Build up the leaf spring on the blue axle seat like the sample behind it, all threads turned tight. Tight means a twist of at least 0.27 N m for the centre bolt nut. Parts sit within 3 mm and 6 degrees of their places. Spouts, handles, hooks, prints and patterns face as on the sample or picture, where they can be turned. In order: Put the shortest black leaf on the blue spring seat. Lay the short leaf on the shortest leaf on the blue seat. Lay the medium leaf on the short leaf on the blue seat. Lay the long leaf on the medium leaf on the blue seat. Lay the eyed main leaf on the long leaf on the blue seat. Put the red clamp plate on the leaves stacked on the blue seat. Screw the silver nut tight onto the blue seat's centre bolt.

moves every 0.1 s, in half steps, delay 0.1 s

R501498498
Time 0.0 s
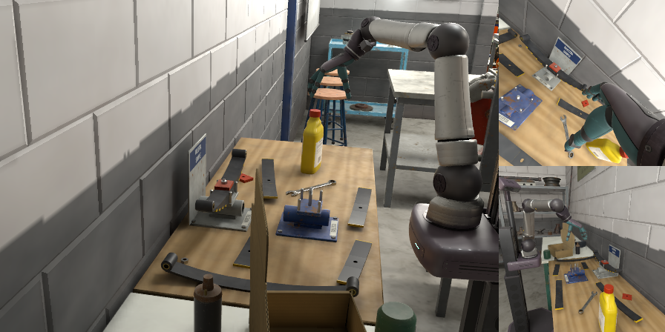C520 R568592686500600500400500509096t515488623i521606624m504606625r487607622l472604602e627539604

B497497500
B489489500
B479477500
B469466500
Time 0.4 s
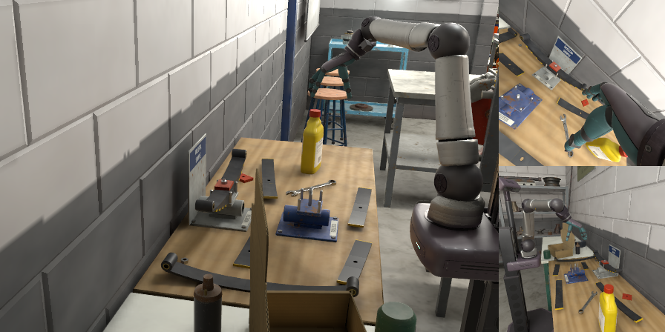C520 R569592687500600500400500509096t515488623i521606624m504606625r487607622l472604602e628539606

B462458500
B458455500
B458455500
B462459500
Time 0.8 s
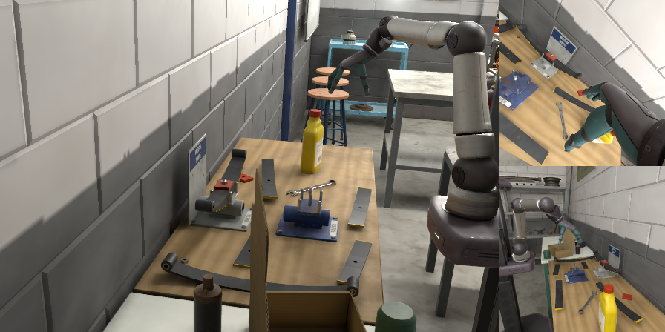C520 R588592703500600500400500510096t515488623i521606624m504606625r487607622l472604602e644539620

B468466500
B478477499
B489488499
hold
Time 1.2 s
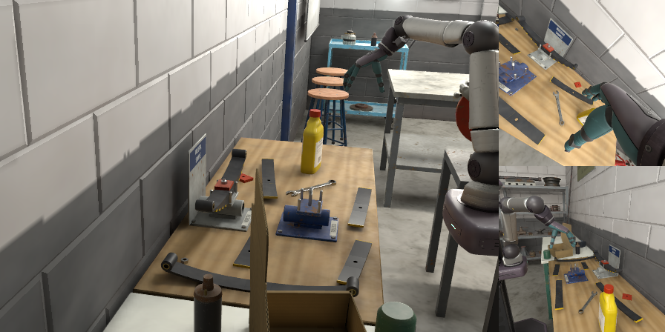C520 R602592716500600500400500510096t515488623i521606624m504606625r487607622l472604602e659539633

hold
hold
hold
hold
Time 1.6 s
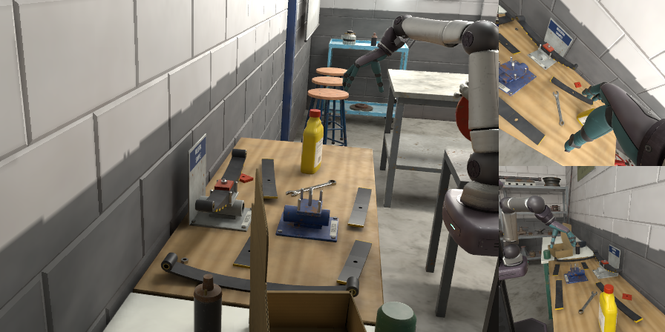C520 R600592715500600500400500510096t515488623i521606624m504606625r487607622l472604602e660539634

hold
hold
hold
hold
Ri499500500m500490500r500497501
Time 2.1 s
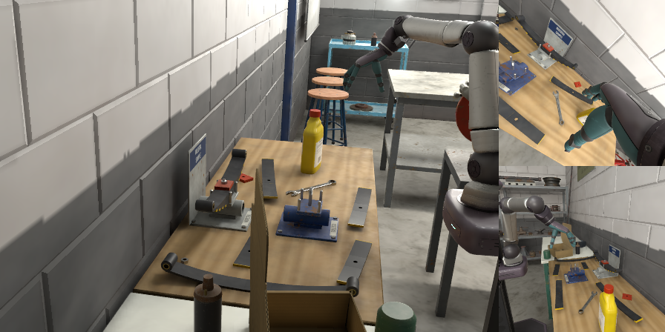C520 R601592715500600500400500510096t515488623i521606624m504606625r487607622l472604602e660539634

Ri497500500m500466493r500476499l501488505
Ri495500500m501445471r501442481l505457504
Ri495500500m502452457r502441455l507438480
Rm502474462r503463450l505451456
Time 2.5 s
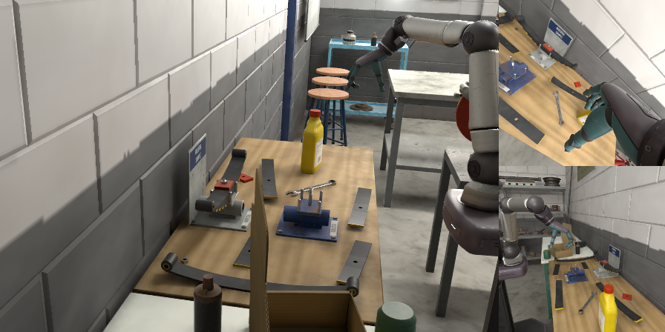C520 R601592715500600500400500510079t515488623i517605624m505558607r488561612l475574609e660539634

Rm501493480l503479459
Rm500498493r501499489l501498478
Rm500500495l500501492
Rm500500496r500500498
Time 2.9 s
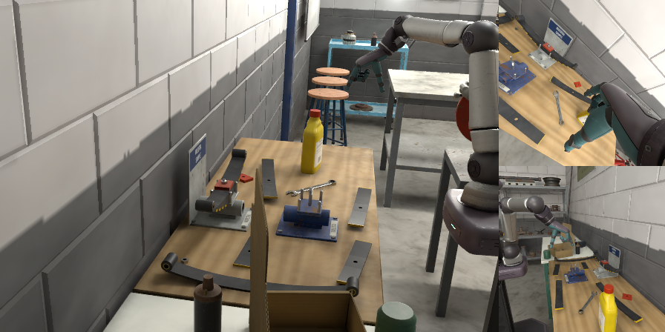C520 R601592715500600500400500510072t515488623i515605624m506544578r490539570l479538563e660539634

R498502496t500510501i500484501r500501496l500501497
R493506489t500512501i500483498
R482516474t500513501i500485495
R467528456500502500500t500510497i500494493
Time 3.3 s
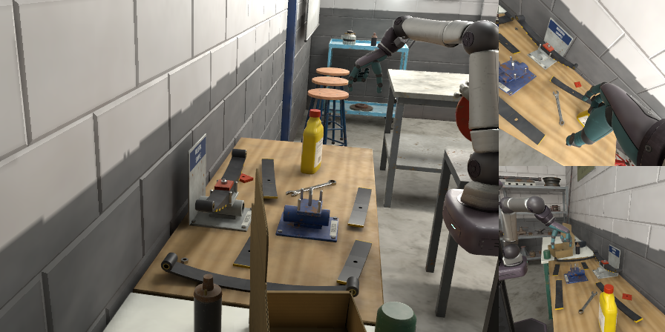C520 R600593715500600500400500510053t515498624i515589623m506544574r490540566l479539559e660539634

R451542434500504500500t500511490i500496493
R435556416t501512496i501493498m500500499
R426564405500504500500t500497502i500499497m500499500
R421570399500504500500t500498499m500499500
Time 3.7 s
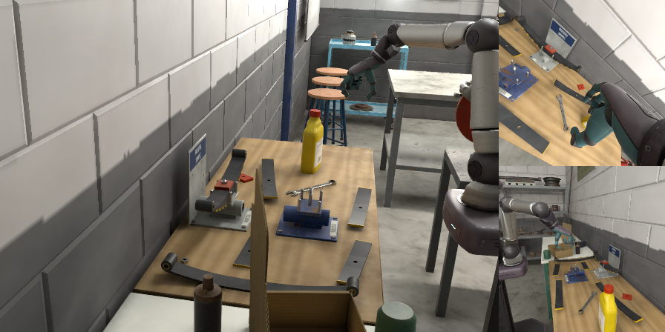C520 R592599705500600500401500511036t516512619i516581617m506544574r490540566l479539559e660537629

R418572396500504500500t500503496i500499500
R416572395502506501500t500518495i501487499m500500498r500500497l500500498
R416572395t499501495i500501499m500501500r499500500l500499500
R419572394502506501500t500502500i500496498m500501499r500500499l500500499
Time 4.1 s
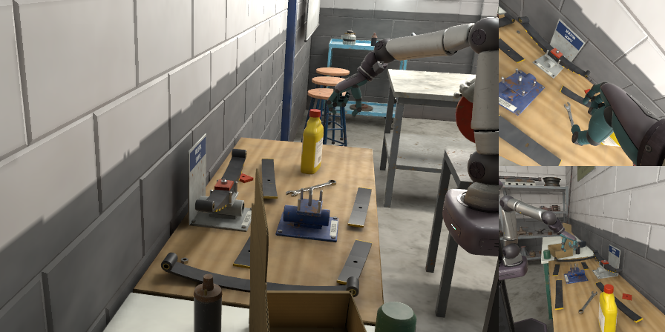C520 R580610690500600500401500514026t516518617i516575615m506543573r490540565l479539558e659536622

R419572394t499490500i499508500m500500501r500500502l500500501
R419572394500504500500t500495498m500500501r500500501
R416572395500504500500
R416572395500506500500
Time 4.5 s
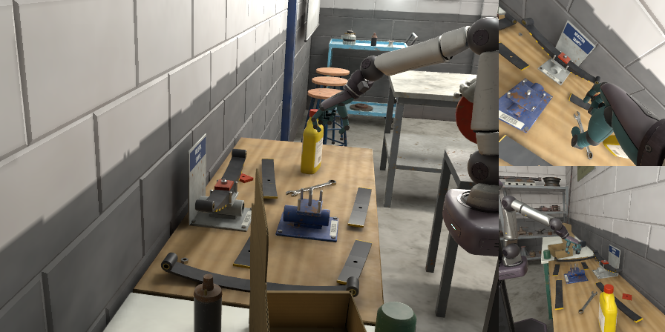C520 R567622673500600500401500516037t515511615i515582615m506544574r490540566l478539559e657536620

R416572395
R418572396500506503500
R418572396
R418572396500504503500
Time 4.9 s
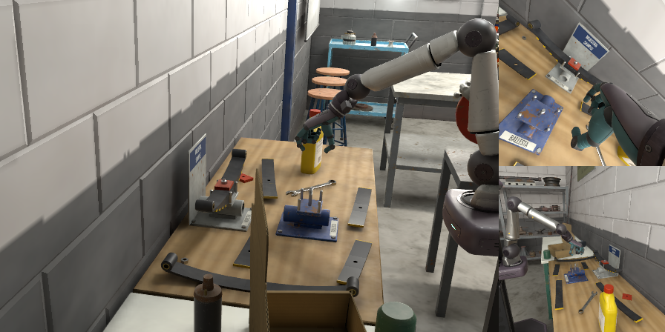C520 R554633658500600500402500519038t515510613i515583615m506544574r490540566l478539559e651537621

R418572396500504500500
R416572395500504500500
R416572395500506500500
R418572396
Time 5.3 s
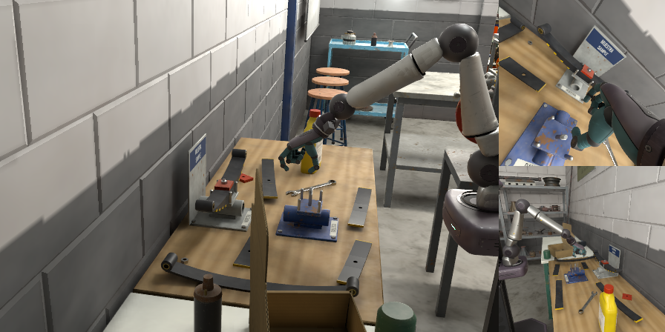C520 R540644642500600500402500521038t515510613i515583615m506544574r490540566l478539559e638540618

R419572394502506501500
R419572397
R419574397500504503500
R421576399500504503500
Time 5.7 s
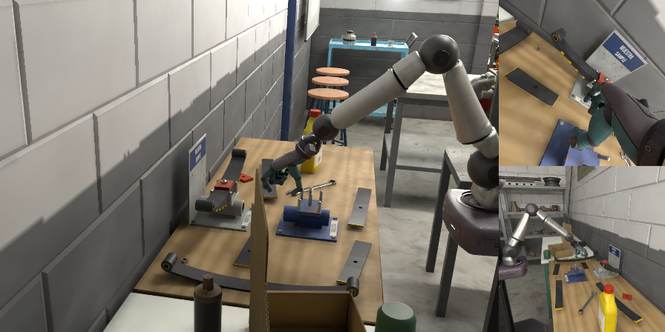C520 R527656626501600500403501524038t515510613i515583615m506544574r490540566l478539559e623547608

R421580401
R424586404
R429588411502502501500
R438584421
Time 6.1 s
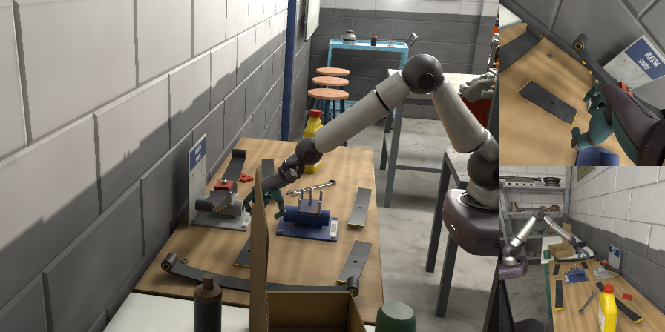C520 R515668610500600500403500526038t515510613i515583615m506544574r490540566l478539559e610557595

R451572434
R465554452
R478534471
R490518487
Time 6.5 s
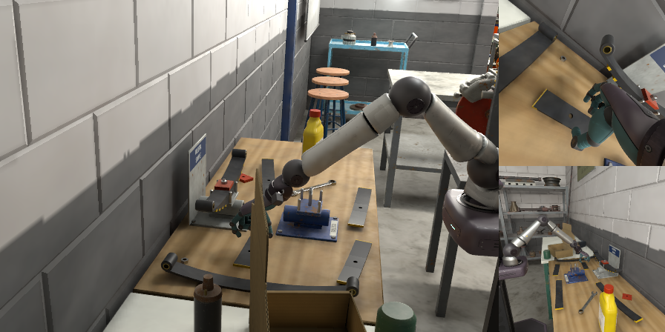C520 R507680600500600501403500526038t515510613i515583615m506544574r490540566l478539559e602570585

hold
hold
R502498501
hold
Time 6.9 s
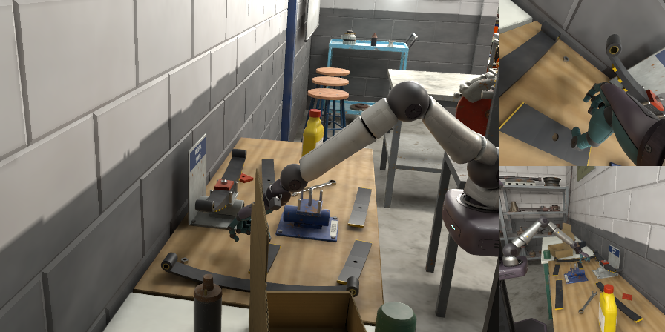C520 R506681599499600501403499526038t515510613i515583615m506544574r490540566l478539559e600572583

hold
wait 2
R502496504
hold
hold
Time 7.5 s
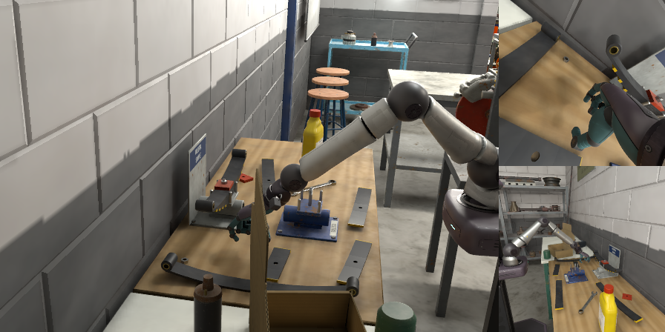C520 R506681599499600501403499526038t515510613i515583615m506544574r490540566l478539559e600572583

R503498503
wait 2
R508498496
R516500490
R531502476
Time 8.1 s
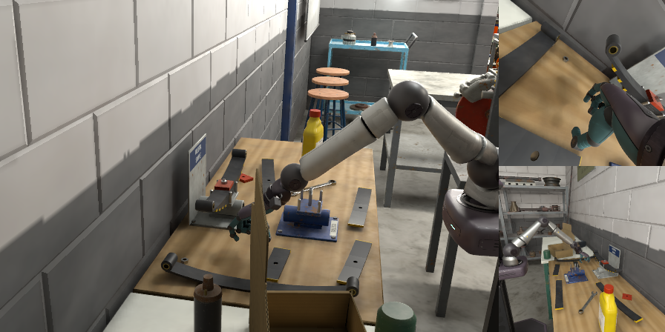C520 R506681599500600501403499526038t515510613i515583615m506544574r490540566l478539559e600572583

R545504465
R561506450
R573508442500502500500
R575508440
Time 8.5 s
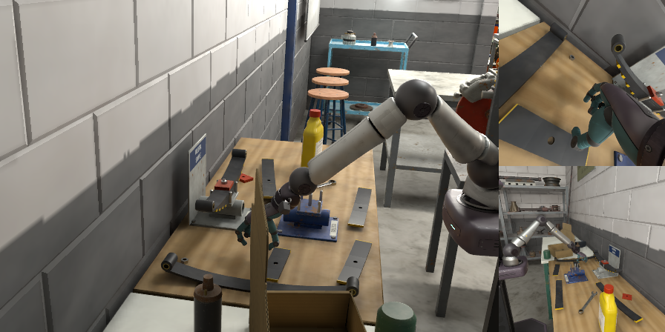C520 R513682593499600501404499526038t515510613i515583615m506544574r490540566l478539559e604570579

R568508445
R553506459
R536504473
R523502485
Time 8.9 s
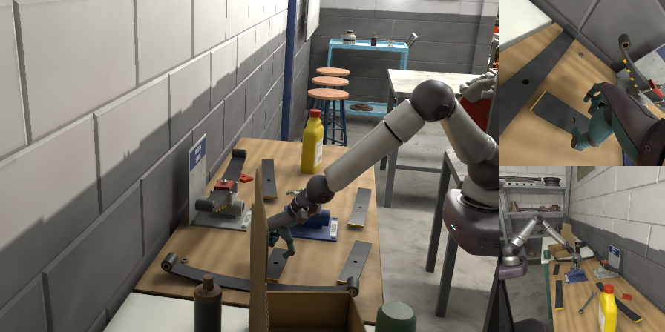C520 R523683585499600501404499527038t515510613i515583615m506544574r490540566l478539559e610568569

R511500493
hold
hold
hold
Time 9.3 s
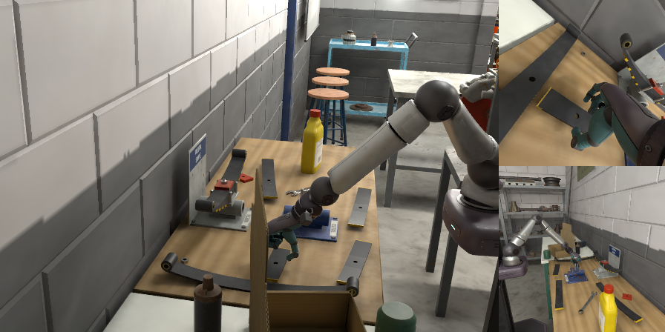C520 R525684583499600501404499527038t515510613i515583615m506544574r490540566l478539559e612568567

R502504501
R502510501
R500518503
R500526503
R502530504
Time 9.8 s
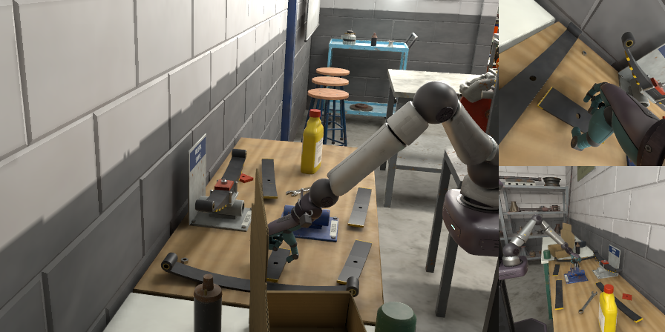C520 R524685583499600501404499527038t515510613i515583615m506544574r490540566l478539559e611569567

R503534503
R502528501
R502522501
Rt500505496i501495493
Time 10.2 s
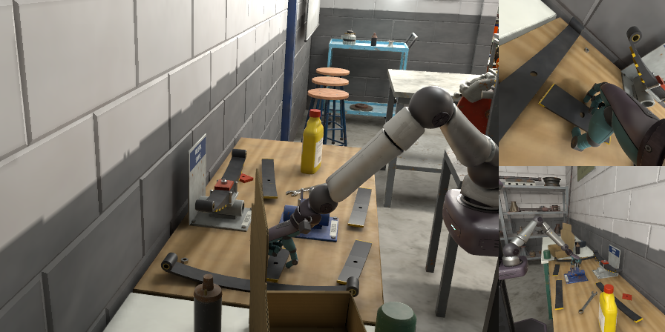C520 R524689583499600501404499527038t515510613i515583614m506544574r490540566l478539559e609571566

Rt501506494
R502514501t501506495
Rt501504498i501496499
Rt501500500i500499500
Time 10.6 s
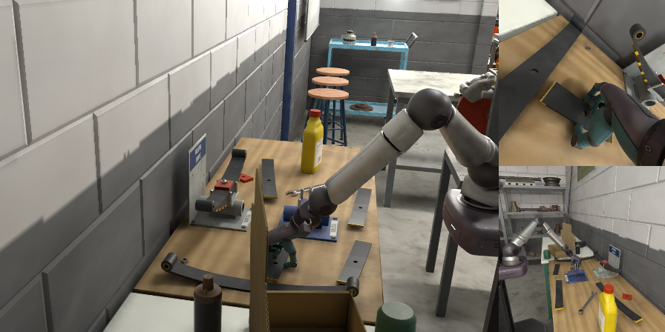C520 R524691583500600501404500527029t515516607i516578607m506544574r490540566l478539559e608573566

Rt501505500i501494499m500500499r500500499l501500499
Rt501511498i502489497m500500497r500500497l501500497
Rt501516497i502485495
Rm500500497r500500497l501500497
Rt501516496i502485495m500500497r500500497l501500498
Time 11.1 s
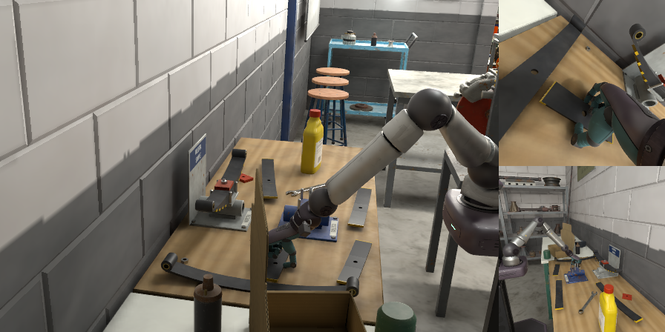C520 R524691583500600501404499527027t516517607i516576607m506544572r490540563l479539557e608573566

Rt502516496m500500497l500500498
Rm500500497r500500497l500500498
hold
Rm500500497r500501497l500501498
hold
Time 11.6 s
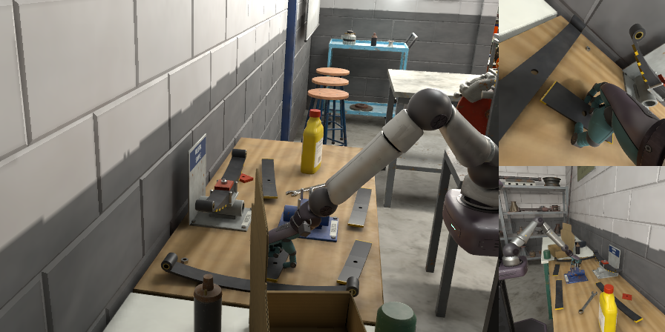C520 R524691583500600501404499527027t516518607i516576608m506544567r490540560l479539554e608573566

Rm500500497r500501498l500501498
R503500503
Rm500501498r499501499l500501499
R503498503
hold
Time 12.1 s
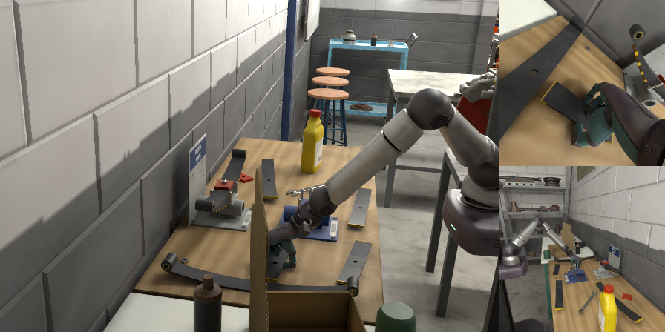C520 R524691583500600501404499527027t516518607i516576608m506544563r490541557l478541551e608573566

R502496501r500501499
R503494500
R503490500
R503486500
R502482501
R502472501
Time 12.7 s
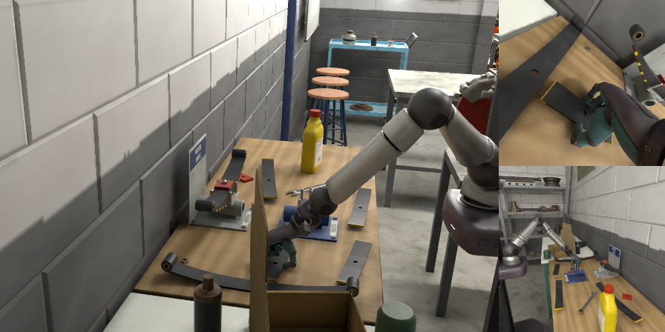C520 R524691583500600501404500527027t517518608i516576608m506545563r490542556l478541551e609572566

R500464503
R502458501
R503456503t500516494i503484494r500501500
R503460503
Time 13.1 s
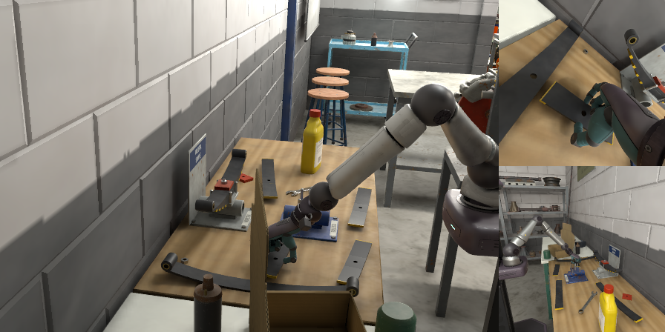C520 R524686583500600501404499527027t517518608i516576608m506545563r490542556l478541551e610570566

R503468503
hold
hold
hold
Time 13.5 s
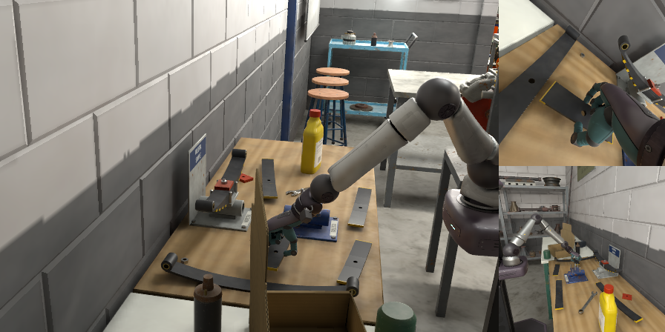C520 R524682583499600501404499527027t517519608i517577608m506545563r490543556l478541551e613567567

hold
R502490504
R505480507
R508464515498498499500
R512446523
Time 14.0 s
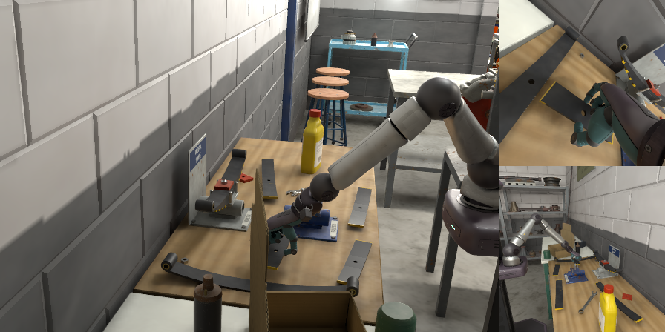C520 R524681584500600501404499527027t517519608i517577608m506545563r490543556l478541551e613566567

R517424536497496500500
R525408548499496502500
R534398565499494502500
R540396579
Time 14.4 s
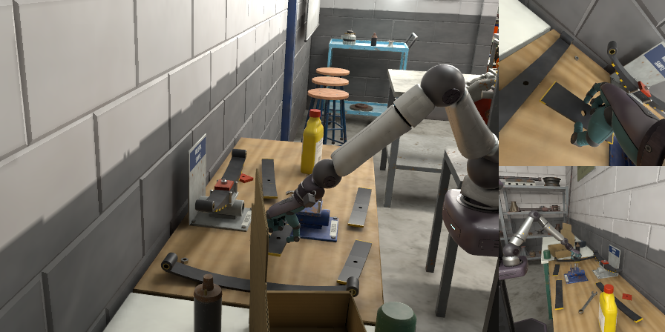C520 R526671588500600500403500526027t517519608i517577608m506545563r490543556l478541551e617558574

R546402594498494499500
R551412607498494499500
R556426616498494499500t499515495
R560438621497494500500
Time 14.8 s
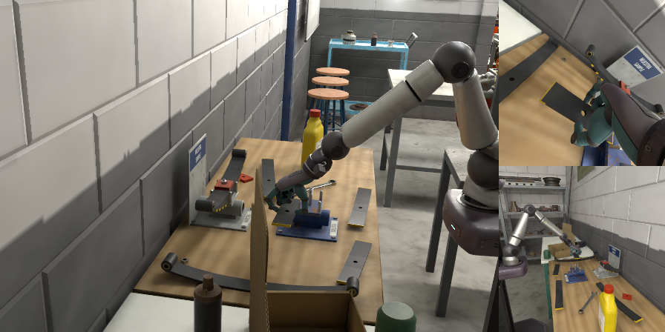C520 R533657601500600499403500523027t517519608i517577608m506545563r490543556l478541551e627547588

R561448626499494502500
R561454626499494502500
R560462621500494500500
R556472613500494500500
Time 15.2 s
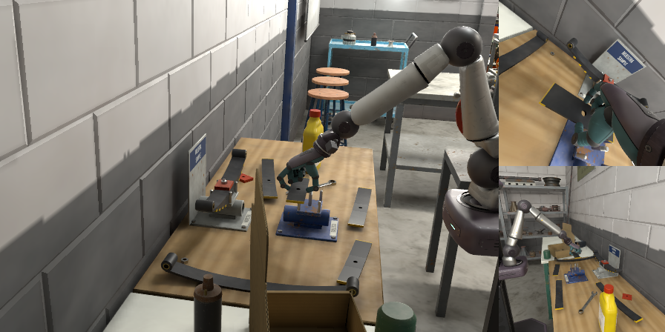C520 R541648619499600498402500520027t515519608i517576608m506545563r490543556l478541551e636540605

R548488598
R541504582
R534520568
R527530555
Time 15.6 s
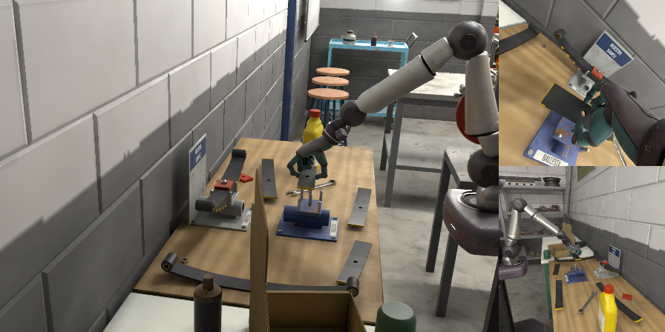C520 R549646635500600498401500517027t515519608i517576608m506545563r490543556l478541551e643539616

R520530541
R516524527
R510514516
hold
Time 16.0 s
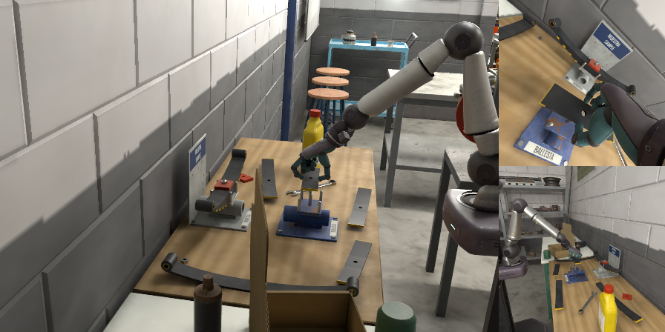C520 R552650643500600498401500517027t515519608i517576608m506545563r490543556l478541551e643540623

R503500503
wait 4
R501496498
hold
hold
R503498500t502515494
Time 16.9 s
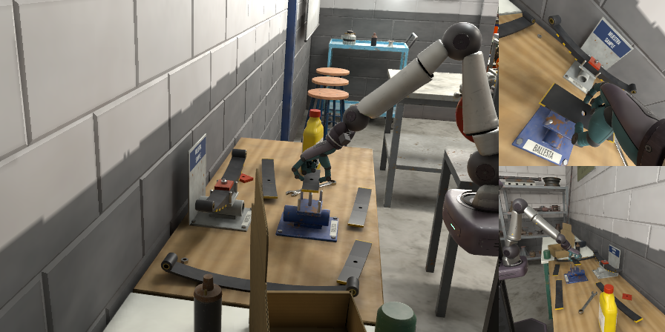C520 R553652643500600498401500517027t515519608i517576608m506545563r490543556l478541551e643540624

hold
R503498500
hold
hold
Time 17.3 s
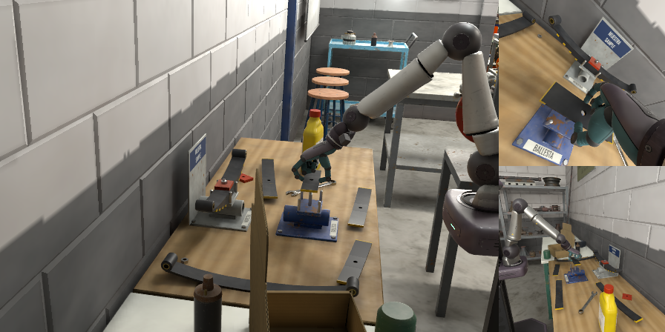C520 R553652643500600498401500517027t517519608i517577608m506545563r490543556l478541551e643540624

R503502500497500500500
R503510500
R504518501497502500500
R504524501497502500500
R504524498497502500500
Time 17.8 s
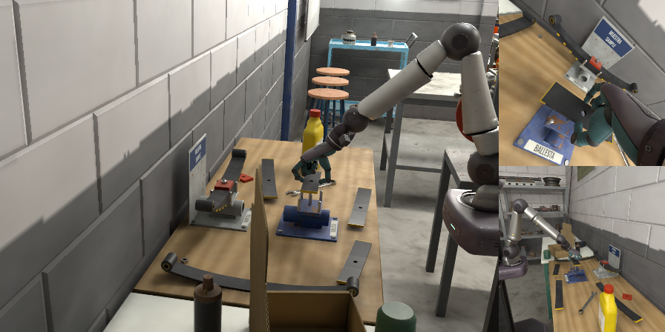C520 R553653643500600497401500517027t517519608i517577608m506545563r490543556l478541551e642540625

R504524498
R504520501496502502500
R504520501493500502500
R503522503482500503500
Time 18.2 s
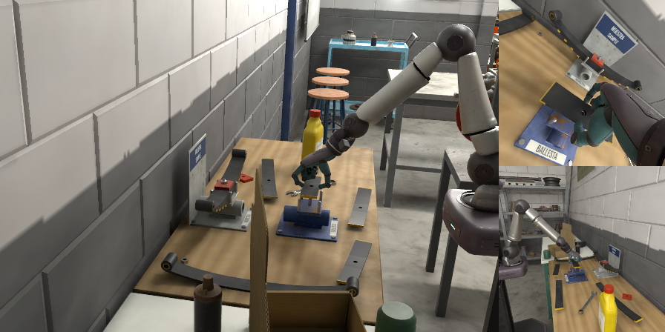C520 R553657643499600496402500518027t517519608i517577608m506545563r490543556l478541551e640542629

R503522503472500505500
R503524505468500507500
R502526504469500508500
R502528504478500505500
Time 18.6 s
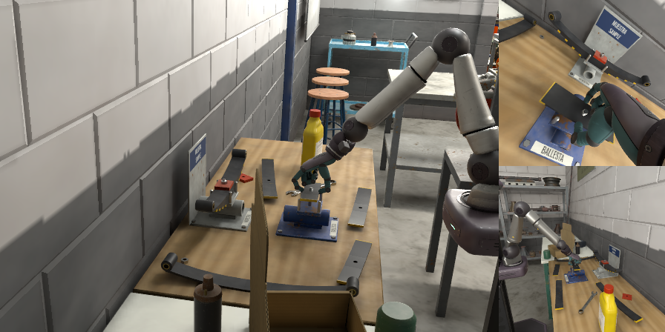C520 R553661643498599484402501518027t517519608i517577608m506545563r490543556l478541551e642546641

R502530501486500504500
R503532500
R503534500
R503530500
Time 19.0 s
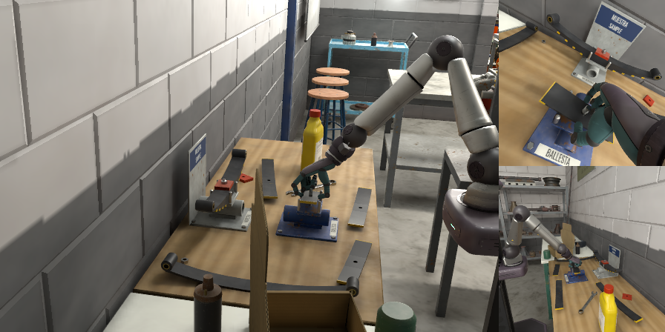C520 R553666643495597475402500518027t517519608i517577608m506545563r490543556l478541551e643552653

R501526498t499511496i501487496
R501516498t500504499i501495499
Rt500499500i500501500
Rt500497501i500503501
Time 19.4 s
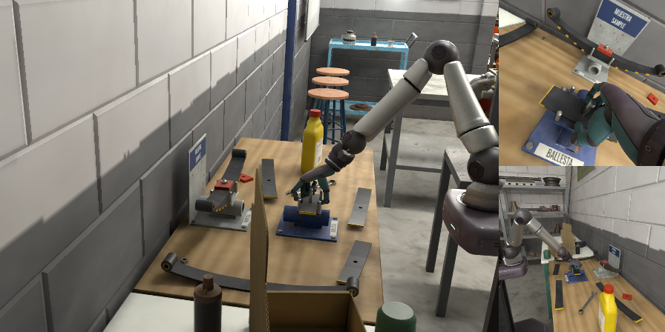C520 R553671643495597474402500518027t516519608i516577608m506545563r490543556l478541551e642556657

Rt499494505i499506505
Rt499493506i499506507m500499505r500499502l500500503
R503500500t499496503i499503504m500498507r500498506l500499503
Rt498495502i499503502m500498507r500499505l501497504
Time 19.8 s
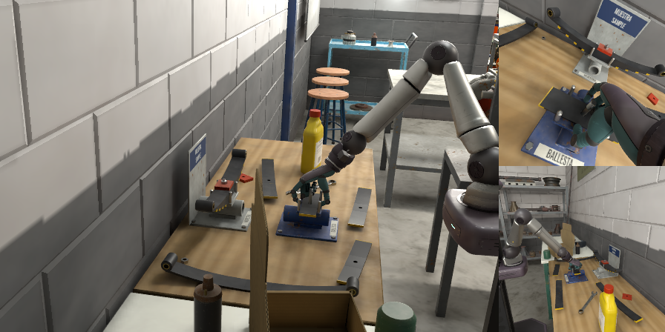C520 R553671643495597475402500518033t516515611i516581613m506544564r490543557l478541552e642556657

Rt498495502m500500506r500499503l501498505
R503502500t497495502i499503501r500500503l500500503
R503500500t498494502m500501503r500500504l500501503
R503500500r500500504l500500502
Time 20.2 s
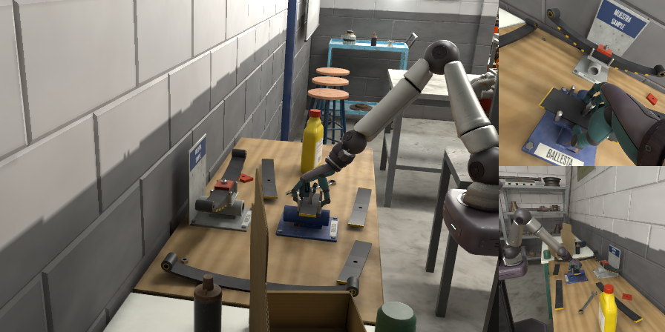C520 R553670643495597475402500518034t515514612i515582614m506543573r490541562l479539557e642556657

Rt498493502r500500505
Rm500500501r500500506
Rt499494501i500499500
hold
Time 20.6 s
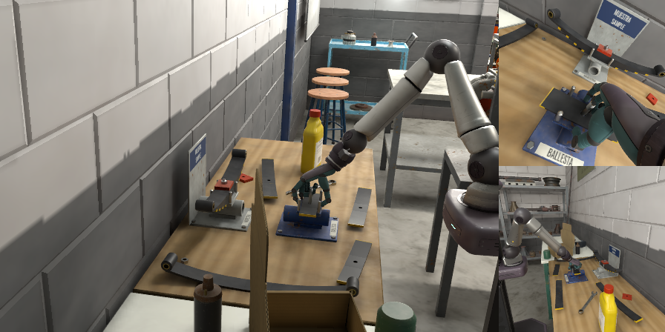C520 R553670643495597475402500518038t514511614i515584615m506544574r490539566l478539559e642555656

R499502502t501501499r499501503
R499500502t501504499
R499492502r500502501
R499478502
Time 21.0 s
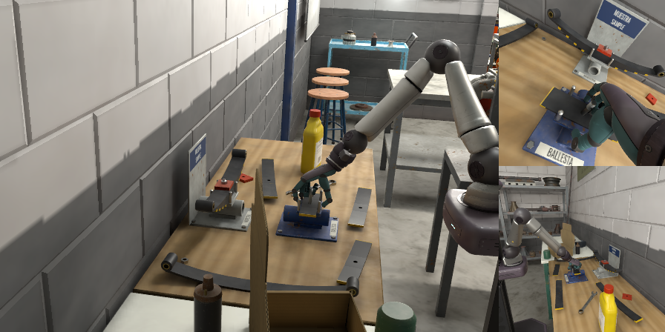C520 R554670643495597475402499518040t514509614i515583615m506544575r490539569l478539559e643555656

R499452502r500503500
R499426502r500501500
R501406498r500501499
R506402492
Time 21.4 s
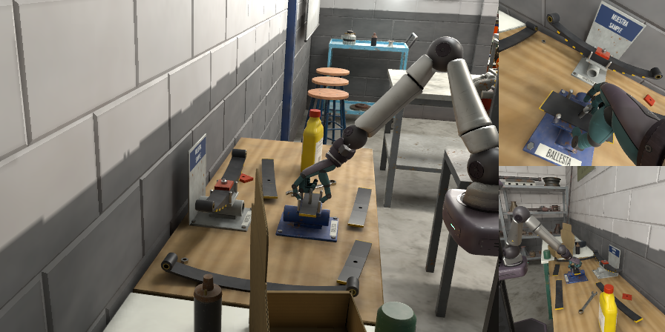C520 R553665643495597475402500518038t515510613i515583615m506544575r490541569l478539559e644552652

R511418481501502498500r500500498
R519444466504504498500
R529480444508506496500r500499499
R539508423513508498500
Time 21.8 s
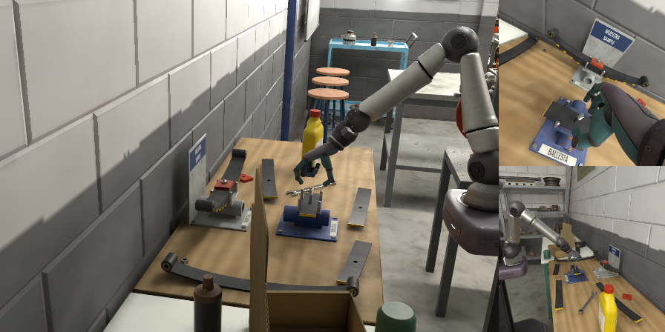C520 R554652641495597475402500519038t515510613i515583615m506543575r490541567l478539559e649544640

R546526408514510496500
R550536401515510497500
R549538402514510496500
R546536408513510498500
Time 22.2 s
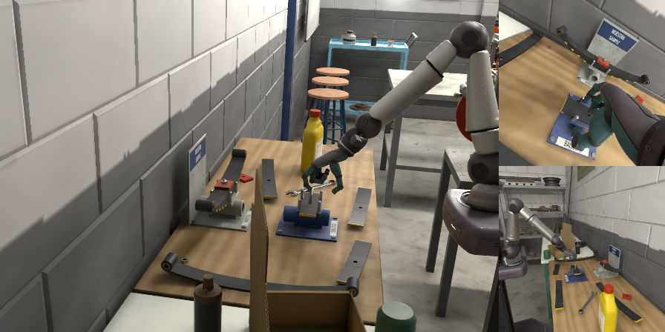C520 R560654629496598482403500523038t515510613i515583615m506543575r490540567l478539559e649539628

R543532416513510498500
R543532416513510498500e488494409
R545534407514510499500e488498419
R551542399515510497500
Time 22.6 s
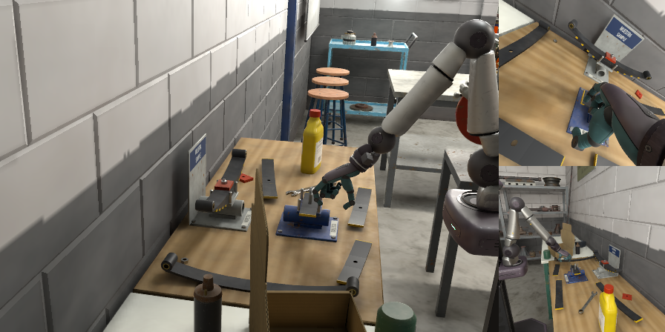C520 R567660615497599489404500529038t515510613i515583615m506543575r490540567l478539559e647537613

R554552399515510495500
R553562406514508496500
R545566420511506496500
R537568435507504498500
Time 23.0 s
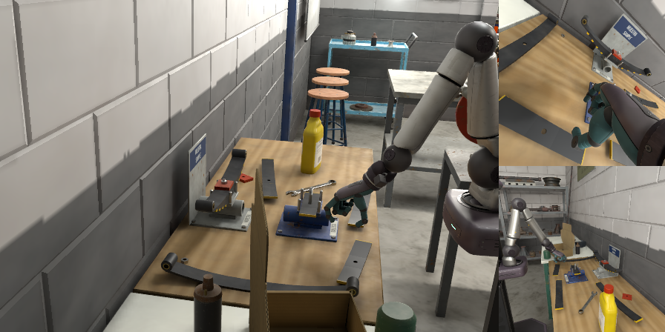C520 R574667600498600497406499534038t515510613i515583615m506543575r490540567l478539559e643538603

R528570448504504498500
R522568458
R516558469
R511544478
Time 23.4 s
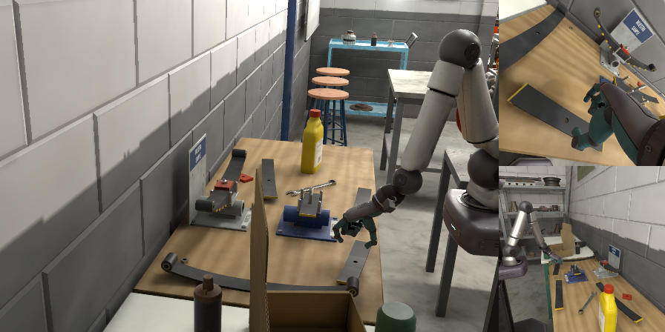C520 R579678591499600501407499536038t515510613i515583615m506543575r490540567l478539559e631543598

R508526488
hold
hold
hold
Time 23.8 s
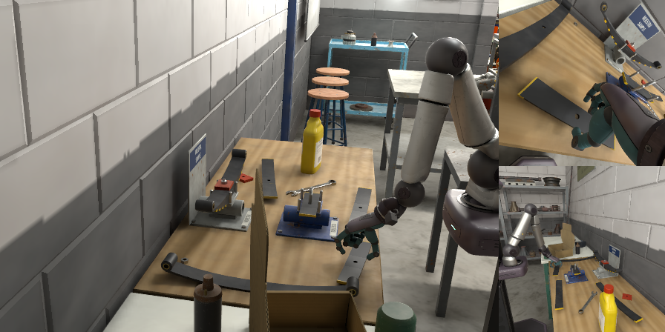C520 R580684588499600500407499536038t515510613i515583615m506543575r490540567l478539559e624547596

hold
hold
hold
R502500504
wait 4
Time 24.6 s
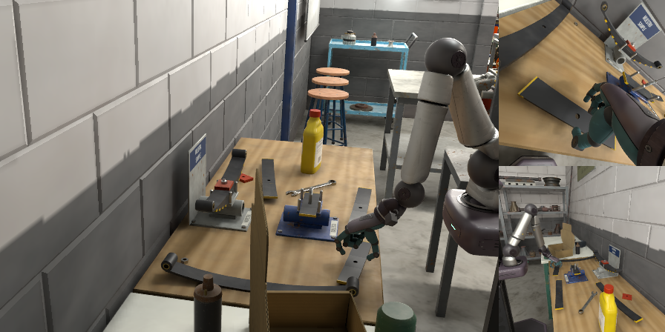C520 R580684588499600500407499536038t515510613i515583615m506543575r490540567l478539559e624547596

R503502503
R502508504
R502518504
R502524504
R503530503
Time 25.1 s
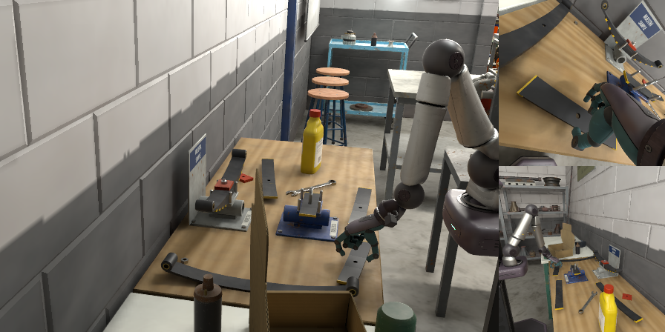C520 R580685589499600500407499536038t515510613i515583615m506543575r490540567l478539559e622548596

R503532503
R503528503
R502522501
Rt501504496i501495493
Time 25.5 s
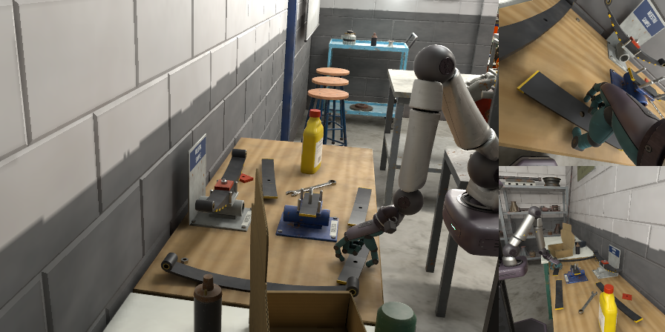C520 R580689589499600500407499536038t514511613i515584615m506543575r490540567l478539559e617552595

Rt501506494
Ri501495495
R499506504t502504498i501495499
Rt501501500i501495500
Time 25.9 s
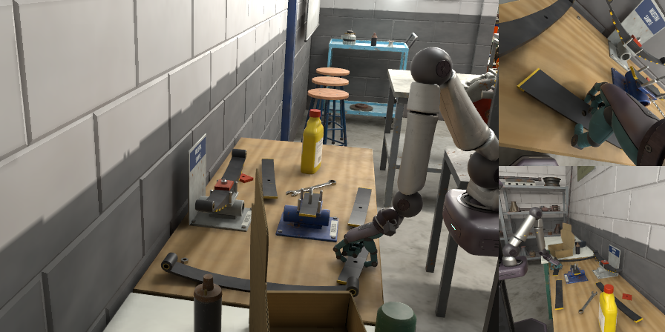C520 R580691589499600500407499536030t515516607i516578608m506543575r490540567l478539559e615553595

Ri500499500m500500499
Rt501508499i501494498m500500498r500500498l501500499
R502502501t501515497i502488496m500500497r500500497l501500497
Rt502519495i503483493m500500497r500500497
Rm500500497r500500497l501500497
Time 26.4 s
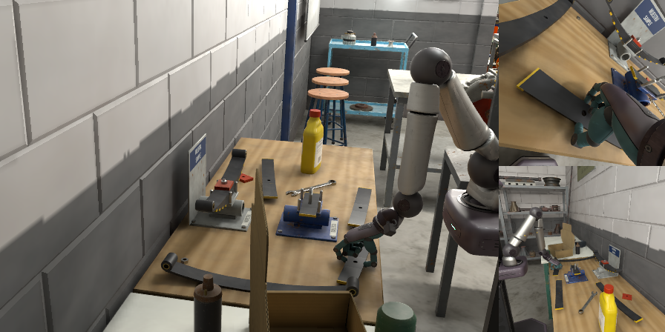C520 R580691589499600500407499536027t516518607i517576607m506544572r490540564l479539557e615553595

Rt501519495i502482494m500500497r500500497
Rm500500497r500500497l501501498
Rm500500497r500500497l500500498
Ri503481493m500500497r500500497l500500498
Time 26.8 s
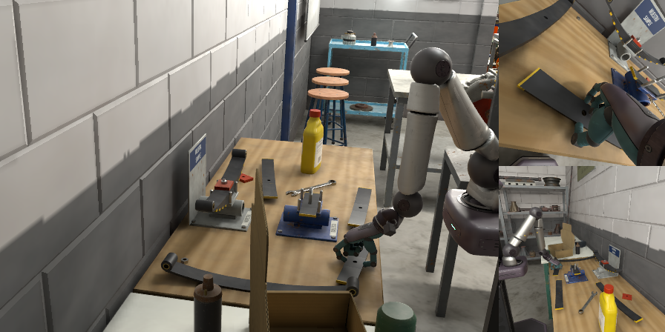C520 R580691589499600500407499536027t516518607i516577608m506544569r490540561l479540554e615553595

hold
Rm500500497r500501498l500501498
R502500501
R502498501
Rm500501498r500501498l500501499
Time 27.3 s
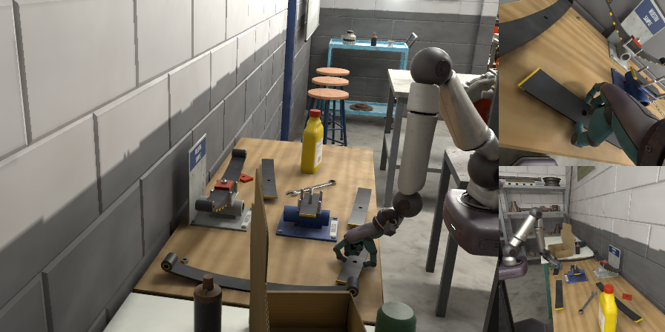C520 R580691589499600500407499536027t516518607i516577608m506544564r490541558l479540552e615553595

R503496503
hold
R503494503t501519494r499502499l500501500
R502492501
R502490501
R502490501
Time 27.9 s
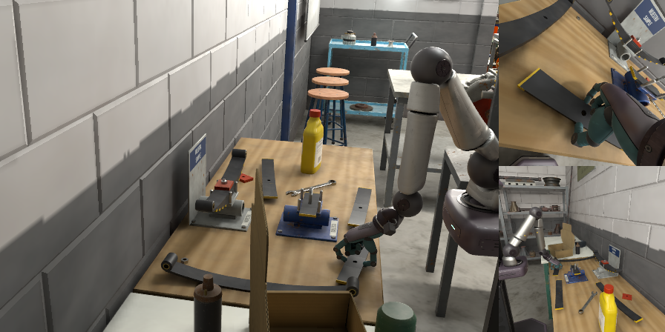C520 R580691589499600500407499536027t516518608i516576608m506545563r490543556l478542551e616553595

R502488501
R502484501
R502474501
R503466503
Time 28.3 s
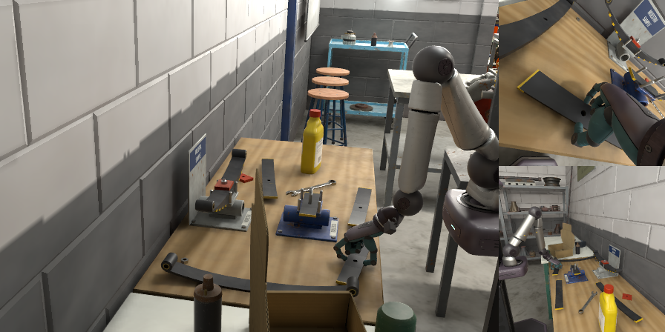C520 R580690589499600500407499536027t516518608i516576608m506545563r490543556l478542551e617552595

R503460503
R503458503
R502462501
R502470501
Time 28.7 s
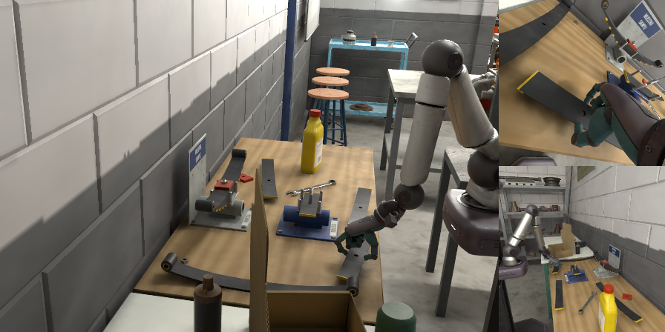C520 R580685589499600500407499536027t516518608i516576608m506545563r490543556l478542551e623548596

R502480501
R502488501
hold
hold
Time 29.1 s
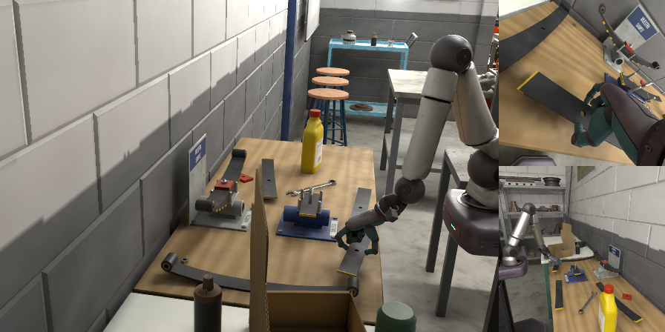C520 R580681589499600500407499536027t516518608i516576608m506545563r490543556l478542551e627545596

hold
R502490504
R499484507
R496472515500498500500
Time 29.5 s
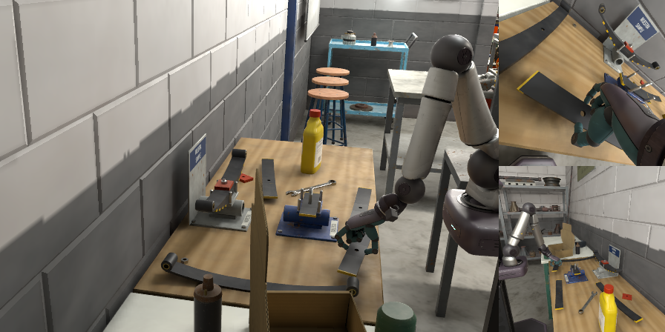C520 R580681589499600500407499536027t516518608i516576608m506545563r490543556l478542551e627545596

R491462523498496499500
R486448535498494499500
R480436546496494499500
R471424562496492499500
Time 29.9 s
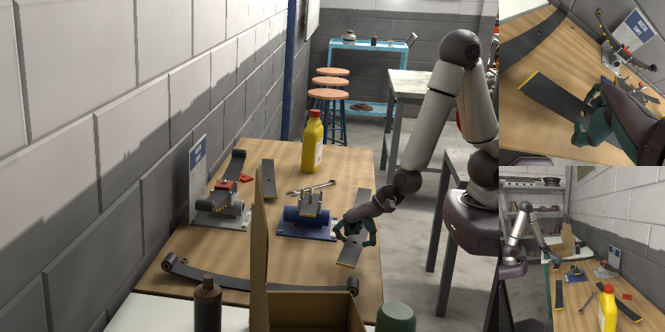C520 R578676592500600500406500534027t516518608i516576608m506545563r490543556l478542551e633542598

R466418574496490499500
R466428574496490499500
R471444565t500519491i503482493e546486502
R476458556498494499500e527492496
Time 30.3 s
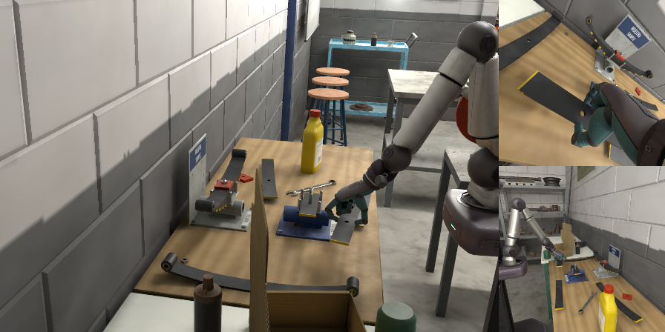C520 R573665603501600498405502530027t516518608i516576608m506545563r490543556l478542551e645537602

R479464550498494499500e516496506
R477466549e512496529
R479468550497494500500e513498550
R479470550e511500564
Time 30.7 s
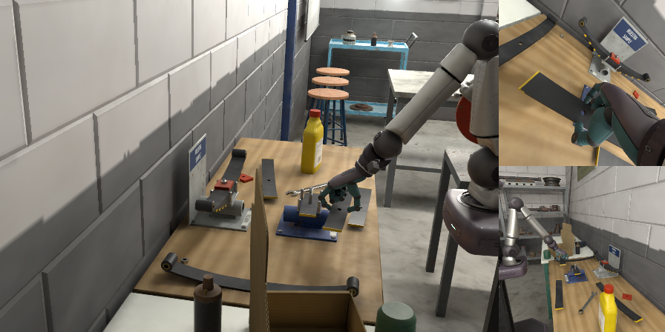C520 R569659610502600497404503528026t516520608i516577609m506545563r490543556l478542551e648536603

R480470548498494499500e513502568
R478470547498494499500e513504568
R480470548498494499500e513506568
R476466556497494500500e514510573
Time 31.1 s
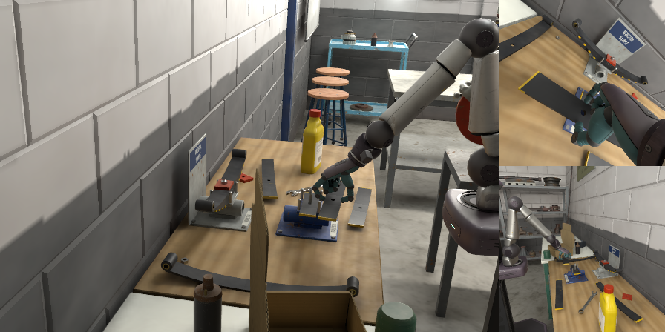C520 R566655618503600496403504525026t516520608i516577609m506545563r490543556l478542551e650536613

R473462566497494500500
R466458574496492499500
R464460580496492499500e514526604
R464468580497492497500e510534608
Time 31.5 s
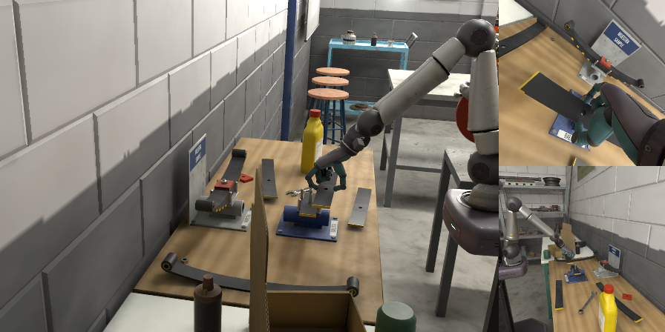C520 R561651627504600494402505521026t516520608i516577609m506545563r490543556l478542551e652538625

R466484576e503538605
R470500569498496499500e495542595
R476516556e487542581
R479526543499498502500e484538565
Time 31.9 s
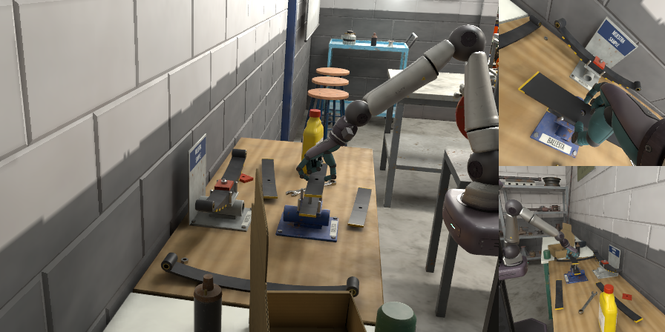C520 R556649638505600493402506518026t516520608i516577609m506545563r490543556l478542551e653543641

R488526529e485532548
R493518518e488522532
R498508509
hold
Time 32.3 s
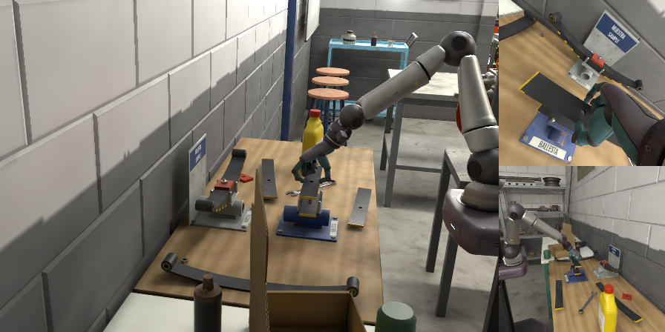C520 R553653643505600492402506517026t516520608i516578609m506545563r490543556l478542551e651548650

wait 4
R501496498
R503496497
hold
R503496497
hold
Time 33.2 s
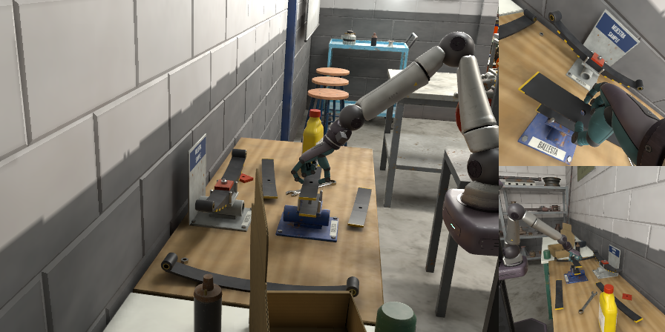C520 R553653643505600492402506517026t516520608i516578609m506545563r490543556l478542551e650549651

hold
R503500500499500502500t500517492i504480491
R504504498496500505500e506510518
R506510500495500506500e508516525
R506512500494498508500e508518528
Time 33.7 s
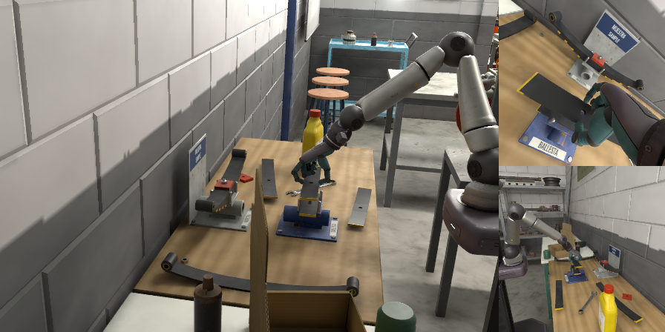C520 R553654643504600492402506517026t515520608i517577609m506545563r490543556l478542551e650549651

R504516501
R503516500495498503500
R501518498493500502500
R503520500489502504500
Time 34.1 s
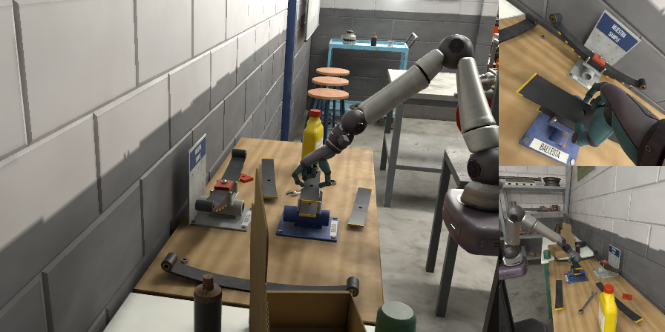C520 R553656643501599489401503516026t515520608i517577609m506545563r490543556l478542551e651551655

R503524503482502503500
R503526503478500505500e518564578
R503528503479500503500
R503530503483500504500
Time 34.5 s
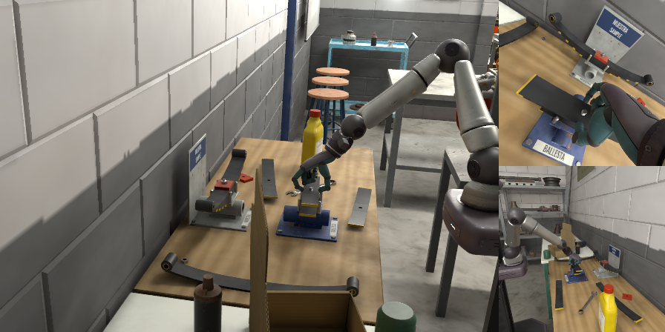C520 R553661643500598481401503517026t515520608i517578609m506545563r490543556l478542551e651556661

R502532501
R501534498
R501528498
R501526498t500513496i501484494
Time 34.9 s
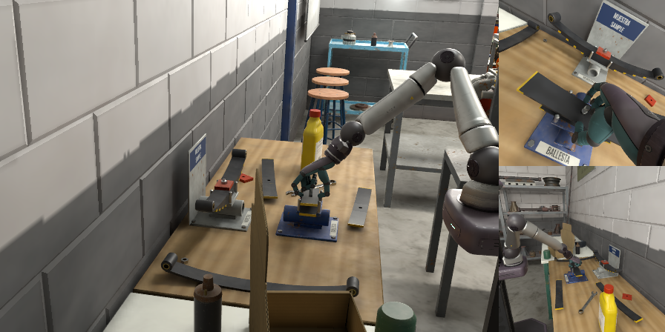C520 R553666643498597474401503517026t516520608i517578609m506545563r490543556l478542551e652563669

Rt500504499i500494499
Rt500499500i500501502
Rt499498500i500504506
Rt499496500i501504508
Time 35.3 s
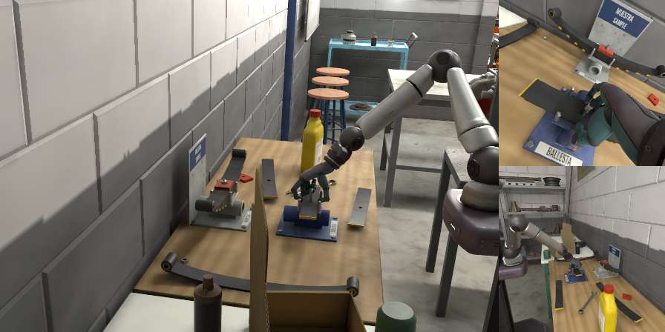C520 R553669643498597474401502517027t515519608i517577609m506545563r490543556l478542551e650564669

Rt499491505i500505509m500499505r500498504l501498503
Rt500493505i499504504m500498507r500499504l500499503
Rt501496503i499501497m500498508r500498507l500499504
Rt501499502i498502495m500500506r500500504l500499502
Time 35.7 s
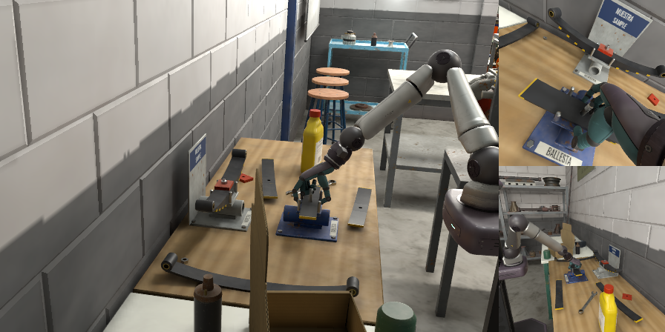C520 R553669643498597474401502517036t514511612i517581619m506543567r490541559l478541553e650564669

R501496498t501500501m500501504r500500503l501498504
R503492500r500500503
Rl501499503
Rm500500501r500500504
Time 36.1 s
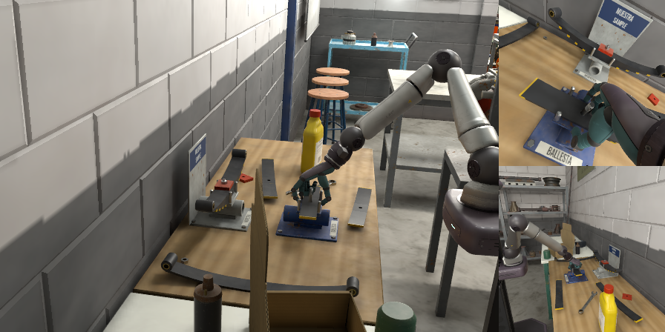C520 R553669643498597474401503517038t515510614i515583614m506543573r490541563l479539557e650564668

Rr500500503l500500501
Rr500500503
hold
R500498500
R500496500l500500501
R500488500
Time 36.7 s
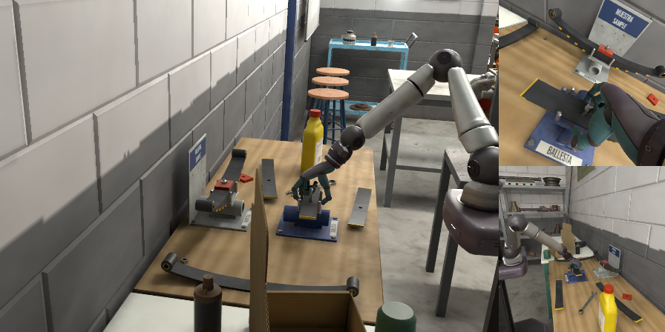C520 R554668643498597474401503517038t515510614i515583614m506543574r490540567l478539559e650563668

R500474500
R502450501r500501500
R503428500r500500499
R508412499
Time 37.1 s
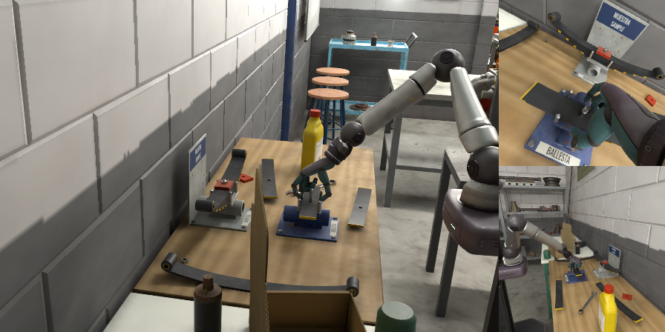C520 R553664643498597474401503517038t515510614i515583614m506543574r490540568l478539560e652563669

R516410500501500498500r500500499e558490502
R530430505506502500500r500500499e559482490
R550454509510504498500e559470477
R576484515514506499500e563454457
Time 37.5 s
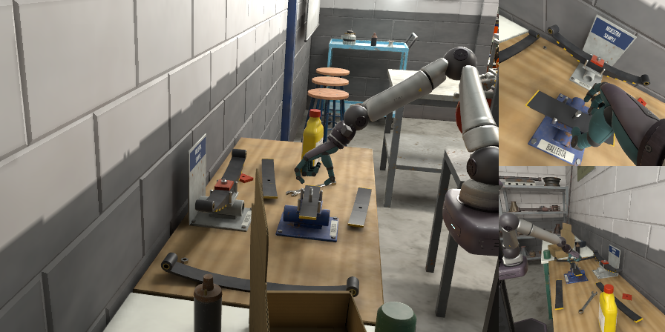C520 R556652644498597476402503517038t515510614i515583614m506543574r490540567l478539560e661562669

R601506520518508497500e567442436
R620524526521510497500e566432417
R626536528524510497500e554428399
R613542525521508497500e529434401
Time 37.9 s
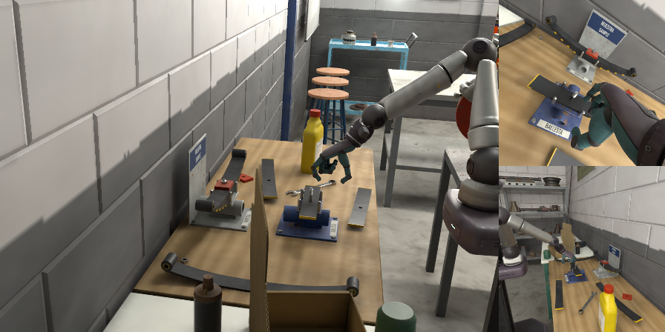C520 R570652648498599485402502522038t515510614i515583614m506543574r490540566l478539560e671553661

R591546520518506497500e497444408
R572548514513506498500
R559548511510504498500
R544544506507504498500
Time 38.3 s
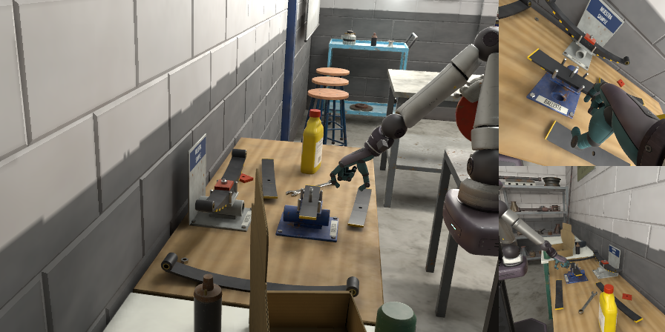C520 R585660651499600495403501526038t515510614i515583614m506543574r490540566l478539560e673544646

R530536505
R520532504
R518532507504502501500
R518534507
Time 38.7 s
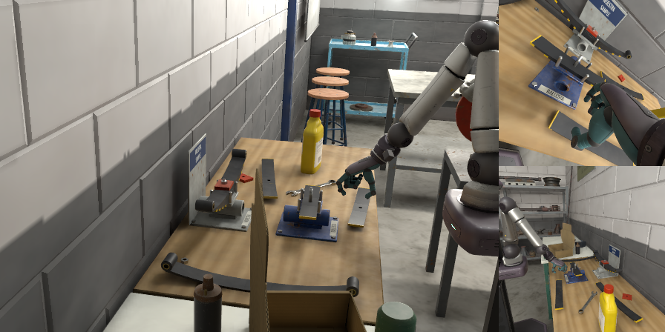C520 R590666652500600497404501527038t515510614i515583614m506543574r490540566l478539560e661539634

R516534506506502500500
R516536506
R515550504e431518507
R513568503e405532516
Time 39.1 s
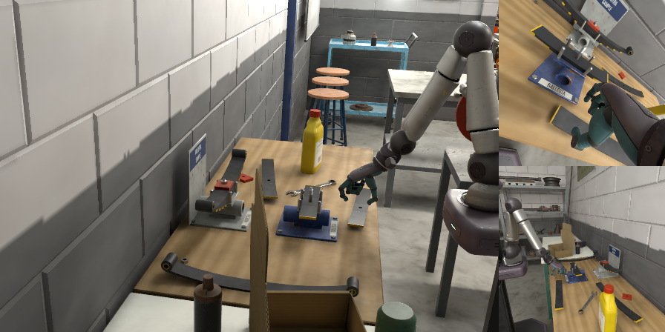C520 R592671653500600499404500528038t515510614i515583614m506543574r490540566l478539560e653540632

R510570503503500500500e398536515
R506558502e413534513
R503536503e444524505
hold
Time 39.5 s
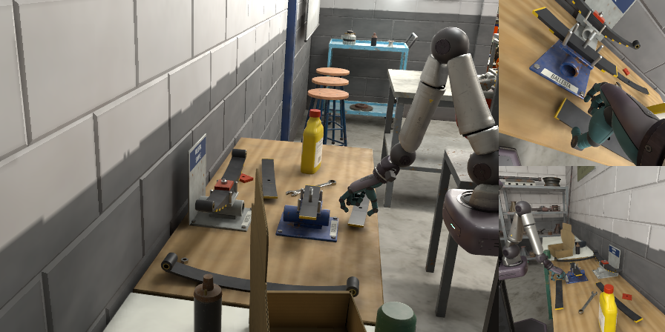C520 R593681653500600500404500528038t515510614i515583614m506543574r490540566l478539560e639544634

hold
R503502500
hold
hold
R502504501
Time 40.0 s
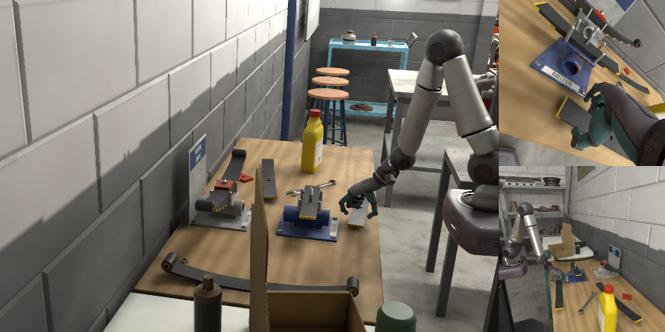C520 R593683653500600500404500528038t515510614i515583614m506543574r490540566l478539560e635546635

R502510501
R502520501e467516501
R502526501e456522502
R500532500e448528500
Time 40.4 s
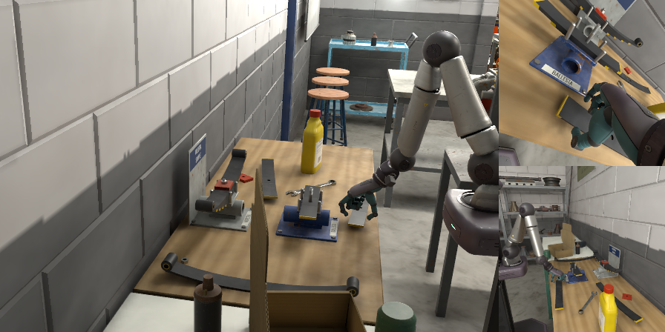C520 R593685654500600500404500528038t515510614i515583614m506543574r490540566l478539560e634547635

R500534500e449530501
R502530501e455528501
R503524500e462522499
hold
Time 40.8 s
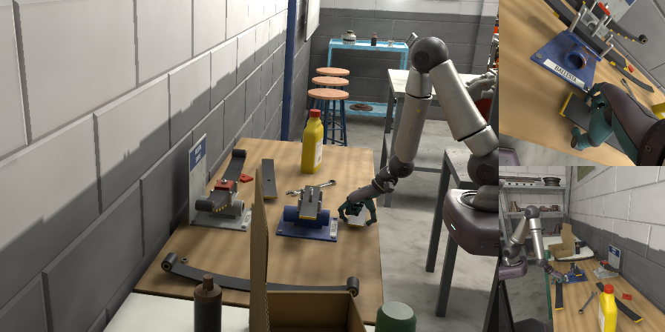C520 R593689654500600500404500528038t516510613i515583614m506543574r490540566l478539560e626551635

R500514500t500505494i501494494
hold
Rt500505495i501495495
Rt501505498i501496499
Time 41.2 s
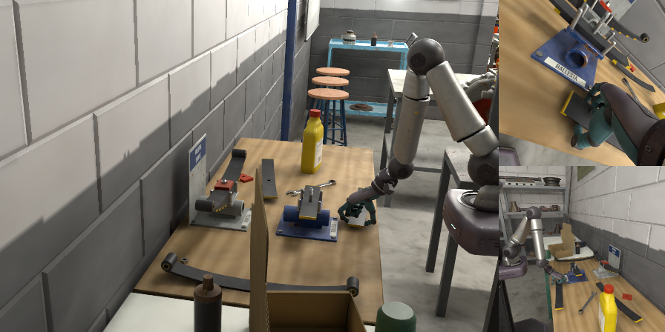C520 R593691654500600500404500528031t516515608i516578608m506543574r490540566l478539560e623553635

Rt500501500i500501500
Rt501506500i501494499m500500499r500500498l501501498
Rt501512498i502488497m500500497r500500497
Rt501516496i502483494r500500497l501501497
R503498500i502485495m500500497r500500497
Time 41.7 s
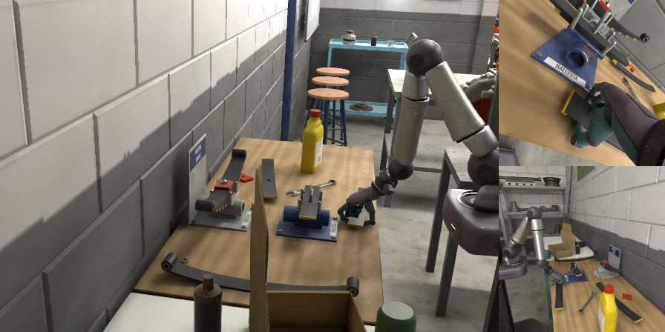C520 R593691654500600500404500528027t516518607i516576608m506544572r490540564l479539558e623553635

R503494500t501517495i503483494m500500497r500500497l501500498e501496493
R503488500496500502500m500500497r500500497l500500498e505492491
R503482500493500502500m500500497r500500497l500500498e513488490
R504476501490500502500m500500497l500500498
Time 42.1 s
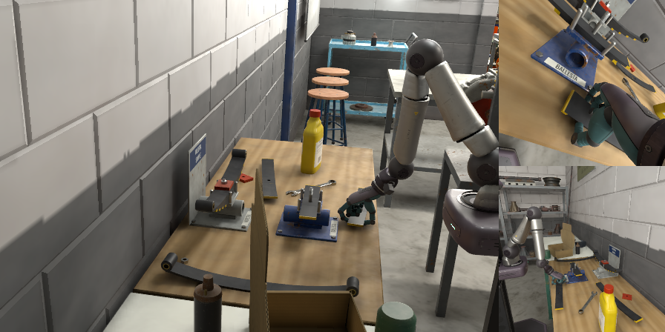C520 R593690654500600499404500528026t516519607i516576607m506544569r490540561l479540555e623553635

R503470503489500504500m500500497r500501497l500501498
R503468503489500504500
R503472503489500504500m500500497r500501498l500501498
R503480503
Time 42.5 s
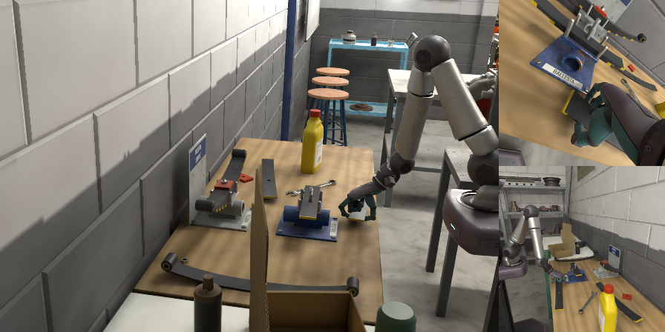C520 R593687654498600494404500528026t516519607i516576607m506544565r490541558l478541553e627550635

R503486503
Rm500501499r500501499l500501499
hold
hold
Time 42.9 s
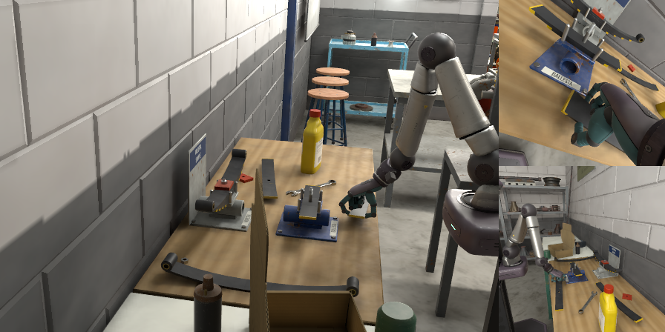C520 R593685654497600491404500528026t516519607i516576607m506544563r490542557l478542551e631548635

Rr499501499
hold
R500494500499502502500
R496488502496502502500
R489474504493506502500
R482460509488510505500
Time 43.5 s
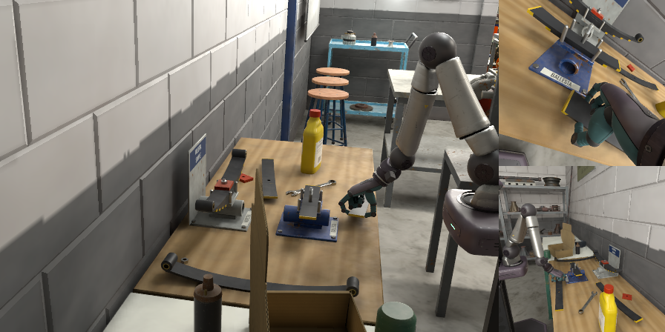C520 R593684654497599490404500528027t516519607i516576607m506545563r490543556l478542551e631548635

R473440514482514506500
R465420520475520511500
R457400529471524512500
R458384537466526516500
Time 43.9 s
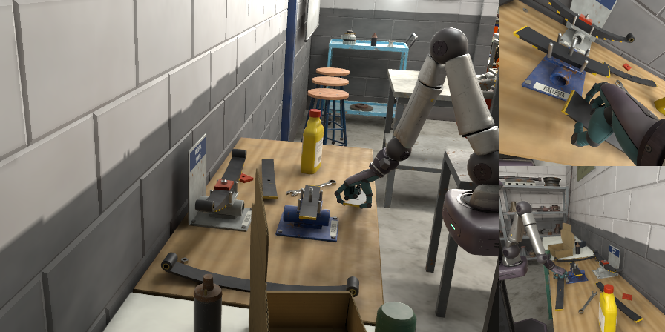C520 R588675656492598481407500536027t516519607i516576608m506545563r490543556l478542551e638545634

R462372544460526519500
R473366548456522521500
R491368550455516522500
R508372552454510524500
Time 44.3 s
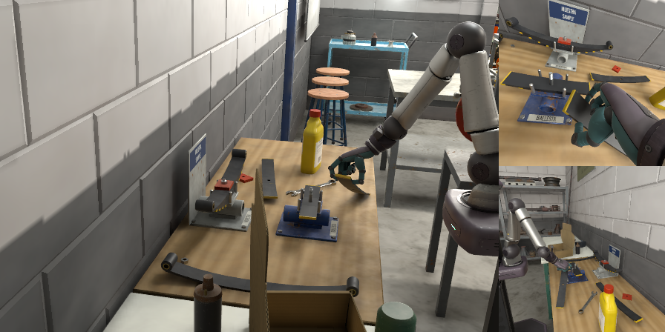C520 R581656662479591464412499548027t516519607i516577608m506545563r490543556l478542551e648540630

R524382555454506524500
R535392561454502526500
R541402566454502526500
R544410569453500528500
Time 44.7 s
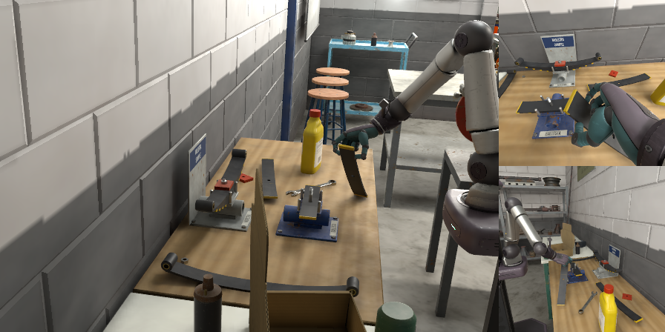C520 R584638670467576444414500551027t515519607i516577608m506545563r490543556l478542551e652539629

R548418573454500526500
R549430576454498526500
R549446576458500525500
R547462571462500523500
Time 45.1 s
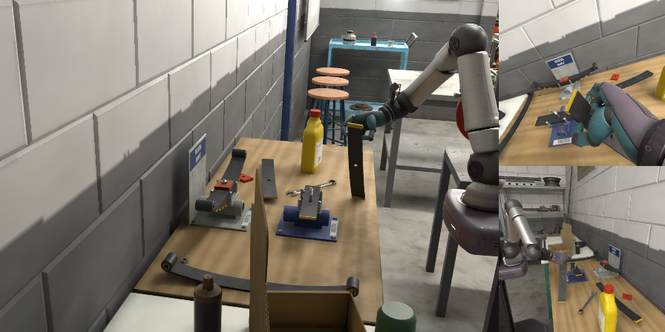C520 R590625681458555428414500551027t515519607i516577608m506545563r490543556l478542551e653542639

R542472565470500519500
R537478555478500513500
R526476543487498510500
R512474529493496505500
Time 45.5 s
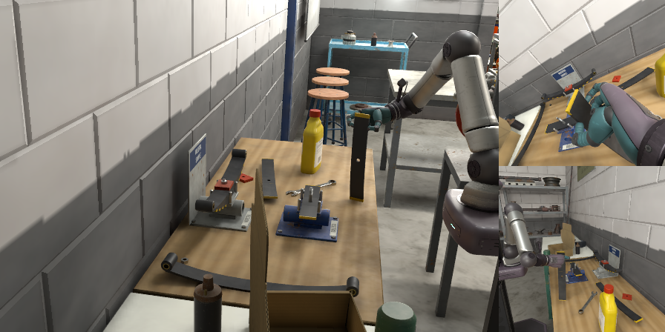C520 R596620691453538420414500551026t515519607i516577608m506545563r490543556l478542551e654548650

R492466512497492503500
R470460495500488500500
R443458480500482500500t504516495
R417464471503478500500
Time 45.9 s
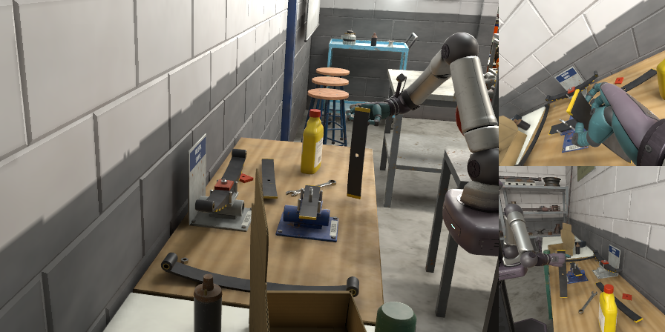C520 R595616693456536418412500547026t515519607i516577608m506545563r490543556l478542551e654549653

R393472462503472500500
R376484455503470500500
R370490450500468500500
R374494451500470500500
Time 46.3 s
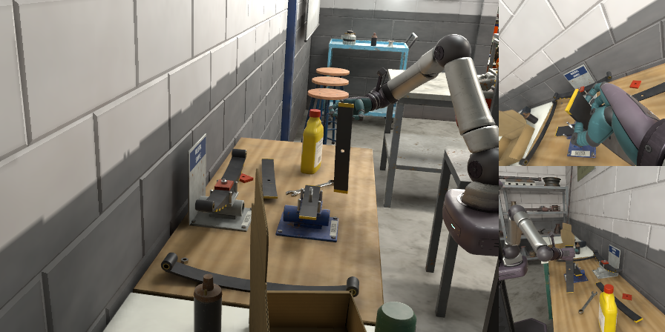C520 R579612687469536412406500534027t516519607i516577608m506545563r490543556l478542551e648551653

R392494451500474500500
R415494449502480501500
R440494441502488501500
R462496431503494500500
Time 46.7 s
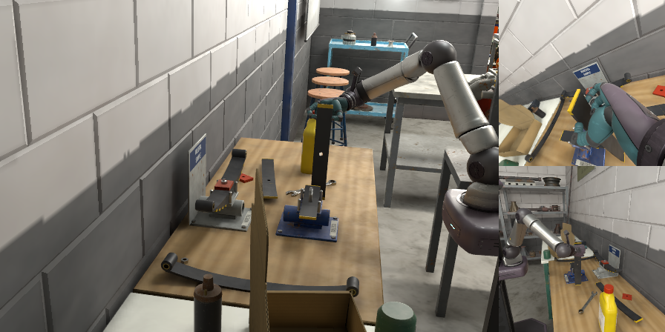C520 R563612680481536409402500520027t516519607i516577608m506545563r490543556l478542551e640555655

R475496424508498499500
R485496419518498497500
R487498413528500495500
R485500400536500494500
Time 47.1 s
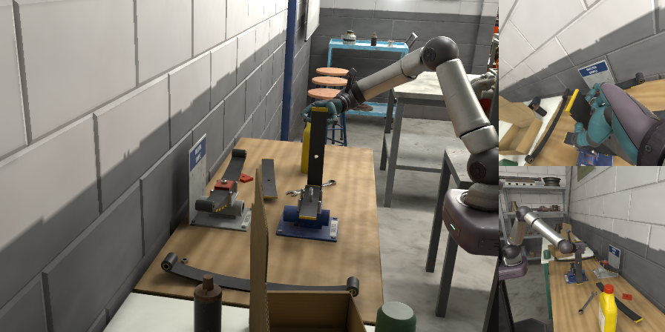C520 R558612669483540410402500518027t516519607i516577608m506545563r490543556l478542551e639552650

R482506388543500492500
R480514375549500492500
R479524367552500492500
R479536364553500490500
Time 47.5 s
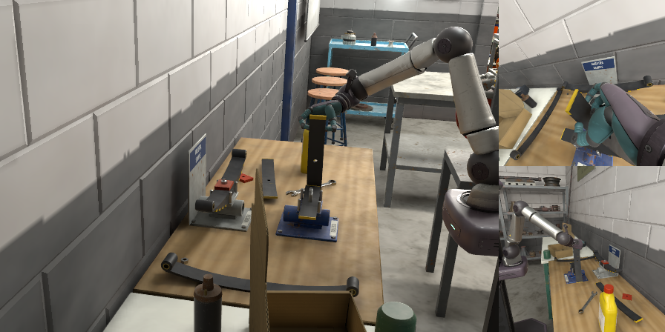C520 R555615652485559421402500518027t516519607i516577608m506545563r490543556l478542551e642544636

R478548366553500490500
R479560370553500490500
R482570382552500492500
R484576395549500492500
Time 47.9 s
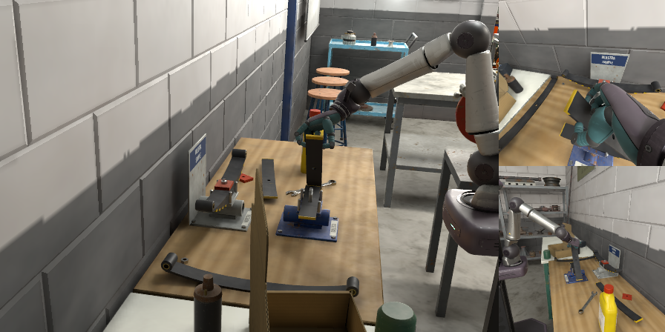C520 R551624633489579440402500518027t516519607i516577608m506545563r490543556l478542551e647538622

R487576416543500492500
R490568434536500494500
R493556452528500495500
R497540469521500497500
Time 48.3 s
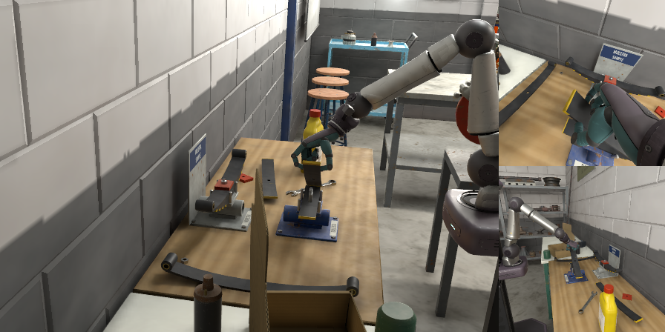C520 R549636620493591459402500518027t516519607i516577608m506545563r490543556l478542551e648537616

R500526482
hold
hold
hold
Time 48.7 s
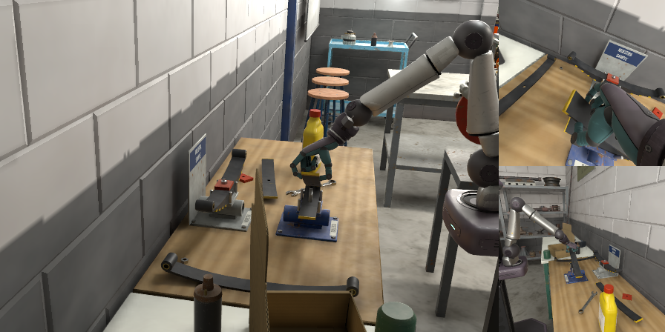C520 R549641617494594466402500518027t517519607i516577608m506545563r490543556l478542551e646538615

hold
R500502500503500500500
R499508502504502498500
R497514500507502498500
R497520500508502499500
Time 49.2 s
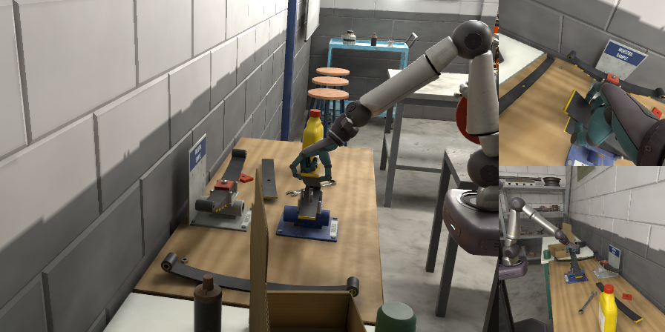C520 R548642617494594467402500519027t517519607i516577608m506545563r490543556l478542551e646538615

R498520499508502499500
R501520498508502499500
R501516496507500498500
R501514493507500498500
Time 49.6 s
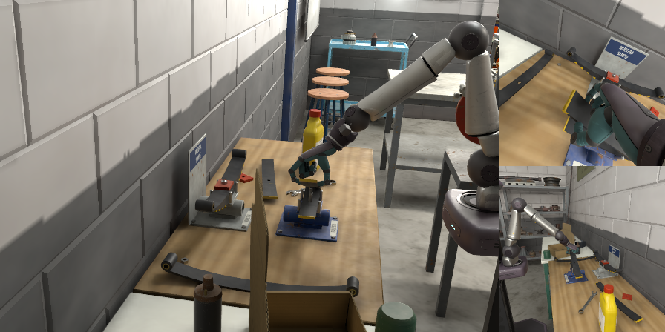C520 R548645617494596472402500520027t517519607i516577608m506545563r490543556l478542551e644538615

R501514490507500498500
R500514487507500498500
R502516491507500498500
R502516494508500499500
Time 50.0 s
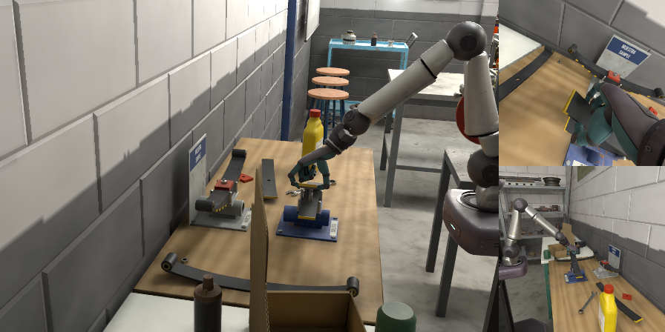C520 R548648616495597475402500519027t516519607i516577608m506545563r490543556l478542551e642539614

R504520495508498499500
R505524497508498499500
R505528497510498498500
R504530498511498499500
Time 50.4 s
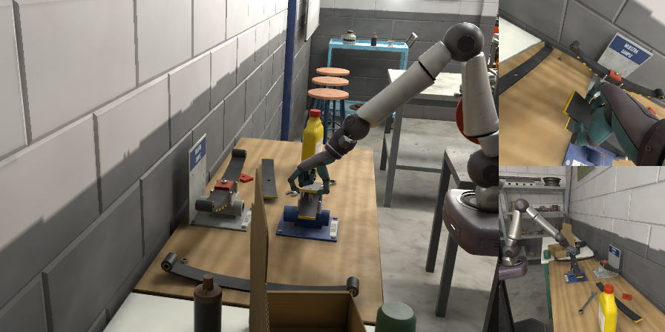C520 R548651615496598479402500519027t516519607i516577608m506545563r490543556l478542551e640539614

R503532497513498498500
R503534497514498499500
R503534497515500497500t500516495
R503536497515500497500
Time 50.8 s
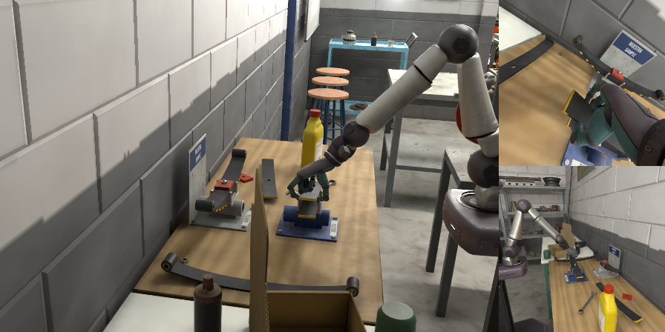C520 R548657615497599486402500517027t517519607i516577608m506545563r490543556l478542551e637541614

R501536496514500496500
R501536498513500498500
R501536498513500498500
R501534498514500499500
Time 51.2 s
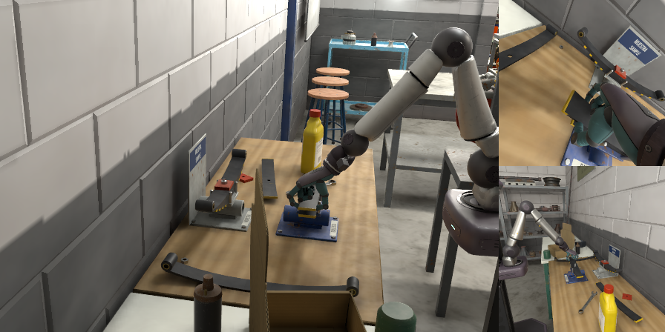C520 R548663615499600493402500518027t516519607i516577608m506545563r490543556l478542551e632542611

R503530497513500498500
R501522498
R501512498506500500500
hold
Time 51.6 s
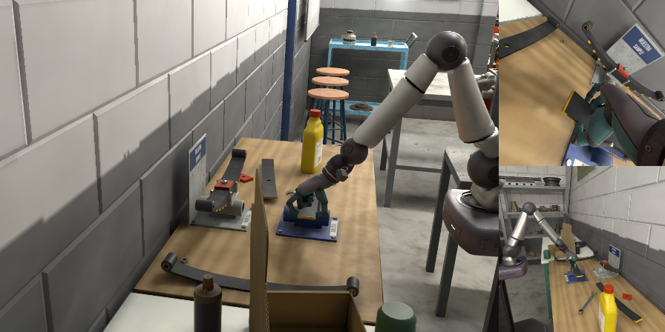C520 R548668614500600499402500518027t516519607i516577608m506545563r490543556l478542551e628544607

hold
hold
hold
R503504500t501508498i501491498
Rt501500500i500499500
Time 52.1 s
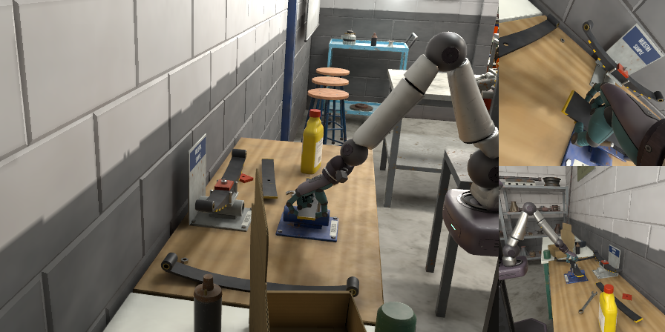C520 R548668614500600500402500518026t516519607i516577608m506545563r490543556l478542551e627545606

Rt499498501i500502500
Rt499495503i499503503
R503502500t498492508i499504507m500499503r500499502l500499501
Rt498491508i499504507m500499506r501497503l501498505
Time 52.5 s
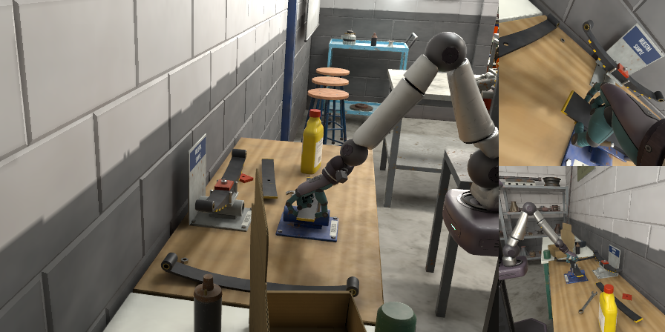C520 R548668614500600500402500518030t515518607i516580609m506545563r490543556l478542551e627545606

Rt499491507i500502503m500500506r500498506l500499503
Rt498491505m500500506r500499504l501499505
R507504501t498490504i500499499m500500506r500500503l501499504
R502492501t501498500r500500502
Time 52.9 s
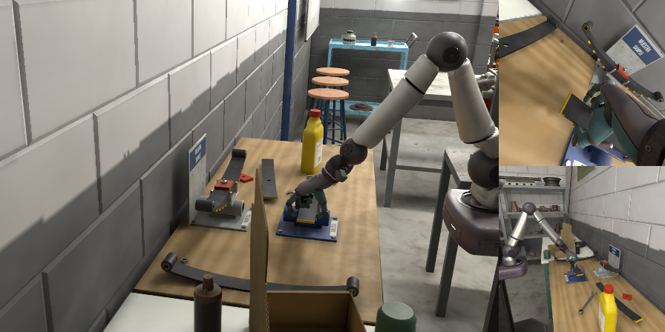C520 R548668614500600500402500518038t514511615i515584615m506544569r490540561l478540555e627545606

R502472501t502502498r500500502l500499502
R503456500t502504498r500500502
R502438501r500500502l500500501
R503422500r500500502
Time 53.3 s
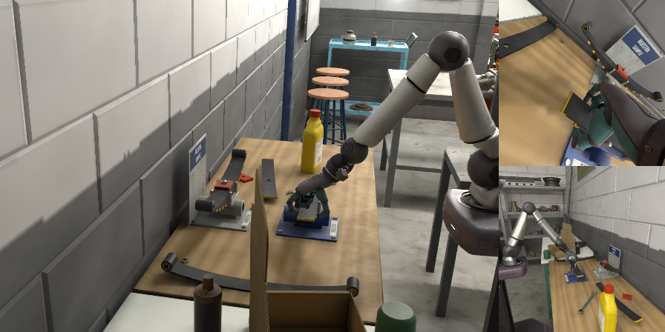C520 R548666614500600500402500518039t515510614i515583614m506544574r490540564l478539559e629544604

R502414501e553484419
R503416500e551488431
R503428500e543490450
R502446501
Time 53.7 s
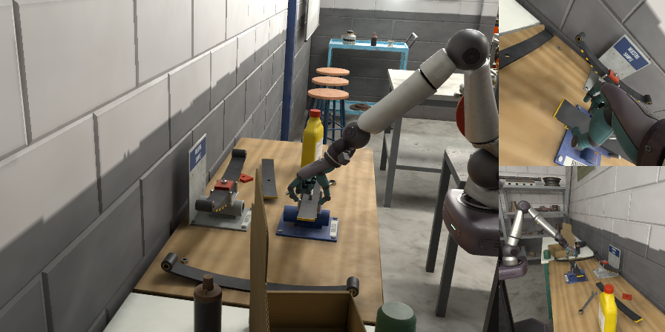C520 R548654614500600500402500518037t515511614i515583614m506544574r490540566l478539559e636541593

R503466503
R503482503
hold
R502496501
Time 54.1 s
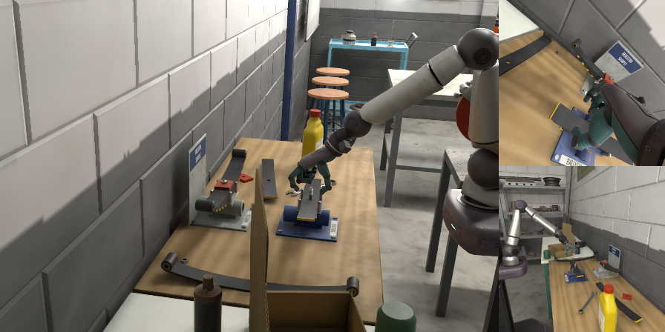C520 R548647614500600500402500518037t515511614i515583614m506544574r490540566l478539559e641540589

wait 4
R503500503
hold
hold
hold
R503498503
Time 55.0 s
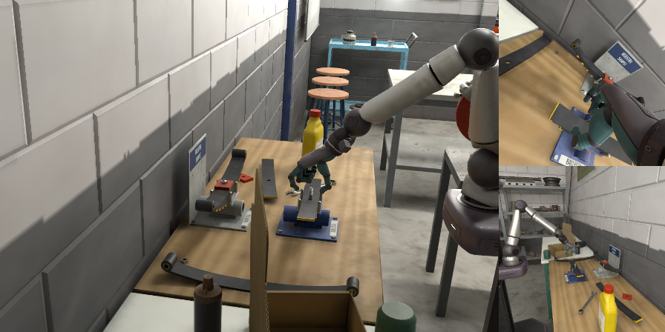C520 R548647614500600500402500518037t515511614i515583614m506544574r490540566l478539559e641540589

B504494500
B511484500
B520472500
B528462500
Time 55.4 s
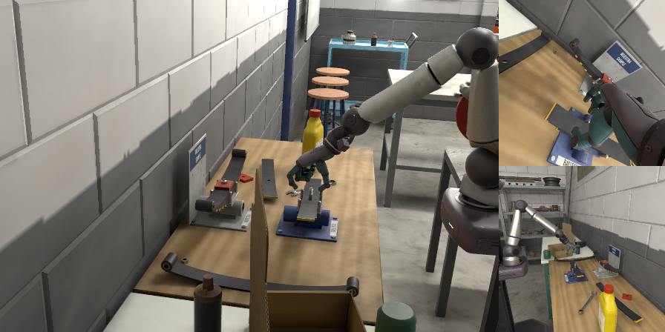C520 R546647618500600501402500518037t515511614i515583614m506544574r490540566l478539559e639540592

B533453500
B536448500
B537446500
B537448500
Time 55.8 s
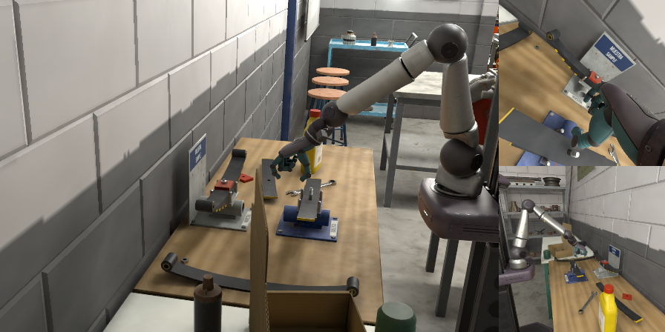C520 R534647639500600500402500518037t515511614i515583614m506544574r490540566l478539559e629540611

B535452500
B530458500
B523466500
B515477500
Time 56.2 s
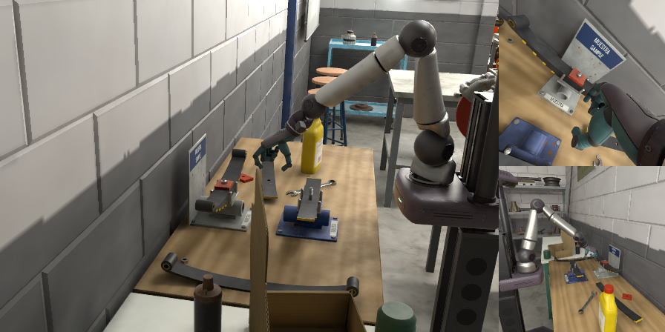C520 R522647660500600500402500518037t515511614i515583614m506544574r490540566l478539559e616540632

B508489500
hold
hold
hold
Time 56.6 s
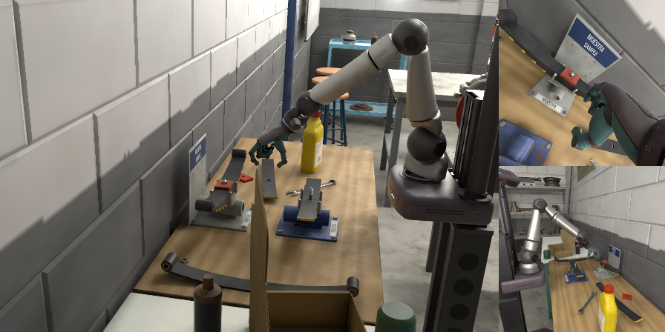C520 R520647664500600500402500518037t515511614i515583614m506544574r490540566l478539559e613540639

hold
hold
R506492508
R513484516500498500500
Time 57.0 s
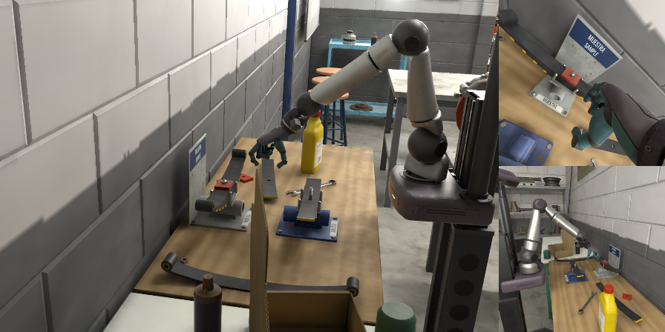C520 R520647664500600500402500518037t515511614i515583614m506544574r490540566l478539559e613540639

R525476532500496500500
R535476551500494500500
R545494567500492500500
R550518580500490500500
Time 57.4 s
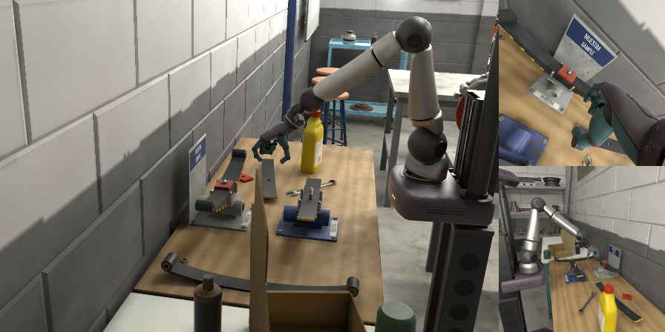C520 R523644669500600500401500516037t515511614i515583614m506544574r490540566l478539559e616539641

R552550587500490500500e487498568
R550574592500488500500e463508574
R539590596500488500500e438520579
R524598602500488500500e419532583
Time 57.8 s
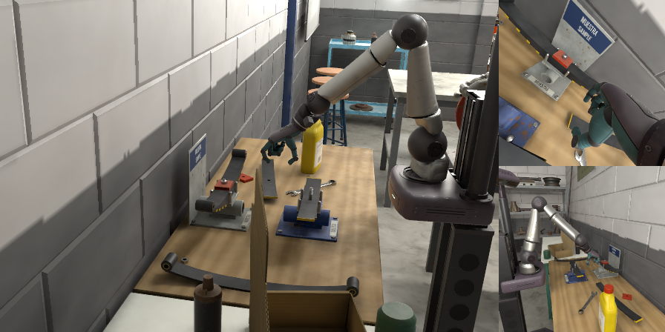C520 R531651681500600500401500510037t515511614i515583614m506544574r490540566l478539559e615538652

R506602605499488502500e402546585
R490600604500488503500
R478594594500490503500
R474586583502492501500
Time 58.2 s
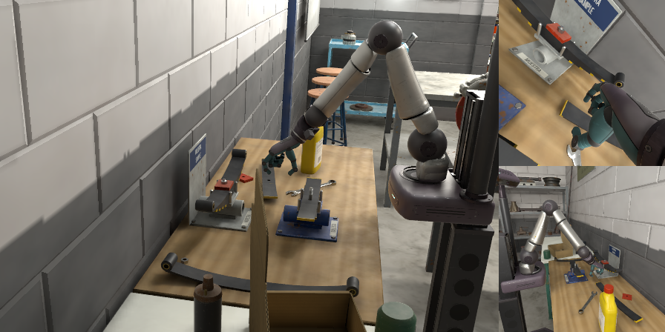C520 R531667697500600499400500504037t515511614i515583614m506544574r490540566l478539559e602544664

R471578568
R472570555
R476556540
R484540528
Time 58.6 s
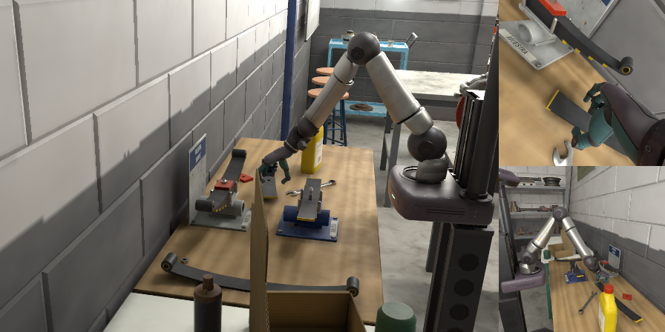C520 R527679708500600500400500501037t515511614i515583614m506544574r490540566l478539559e589554674

R491524516
hold
hold
R500500500
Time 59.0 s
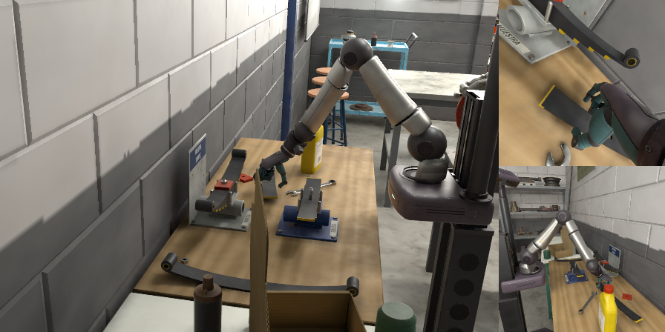C520 R525683710500600500400500501037t515511614i515583614m506544574r490540566l478539559e584558677

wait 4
R503498497
hold
hold
R501498498
hold
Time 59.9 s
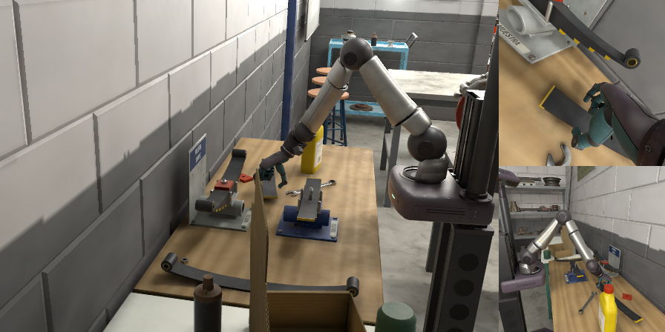C520 R525683710500600500400500501037t515511614i515583614m506544574r490540566l478539559e584558677

hold
R501504498500498500500
R503510500
R503518500
R503526500
R501530498
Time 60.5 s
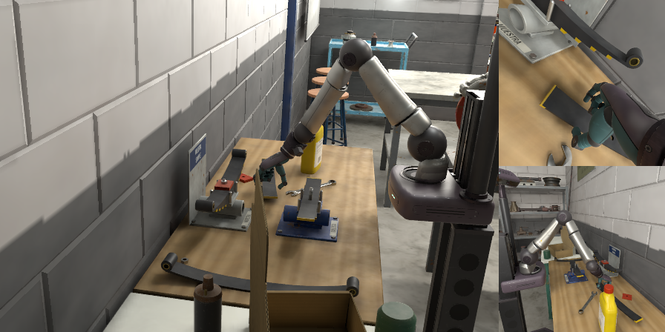C520 R525685710500600500400500500037t515511614i515583614m506544574r490540566l478539559e584559677

R501532498
R501528498
R503522500
R503514500
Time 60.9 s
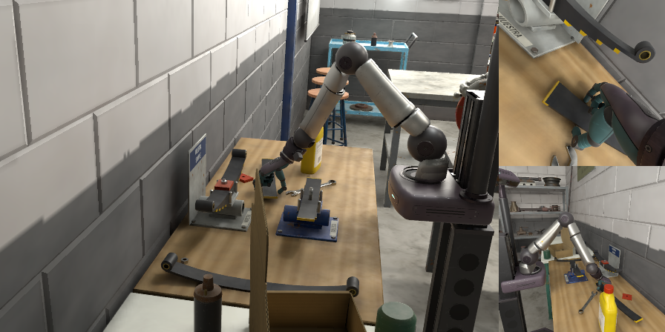C520 R525689710500600500400500500037t515511613i515583614m506544574r490540566l478539559e581562679

Rt501505493i501495493
Rt501505494
Rt501504495i501495495
Rt500499500i501495499
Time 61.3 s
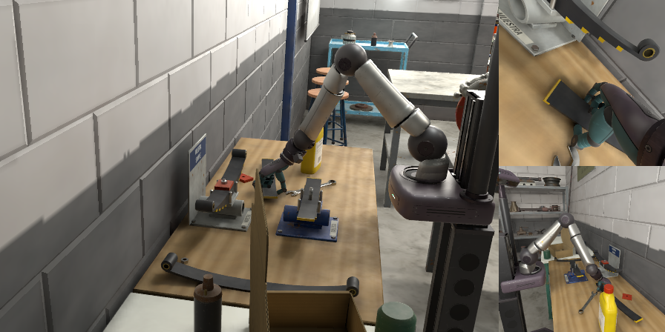C520 R525691710501600500400501500031t516515608i516579608m506544574r490540566l478539559e580563679

R503500500t500501500i500499500
Rt501508498i501494498m500500499r500501499l501500499
Rt501515497i502488496m500500497r500500497l501500497
Rt502519495i503483494
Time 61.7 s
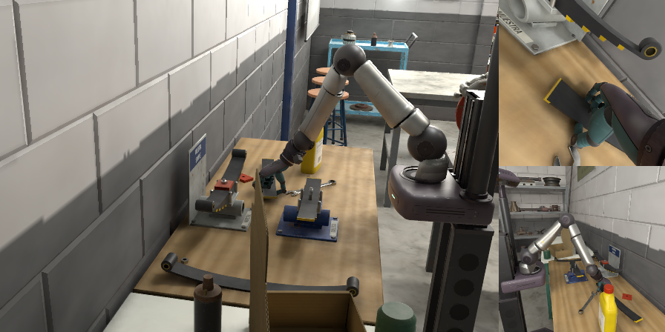C520 R525691710500600500400500500028t516517607i516577607m506544573r490540565l479539559e580563679

R501498498499500502500t501517496m500500497r500500497l501500497
R503494500t501518495i502482494m500500497r500500497l501500498
R503488500496500502500m500500497l501500498
R502480501493500499500i503482494m500500497r500500497l500500498
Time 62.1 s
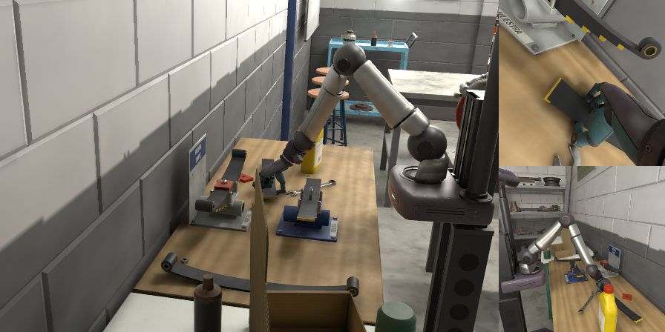C520 R525691710500600499400500500026t516519607i516576607m506544569r490540561l479539555e580563680

R502474501490500499500m500500497l500500498
R503468503487500500500
R503470503489500501500m500500497r500501498l500501498
R503472503489500501500
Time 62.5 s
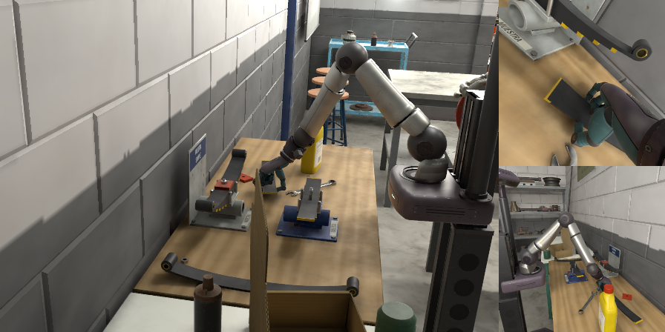C520 R525688710500600494400500500026t516519607i517576607m506544566r490540559l479539553e582562680

R502478501
Rm500501498r499501499l500501499
hold
hold
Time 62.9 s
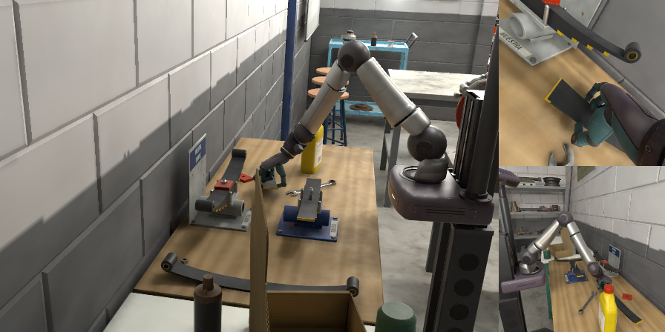C520 R525685710500600490400500500027t516519607i517576607m506544563r490541557l478541551e583561681

Rr500502499l500501499
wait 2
R503490500497500500500
R503480500494500500500
R502460501489500501500
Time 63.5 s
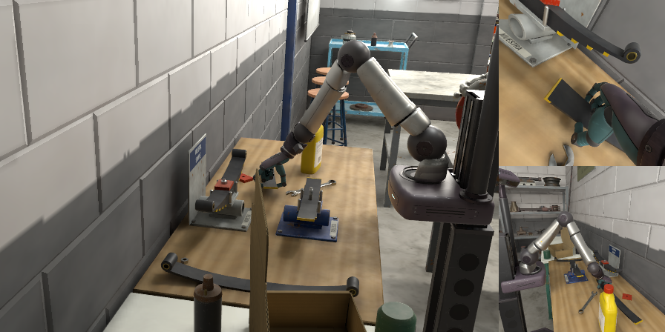C520 R525685710500599490400500500027t516519607i517576607m506545562r490543556l478542550e583560681

R500440500483500501500
R500414500476500501500
R502392501469500500500
R503370503463500500500
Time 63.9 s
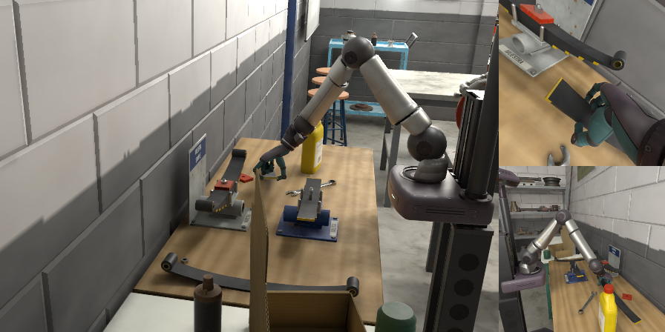C520 R525676710500598481400500500027t516519607i517576608m506545562r490543556l478542550e586558680

R503356503457500501500e536470494
R503348503453500500500
R503346503450500500500
R504352501449500498500
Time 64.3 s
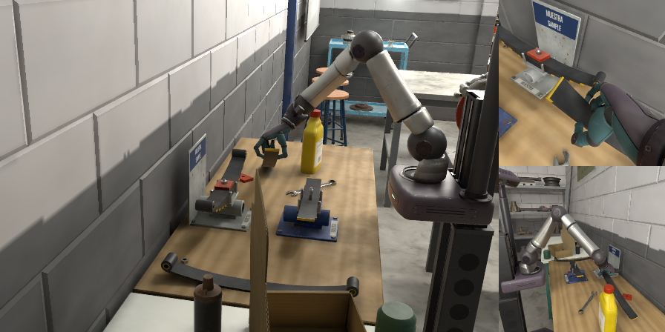C520 R524655709499591460400500501027t516519607i517577608m506545562r490543556l478542550e592553679

R504358501448500500500
R504372501448498500500
R503382500446498502500
R502394501448498500500
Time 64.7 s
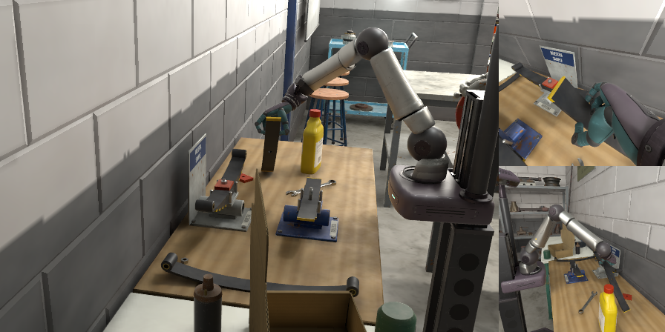C520 R525633709500577436400500501027t515519607i516577608m506545562r490543556l478542550e597551682

R503402500449500501500
R503416500452500501500e497516529
R503432500455500501500t504518494
R503450500460500500500
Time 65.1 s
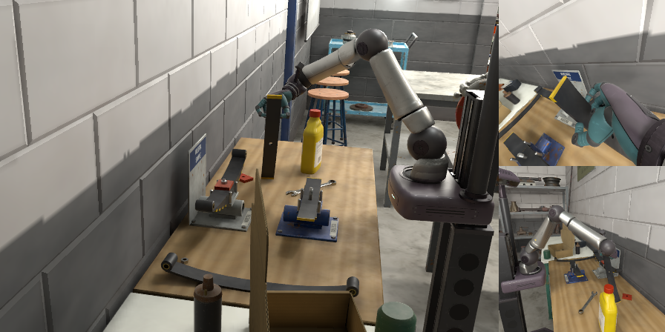C520 R525618708500557418400500501027t515519607i516577608m506545562r490543556l478542550e598552687

R503462500465500501500
R503474500470500501500
R504478498476500501500
R503480497484500500500
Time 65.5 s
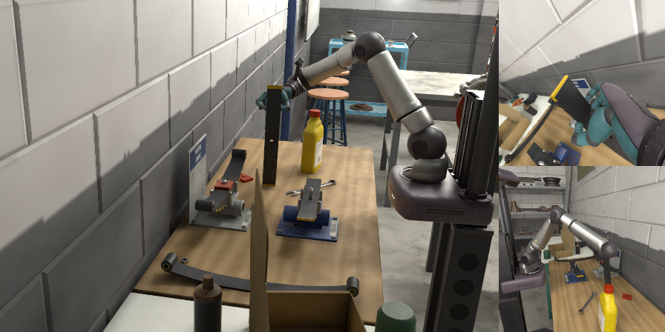C520 R525612708499541409400500501026t516519607i516577608m506545562r490543556l478542550e597555691

R501474498
R503462497497502500500
R505452497500504500500
R518454491502506501500
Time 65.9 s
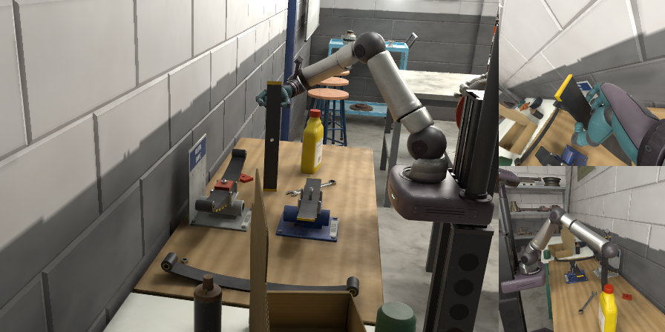C520 R525608708499535406400500501026t516519607i516577608m506545562r490543556l478542550e597555692

R531462485502506501500
R553474474502508501500
R575484464500510500500
R601490452501512498500
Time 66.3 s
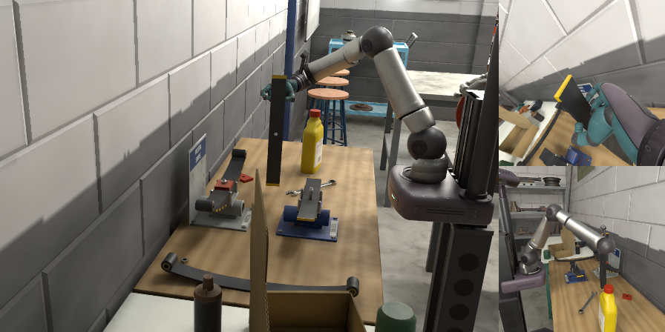C520 R529603705496536407400500505026t516519607i516577608m506545562r490543556l478542550e602550688

R619494441501514498500
R629494434503514500500
R629496434502514501500
R613496438502512501500
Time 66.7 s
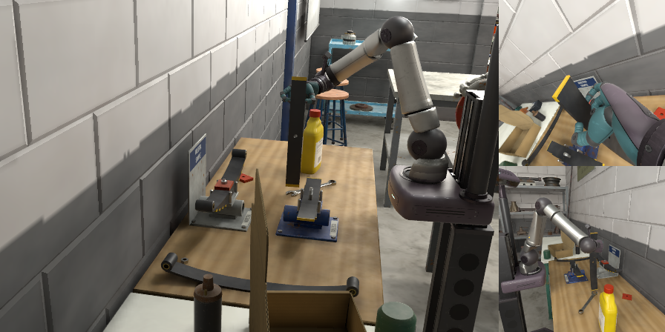C520 R546603697488536407401500512026t516519607i516577608m506545562r490543556l478542550e614542679

R590496443500510500500
R559496440
R532496435
R510496430506500500500
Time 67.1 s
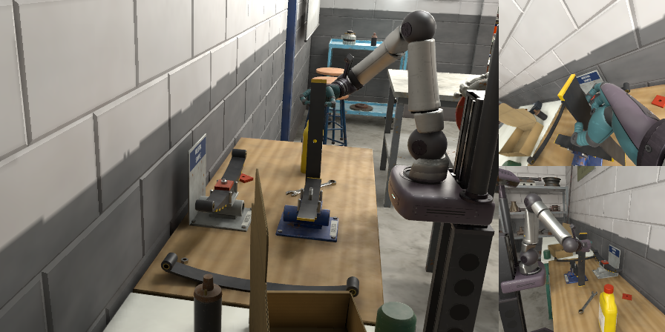C520 R559603688483535408402500518026t516519607i516577608m506545562r490543556l478542550e626536669

R498496425513500498500
R491498421521500497500
R488500416527500496500
R486506402534500494500
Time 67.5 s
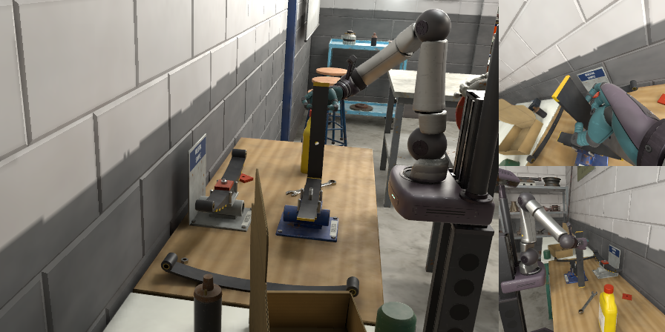C520 R559603676483541410402500518026t516519607i516577608m506545562r490543556l478542550e634534661

R481510387541500492500
R480520370546500492500
R477528360550500490500
R477540357552500492500
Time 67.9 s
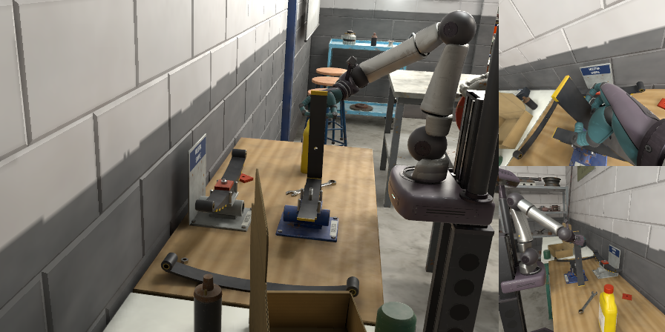C520 R556606659486559421402500518026t516519607i516577608m506545562r490543556l478542550e648534651

R477550360552500492500
R478564366552500492500
R477576373552502492500
R478584387548502493500
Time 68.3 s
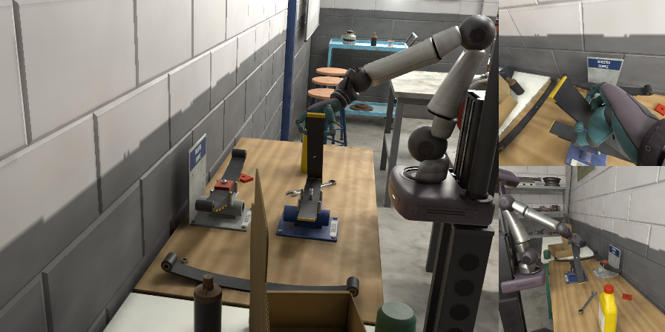C520 R552616638490579439402501518026t516519607i516577608m506545562r490543556l478542550e661537647

R482586401545500494500
R485576422535500496500
R488558443525500498500
R493542462517500499500
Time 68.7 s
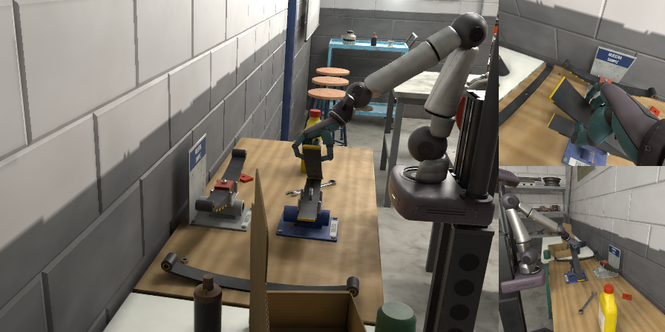C520 R550630624493591459402501518027t516519607i516577608m506545562r490543556l478542550e656535649

R496534473514500499500
R497532479513500498500
R497530482513500498500
R497526485510500498500e463498500
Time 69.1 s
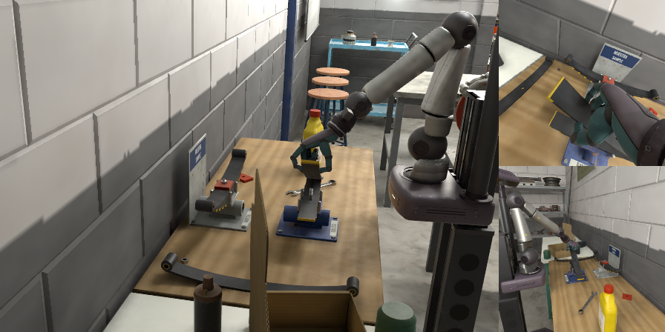C520 R549636620494594467402500518027t517519607i517577608m506545562r490543556l478542550e649535649

R497522485508500499500e467498498
R499520486507500501500
R498520487506500500500
R499522489507500498500
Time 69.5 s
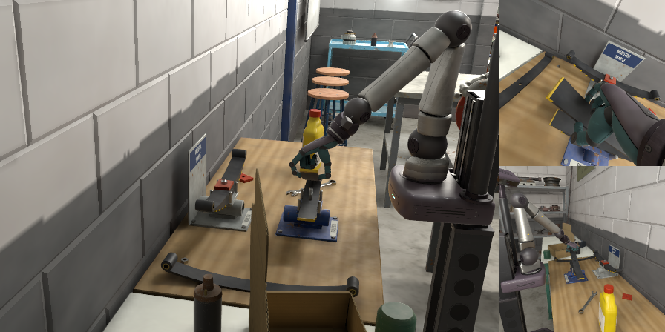C520 R548640618494596472402500519027t517519607i517577608m506545562r490543556l478542550e644534648

R499522489507500498500
R499518492507500498500
R501512496
hold
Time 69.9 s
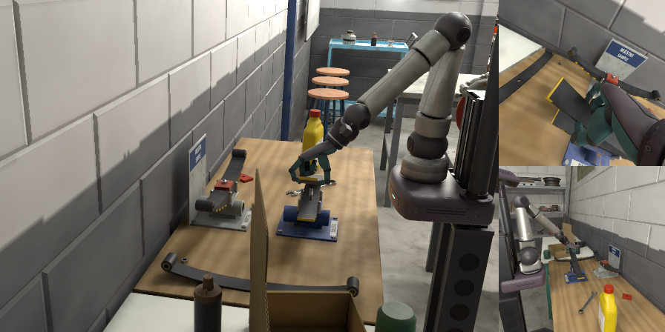C520 R548644616495597476402500518027t517519607i517577608m506545562r490543556l478542550e642535642

hold
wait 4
R502496504
R500496506
hold
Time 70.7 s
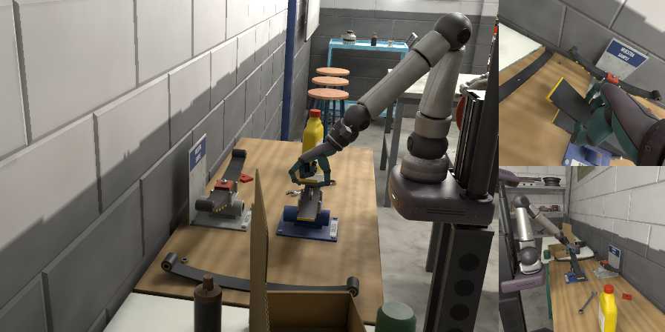C520 R548645616495597476402500518027t517519607i517577608m506545562r490543556l478542550e641535640

hold
hold
R502500501
R500506503503500500500
R499514502506502500500
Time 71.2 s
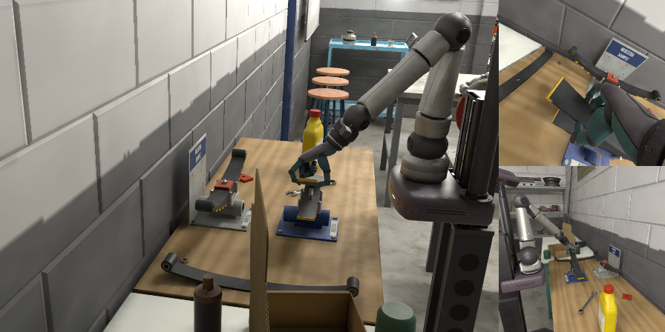C520 R548645616495597476402500518027t517519607i517577608m506545562r490543556l478542550e641535640

R497518500507502498500
R498520499507502498500t501517495i503481493
R500518500
R501516498506500500500
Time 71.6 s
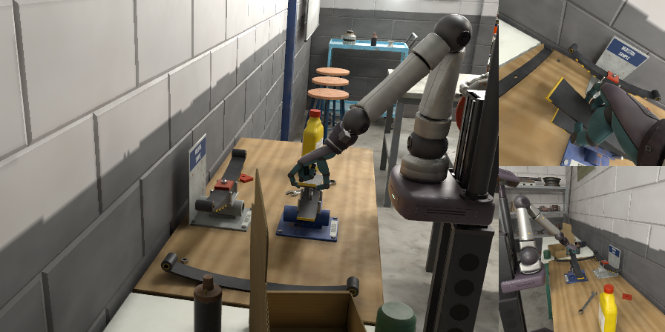C520 R548648616496598479402500519027t517519607i517577608m506545562r490543556l478542550e640536635

R501514498506500500500
R500510494
R499510492504500498500
R501510493e489506485
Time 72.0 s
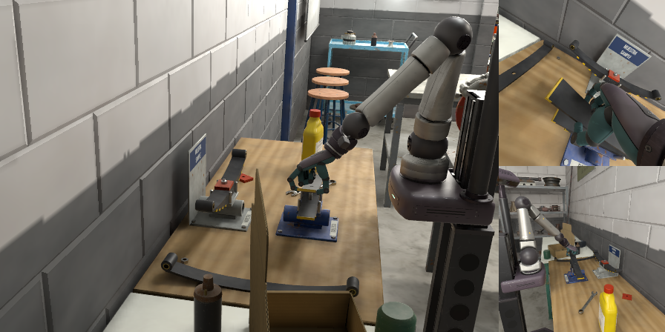C520 R547650615496598482402500519027t517519607i517576608m506545562r490543556l478542550e638537631

R501512496506500500500e487504491
R503514500506498500500e482502500
R503516503506498500500e479502503
R503516503506496500500e479500506
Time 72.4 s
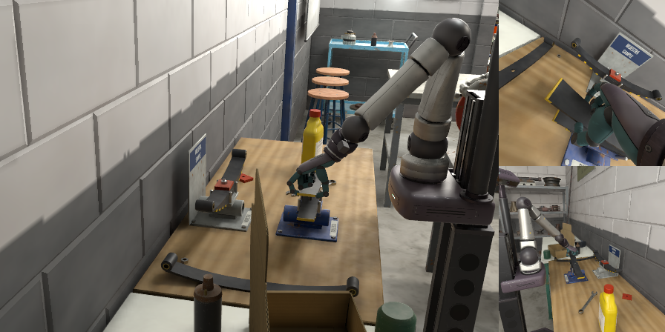C520 R547653615497599485402500519027t516519607i517576608m506545562r490543556l478542550e637538629

R504512501e484502507
Re489502507
R503502503
R503498503
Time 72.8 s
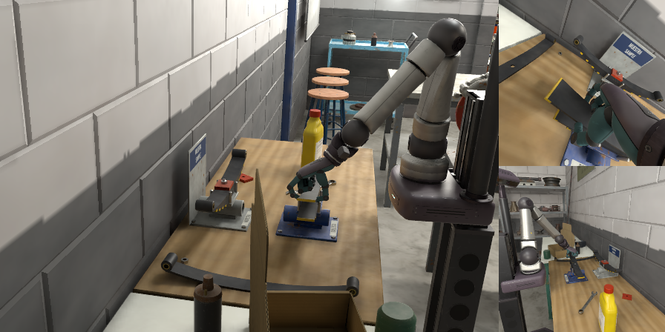C520 R548656614498599487402500518027t517519607i517576608m506545562r490543556l478542550e634538629

hold
R503496503500498500500
hold
hold
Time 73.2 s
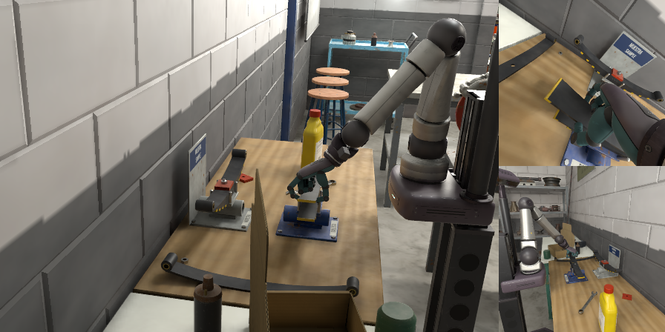C520 R548656614498599487402500517027t517519607i517576608m506545562r490543556l478542550e634538629

R503496503500500500500
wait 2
R502498501
R500506503e499510504
R500524503e498526506
R502542501e499544504
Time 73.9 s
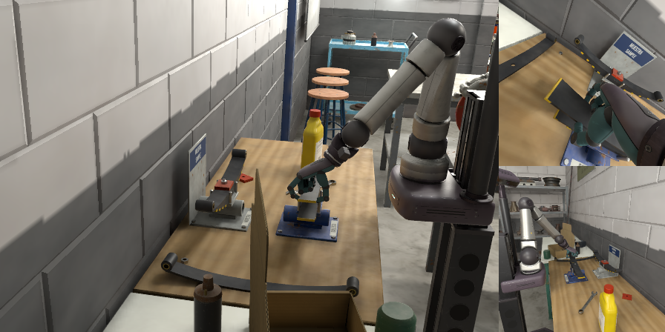C520 R548656614498599488401500517027t517519607i517576608m506545562r490543556l478542550e634538629

R503554503e500554503
R503552503e502556507
R503540503e502544510
Re502528504
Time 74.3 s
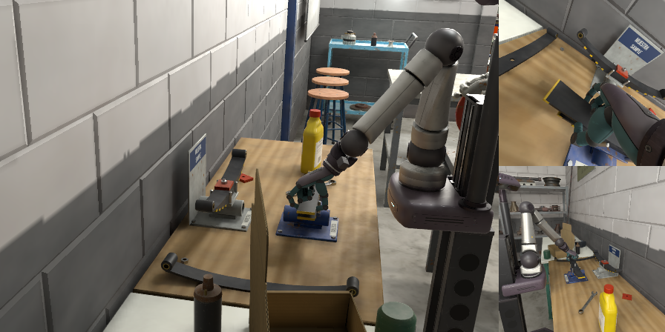C520 R548664614498599488401500517027t517519607i517576608m506545562r490543556l478542550e633546629

hold
hold
hold
hold
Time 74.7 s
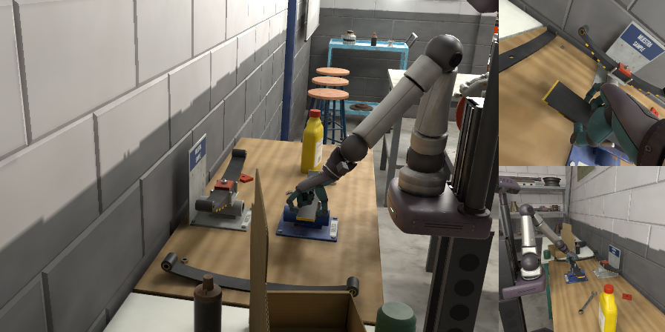C520 R548666614498599487402500517027t517518607i517576607m506545562r490543556l478542550e634549630

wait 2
R502504504t500511497i501490497
Rt500501500i500499500
Rt499498500i500502500
Rt499496502i499504503
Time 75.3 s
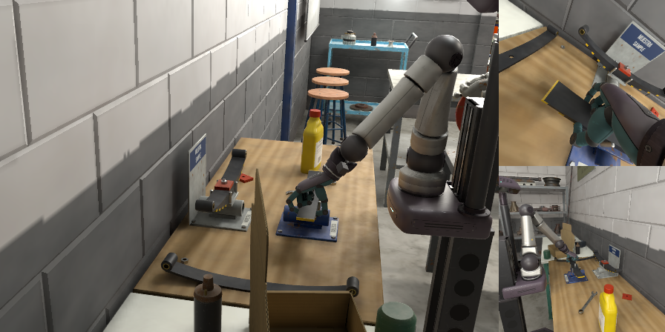C520 R548666614497599487401500517029t518517608i517576607m506545562r490543556l478542550e634549629

Rt498494506i499506508m500499502r500499502l500499501
Rt497494506i498507509m500499506r500498504l500499503
Rt498497504i497509509m500500507r500499503l501498506
Rt499500500i498504503m500500506r500499506l501499504
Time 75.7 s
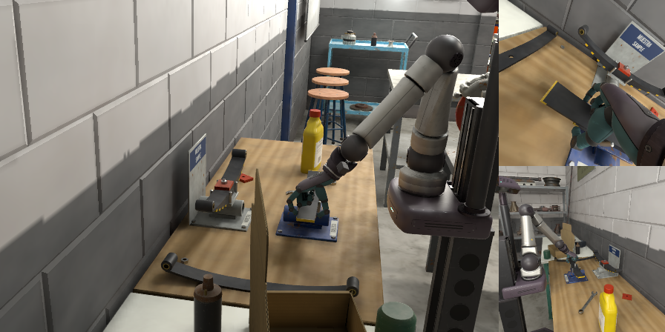C520 R548667615497599488401500517038t515510614i516583615m506544566r490541559l478541553e634549629

R502494501i500499499m500500506
R502482501r500499505l500500502
R503466503m500500503r500500502
R506444505497496500500i500499499r500500502l500500502
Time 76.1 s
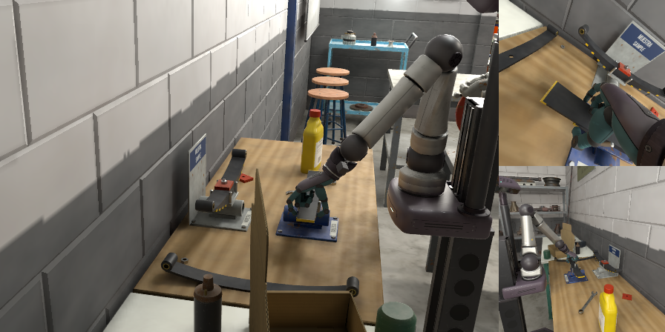C520 R548666615498599488401500517037t515511613i515583615m506544573r490540564l478540557e634549630

R514428512492488501500l500500502
R523416522486478501500
R529412530480470502500e550492692
R532410533477464502500l501499501e545512719
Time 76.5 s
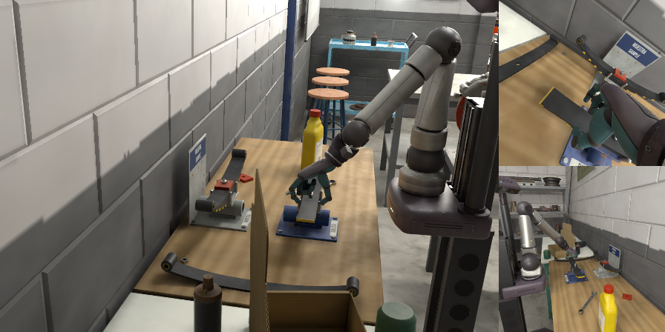C520 R550655616498599483401500511037t515511613i515582614m506544574r490540566l478540559e638545646

R527420523479462500500
R512440510483460501500
R489462491492460504500
R466486469502460507500
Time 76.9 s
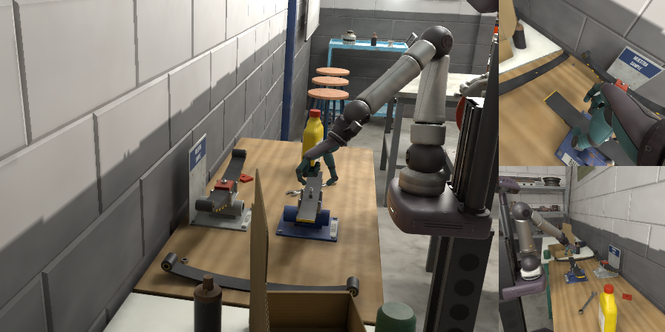C520 R553643619502596473400499491037t515511613i515582614m506544574r490540566l479539560e643548677

R449504452508462509500e419502494
R440512444512464510500e409498468
R437514441511466512500e405502467
R434516439512464513500
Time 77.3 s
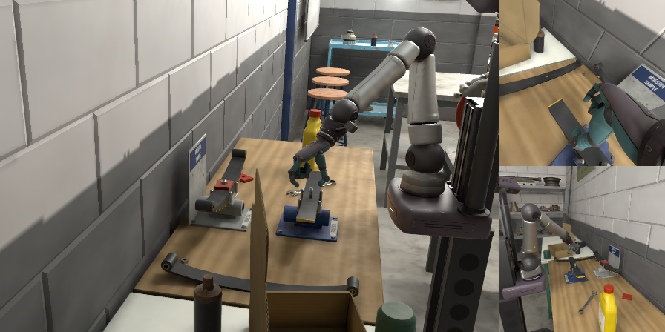C520 R546643612503597477404496471037t515511613i515582614m506544574r490540566l479539560e632550682

R428520433514462514500
R422526425517458514500
R417530419517454514500
R414532416518454516500
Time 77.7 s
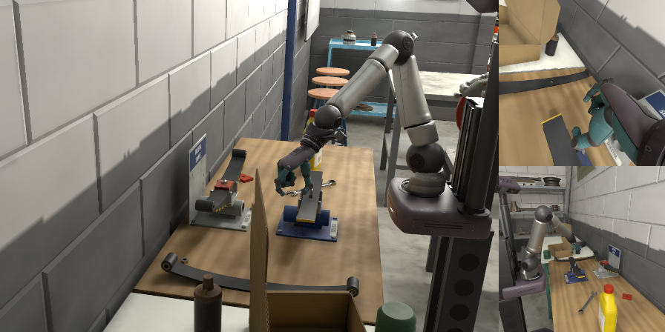C520 R534646602500599484413492451037t515511613i515582614m506544574r490540566l479539560e615552679

R414532416517452517500
R414530419517452517500
R415528417515452516500
R416528420515454516500
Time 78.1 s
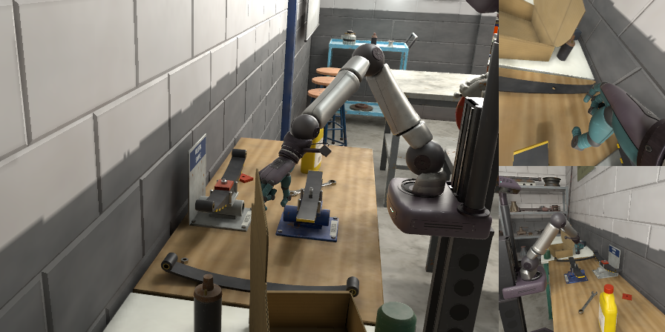C520 R520651590495600493429492430037t515511613i515582614m506544574r490540566l479539560e593562677

R414528419515454516500
R416528420515454516500
R416528420515452516500
R414534422515454516500e407624439
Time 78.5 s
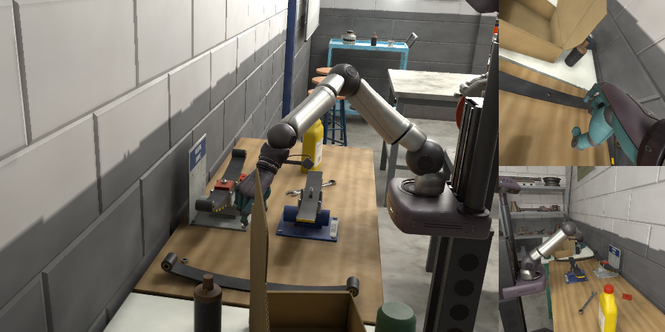C520 R506655577489599499449494414037t515511613i515582614m506544574r490540566l479539560e575577673

R412546425514454514500e416628426
R414564432512460513500e430628419
R420580445509468511500e444620418
R433592461506476508500e459608428
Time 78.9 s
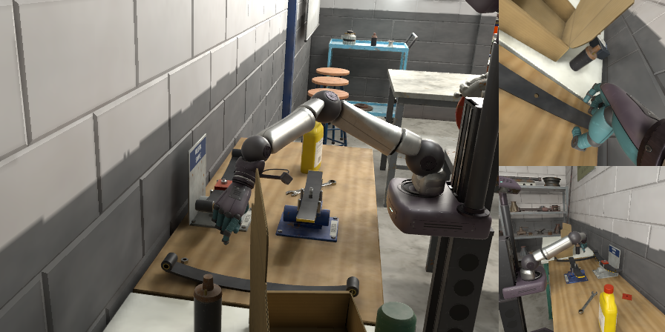C520 R492663566481598504471498404037t515511613i515582614m506544574r490540566l479539560e561596662

R444598476503484505500e470598443
R456592487e479584456
R468574494e486564467
R481550497e491546479
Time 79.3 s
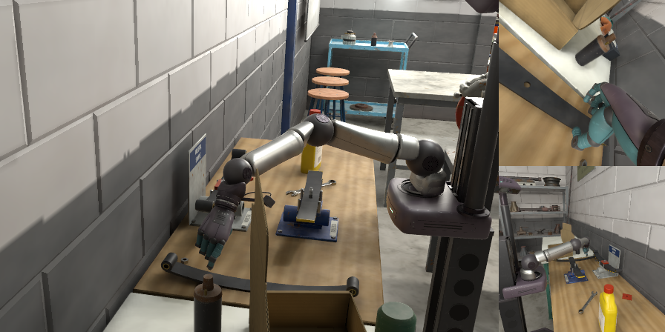C520 R483677561479598504480500402037t515511613i515582614m506544574r490540566l479539560e556612652

R492526501500500503500
hold
hold
hold
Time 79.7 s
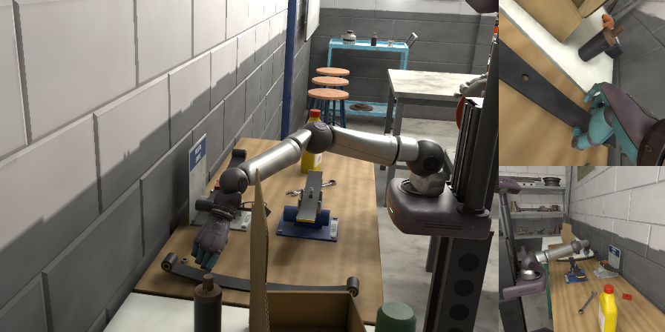C520 R481682561478597504480500402037t515511613i515582614m506544574r490540566l479539560e555617650

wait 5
R503496500
hold
hold
hold
R503502503
R503510503
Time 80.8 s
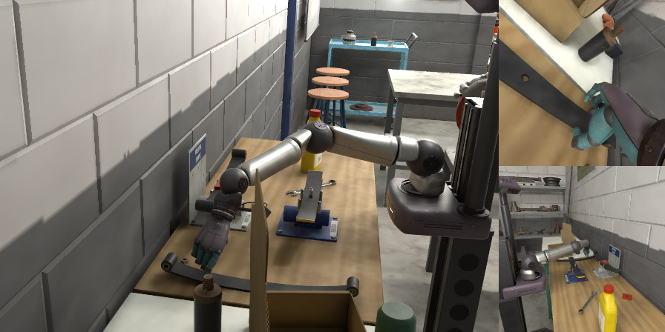C520 R481682561478597504480500402037t515511613i515582614m506544574r490540566l479539560e555617650

R503520503501500498500
R503528503
R502532501
R502534501
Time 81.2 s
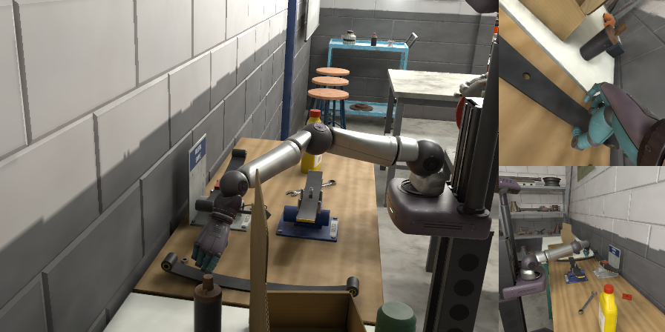C520 R481685561478597505480500402037t515511613i515582614m506544574r490540566l479539560e555618650

R502530501
R503524503
hold
R502512504i500501501
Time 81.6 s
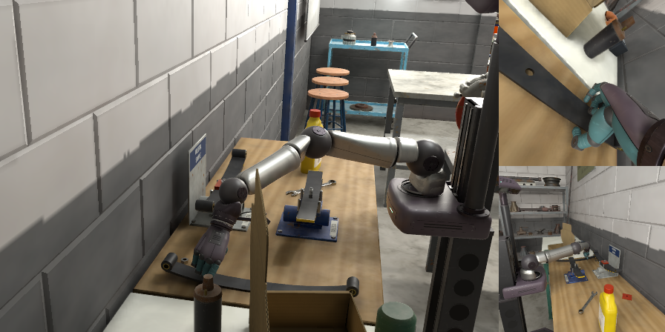C520 R481689560478598504480500402037t515511613i515582614m506544574r490540566l479539560e554621649

Rt501505494i501495494
hold
Ri501495495
R503502503t500498502i501495499
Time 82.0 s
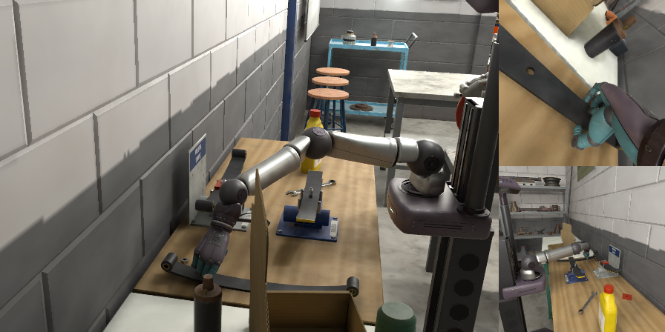C520 R481691561478598504480500402031t515515608i516579608m506544574r490540566l479539560e554622649

Rt500498502i500499500
Rt501508498i501493498m500500499r500500499l500500499
Rt502518495i502485495m500500497r500500497l500500497
Rt503524493i503480492l501500497
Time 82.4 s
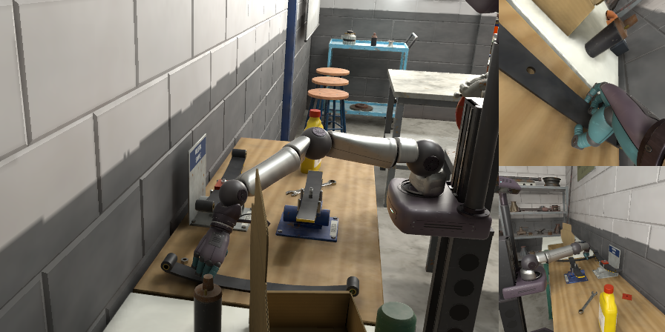C520 R481691561479598505480500402029t515516608i516577607m506544574r490540566l479539559e554622649

R503496503t503522494m500500497r500500497
R503494503t503522492i504479492m500500497r500500497l501501497
R502488504500500503500m500500497
R500482503m500500497r500500497l500500498
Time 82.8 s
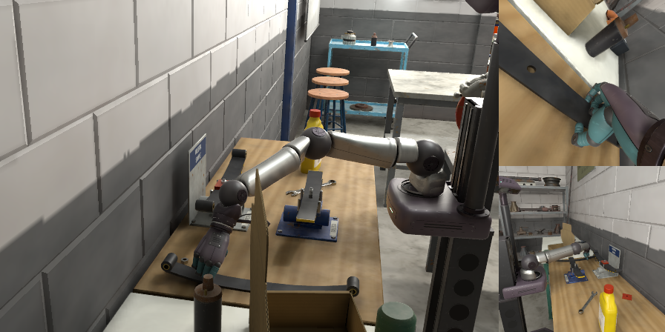C520 R481691561479598505480500402026t515519607i516576607m506544570r490540562l479539556e554622649

R502478501t502521493i503478492m500500497r500500497l500500498
R502476501500500503500
R502482501m500500497r500501498l500501498
hold
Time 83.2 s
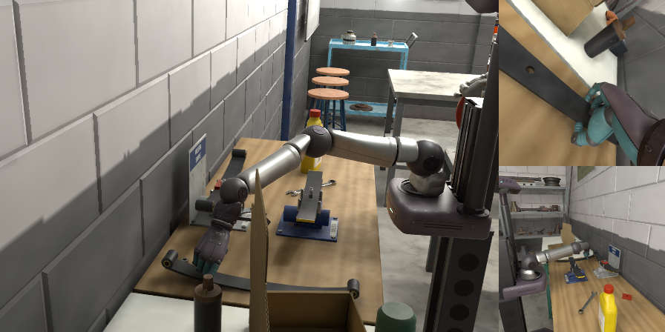C520 R481689561477597505480500402026t516519607i517577607m506544566r490540559l479540553e554620650

R502488501
Rm500501498r499501499l500501499
hold
hold
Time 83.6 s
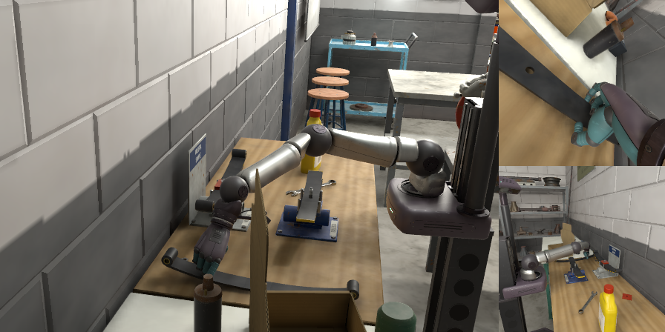C520 R481688561477597505480500402026t516519607i517576607m506544564r490541557l479541552e555619650

Rt502521492r500501499
R503488503
R503478503e500488500
R503460503e500472500
R503444503e500454497
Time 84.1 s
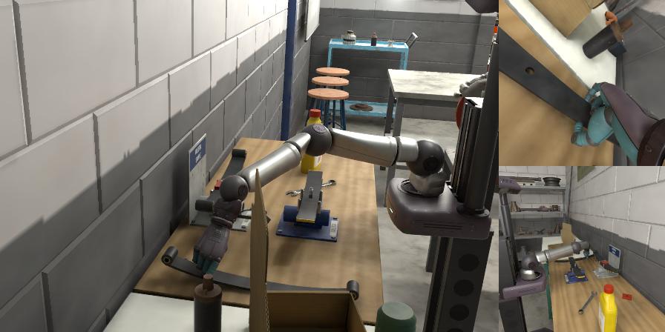C520 R481687561477597505480500402026t516519607i517576607m506545562r490542556l478541551e555619650

R503428503e500442497
R502424501e501438496
R502426501e501438496
R502430501e501440496
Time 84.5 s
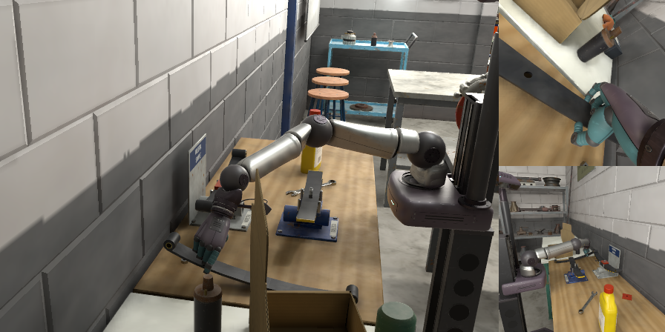C520 R481679561477597505481500402026t517519608i517576607m506545562r490542556l478541551e555611650

R502430501e501440496
R503432503e500442497
R503432503e500442497
R503436503e500442497
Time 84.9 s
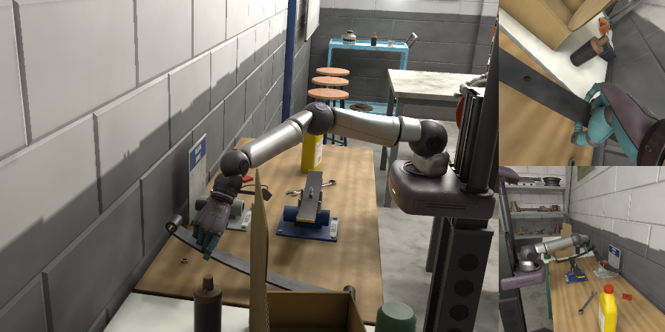C520 R481669561477597505481500402026t517519608i517576607m506545562r490542556l478541551e555601650

R503442503e500446494
R503456503e500460494
Re498482496
hold
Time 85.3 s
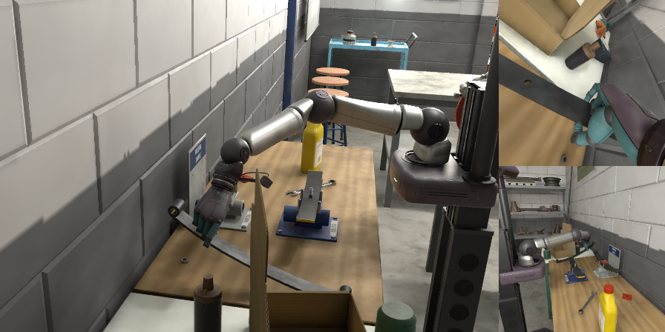C520 R481661561476597505480500402026t517519608i517576607m506545562r490542556l478541551e555593650

hold
R504492501
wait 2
R506488505502502501500
R510482513502504504500
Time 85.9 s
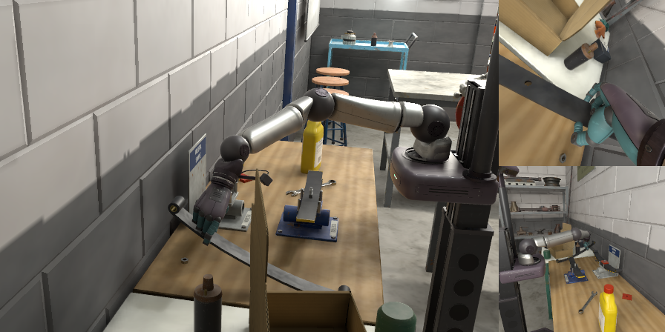C520 R481660561477597505480500402026t517519608i517576607m506545562r490542556l478541551e554592650

R515472526504510508500
R520462541505514512500
R527450557506522518500
R534438571507526522500
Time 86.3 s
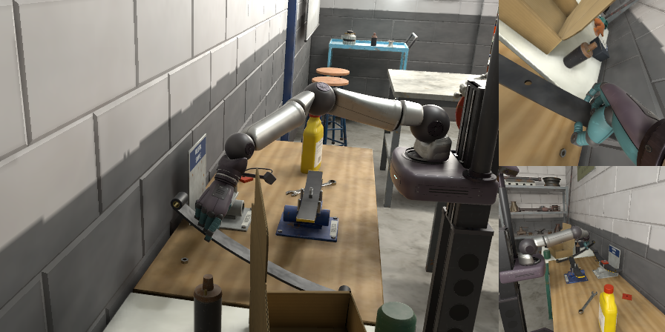C520 R482658564474596507477501403026t517519608i517576607m506545562r490542556l478541551e555586654

R540428586511532528500
R545422596512536529500t500521491r500501500
R548414598514538530500
R554406594515538531500e629332434
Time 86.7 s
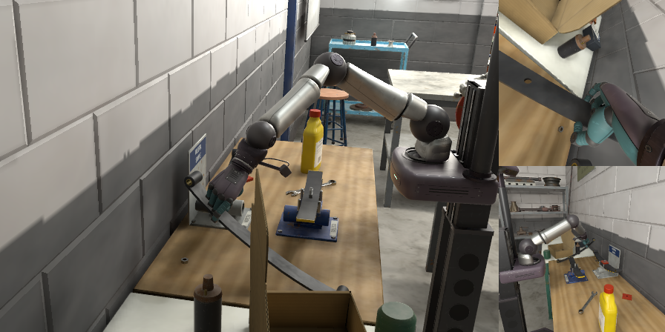C520 R487649575462591517462502407026t517519608i517576607m506545562r490542556l478541551e564563657

R562392579517536533500e635356431
R570382560520534535500e632384444
R575374532523528538500e619410456
R577374511526522540500
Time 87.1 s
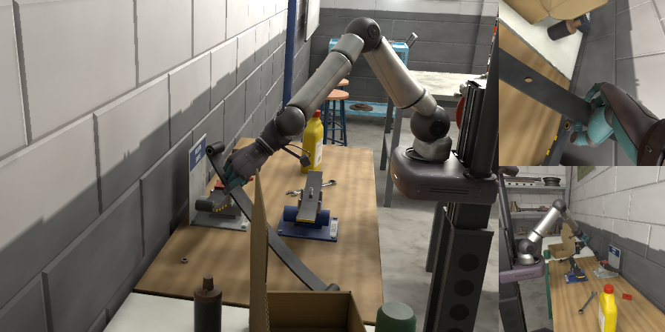C520 R495635589452582532446502416026t518520608i517577608m506545562r490543556l478541551e584538647

R576376491529518540500
R576380478532514540500
R574386468532512540500
R574396463532510540500
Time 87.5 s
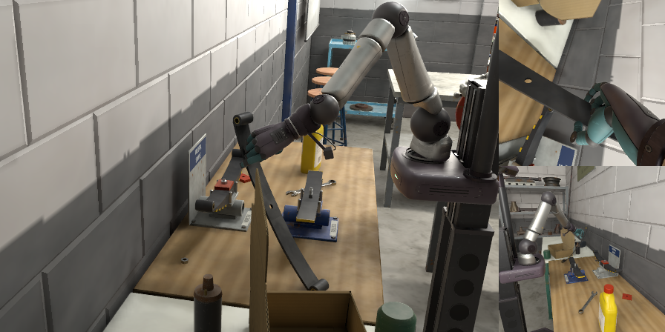C520 R506617590441565548437501422026t518520607i517577608m506545562r490543556l478541551e600529642

R572412456531506537500
R569430453528504535500
R561448452524502528500
R555460457520502522500
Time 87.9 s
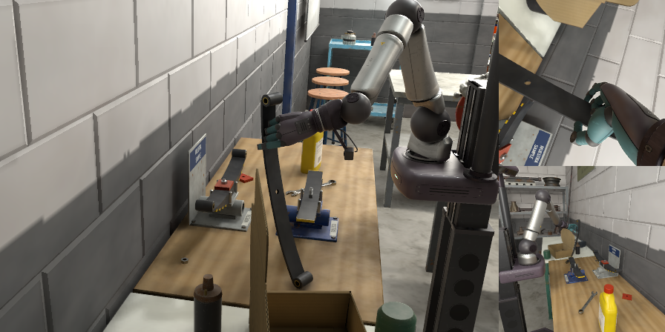C520 R516602584432543560434501425026t518520607i517577608m506545562r490543556l478541551e607526637

R547466464513502516500t498520492i503477490
R540466471506504508500
R533466483502512504500
R525466495498522499500
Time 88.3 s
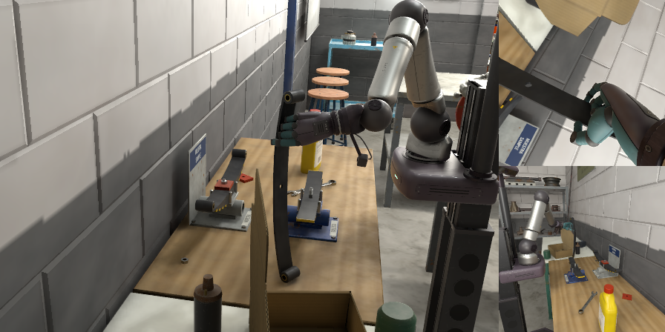C520 R523597578429529564433501425026t518520607i516577608m506545562r490543556l478541551e608527632

R522464505497532497500
R521464512497540495500
R523466519497546495500
R526470522497550497500
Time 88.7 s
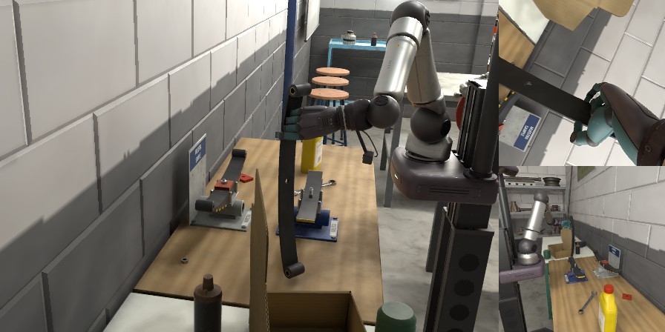C520 R527592578438530573424501435026t518520607i516577608m506545562r490543556l478541551e608528629

R528478526498550499500
R530484526498550499500
R531488529498550499500
R532492530498550499500t497520492
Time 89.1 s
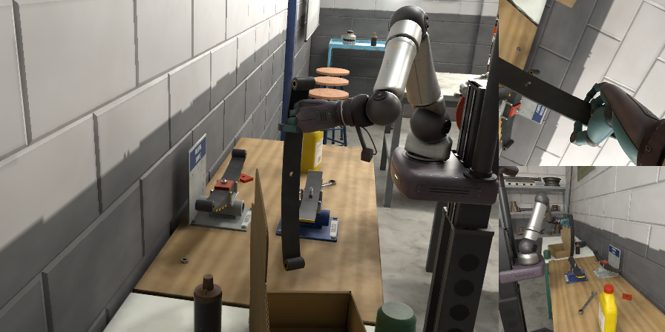C520 R531589582460530586410501457026t518520607i516577608m506545562r490543556l478541551e606531624

R534492531498550499500
R534494531500550500500
R534494531500550500500e491524464
R532494533502550501500e500522460
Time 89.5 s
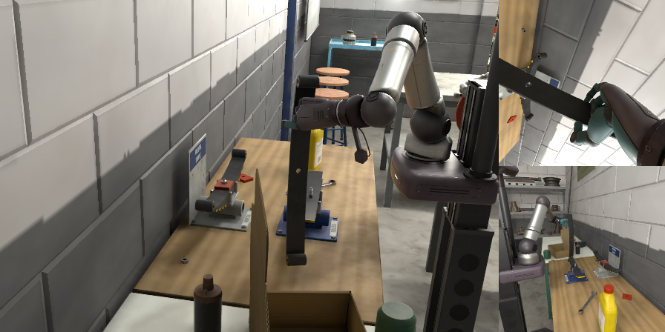C520 R536589586484530594402502483026t518520607i516577608m506545562r490543556l478541551e604534619

R531494534500548503500e507518461
R529492537500544503500e512512468
R526494546500532503500e521500484
R523494559499522502500t496520492i504476489e530484502
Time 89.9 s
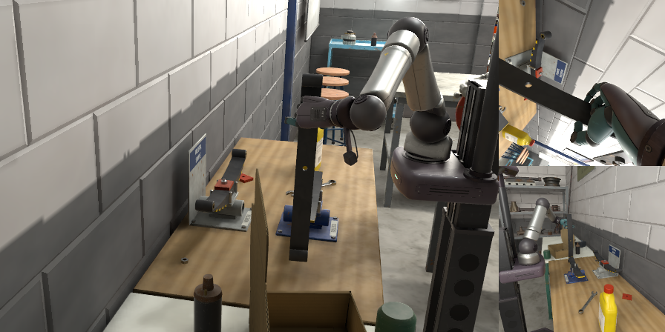C520 R542589592509529595400501509026t518520607i516577608m506545562r490543556l478541551e604537614

R523494569496512502500e538470520
R520494575490506502500e538462535
R519498577483502504500
R518500578478500505500
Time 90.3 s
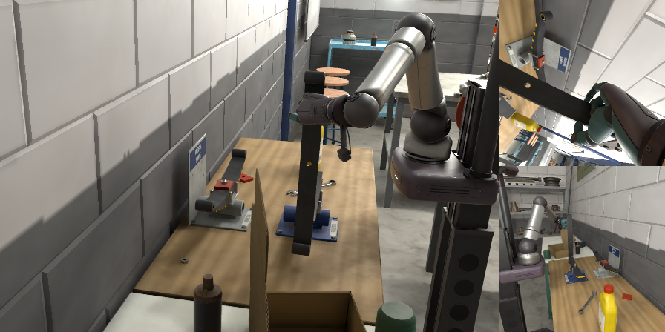C520 R545589601517529594402501518026t516520607i516577608m506545562r490543556l478541551e609534615

R519506589469500505500
R520510603465500507500
R525516619459502508500
R528524631457502508500
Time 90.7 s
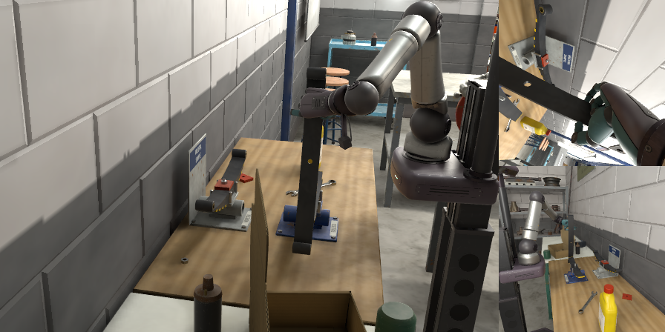C520 R547591613516541590402501518026t516520607i516577608m506545562r490543556l478541551e616526626

R529534635454502508500
R530544638453500510500
R529554635451500511500
R529564632450500510500
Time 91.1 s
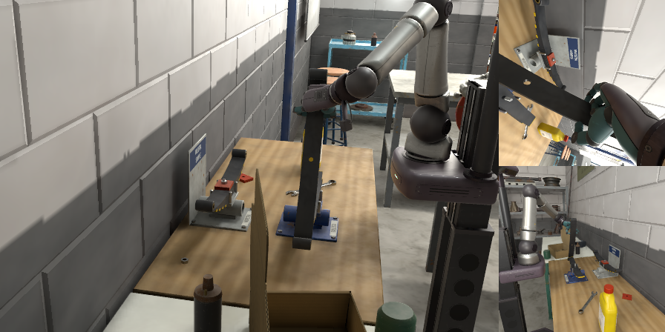C520 R551597633515561578402501518026t516520607i516577608m506545562r490543556l478541551e627519643

R527574628451500508500
R527584623453500510500
R525596616454500508500
R523604606454502508500
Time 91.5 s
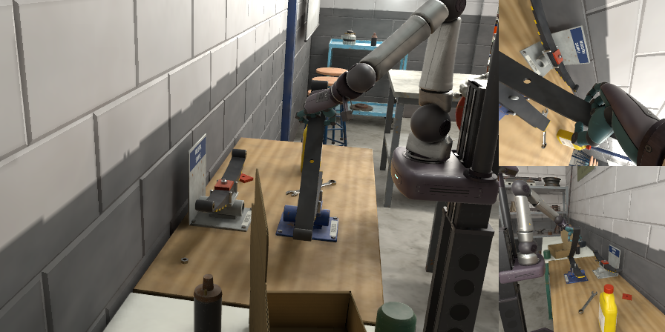C520 R554609652511579560402500518026t516520607i516577608m506545562r490543556l478541551e641517655

R520610593455500509500
R518610581458500509500
R517602564462500507500
R513592550466500506500
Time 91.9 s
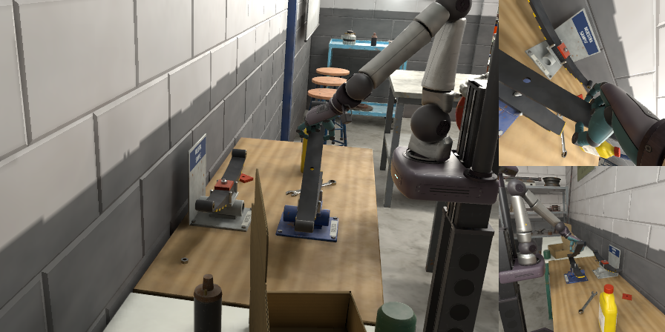C520 R557627667507591540402500518026t515520607i516577608m506545562r490543556l478541551e644517657

R510576535473500504500
R508562525479500503500
R507550519483500501500
R507540516486500501500
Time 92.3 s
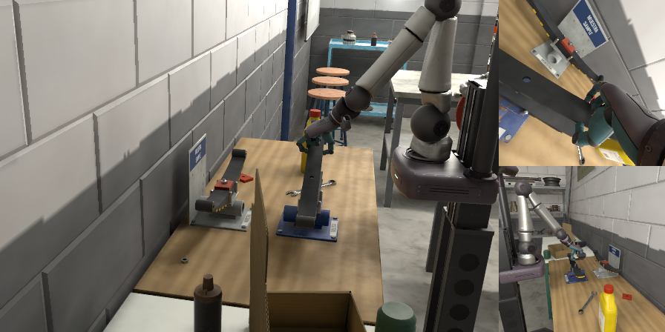C520 R558640673504597525402500519026t514520607i516577608m506545562r490543556l478541551e635518653

R505528512
R504516508
hold
hold
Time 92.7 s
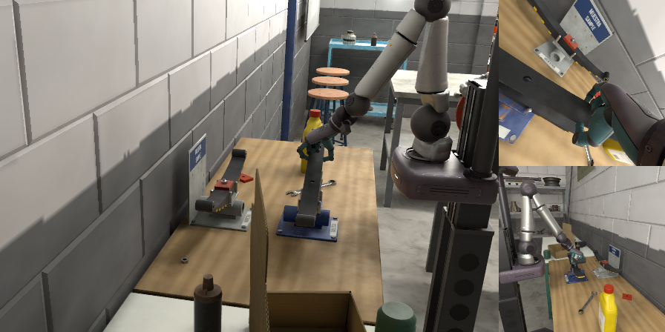C520 R559646674504598520402500519026t514520607i516577608m506545562r490543556l478541551e629518653

hold
hold
hold
R502498501498498499500
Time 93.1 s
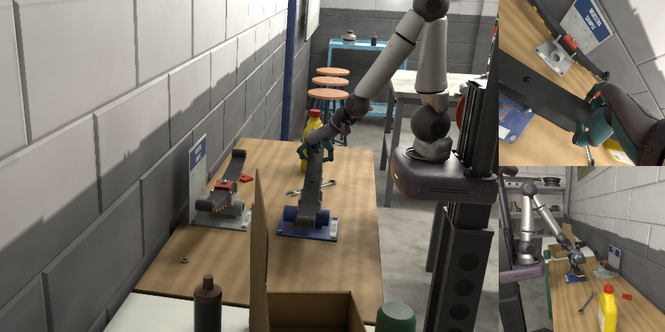C520 R559646674504598519402500519026t514520607i516577608m506545562r490543556l478541551e628518653

hold
R502502501497498500500t500519493i504478490
R500506500496498502500
R500516500496498502500
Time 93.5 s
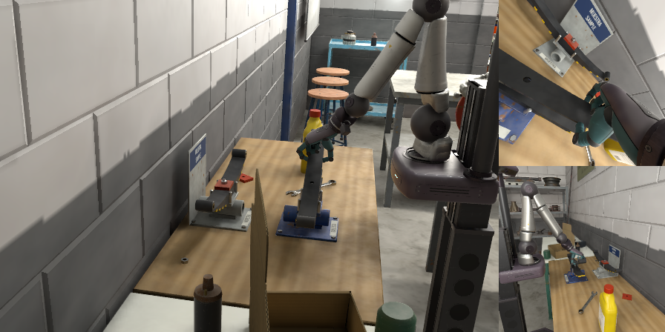C520 R559646674504598519402500518026t514519608i516577608m506545562r490543556l478541551e628518654

R498522499493498502500
R500524500492498501500t500519493i504479491
R500520500490498502500e472508539
R502516504e479508540
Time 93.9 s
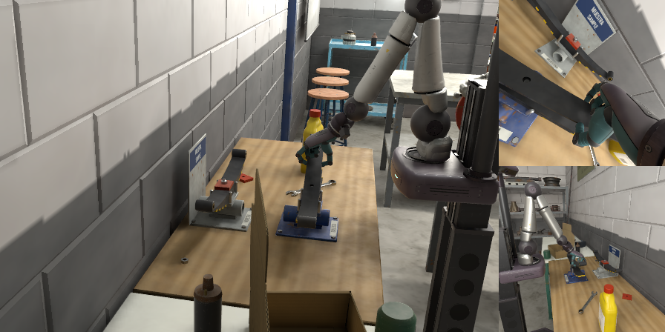C520 R558650674503599515402500518026t513519608i516576608m506545562r490543556l478541551e623519656

R503512505493498502500e485508540
R505512507e489508535
R505510507494498500500e490508533
R505512507494500500500e488510532
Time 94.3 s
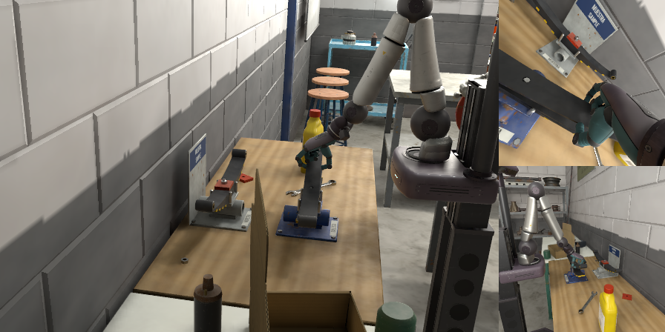C520 R558653675502599512402500517026t514519608i517577608m506545562r490543556l478541551e620520662

R505514504494500500500e484510531
R504518501493502502500e480514536
R506522500493502502500e477516546
R507528501492502501500e475522563
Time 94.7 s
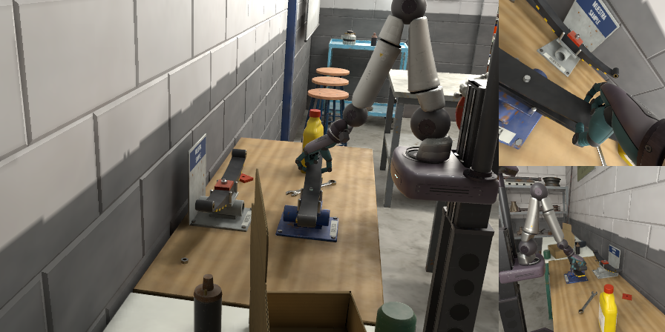C520 R558656675502600509402500518026t514519608i517576608m506545562r490543556l478541551e617522668

R507530501489502501500t501518493i503480491e478530581
R506532502489500501500e482536595
R504532501487500502500e488542600
R502526501e493540589
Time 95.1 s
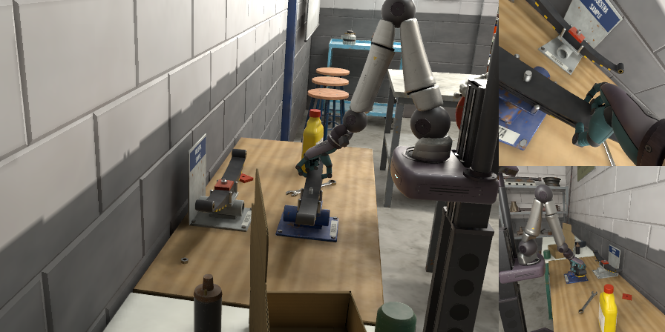C520 R559661675501600504402501519027t514519608i516576607m506545562r490543556l478541551e613525679

R502518501493500502500e499534570
R501510498e499522544
Re499514523
R501504498497498500500e498510512
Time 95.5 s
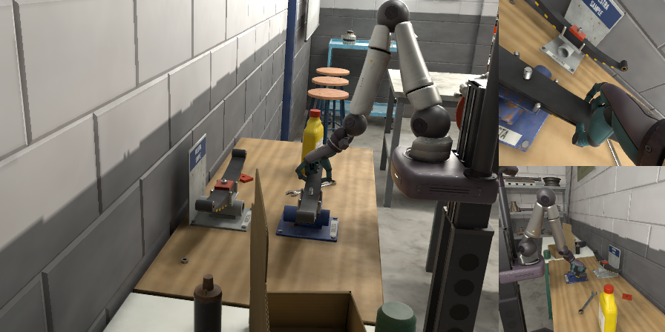C520 R559664675500600500402500519026t514519606i516577607m506545562r490543556l478541551e612530691

Re495508506
hold
Rt502517496i504480492
hold
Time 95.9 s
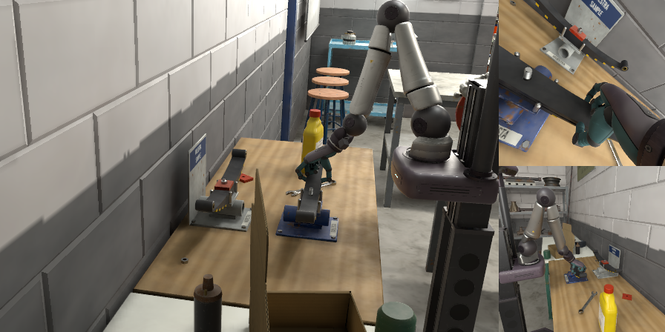C520 R559664675500600499402500519026t514519606i517577607m506545562r490543556l478541551e612531692

R503508500502500501500t501514497i503483494
Rt500506499i500493498
Rt499499500i499501500
Rt499497501i499502502
Rt499495504i499503505
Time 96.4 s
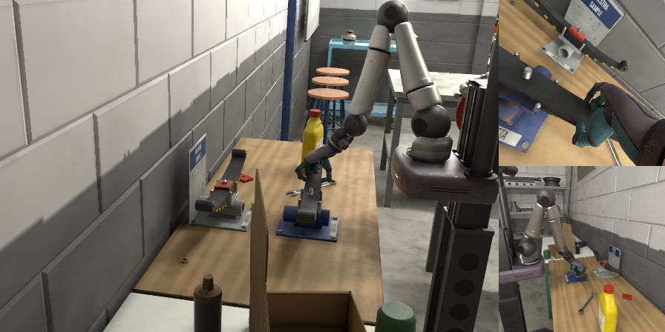C520 R559665675500600500402500519028t514519606i516579608m506545562r490543556l478541551e612531692

R503506500t500491508i499504507m500499505r500500503l501498502
Rt501489509i500504507m500498507r500500504l500498505
Rt500488508i500501502m500499509r500499504l500498505
R503504500t501494503m500500506r500496504l500499503
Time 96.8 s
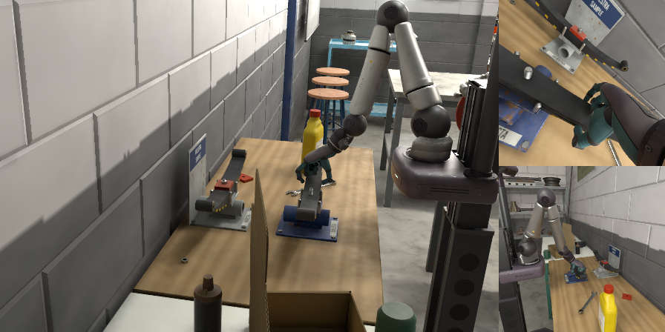C520 R559665675500600500402500519038t514511614i515584616m506543568r490543560l478539554e612531692

R503490500t501501499m500501505r500497504l501500502
R503476500r500498503l501500502
R502452501r500500502e560464464
R500426506500498500500r500500502l500500502e591452446
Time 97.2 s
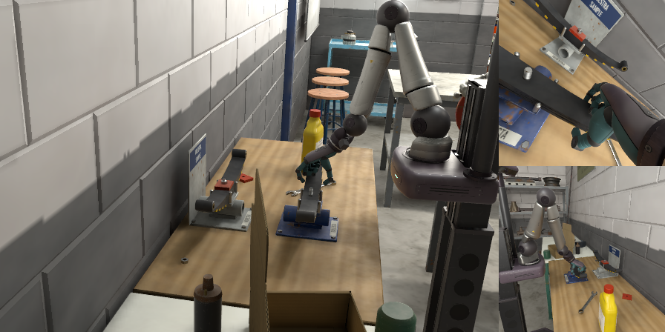C520 R559664675500600500402500519038t515510614i515583615m506544574r490539564l479539558e612531692

R494404519500494500500e618448435
R487394534500488500500r500501501e624452435
R478404557498480499500l500500501
R468422578498472499500
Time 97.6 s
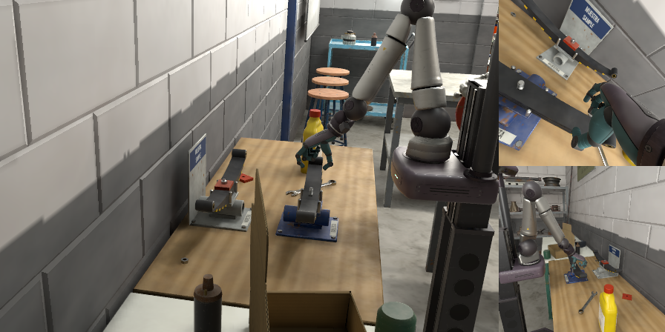C520 R558650678500600500401500516038t515510614i515583615m506544574r490540566l479539559e628523683

R459452601497462500500
R450476620499456502500e509536592
R441496631499452502500e477546604
R434506636500452503500e451550592
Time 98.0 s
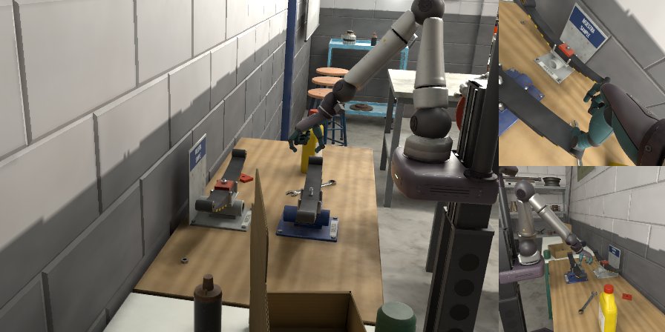C520 R551642693501600499400500496038t515510614i515583615m506544574r490540566l478539560e637524687

R427512629502450501500e427554583
R419514626502450501500e411558571
R412514616502448501500e394562560
R404514613502450501500e382570549
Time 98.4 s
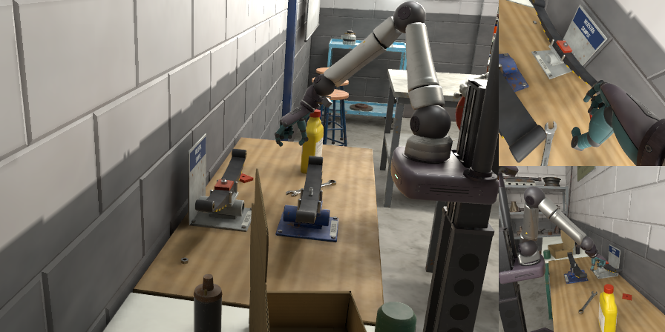C520 R539644713500600499404500470038t515510614i515583615m506544574r490540566l478539560e628532701

R398516605502450501500e370580539
R393520598502452501500e362594532
R392536587502456501500e357610526
R397556578502460501500e357628520
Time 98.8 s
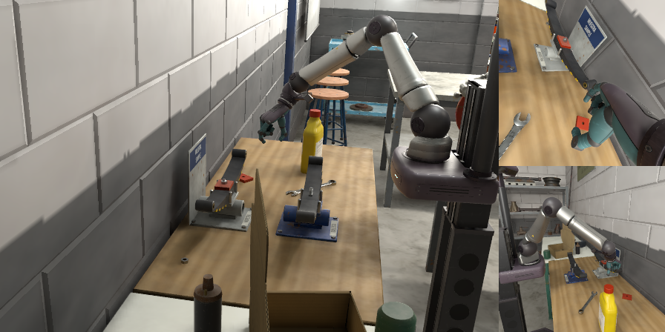C520 R524647729500600498416499446038t515510614i515583615m506544574r490540566l478539560e609543708

R406582564502468501500e366640512
R418602553502474501500e383652511
R431618538502482501500e409652514
R443628527502488501500e432654518
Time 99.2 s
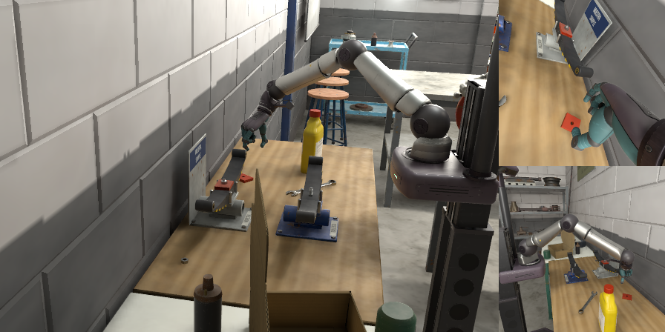C520 R509659740500600498426499433038t515510614i515583615m506544574r490540566l478539560e588564711

R456624518e455640516
R467614514e468626512
R478588507
R486562504
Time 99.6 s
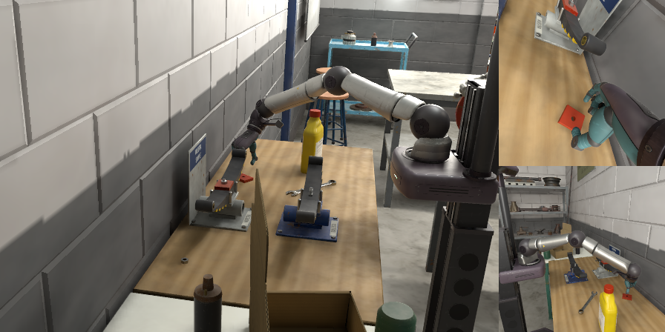C520 R502678743500600498429499430038t515510614i515583615m506544574r490540566l478539560e579586714

R492536501
hold
hold
hold
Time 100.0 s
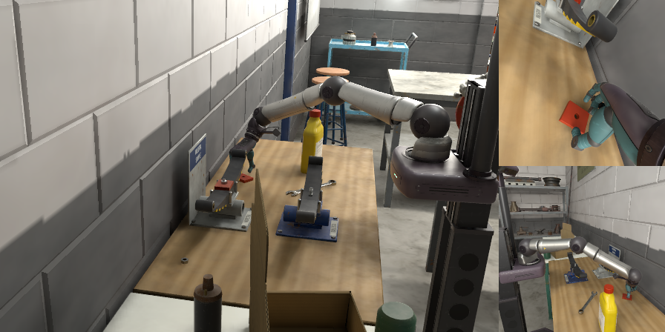C520 R500685744500600499429499430038t515510614i515583615m506544574r490540566l478539560e577595714

hold
hold
hold
R503498497
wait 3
R504504498503502500500
R507510501
R509520502
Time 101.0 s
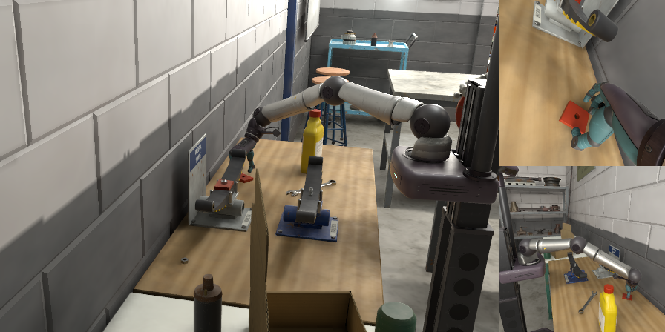C520 R500685743500600499429499430038t515510614i515583615m506544574r490540566l478539560e577595714

R507528501503502500500
R504530501
R503528500t501504495i501495493
R501518498t501505494
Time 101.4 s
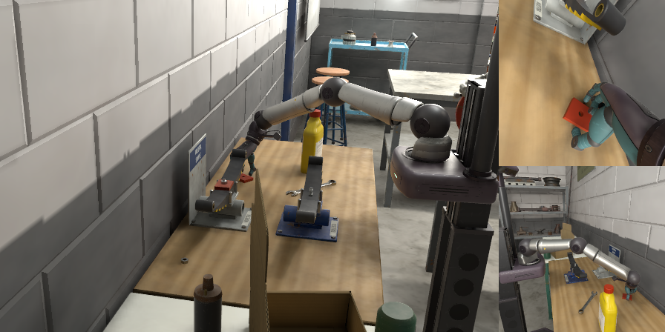C520 R501689744500600500428500431038t515510614i515583615m506544574r490540566l478539560e577596714

R501514498t501505495i501495495
Rt501504497i501496498
Rt501505499i501496500
Rt500501500i500499500
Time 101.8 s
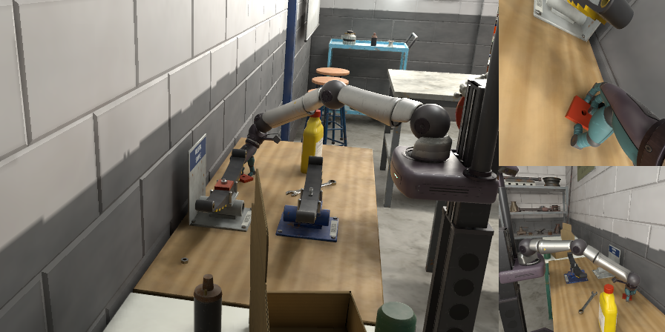C520 R501691744500600501428501431029t516516607i516577608m506544574r490540566l478539560e577598714

Rt500505499i500495499m500500499r500500499l500500499
R504500498t500509498i501491497m500500497r500500497l501500497
Rt501512498i502489497
Rm500500497r500500497l501501497
R503496497t501512497i502488497m500500497r500500497l501501497
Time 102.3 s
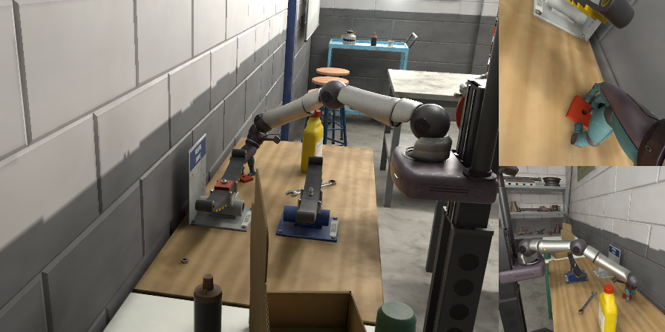C520 R501691744500600501428501431027t516518607i517576607m506544572r490540563l479539557e577598714

R503494497m500500497
R501492498m500500497r500500497l500500498
R501488498
R501482498t500511497m500500497r500501497l500500498
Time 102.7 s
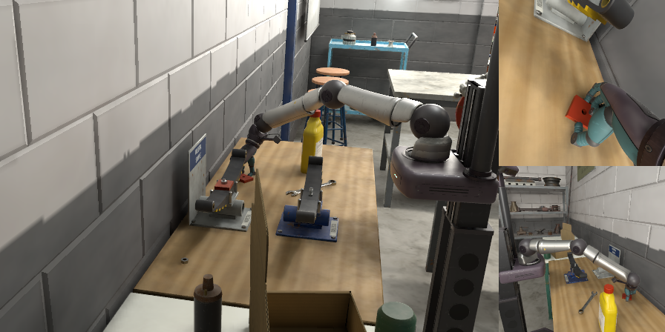C520 R501691744500600501428501431026t517519607i517576607m506544568r491540560l479540554e577598714

R501472498
R503464497m500500497l500501498
R501456498m500500497r499501498
R501456498
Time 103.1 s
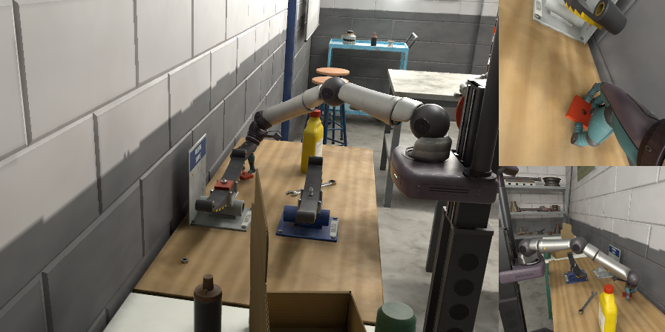C520 R501687744500600501428501431026t516519607i517576607m506544564r491541557l479540552e577595714

R503462497
R503470497m500501499r500502499l500501499
R503480497
hold
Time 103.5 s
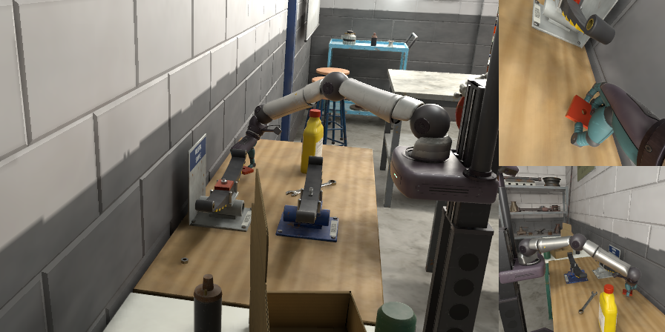C520 R501682744500600501428501431027t516519607i517576607m506545562r490543556l478541551e577591713

hold
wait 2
R501490498
R501478498500504500500
R501458498500508500500
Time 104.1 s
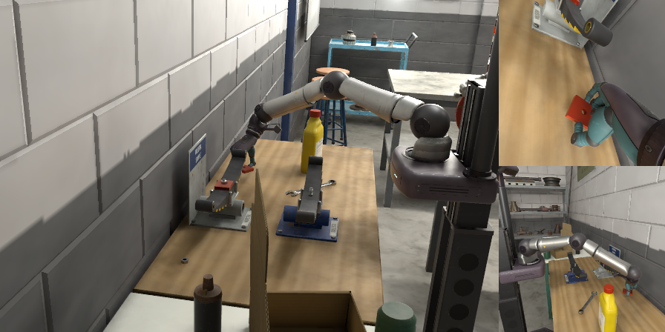C520 R501681744500600501428501431027t516519607i517576607m506545562r490543555l478542550e577590713

R503436497500512500500
R504410495500516500500
R506388492500522500500e521402478
R514372483500528500500e533378468
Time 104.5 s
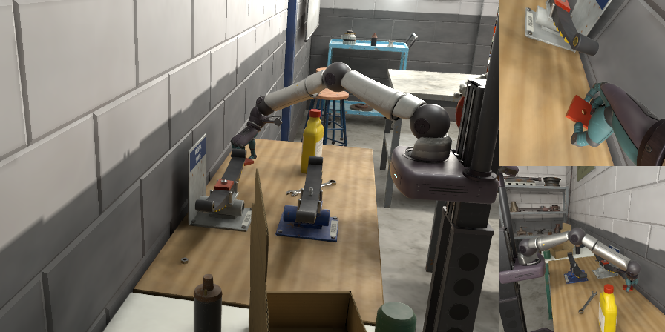C520 R501672744500600500423501436027t516519607i517576607m506545562r490543555l478542550e578583712

R527366471500532500500
R544378451500534500500
R560396433500536500500
R577424413500536500500
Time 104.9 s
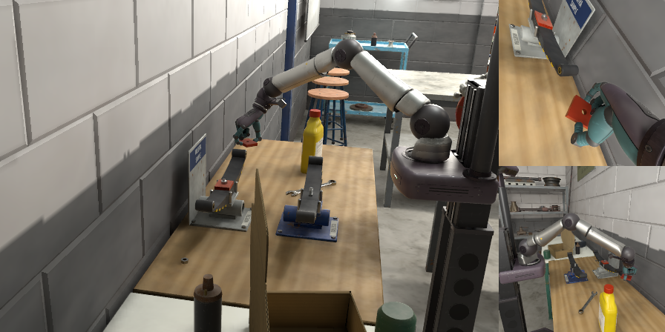C520 R505653740500600500414501449027t516519607i517576607m506545562r490543555l478542550e584562706

R590446401500536500500
R600470388500534500500e583386424
R604486381500532500500
R601496376500530500500
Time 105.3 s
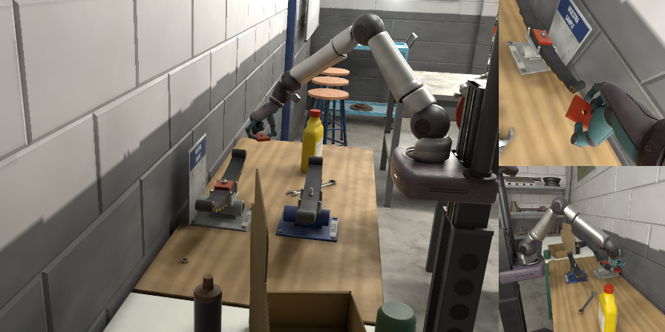C520 R517644725500600501406500467027t516519607i517576607m506545562r490543555l478542550e595541693

R598500373500530500500
R590500366500530500500
R587502364498530499500
R579502360498530499500
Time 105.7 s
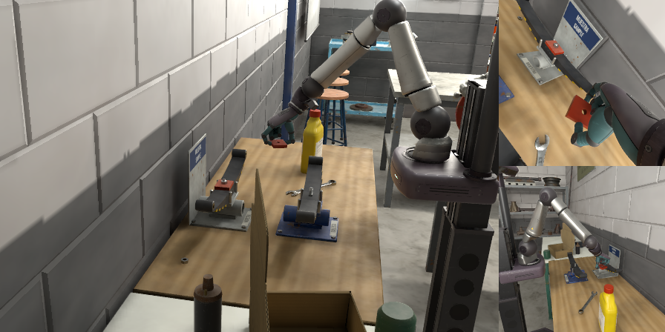C520 R532644705499600501402499483027t516519607i517576607m506545562r490543555l478542550e607529682

R573502362498530499500e571462445
R561502376500526500500e560472454
R551502394501522498500e546478452
R542502407500518497500
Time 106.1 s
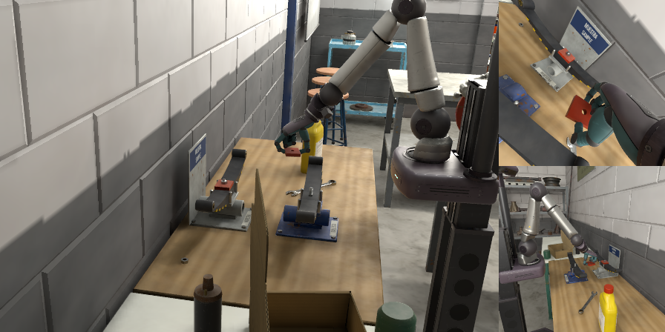C520 R542644685499600501400499498027t516519607i517576607m506545562r490543555l478542550e618522673

R536502418500516497500
R529502425498514499500
R527504434500514500500
R523502439499512502500e508494436
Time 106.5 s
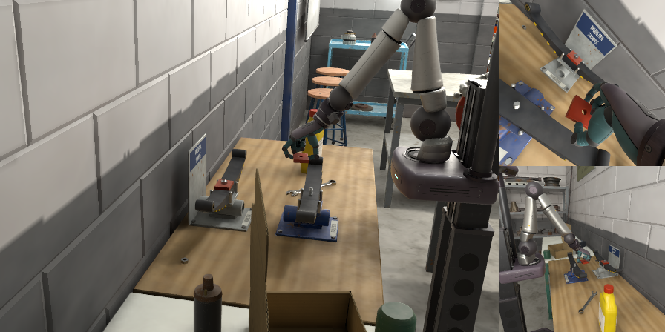C520 R547645672500600501400500506027t516519607i517576607m506545562r490543555l478542550e622520664

R521502442500512500500e509496437
R519504440500510500500e509500440
R519508437500510500500e505502436
R519514435500510500500e502506433
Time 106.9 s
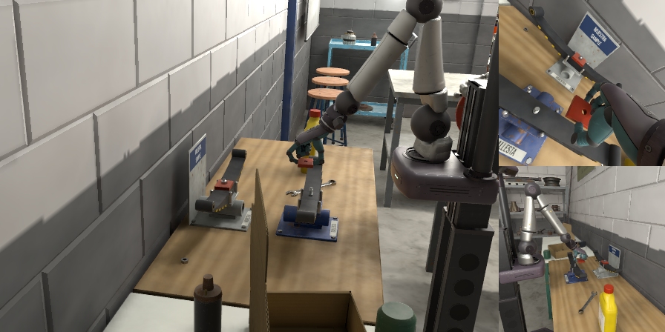C520 R550646663500600501401500512027t516519607i517576607m506545562r490543555l478542550e623519654

R517518433e494508430
R514524434500506500500e490512426
R513528435499506502500e485516425
R511530438e481520426
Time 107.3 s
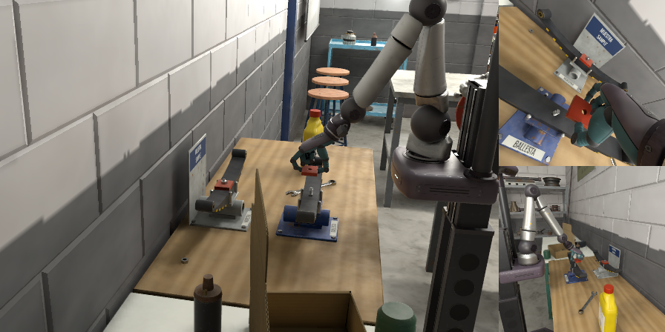C520 R553649653500600501401500517027t516519607i517576607m506545562r490543555l478542550e623520643

R509528450e482518440
R505522463e485514456
R504512480e489510475
R503506490e496504489
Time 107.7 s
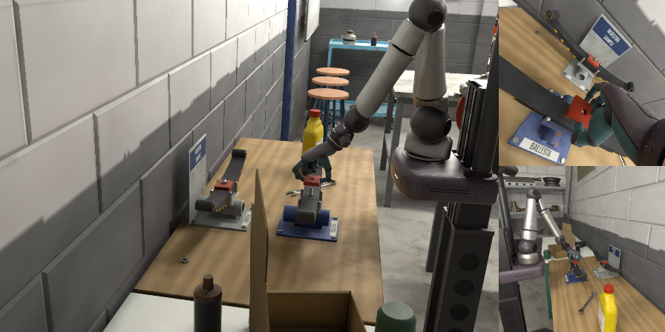C520 R554653645500600501402500518027t516519607i517576607m506545562r490543555l478542550e620523633

Re500502497
hold
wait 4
R502498504
R500498506
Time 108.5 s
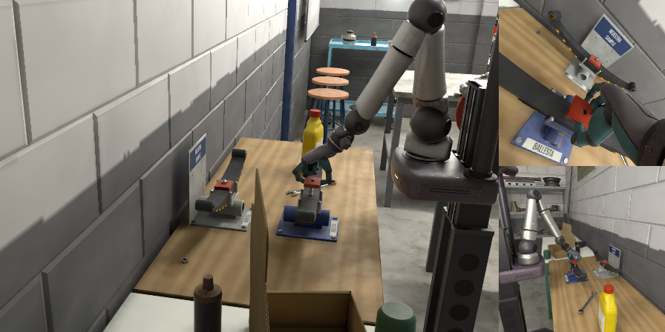C520 R554654644500600501402500518027t516519607i517576607m506545562r490543555l478542550e619524631

hold
hold
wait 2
R502502501t501511497
R502508501498502499500
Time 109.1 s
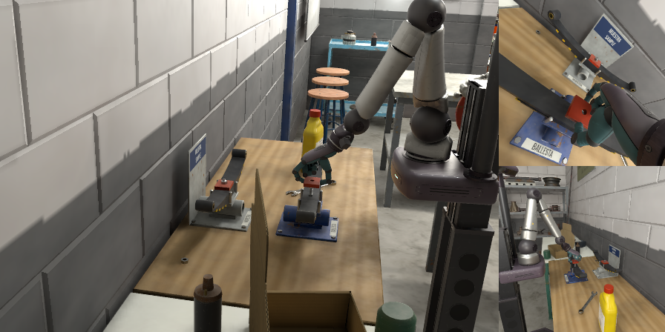C520 R554654644500600501402500518027t516519607i517576607m506545562r490543555l478542550e619523632

R500514503
R499518502
R500518503
R502518501498500499500
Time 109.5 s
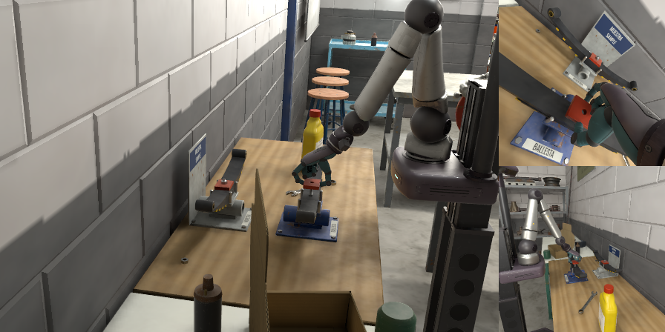C520 R553656644500600500402500519027t517519607i517576607m506545562r490543555l478542550e617524631

R502518501
R502518501
R503522503
R503524503
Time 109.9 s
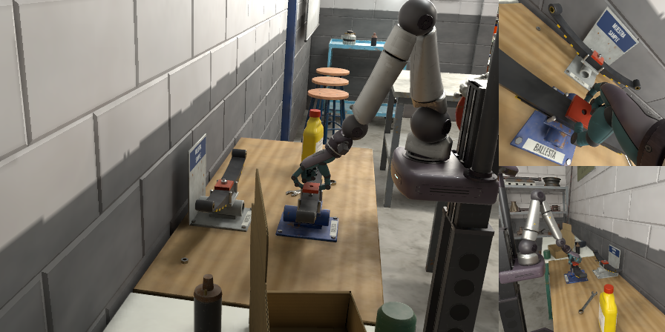C520 R553659644501600500402501519027t517519607i517576607m506545562r490543555l478542550e612526631

R503524503
R503520503t501508498i501490497
R502512501t500503499i500497499
R502506501t499499500i500501500
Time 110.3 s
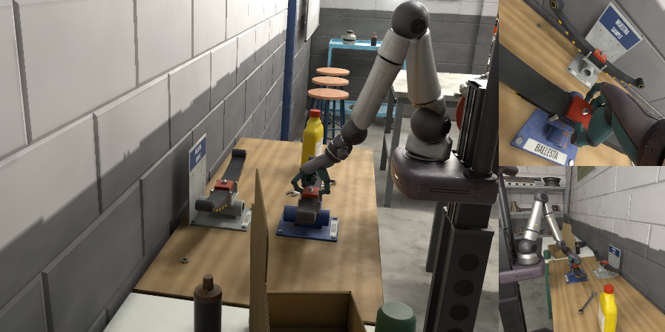C520 R553663644501600500402501519027t517519607i517576607m506545562r490543555l478542550e608528630

Rt499497501i500503502
Rt499495504i500505506
Rt498494506i499505508m500499505r500498504l500499504
Rt499496504i499503504m500498507l500499503
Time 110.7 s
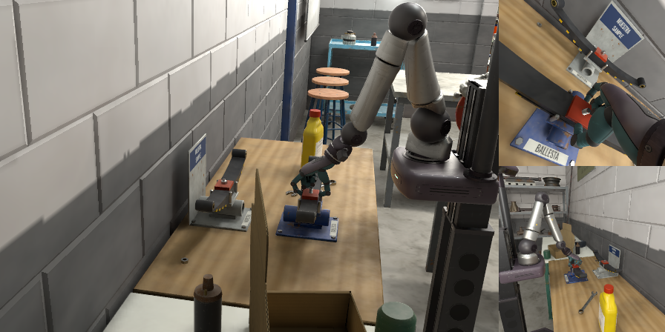C520 R553664644501600500402501519032t516515608i516580610m506545562r490543555l478542550e606529629

Rt499497503m500499508r500498507l501498506
Rt500499501m500500508r500499504l500499502
R503498503m500501507r500500504l500500502
R502494501m500501507r500500502l500500502
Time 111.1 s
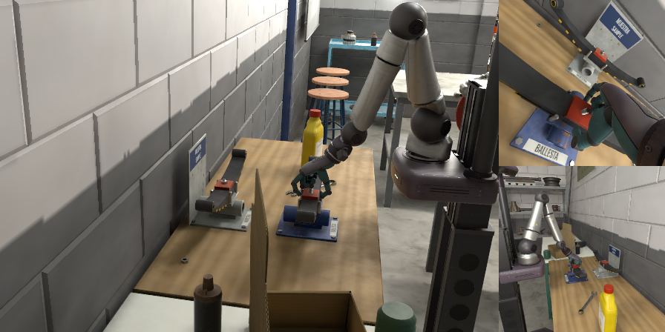C520 R553663644501600499402501519037t515511613i515583614m506543569r490541562l478540556e607529629

Rr500500502
Rm500501505r500500502
Rl501500502
Rr500499501
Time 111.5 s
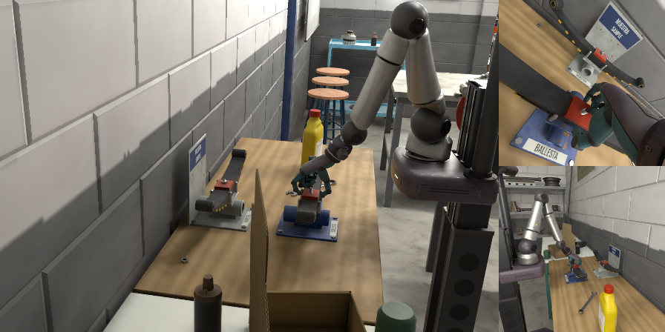C520 R553663644501600499402501519038t515511613i515583614m506544576r490541565l478540558e608528630

hold
Rl500499501
R502498501m500500499
R502488501
R502474501m500499498
R501450498
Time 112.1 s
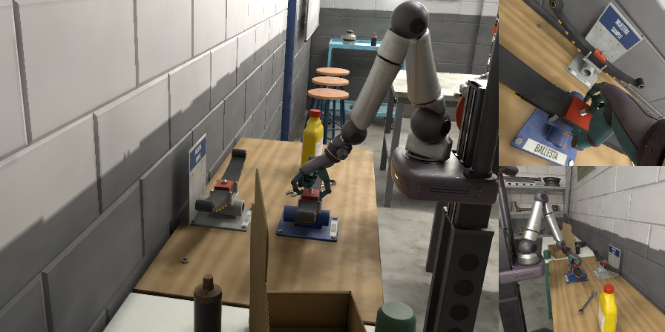C520 R553662644501600500402501519038t515511613i515583614m506545577r490540566l479539560e608528630

R497430495t501504495i501494493m500499498
R486426480502498501500t502512493i502488493
R469438463503498500500i501489495
R448462438506496500500t501509497
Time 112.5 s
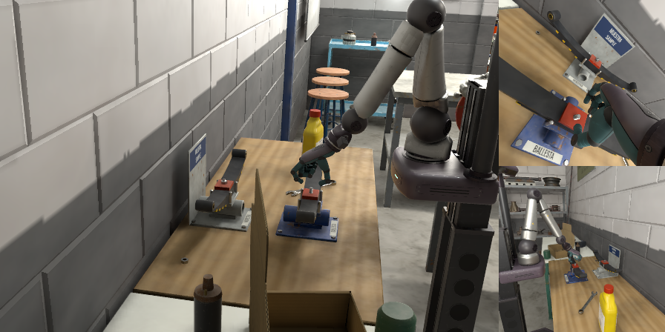C520 R552652643501600500402501519025t516518608i517574608m506543575r490540566l479539560e619524632

R425484415506494500500t500502499i500497500
R411498398507494501500i500498500
R403506389507494501500t500499500
R401508385507494501500t500499500
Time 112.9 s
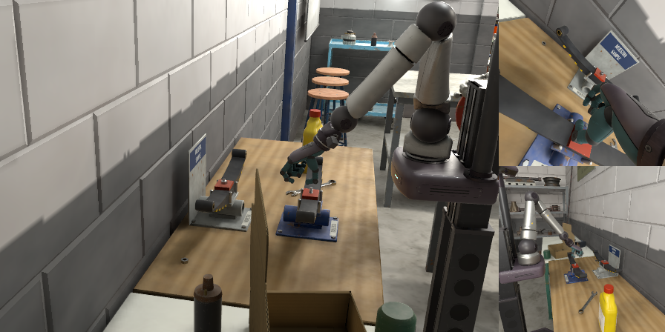C520 R541650630501600503401501516019t517523606i517569608m506543575r490540566l479539560e622527620

R401510385507492501500t500503499i500496499m500500499r500500499l500501499
R400510386507492501500t500503500i500500501r500501500
R400510386506492500500t500503499i500498499
R401510385506492500500t501500500i500502500m500500501r500500501
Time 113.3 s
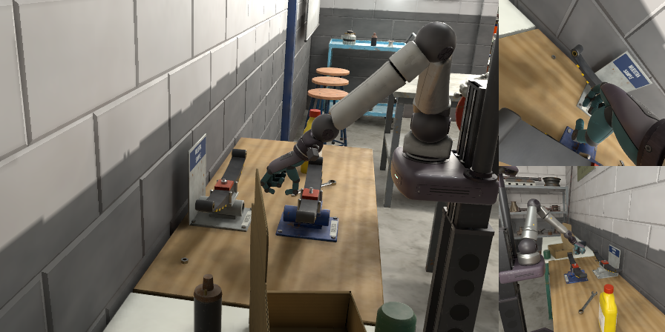C520 R525651613501600508401500512016t517525606i517568608m506543574r490540565l478539559e618539603

R401510385507492501500
R400512386507492501500
R399514388507492501500
R395520395507492501500
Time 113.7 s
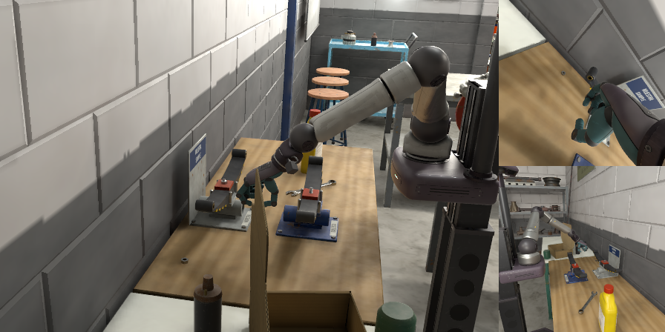C520 R509653595501599512400500508016t517525606i517569607m506543575r490540566l478540559e612552592

R391530402507494501500
R388544418506494500500
R390556435506494500500
R394566457
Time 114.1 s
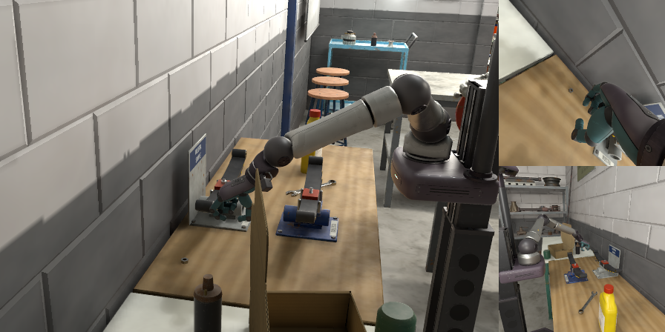C520 R492658580501599516400500505016t518525606i517569607m506543575r490540566l478540559e601568586

R400574478502496501500
R408580498502496501500
R414584511
R422584523
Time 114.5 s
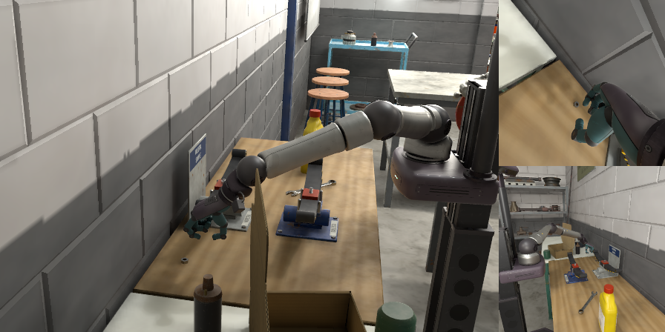C520 R476670576501598518400501503016t518525606i517569607m506543575r490540566l478540559e586586589

R431578528
R450564528
R465546523
R483526514
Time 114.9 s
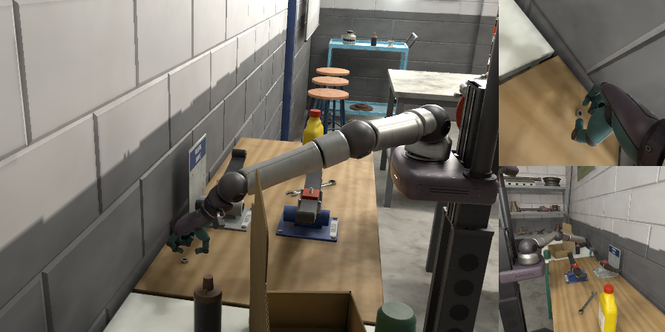C520 R466682580501598518400501502016t518525606i517569607m506543575r490540566l478540559e574602598

hold
R499502504
hold
hold
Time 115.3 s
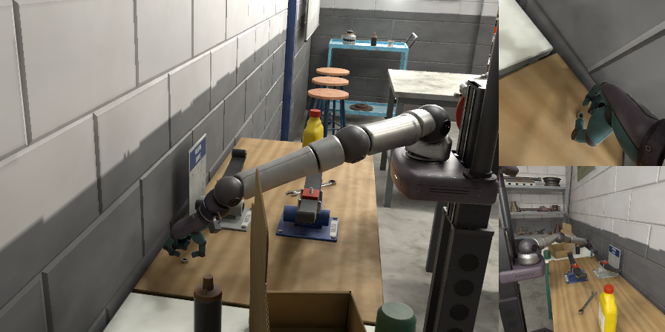C520 R464684581501598518400500502016t518525606i517569607m506543575r490540566l478540559e572606601

hold
hold
R503496503
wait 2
R503500505
R502504510
R499512517500502500500
R496520523
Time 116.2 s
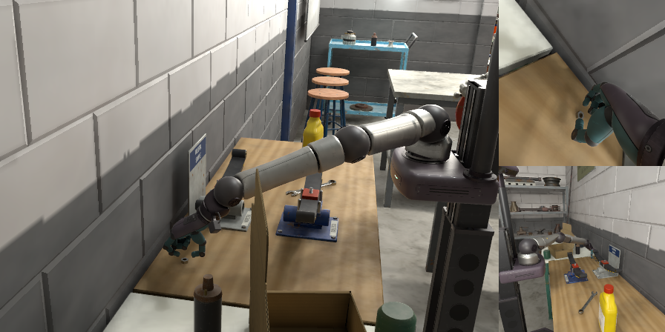C520 R464684581501598518400500502016t518525606i517569607m506543575r490540566l478540559e572606601

R496526523
R497528521
R501522517
R502518513t500504500i500495500
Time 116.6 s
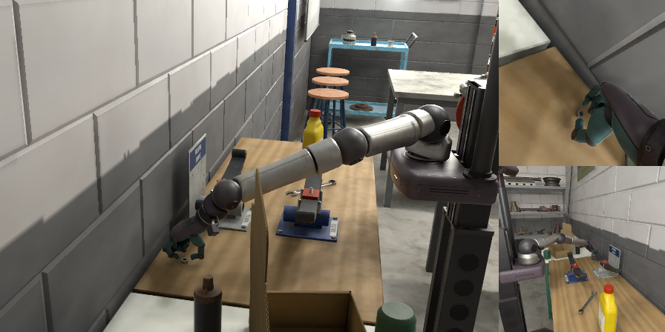C520 R463688584501598518400500503016t518525606i517569607m506543575r490540566l478540559e571609603

R502512510
R503508505t500504500i500495500
Rt500503500i501495500
Ri501495500
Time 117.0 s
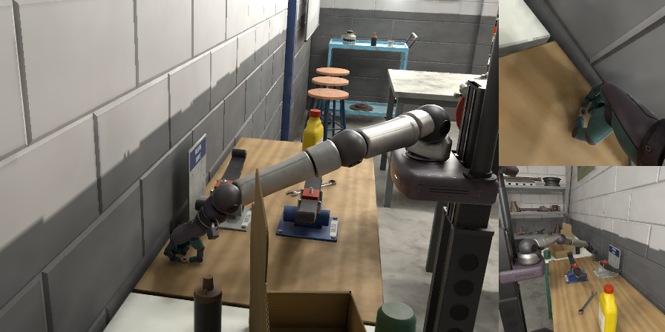C520 R463691585501598518400500503011t518528606i518564608m506543575r490540566l478540559e570610604

Rt500502500i501495500
Rt500498500i499500500
R503496503t500502499i500498499m500500498r500500499
R503494503t501506497i501495497m500500497r500500497l501500498
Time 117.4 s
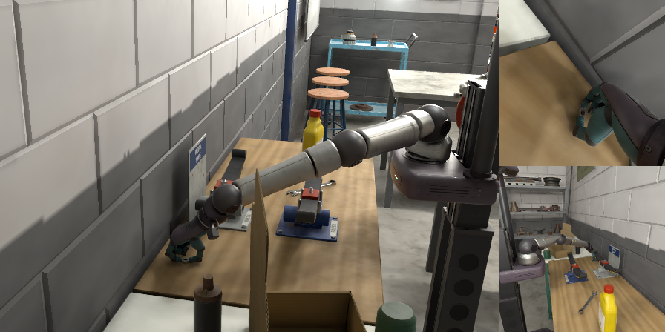C520 R463691585501598518400500503008t517529606i518561608m506543575r490540566l478540559e570610604

R503490500t501508497i501494497m500500497
R505488497t500506498m500500497r500500497l501500497
R508482491t500507497i501491496m500500497r500500497
R509476487m500500497r500500497l500500498
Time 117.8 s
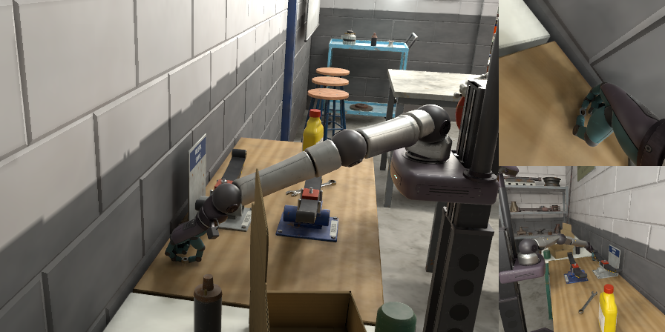C520 R463690585501598518400500503006t518531606i518561607m506543571r490540563l479540557e570610603

R511468483m500500497r500500497l500500498
R511464481m500500497r500500497l500500498
R513464479
R511466481i502491496m500500497r500501498l500501498
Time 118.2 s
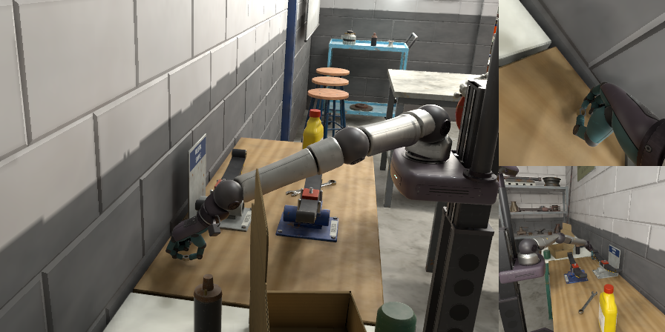C520 R464687583501598518400500503006t518532606i518561608m506543567r491540560l479540554e572607602

R510472485
R508478491
Rm500501498r499501498l500501499
R504492498
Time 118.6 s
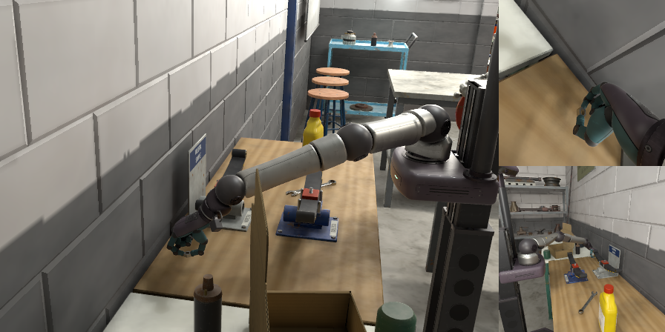C520 R465682580501598518400500503005t518532606i519561608m506543564r491541558l479541552e573604600

hold
Rm500501500r500502499
hold
hold
R508492499e508502491
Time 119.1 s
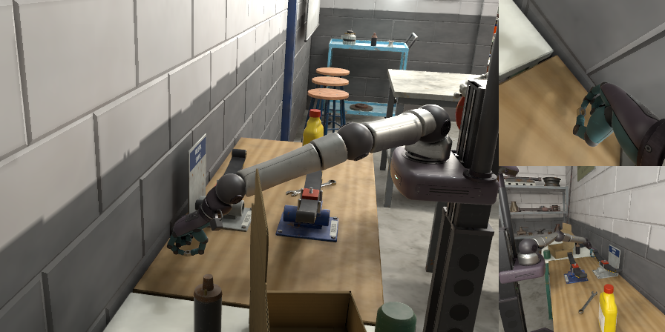C520 R465682579501598518400500503006t518532606i519561608m506545563r490543556l478542551e573604600

R514484496
R525468489
R537452484
R555432479
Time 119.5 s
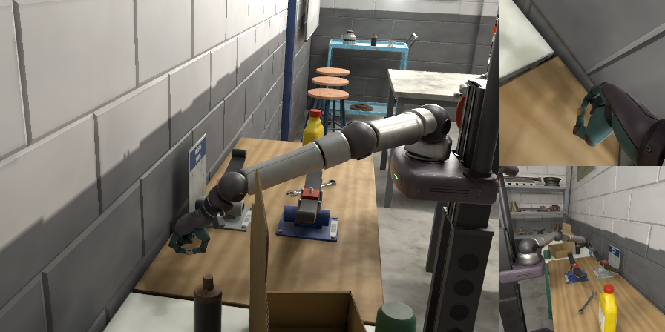C520 R467679578501598518400500503006t518532606i519561608m506545563r490543556l478542551e575603598

R573416478500498500500
R591404486502494501500
R605400500500488500500
R614406523500484500500
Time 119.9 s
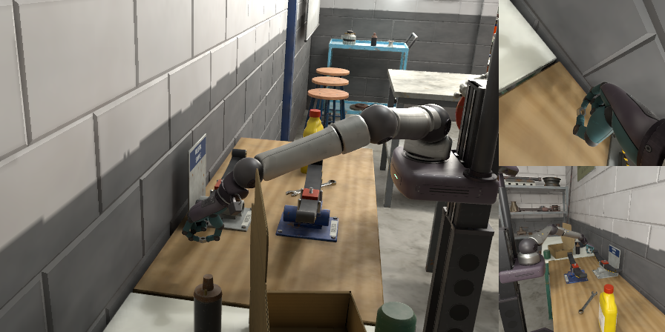C520 R477667575500598518400500502006t518532606i519561608m506545563r490543556l478542551e585589590

R620418544501480498500
R620436568501476498500
R618450587501472498500
R613464602501470498500
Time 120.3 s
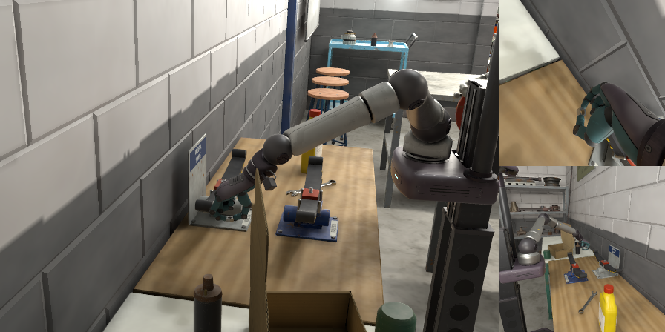C520 R495655581498598518400499491006t518532606i519561608m506545563r490543556l478542551e600566588

R610474609501470498500
R607480615501468498500
R606480616501468498500
R606480616501468498500
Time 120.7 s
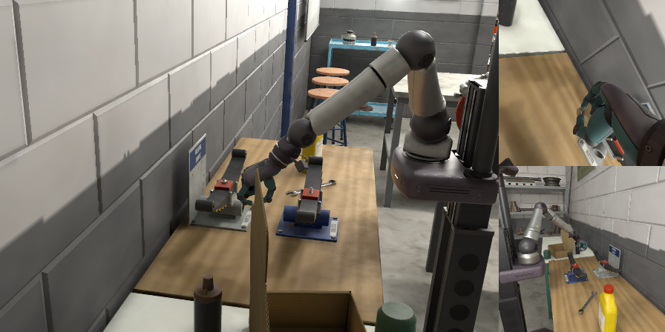C520 R511650598495598518403500475006t518532606i519561608m506545563r490543556l478542551e606544603

R603480614500468500500
R598480607500470500500
R589480599500472500500
R580482589500476500500
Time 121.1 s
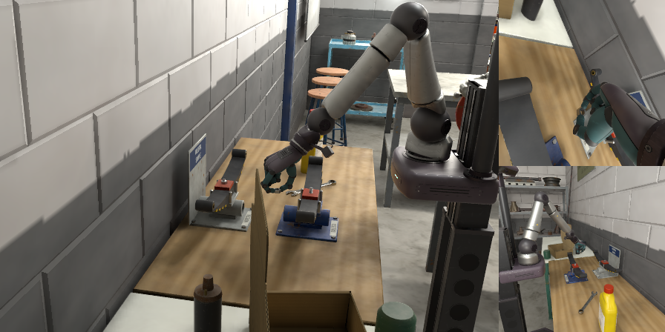C520 R526648615492598517409500459006t518532606i519561608m506545563r490543556l478542551e607528628

R572484579500478500500
R564488570500480500500
R561490567500482500500e538484601
R561498567500484500500e537490592
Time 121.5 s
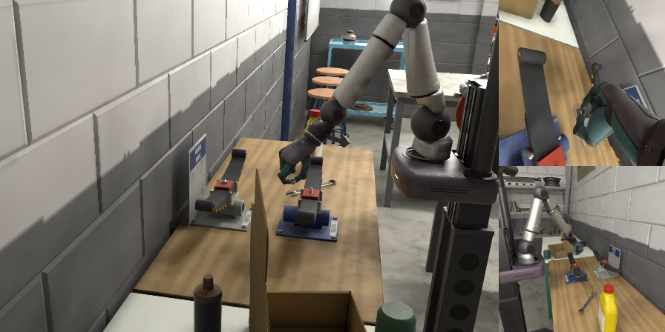C520 R537646627490598516414500448006t518532606i519561608m506545563r490543556l478542551e611522650

R562506569500486500500
R561516567500488500500
R553524561500490500500
R547532553
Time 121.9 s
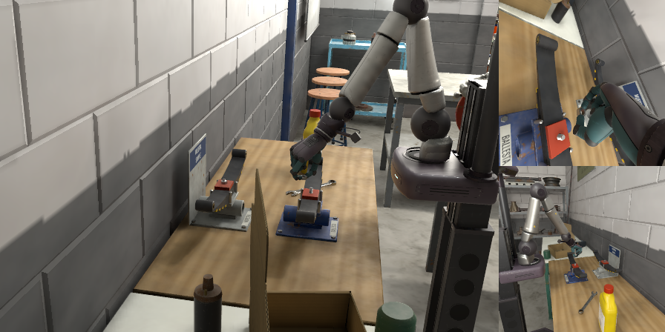C520 R546647637488598516419500442006t518532606i519561608m506545563r490543556l478542551e617521663

R541536545500496500500
R534534537
R525526526t500506498i501490495l500500499
R514518517
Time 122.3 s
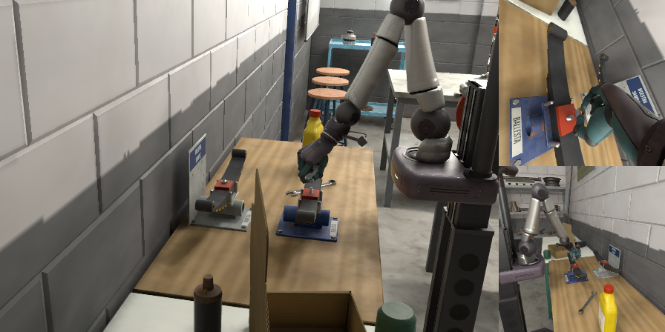C520 R552652644488598515420500440006t518532606i519561608m506545563r490543556l478542551e616522669

R508508509
hold
hold
hold
hold
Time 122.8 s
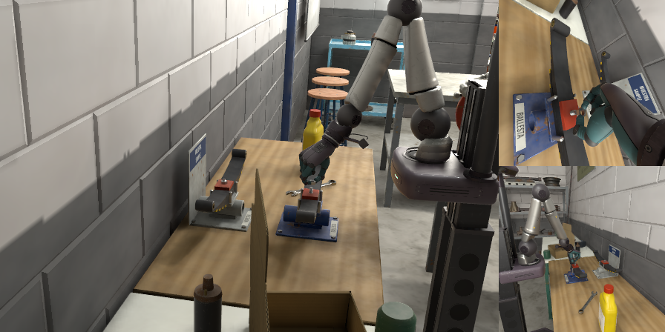C520 R553654645488598515420500440006t518531607i518561608m506545563r490543556l478542551e615523670

hold
hold
R500500500
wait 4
R501506498t500508496i502490494
R500512497498500499500
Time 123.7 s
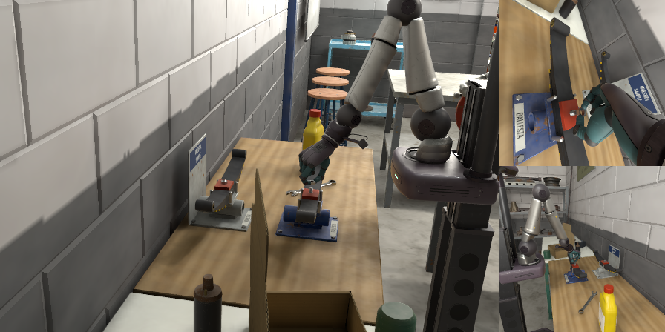C520 R553654645488598515420500440006t518531607i518561608m506545563r490543556l478542551e614523670

R500516497
R498518499
R500518500
R500518500
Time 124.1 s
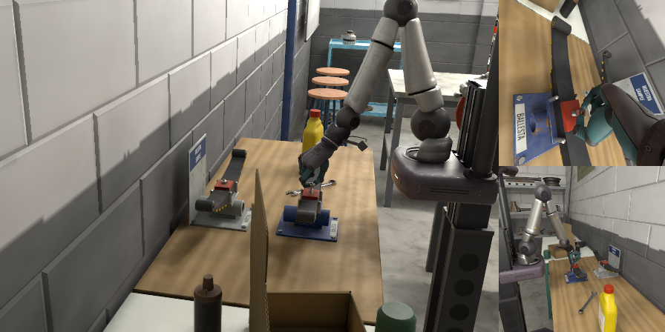C520 R552656645489598515420500440006t518531607i518561608m506545563r490543556l478542551e611524670

R502516501
R502512501
R502510501
hold
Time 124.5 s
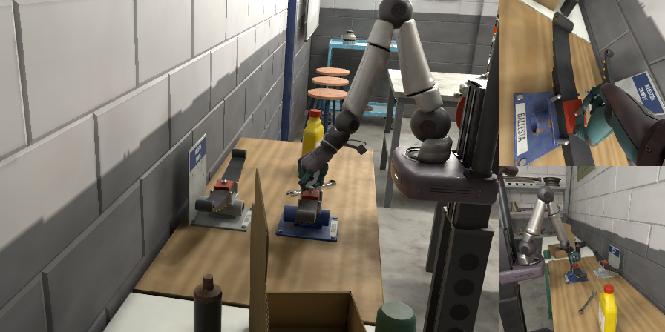C520 R552659645489598515420500440006t518531607i518561608m506545563r490543556l478542551e608525670

R502502501500508500500
R502500501500520500500
R502500501500534500500
R502500501500544500500
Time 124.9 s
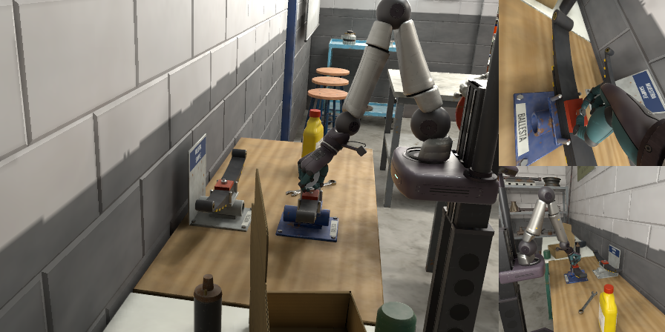C520 R552659645490598515418500443006t518531607i518560608m506545563r490543556l478542551e607526668

R503500500500550500500
R503500500500554500500
R502500501494554498500
R503500503487552497500
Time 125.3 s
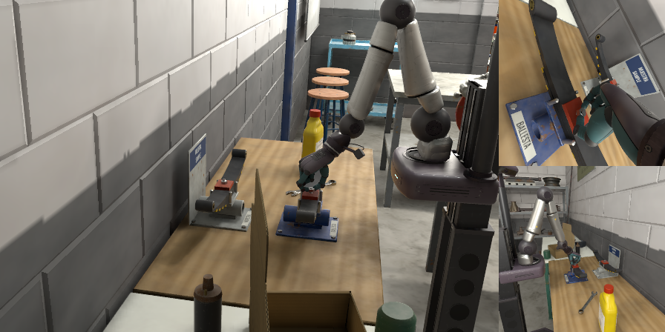C520 R552659645494598517407500464007t518531607i518561608m506545563r490543556l478542551e607525657

R503500503481552497500
R503500503479550497500
R503500503477550499500
R504502501479552500500
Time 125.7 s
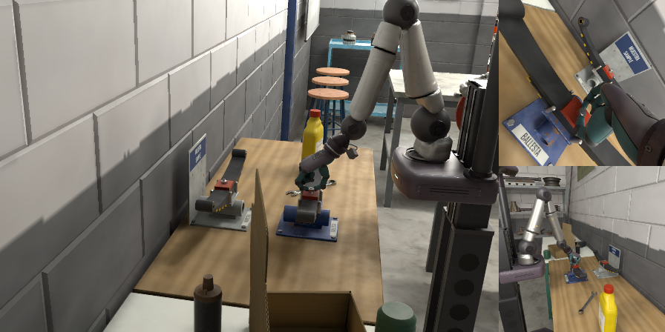C520 R553660645499599510400500491007t517531607i518561608m506545563r490543556l478542551e607524652

R504502501484560500500
R504502501492568501500
R504500501497576500500e506506429
R504500498499580502500
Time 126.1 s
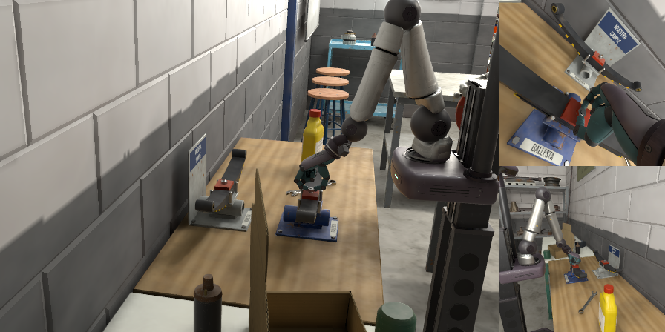C520 R553660645500600501402500521007t517531607i518561608m506545563r490543556l478542551e608524647

R504500498500582500500e491510455
R503500500500594500500e473514485
R506500500500612500500
R507502498498630499500
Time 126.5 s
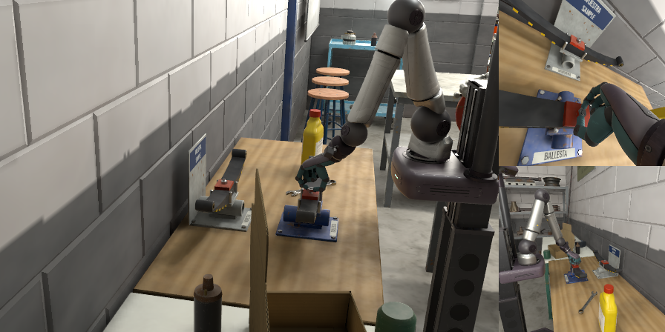C520 R553660645499600500420499560007t517531607i518560608m506545563r490543556l478542551e607526639

R507502498500640497500
R507502495498646496500
R507502495498648496500
R505502494498648499500
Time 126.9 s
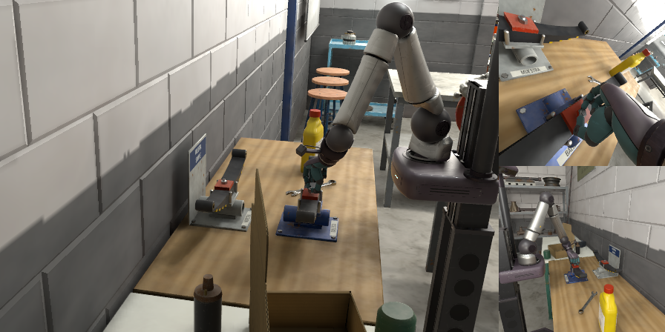C520 R553660645499600501478499598007t517531607i518560608m506545563r490543556l478542551e599530638

R505502494498648499500e426546529
R504502493498646499500e420546569
R502502494498646499500e421548611
R500502494498648499500e429550642
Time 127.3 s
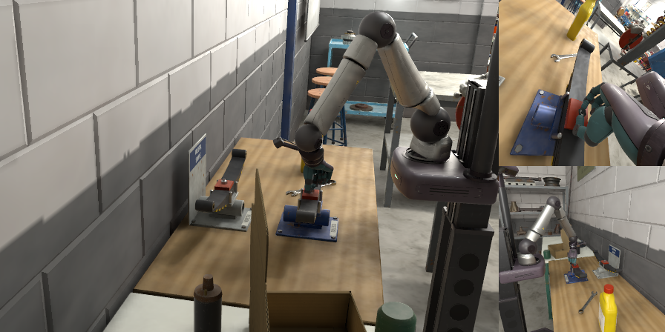C520 R554660644500600501553500585007t518531607i518561608m506545563r490543556l478542551e588537641

R500502494500648500500e446554672
R498502496500648500500e464562700
R498500499500648500500e488570718
R498500499497648500500e515572720
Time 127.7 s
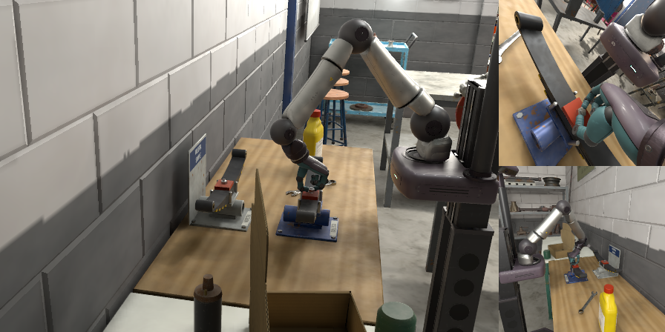C520 R554660643500600501597500523007t519531607i518561607m506545563r490543556l478542551e578544664

R497500500497650500500e543570709
R497500500499650502500e566564690
R499500502500650500500e587560676
R499500502500648500500t498509496e604556659
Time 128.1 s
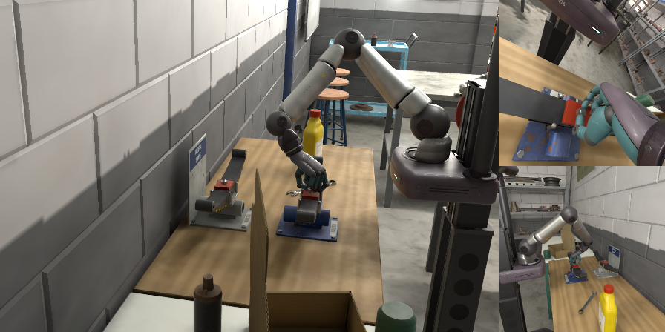C520 R553660643500600501586500448007t519531607i518560607m506545563r490543556l478542551e582554696

R500500503499648502500e615550640
R499500504499648502500e618536614
R499500504499650502500e613510580
R499500504499646502500e596472535
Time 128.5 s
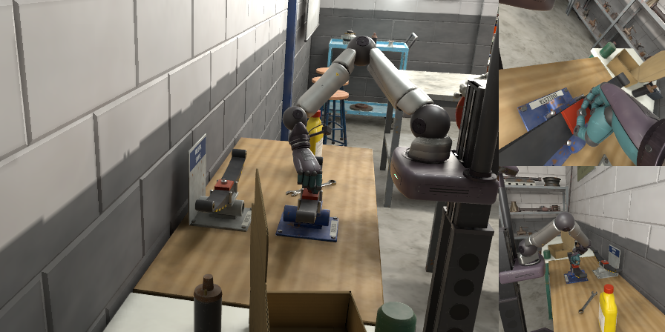C520 R553660644501600501525501403007t516531607i518561607m506545563r490543556l478542550e598561718

R500500503497638503500e566416472
R502500501497628503500
R503500503497612503500
R503500503500594503500
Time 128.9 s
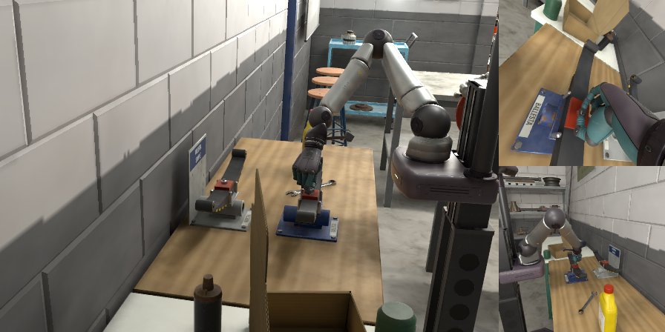C520 R552660644501600501452501412007t516531607i518561607m506545563r490543556l478542550e610552718

R502498501500562503500
hold
R500498503500514503500
Rt502508496i502490496
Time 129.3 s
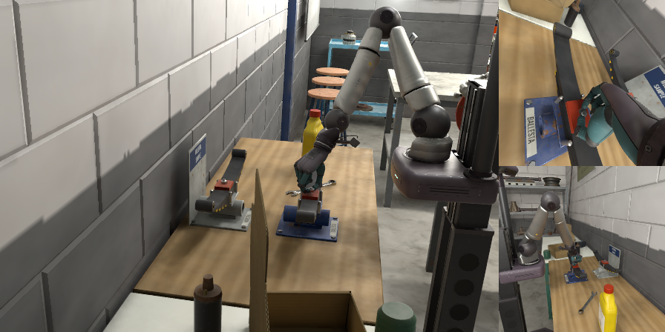C520 R553660644501600500422501438007t516531607i518561607m506545563r490543556l478542550e608535697

hold
hold
R502498501500498500500t501506497i501493497
R503498500500492500500t500502499i500498499
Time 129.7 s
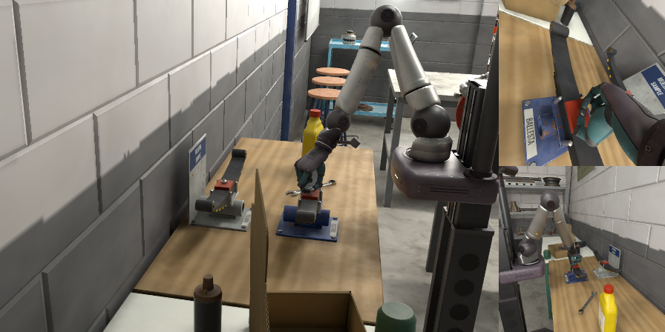C520 R552660644500600500420500440007t517531607i519560608m506545563r490543556l478542550e608535696

R504498498500472500500t500499500i500501500
R503498497501448498500t499496501i499504499
R501498498500418500500t499494501i499507500m500500501
R498496499500396500500t500493500i499507500m500499505r500499502l500499501
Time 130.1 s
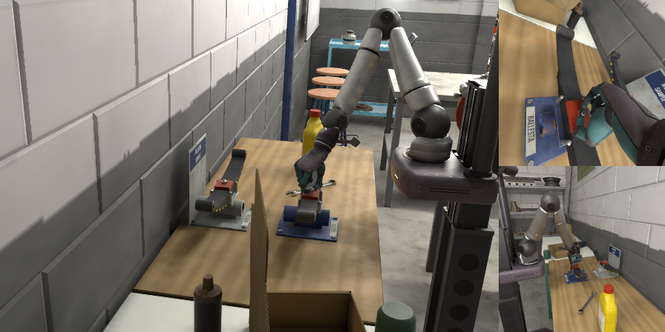C520 R553660644501600500428501431009t517530607i518562608m506545563r490543556l478542550e609539703

R497496503499378502500t501498499i500504500m500498507r500498506l501498505
R499496502499366502500m500499508r500498504l501499504e458692598
R501498498499356502500r500497504l501499506
R504498495498350499500m500500504r500499505
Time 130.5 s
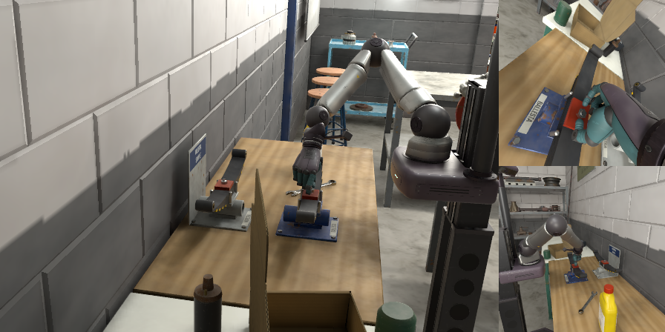C520 R552660644500600501478501402016t517525607i518568608m506543570r490541560l478540554e609567727

R507498495498348499500l500499504
R507498495500348497500r500501503l500500502
R508498496500348497500
R508498496501348498500r500500501
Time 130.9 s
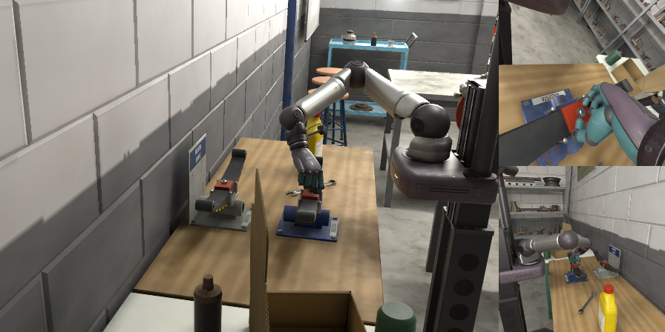C520 R552660644499600500554500416015t517526607i518568608m506543574r490540565l478539559e594584726

R508500496501346498500
R507498498501346498500
R506498500503346500500e424470398
R507498501503348500500e441428390
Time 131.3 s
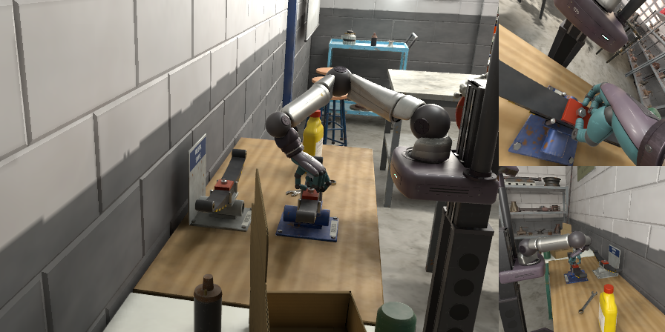C520 R553660643499600499598500481015t517526607i518568608m506543574r490540566l479539559e578587713

R506498502503348500500e461394385
R506496502503348500500e478384390
R505496504503348500500e495396407
R503496505501348498500
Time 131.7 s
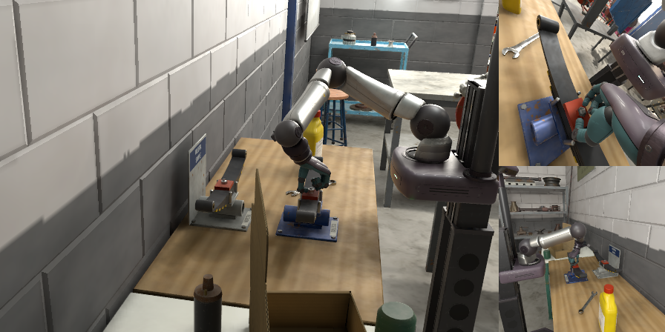C520 R554660643500600499581501558015t517526607i518568608m506543574r490540566l479539559e570575697

R503498505501348498500
R503498505501348498500
R502498504500348500500
R502498504500348500500e547460537
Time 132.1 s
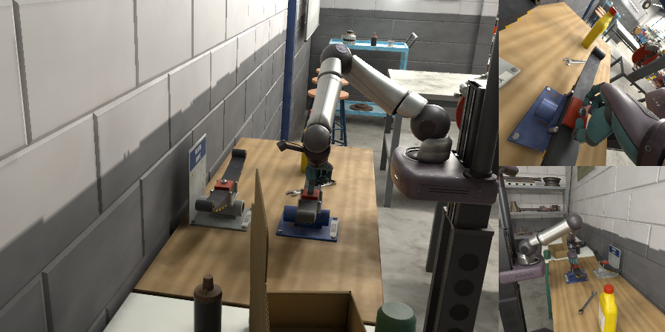C520 R554660644500600500514500599015t517526607i518568608m506543574r490540566l479539559e572564689

R500498503500348500500
R500498503500348500500t500501500i500499500e577464576
R500498503500362503500t500505500i500495500
R502498501500382503500e584478580
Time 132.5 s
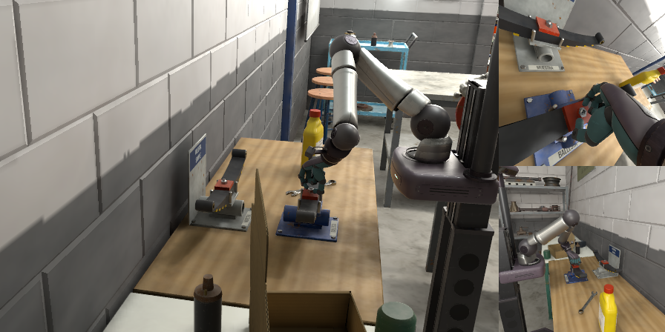C520 R553660644501600500438501579015t517526607i518568608m506543574r490540566l479539559e580557696

R503500500500416503500i500495500
R503500500i500495500
R503500500500494500500t500501500i500495500
R503500500500532500500t500502500i500500499
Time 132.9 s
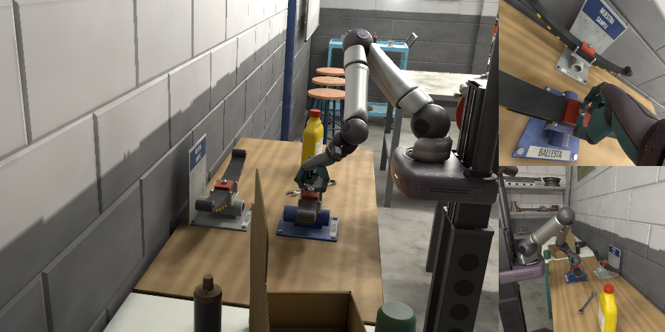C520 R553660645500600501407500536007t517531607i518563608m506543574r490540566l479539559e591554706

R503500500498572499500t500500499i500497499e442518451
R504500498500608500500t501505497i502493496m500500498r500501498l500500498
R506500500500632500500t501510495i502488494m500500497r500500497l501500497e413538423
R508498496502646501500t502511495i502488494m500500497r500500497
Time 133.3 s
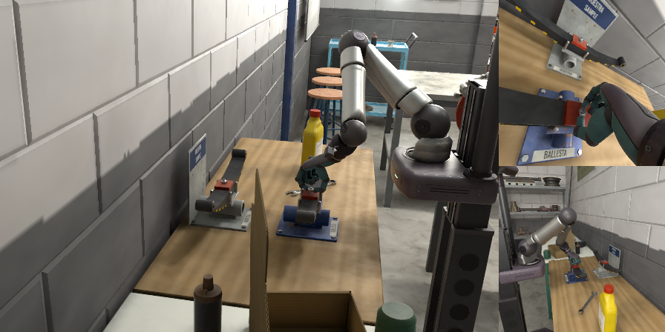C520 R553660645501600500420501560007t517531606i518561608m506543574r490540565l478539559e585556701

R507498495503652500500t501512495i502487494m500500497r500500497l501501497
R505498494503652500500t501512495m500500497r500500497e444546452
R505498494501654498500m500500497r500500497l500500498e458546475
R504500495500654500500m500500497r500500497l500500498e471544494
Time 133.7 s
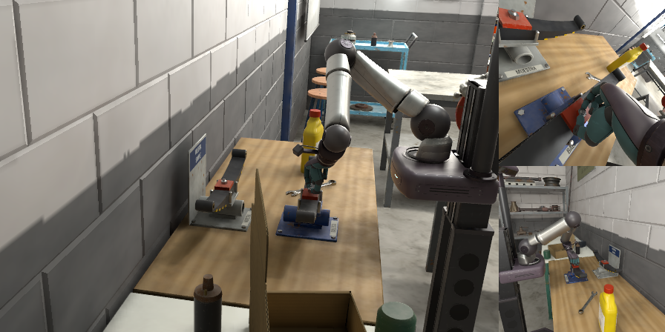C520 R554660644500600500485500599006t518532606i518561608m506543569r490540561l479540555e574562691

R502500494500654500500
R502500494500652500500i503487493m500500497r500501497l500501498
R501500496500652500500
R500500497500652500500e518520550
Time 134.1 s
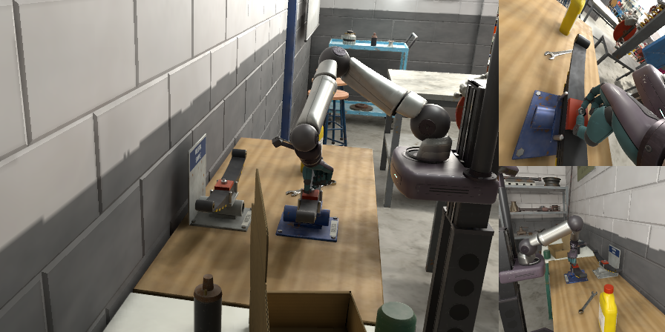C520 R554660644500600500561500579005t518532606i518561608m507543566r490541558l479540553e570567690

R498500499500652500500m500501498r499501499l500501499
R498500499500652500500
R497500500500652500500e558502583
R499500502500652500500t500512494m500501499r500502499e572518603
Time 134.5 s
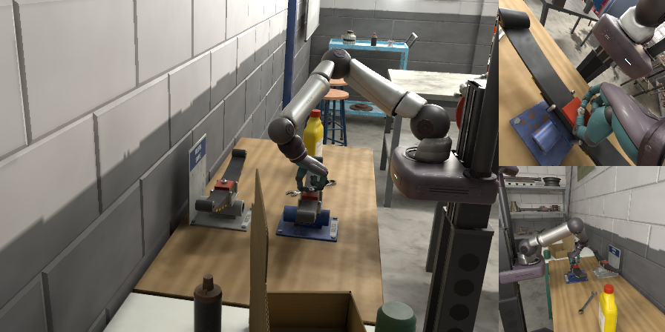C520 R553660643500600501599500510006t518532607i520560608m507544563r490542557l478542551e574569698

R499500502499652502500e588546625
R500500503499652502500e605550629
R500500503499652502500e617542618
R500500503499654502500
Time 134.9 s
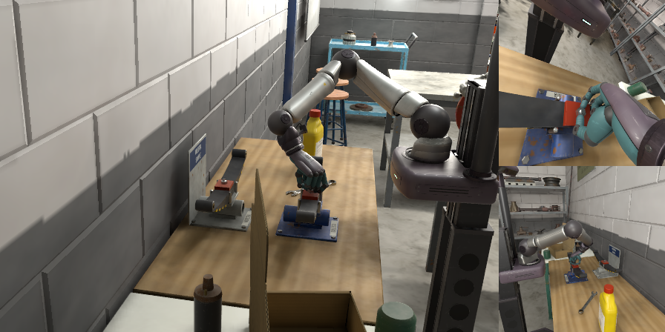C520 R553660643500600501576501435006t518532607i520560608m506545563r490543556l478542551e586573715

R502500504499654502500e623474565
R502500504499652502500
R503500503499646502500
R506500502499636502500
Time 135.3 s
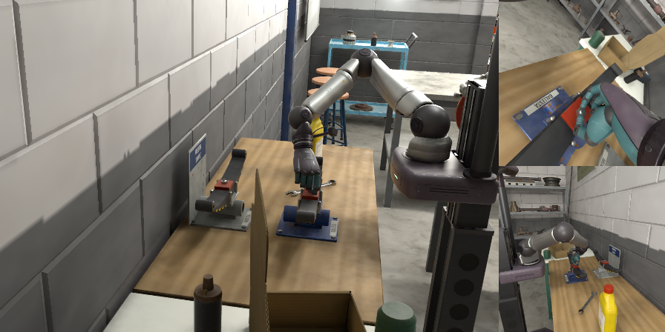C520 R552660644501600501505501400006t518532607i520560608m506545563r490543556l478542551e604571727

R506500502500626503500
R507500501500612503500
R506500500500594503500
R504498501502562504500
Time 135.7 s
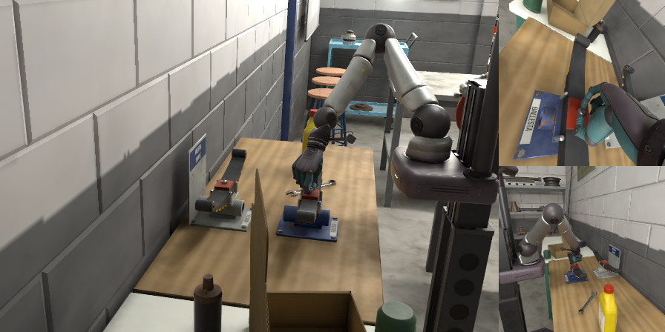C520 R552660644502600500440501420006t517532607i520560608m506545563r490543556l478542551e610547713

R503498500502534504500t503512494
R503498500
hold
hold
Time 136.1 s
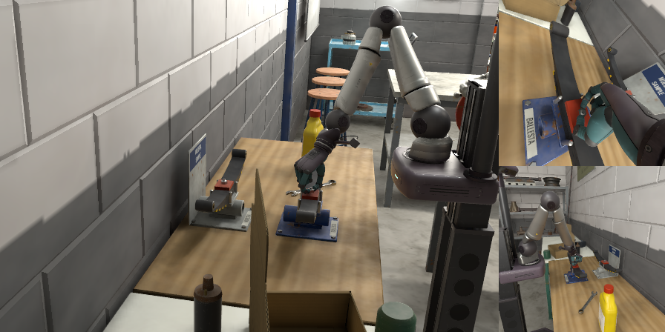C520 R552661644501600499420500440006t518532607i520560609m506545563r490543556l478542551e608535696

hold
Rt501508496i500491495
R504498498500492500500t501502499i500497499
R503498497500470500500t500499500i500501500
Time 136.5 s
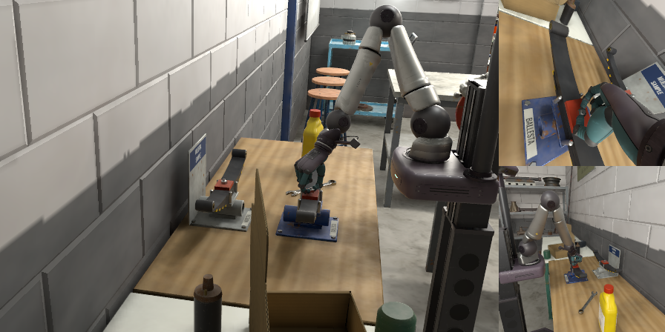C520 R552661644500600500420500440006t518532607i520560609m506545563r490543556l478542551e608535695

R503498497501444498500t500496501i501503500
R503498497501416498500t499494501i500507500m500500501
R500498500500396500500t499493500i499508499m500499505r500500503l500500503
R499496502499378502500t499497499i497505499m500499506r500499504l500499504e491702650
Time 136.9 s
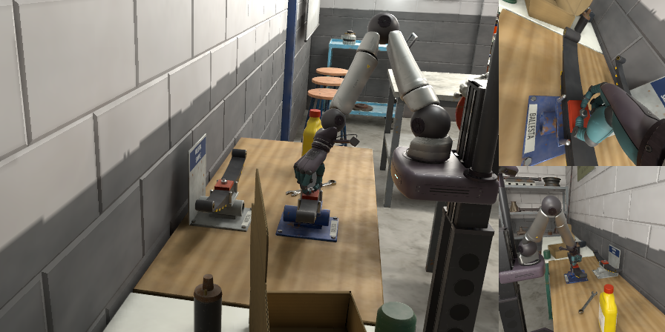C520 R553661643502600500436501423012t518528607i520564609m506545563r490543556l478542551e610544709

R499496502497366503500t500500499i498501499m500500506r500497507l501497504
R501496498499356502500m500500506r500498504l501498504
R504498495497350500500i499499500m500499505r500500503l500500503
R507498495498348499500m500499504r500500502l500500503
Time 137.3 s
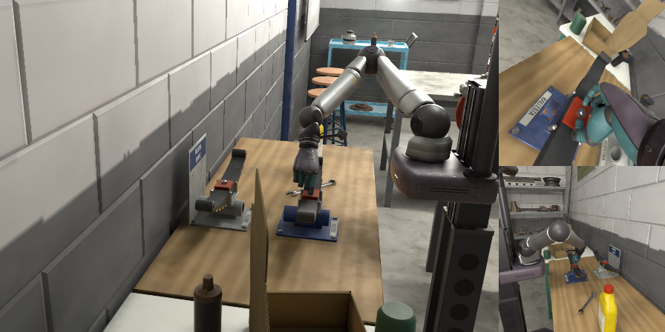C520 R552660644500600501497501400016t517525607i518568608m506544570r490541562l479539556e606573729

R507498495500348497500r500500502
R508498496501348498500
R507498498501346498500r500500502
R507500498501346498500r500499501
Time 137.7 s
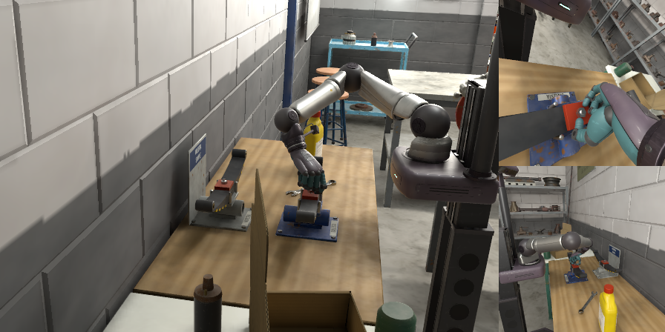C520 R553660643499600500570500428015t517525607i517568608m506543574r490541565l478539559e589586723

R506498500501346498500r500499501
R506498500503348500500e424472398
R507498501503348500500e441428390
R507498501503348500500e459394384
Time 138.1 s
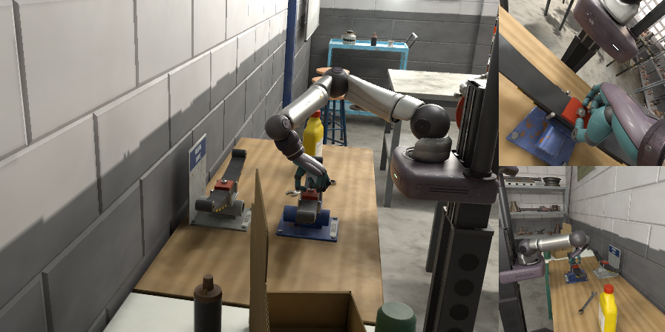C520 R553660643500600499600500501015t517525607i517568608m506543574r490540566l478539559e575586709

R506496502503348500500e478382390
R505496504503348500500e494396405
R503496505501348498500
R503498505501348498500
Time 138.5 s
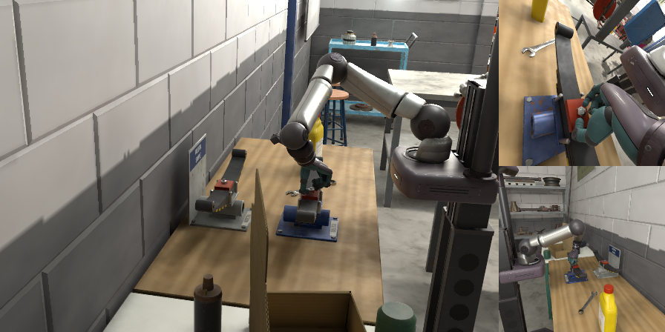C520 R554660643500600499568501573015t517525607i517568608m506543574r490540566l478539559e570571693

R502498507501348498500
R502498504500348500500e534458516
R502498504500348500500
R500498503500348500500e561460557
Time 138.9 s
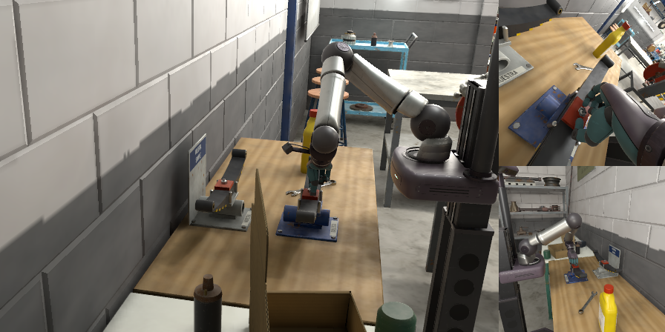C520 R554660644501600500494500600015t517525607i517568608m506543574r490540566l478539559e573562690

R500498503500348500500t500501500i500499500
R500498503499360502500t500505500i501495500
R502498501500380503500e587476579
R503498500500414503500t500504500i501495500
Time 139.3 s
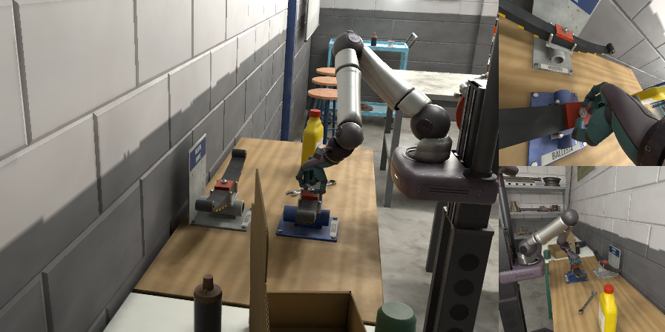C520 R553660645501600500424501565013t518527607i517566608m506543574r490540566l478539559e583556699

R503500500i500495500
R503500500500494500500t500502500i500495500
R503500500500534500500t500502500i500500499
R504500498500574500500t500501499i501497498e436518451
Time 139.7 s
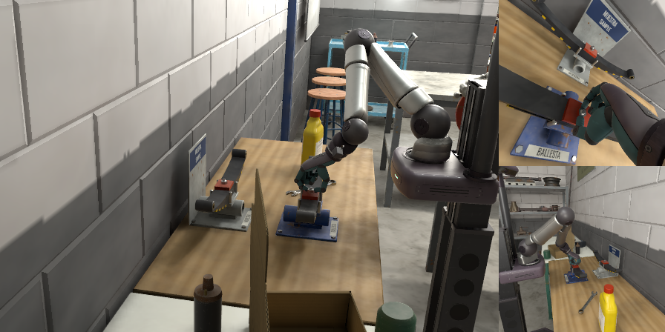C520 R553660645500600500406500534007t518531607i518562609m507543574r490540566l478539559e591554706

R504500498500610500500t501505497i502492496m500500497r500500498l501500498
R504500498500632500500t501510494i502488494r500500497
R505500497502646501500i502488494m500500497r500500497l501500497e417542424
R507498495503650500500t501512495i502487494m500500497r500500497
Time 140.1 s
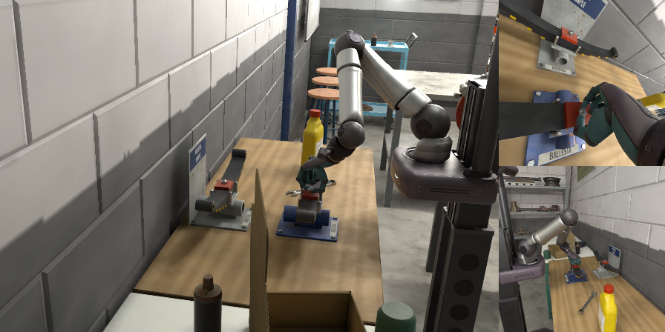C520 R553661645501600499432501573006t517531606i518561608m507543572r490540564l479539558e581557698

R507498495503654500500m500500497r500500497l500500498
R505498494501654498500m500500497r500500497l500500498e460544476
R505500494501654498500m500500497r500500497l500501498e471544494
R504500495500652500500e482540511
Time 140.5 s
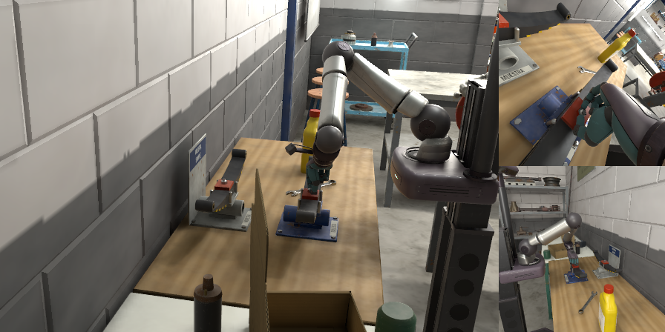C520 R554660644500600500505500600006t518532606i518561608m507544568r490540561l479539555e572563689

R502500494500652500500m500500497r500501497l500501498
R501500496500654500500
R501500496500654500500
R500500497500654500500m500501498r499501499l500501499
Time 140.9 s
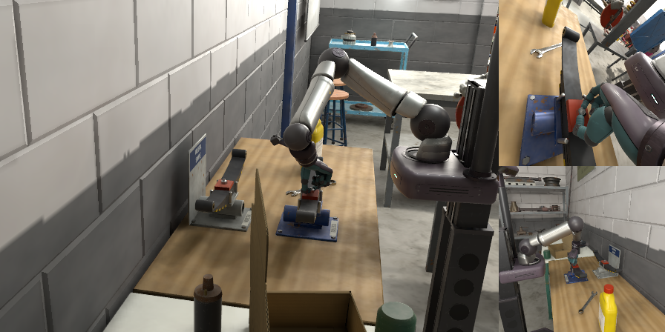C520 R554660644500600500575500566006t518532607i518561608m507544565r490541557l479541552e570568692

R500500497500652500500e544506572
R500500497498652499500
R498500499498652499500t500512494m500501499r500502499e571522602
R498500499500652500500e588536619
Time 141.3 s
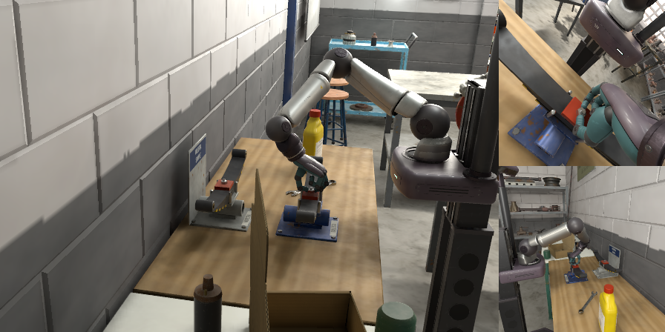C520 R553660643500600501600500491006t518531607i518560608m507545563r490541557l478542552e576569702

R500500500500654500500e602544624
R499500502500654500500e616540617
R499500502499654502500e623508594
R500500503499652502500e622482570
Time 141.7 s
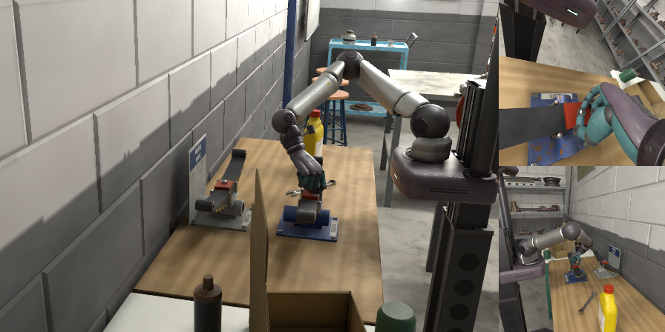C520 R553661643501600501562501421006t518531607i518561608m507545562r490543556l478542551e590574719

R500500503499652502500
R503500503499646502500
R503502503500638503500
R504502501500626503500
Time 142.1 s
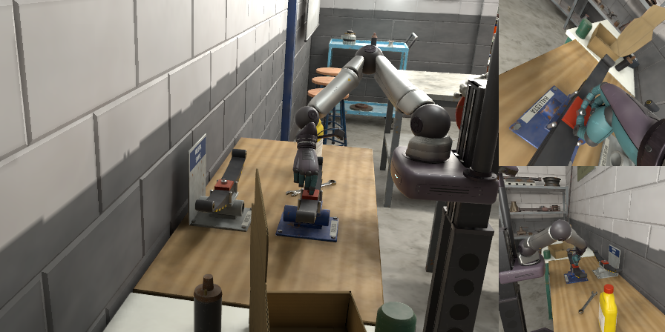C520 R552661644501600501486501401006t518531607i518561608m507545562r490543556l478542551e607567726

R504502501500612503500
R504500501500594503500
R503498503500564503500
hold
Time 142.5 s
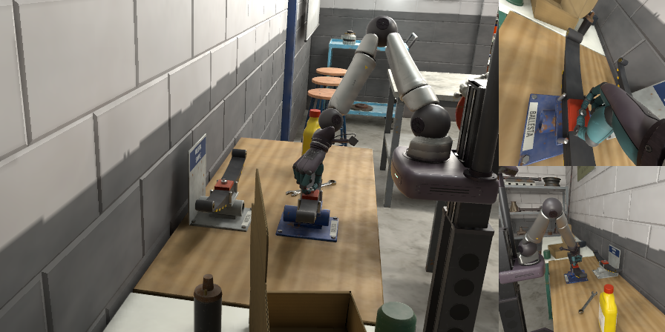C520 R552661644502600500430501428007t517531607i518561608m507545562r490543556l478542551e609541706

hold
hold
hold
hold
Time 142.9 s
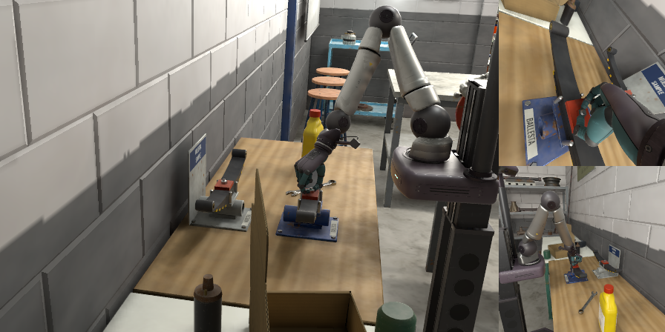C520 R552661644501600499420500440006t517531607i518561609m507545562r490543556l478542551e608535696

R503498500502498501500t501506497i501494497
R503498500502492501500t500499500i500501500
R503498497500470500500t500497500i500502500
R503498497501446498500t500495501i500504500
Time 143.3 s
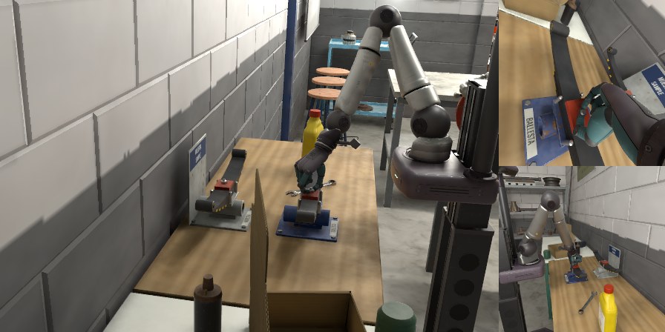C520 R553661644500600500421500439007t518531607i518561609m507545562r490543556l478542551e608535696

R501498498501418498500t499493501i499508500m500499503r500499502l500499502
R499496502500398500500t499495499i499506499m500498507r500499504l501497503
R499494502499380502500t500499499m500498507r500497504l501498505
R499494502497366500500m500499507r500499506
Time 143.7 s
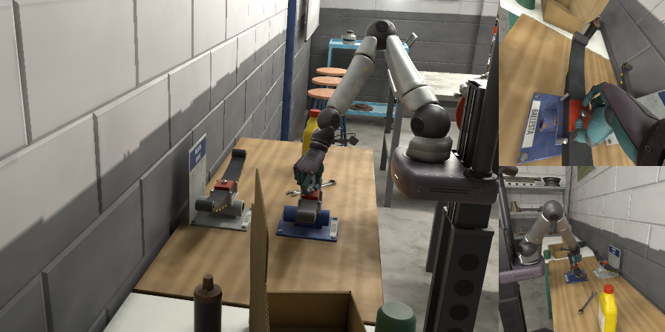C520 R553661643501600501447502415017t517524607i517568608m507544566r490542558l478540553e610551716

R500496500497356500500m500500505r500500504
R503498497498350499500t500501500i500499500r500500503l500500502
R507500495498348499500m500501502r500500502
R508500494498348499500r500500502l500500502
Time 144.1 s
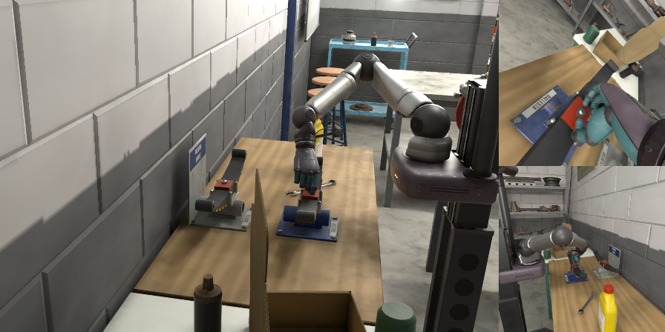C520 R552660644500600501517501401016t517525606i517569608m507543573r490541563l479539557e602579729

R510498495500348497500r500500502
R508498496501346498500
R507498498501346498500e395496401
R507498498501346498500
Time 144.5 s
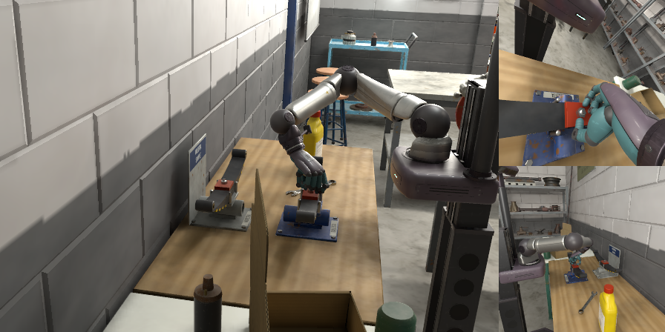C520 R553660643499600499583500444015t517526606i517568608m507544574r490541566l478539559e585587720

R507498498501348498500e422468397
R507498498503348500500e440430389
R506498500503348500500e459396384
R506498502504348501500e478384390
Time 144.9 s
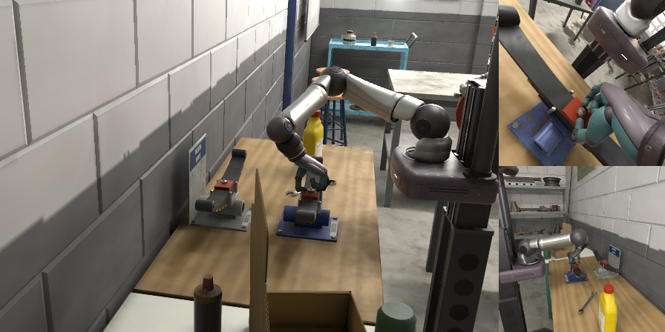C520 R553660643500600498598500521015t517526606i517568608m507544574r490541566l478539559e572584705

R505496504503348500500e494396408
R503496505501348498500
R503496505501348498500
R502498507501348498500
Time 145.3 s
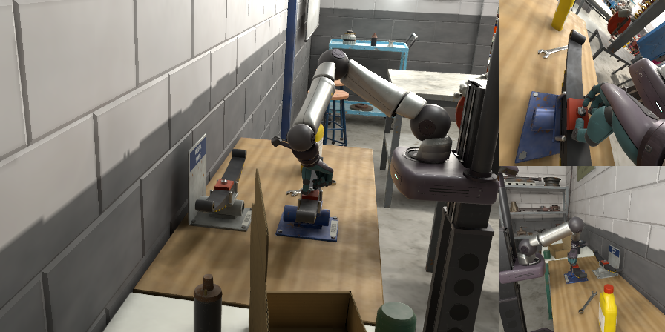C520 R554660643500600500553501585015t517526606i517568608m507544574r490541566l478539559e570568691

R502498504500348500500e534458516
R502498504500348500500
R500498503500348500500e560462556
R500498503500350500500t500501500i500499500
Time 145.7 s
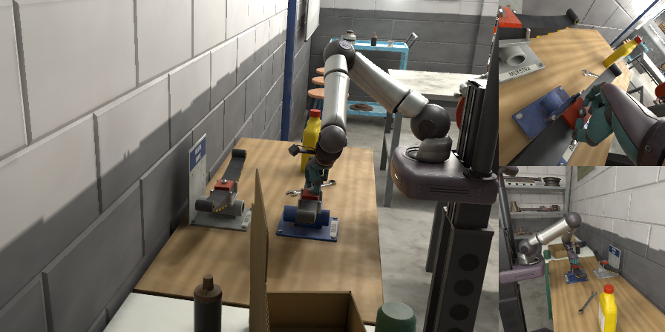C520 R554660644501600500475501597015t517526606i517568608m507544574r490541566l478539559e574561691

R500498503502362501500t501505500i501495500
R502498501500380503500e586474578
R503500500500414503500t500504500i500495500
R503502500i500495500
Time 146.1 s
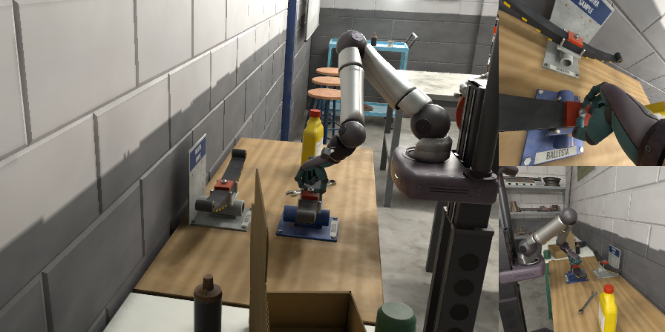C520 R553660645501600500415501553010t518529607i518564608m507544574r490541566l478539559e586555701

R503502500499494502500i501495500
R503502500500532500500i500500499
R504502498498572499500t501502498i501496498m500500499r500500499e442520454
R504500498500606500500t501507496i501491495m500500497r500500497l501500498
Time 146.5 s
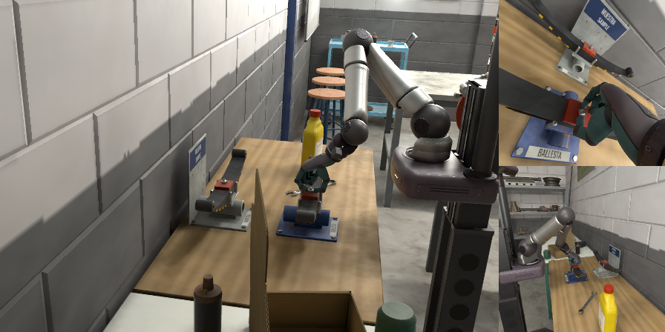C520 R553661645500600500408500539007t517531607i518562608m507544574r490541566l478539559e589554705

R506500500500628500500t501511495i502488494e416538426
R505498497502640501500m500500497r500500497l501501497
R505498497503646500500t501512495i502487494m500500497r500500497
R507500495503648500500m500500497l500500498e445546456
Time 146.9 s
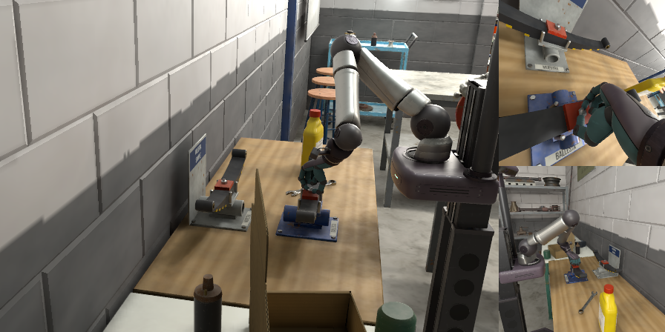C520 R553661645500600499446501584006t518532606i518561608m507544571r490541563l479539557e578559695

R507500495501648498500m500500497r500500497l500500498e460546473
R505500494500648500500e471544491
R504500495500648500500i503487493m500500497r500501497l500501498e482538506
R502500494500648500500
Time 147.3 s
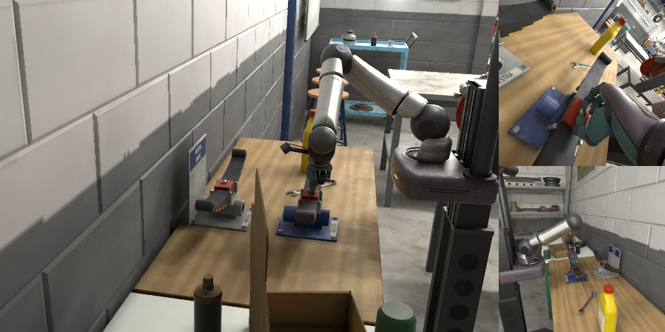C520 R554661644500600500520500598006t518532606i518561608m507544567r490540560l479540554e571565689

R501500496501648498500m500500497r500501498l500501498
R500500497500648500500
R500500497500648500500m500501498r499501498l500501498
R498500499500648500500e538508569
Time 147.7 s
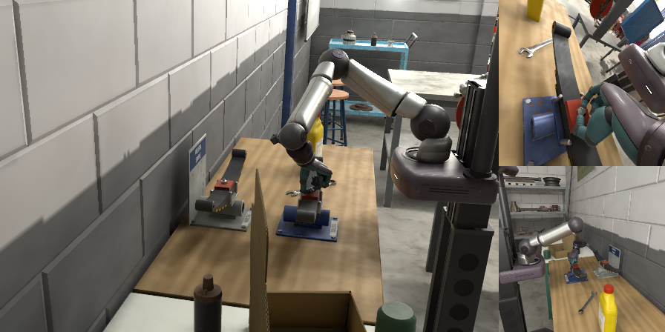C520 R554661643500600500583500555006t518532606i520561608m507544564r490542557l478541552e571569693

R498500499498648499500
R498500499498648499500e561510592
R499500502500650500500e578526609
R499500502500648500500e594542622
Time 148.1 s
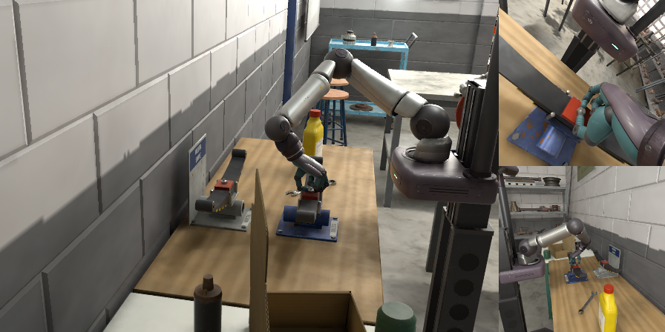C520 R553661643500600500598500481006t518532606i520561608m507545563r490542556l478542551e577570703

R500500503500648500500e606542619
R500500503499648502500e616530607
R500500503499648502500
R502500504499648502500e618466556
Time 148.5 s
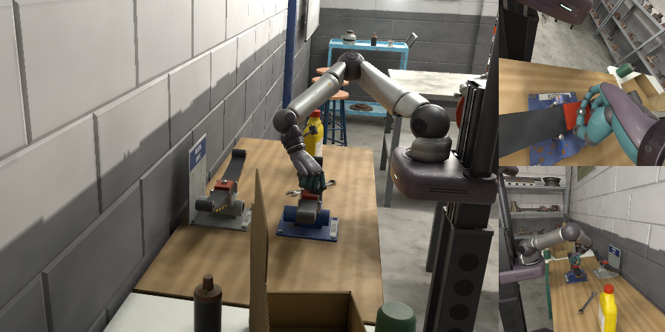C520 R552661643500600501556501417006t518532607i520561608m507545563r490542556l478542551e591575721

R503500503499636502500e600438525
R503500503499618502500
R502500501499584502500
R500500500499550502500t505512494r500501500
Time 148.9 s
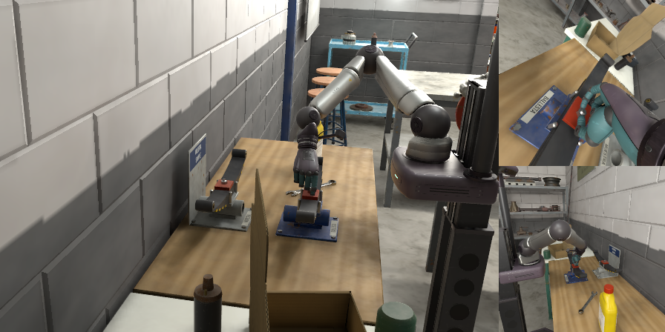C520 R553661644501600501486501401006t515532607i520561608m507545563r490542556l478542551e607568727

R500500500499524502500
Rt508512493
hold
hold
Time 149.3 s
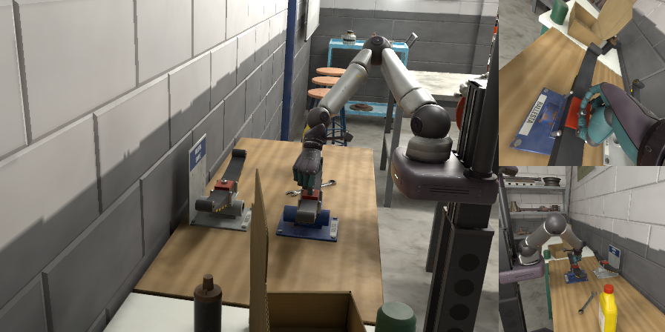C520 R553661644501600500466500406007t513531607i521561609m507545563r490543556l478542551e610562724

Rt508512494
R500498500502500501500t504506497i500494497
R500498500502494501500t499500500i500501500
R501496498502476501500t500497500i500502500
R503496497500452500500t499495501i500504500
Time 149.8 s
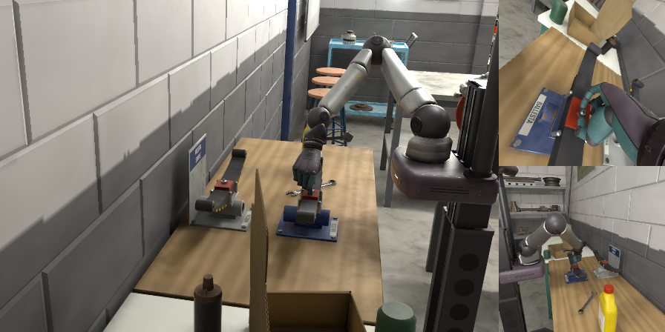C520 R553661644501600500466500406007t514531607i521562609m507545563r490543556l478542551e610562724

R503496497500420500500t501493501i499507500m500499503r500499502l500499502
R503498497500396500500t502496499i498505499m500499506r500497504l500499503
R503498497500378500500t503499498i498503499r500498506l501498506
R504498495500370500500t502501499i498500500m500500506r500499504l500499504
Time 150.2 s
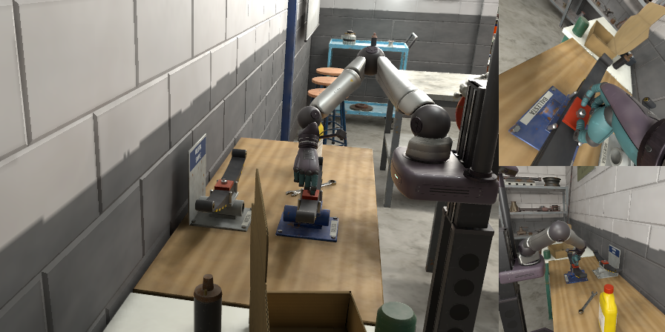C520 R553660644500600500499500400016t515525608i520568608m507544566r490541558l478541552e606573728

R504498495498368499500i498500500m500500506l500500502
R504498495498372499500r500500502l500500502
R504500498498394499500r500500502
R504502498500422500500r500500502
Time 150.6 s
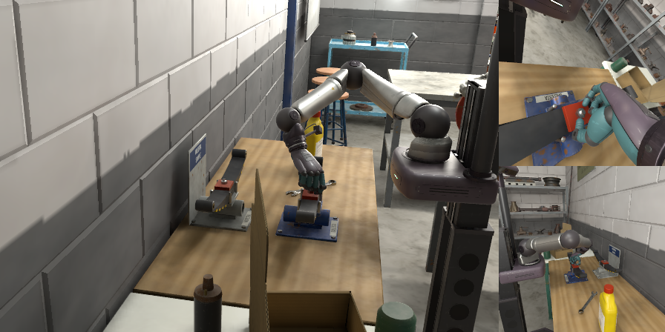C520 R553660643500600500563500422016t516525607i517568608m507544573r490540562l478540556e591584724

R504502498501446498500r500500502l501500501
R503504500501460498500t501505500i501495500r500500502l501499502
R503504500
R502506501i501495500
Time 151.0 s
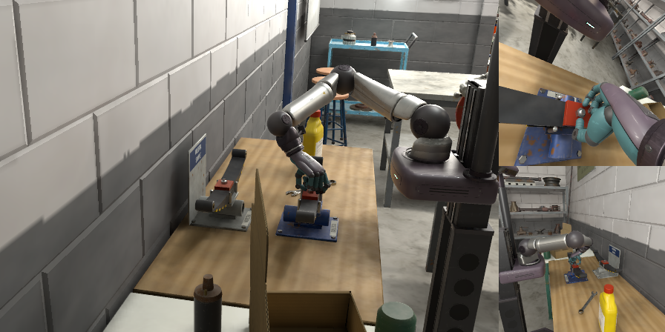C520 R553661643500600500587499450014t517526607i517567608m507544574r490540565l479539559e583586717

Rt500499500i500495500
Rt500497500i500495500
R503502500i500495500
Ri501495500
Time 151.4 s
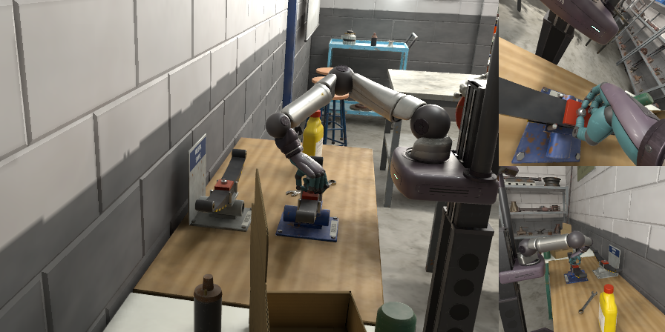C520 R553661643501600500589499455009t517528607i518561608m507544574r490540566l479539560e581586716

Ri501495500
Rt501505498i501496498
Rt501514494i502489493m500500498r500500498l500501498
R500502503500502503500t502521490i504483488m500500497r500500497l501500497
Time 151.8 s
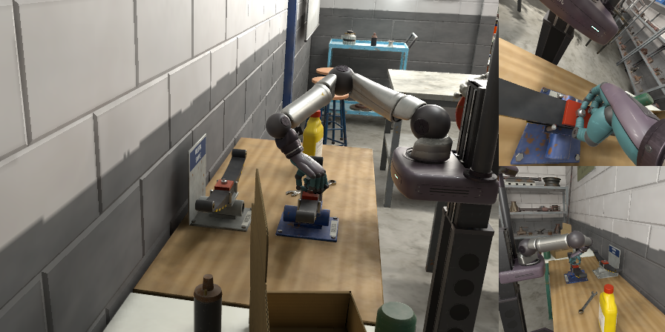C520 R553661643501600500589499455007t518529606i519559608m507544574r490540566l479539560e581586716

R502502501500516503500t502521489i504480486m500500497l501500497
R502502501502532501500t502522488i505477485m500500497r500500497l501500497e522502521
R502502501500546500500i505478485m500500497r500500497
R502504501500552500500m500500497l500500498
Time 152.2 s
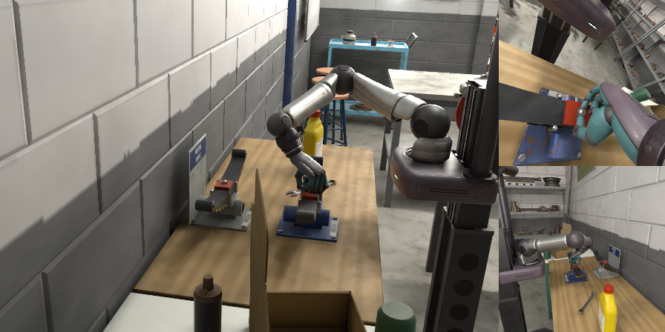C520 R553661643500600500585500448006t517531607i519560608m507544570r490540562l479539556e582586717

R500504500500554500500t504521487i505477484m500500497r500500497l500500498
R500504500500552500500
R500504500500540500500m500500497r500501497l500501498
hold
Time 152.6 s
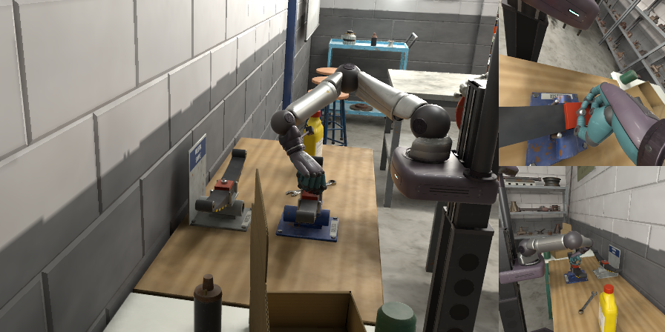C520 R553661643501600500569499428006t516531607i518560608m507544566r490540559l479539553e588585722

Rm500500497l500501498
hold
Rm500501498r500501499l500501499
hold
R503504500502506501500
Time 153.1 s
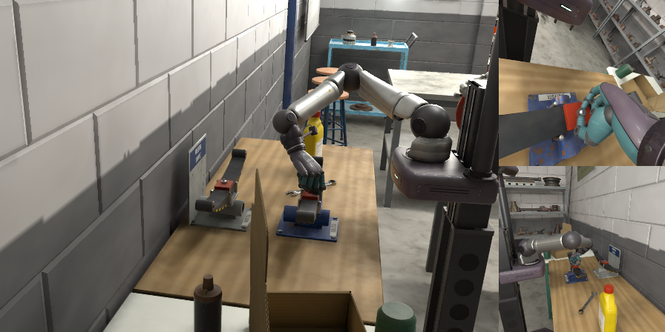C520 R553661643501600500564499423006t516531607i518560609m507545563r490541557l478541551e590585723

R502504501502520501500r499501499l500501500
R502504501502538501500
R502504501500552500500
R502504501499556502500
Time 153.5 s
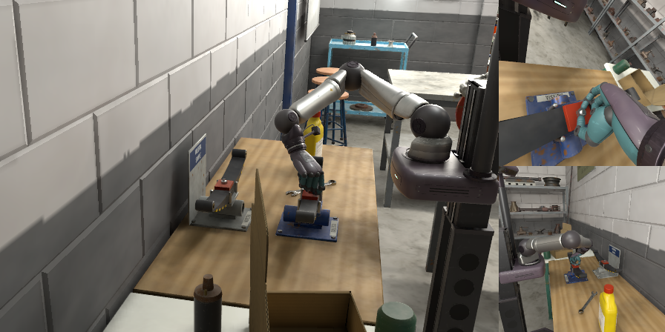C520 R553661643501600500556500417006t515531607i518560609m507545562r490542556l478542551e591584724

R502504501499544502500
hold
R500504500500514500500
hold
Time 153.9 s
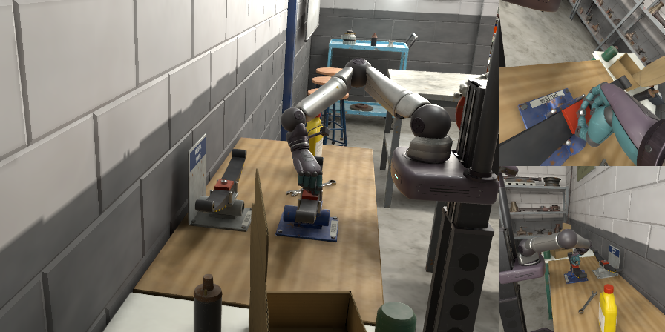C520 R553661643500600500538500408007t513531607i518560609m507545562r490542556l478542551e597581727

Rt508521486r500501500
hold
R503504500502508501500
R503504500502526501500
R502504501500546500500
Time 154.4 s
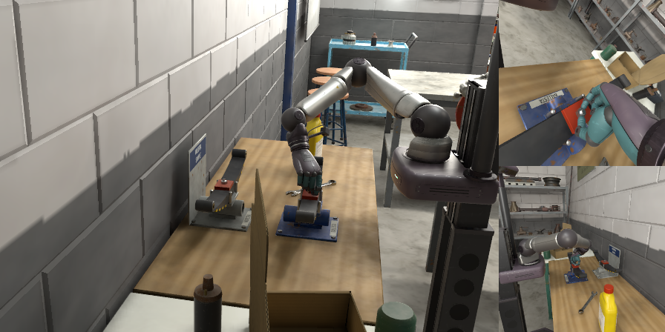C520 R552661643500600500536500407007t514531607i518560609m507545562r490543556l478542551e597581727

R503504503500544500500
R504504501500532500500
hold
hold
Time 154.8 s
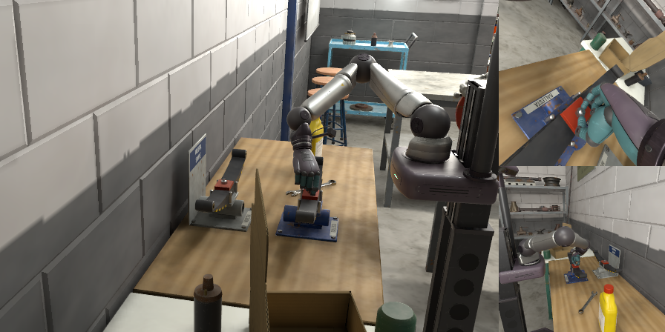C520 R552661643500600500518500402006t514531607i518560609m507545562r490543556l478542551e601577728

R507504501
hold
Rt507517490i504482489
R507500501500500500500t502506497i501493497
R507498501500496500500t500499500i500501500
R507496501500482500500t500496500i500503500e490520502
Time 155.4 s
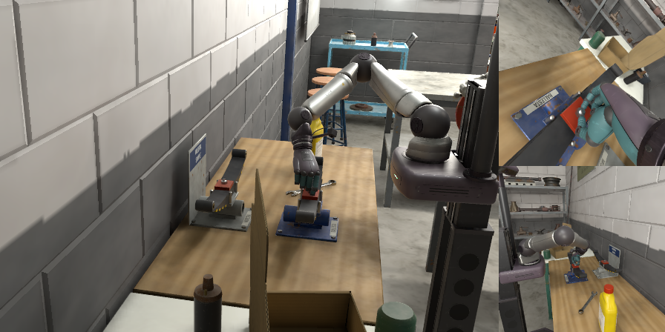C520 R552661643500600500516500401006t514531607i518560609m507545562r490543556l478542551e602577728

R506494500500466500500t500494500i499505500
R504496498497442500500t502492500i499509499m500499505r500498503l501498503
R503496497500428500500t503496499i499506499m500498507r500499503l500499503
R503502497498424499500t503500499i500503499m500499508r500498506l500499504
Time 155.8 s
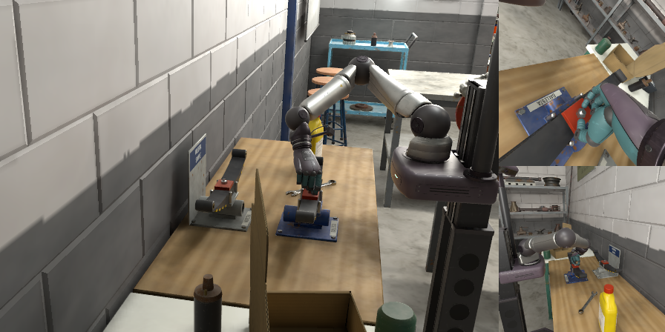C520 R553660644500600500530500405015t514525607i517566609m507545563r490543557l478542552e599580728

R504504498500434500500t503506499i501494499m499500508r500499508l501498506
R503506500500456500500i501495500r500499506
R503506500500478500500i501495500
Ri500495500l500500501
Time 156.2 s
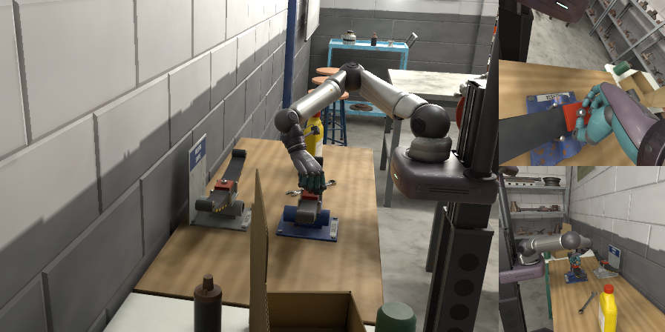C520 R553661643500600500562500422011t517528606i518565608m506543574r490540565l479539558e591585724

Rt500501500i500495500
Rt499496500i500495500
Ri501495500
Rt501505498i501496498m500500499
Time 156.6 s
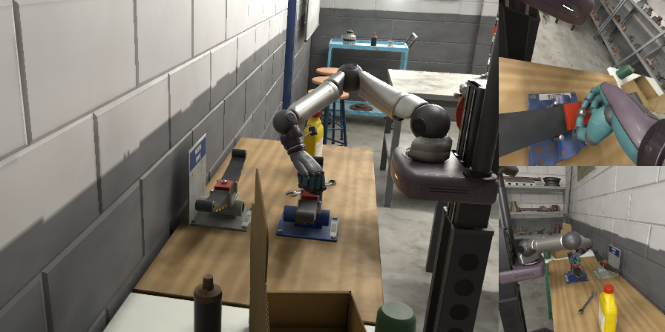C520 R553661643500600500565499424009t517528606i518560608m506544574r490540566l478539559e590585723

Rt502515495i502489494m500500497r500500498l501501498
Rt503523490i504483488r500500497
R502502501500504500500t502522489i504481487m500500497l501501497
R500502500500516500500t503523488i505479486m500500497r500500497
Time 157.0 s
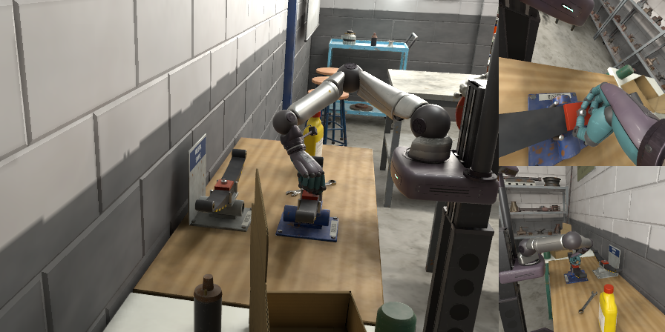C520 R553661643501600500565499424007t517530606i518559608m506544572r490541564l479540558e590585723

R500502500500532500500i505478485m500500497r500500497l500500498
R500502500502544501500m500500497l500500498
R500504500502552501500m500500497r500500497l500500498
R500504500502554501500
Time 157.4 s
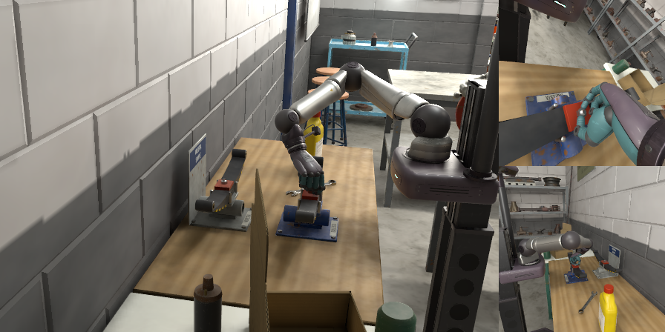C520 R553661643501600500556500417006t516531607i518560608m506544568r490540561l479540555e592584725

R500504500500554500500t505522487m500500497r500501497l500501498
R500504500500542500500
hold
Ri504478485m500501498r500501498l500501498
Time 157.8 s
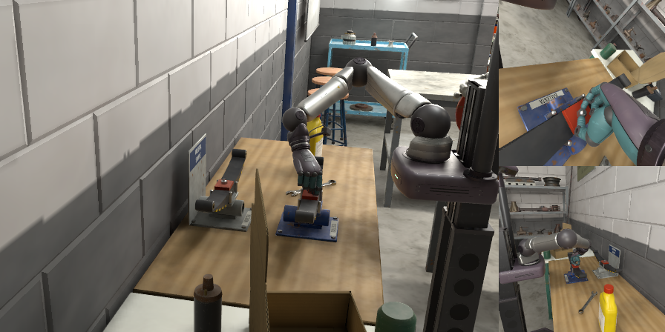C520 R553661643500600500533500406006t515531607i519560609m506544565r490541558l478541553e598580727

hold
hold
hold
R502504501500518500500
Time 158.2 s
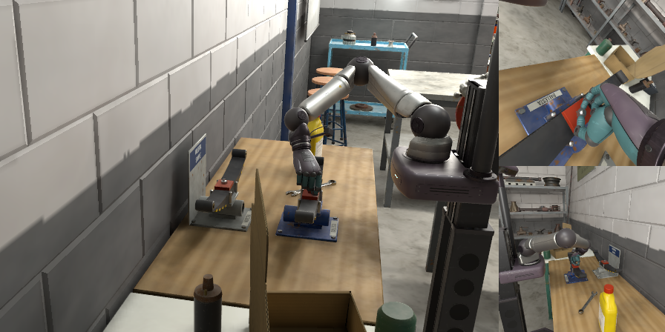C520 R553661643501600500528500404006t516531607i519560609m506545563r490542556l478542551e599580728

R502504501500532500500
R502504501500546500500
R500504500502550501500
R500504500502540501500
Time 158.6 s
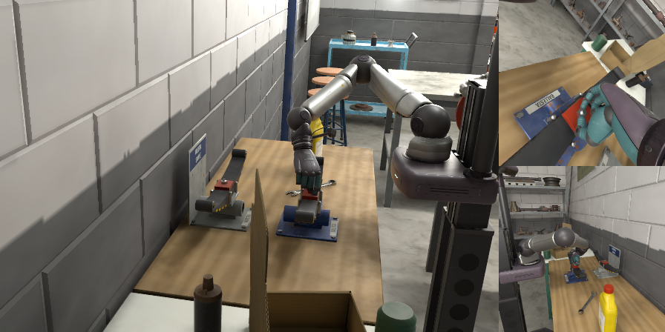C520 R553661644501600500517500402006t514531607i519560609m506545563r490542556l478542551e602578729

hold
Rt509522485r500501500
hold
hold
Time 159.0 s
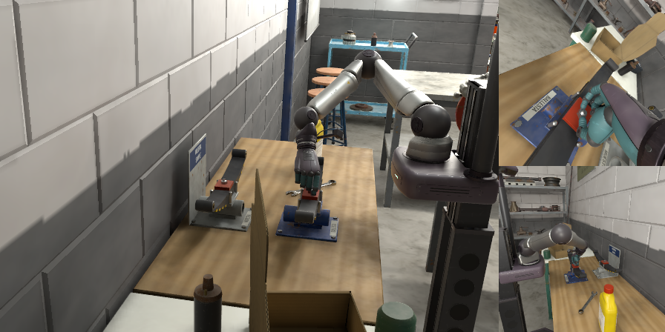C520 R553661644500600500502500400006t512531607i520561609m506545563r490542556l478542551e605574729

hold
R498502499500502500500t506512494i501488493
R498498499500496500500t500500499i500499500
R498496499500478500500t500498500i500502500
R498496499500456500500t500495500i500504500
R503496497500424500500t501492500i499509499m500499503r500499502l500499501
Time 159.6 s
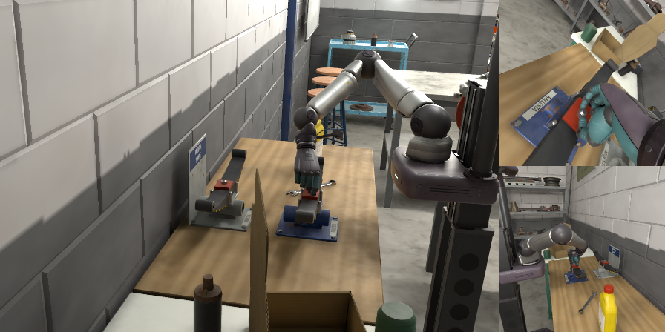C520 R553661644500600500505500400007t512531607i520561609m506545563r490543556l478542551e605574729

R504496495500398500500t503495500i498507499m500500506r500500504l501497503e420560474
R504496495500380500500t504499499i498503499m500500506r500499503l500499504
R504498495498372499500t504501499m500500506r500498506l500499503
R505498497498368499500m500499505l500501504
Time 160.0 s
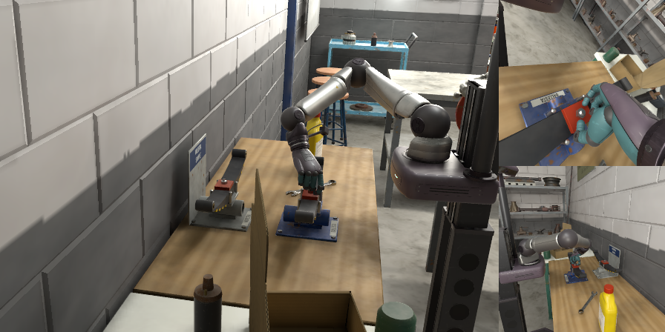C520 R553660643500600500548500413017t514524607i518569608m506544568r490542559l478540553e595582726

R506498500498372499500m500499504r500499505l501499504
R506500500501394498500t501501500r500500502l501499504
R504502501501422498500r500500502
R503504500503446500500m500500501e463510463
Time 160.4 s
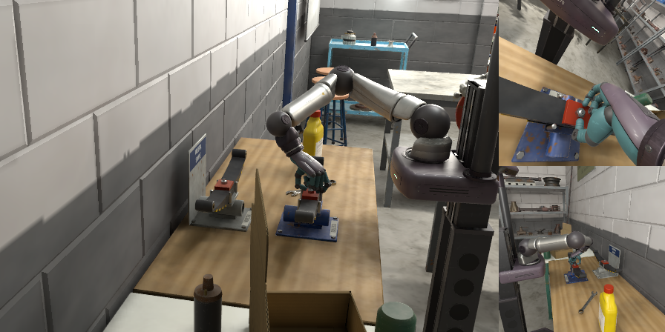C520 R553660643500600499592500462016t517525606i517568608m506543573r490540565l479539558e581586716

R503504500500460500500t500505500i500495500
R503504500
R503504500t500504500i500495500
R502504501i501495500
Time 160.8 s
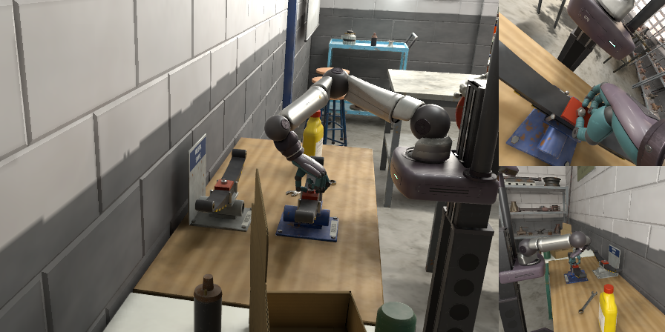C520 R553661643500600500599500487010t517529607i517565608m506543574r490540566l479539559e576588711

Rt500497500i501495500
Ri500495500
Rt500503499i500497499
Rt502513495i502490494m500500498r500501498l500501498
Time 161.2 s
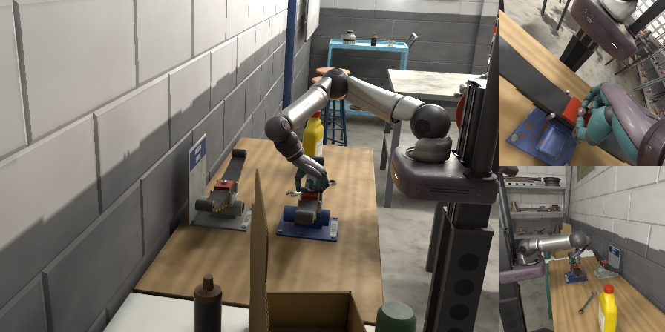C520 R553661643501600500599499489009t517528607i518560608m506543574r490540566l479539559e576588711

Rt503521490i504483489m500500497r500500497l501500497
Rt503521489i504481487m500500497l501500497
R503502500502504501500t503522488i505479486m500500497r500500497l501500497
R503502500502516501500m500500497r500500497
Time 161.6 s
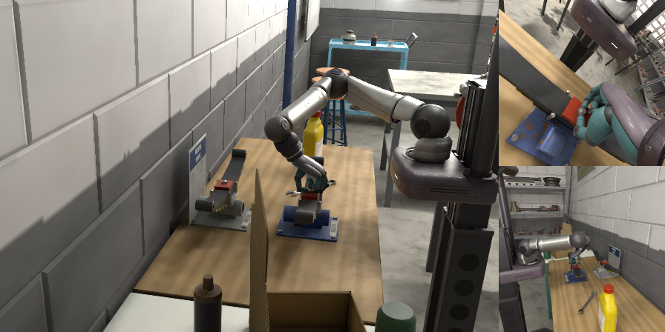C520 R553661643501600500599499489006t517531606i518560608m506543571r490540563l479539557e576588711

R502502501500532500500m500500497l500500498
R500502500500544500500t503522487m500500497r500500497l500500498
R500502500500552500500
R500502497500554500500m500500497r499501497l500501498
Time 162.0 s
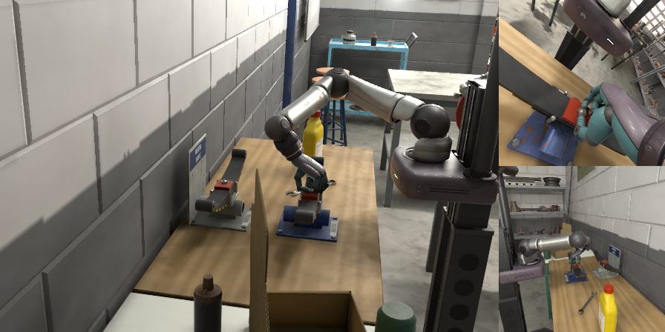C520 R553661643501600500597499477005t515531607i518560608m506543568r491540560l479539554e577588713

R500502497499554502500
R500502497499542502500
Rt507522486m500501498r500501499l500501499
hold
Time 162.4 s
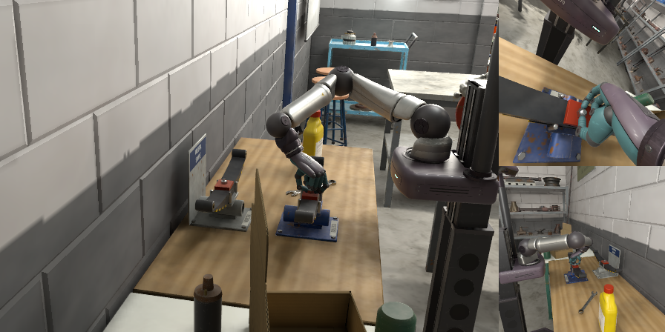C520 R553661644501600500588500453006t513531607i518561608m506543565r490541558l479540552e582587717

hold
Rt509522486m500501499r500501499l500501499
hold
R500504497500508500500
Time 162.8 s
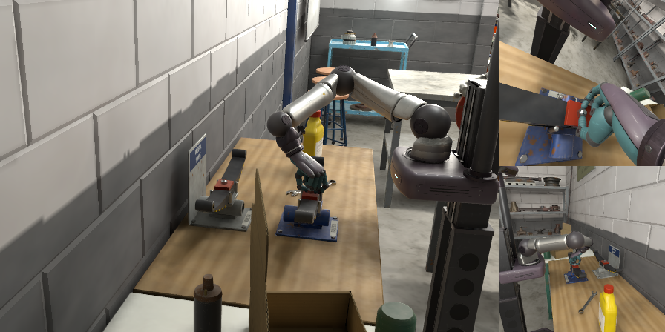C520 R553661644500600500586500450006t513532607i518561608m506544563r490542557l478541551e583587718

R500504497500526500500
R500504497500546500500e529500525
R501502498500544500500
R502502501500532500500
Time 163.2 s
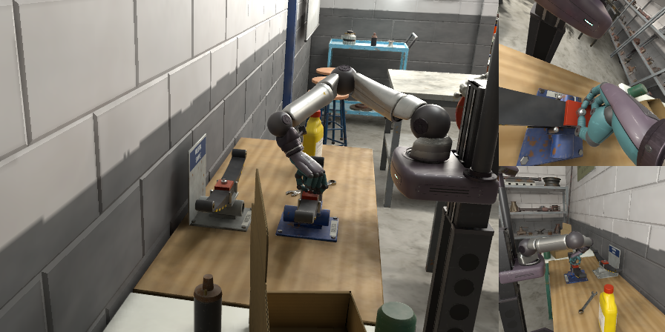C520 R553661643500600500582500442006t515531607i518561608m506545563r490542556l478542551e584586719

hold
hold
hold
hold
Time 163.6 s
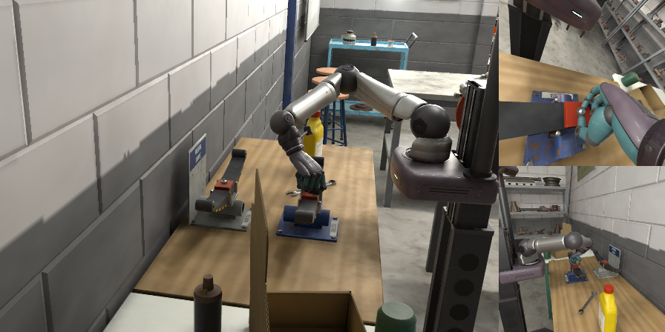C520 R552661643500600500574500432006t514531607i518561608m506545563r490542556l478542551e587586721

R506500502500500500500t504512494i502488494
R506496502500496500500t499500500i500499500
R506494502500484500500t500498500i500502500
R506494502500470500500t500495500i500504500
R504494501500452500500t501493500i499508499m500499503r500499502l500499501
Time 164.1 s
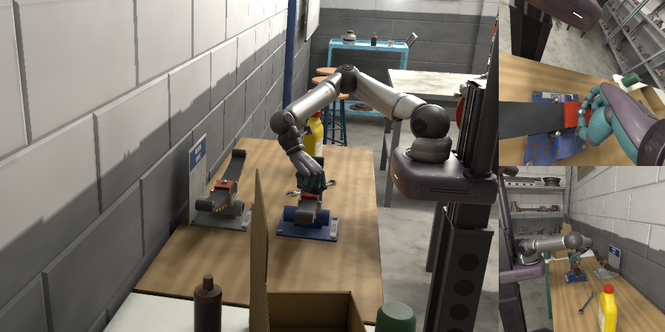C520 R553661643500600500575500434008t513531607i518562609m506545563r490542556l478542551e587586721

R504496498500438500500t502493500m500499507r500497503l501497503
R503500497500436500500t503498499i500503499m500498507r500499506l500499504e456512462
R504504498500444500500t503506499i501495500m500500508r500499508l501498508
R503506500500464500500t502506499i501495500
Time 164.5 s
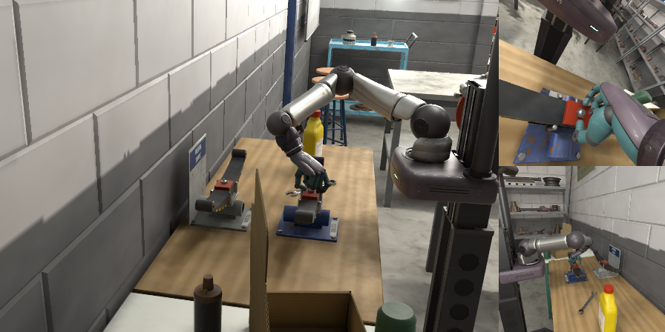C520 R553660643500600500590500457018t515523607i517569608m506543569r490540560l478540553e581586716

R503508500i500495500r500500504
Rt500502500i500495500
Rt500496500i500495500m500500501
Rt500496500i501495500
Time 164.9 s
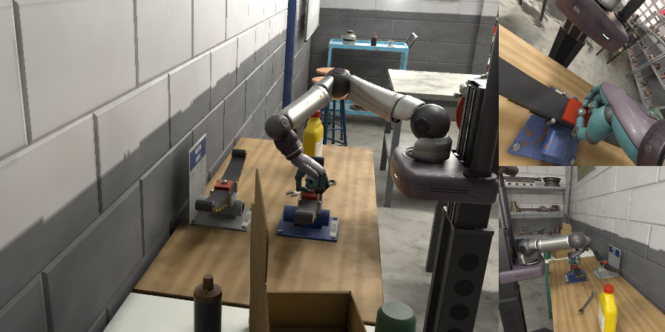C520 R553661643500600500596500472009t517529606i518562607m506544574r490540566l479539560e578588714

Ri501495500
Rt500505499i500497499m500500499r500500499l500501499
Rt501515495i502490494m500500497r500500497l500500498
Rt502522490i503483488l501500497
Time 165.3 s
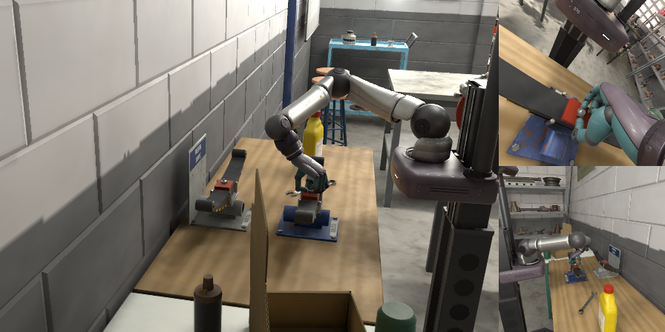C520 R554661643501600500596499472010t517527606i519559608m506544574r490540566l479539560e578588713

R500500503500504500500t502521489i504481487m500500497r500500497l501500497
R500502503500516500500t502522488i504479486m500500497r500500497
R500502503500530500500i504478485m500500497r500500497l500500497
R502502501500540500500m500500497r500500497
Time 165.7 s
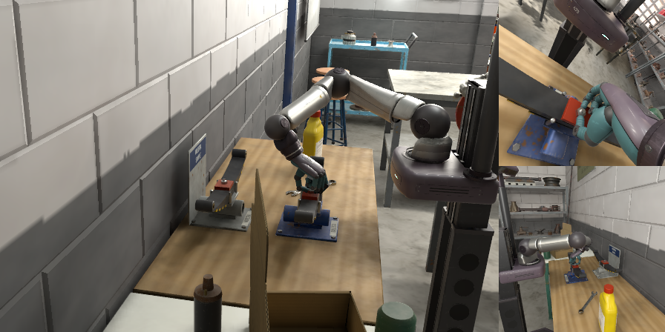C520 R553661643501600500596499471006t517531607i519560608m506544570r490540562l479539556e578588714

R500502500502546501500t504521487m500500497r500500497l500500498
R500504500502550501500m500500497r500501497l500501498
R500504500502550501500
R502504501499538502500m500500497l500501498
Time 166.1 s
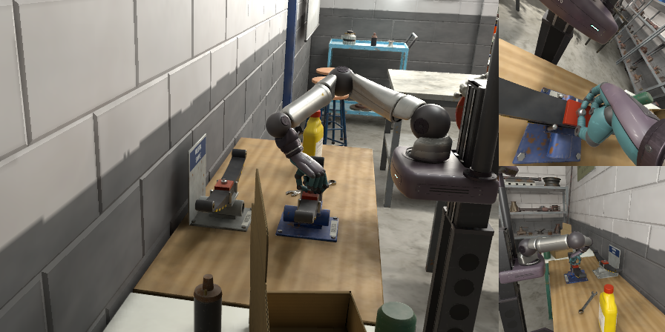C520 R553661643501600500587500451006t515531607i518560609m506544566r491540559l479539553e582587717

Rm500501498r499501499l500501499
R502504501
R502504501500506500500
Rt508521486m500501499r500501499l500501499
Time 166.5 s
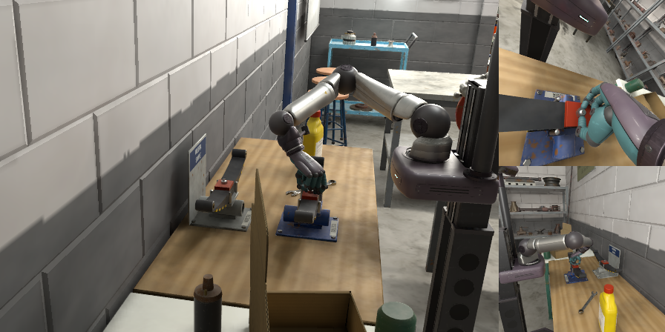C520 R553661643500600500579500439006t513531607i518560609m506545563r490541557l478541552e585586720

hold
Rt506517490i503482488
R502502501t502506497i501493497m500499500l500499500
R502500501t500499500i500501500m500499501r500499501l500499501
R503494503t499496500i499503500
R503484500t499494500i499505500
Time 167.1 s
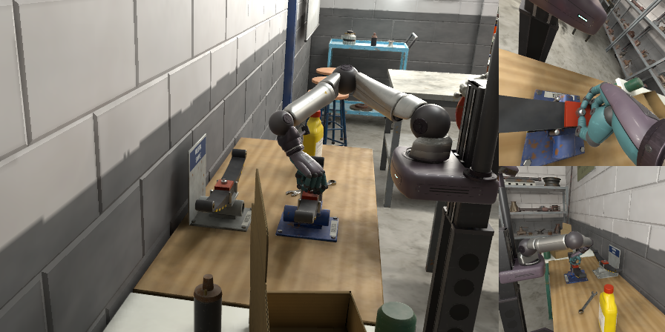C520 R553661643500600500579500438006t513531607i519561609m506545563r490542556l478541551e585586720

R503470500t500485500i497518499m500499505r500499504l500500503e507492504
R504458498t501488501m500499507l501499503
R505450497t502493500i498510499m500499507l501498504
R508446494t503499499i500501499m500500506r500501504l501498503
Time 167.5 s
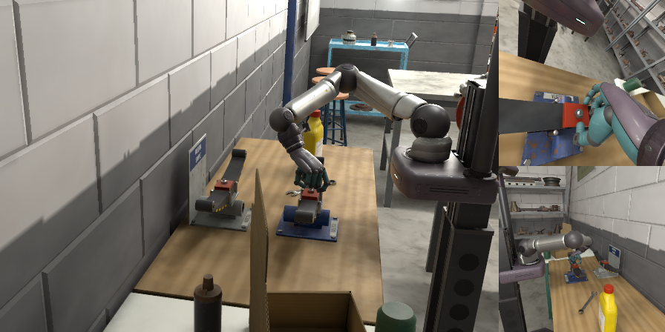C520 R553658643500600500578500438027t513518608i516576608m506543568r490540560l478540554e586585720

R516438490l501499503
R523432485i500499500r500500504
R530432481r500500502l500500502
R530436481m500500501
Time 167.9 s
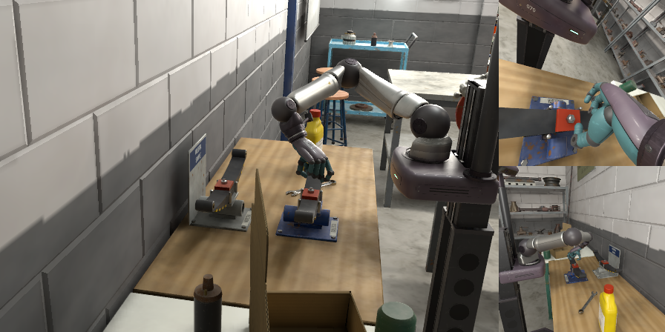C520 R555649642500600500578500438029t516517607i516577607m506543574r490541564l479538558e588580720

R526450482r500500501
R519464487l500501501
hold
R507490498
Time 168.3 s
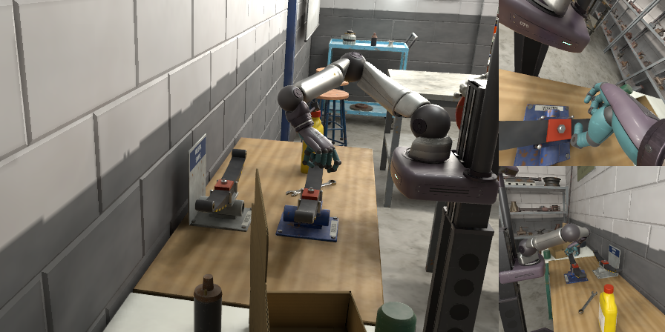C520 R558640639500600500578500438029t516517607i516577608m506543574r490541566l478539559e590575720

hold
R503498500
hold
hold
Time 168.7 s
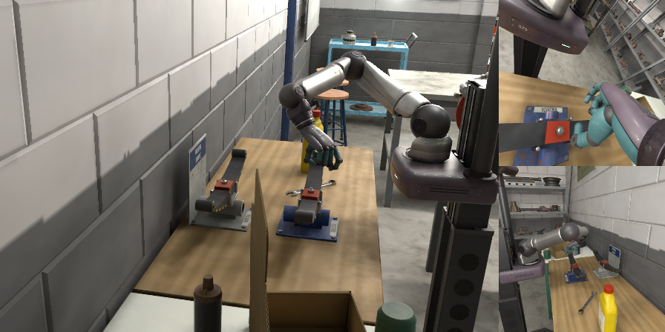C520 R559639639500600500578500438029t516517607i516577608m506543574r490541566l478539560e591574720

hold
hold
hold
hold
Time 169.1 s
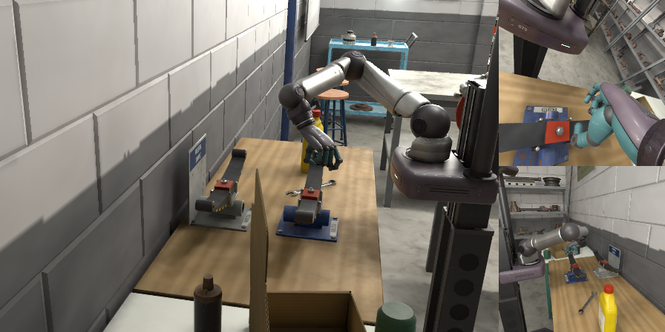C520 R559639639500600500578500438029t516517607i516577608m506543574r490541566l478539560e590574720

hold
hold
hold
hold
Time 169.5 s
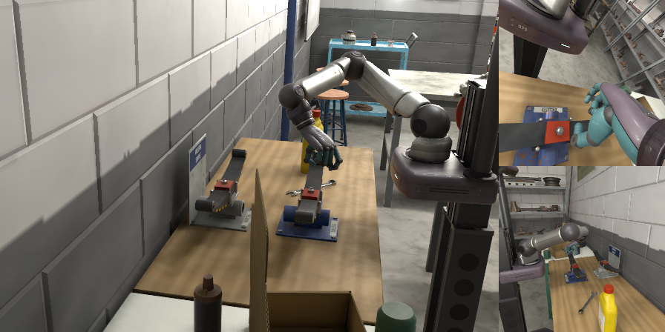C520 R559639639500600500578500438029t516517607i516577608m506543574r490541566l478539560e590574720

done
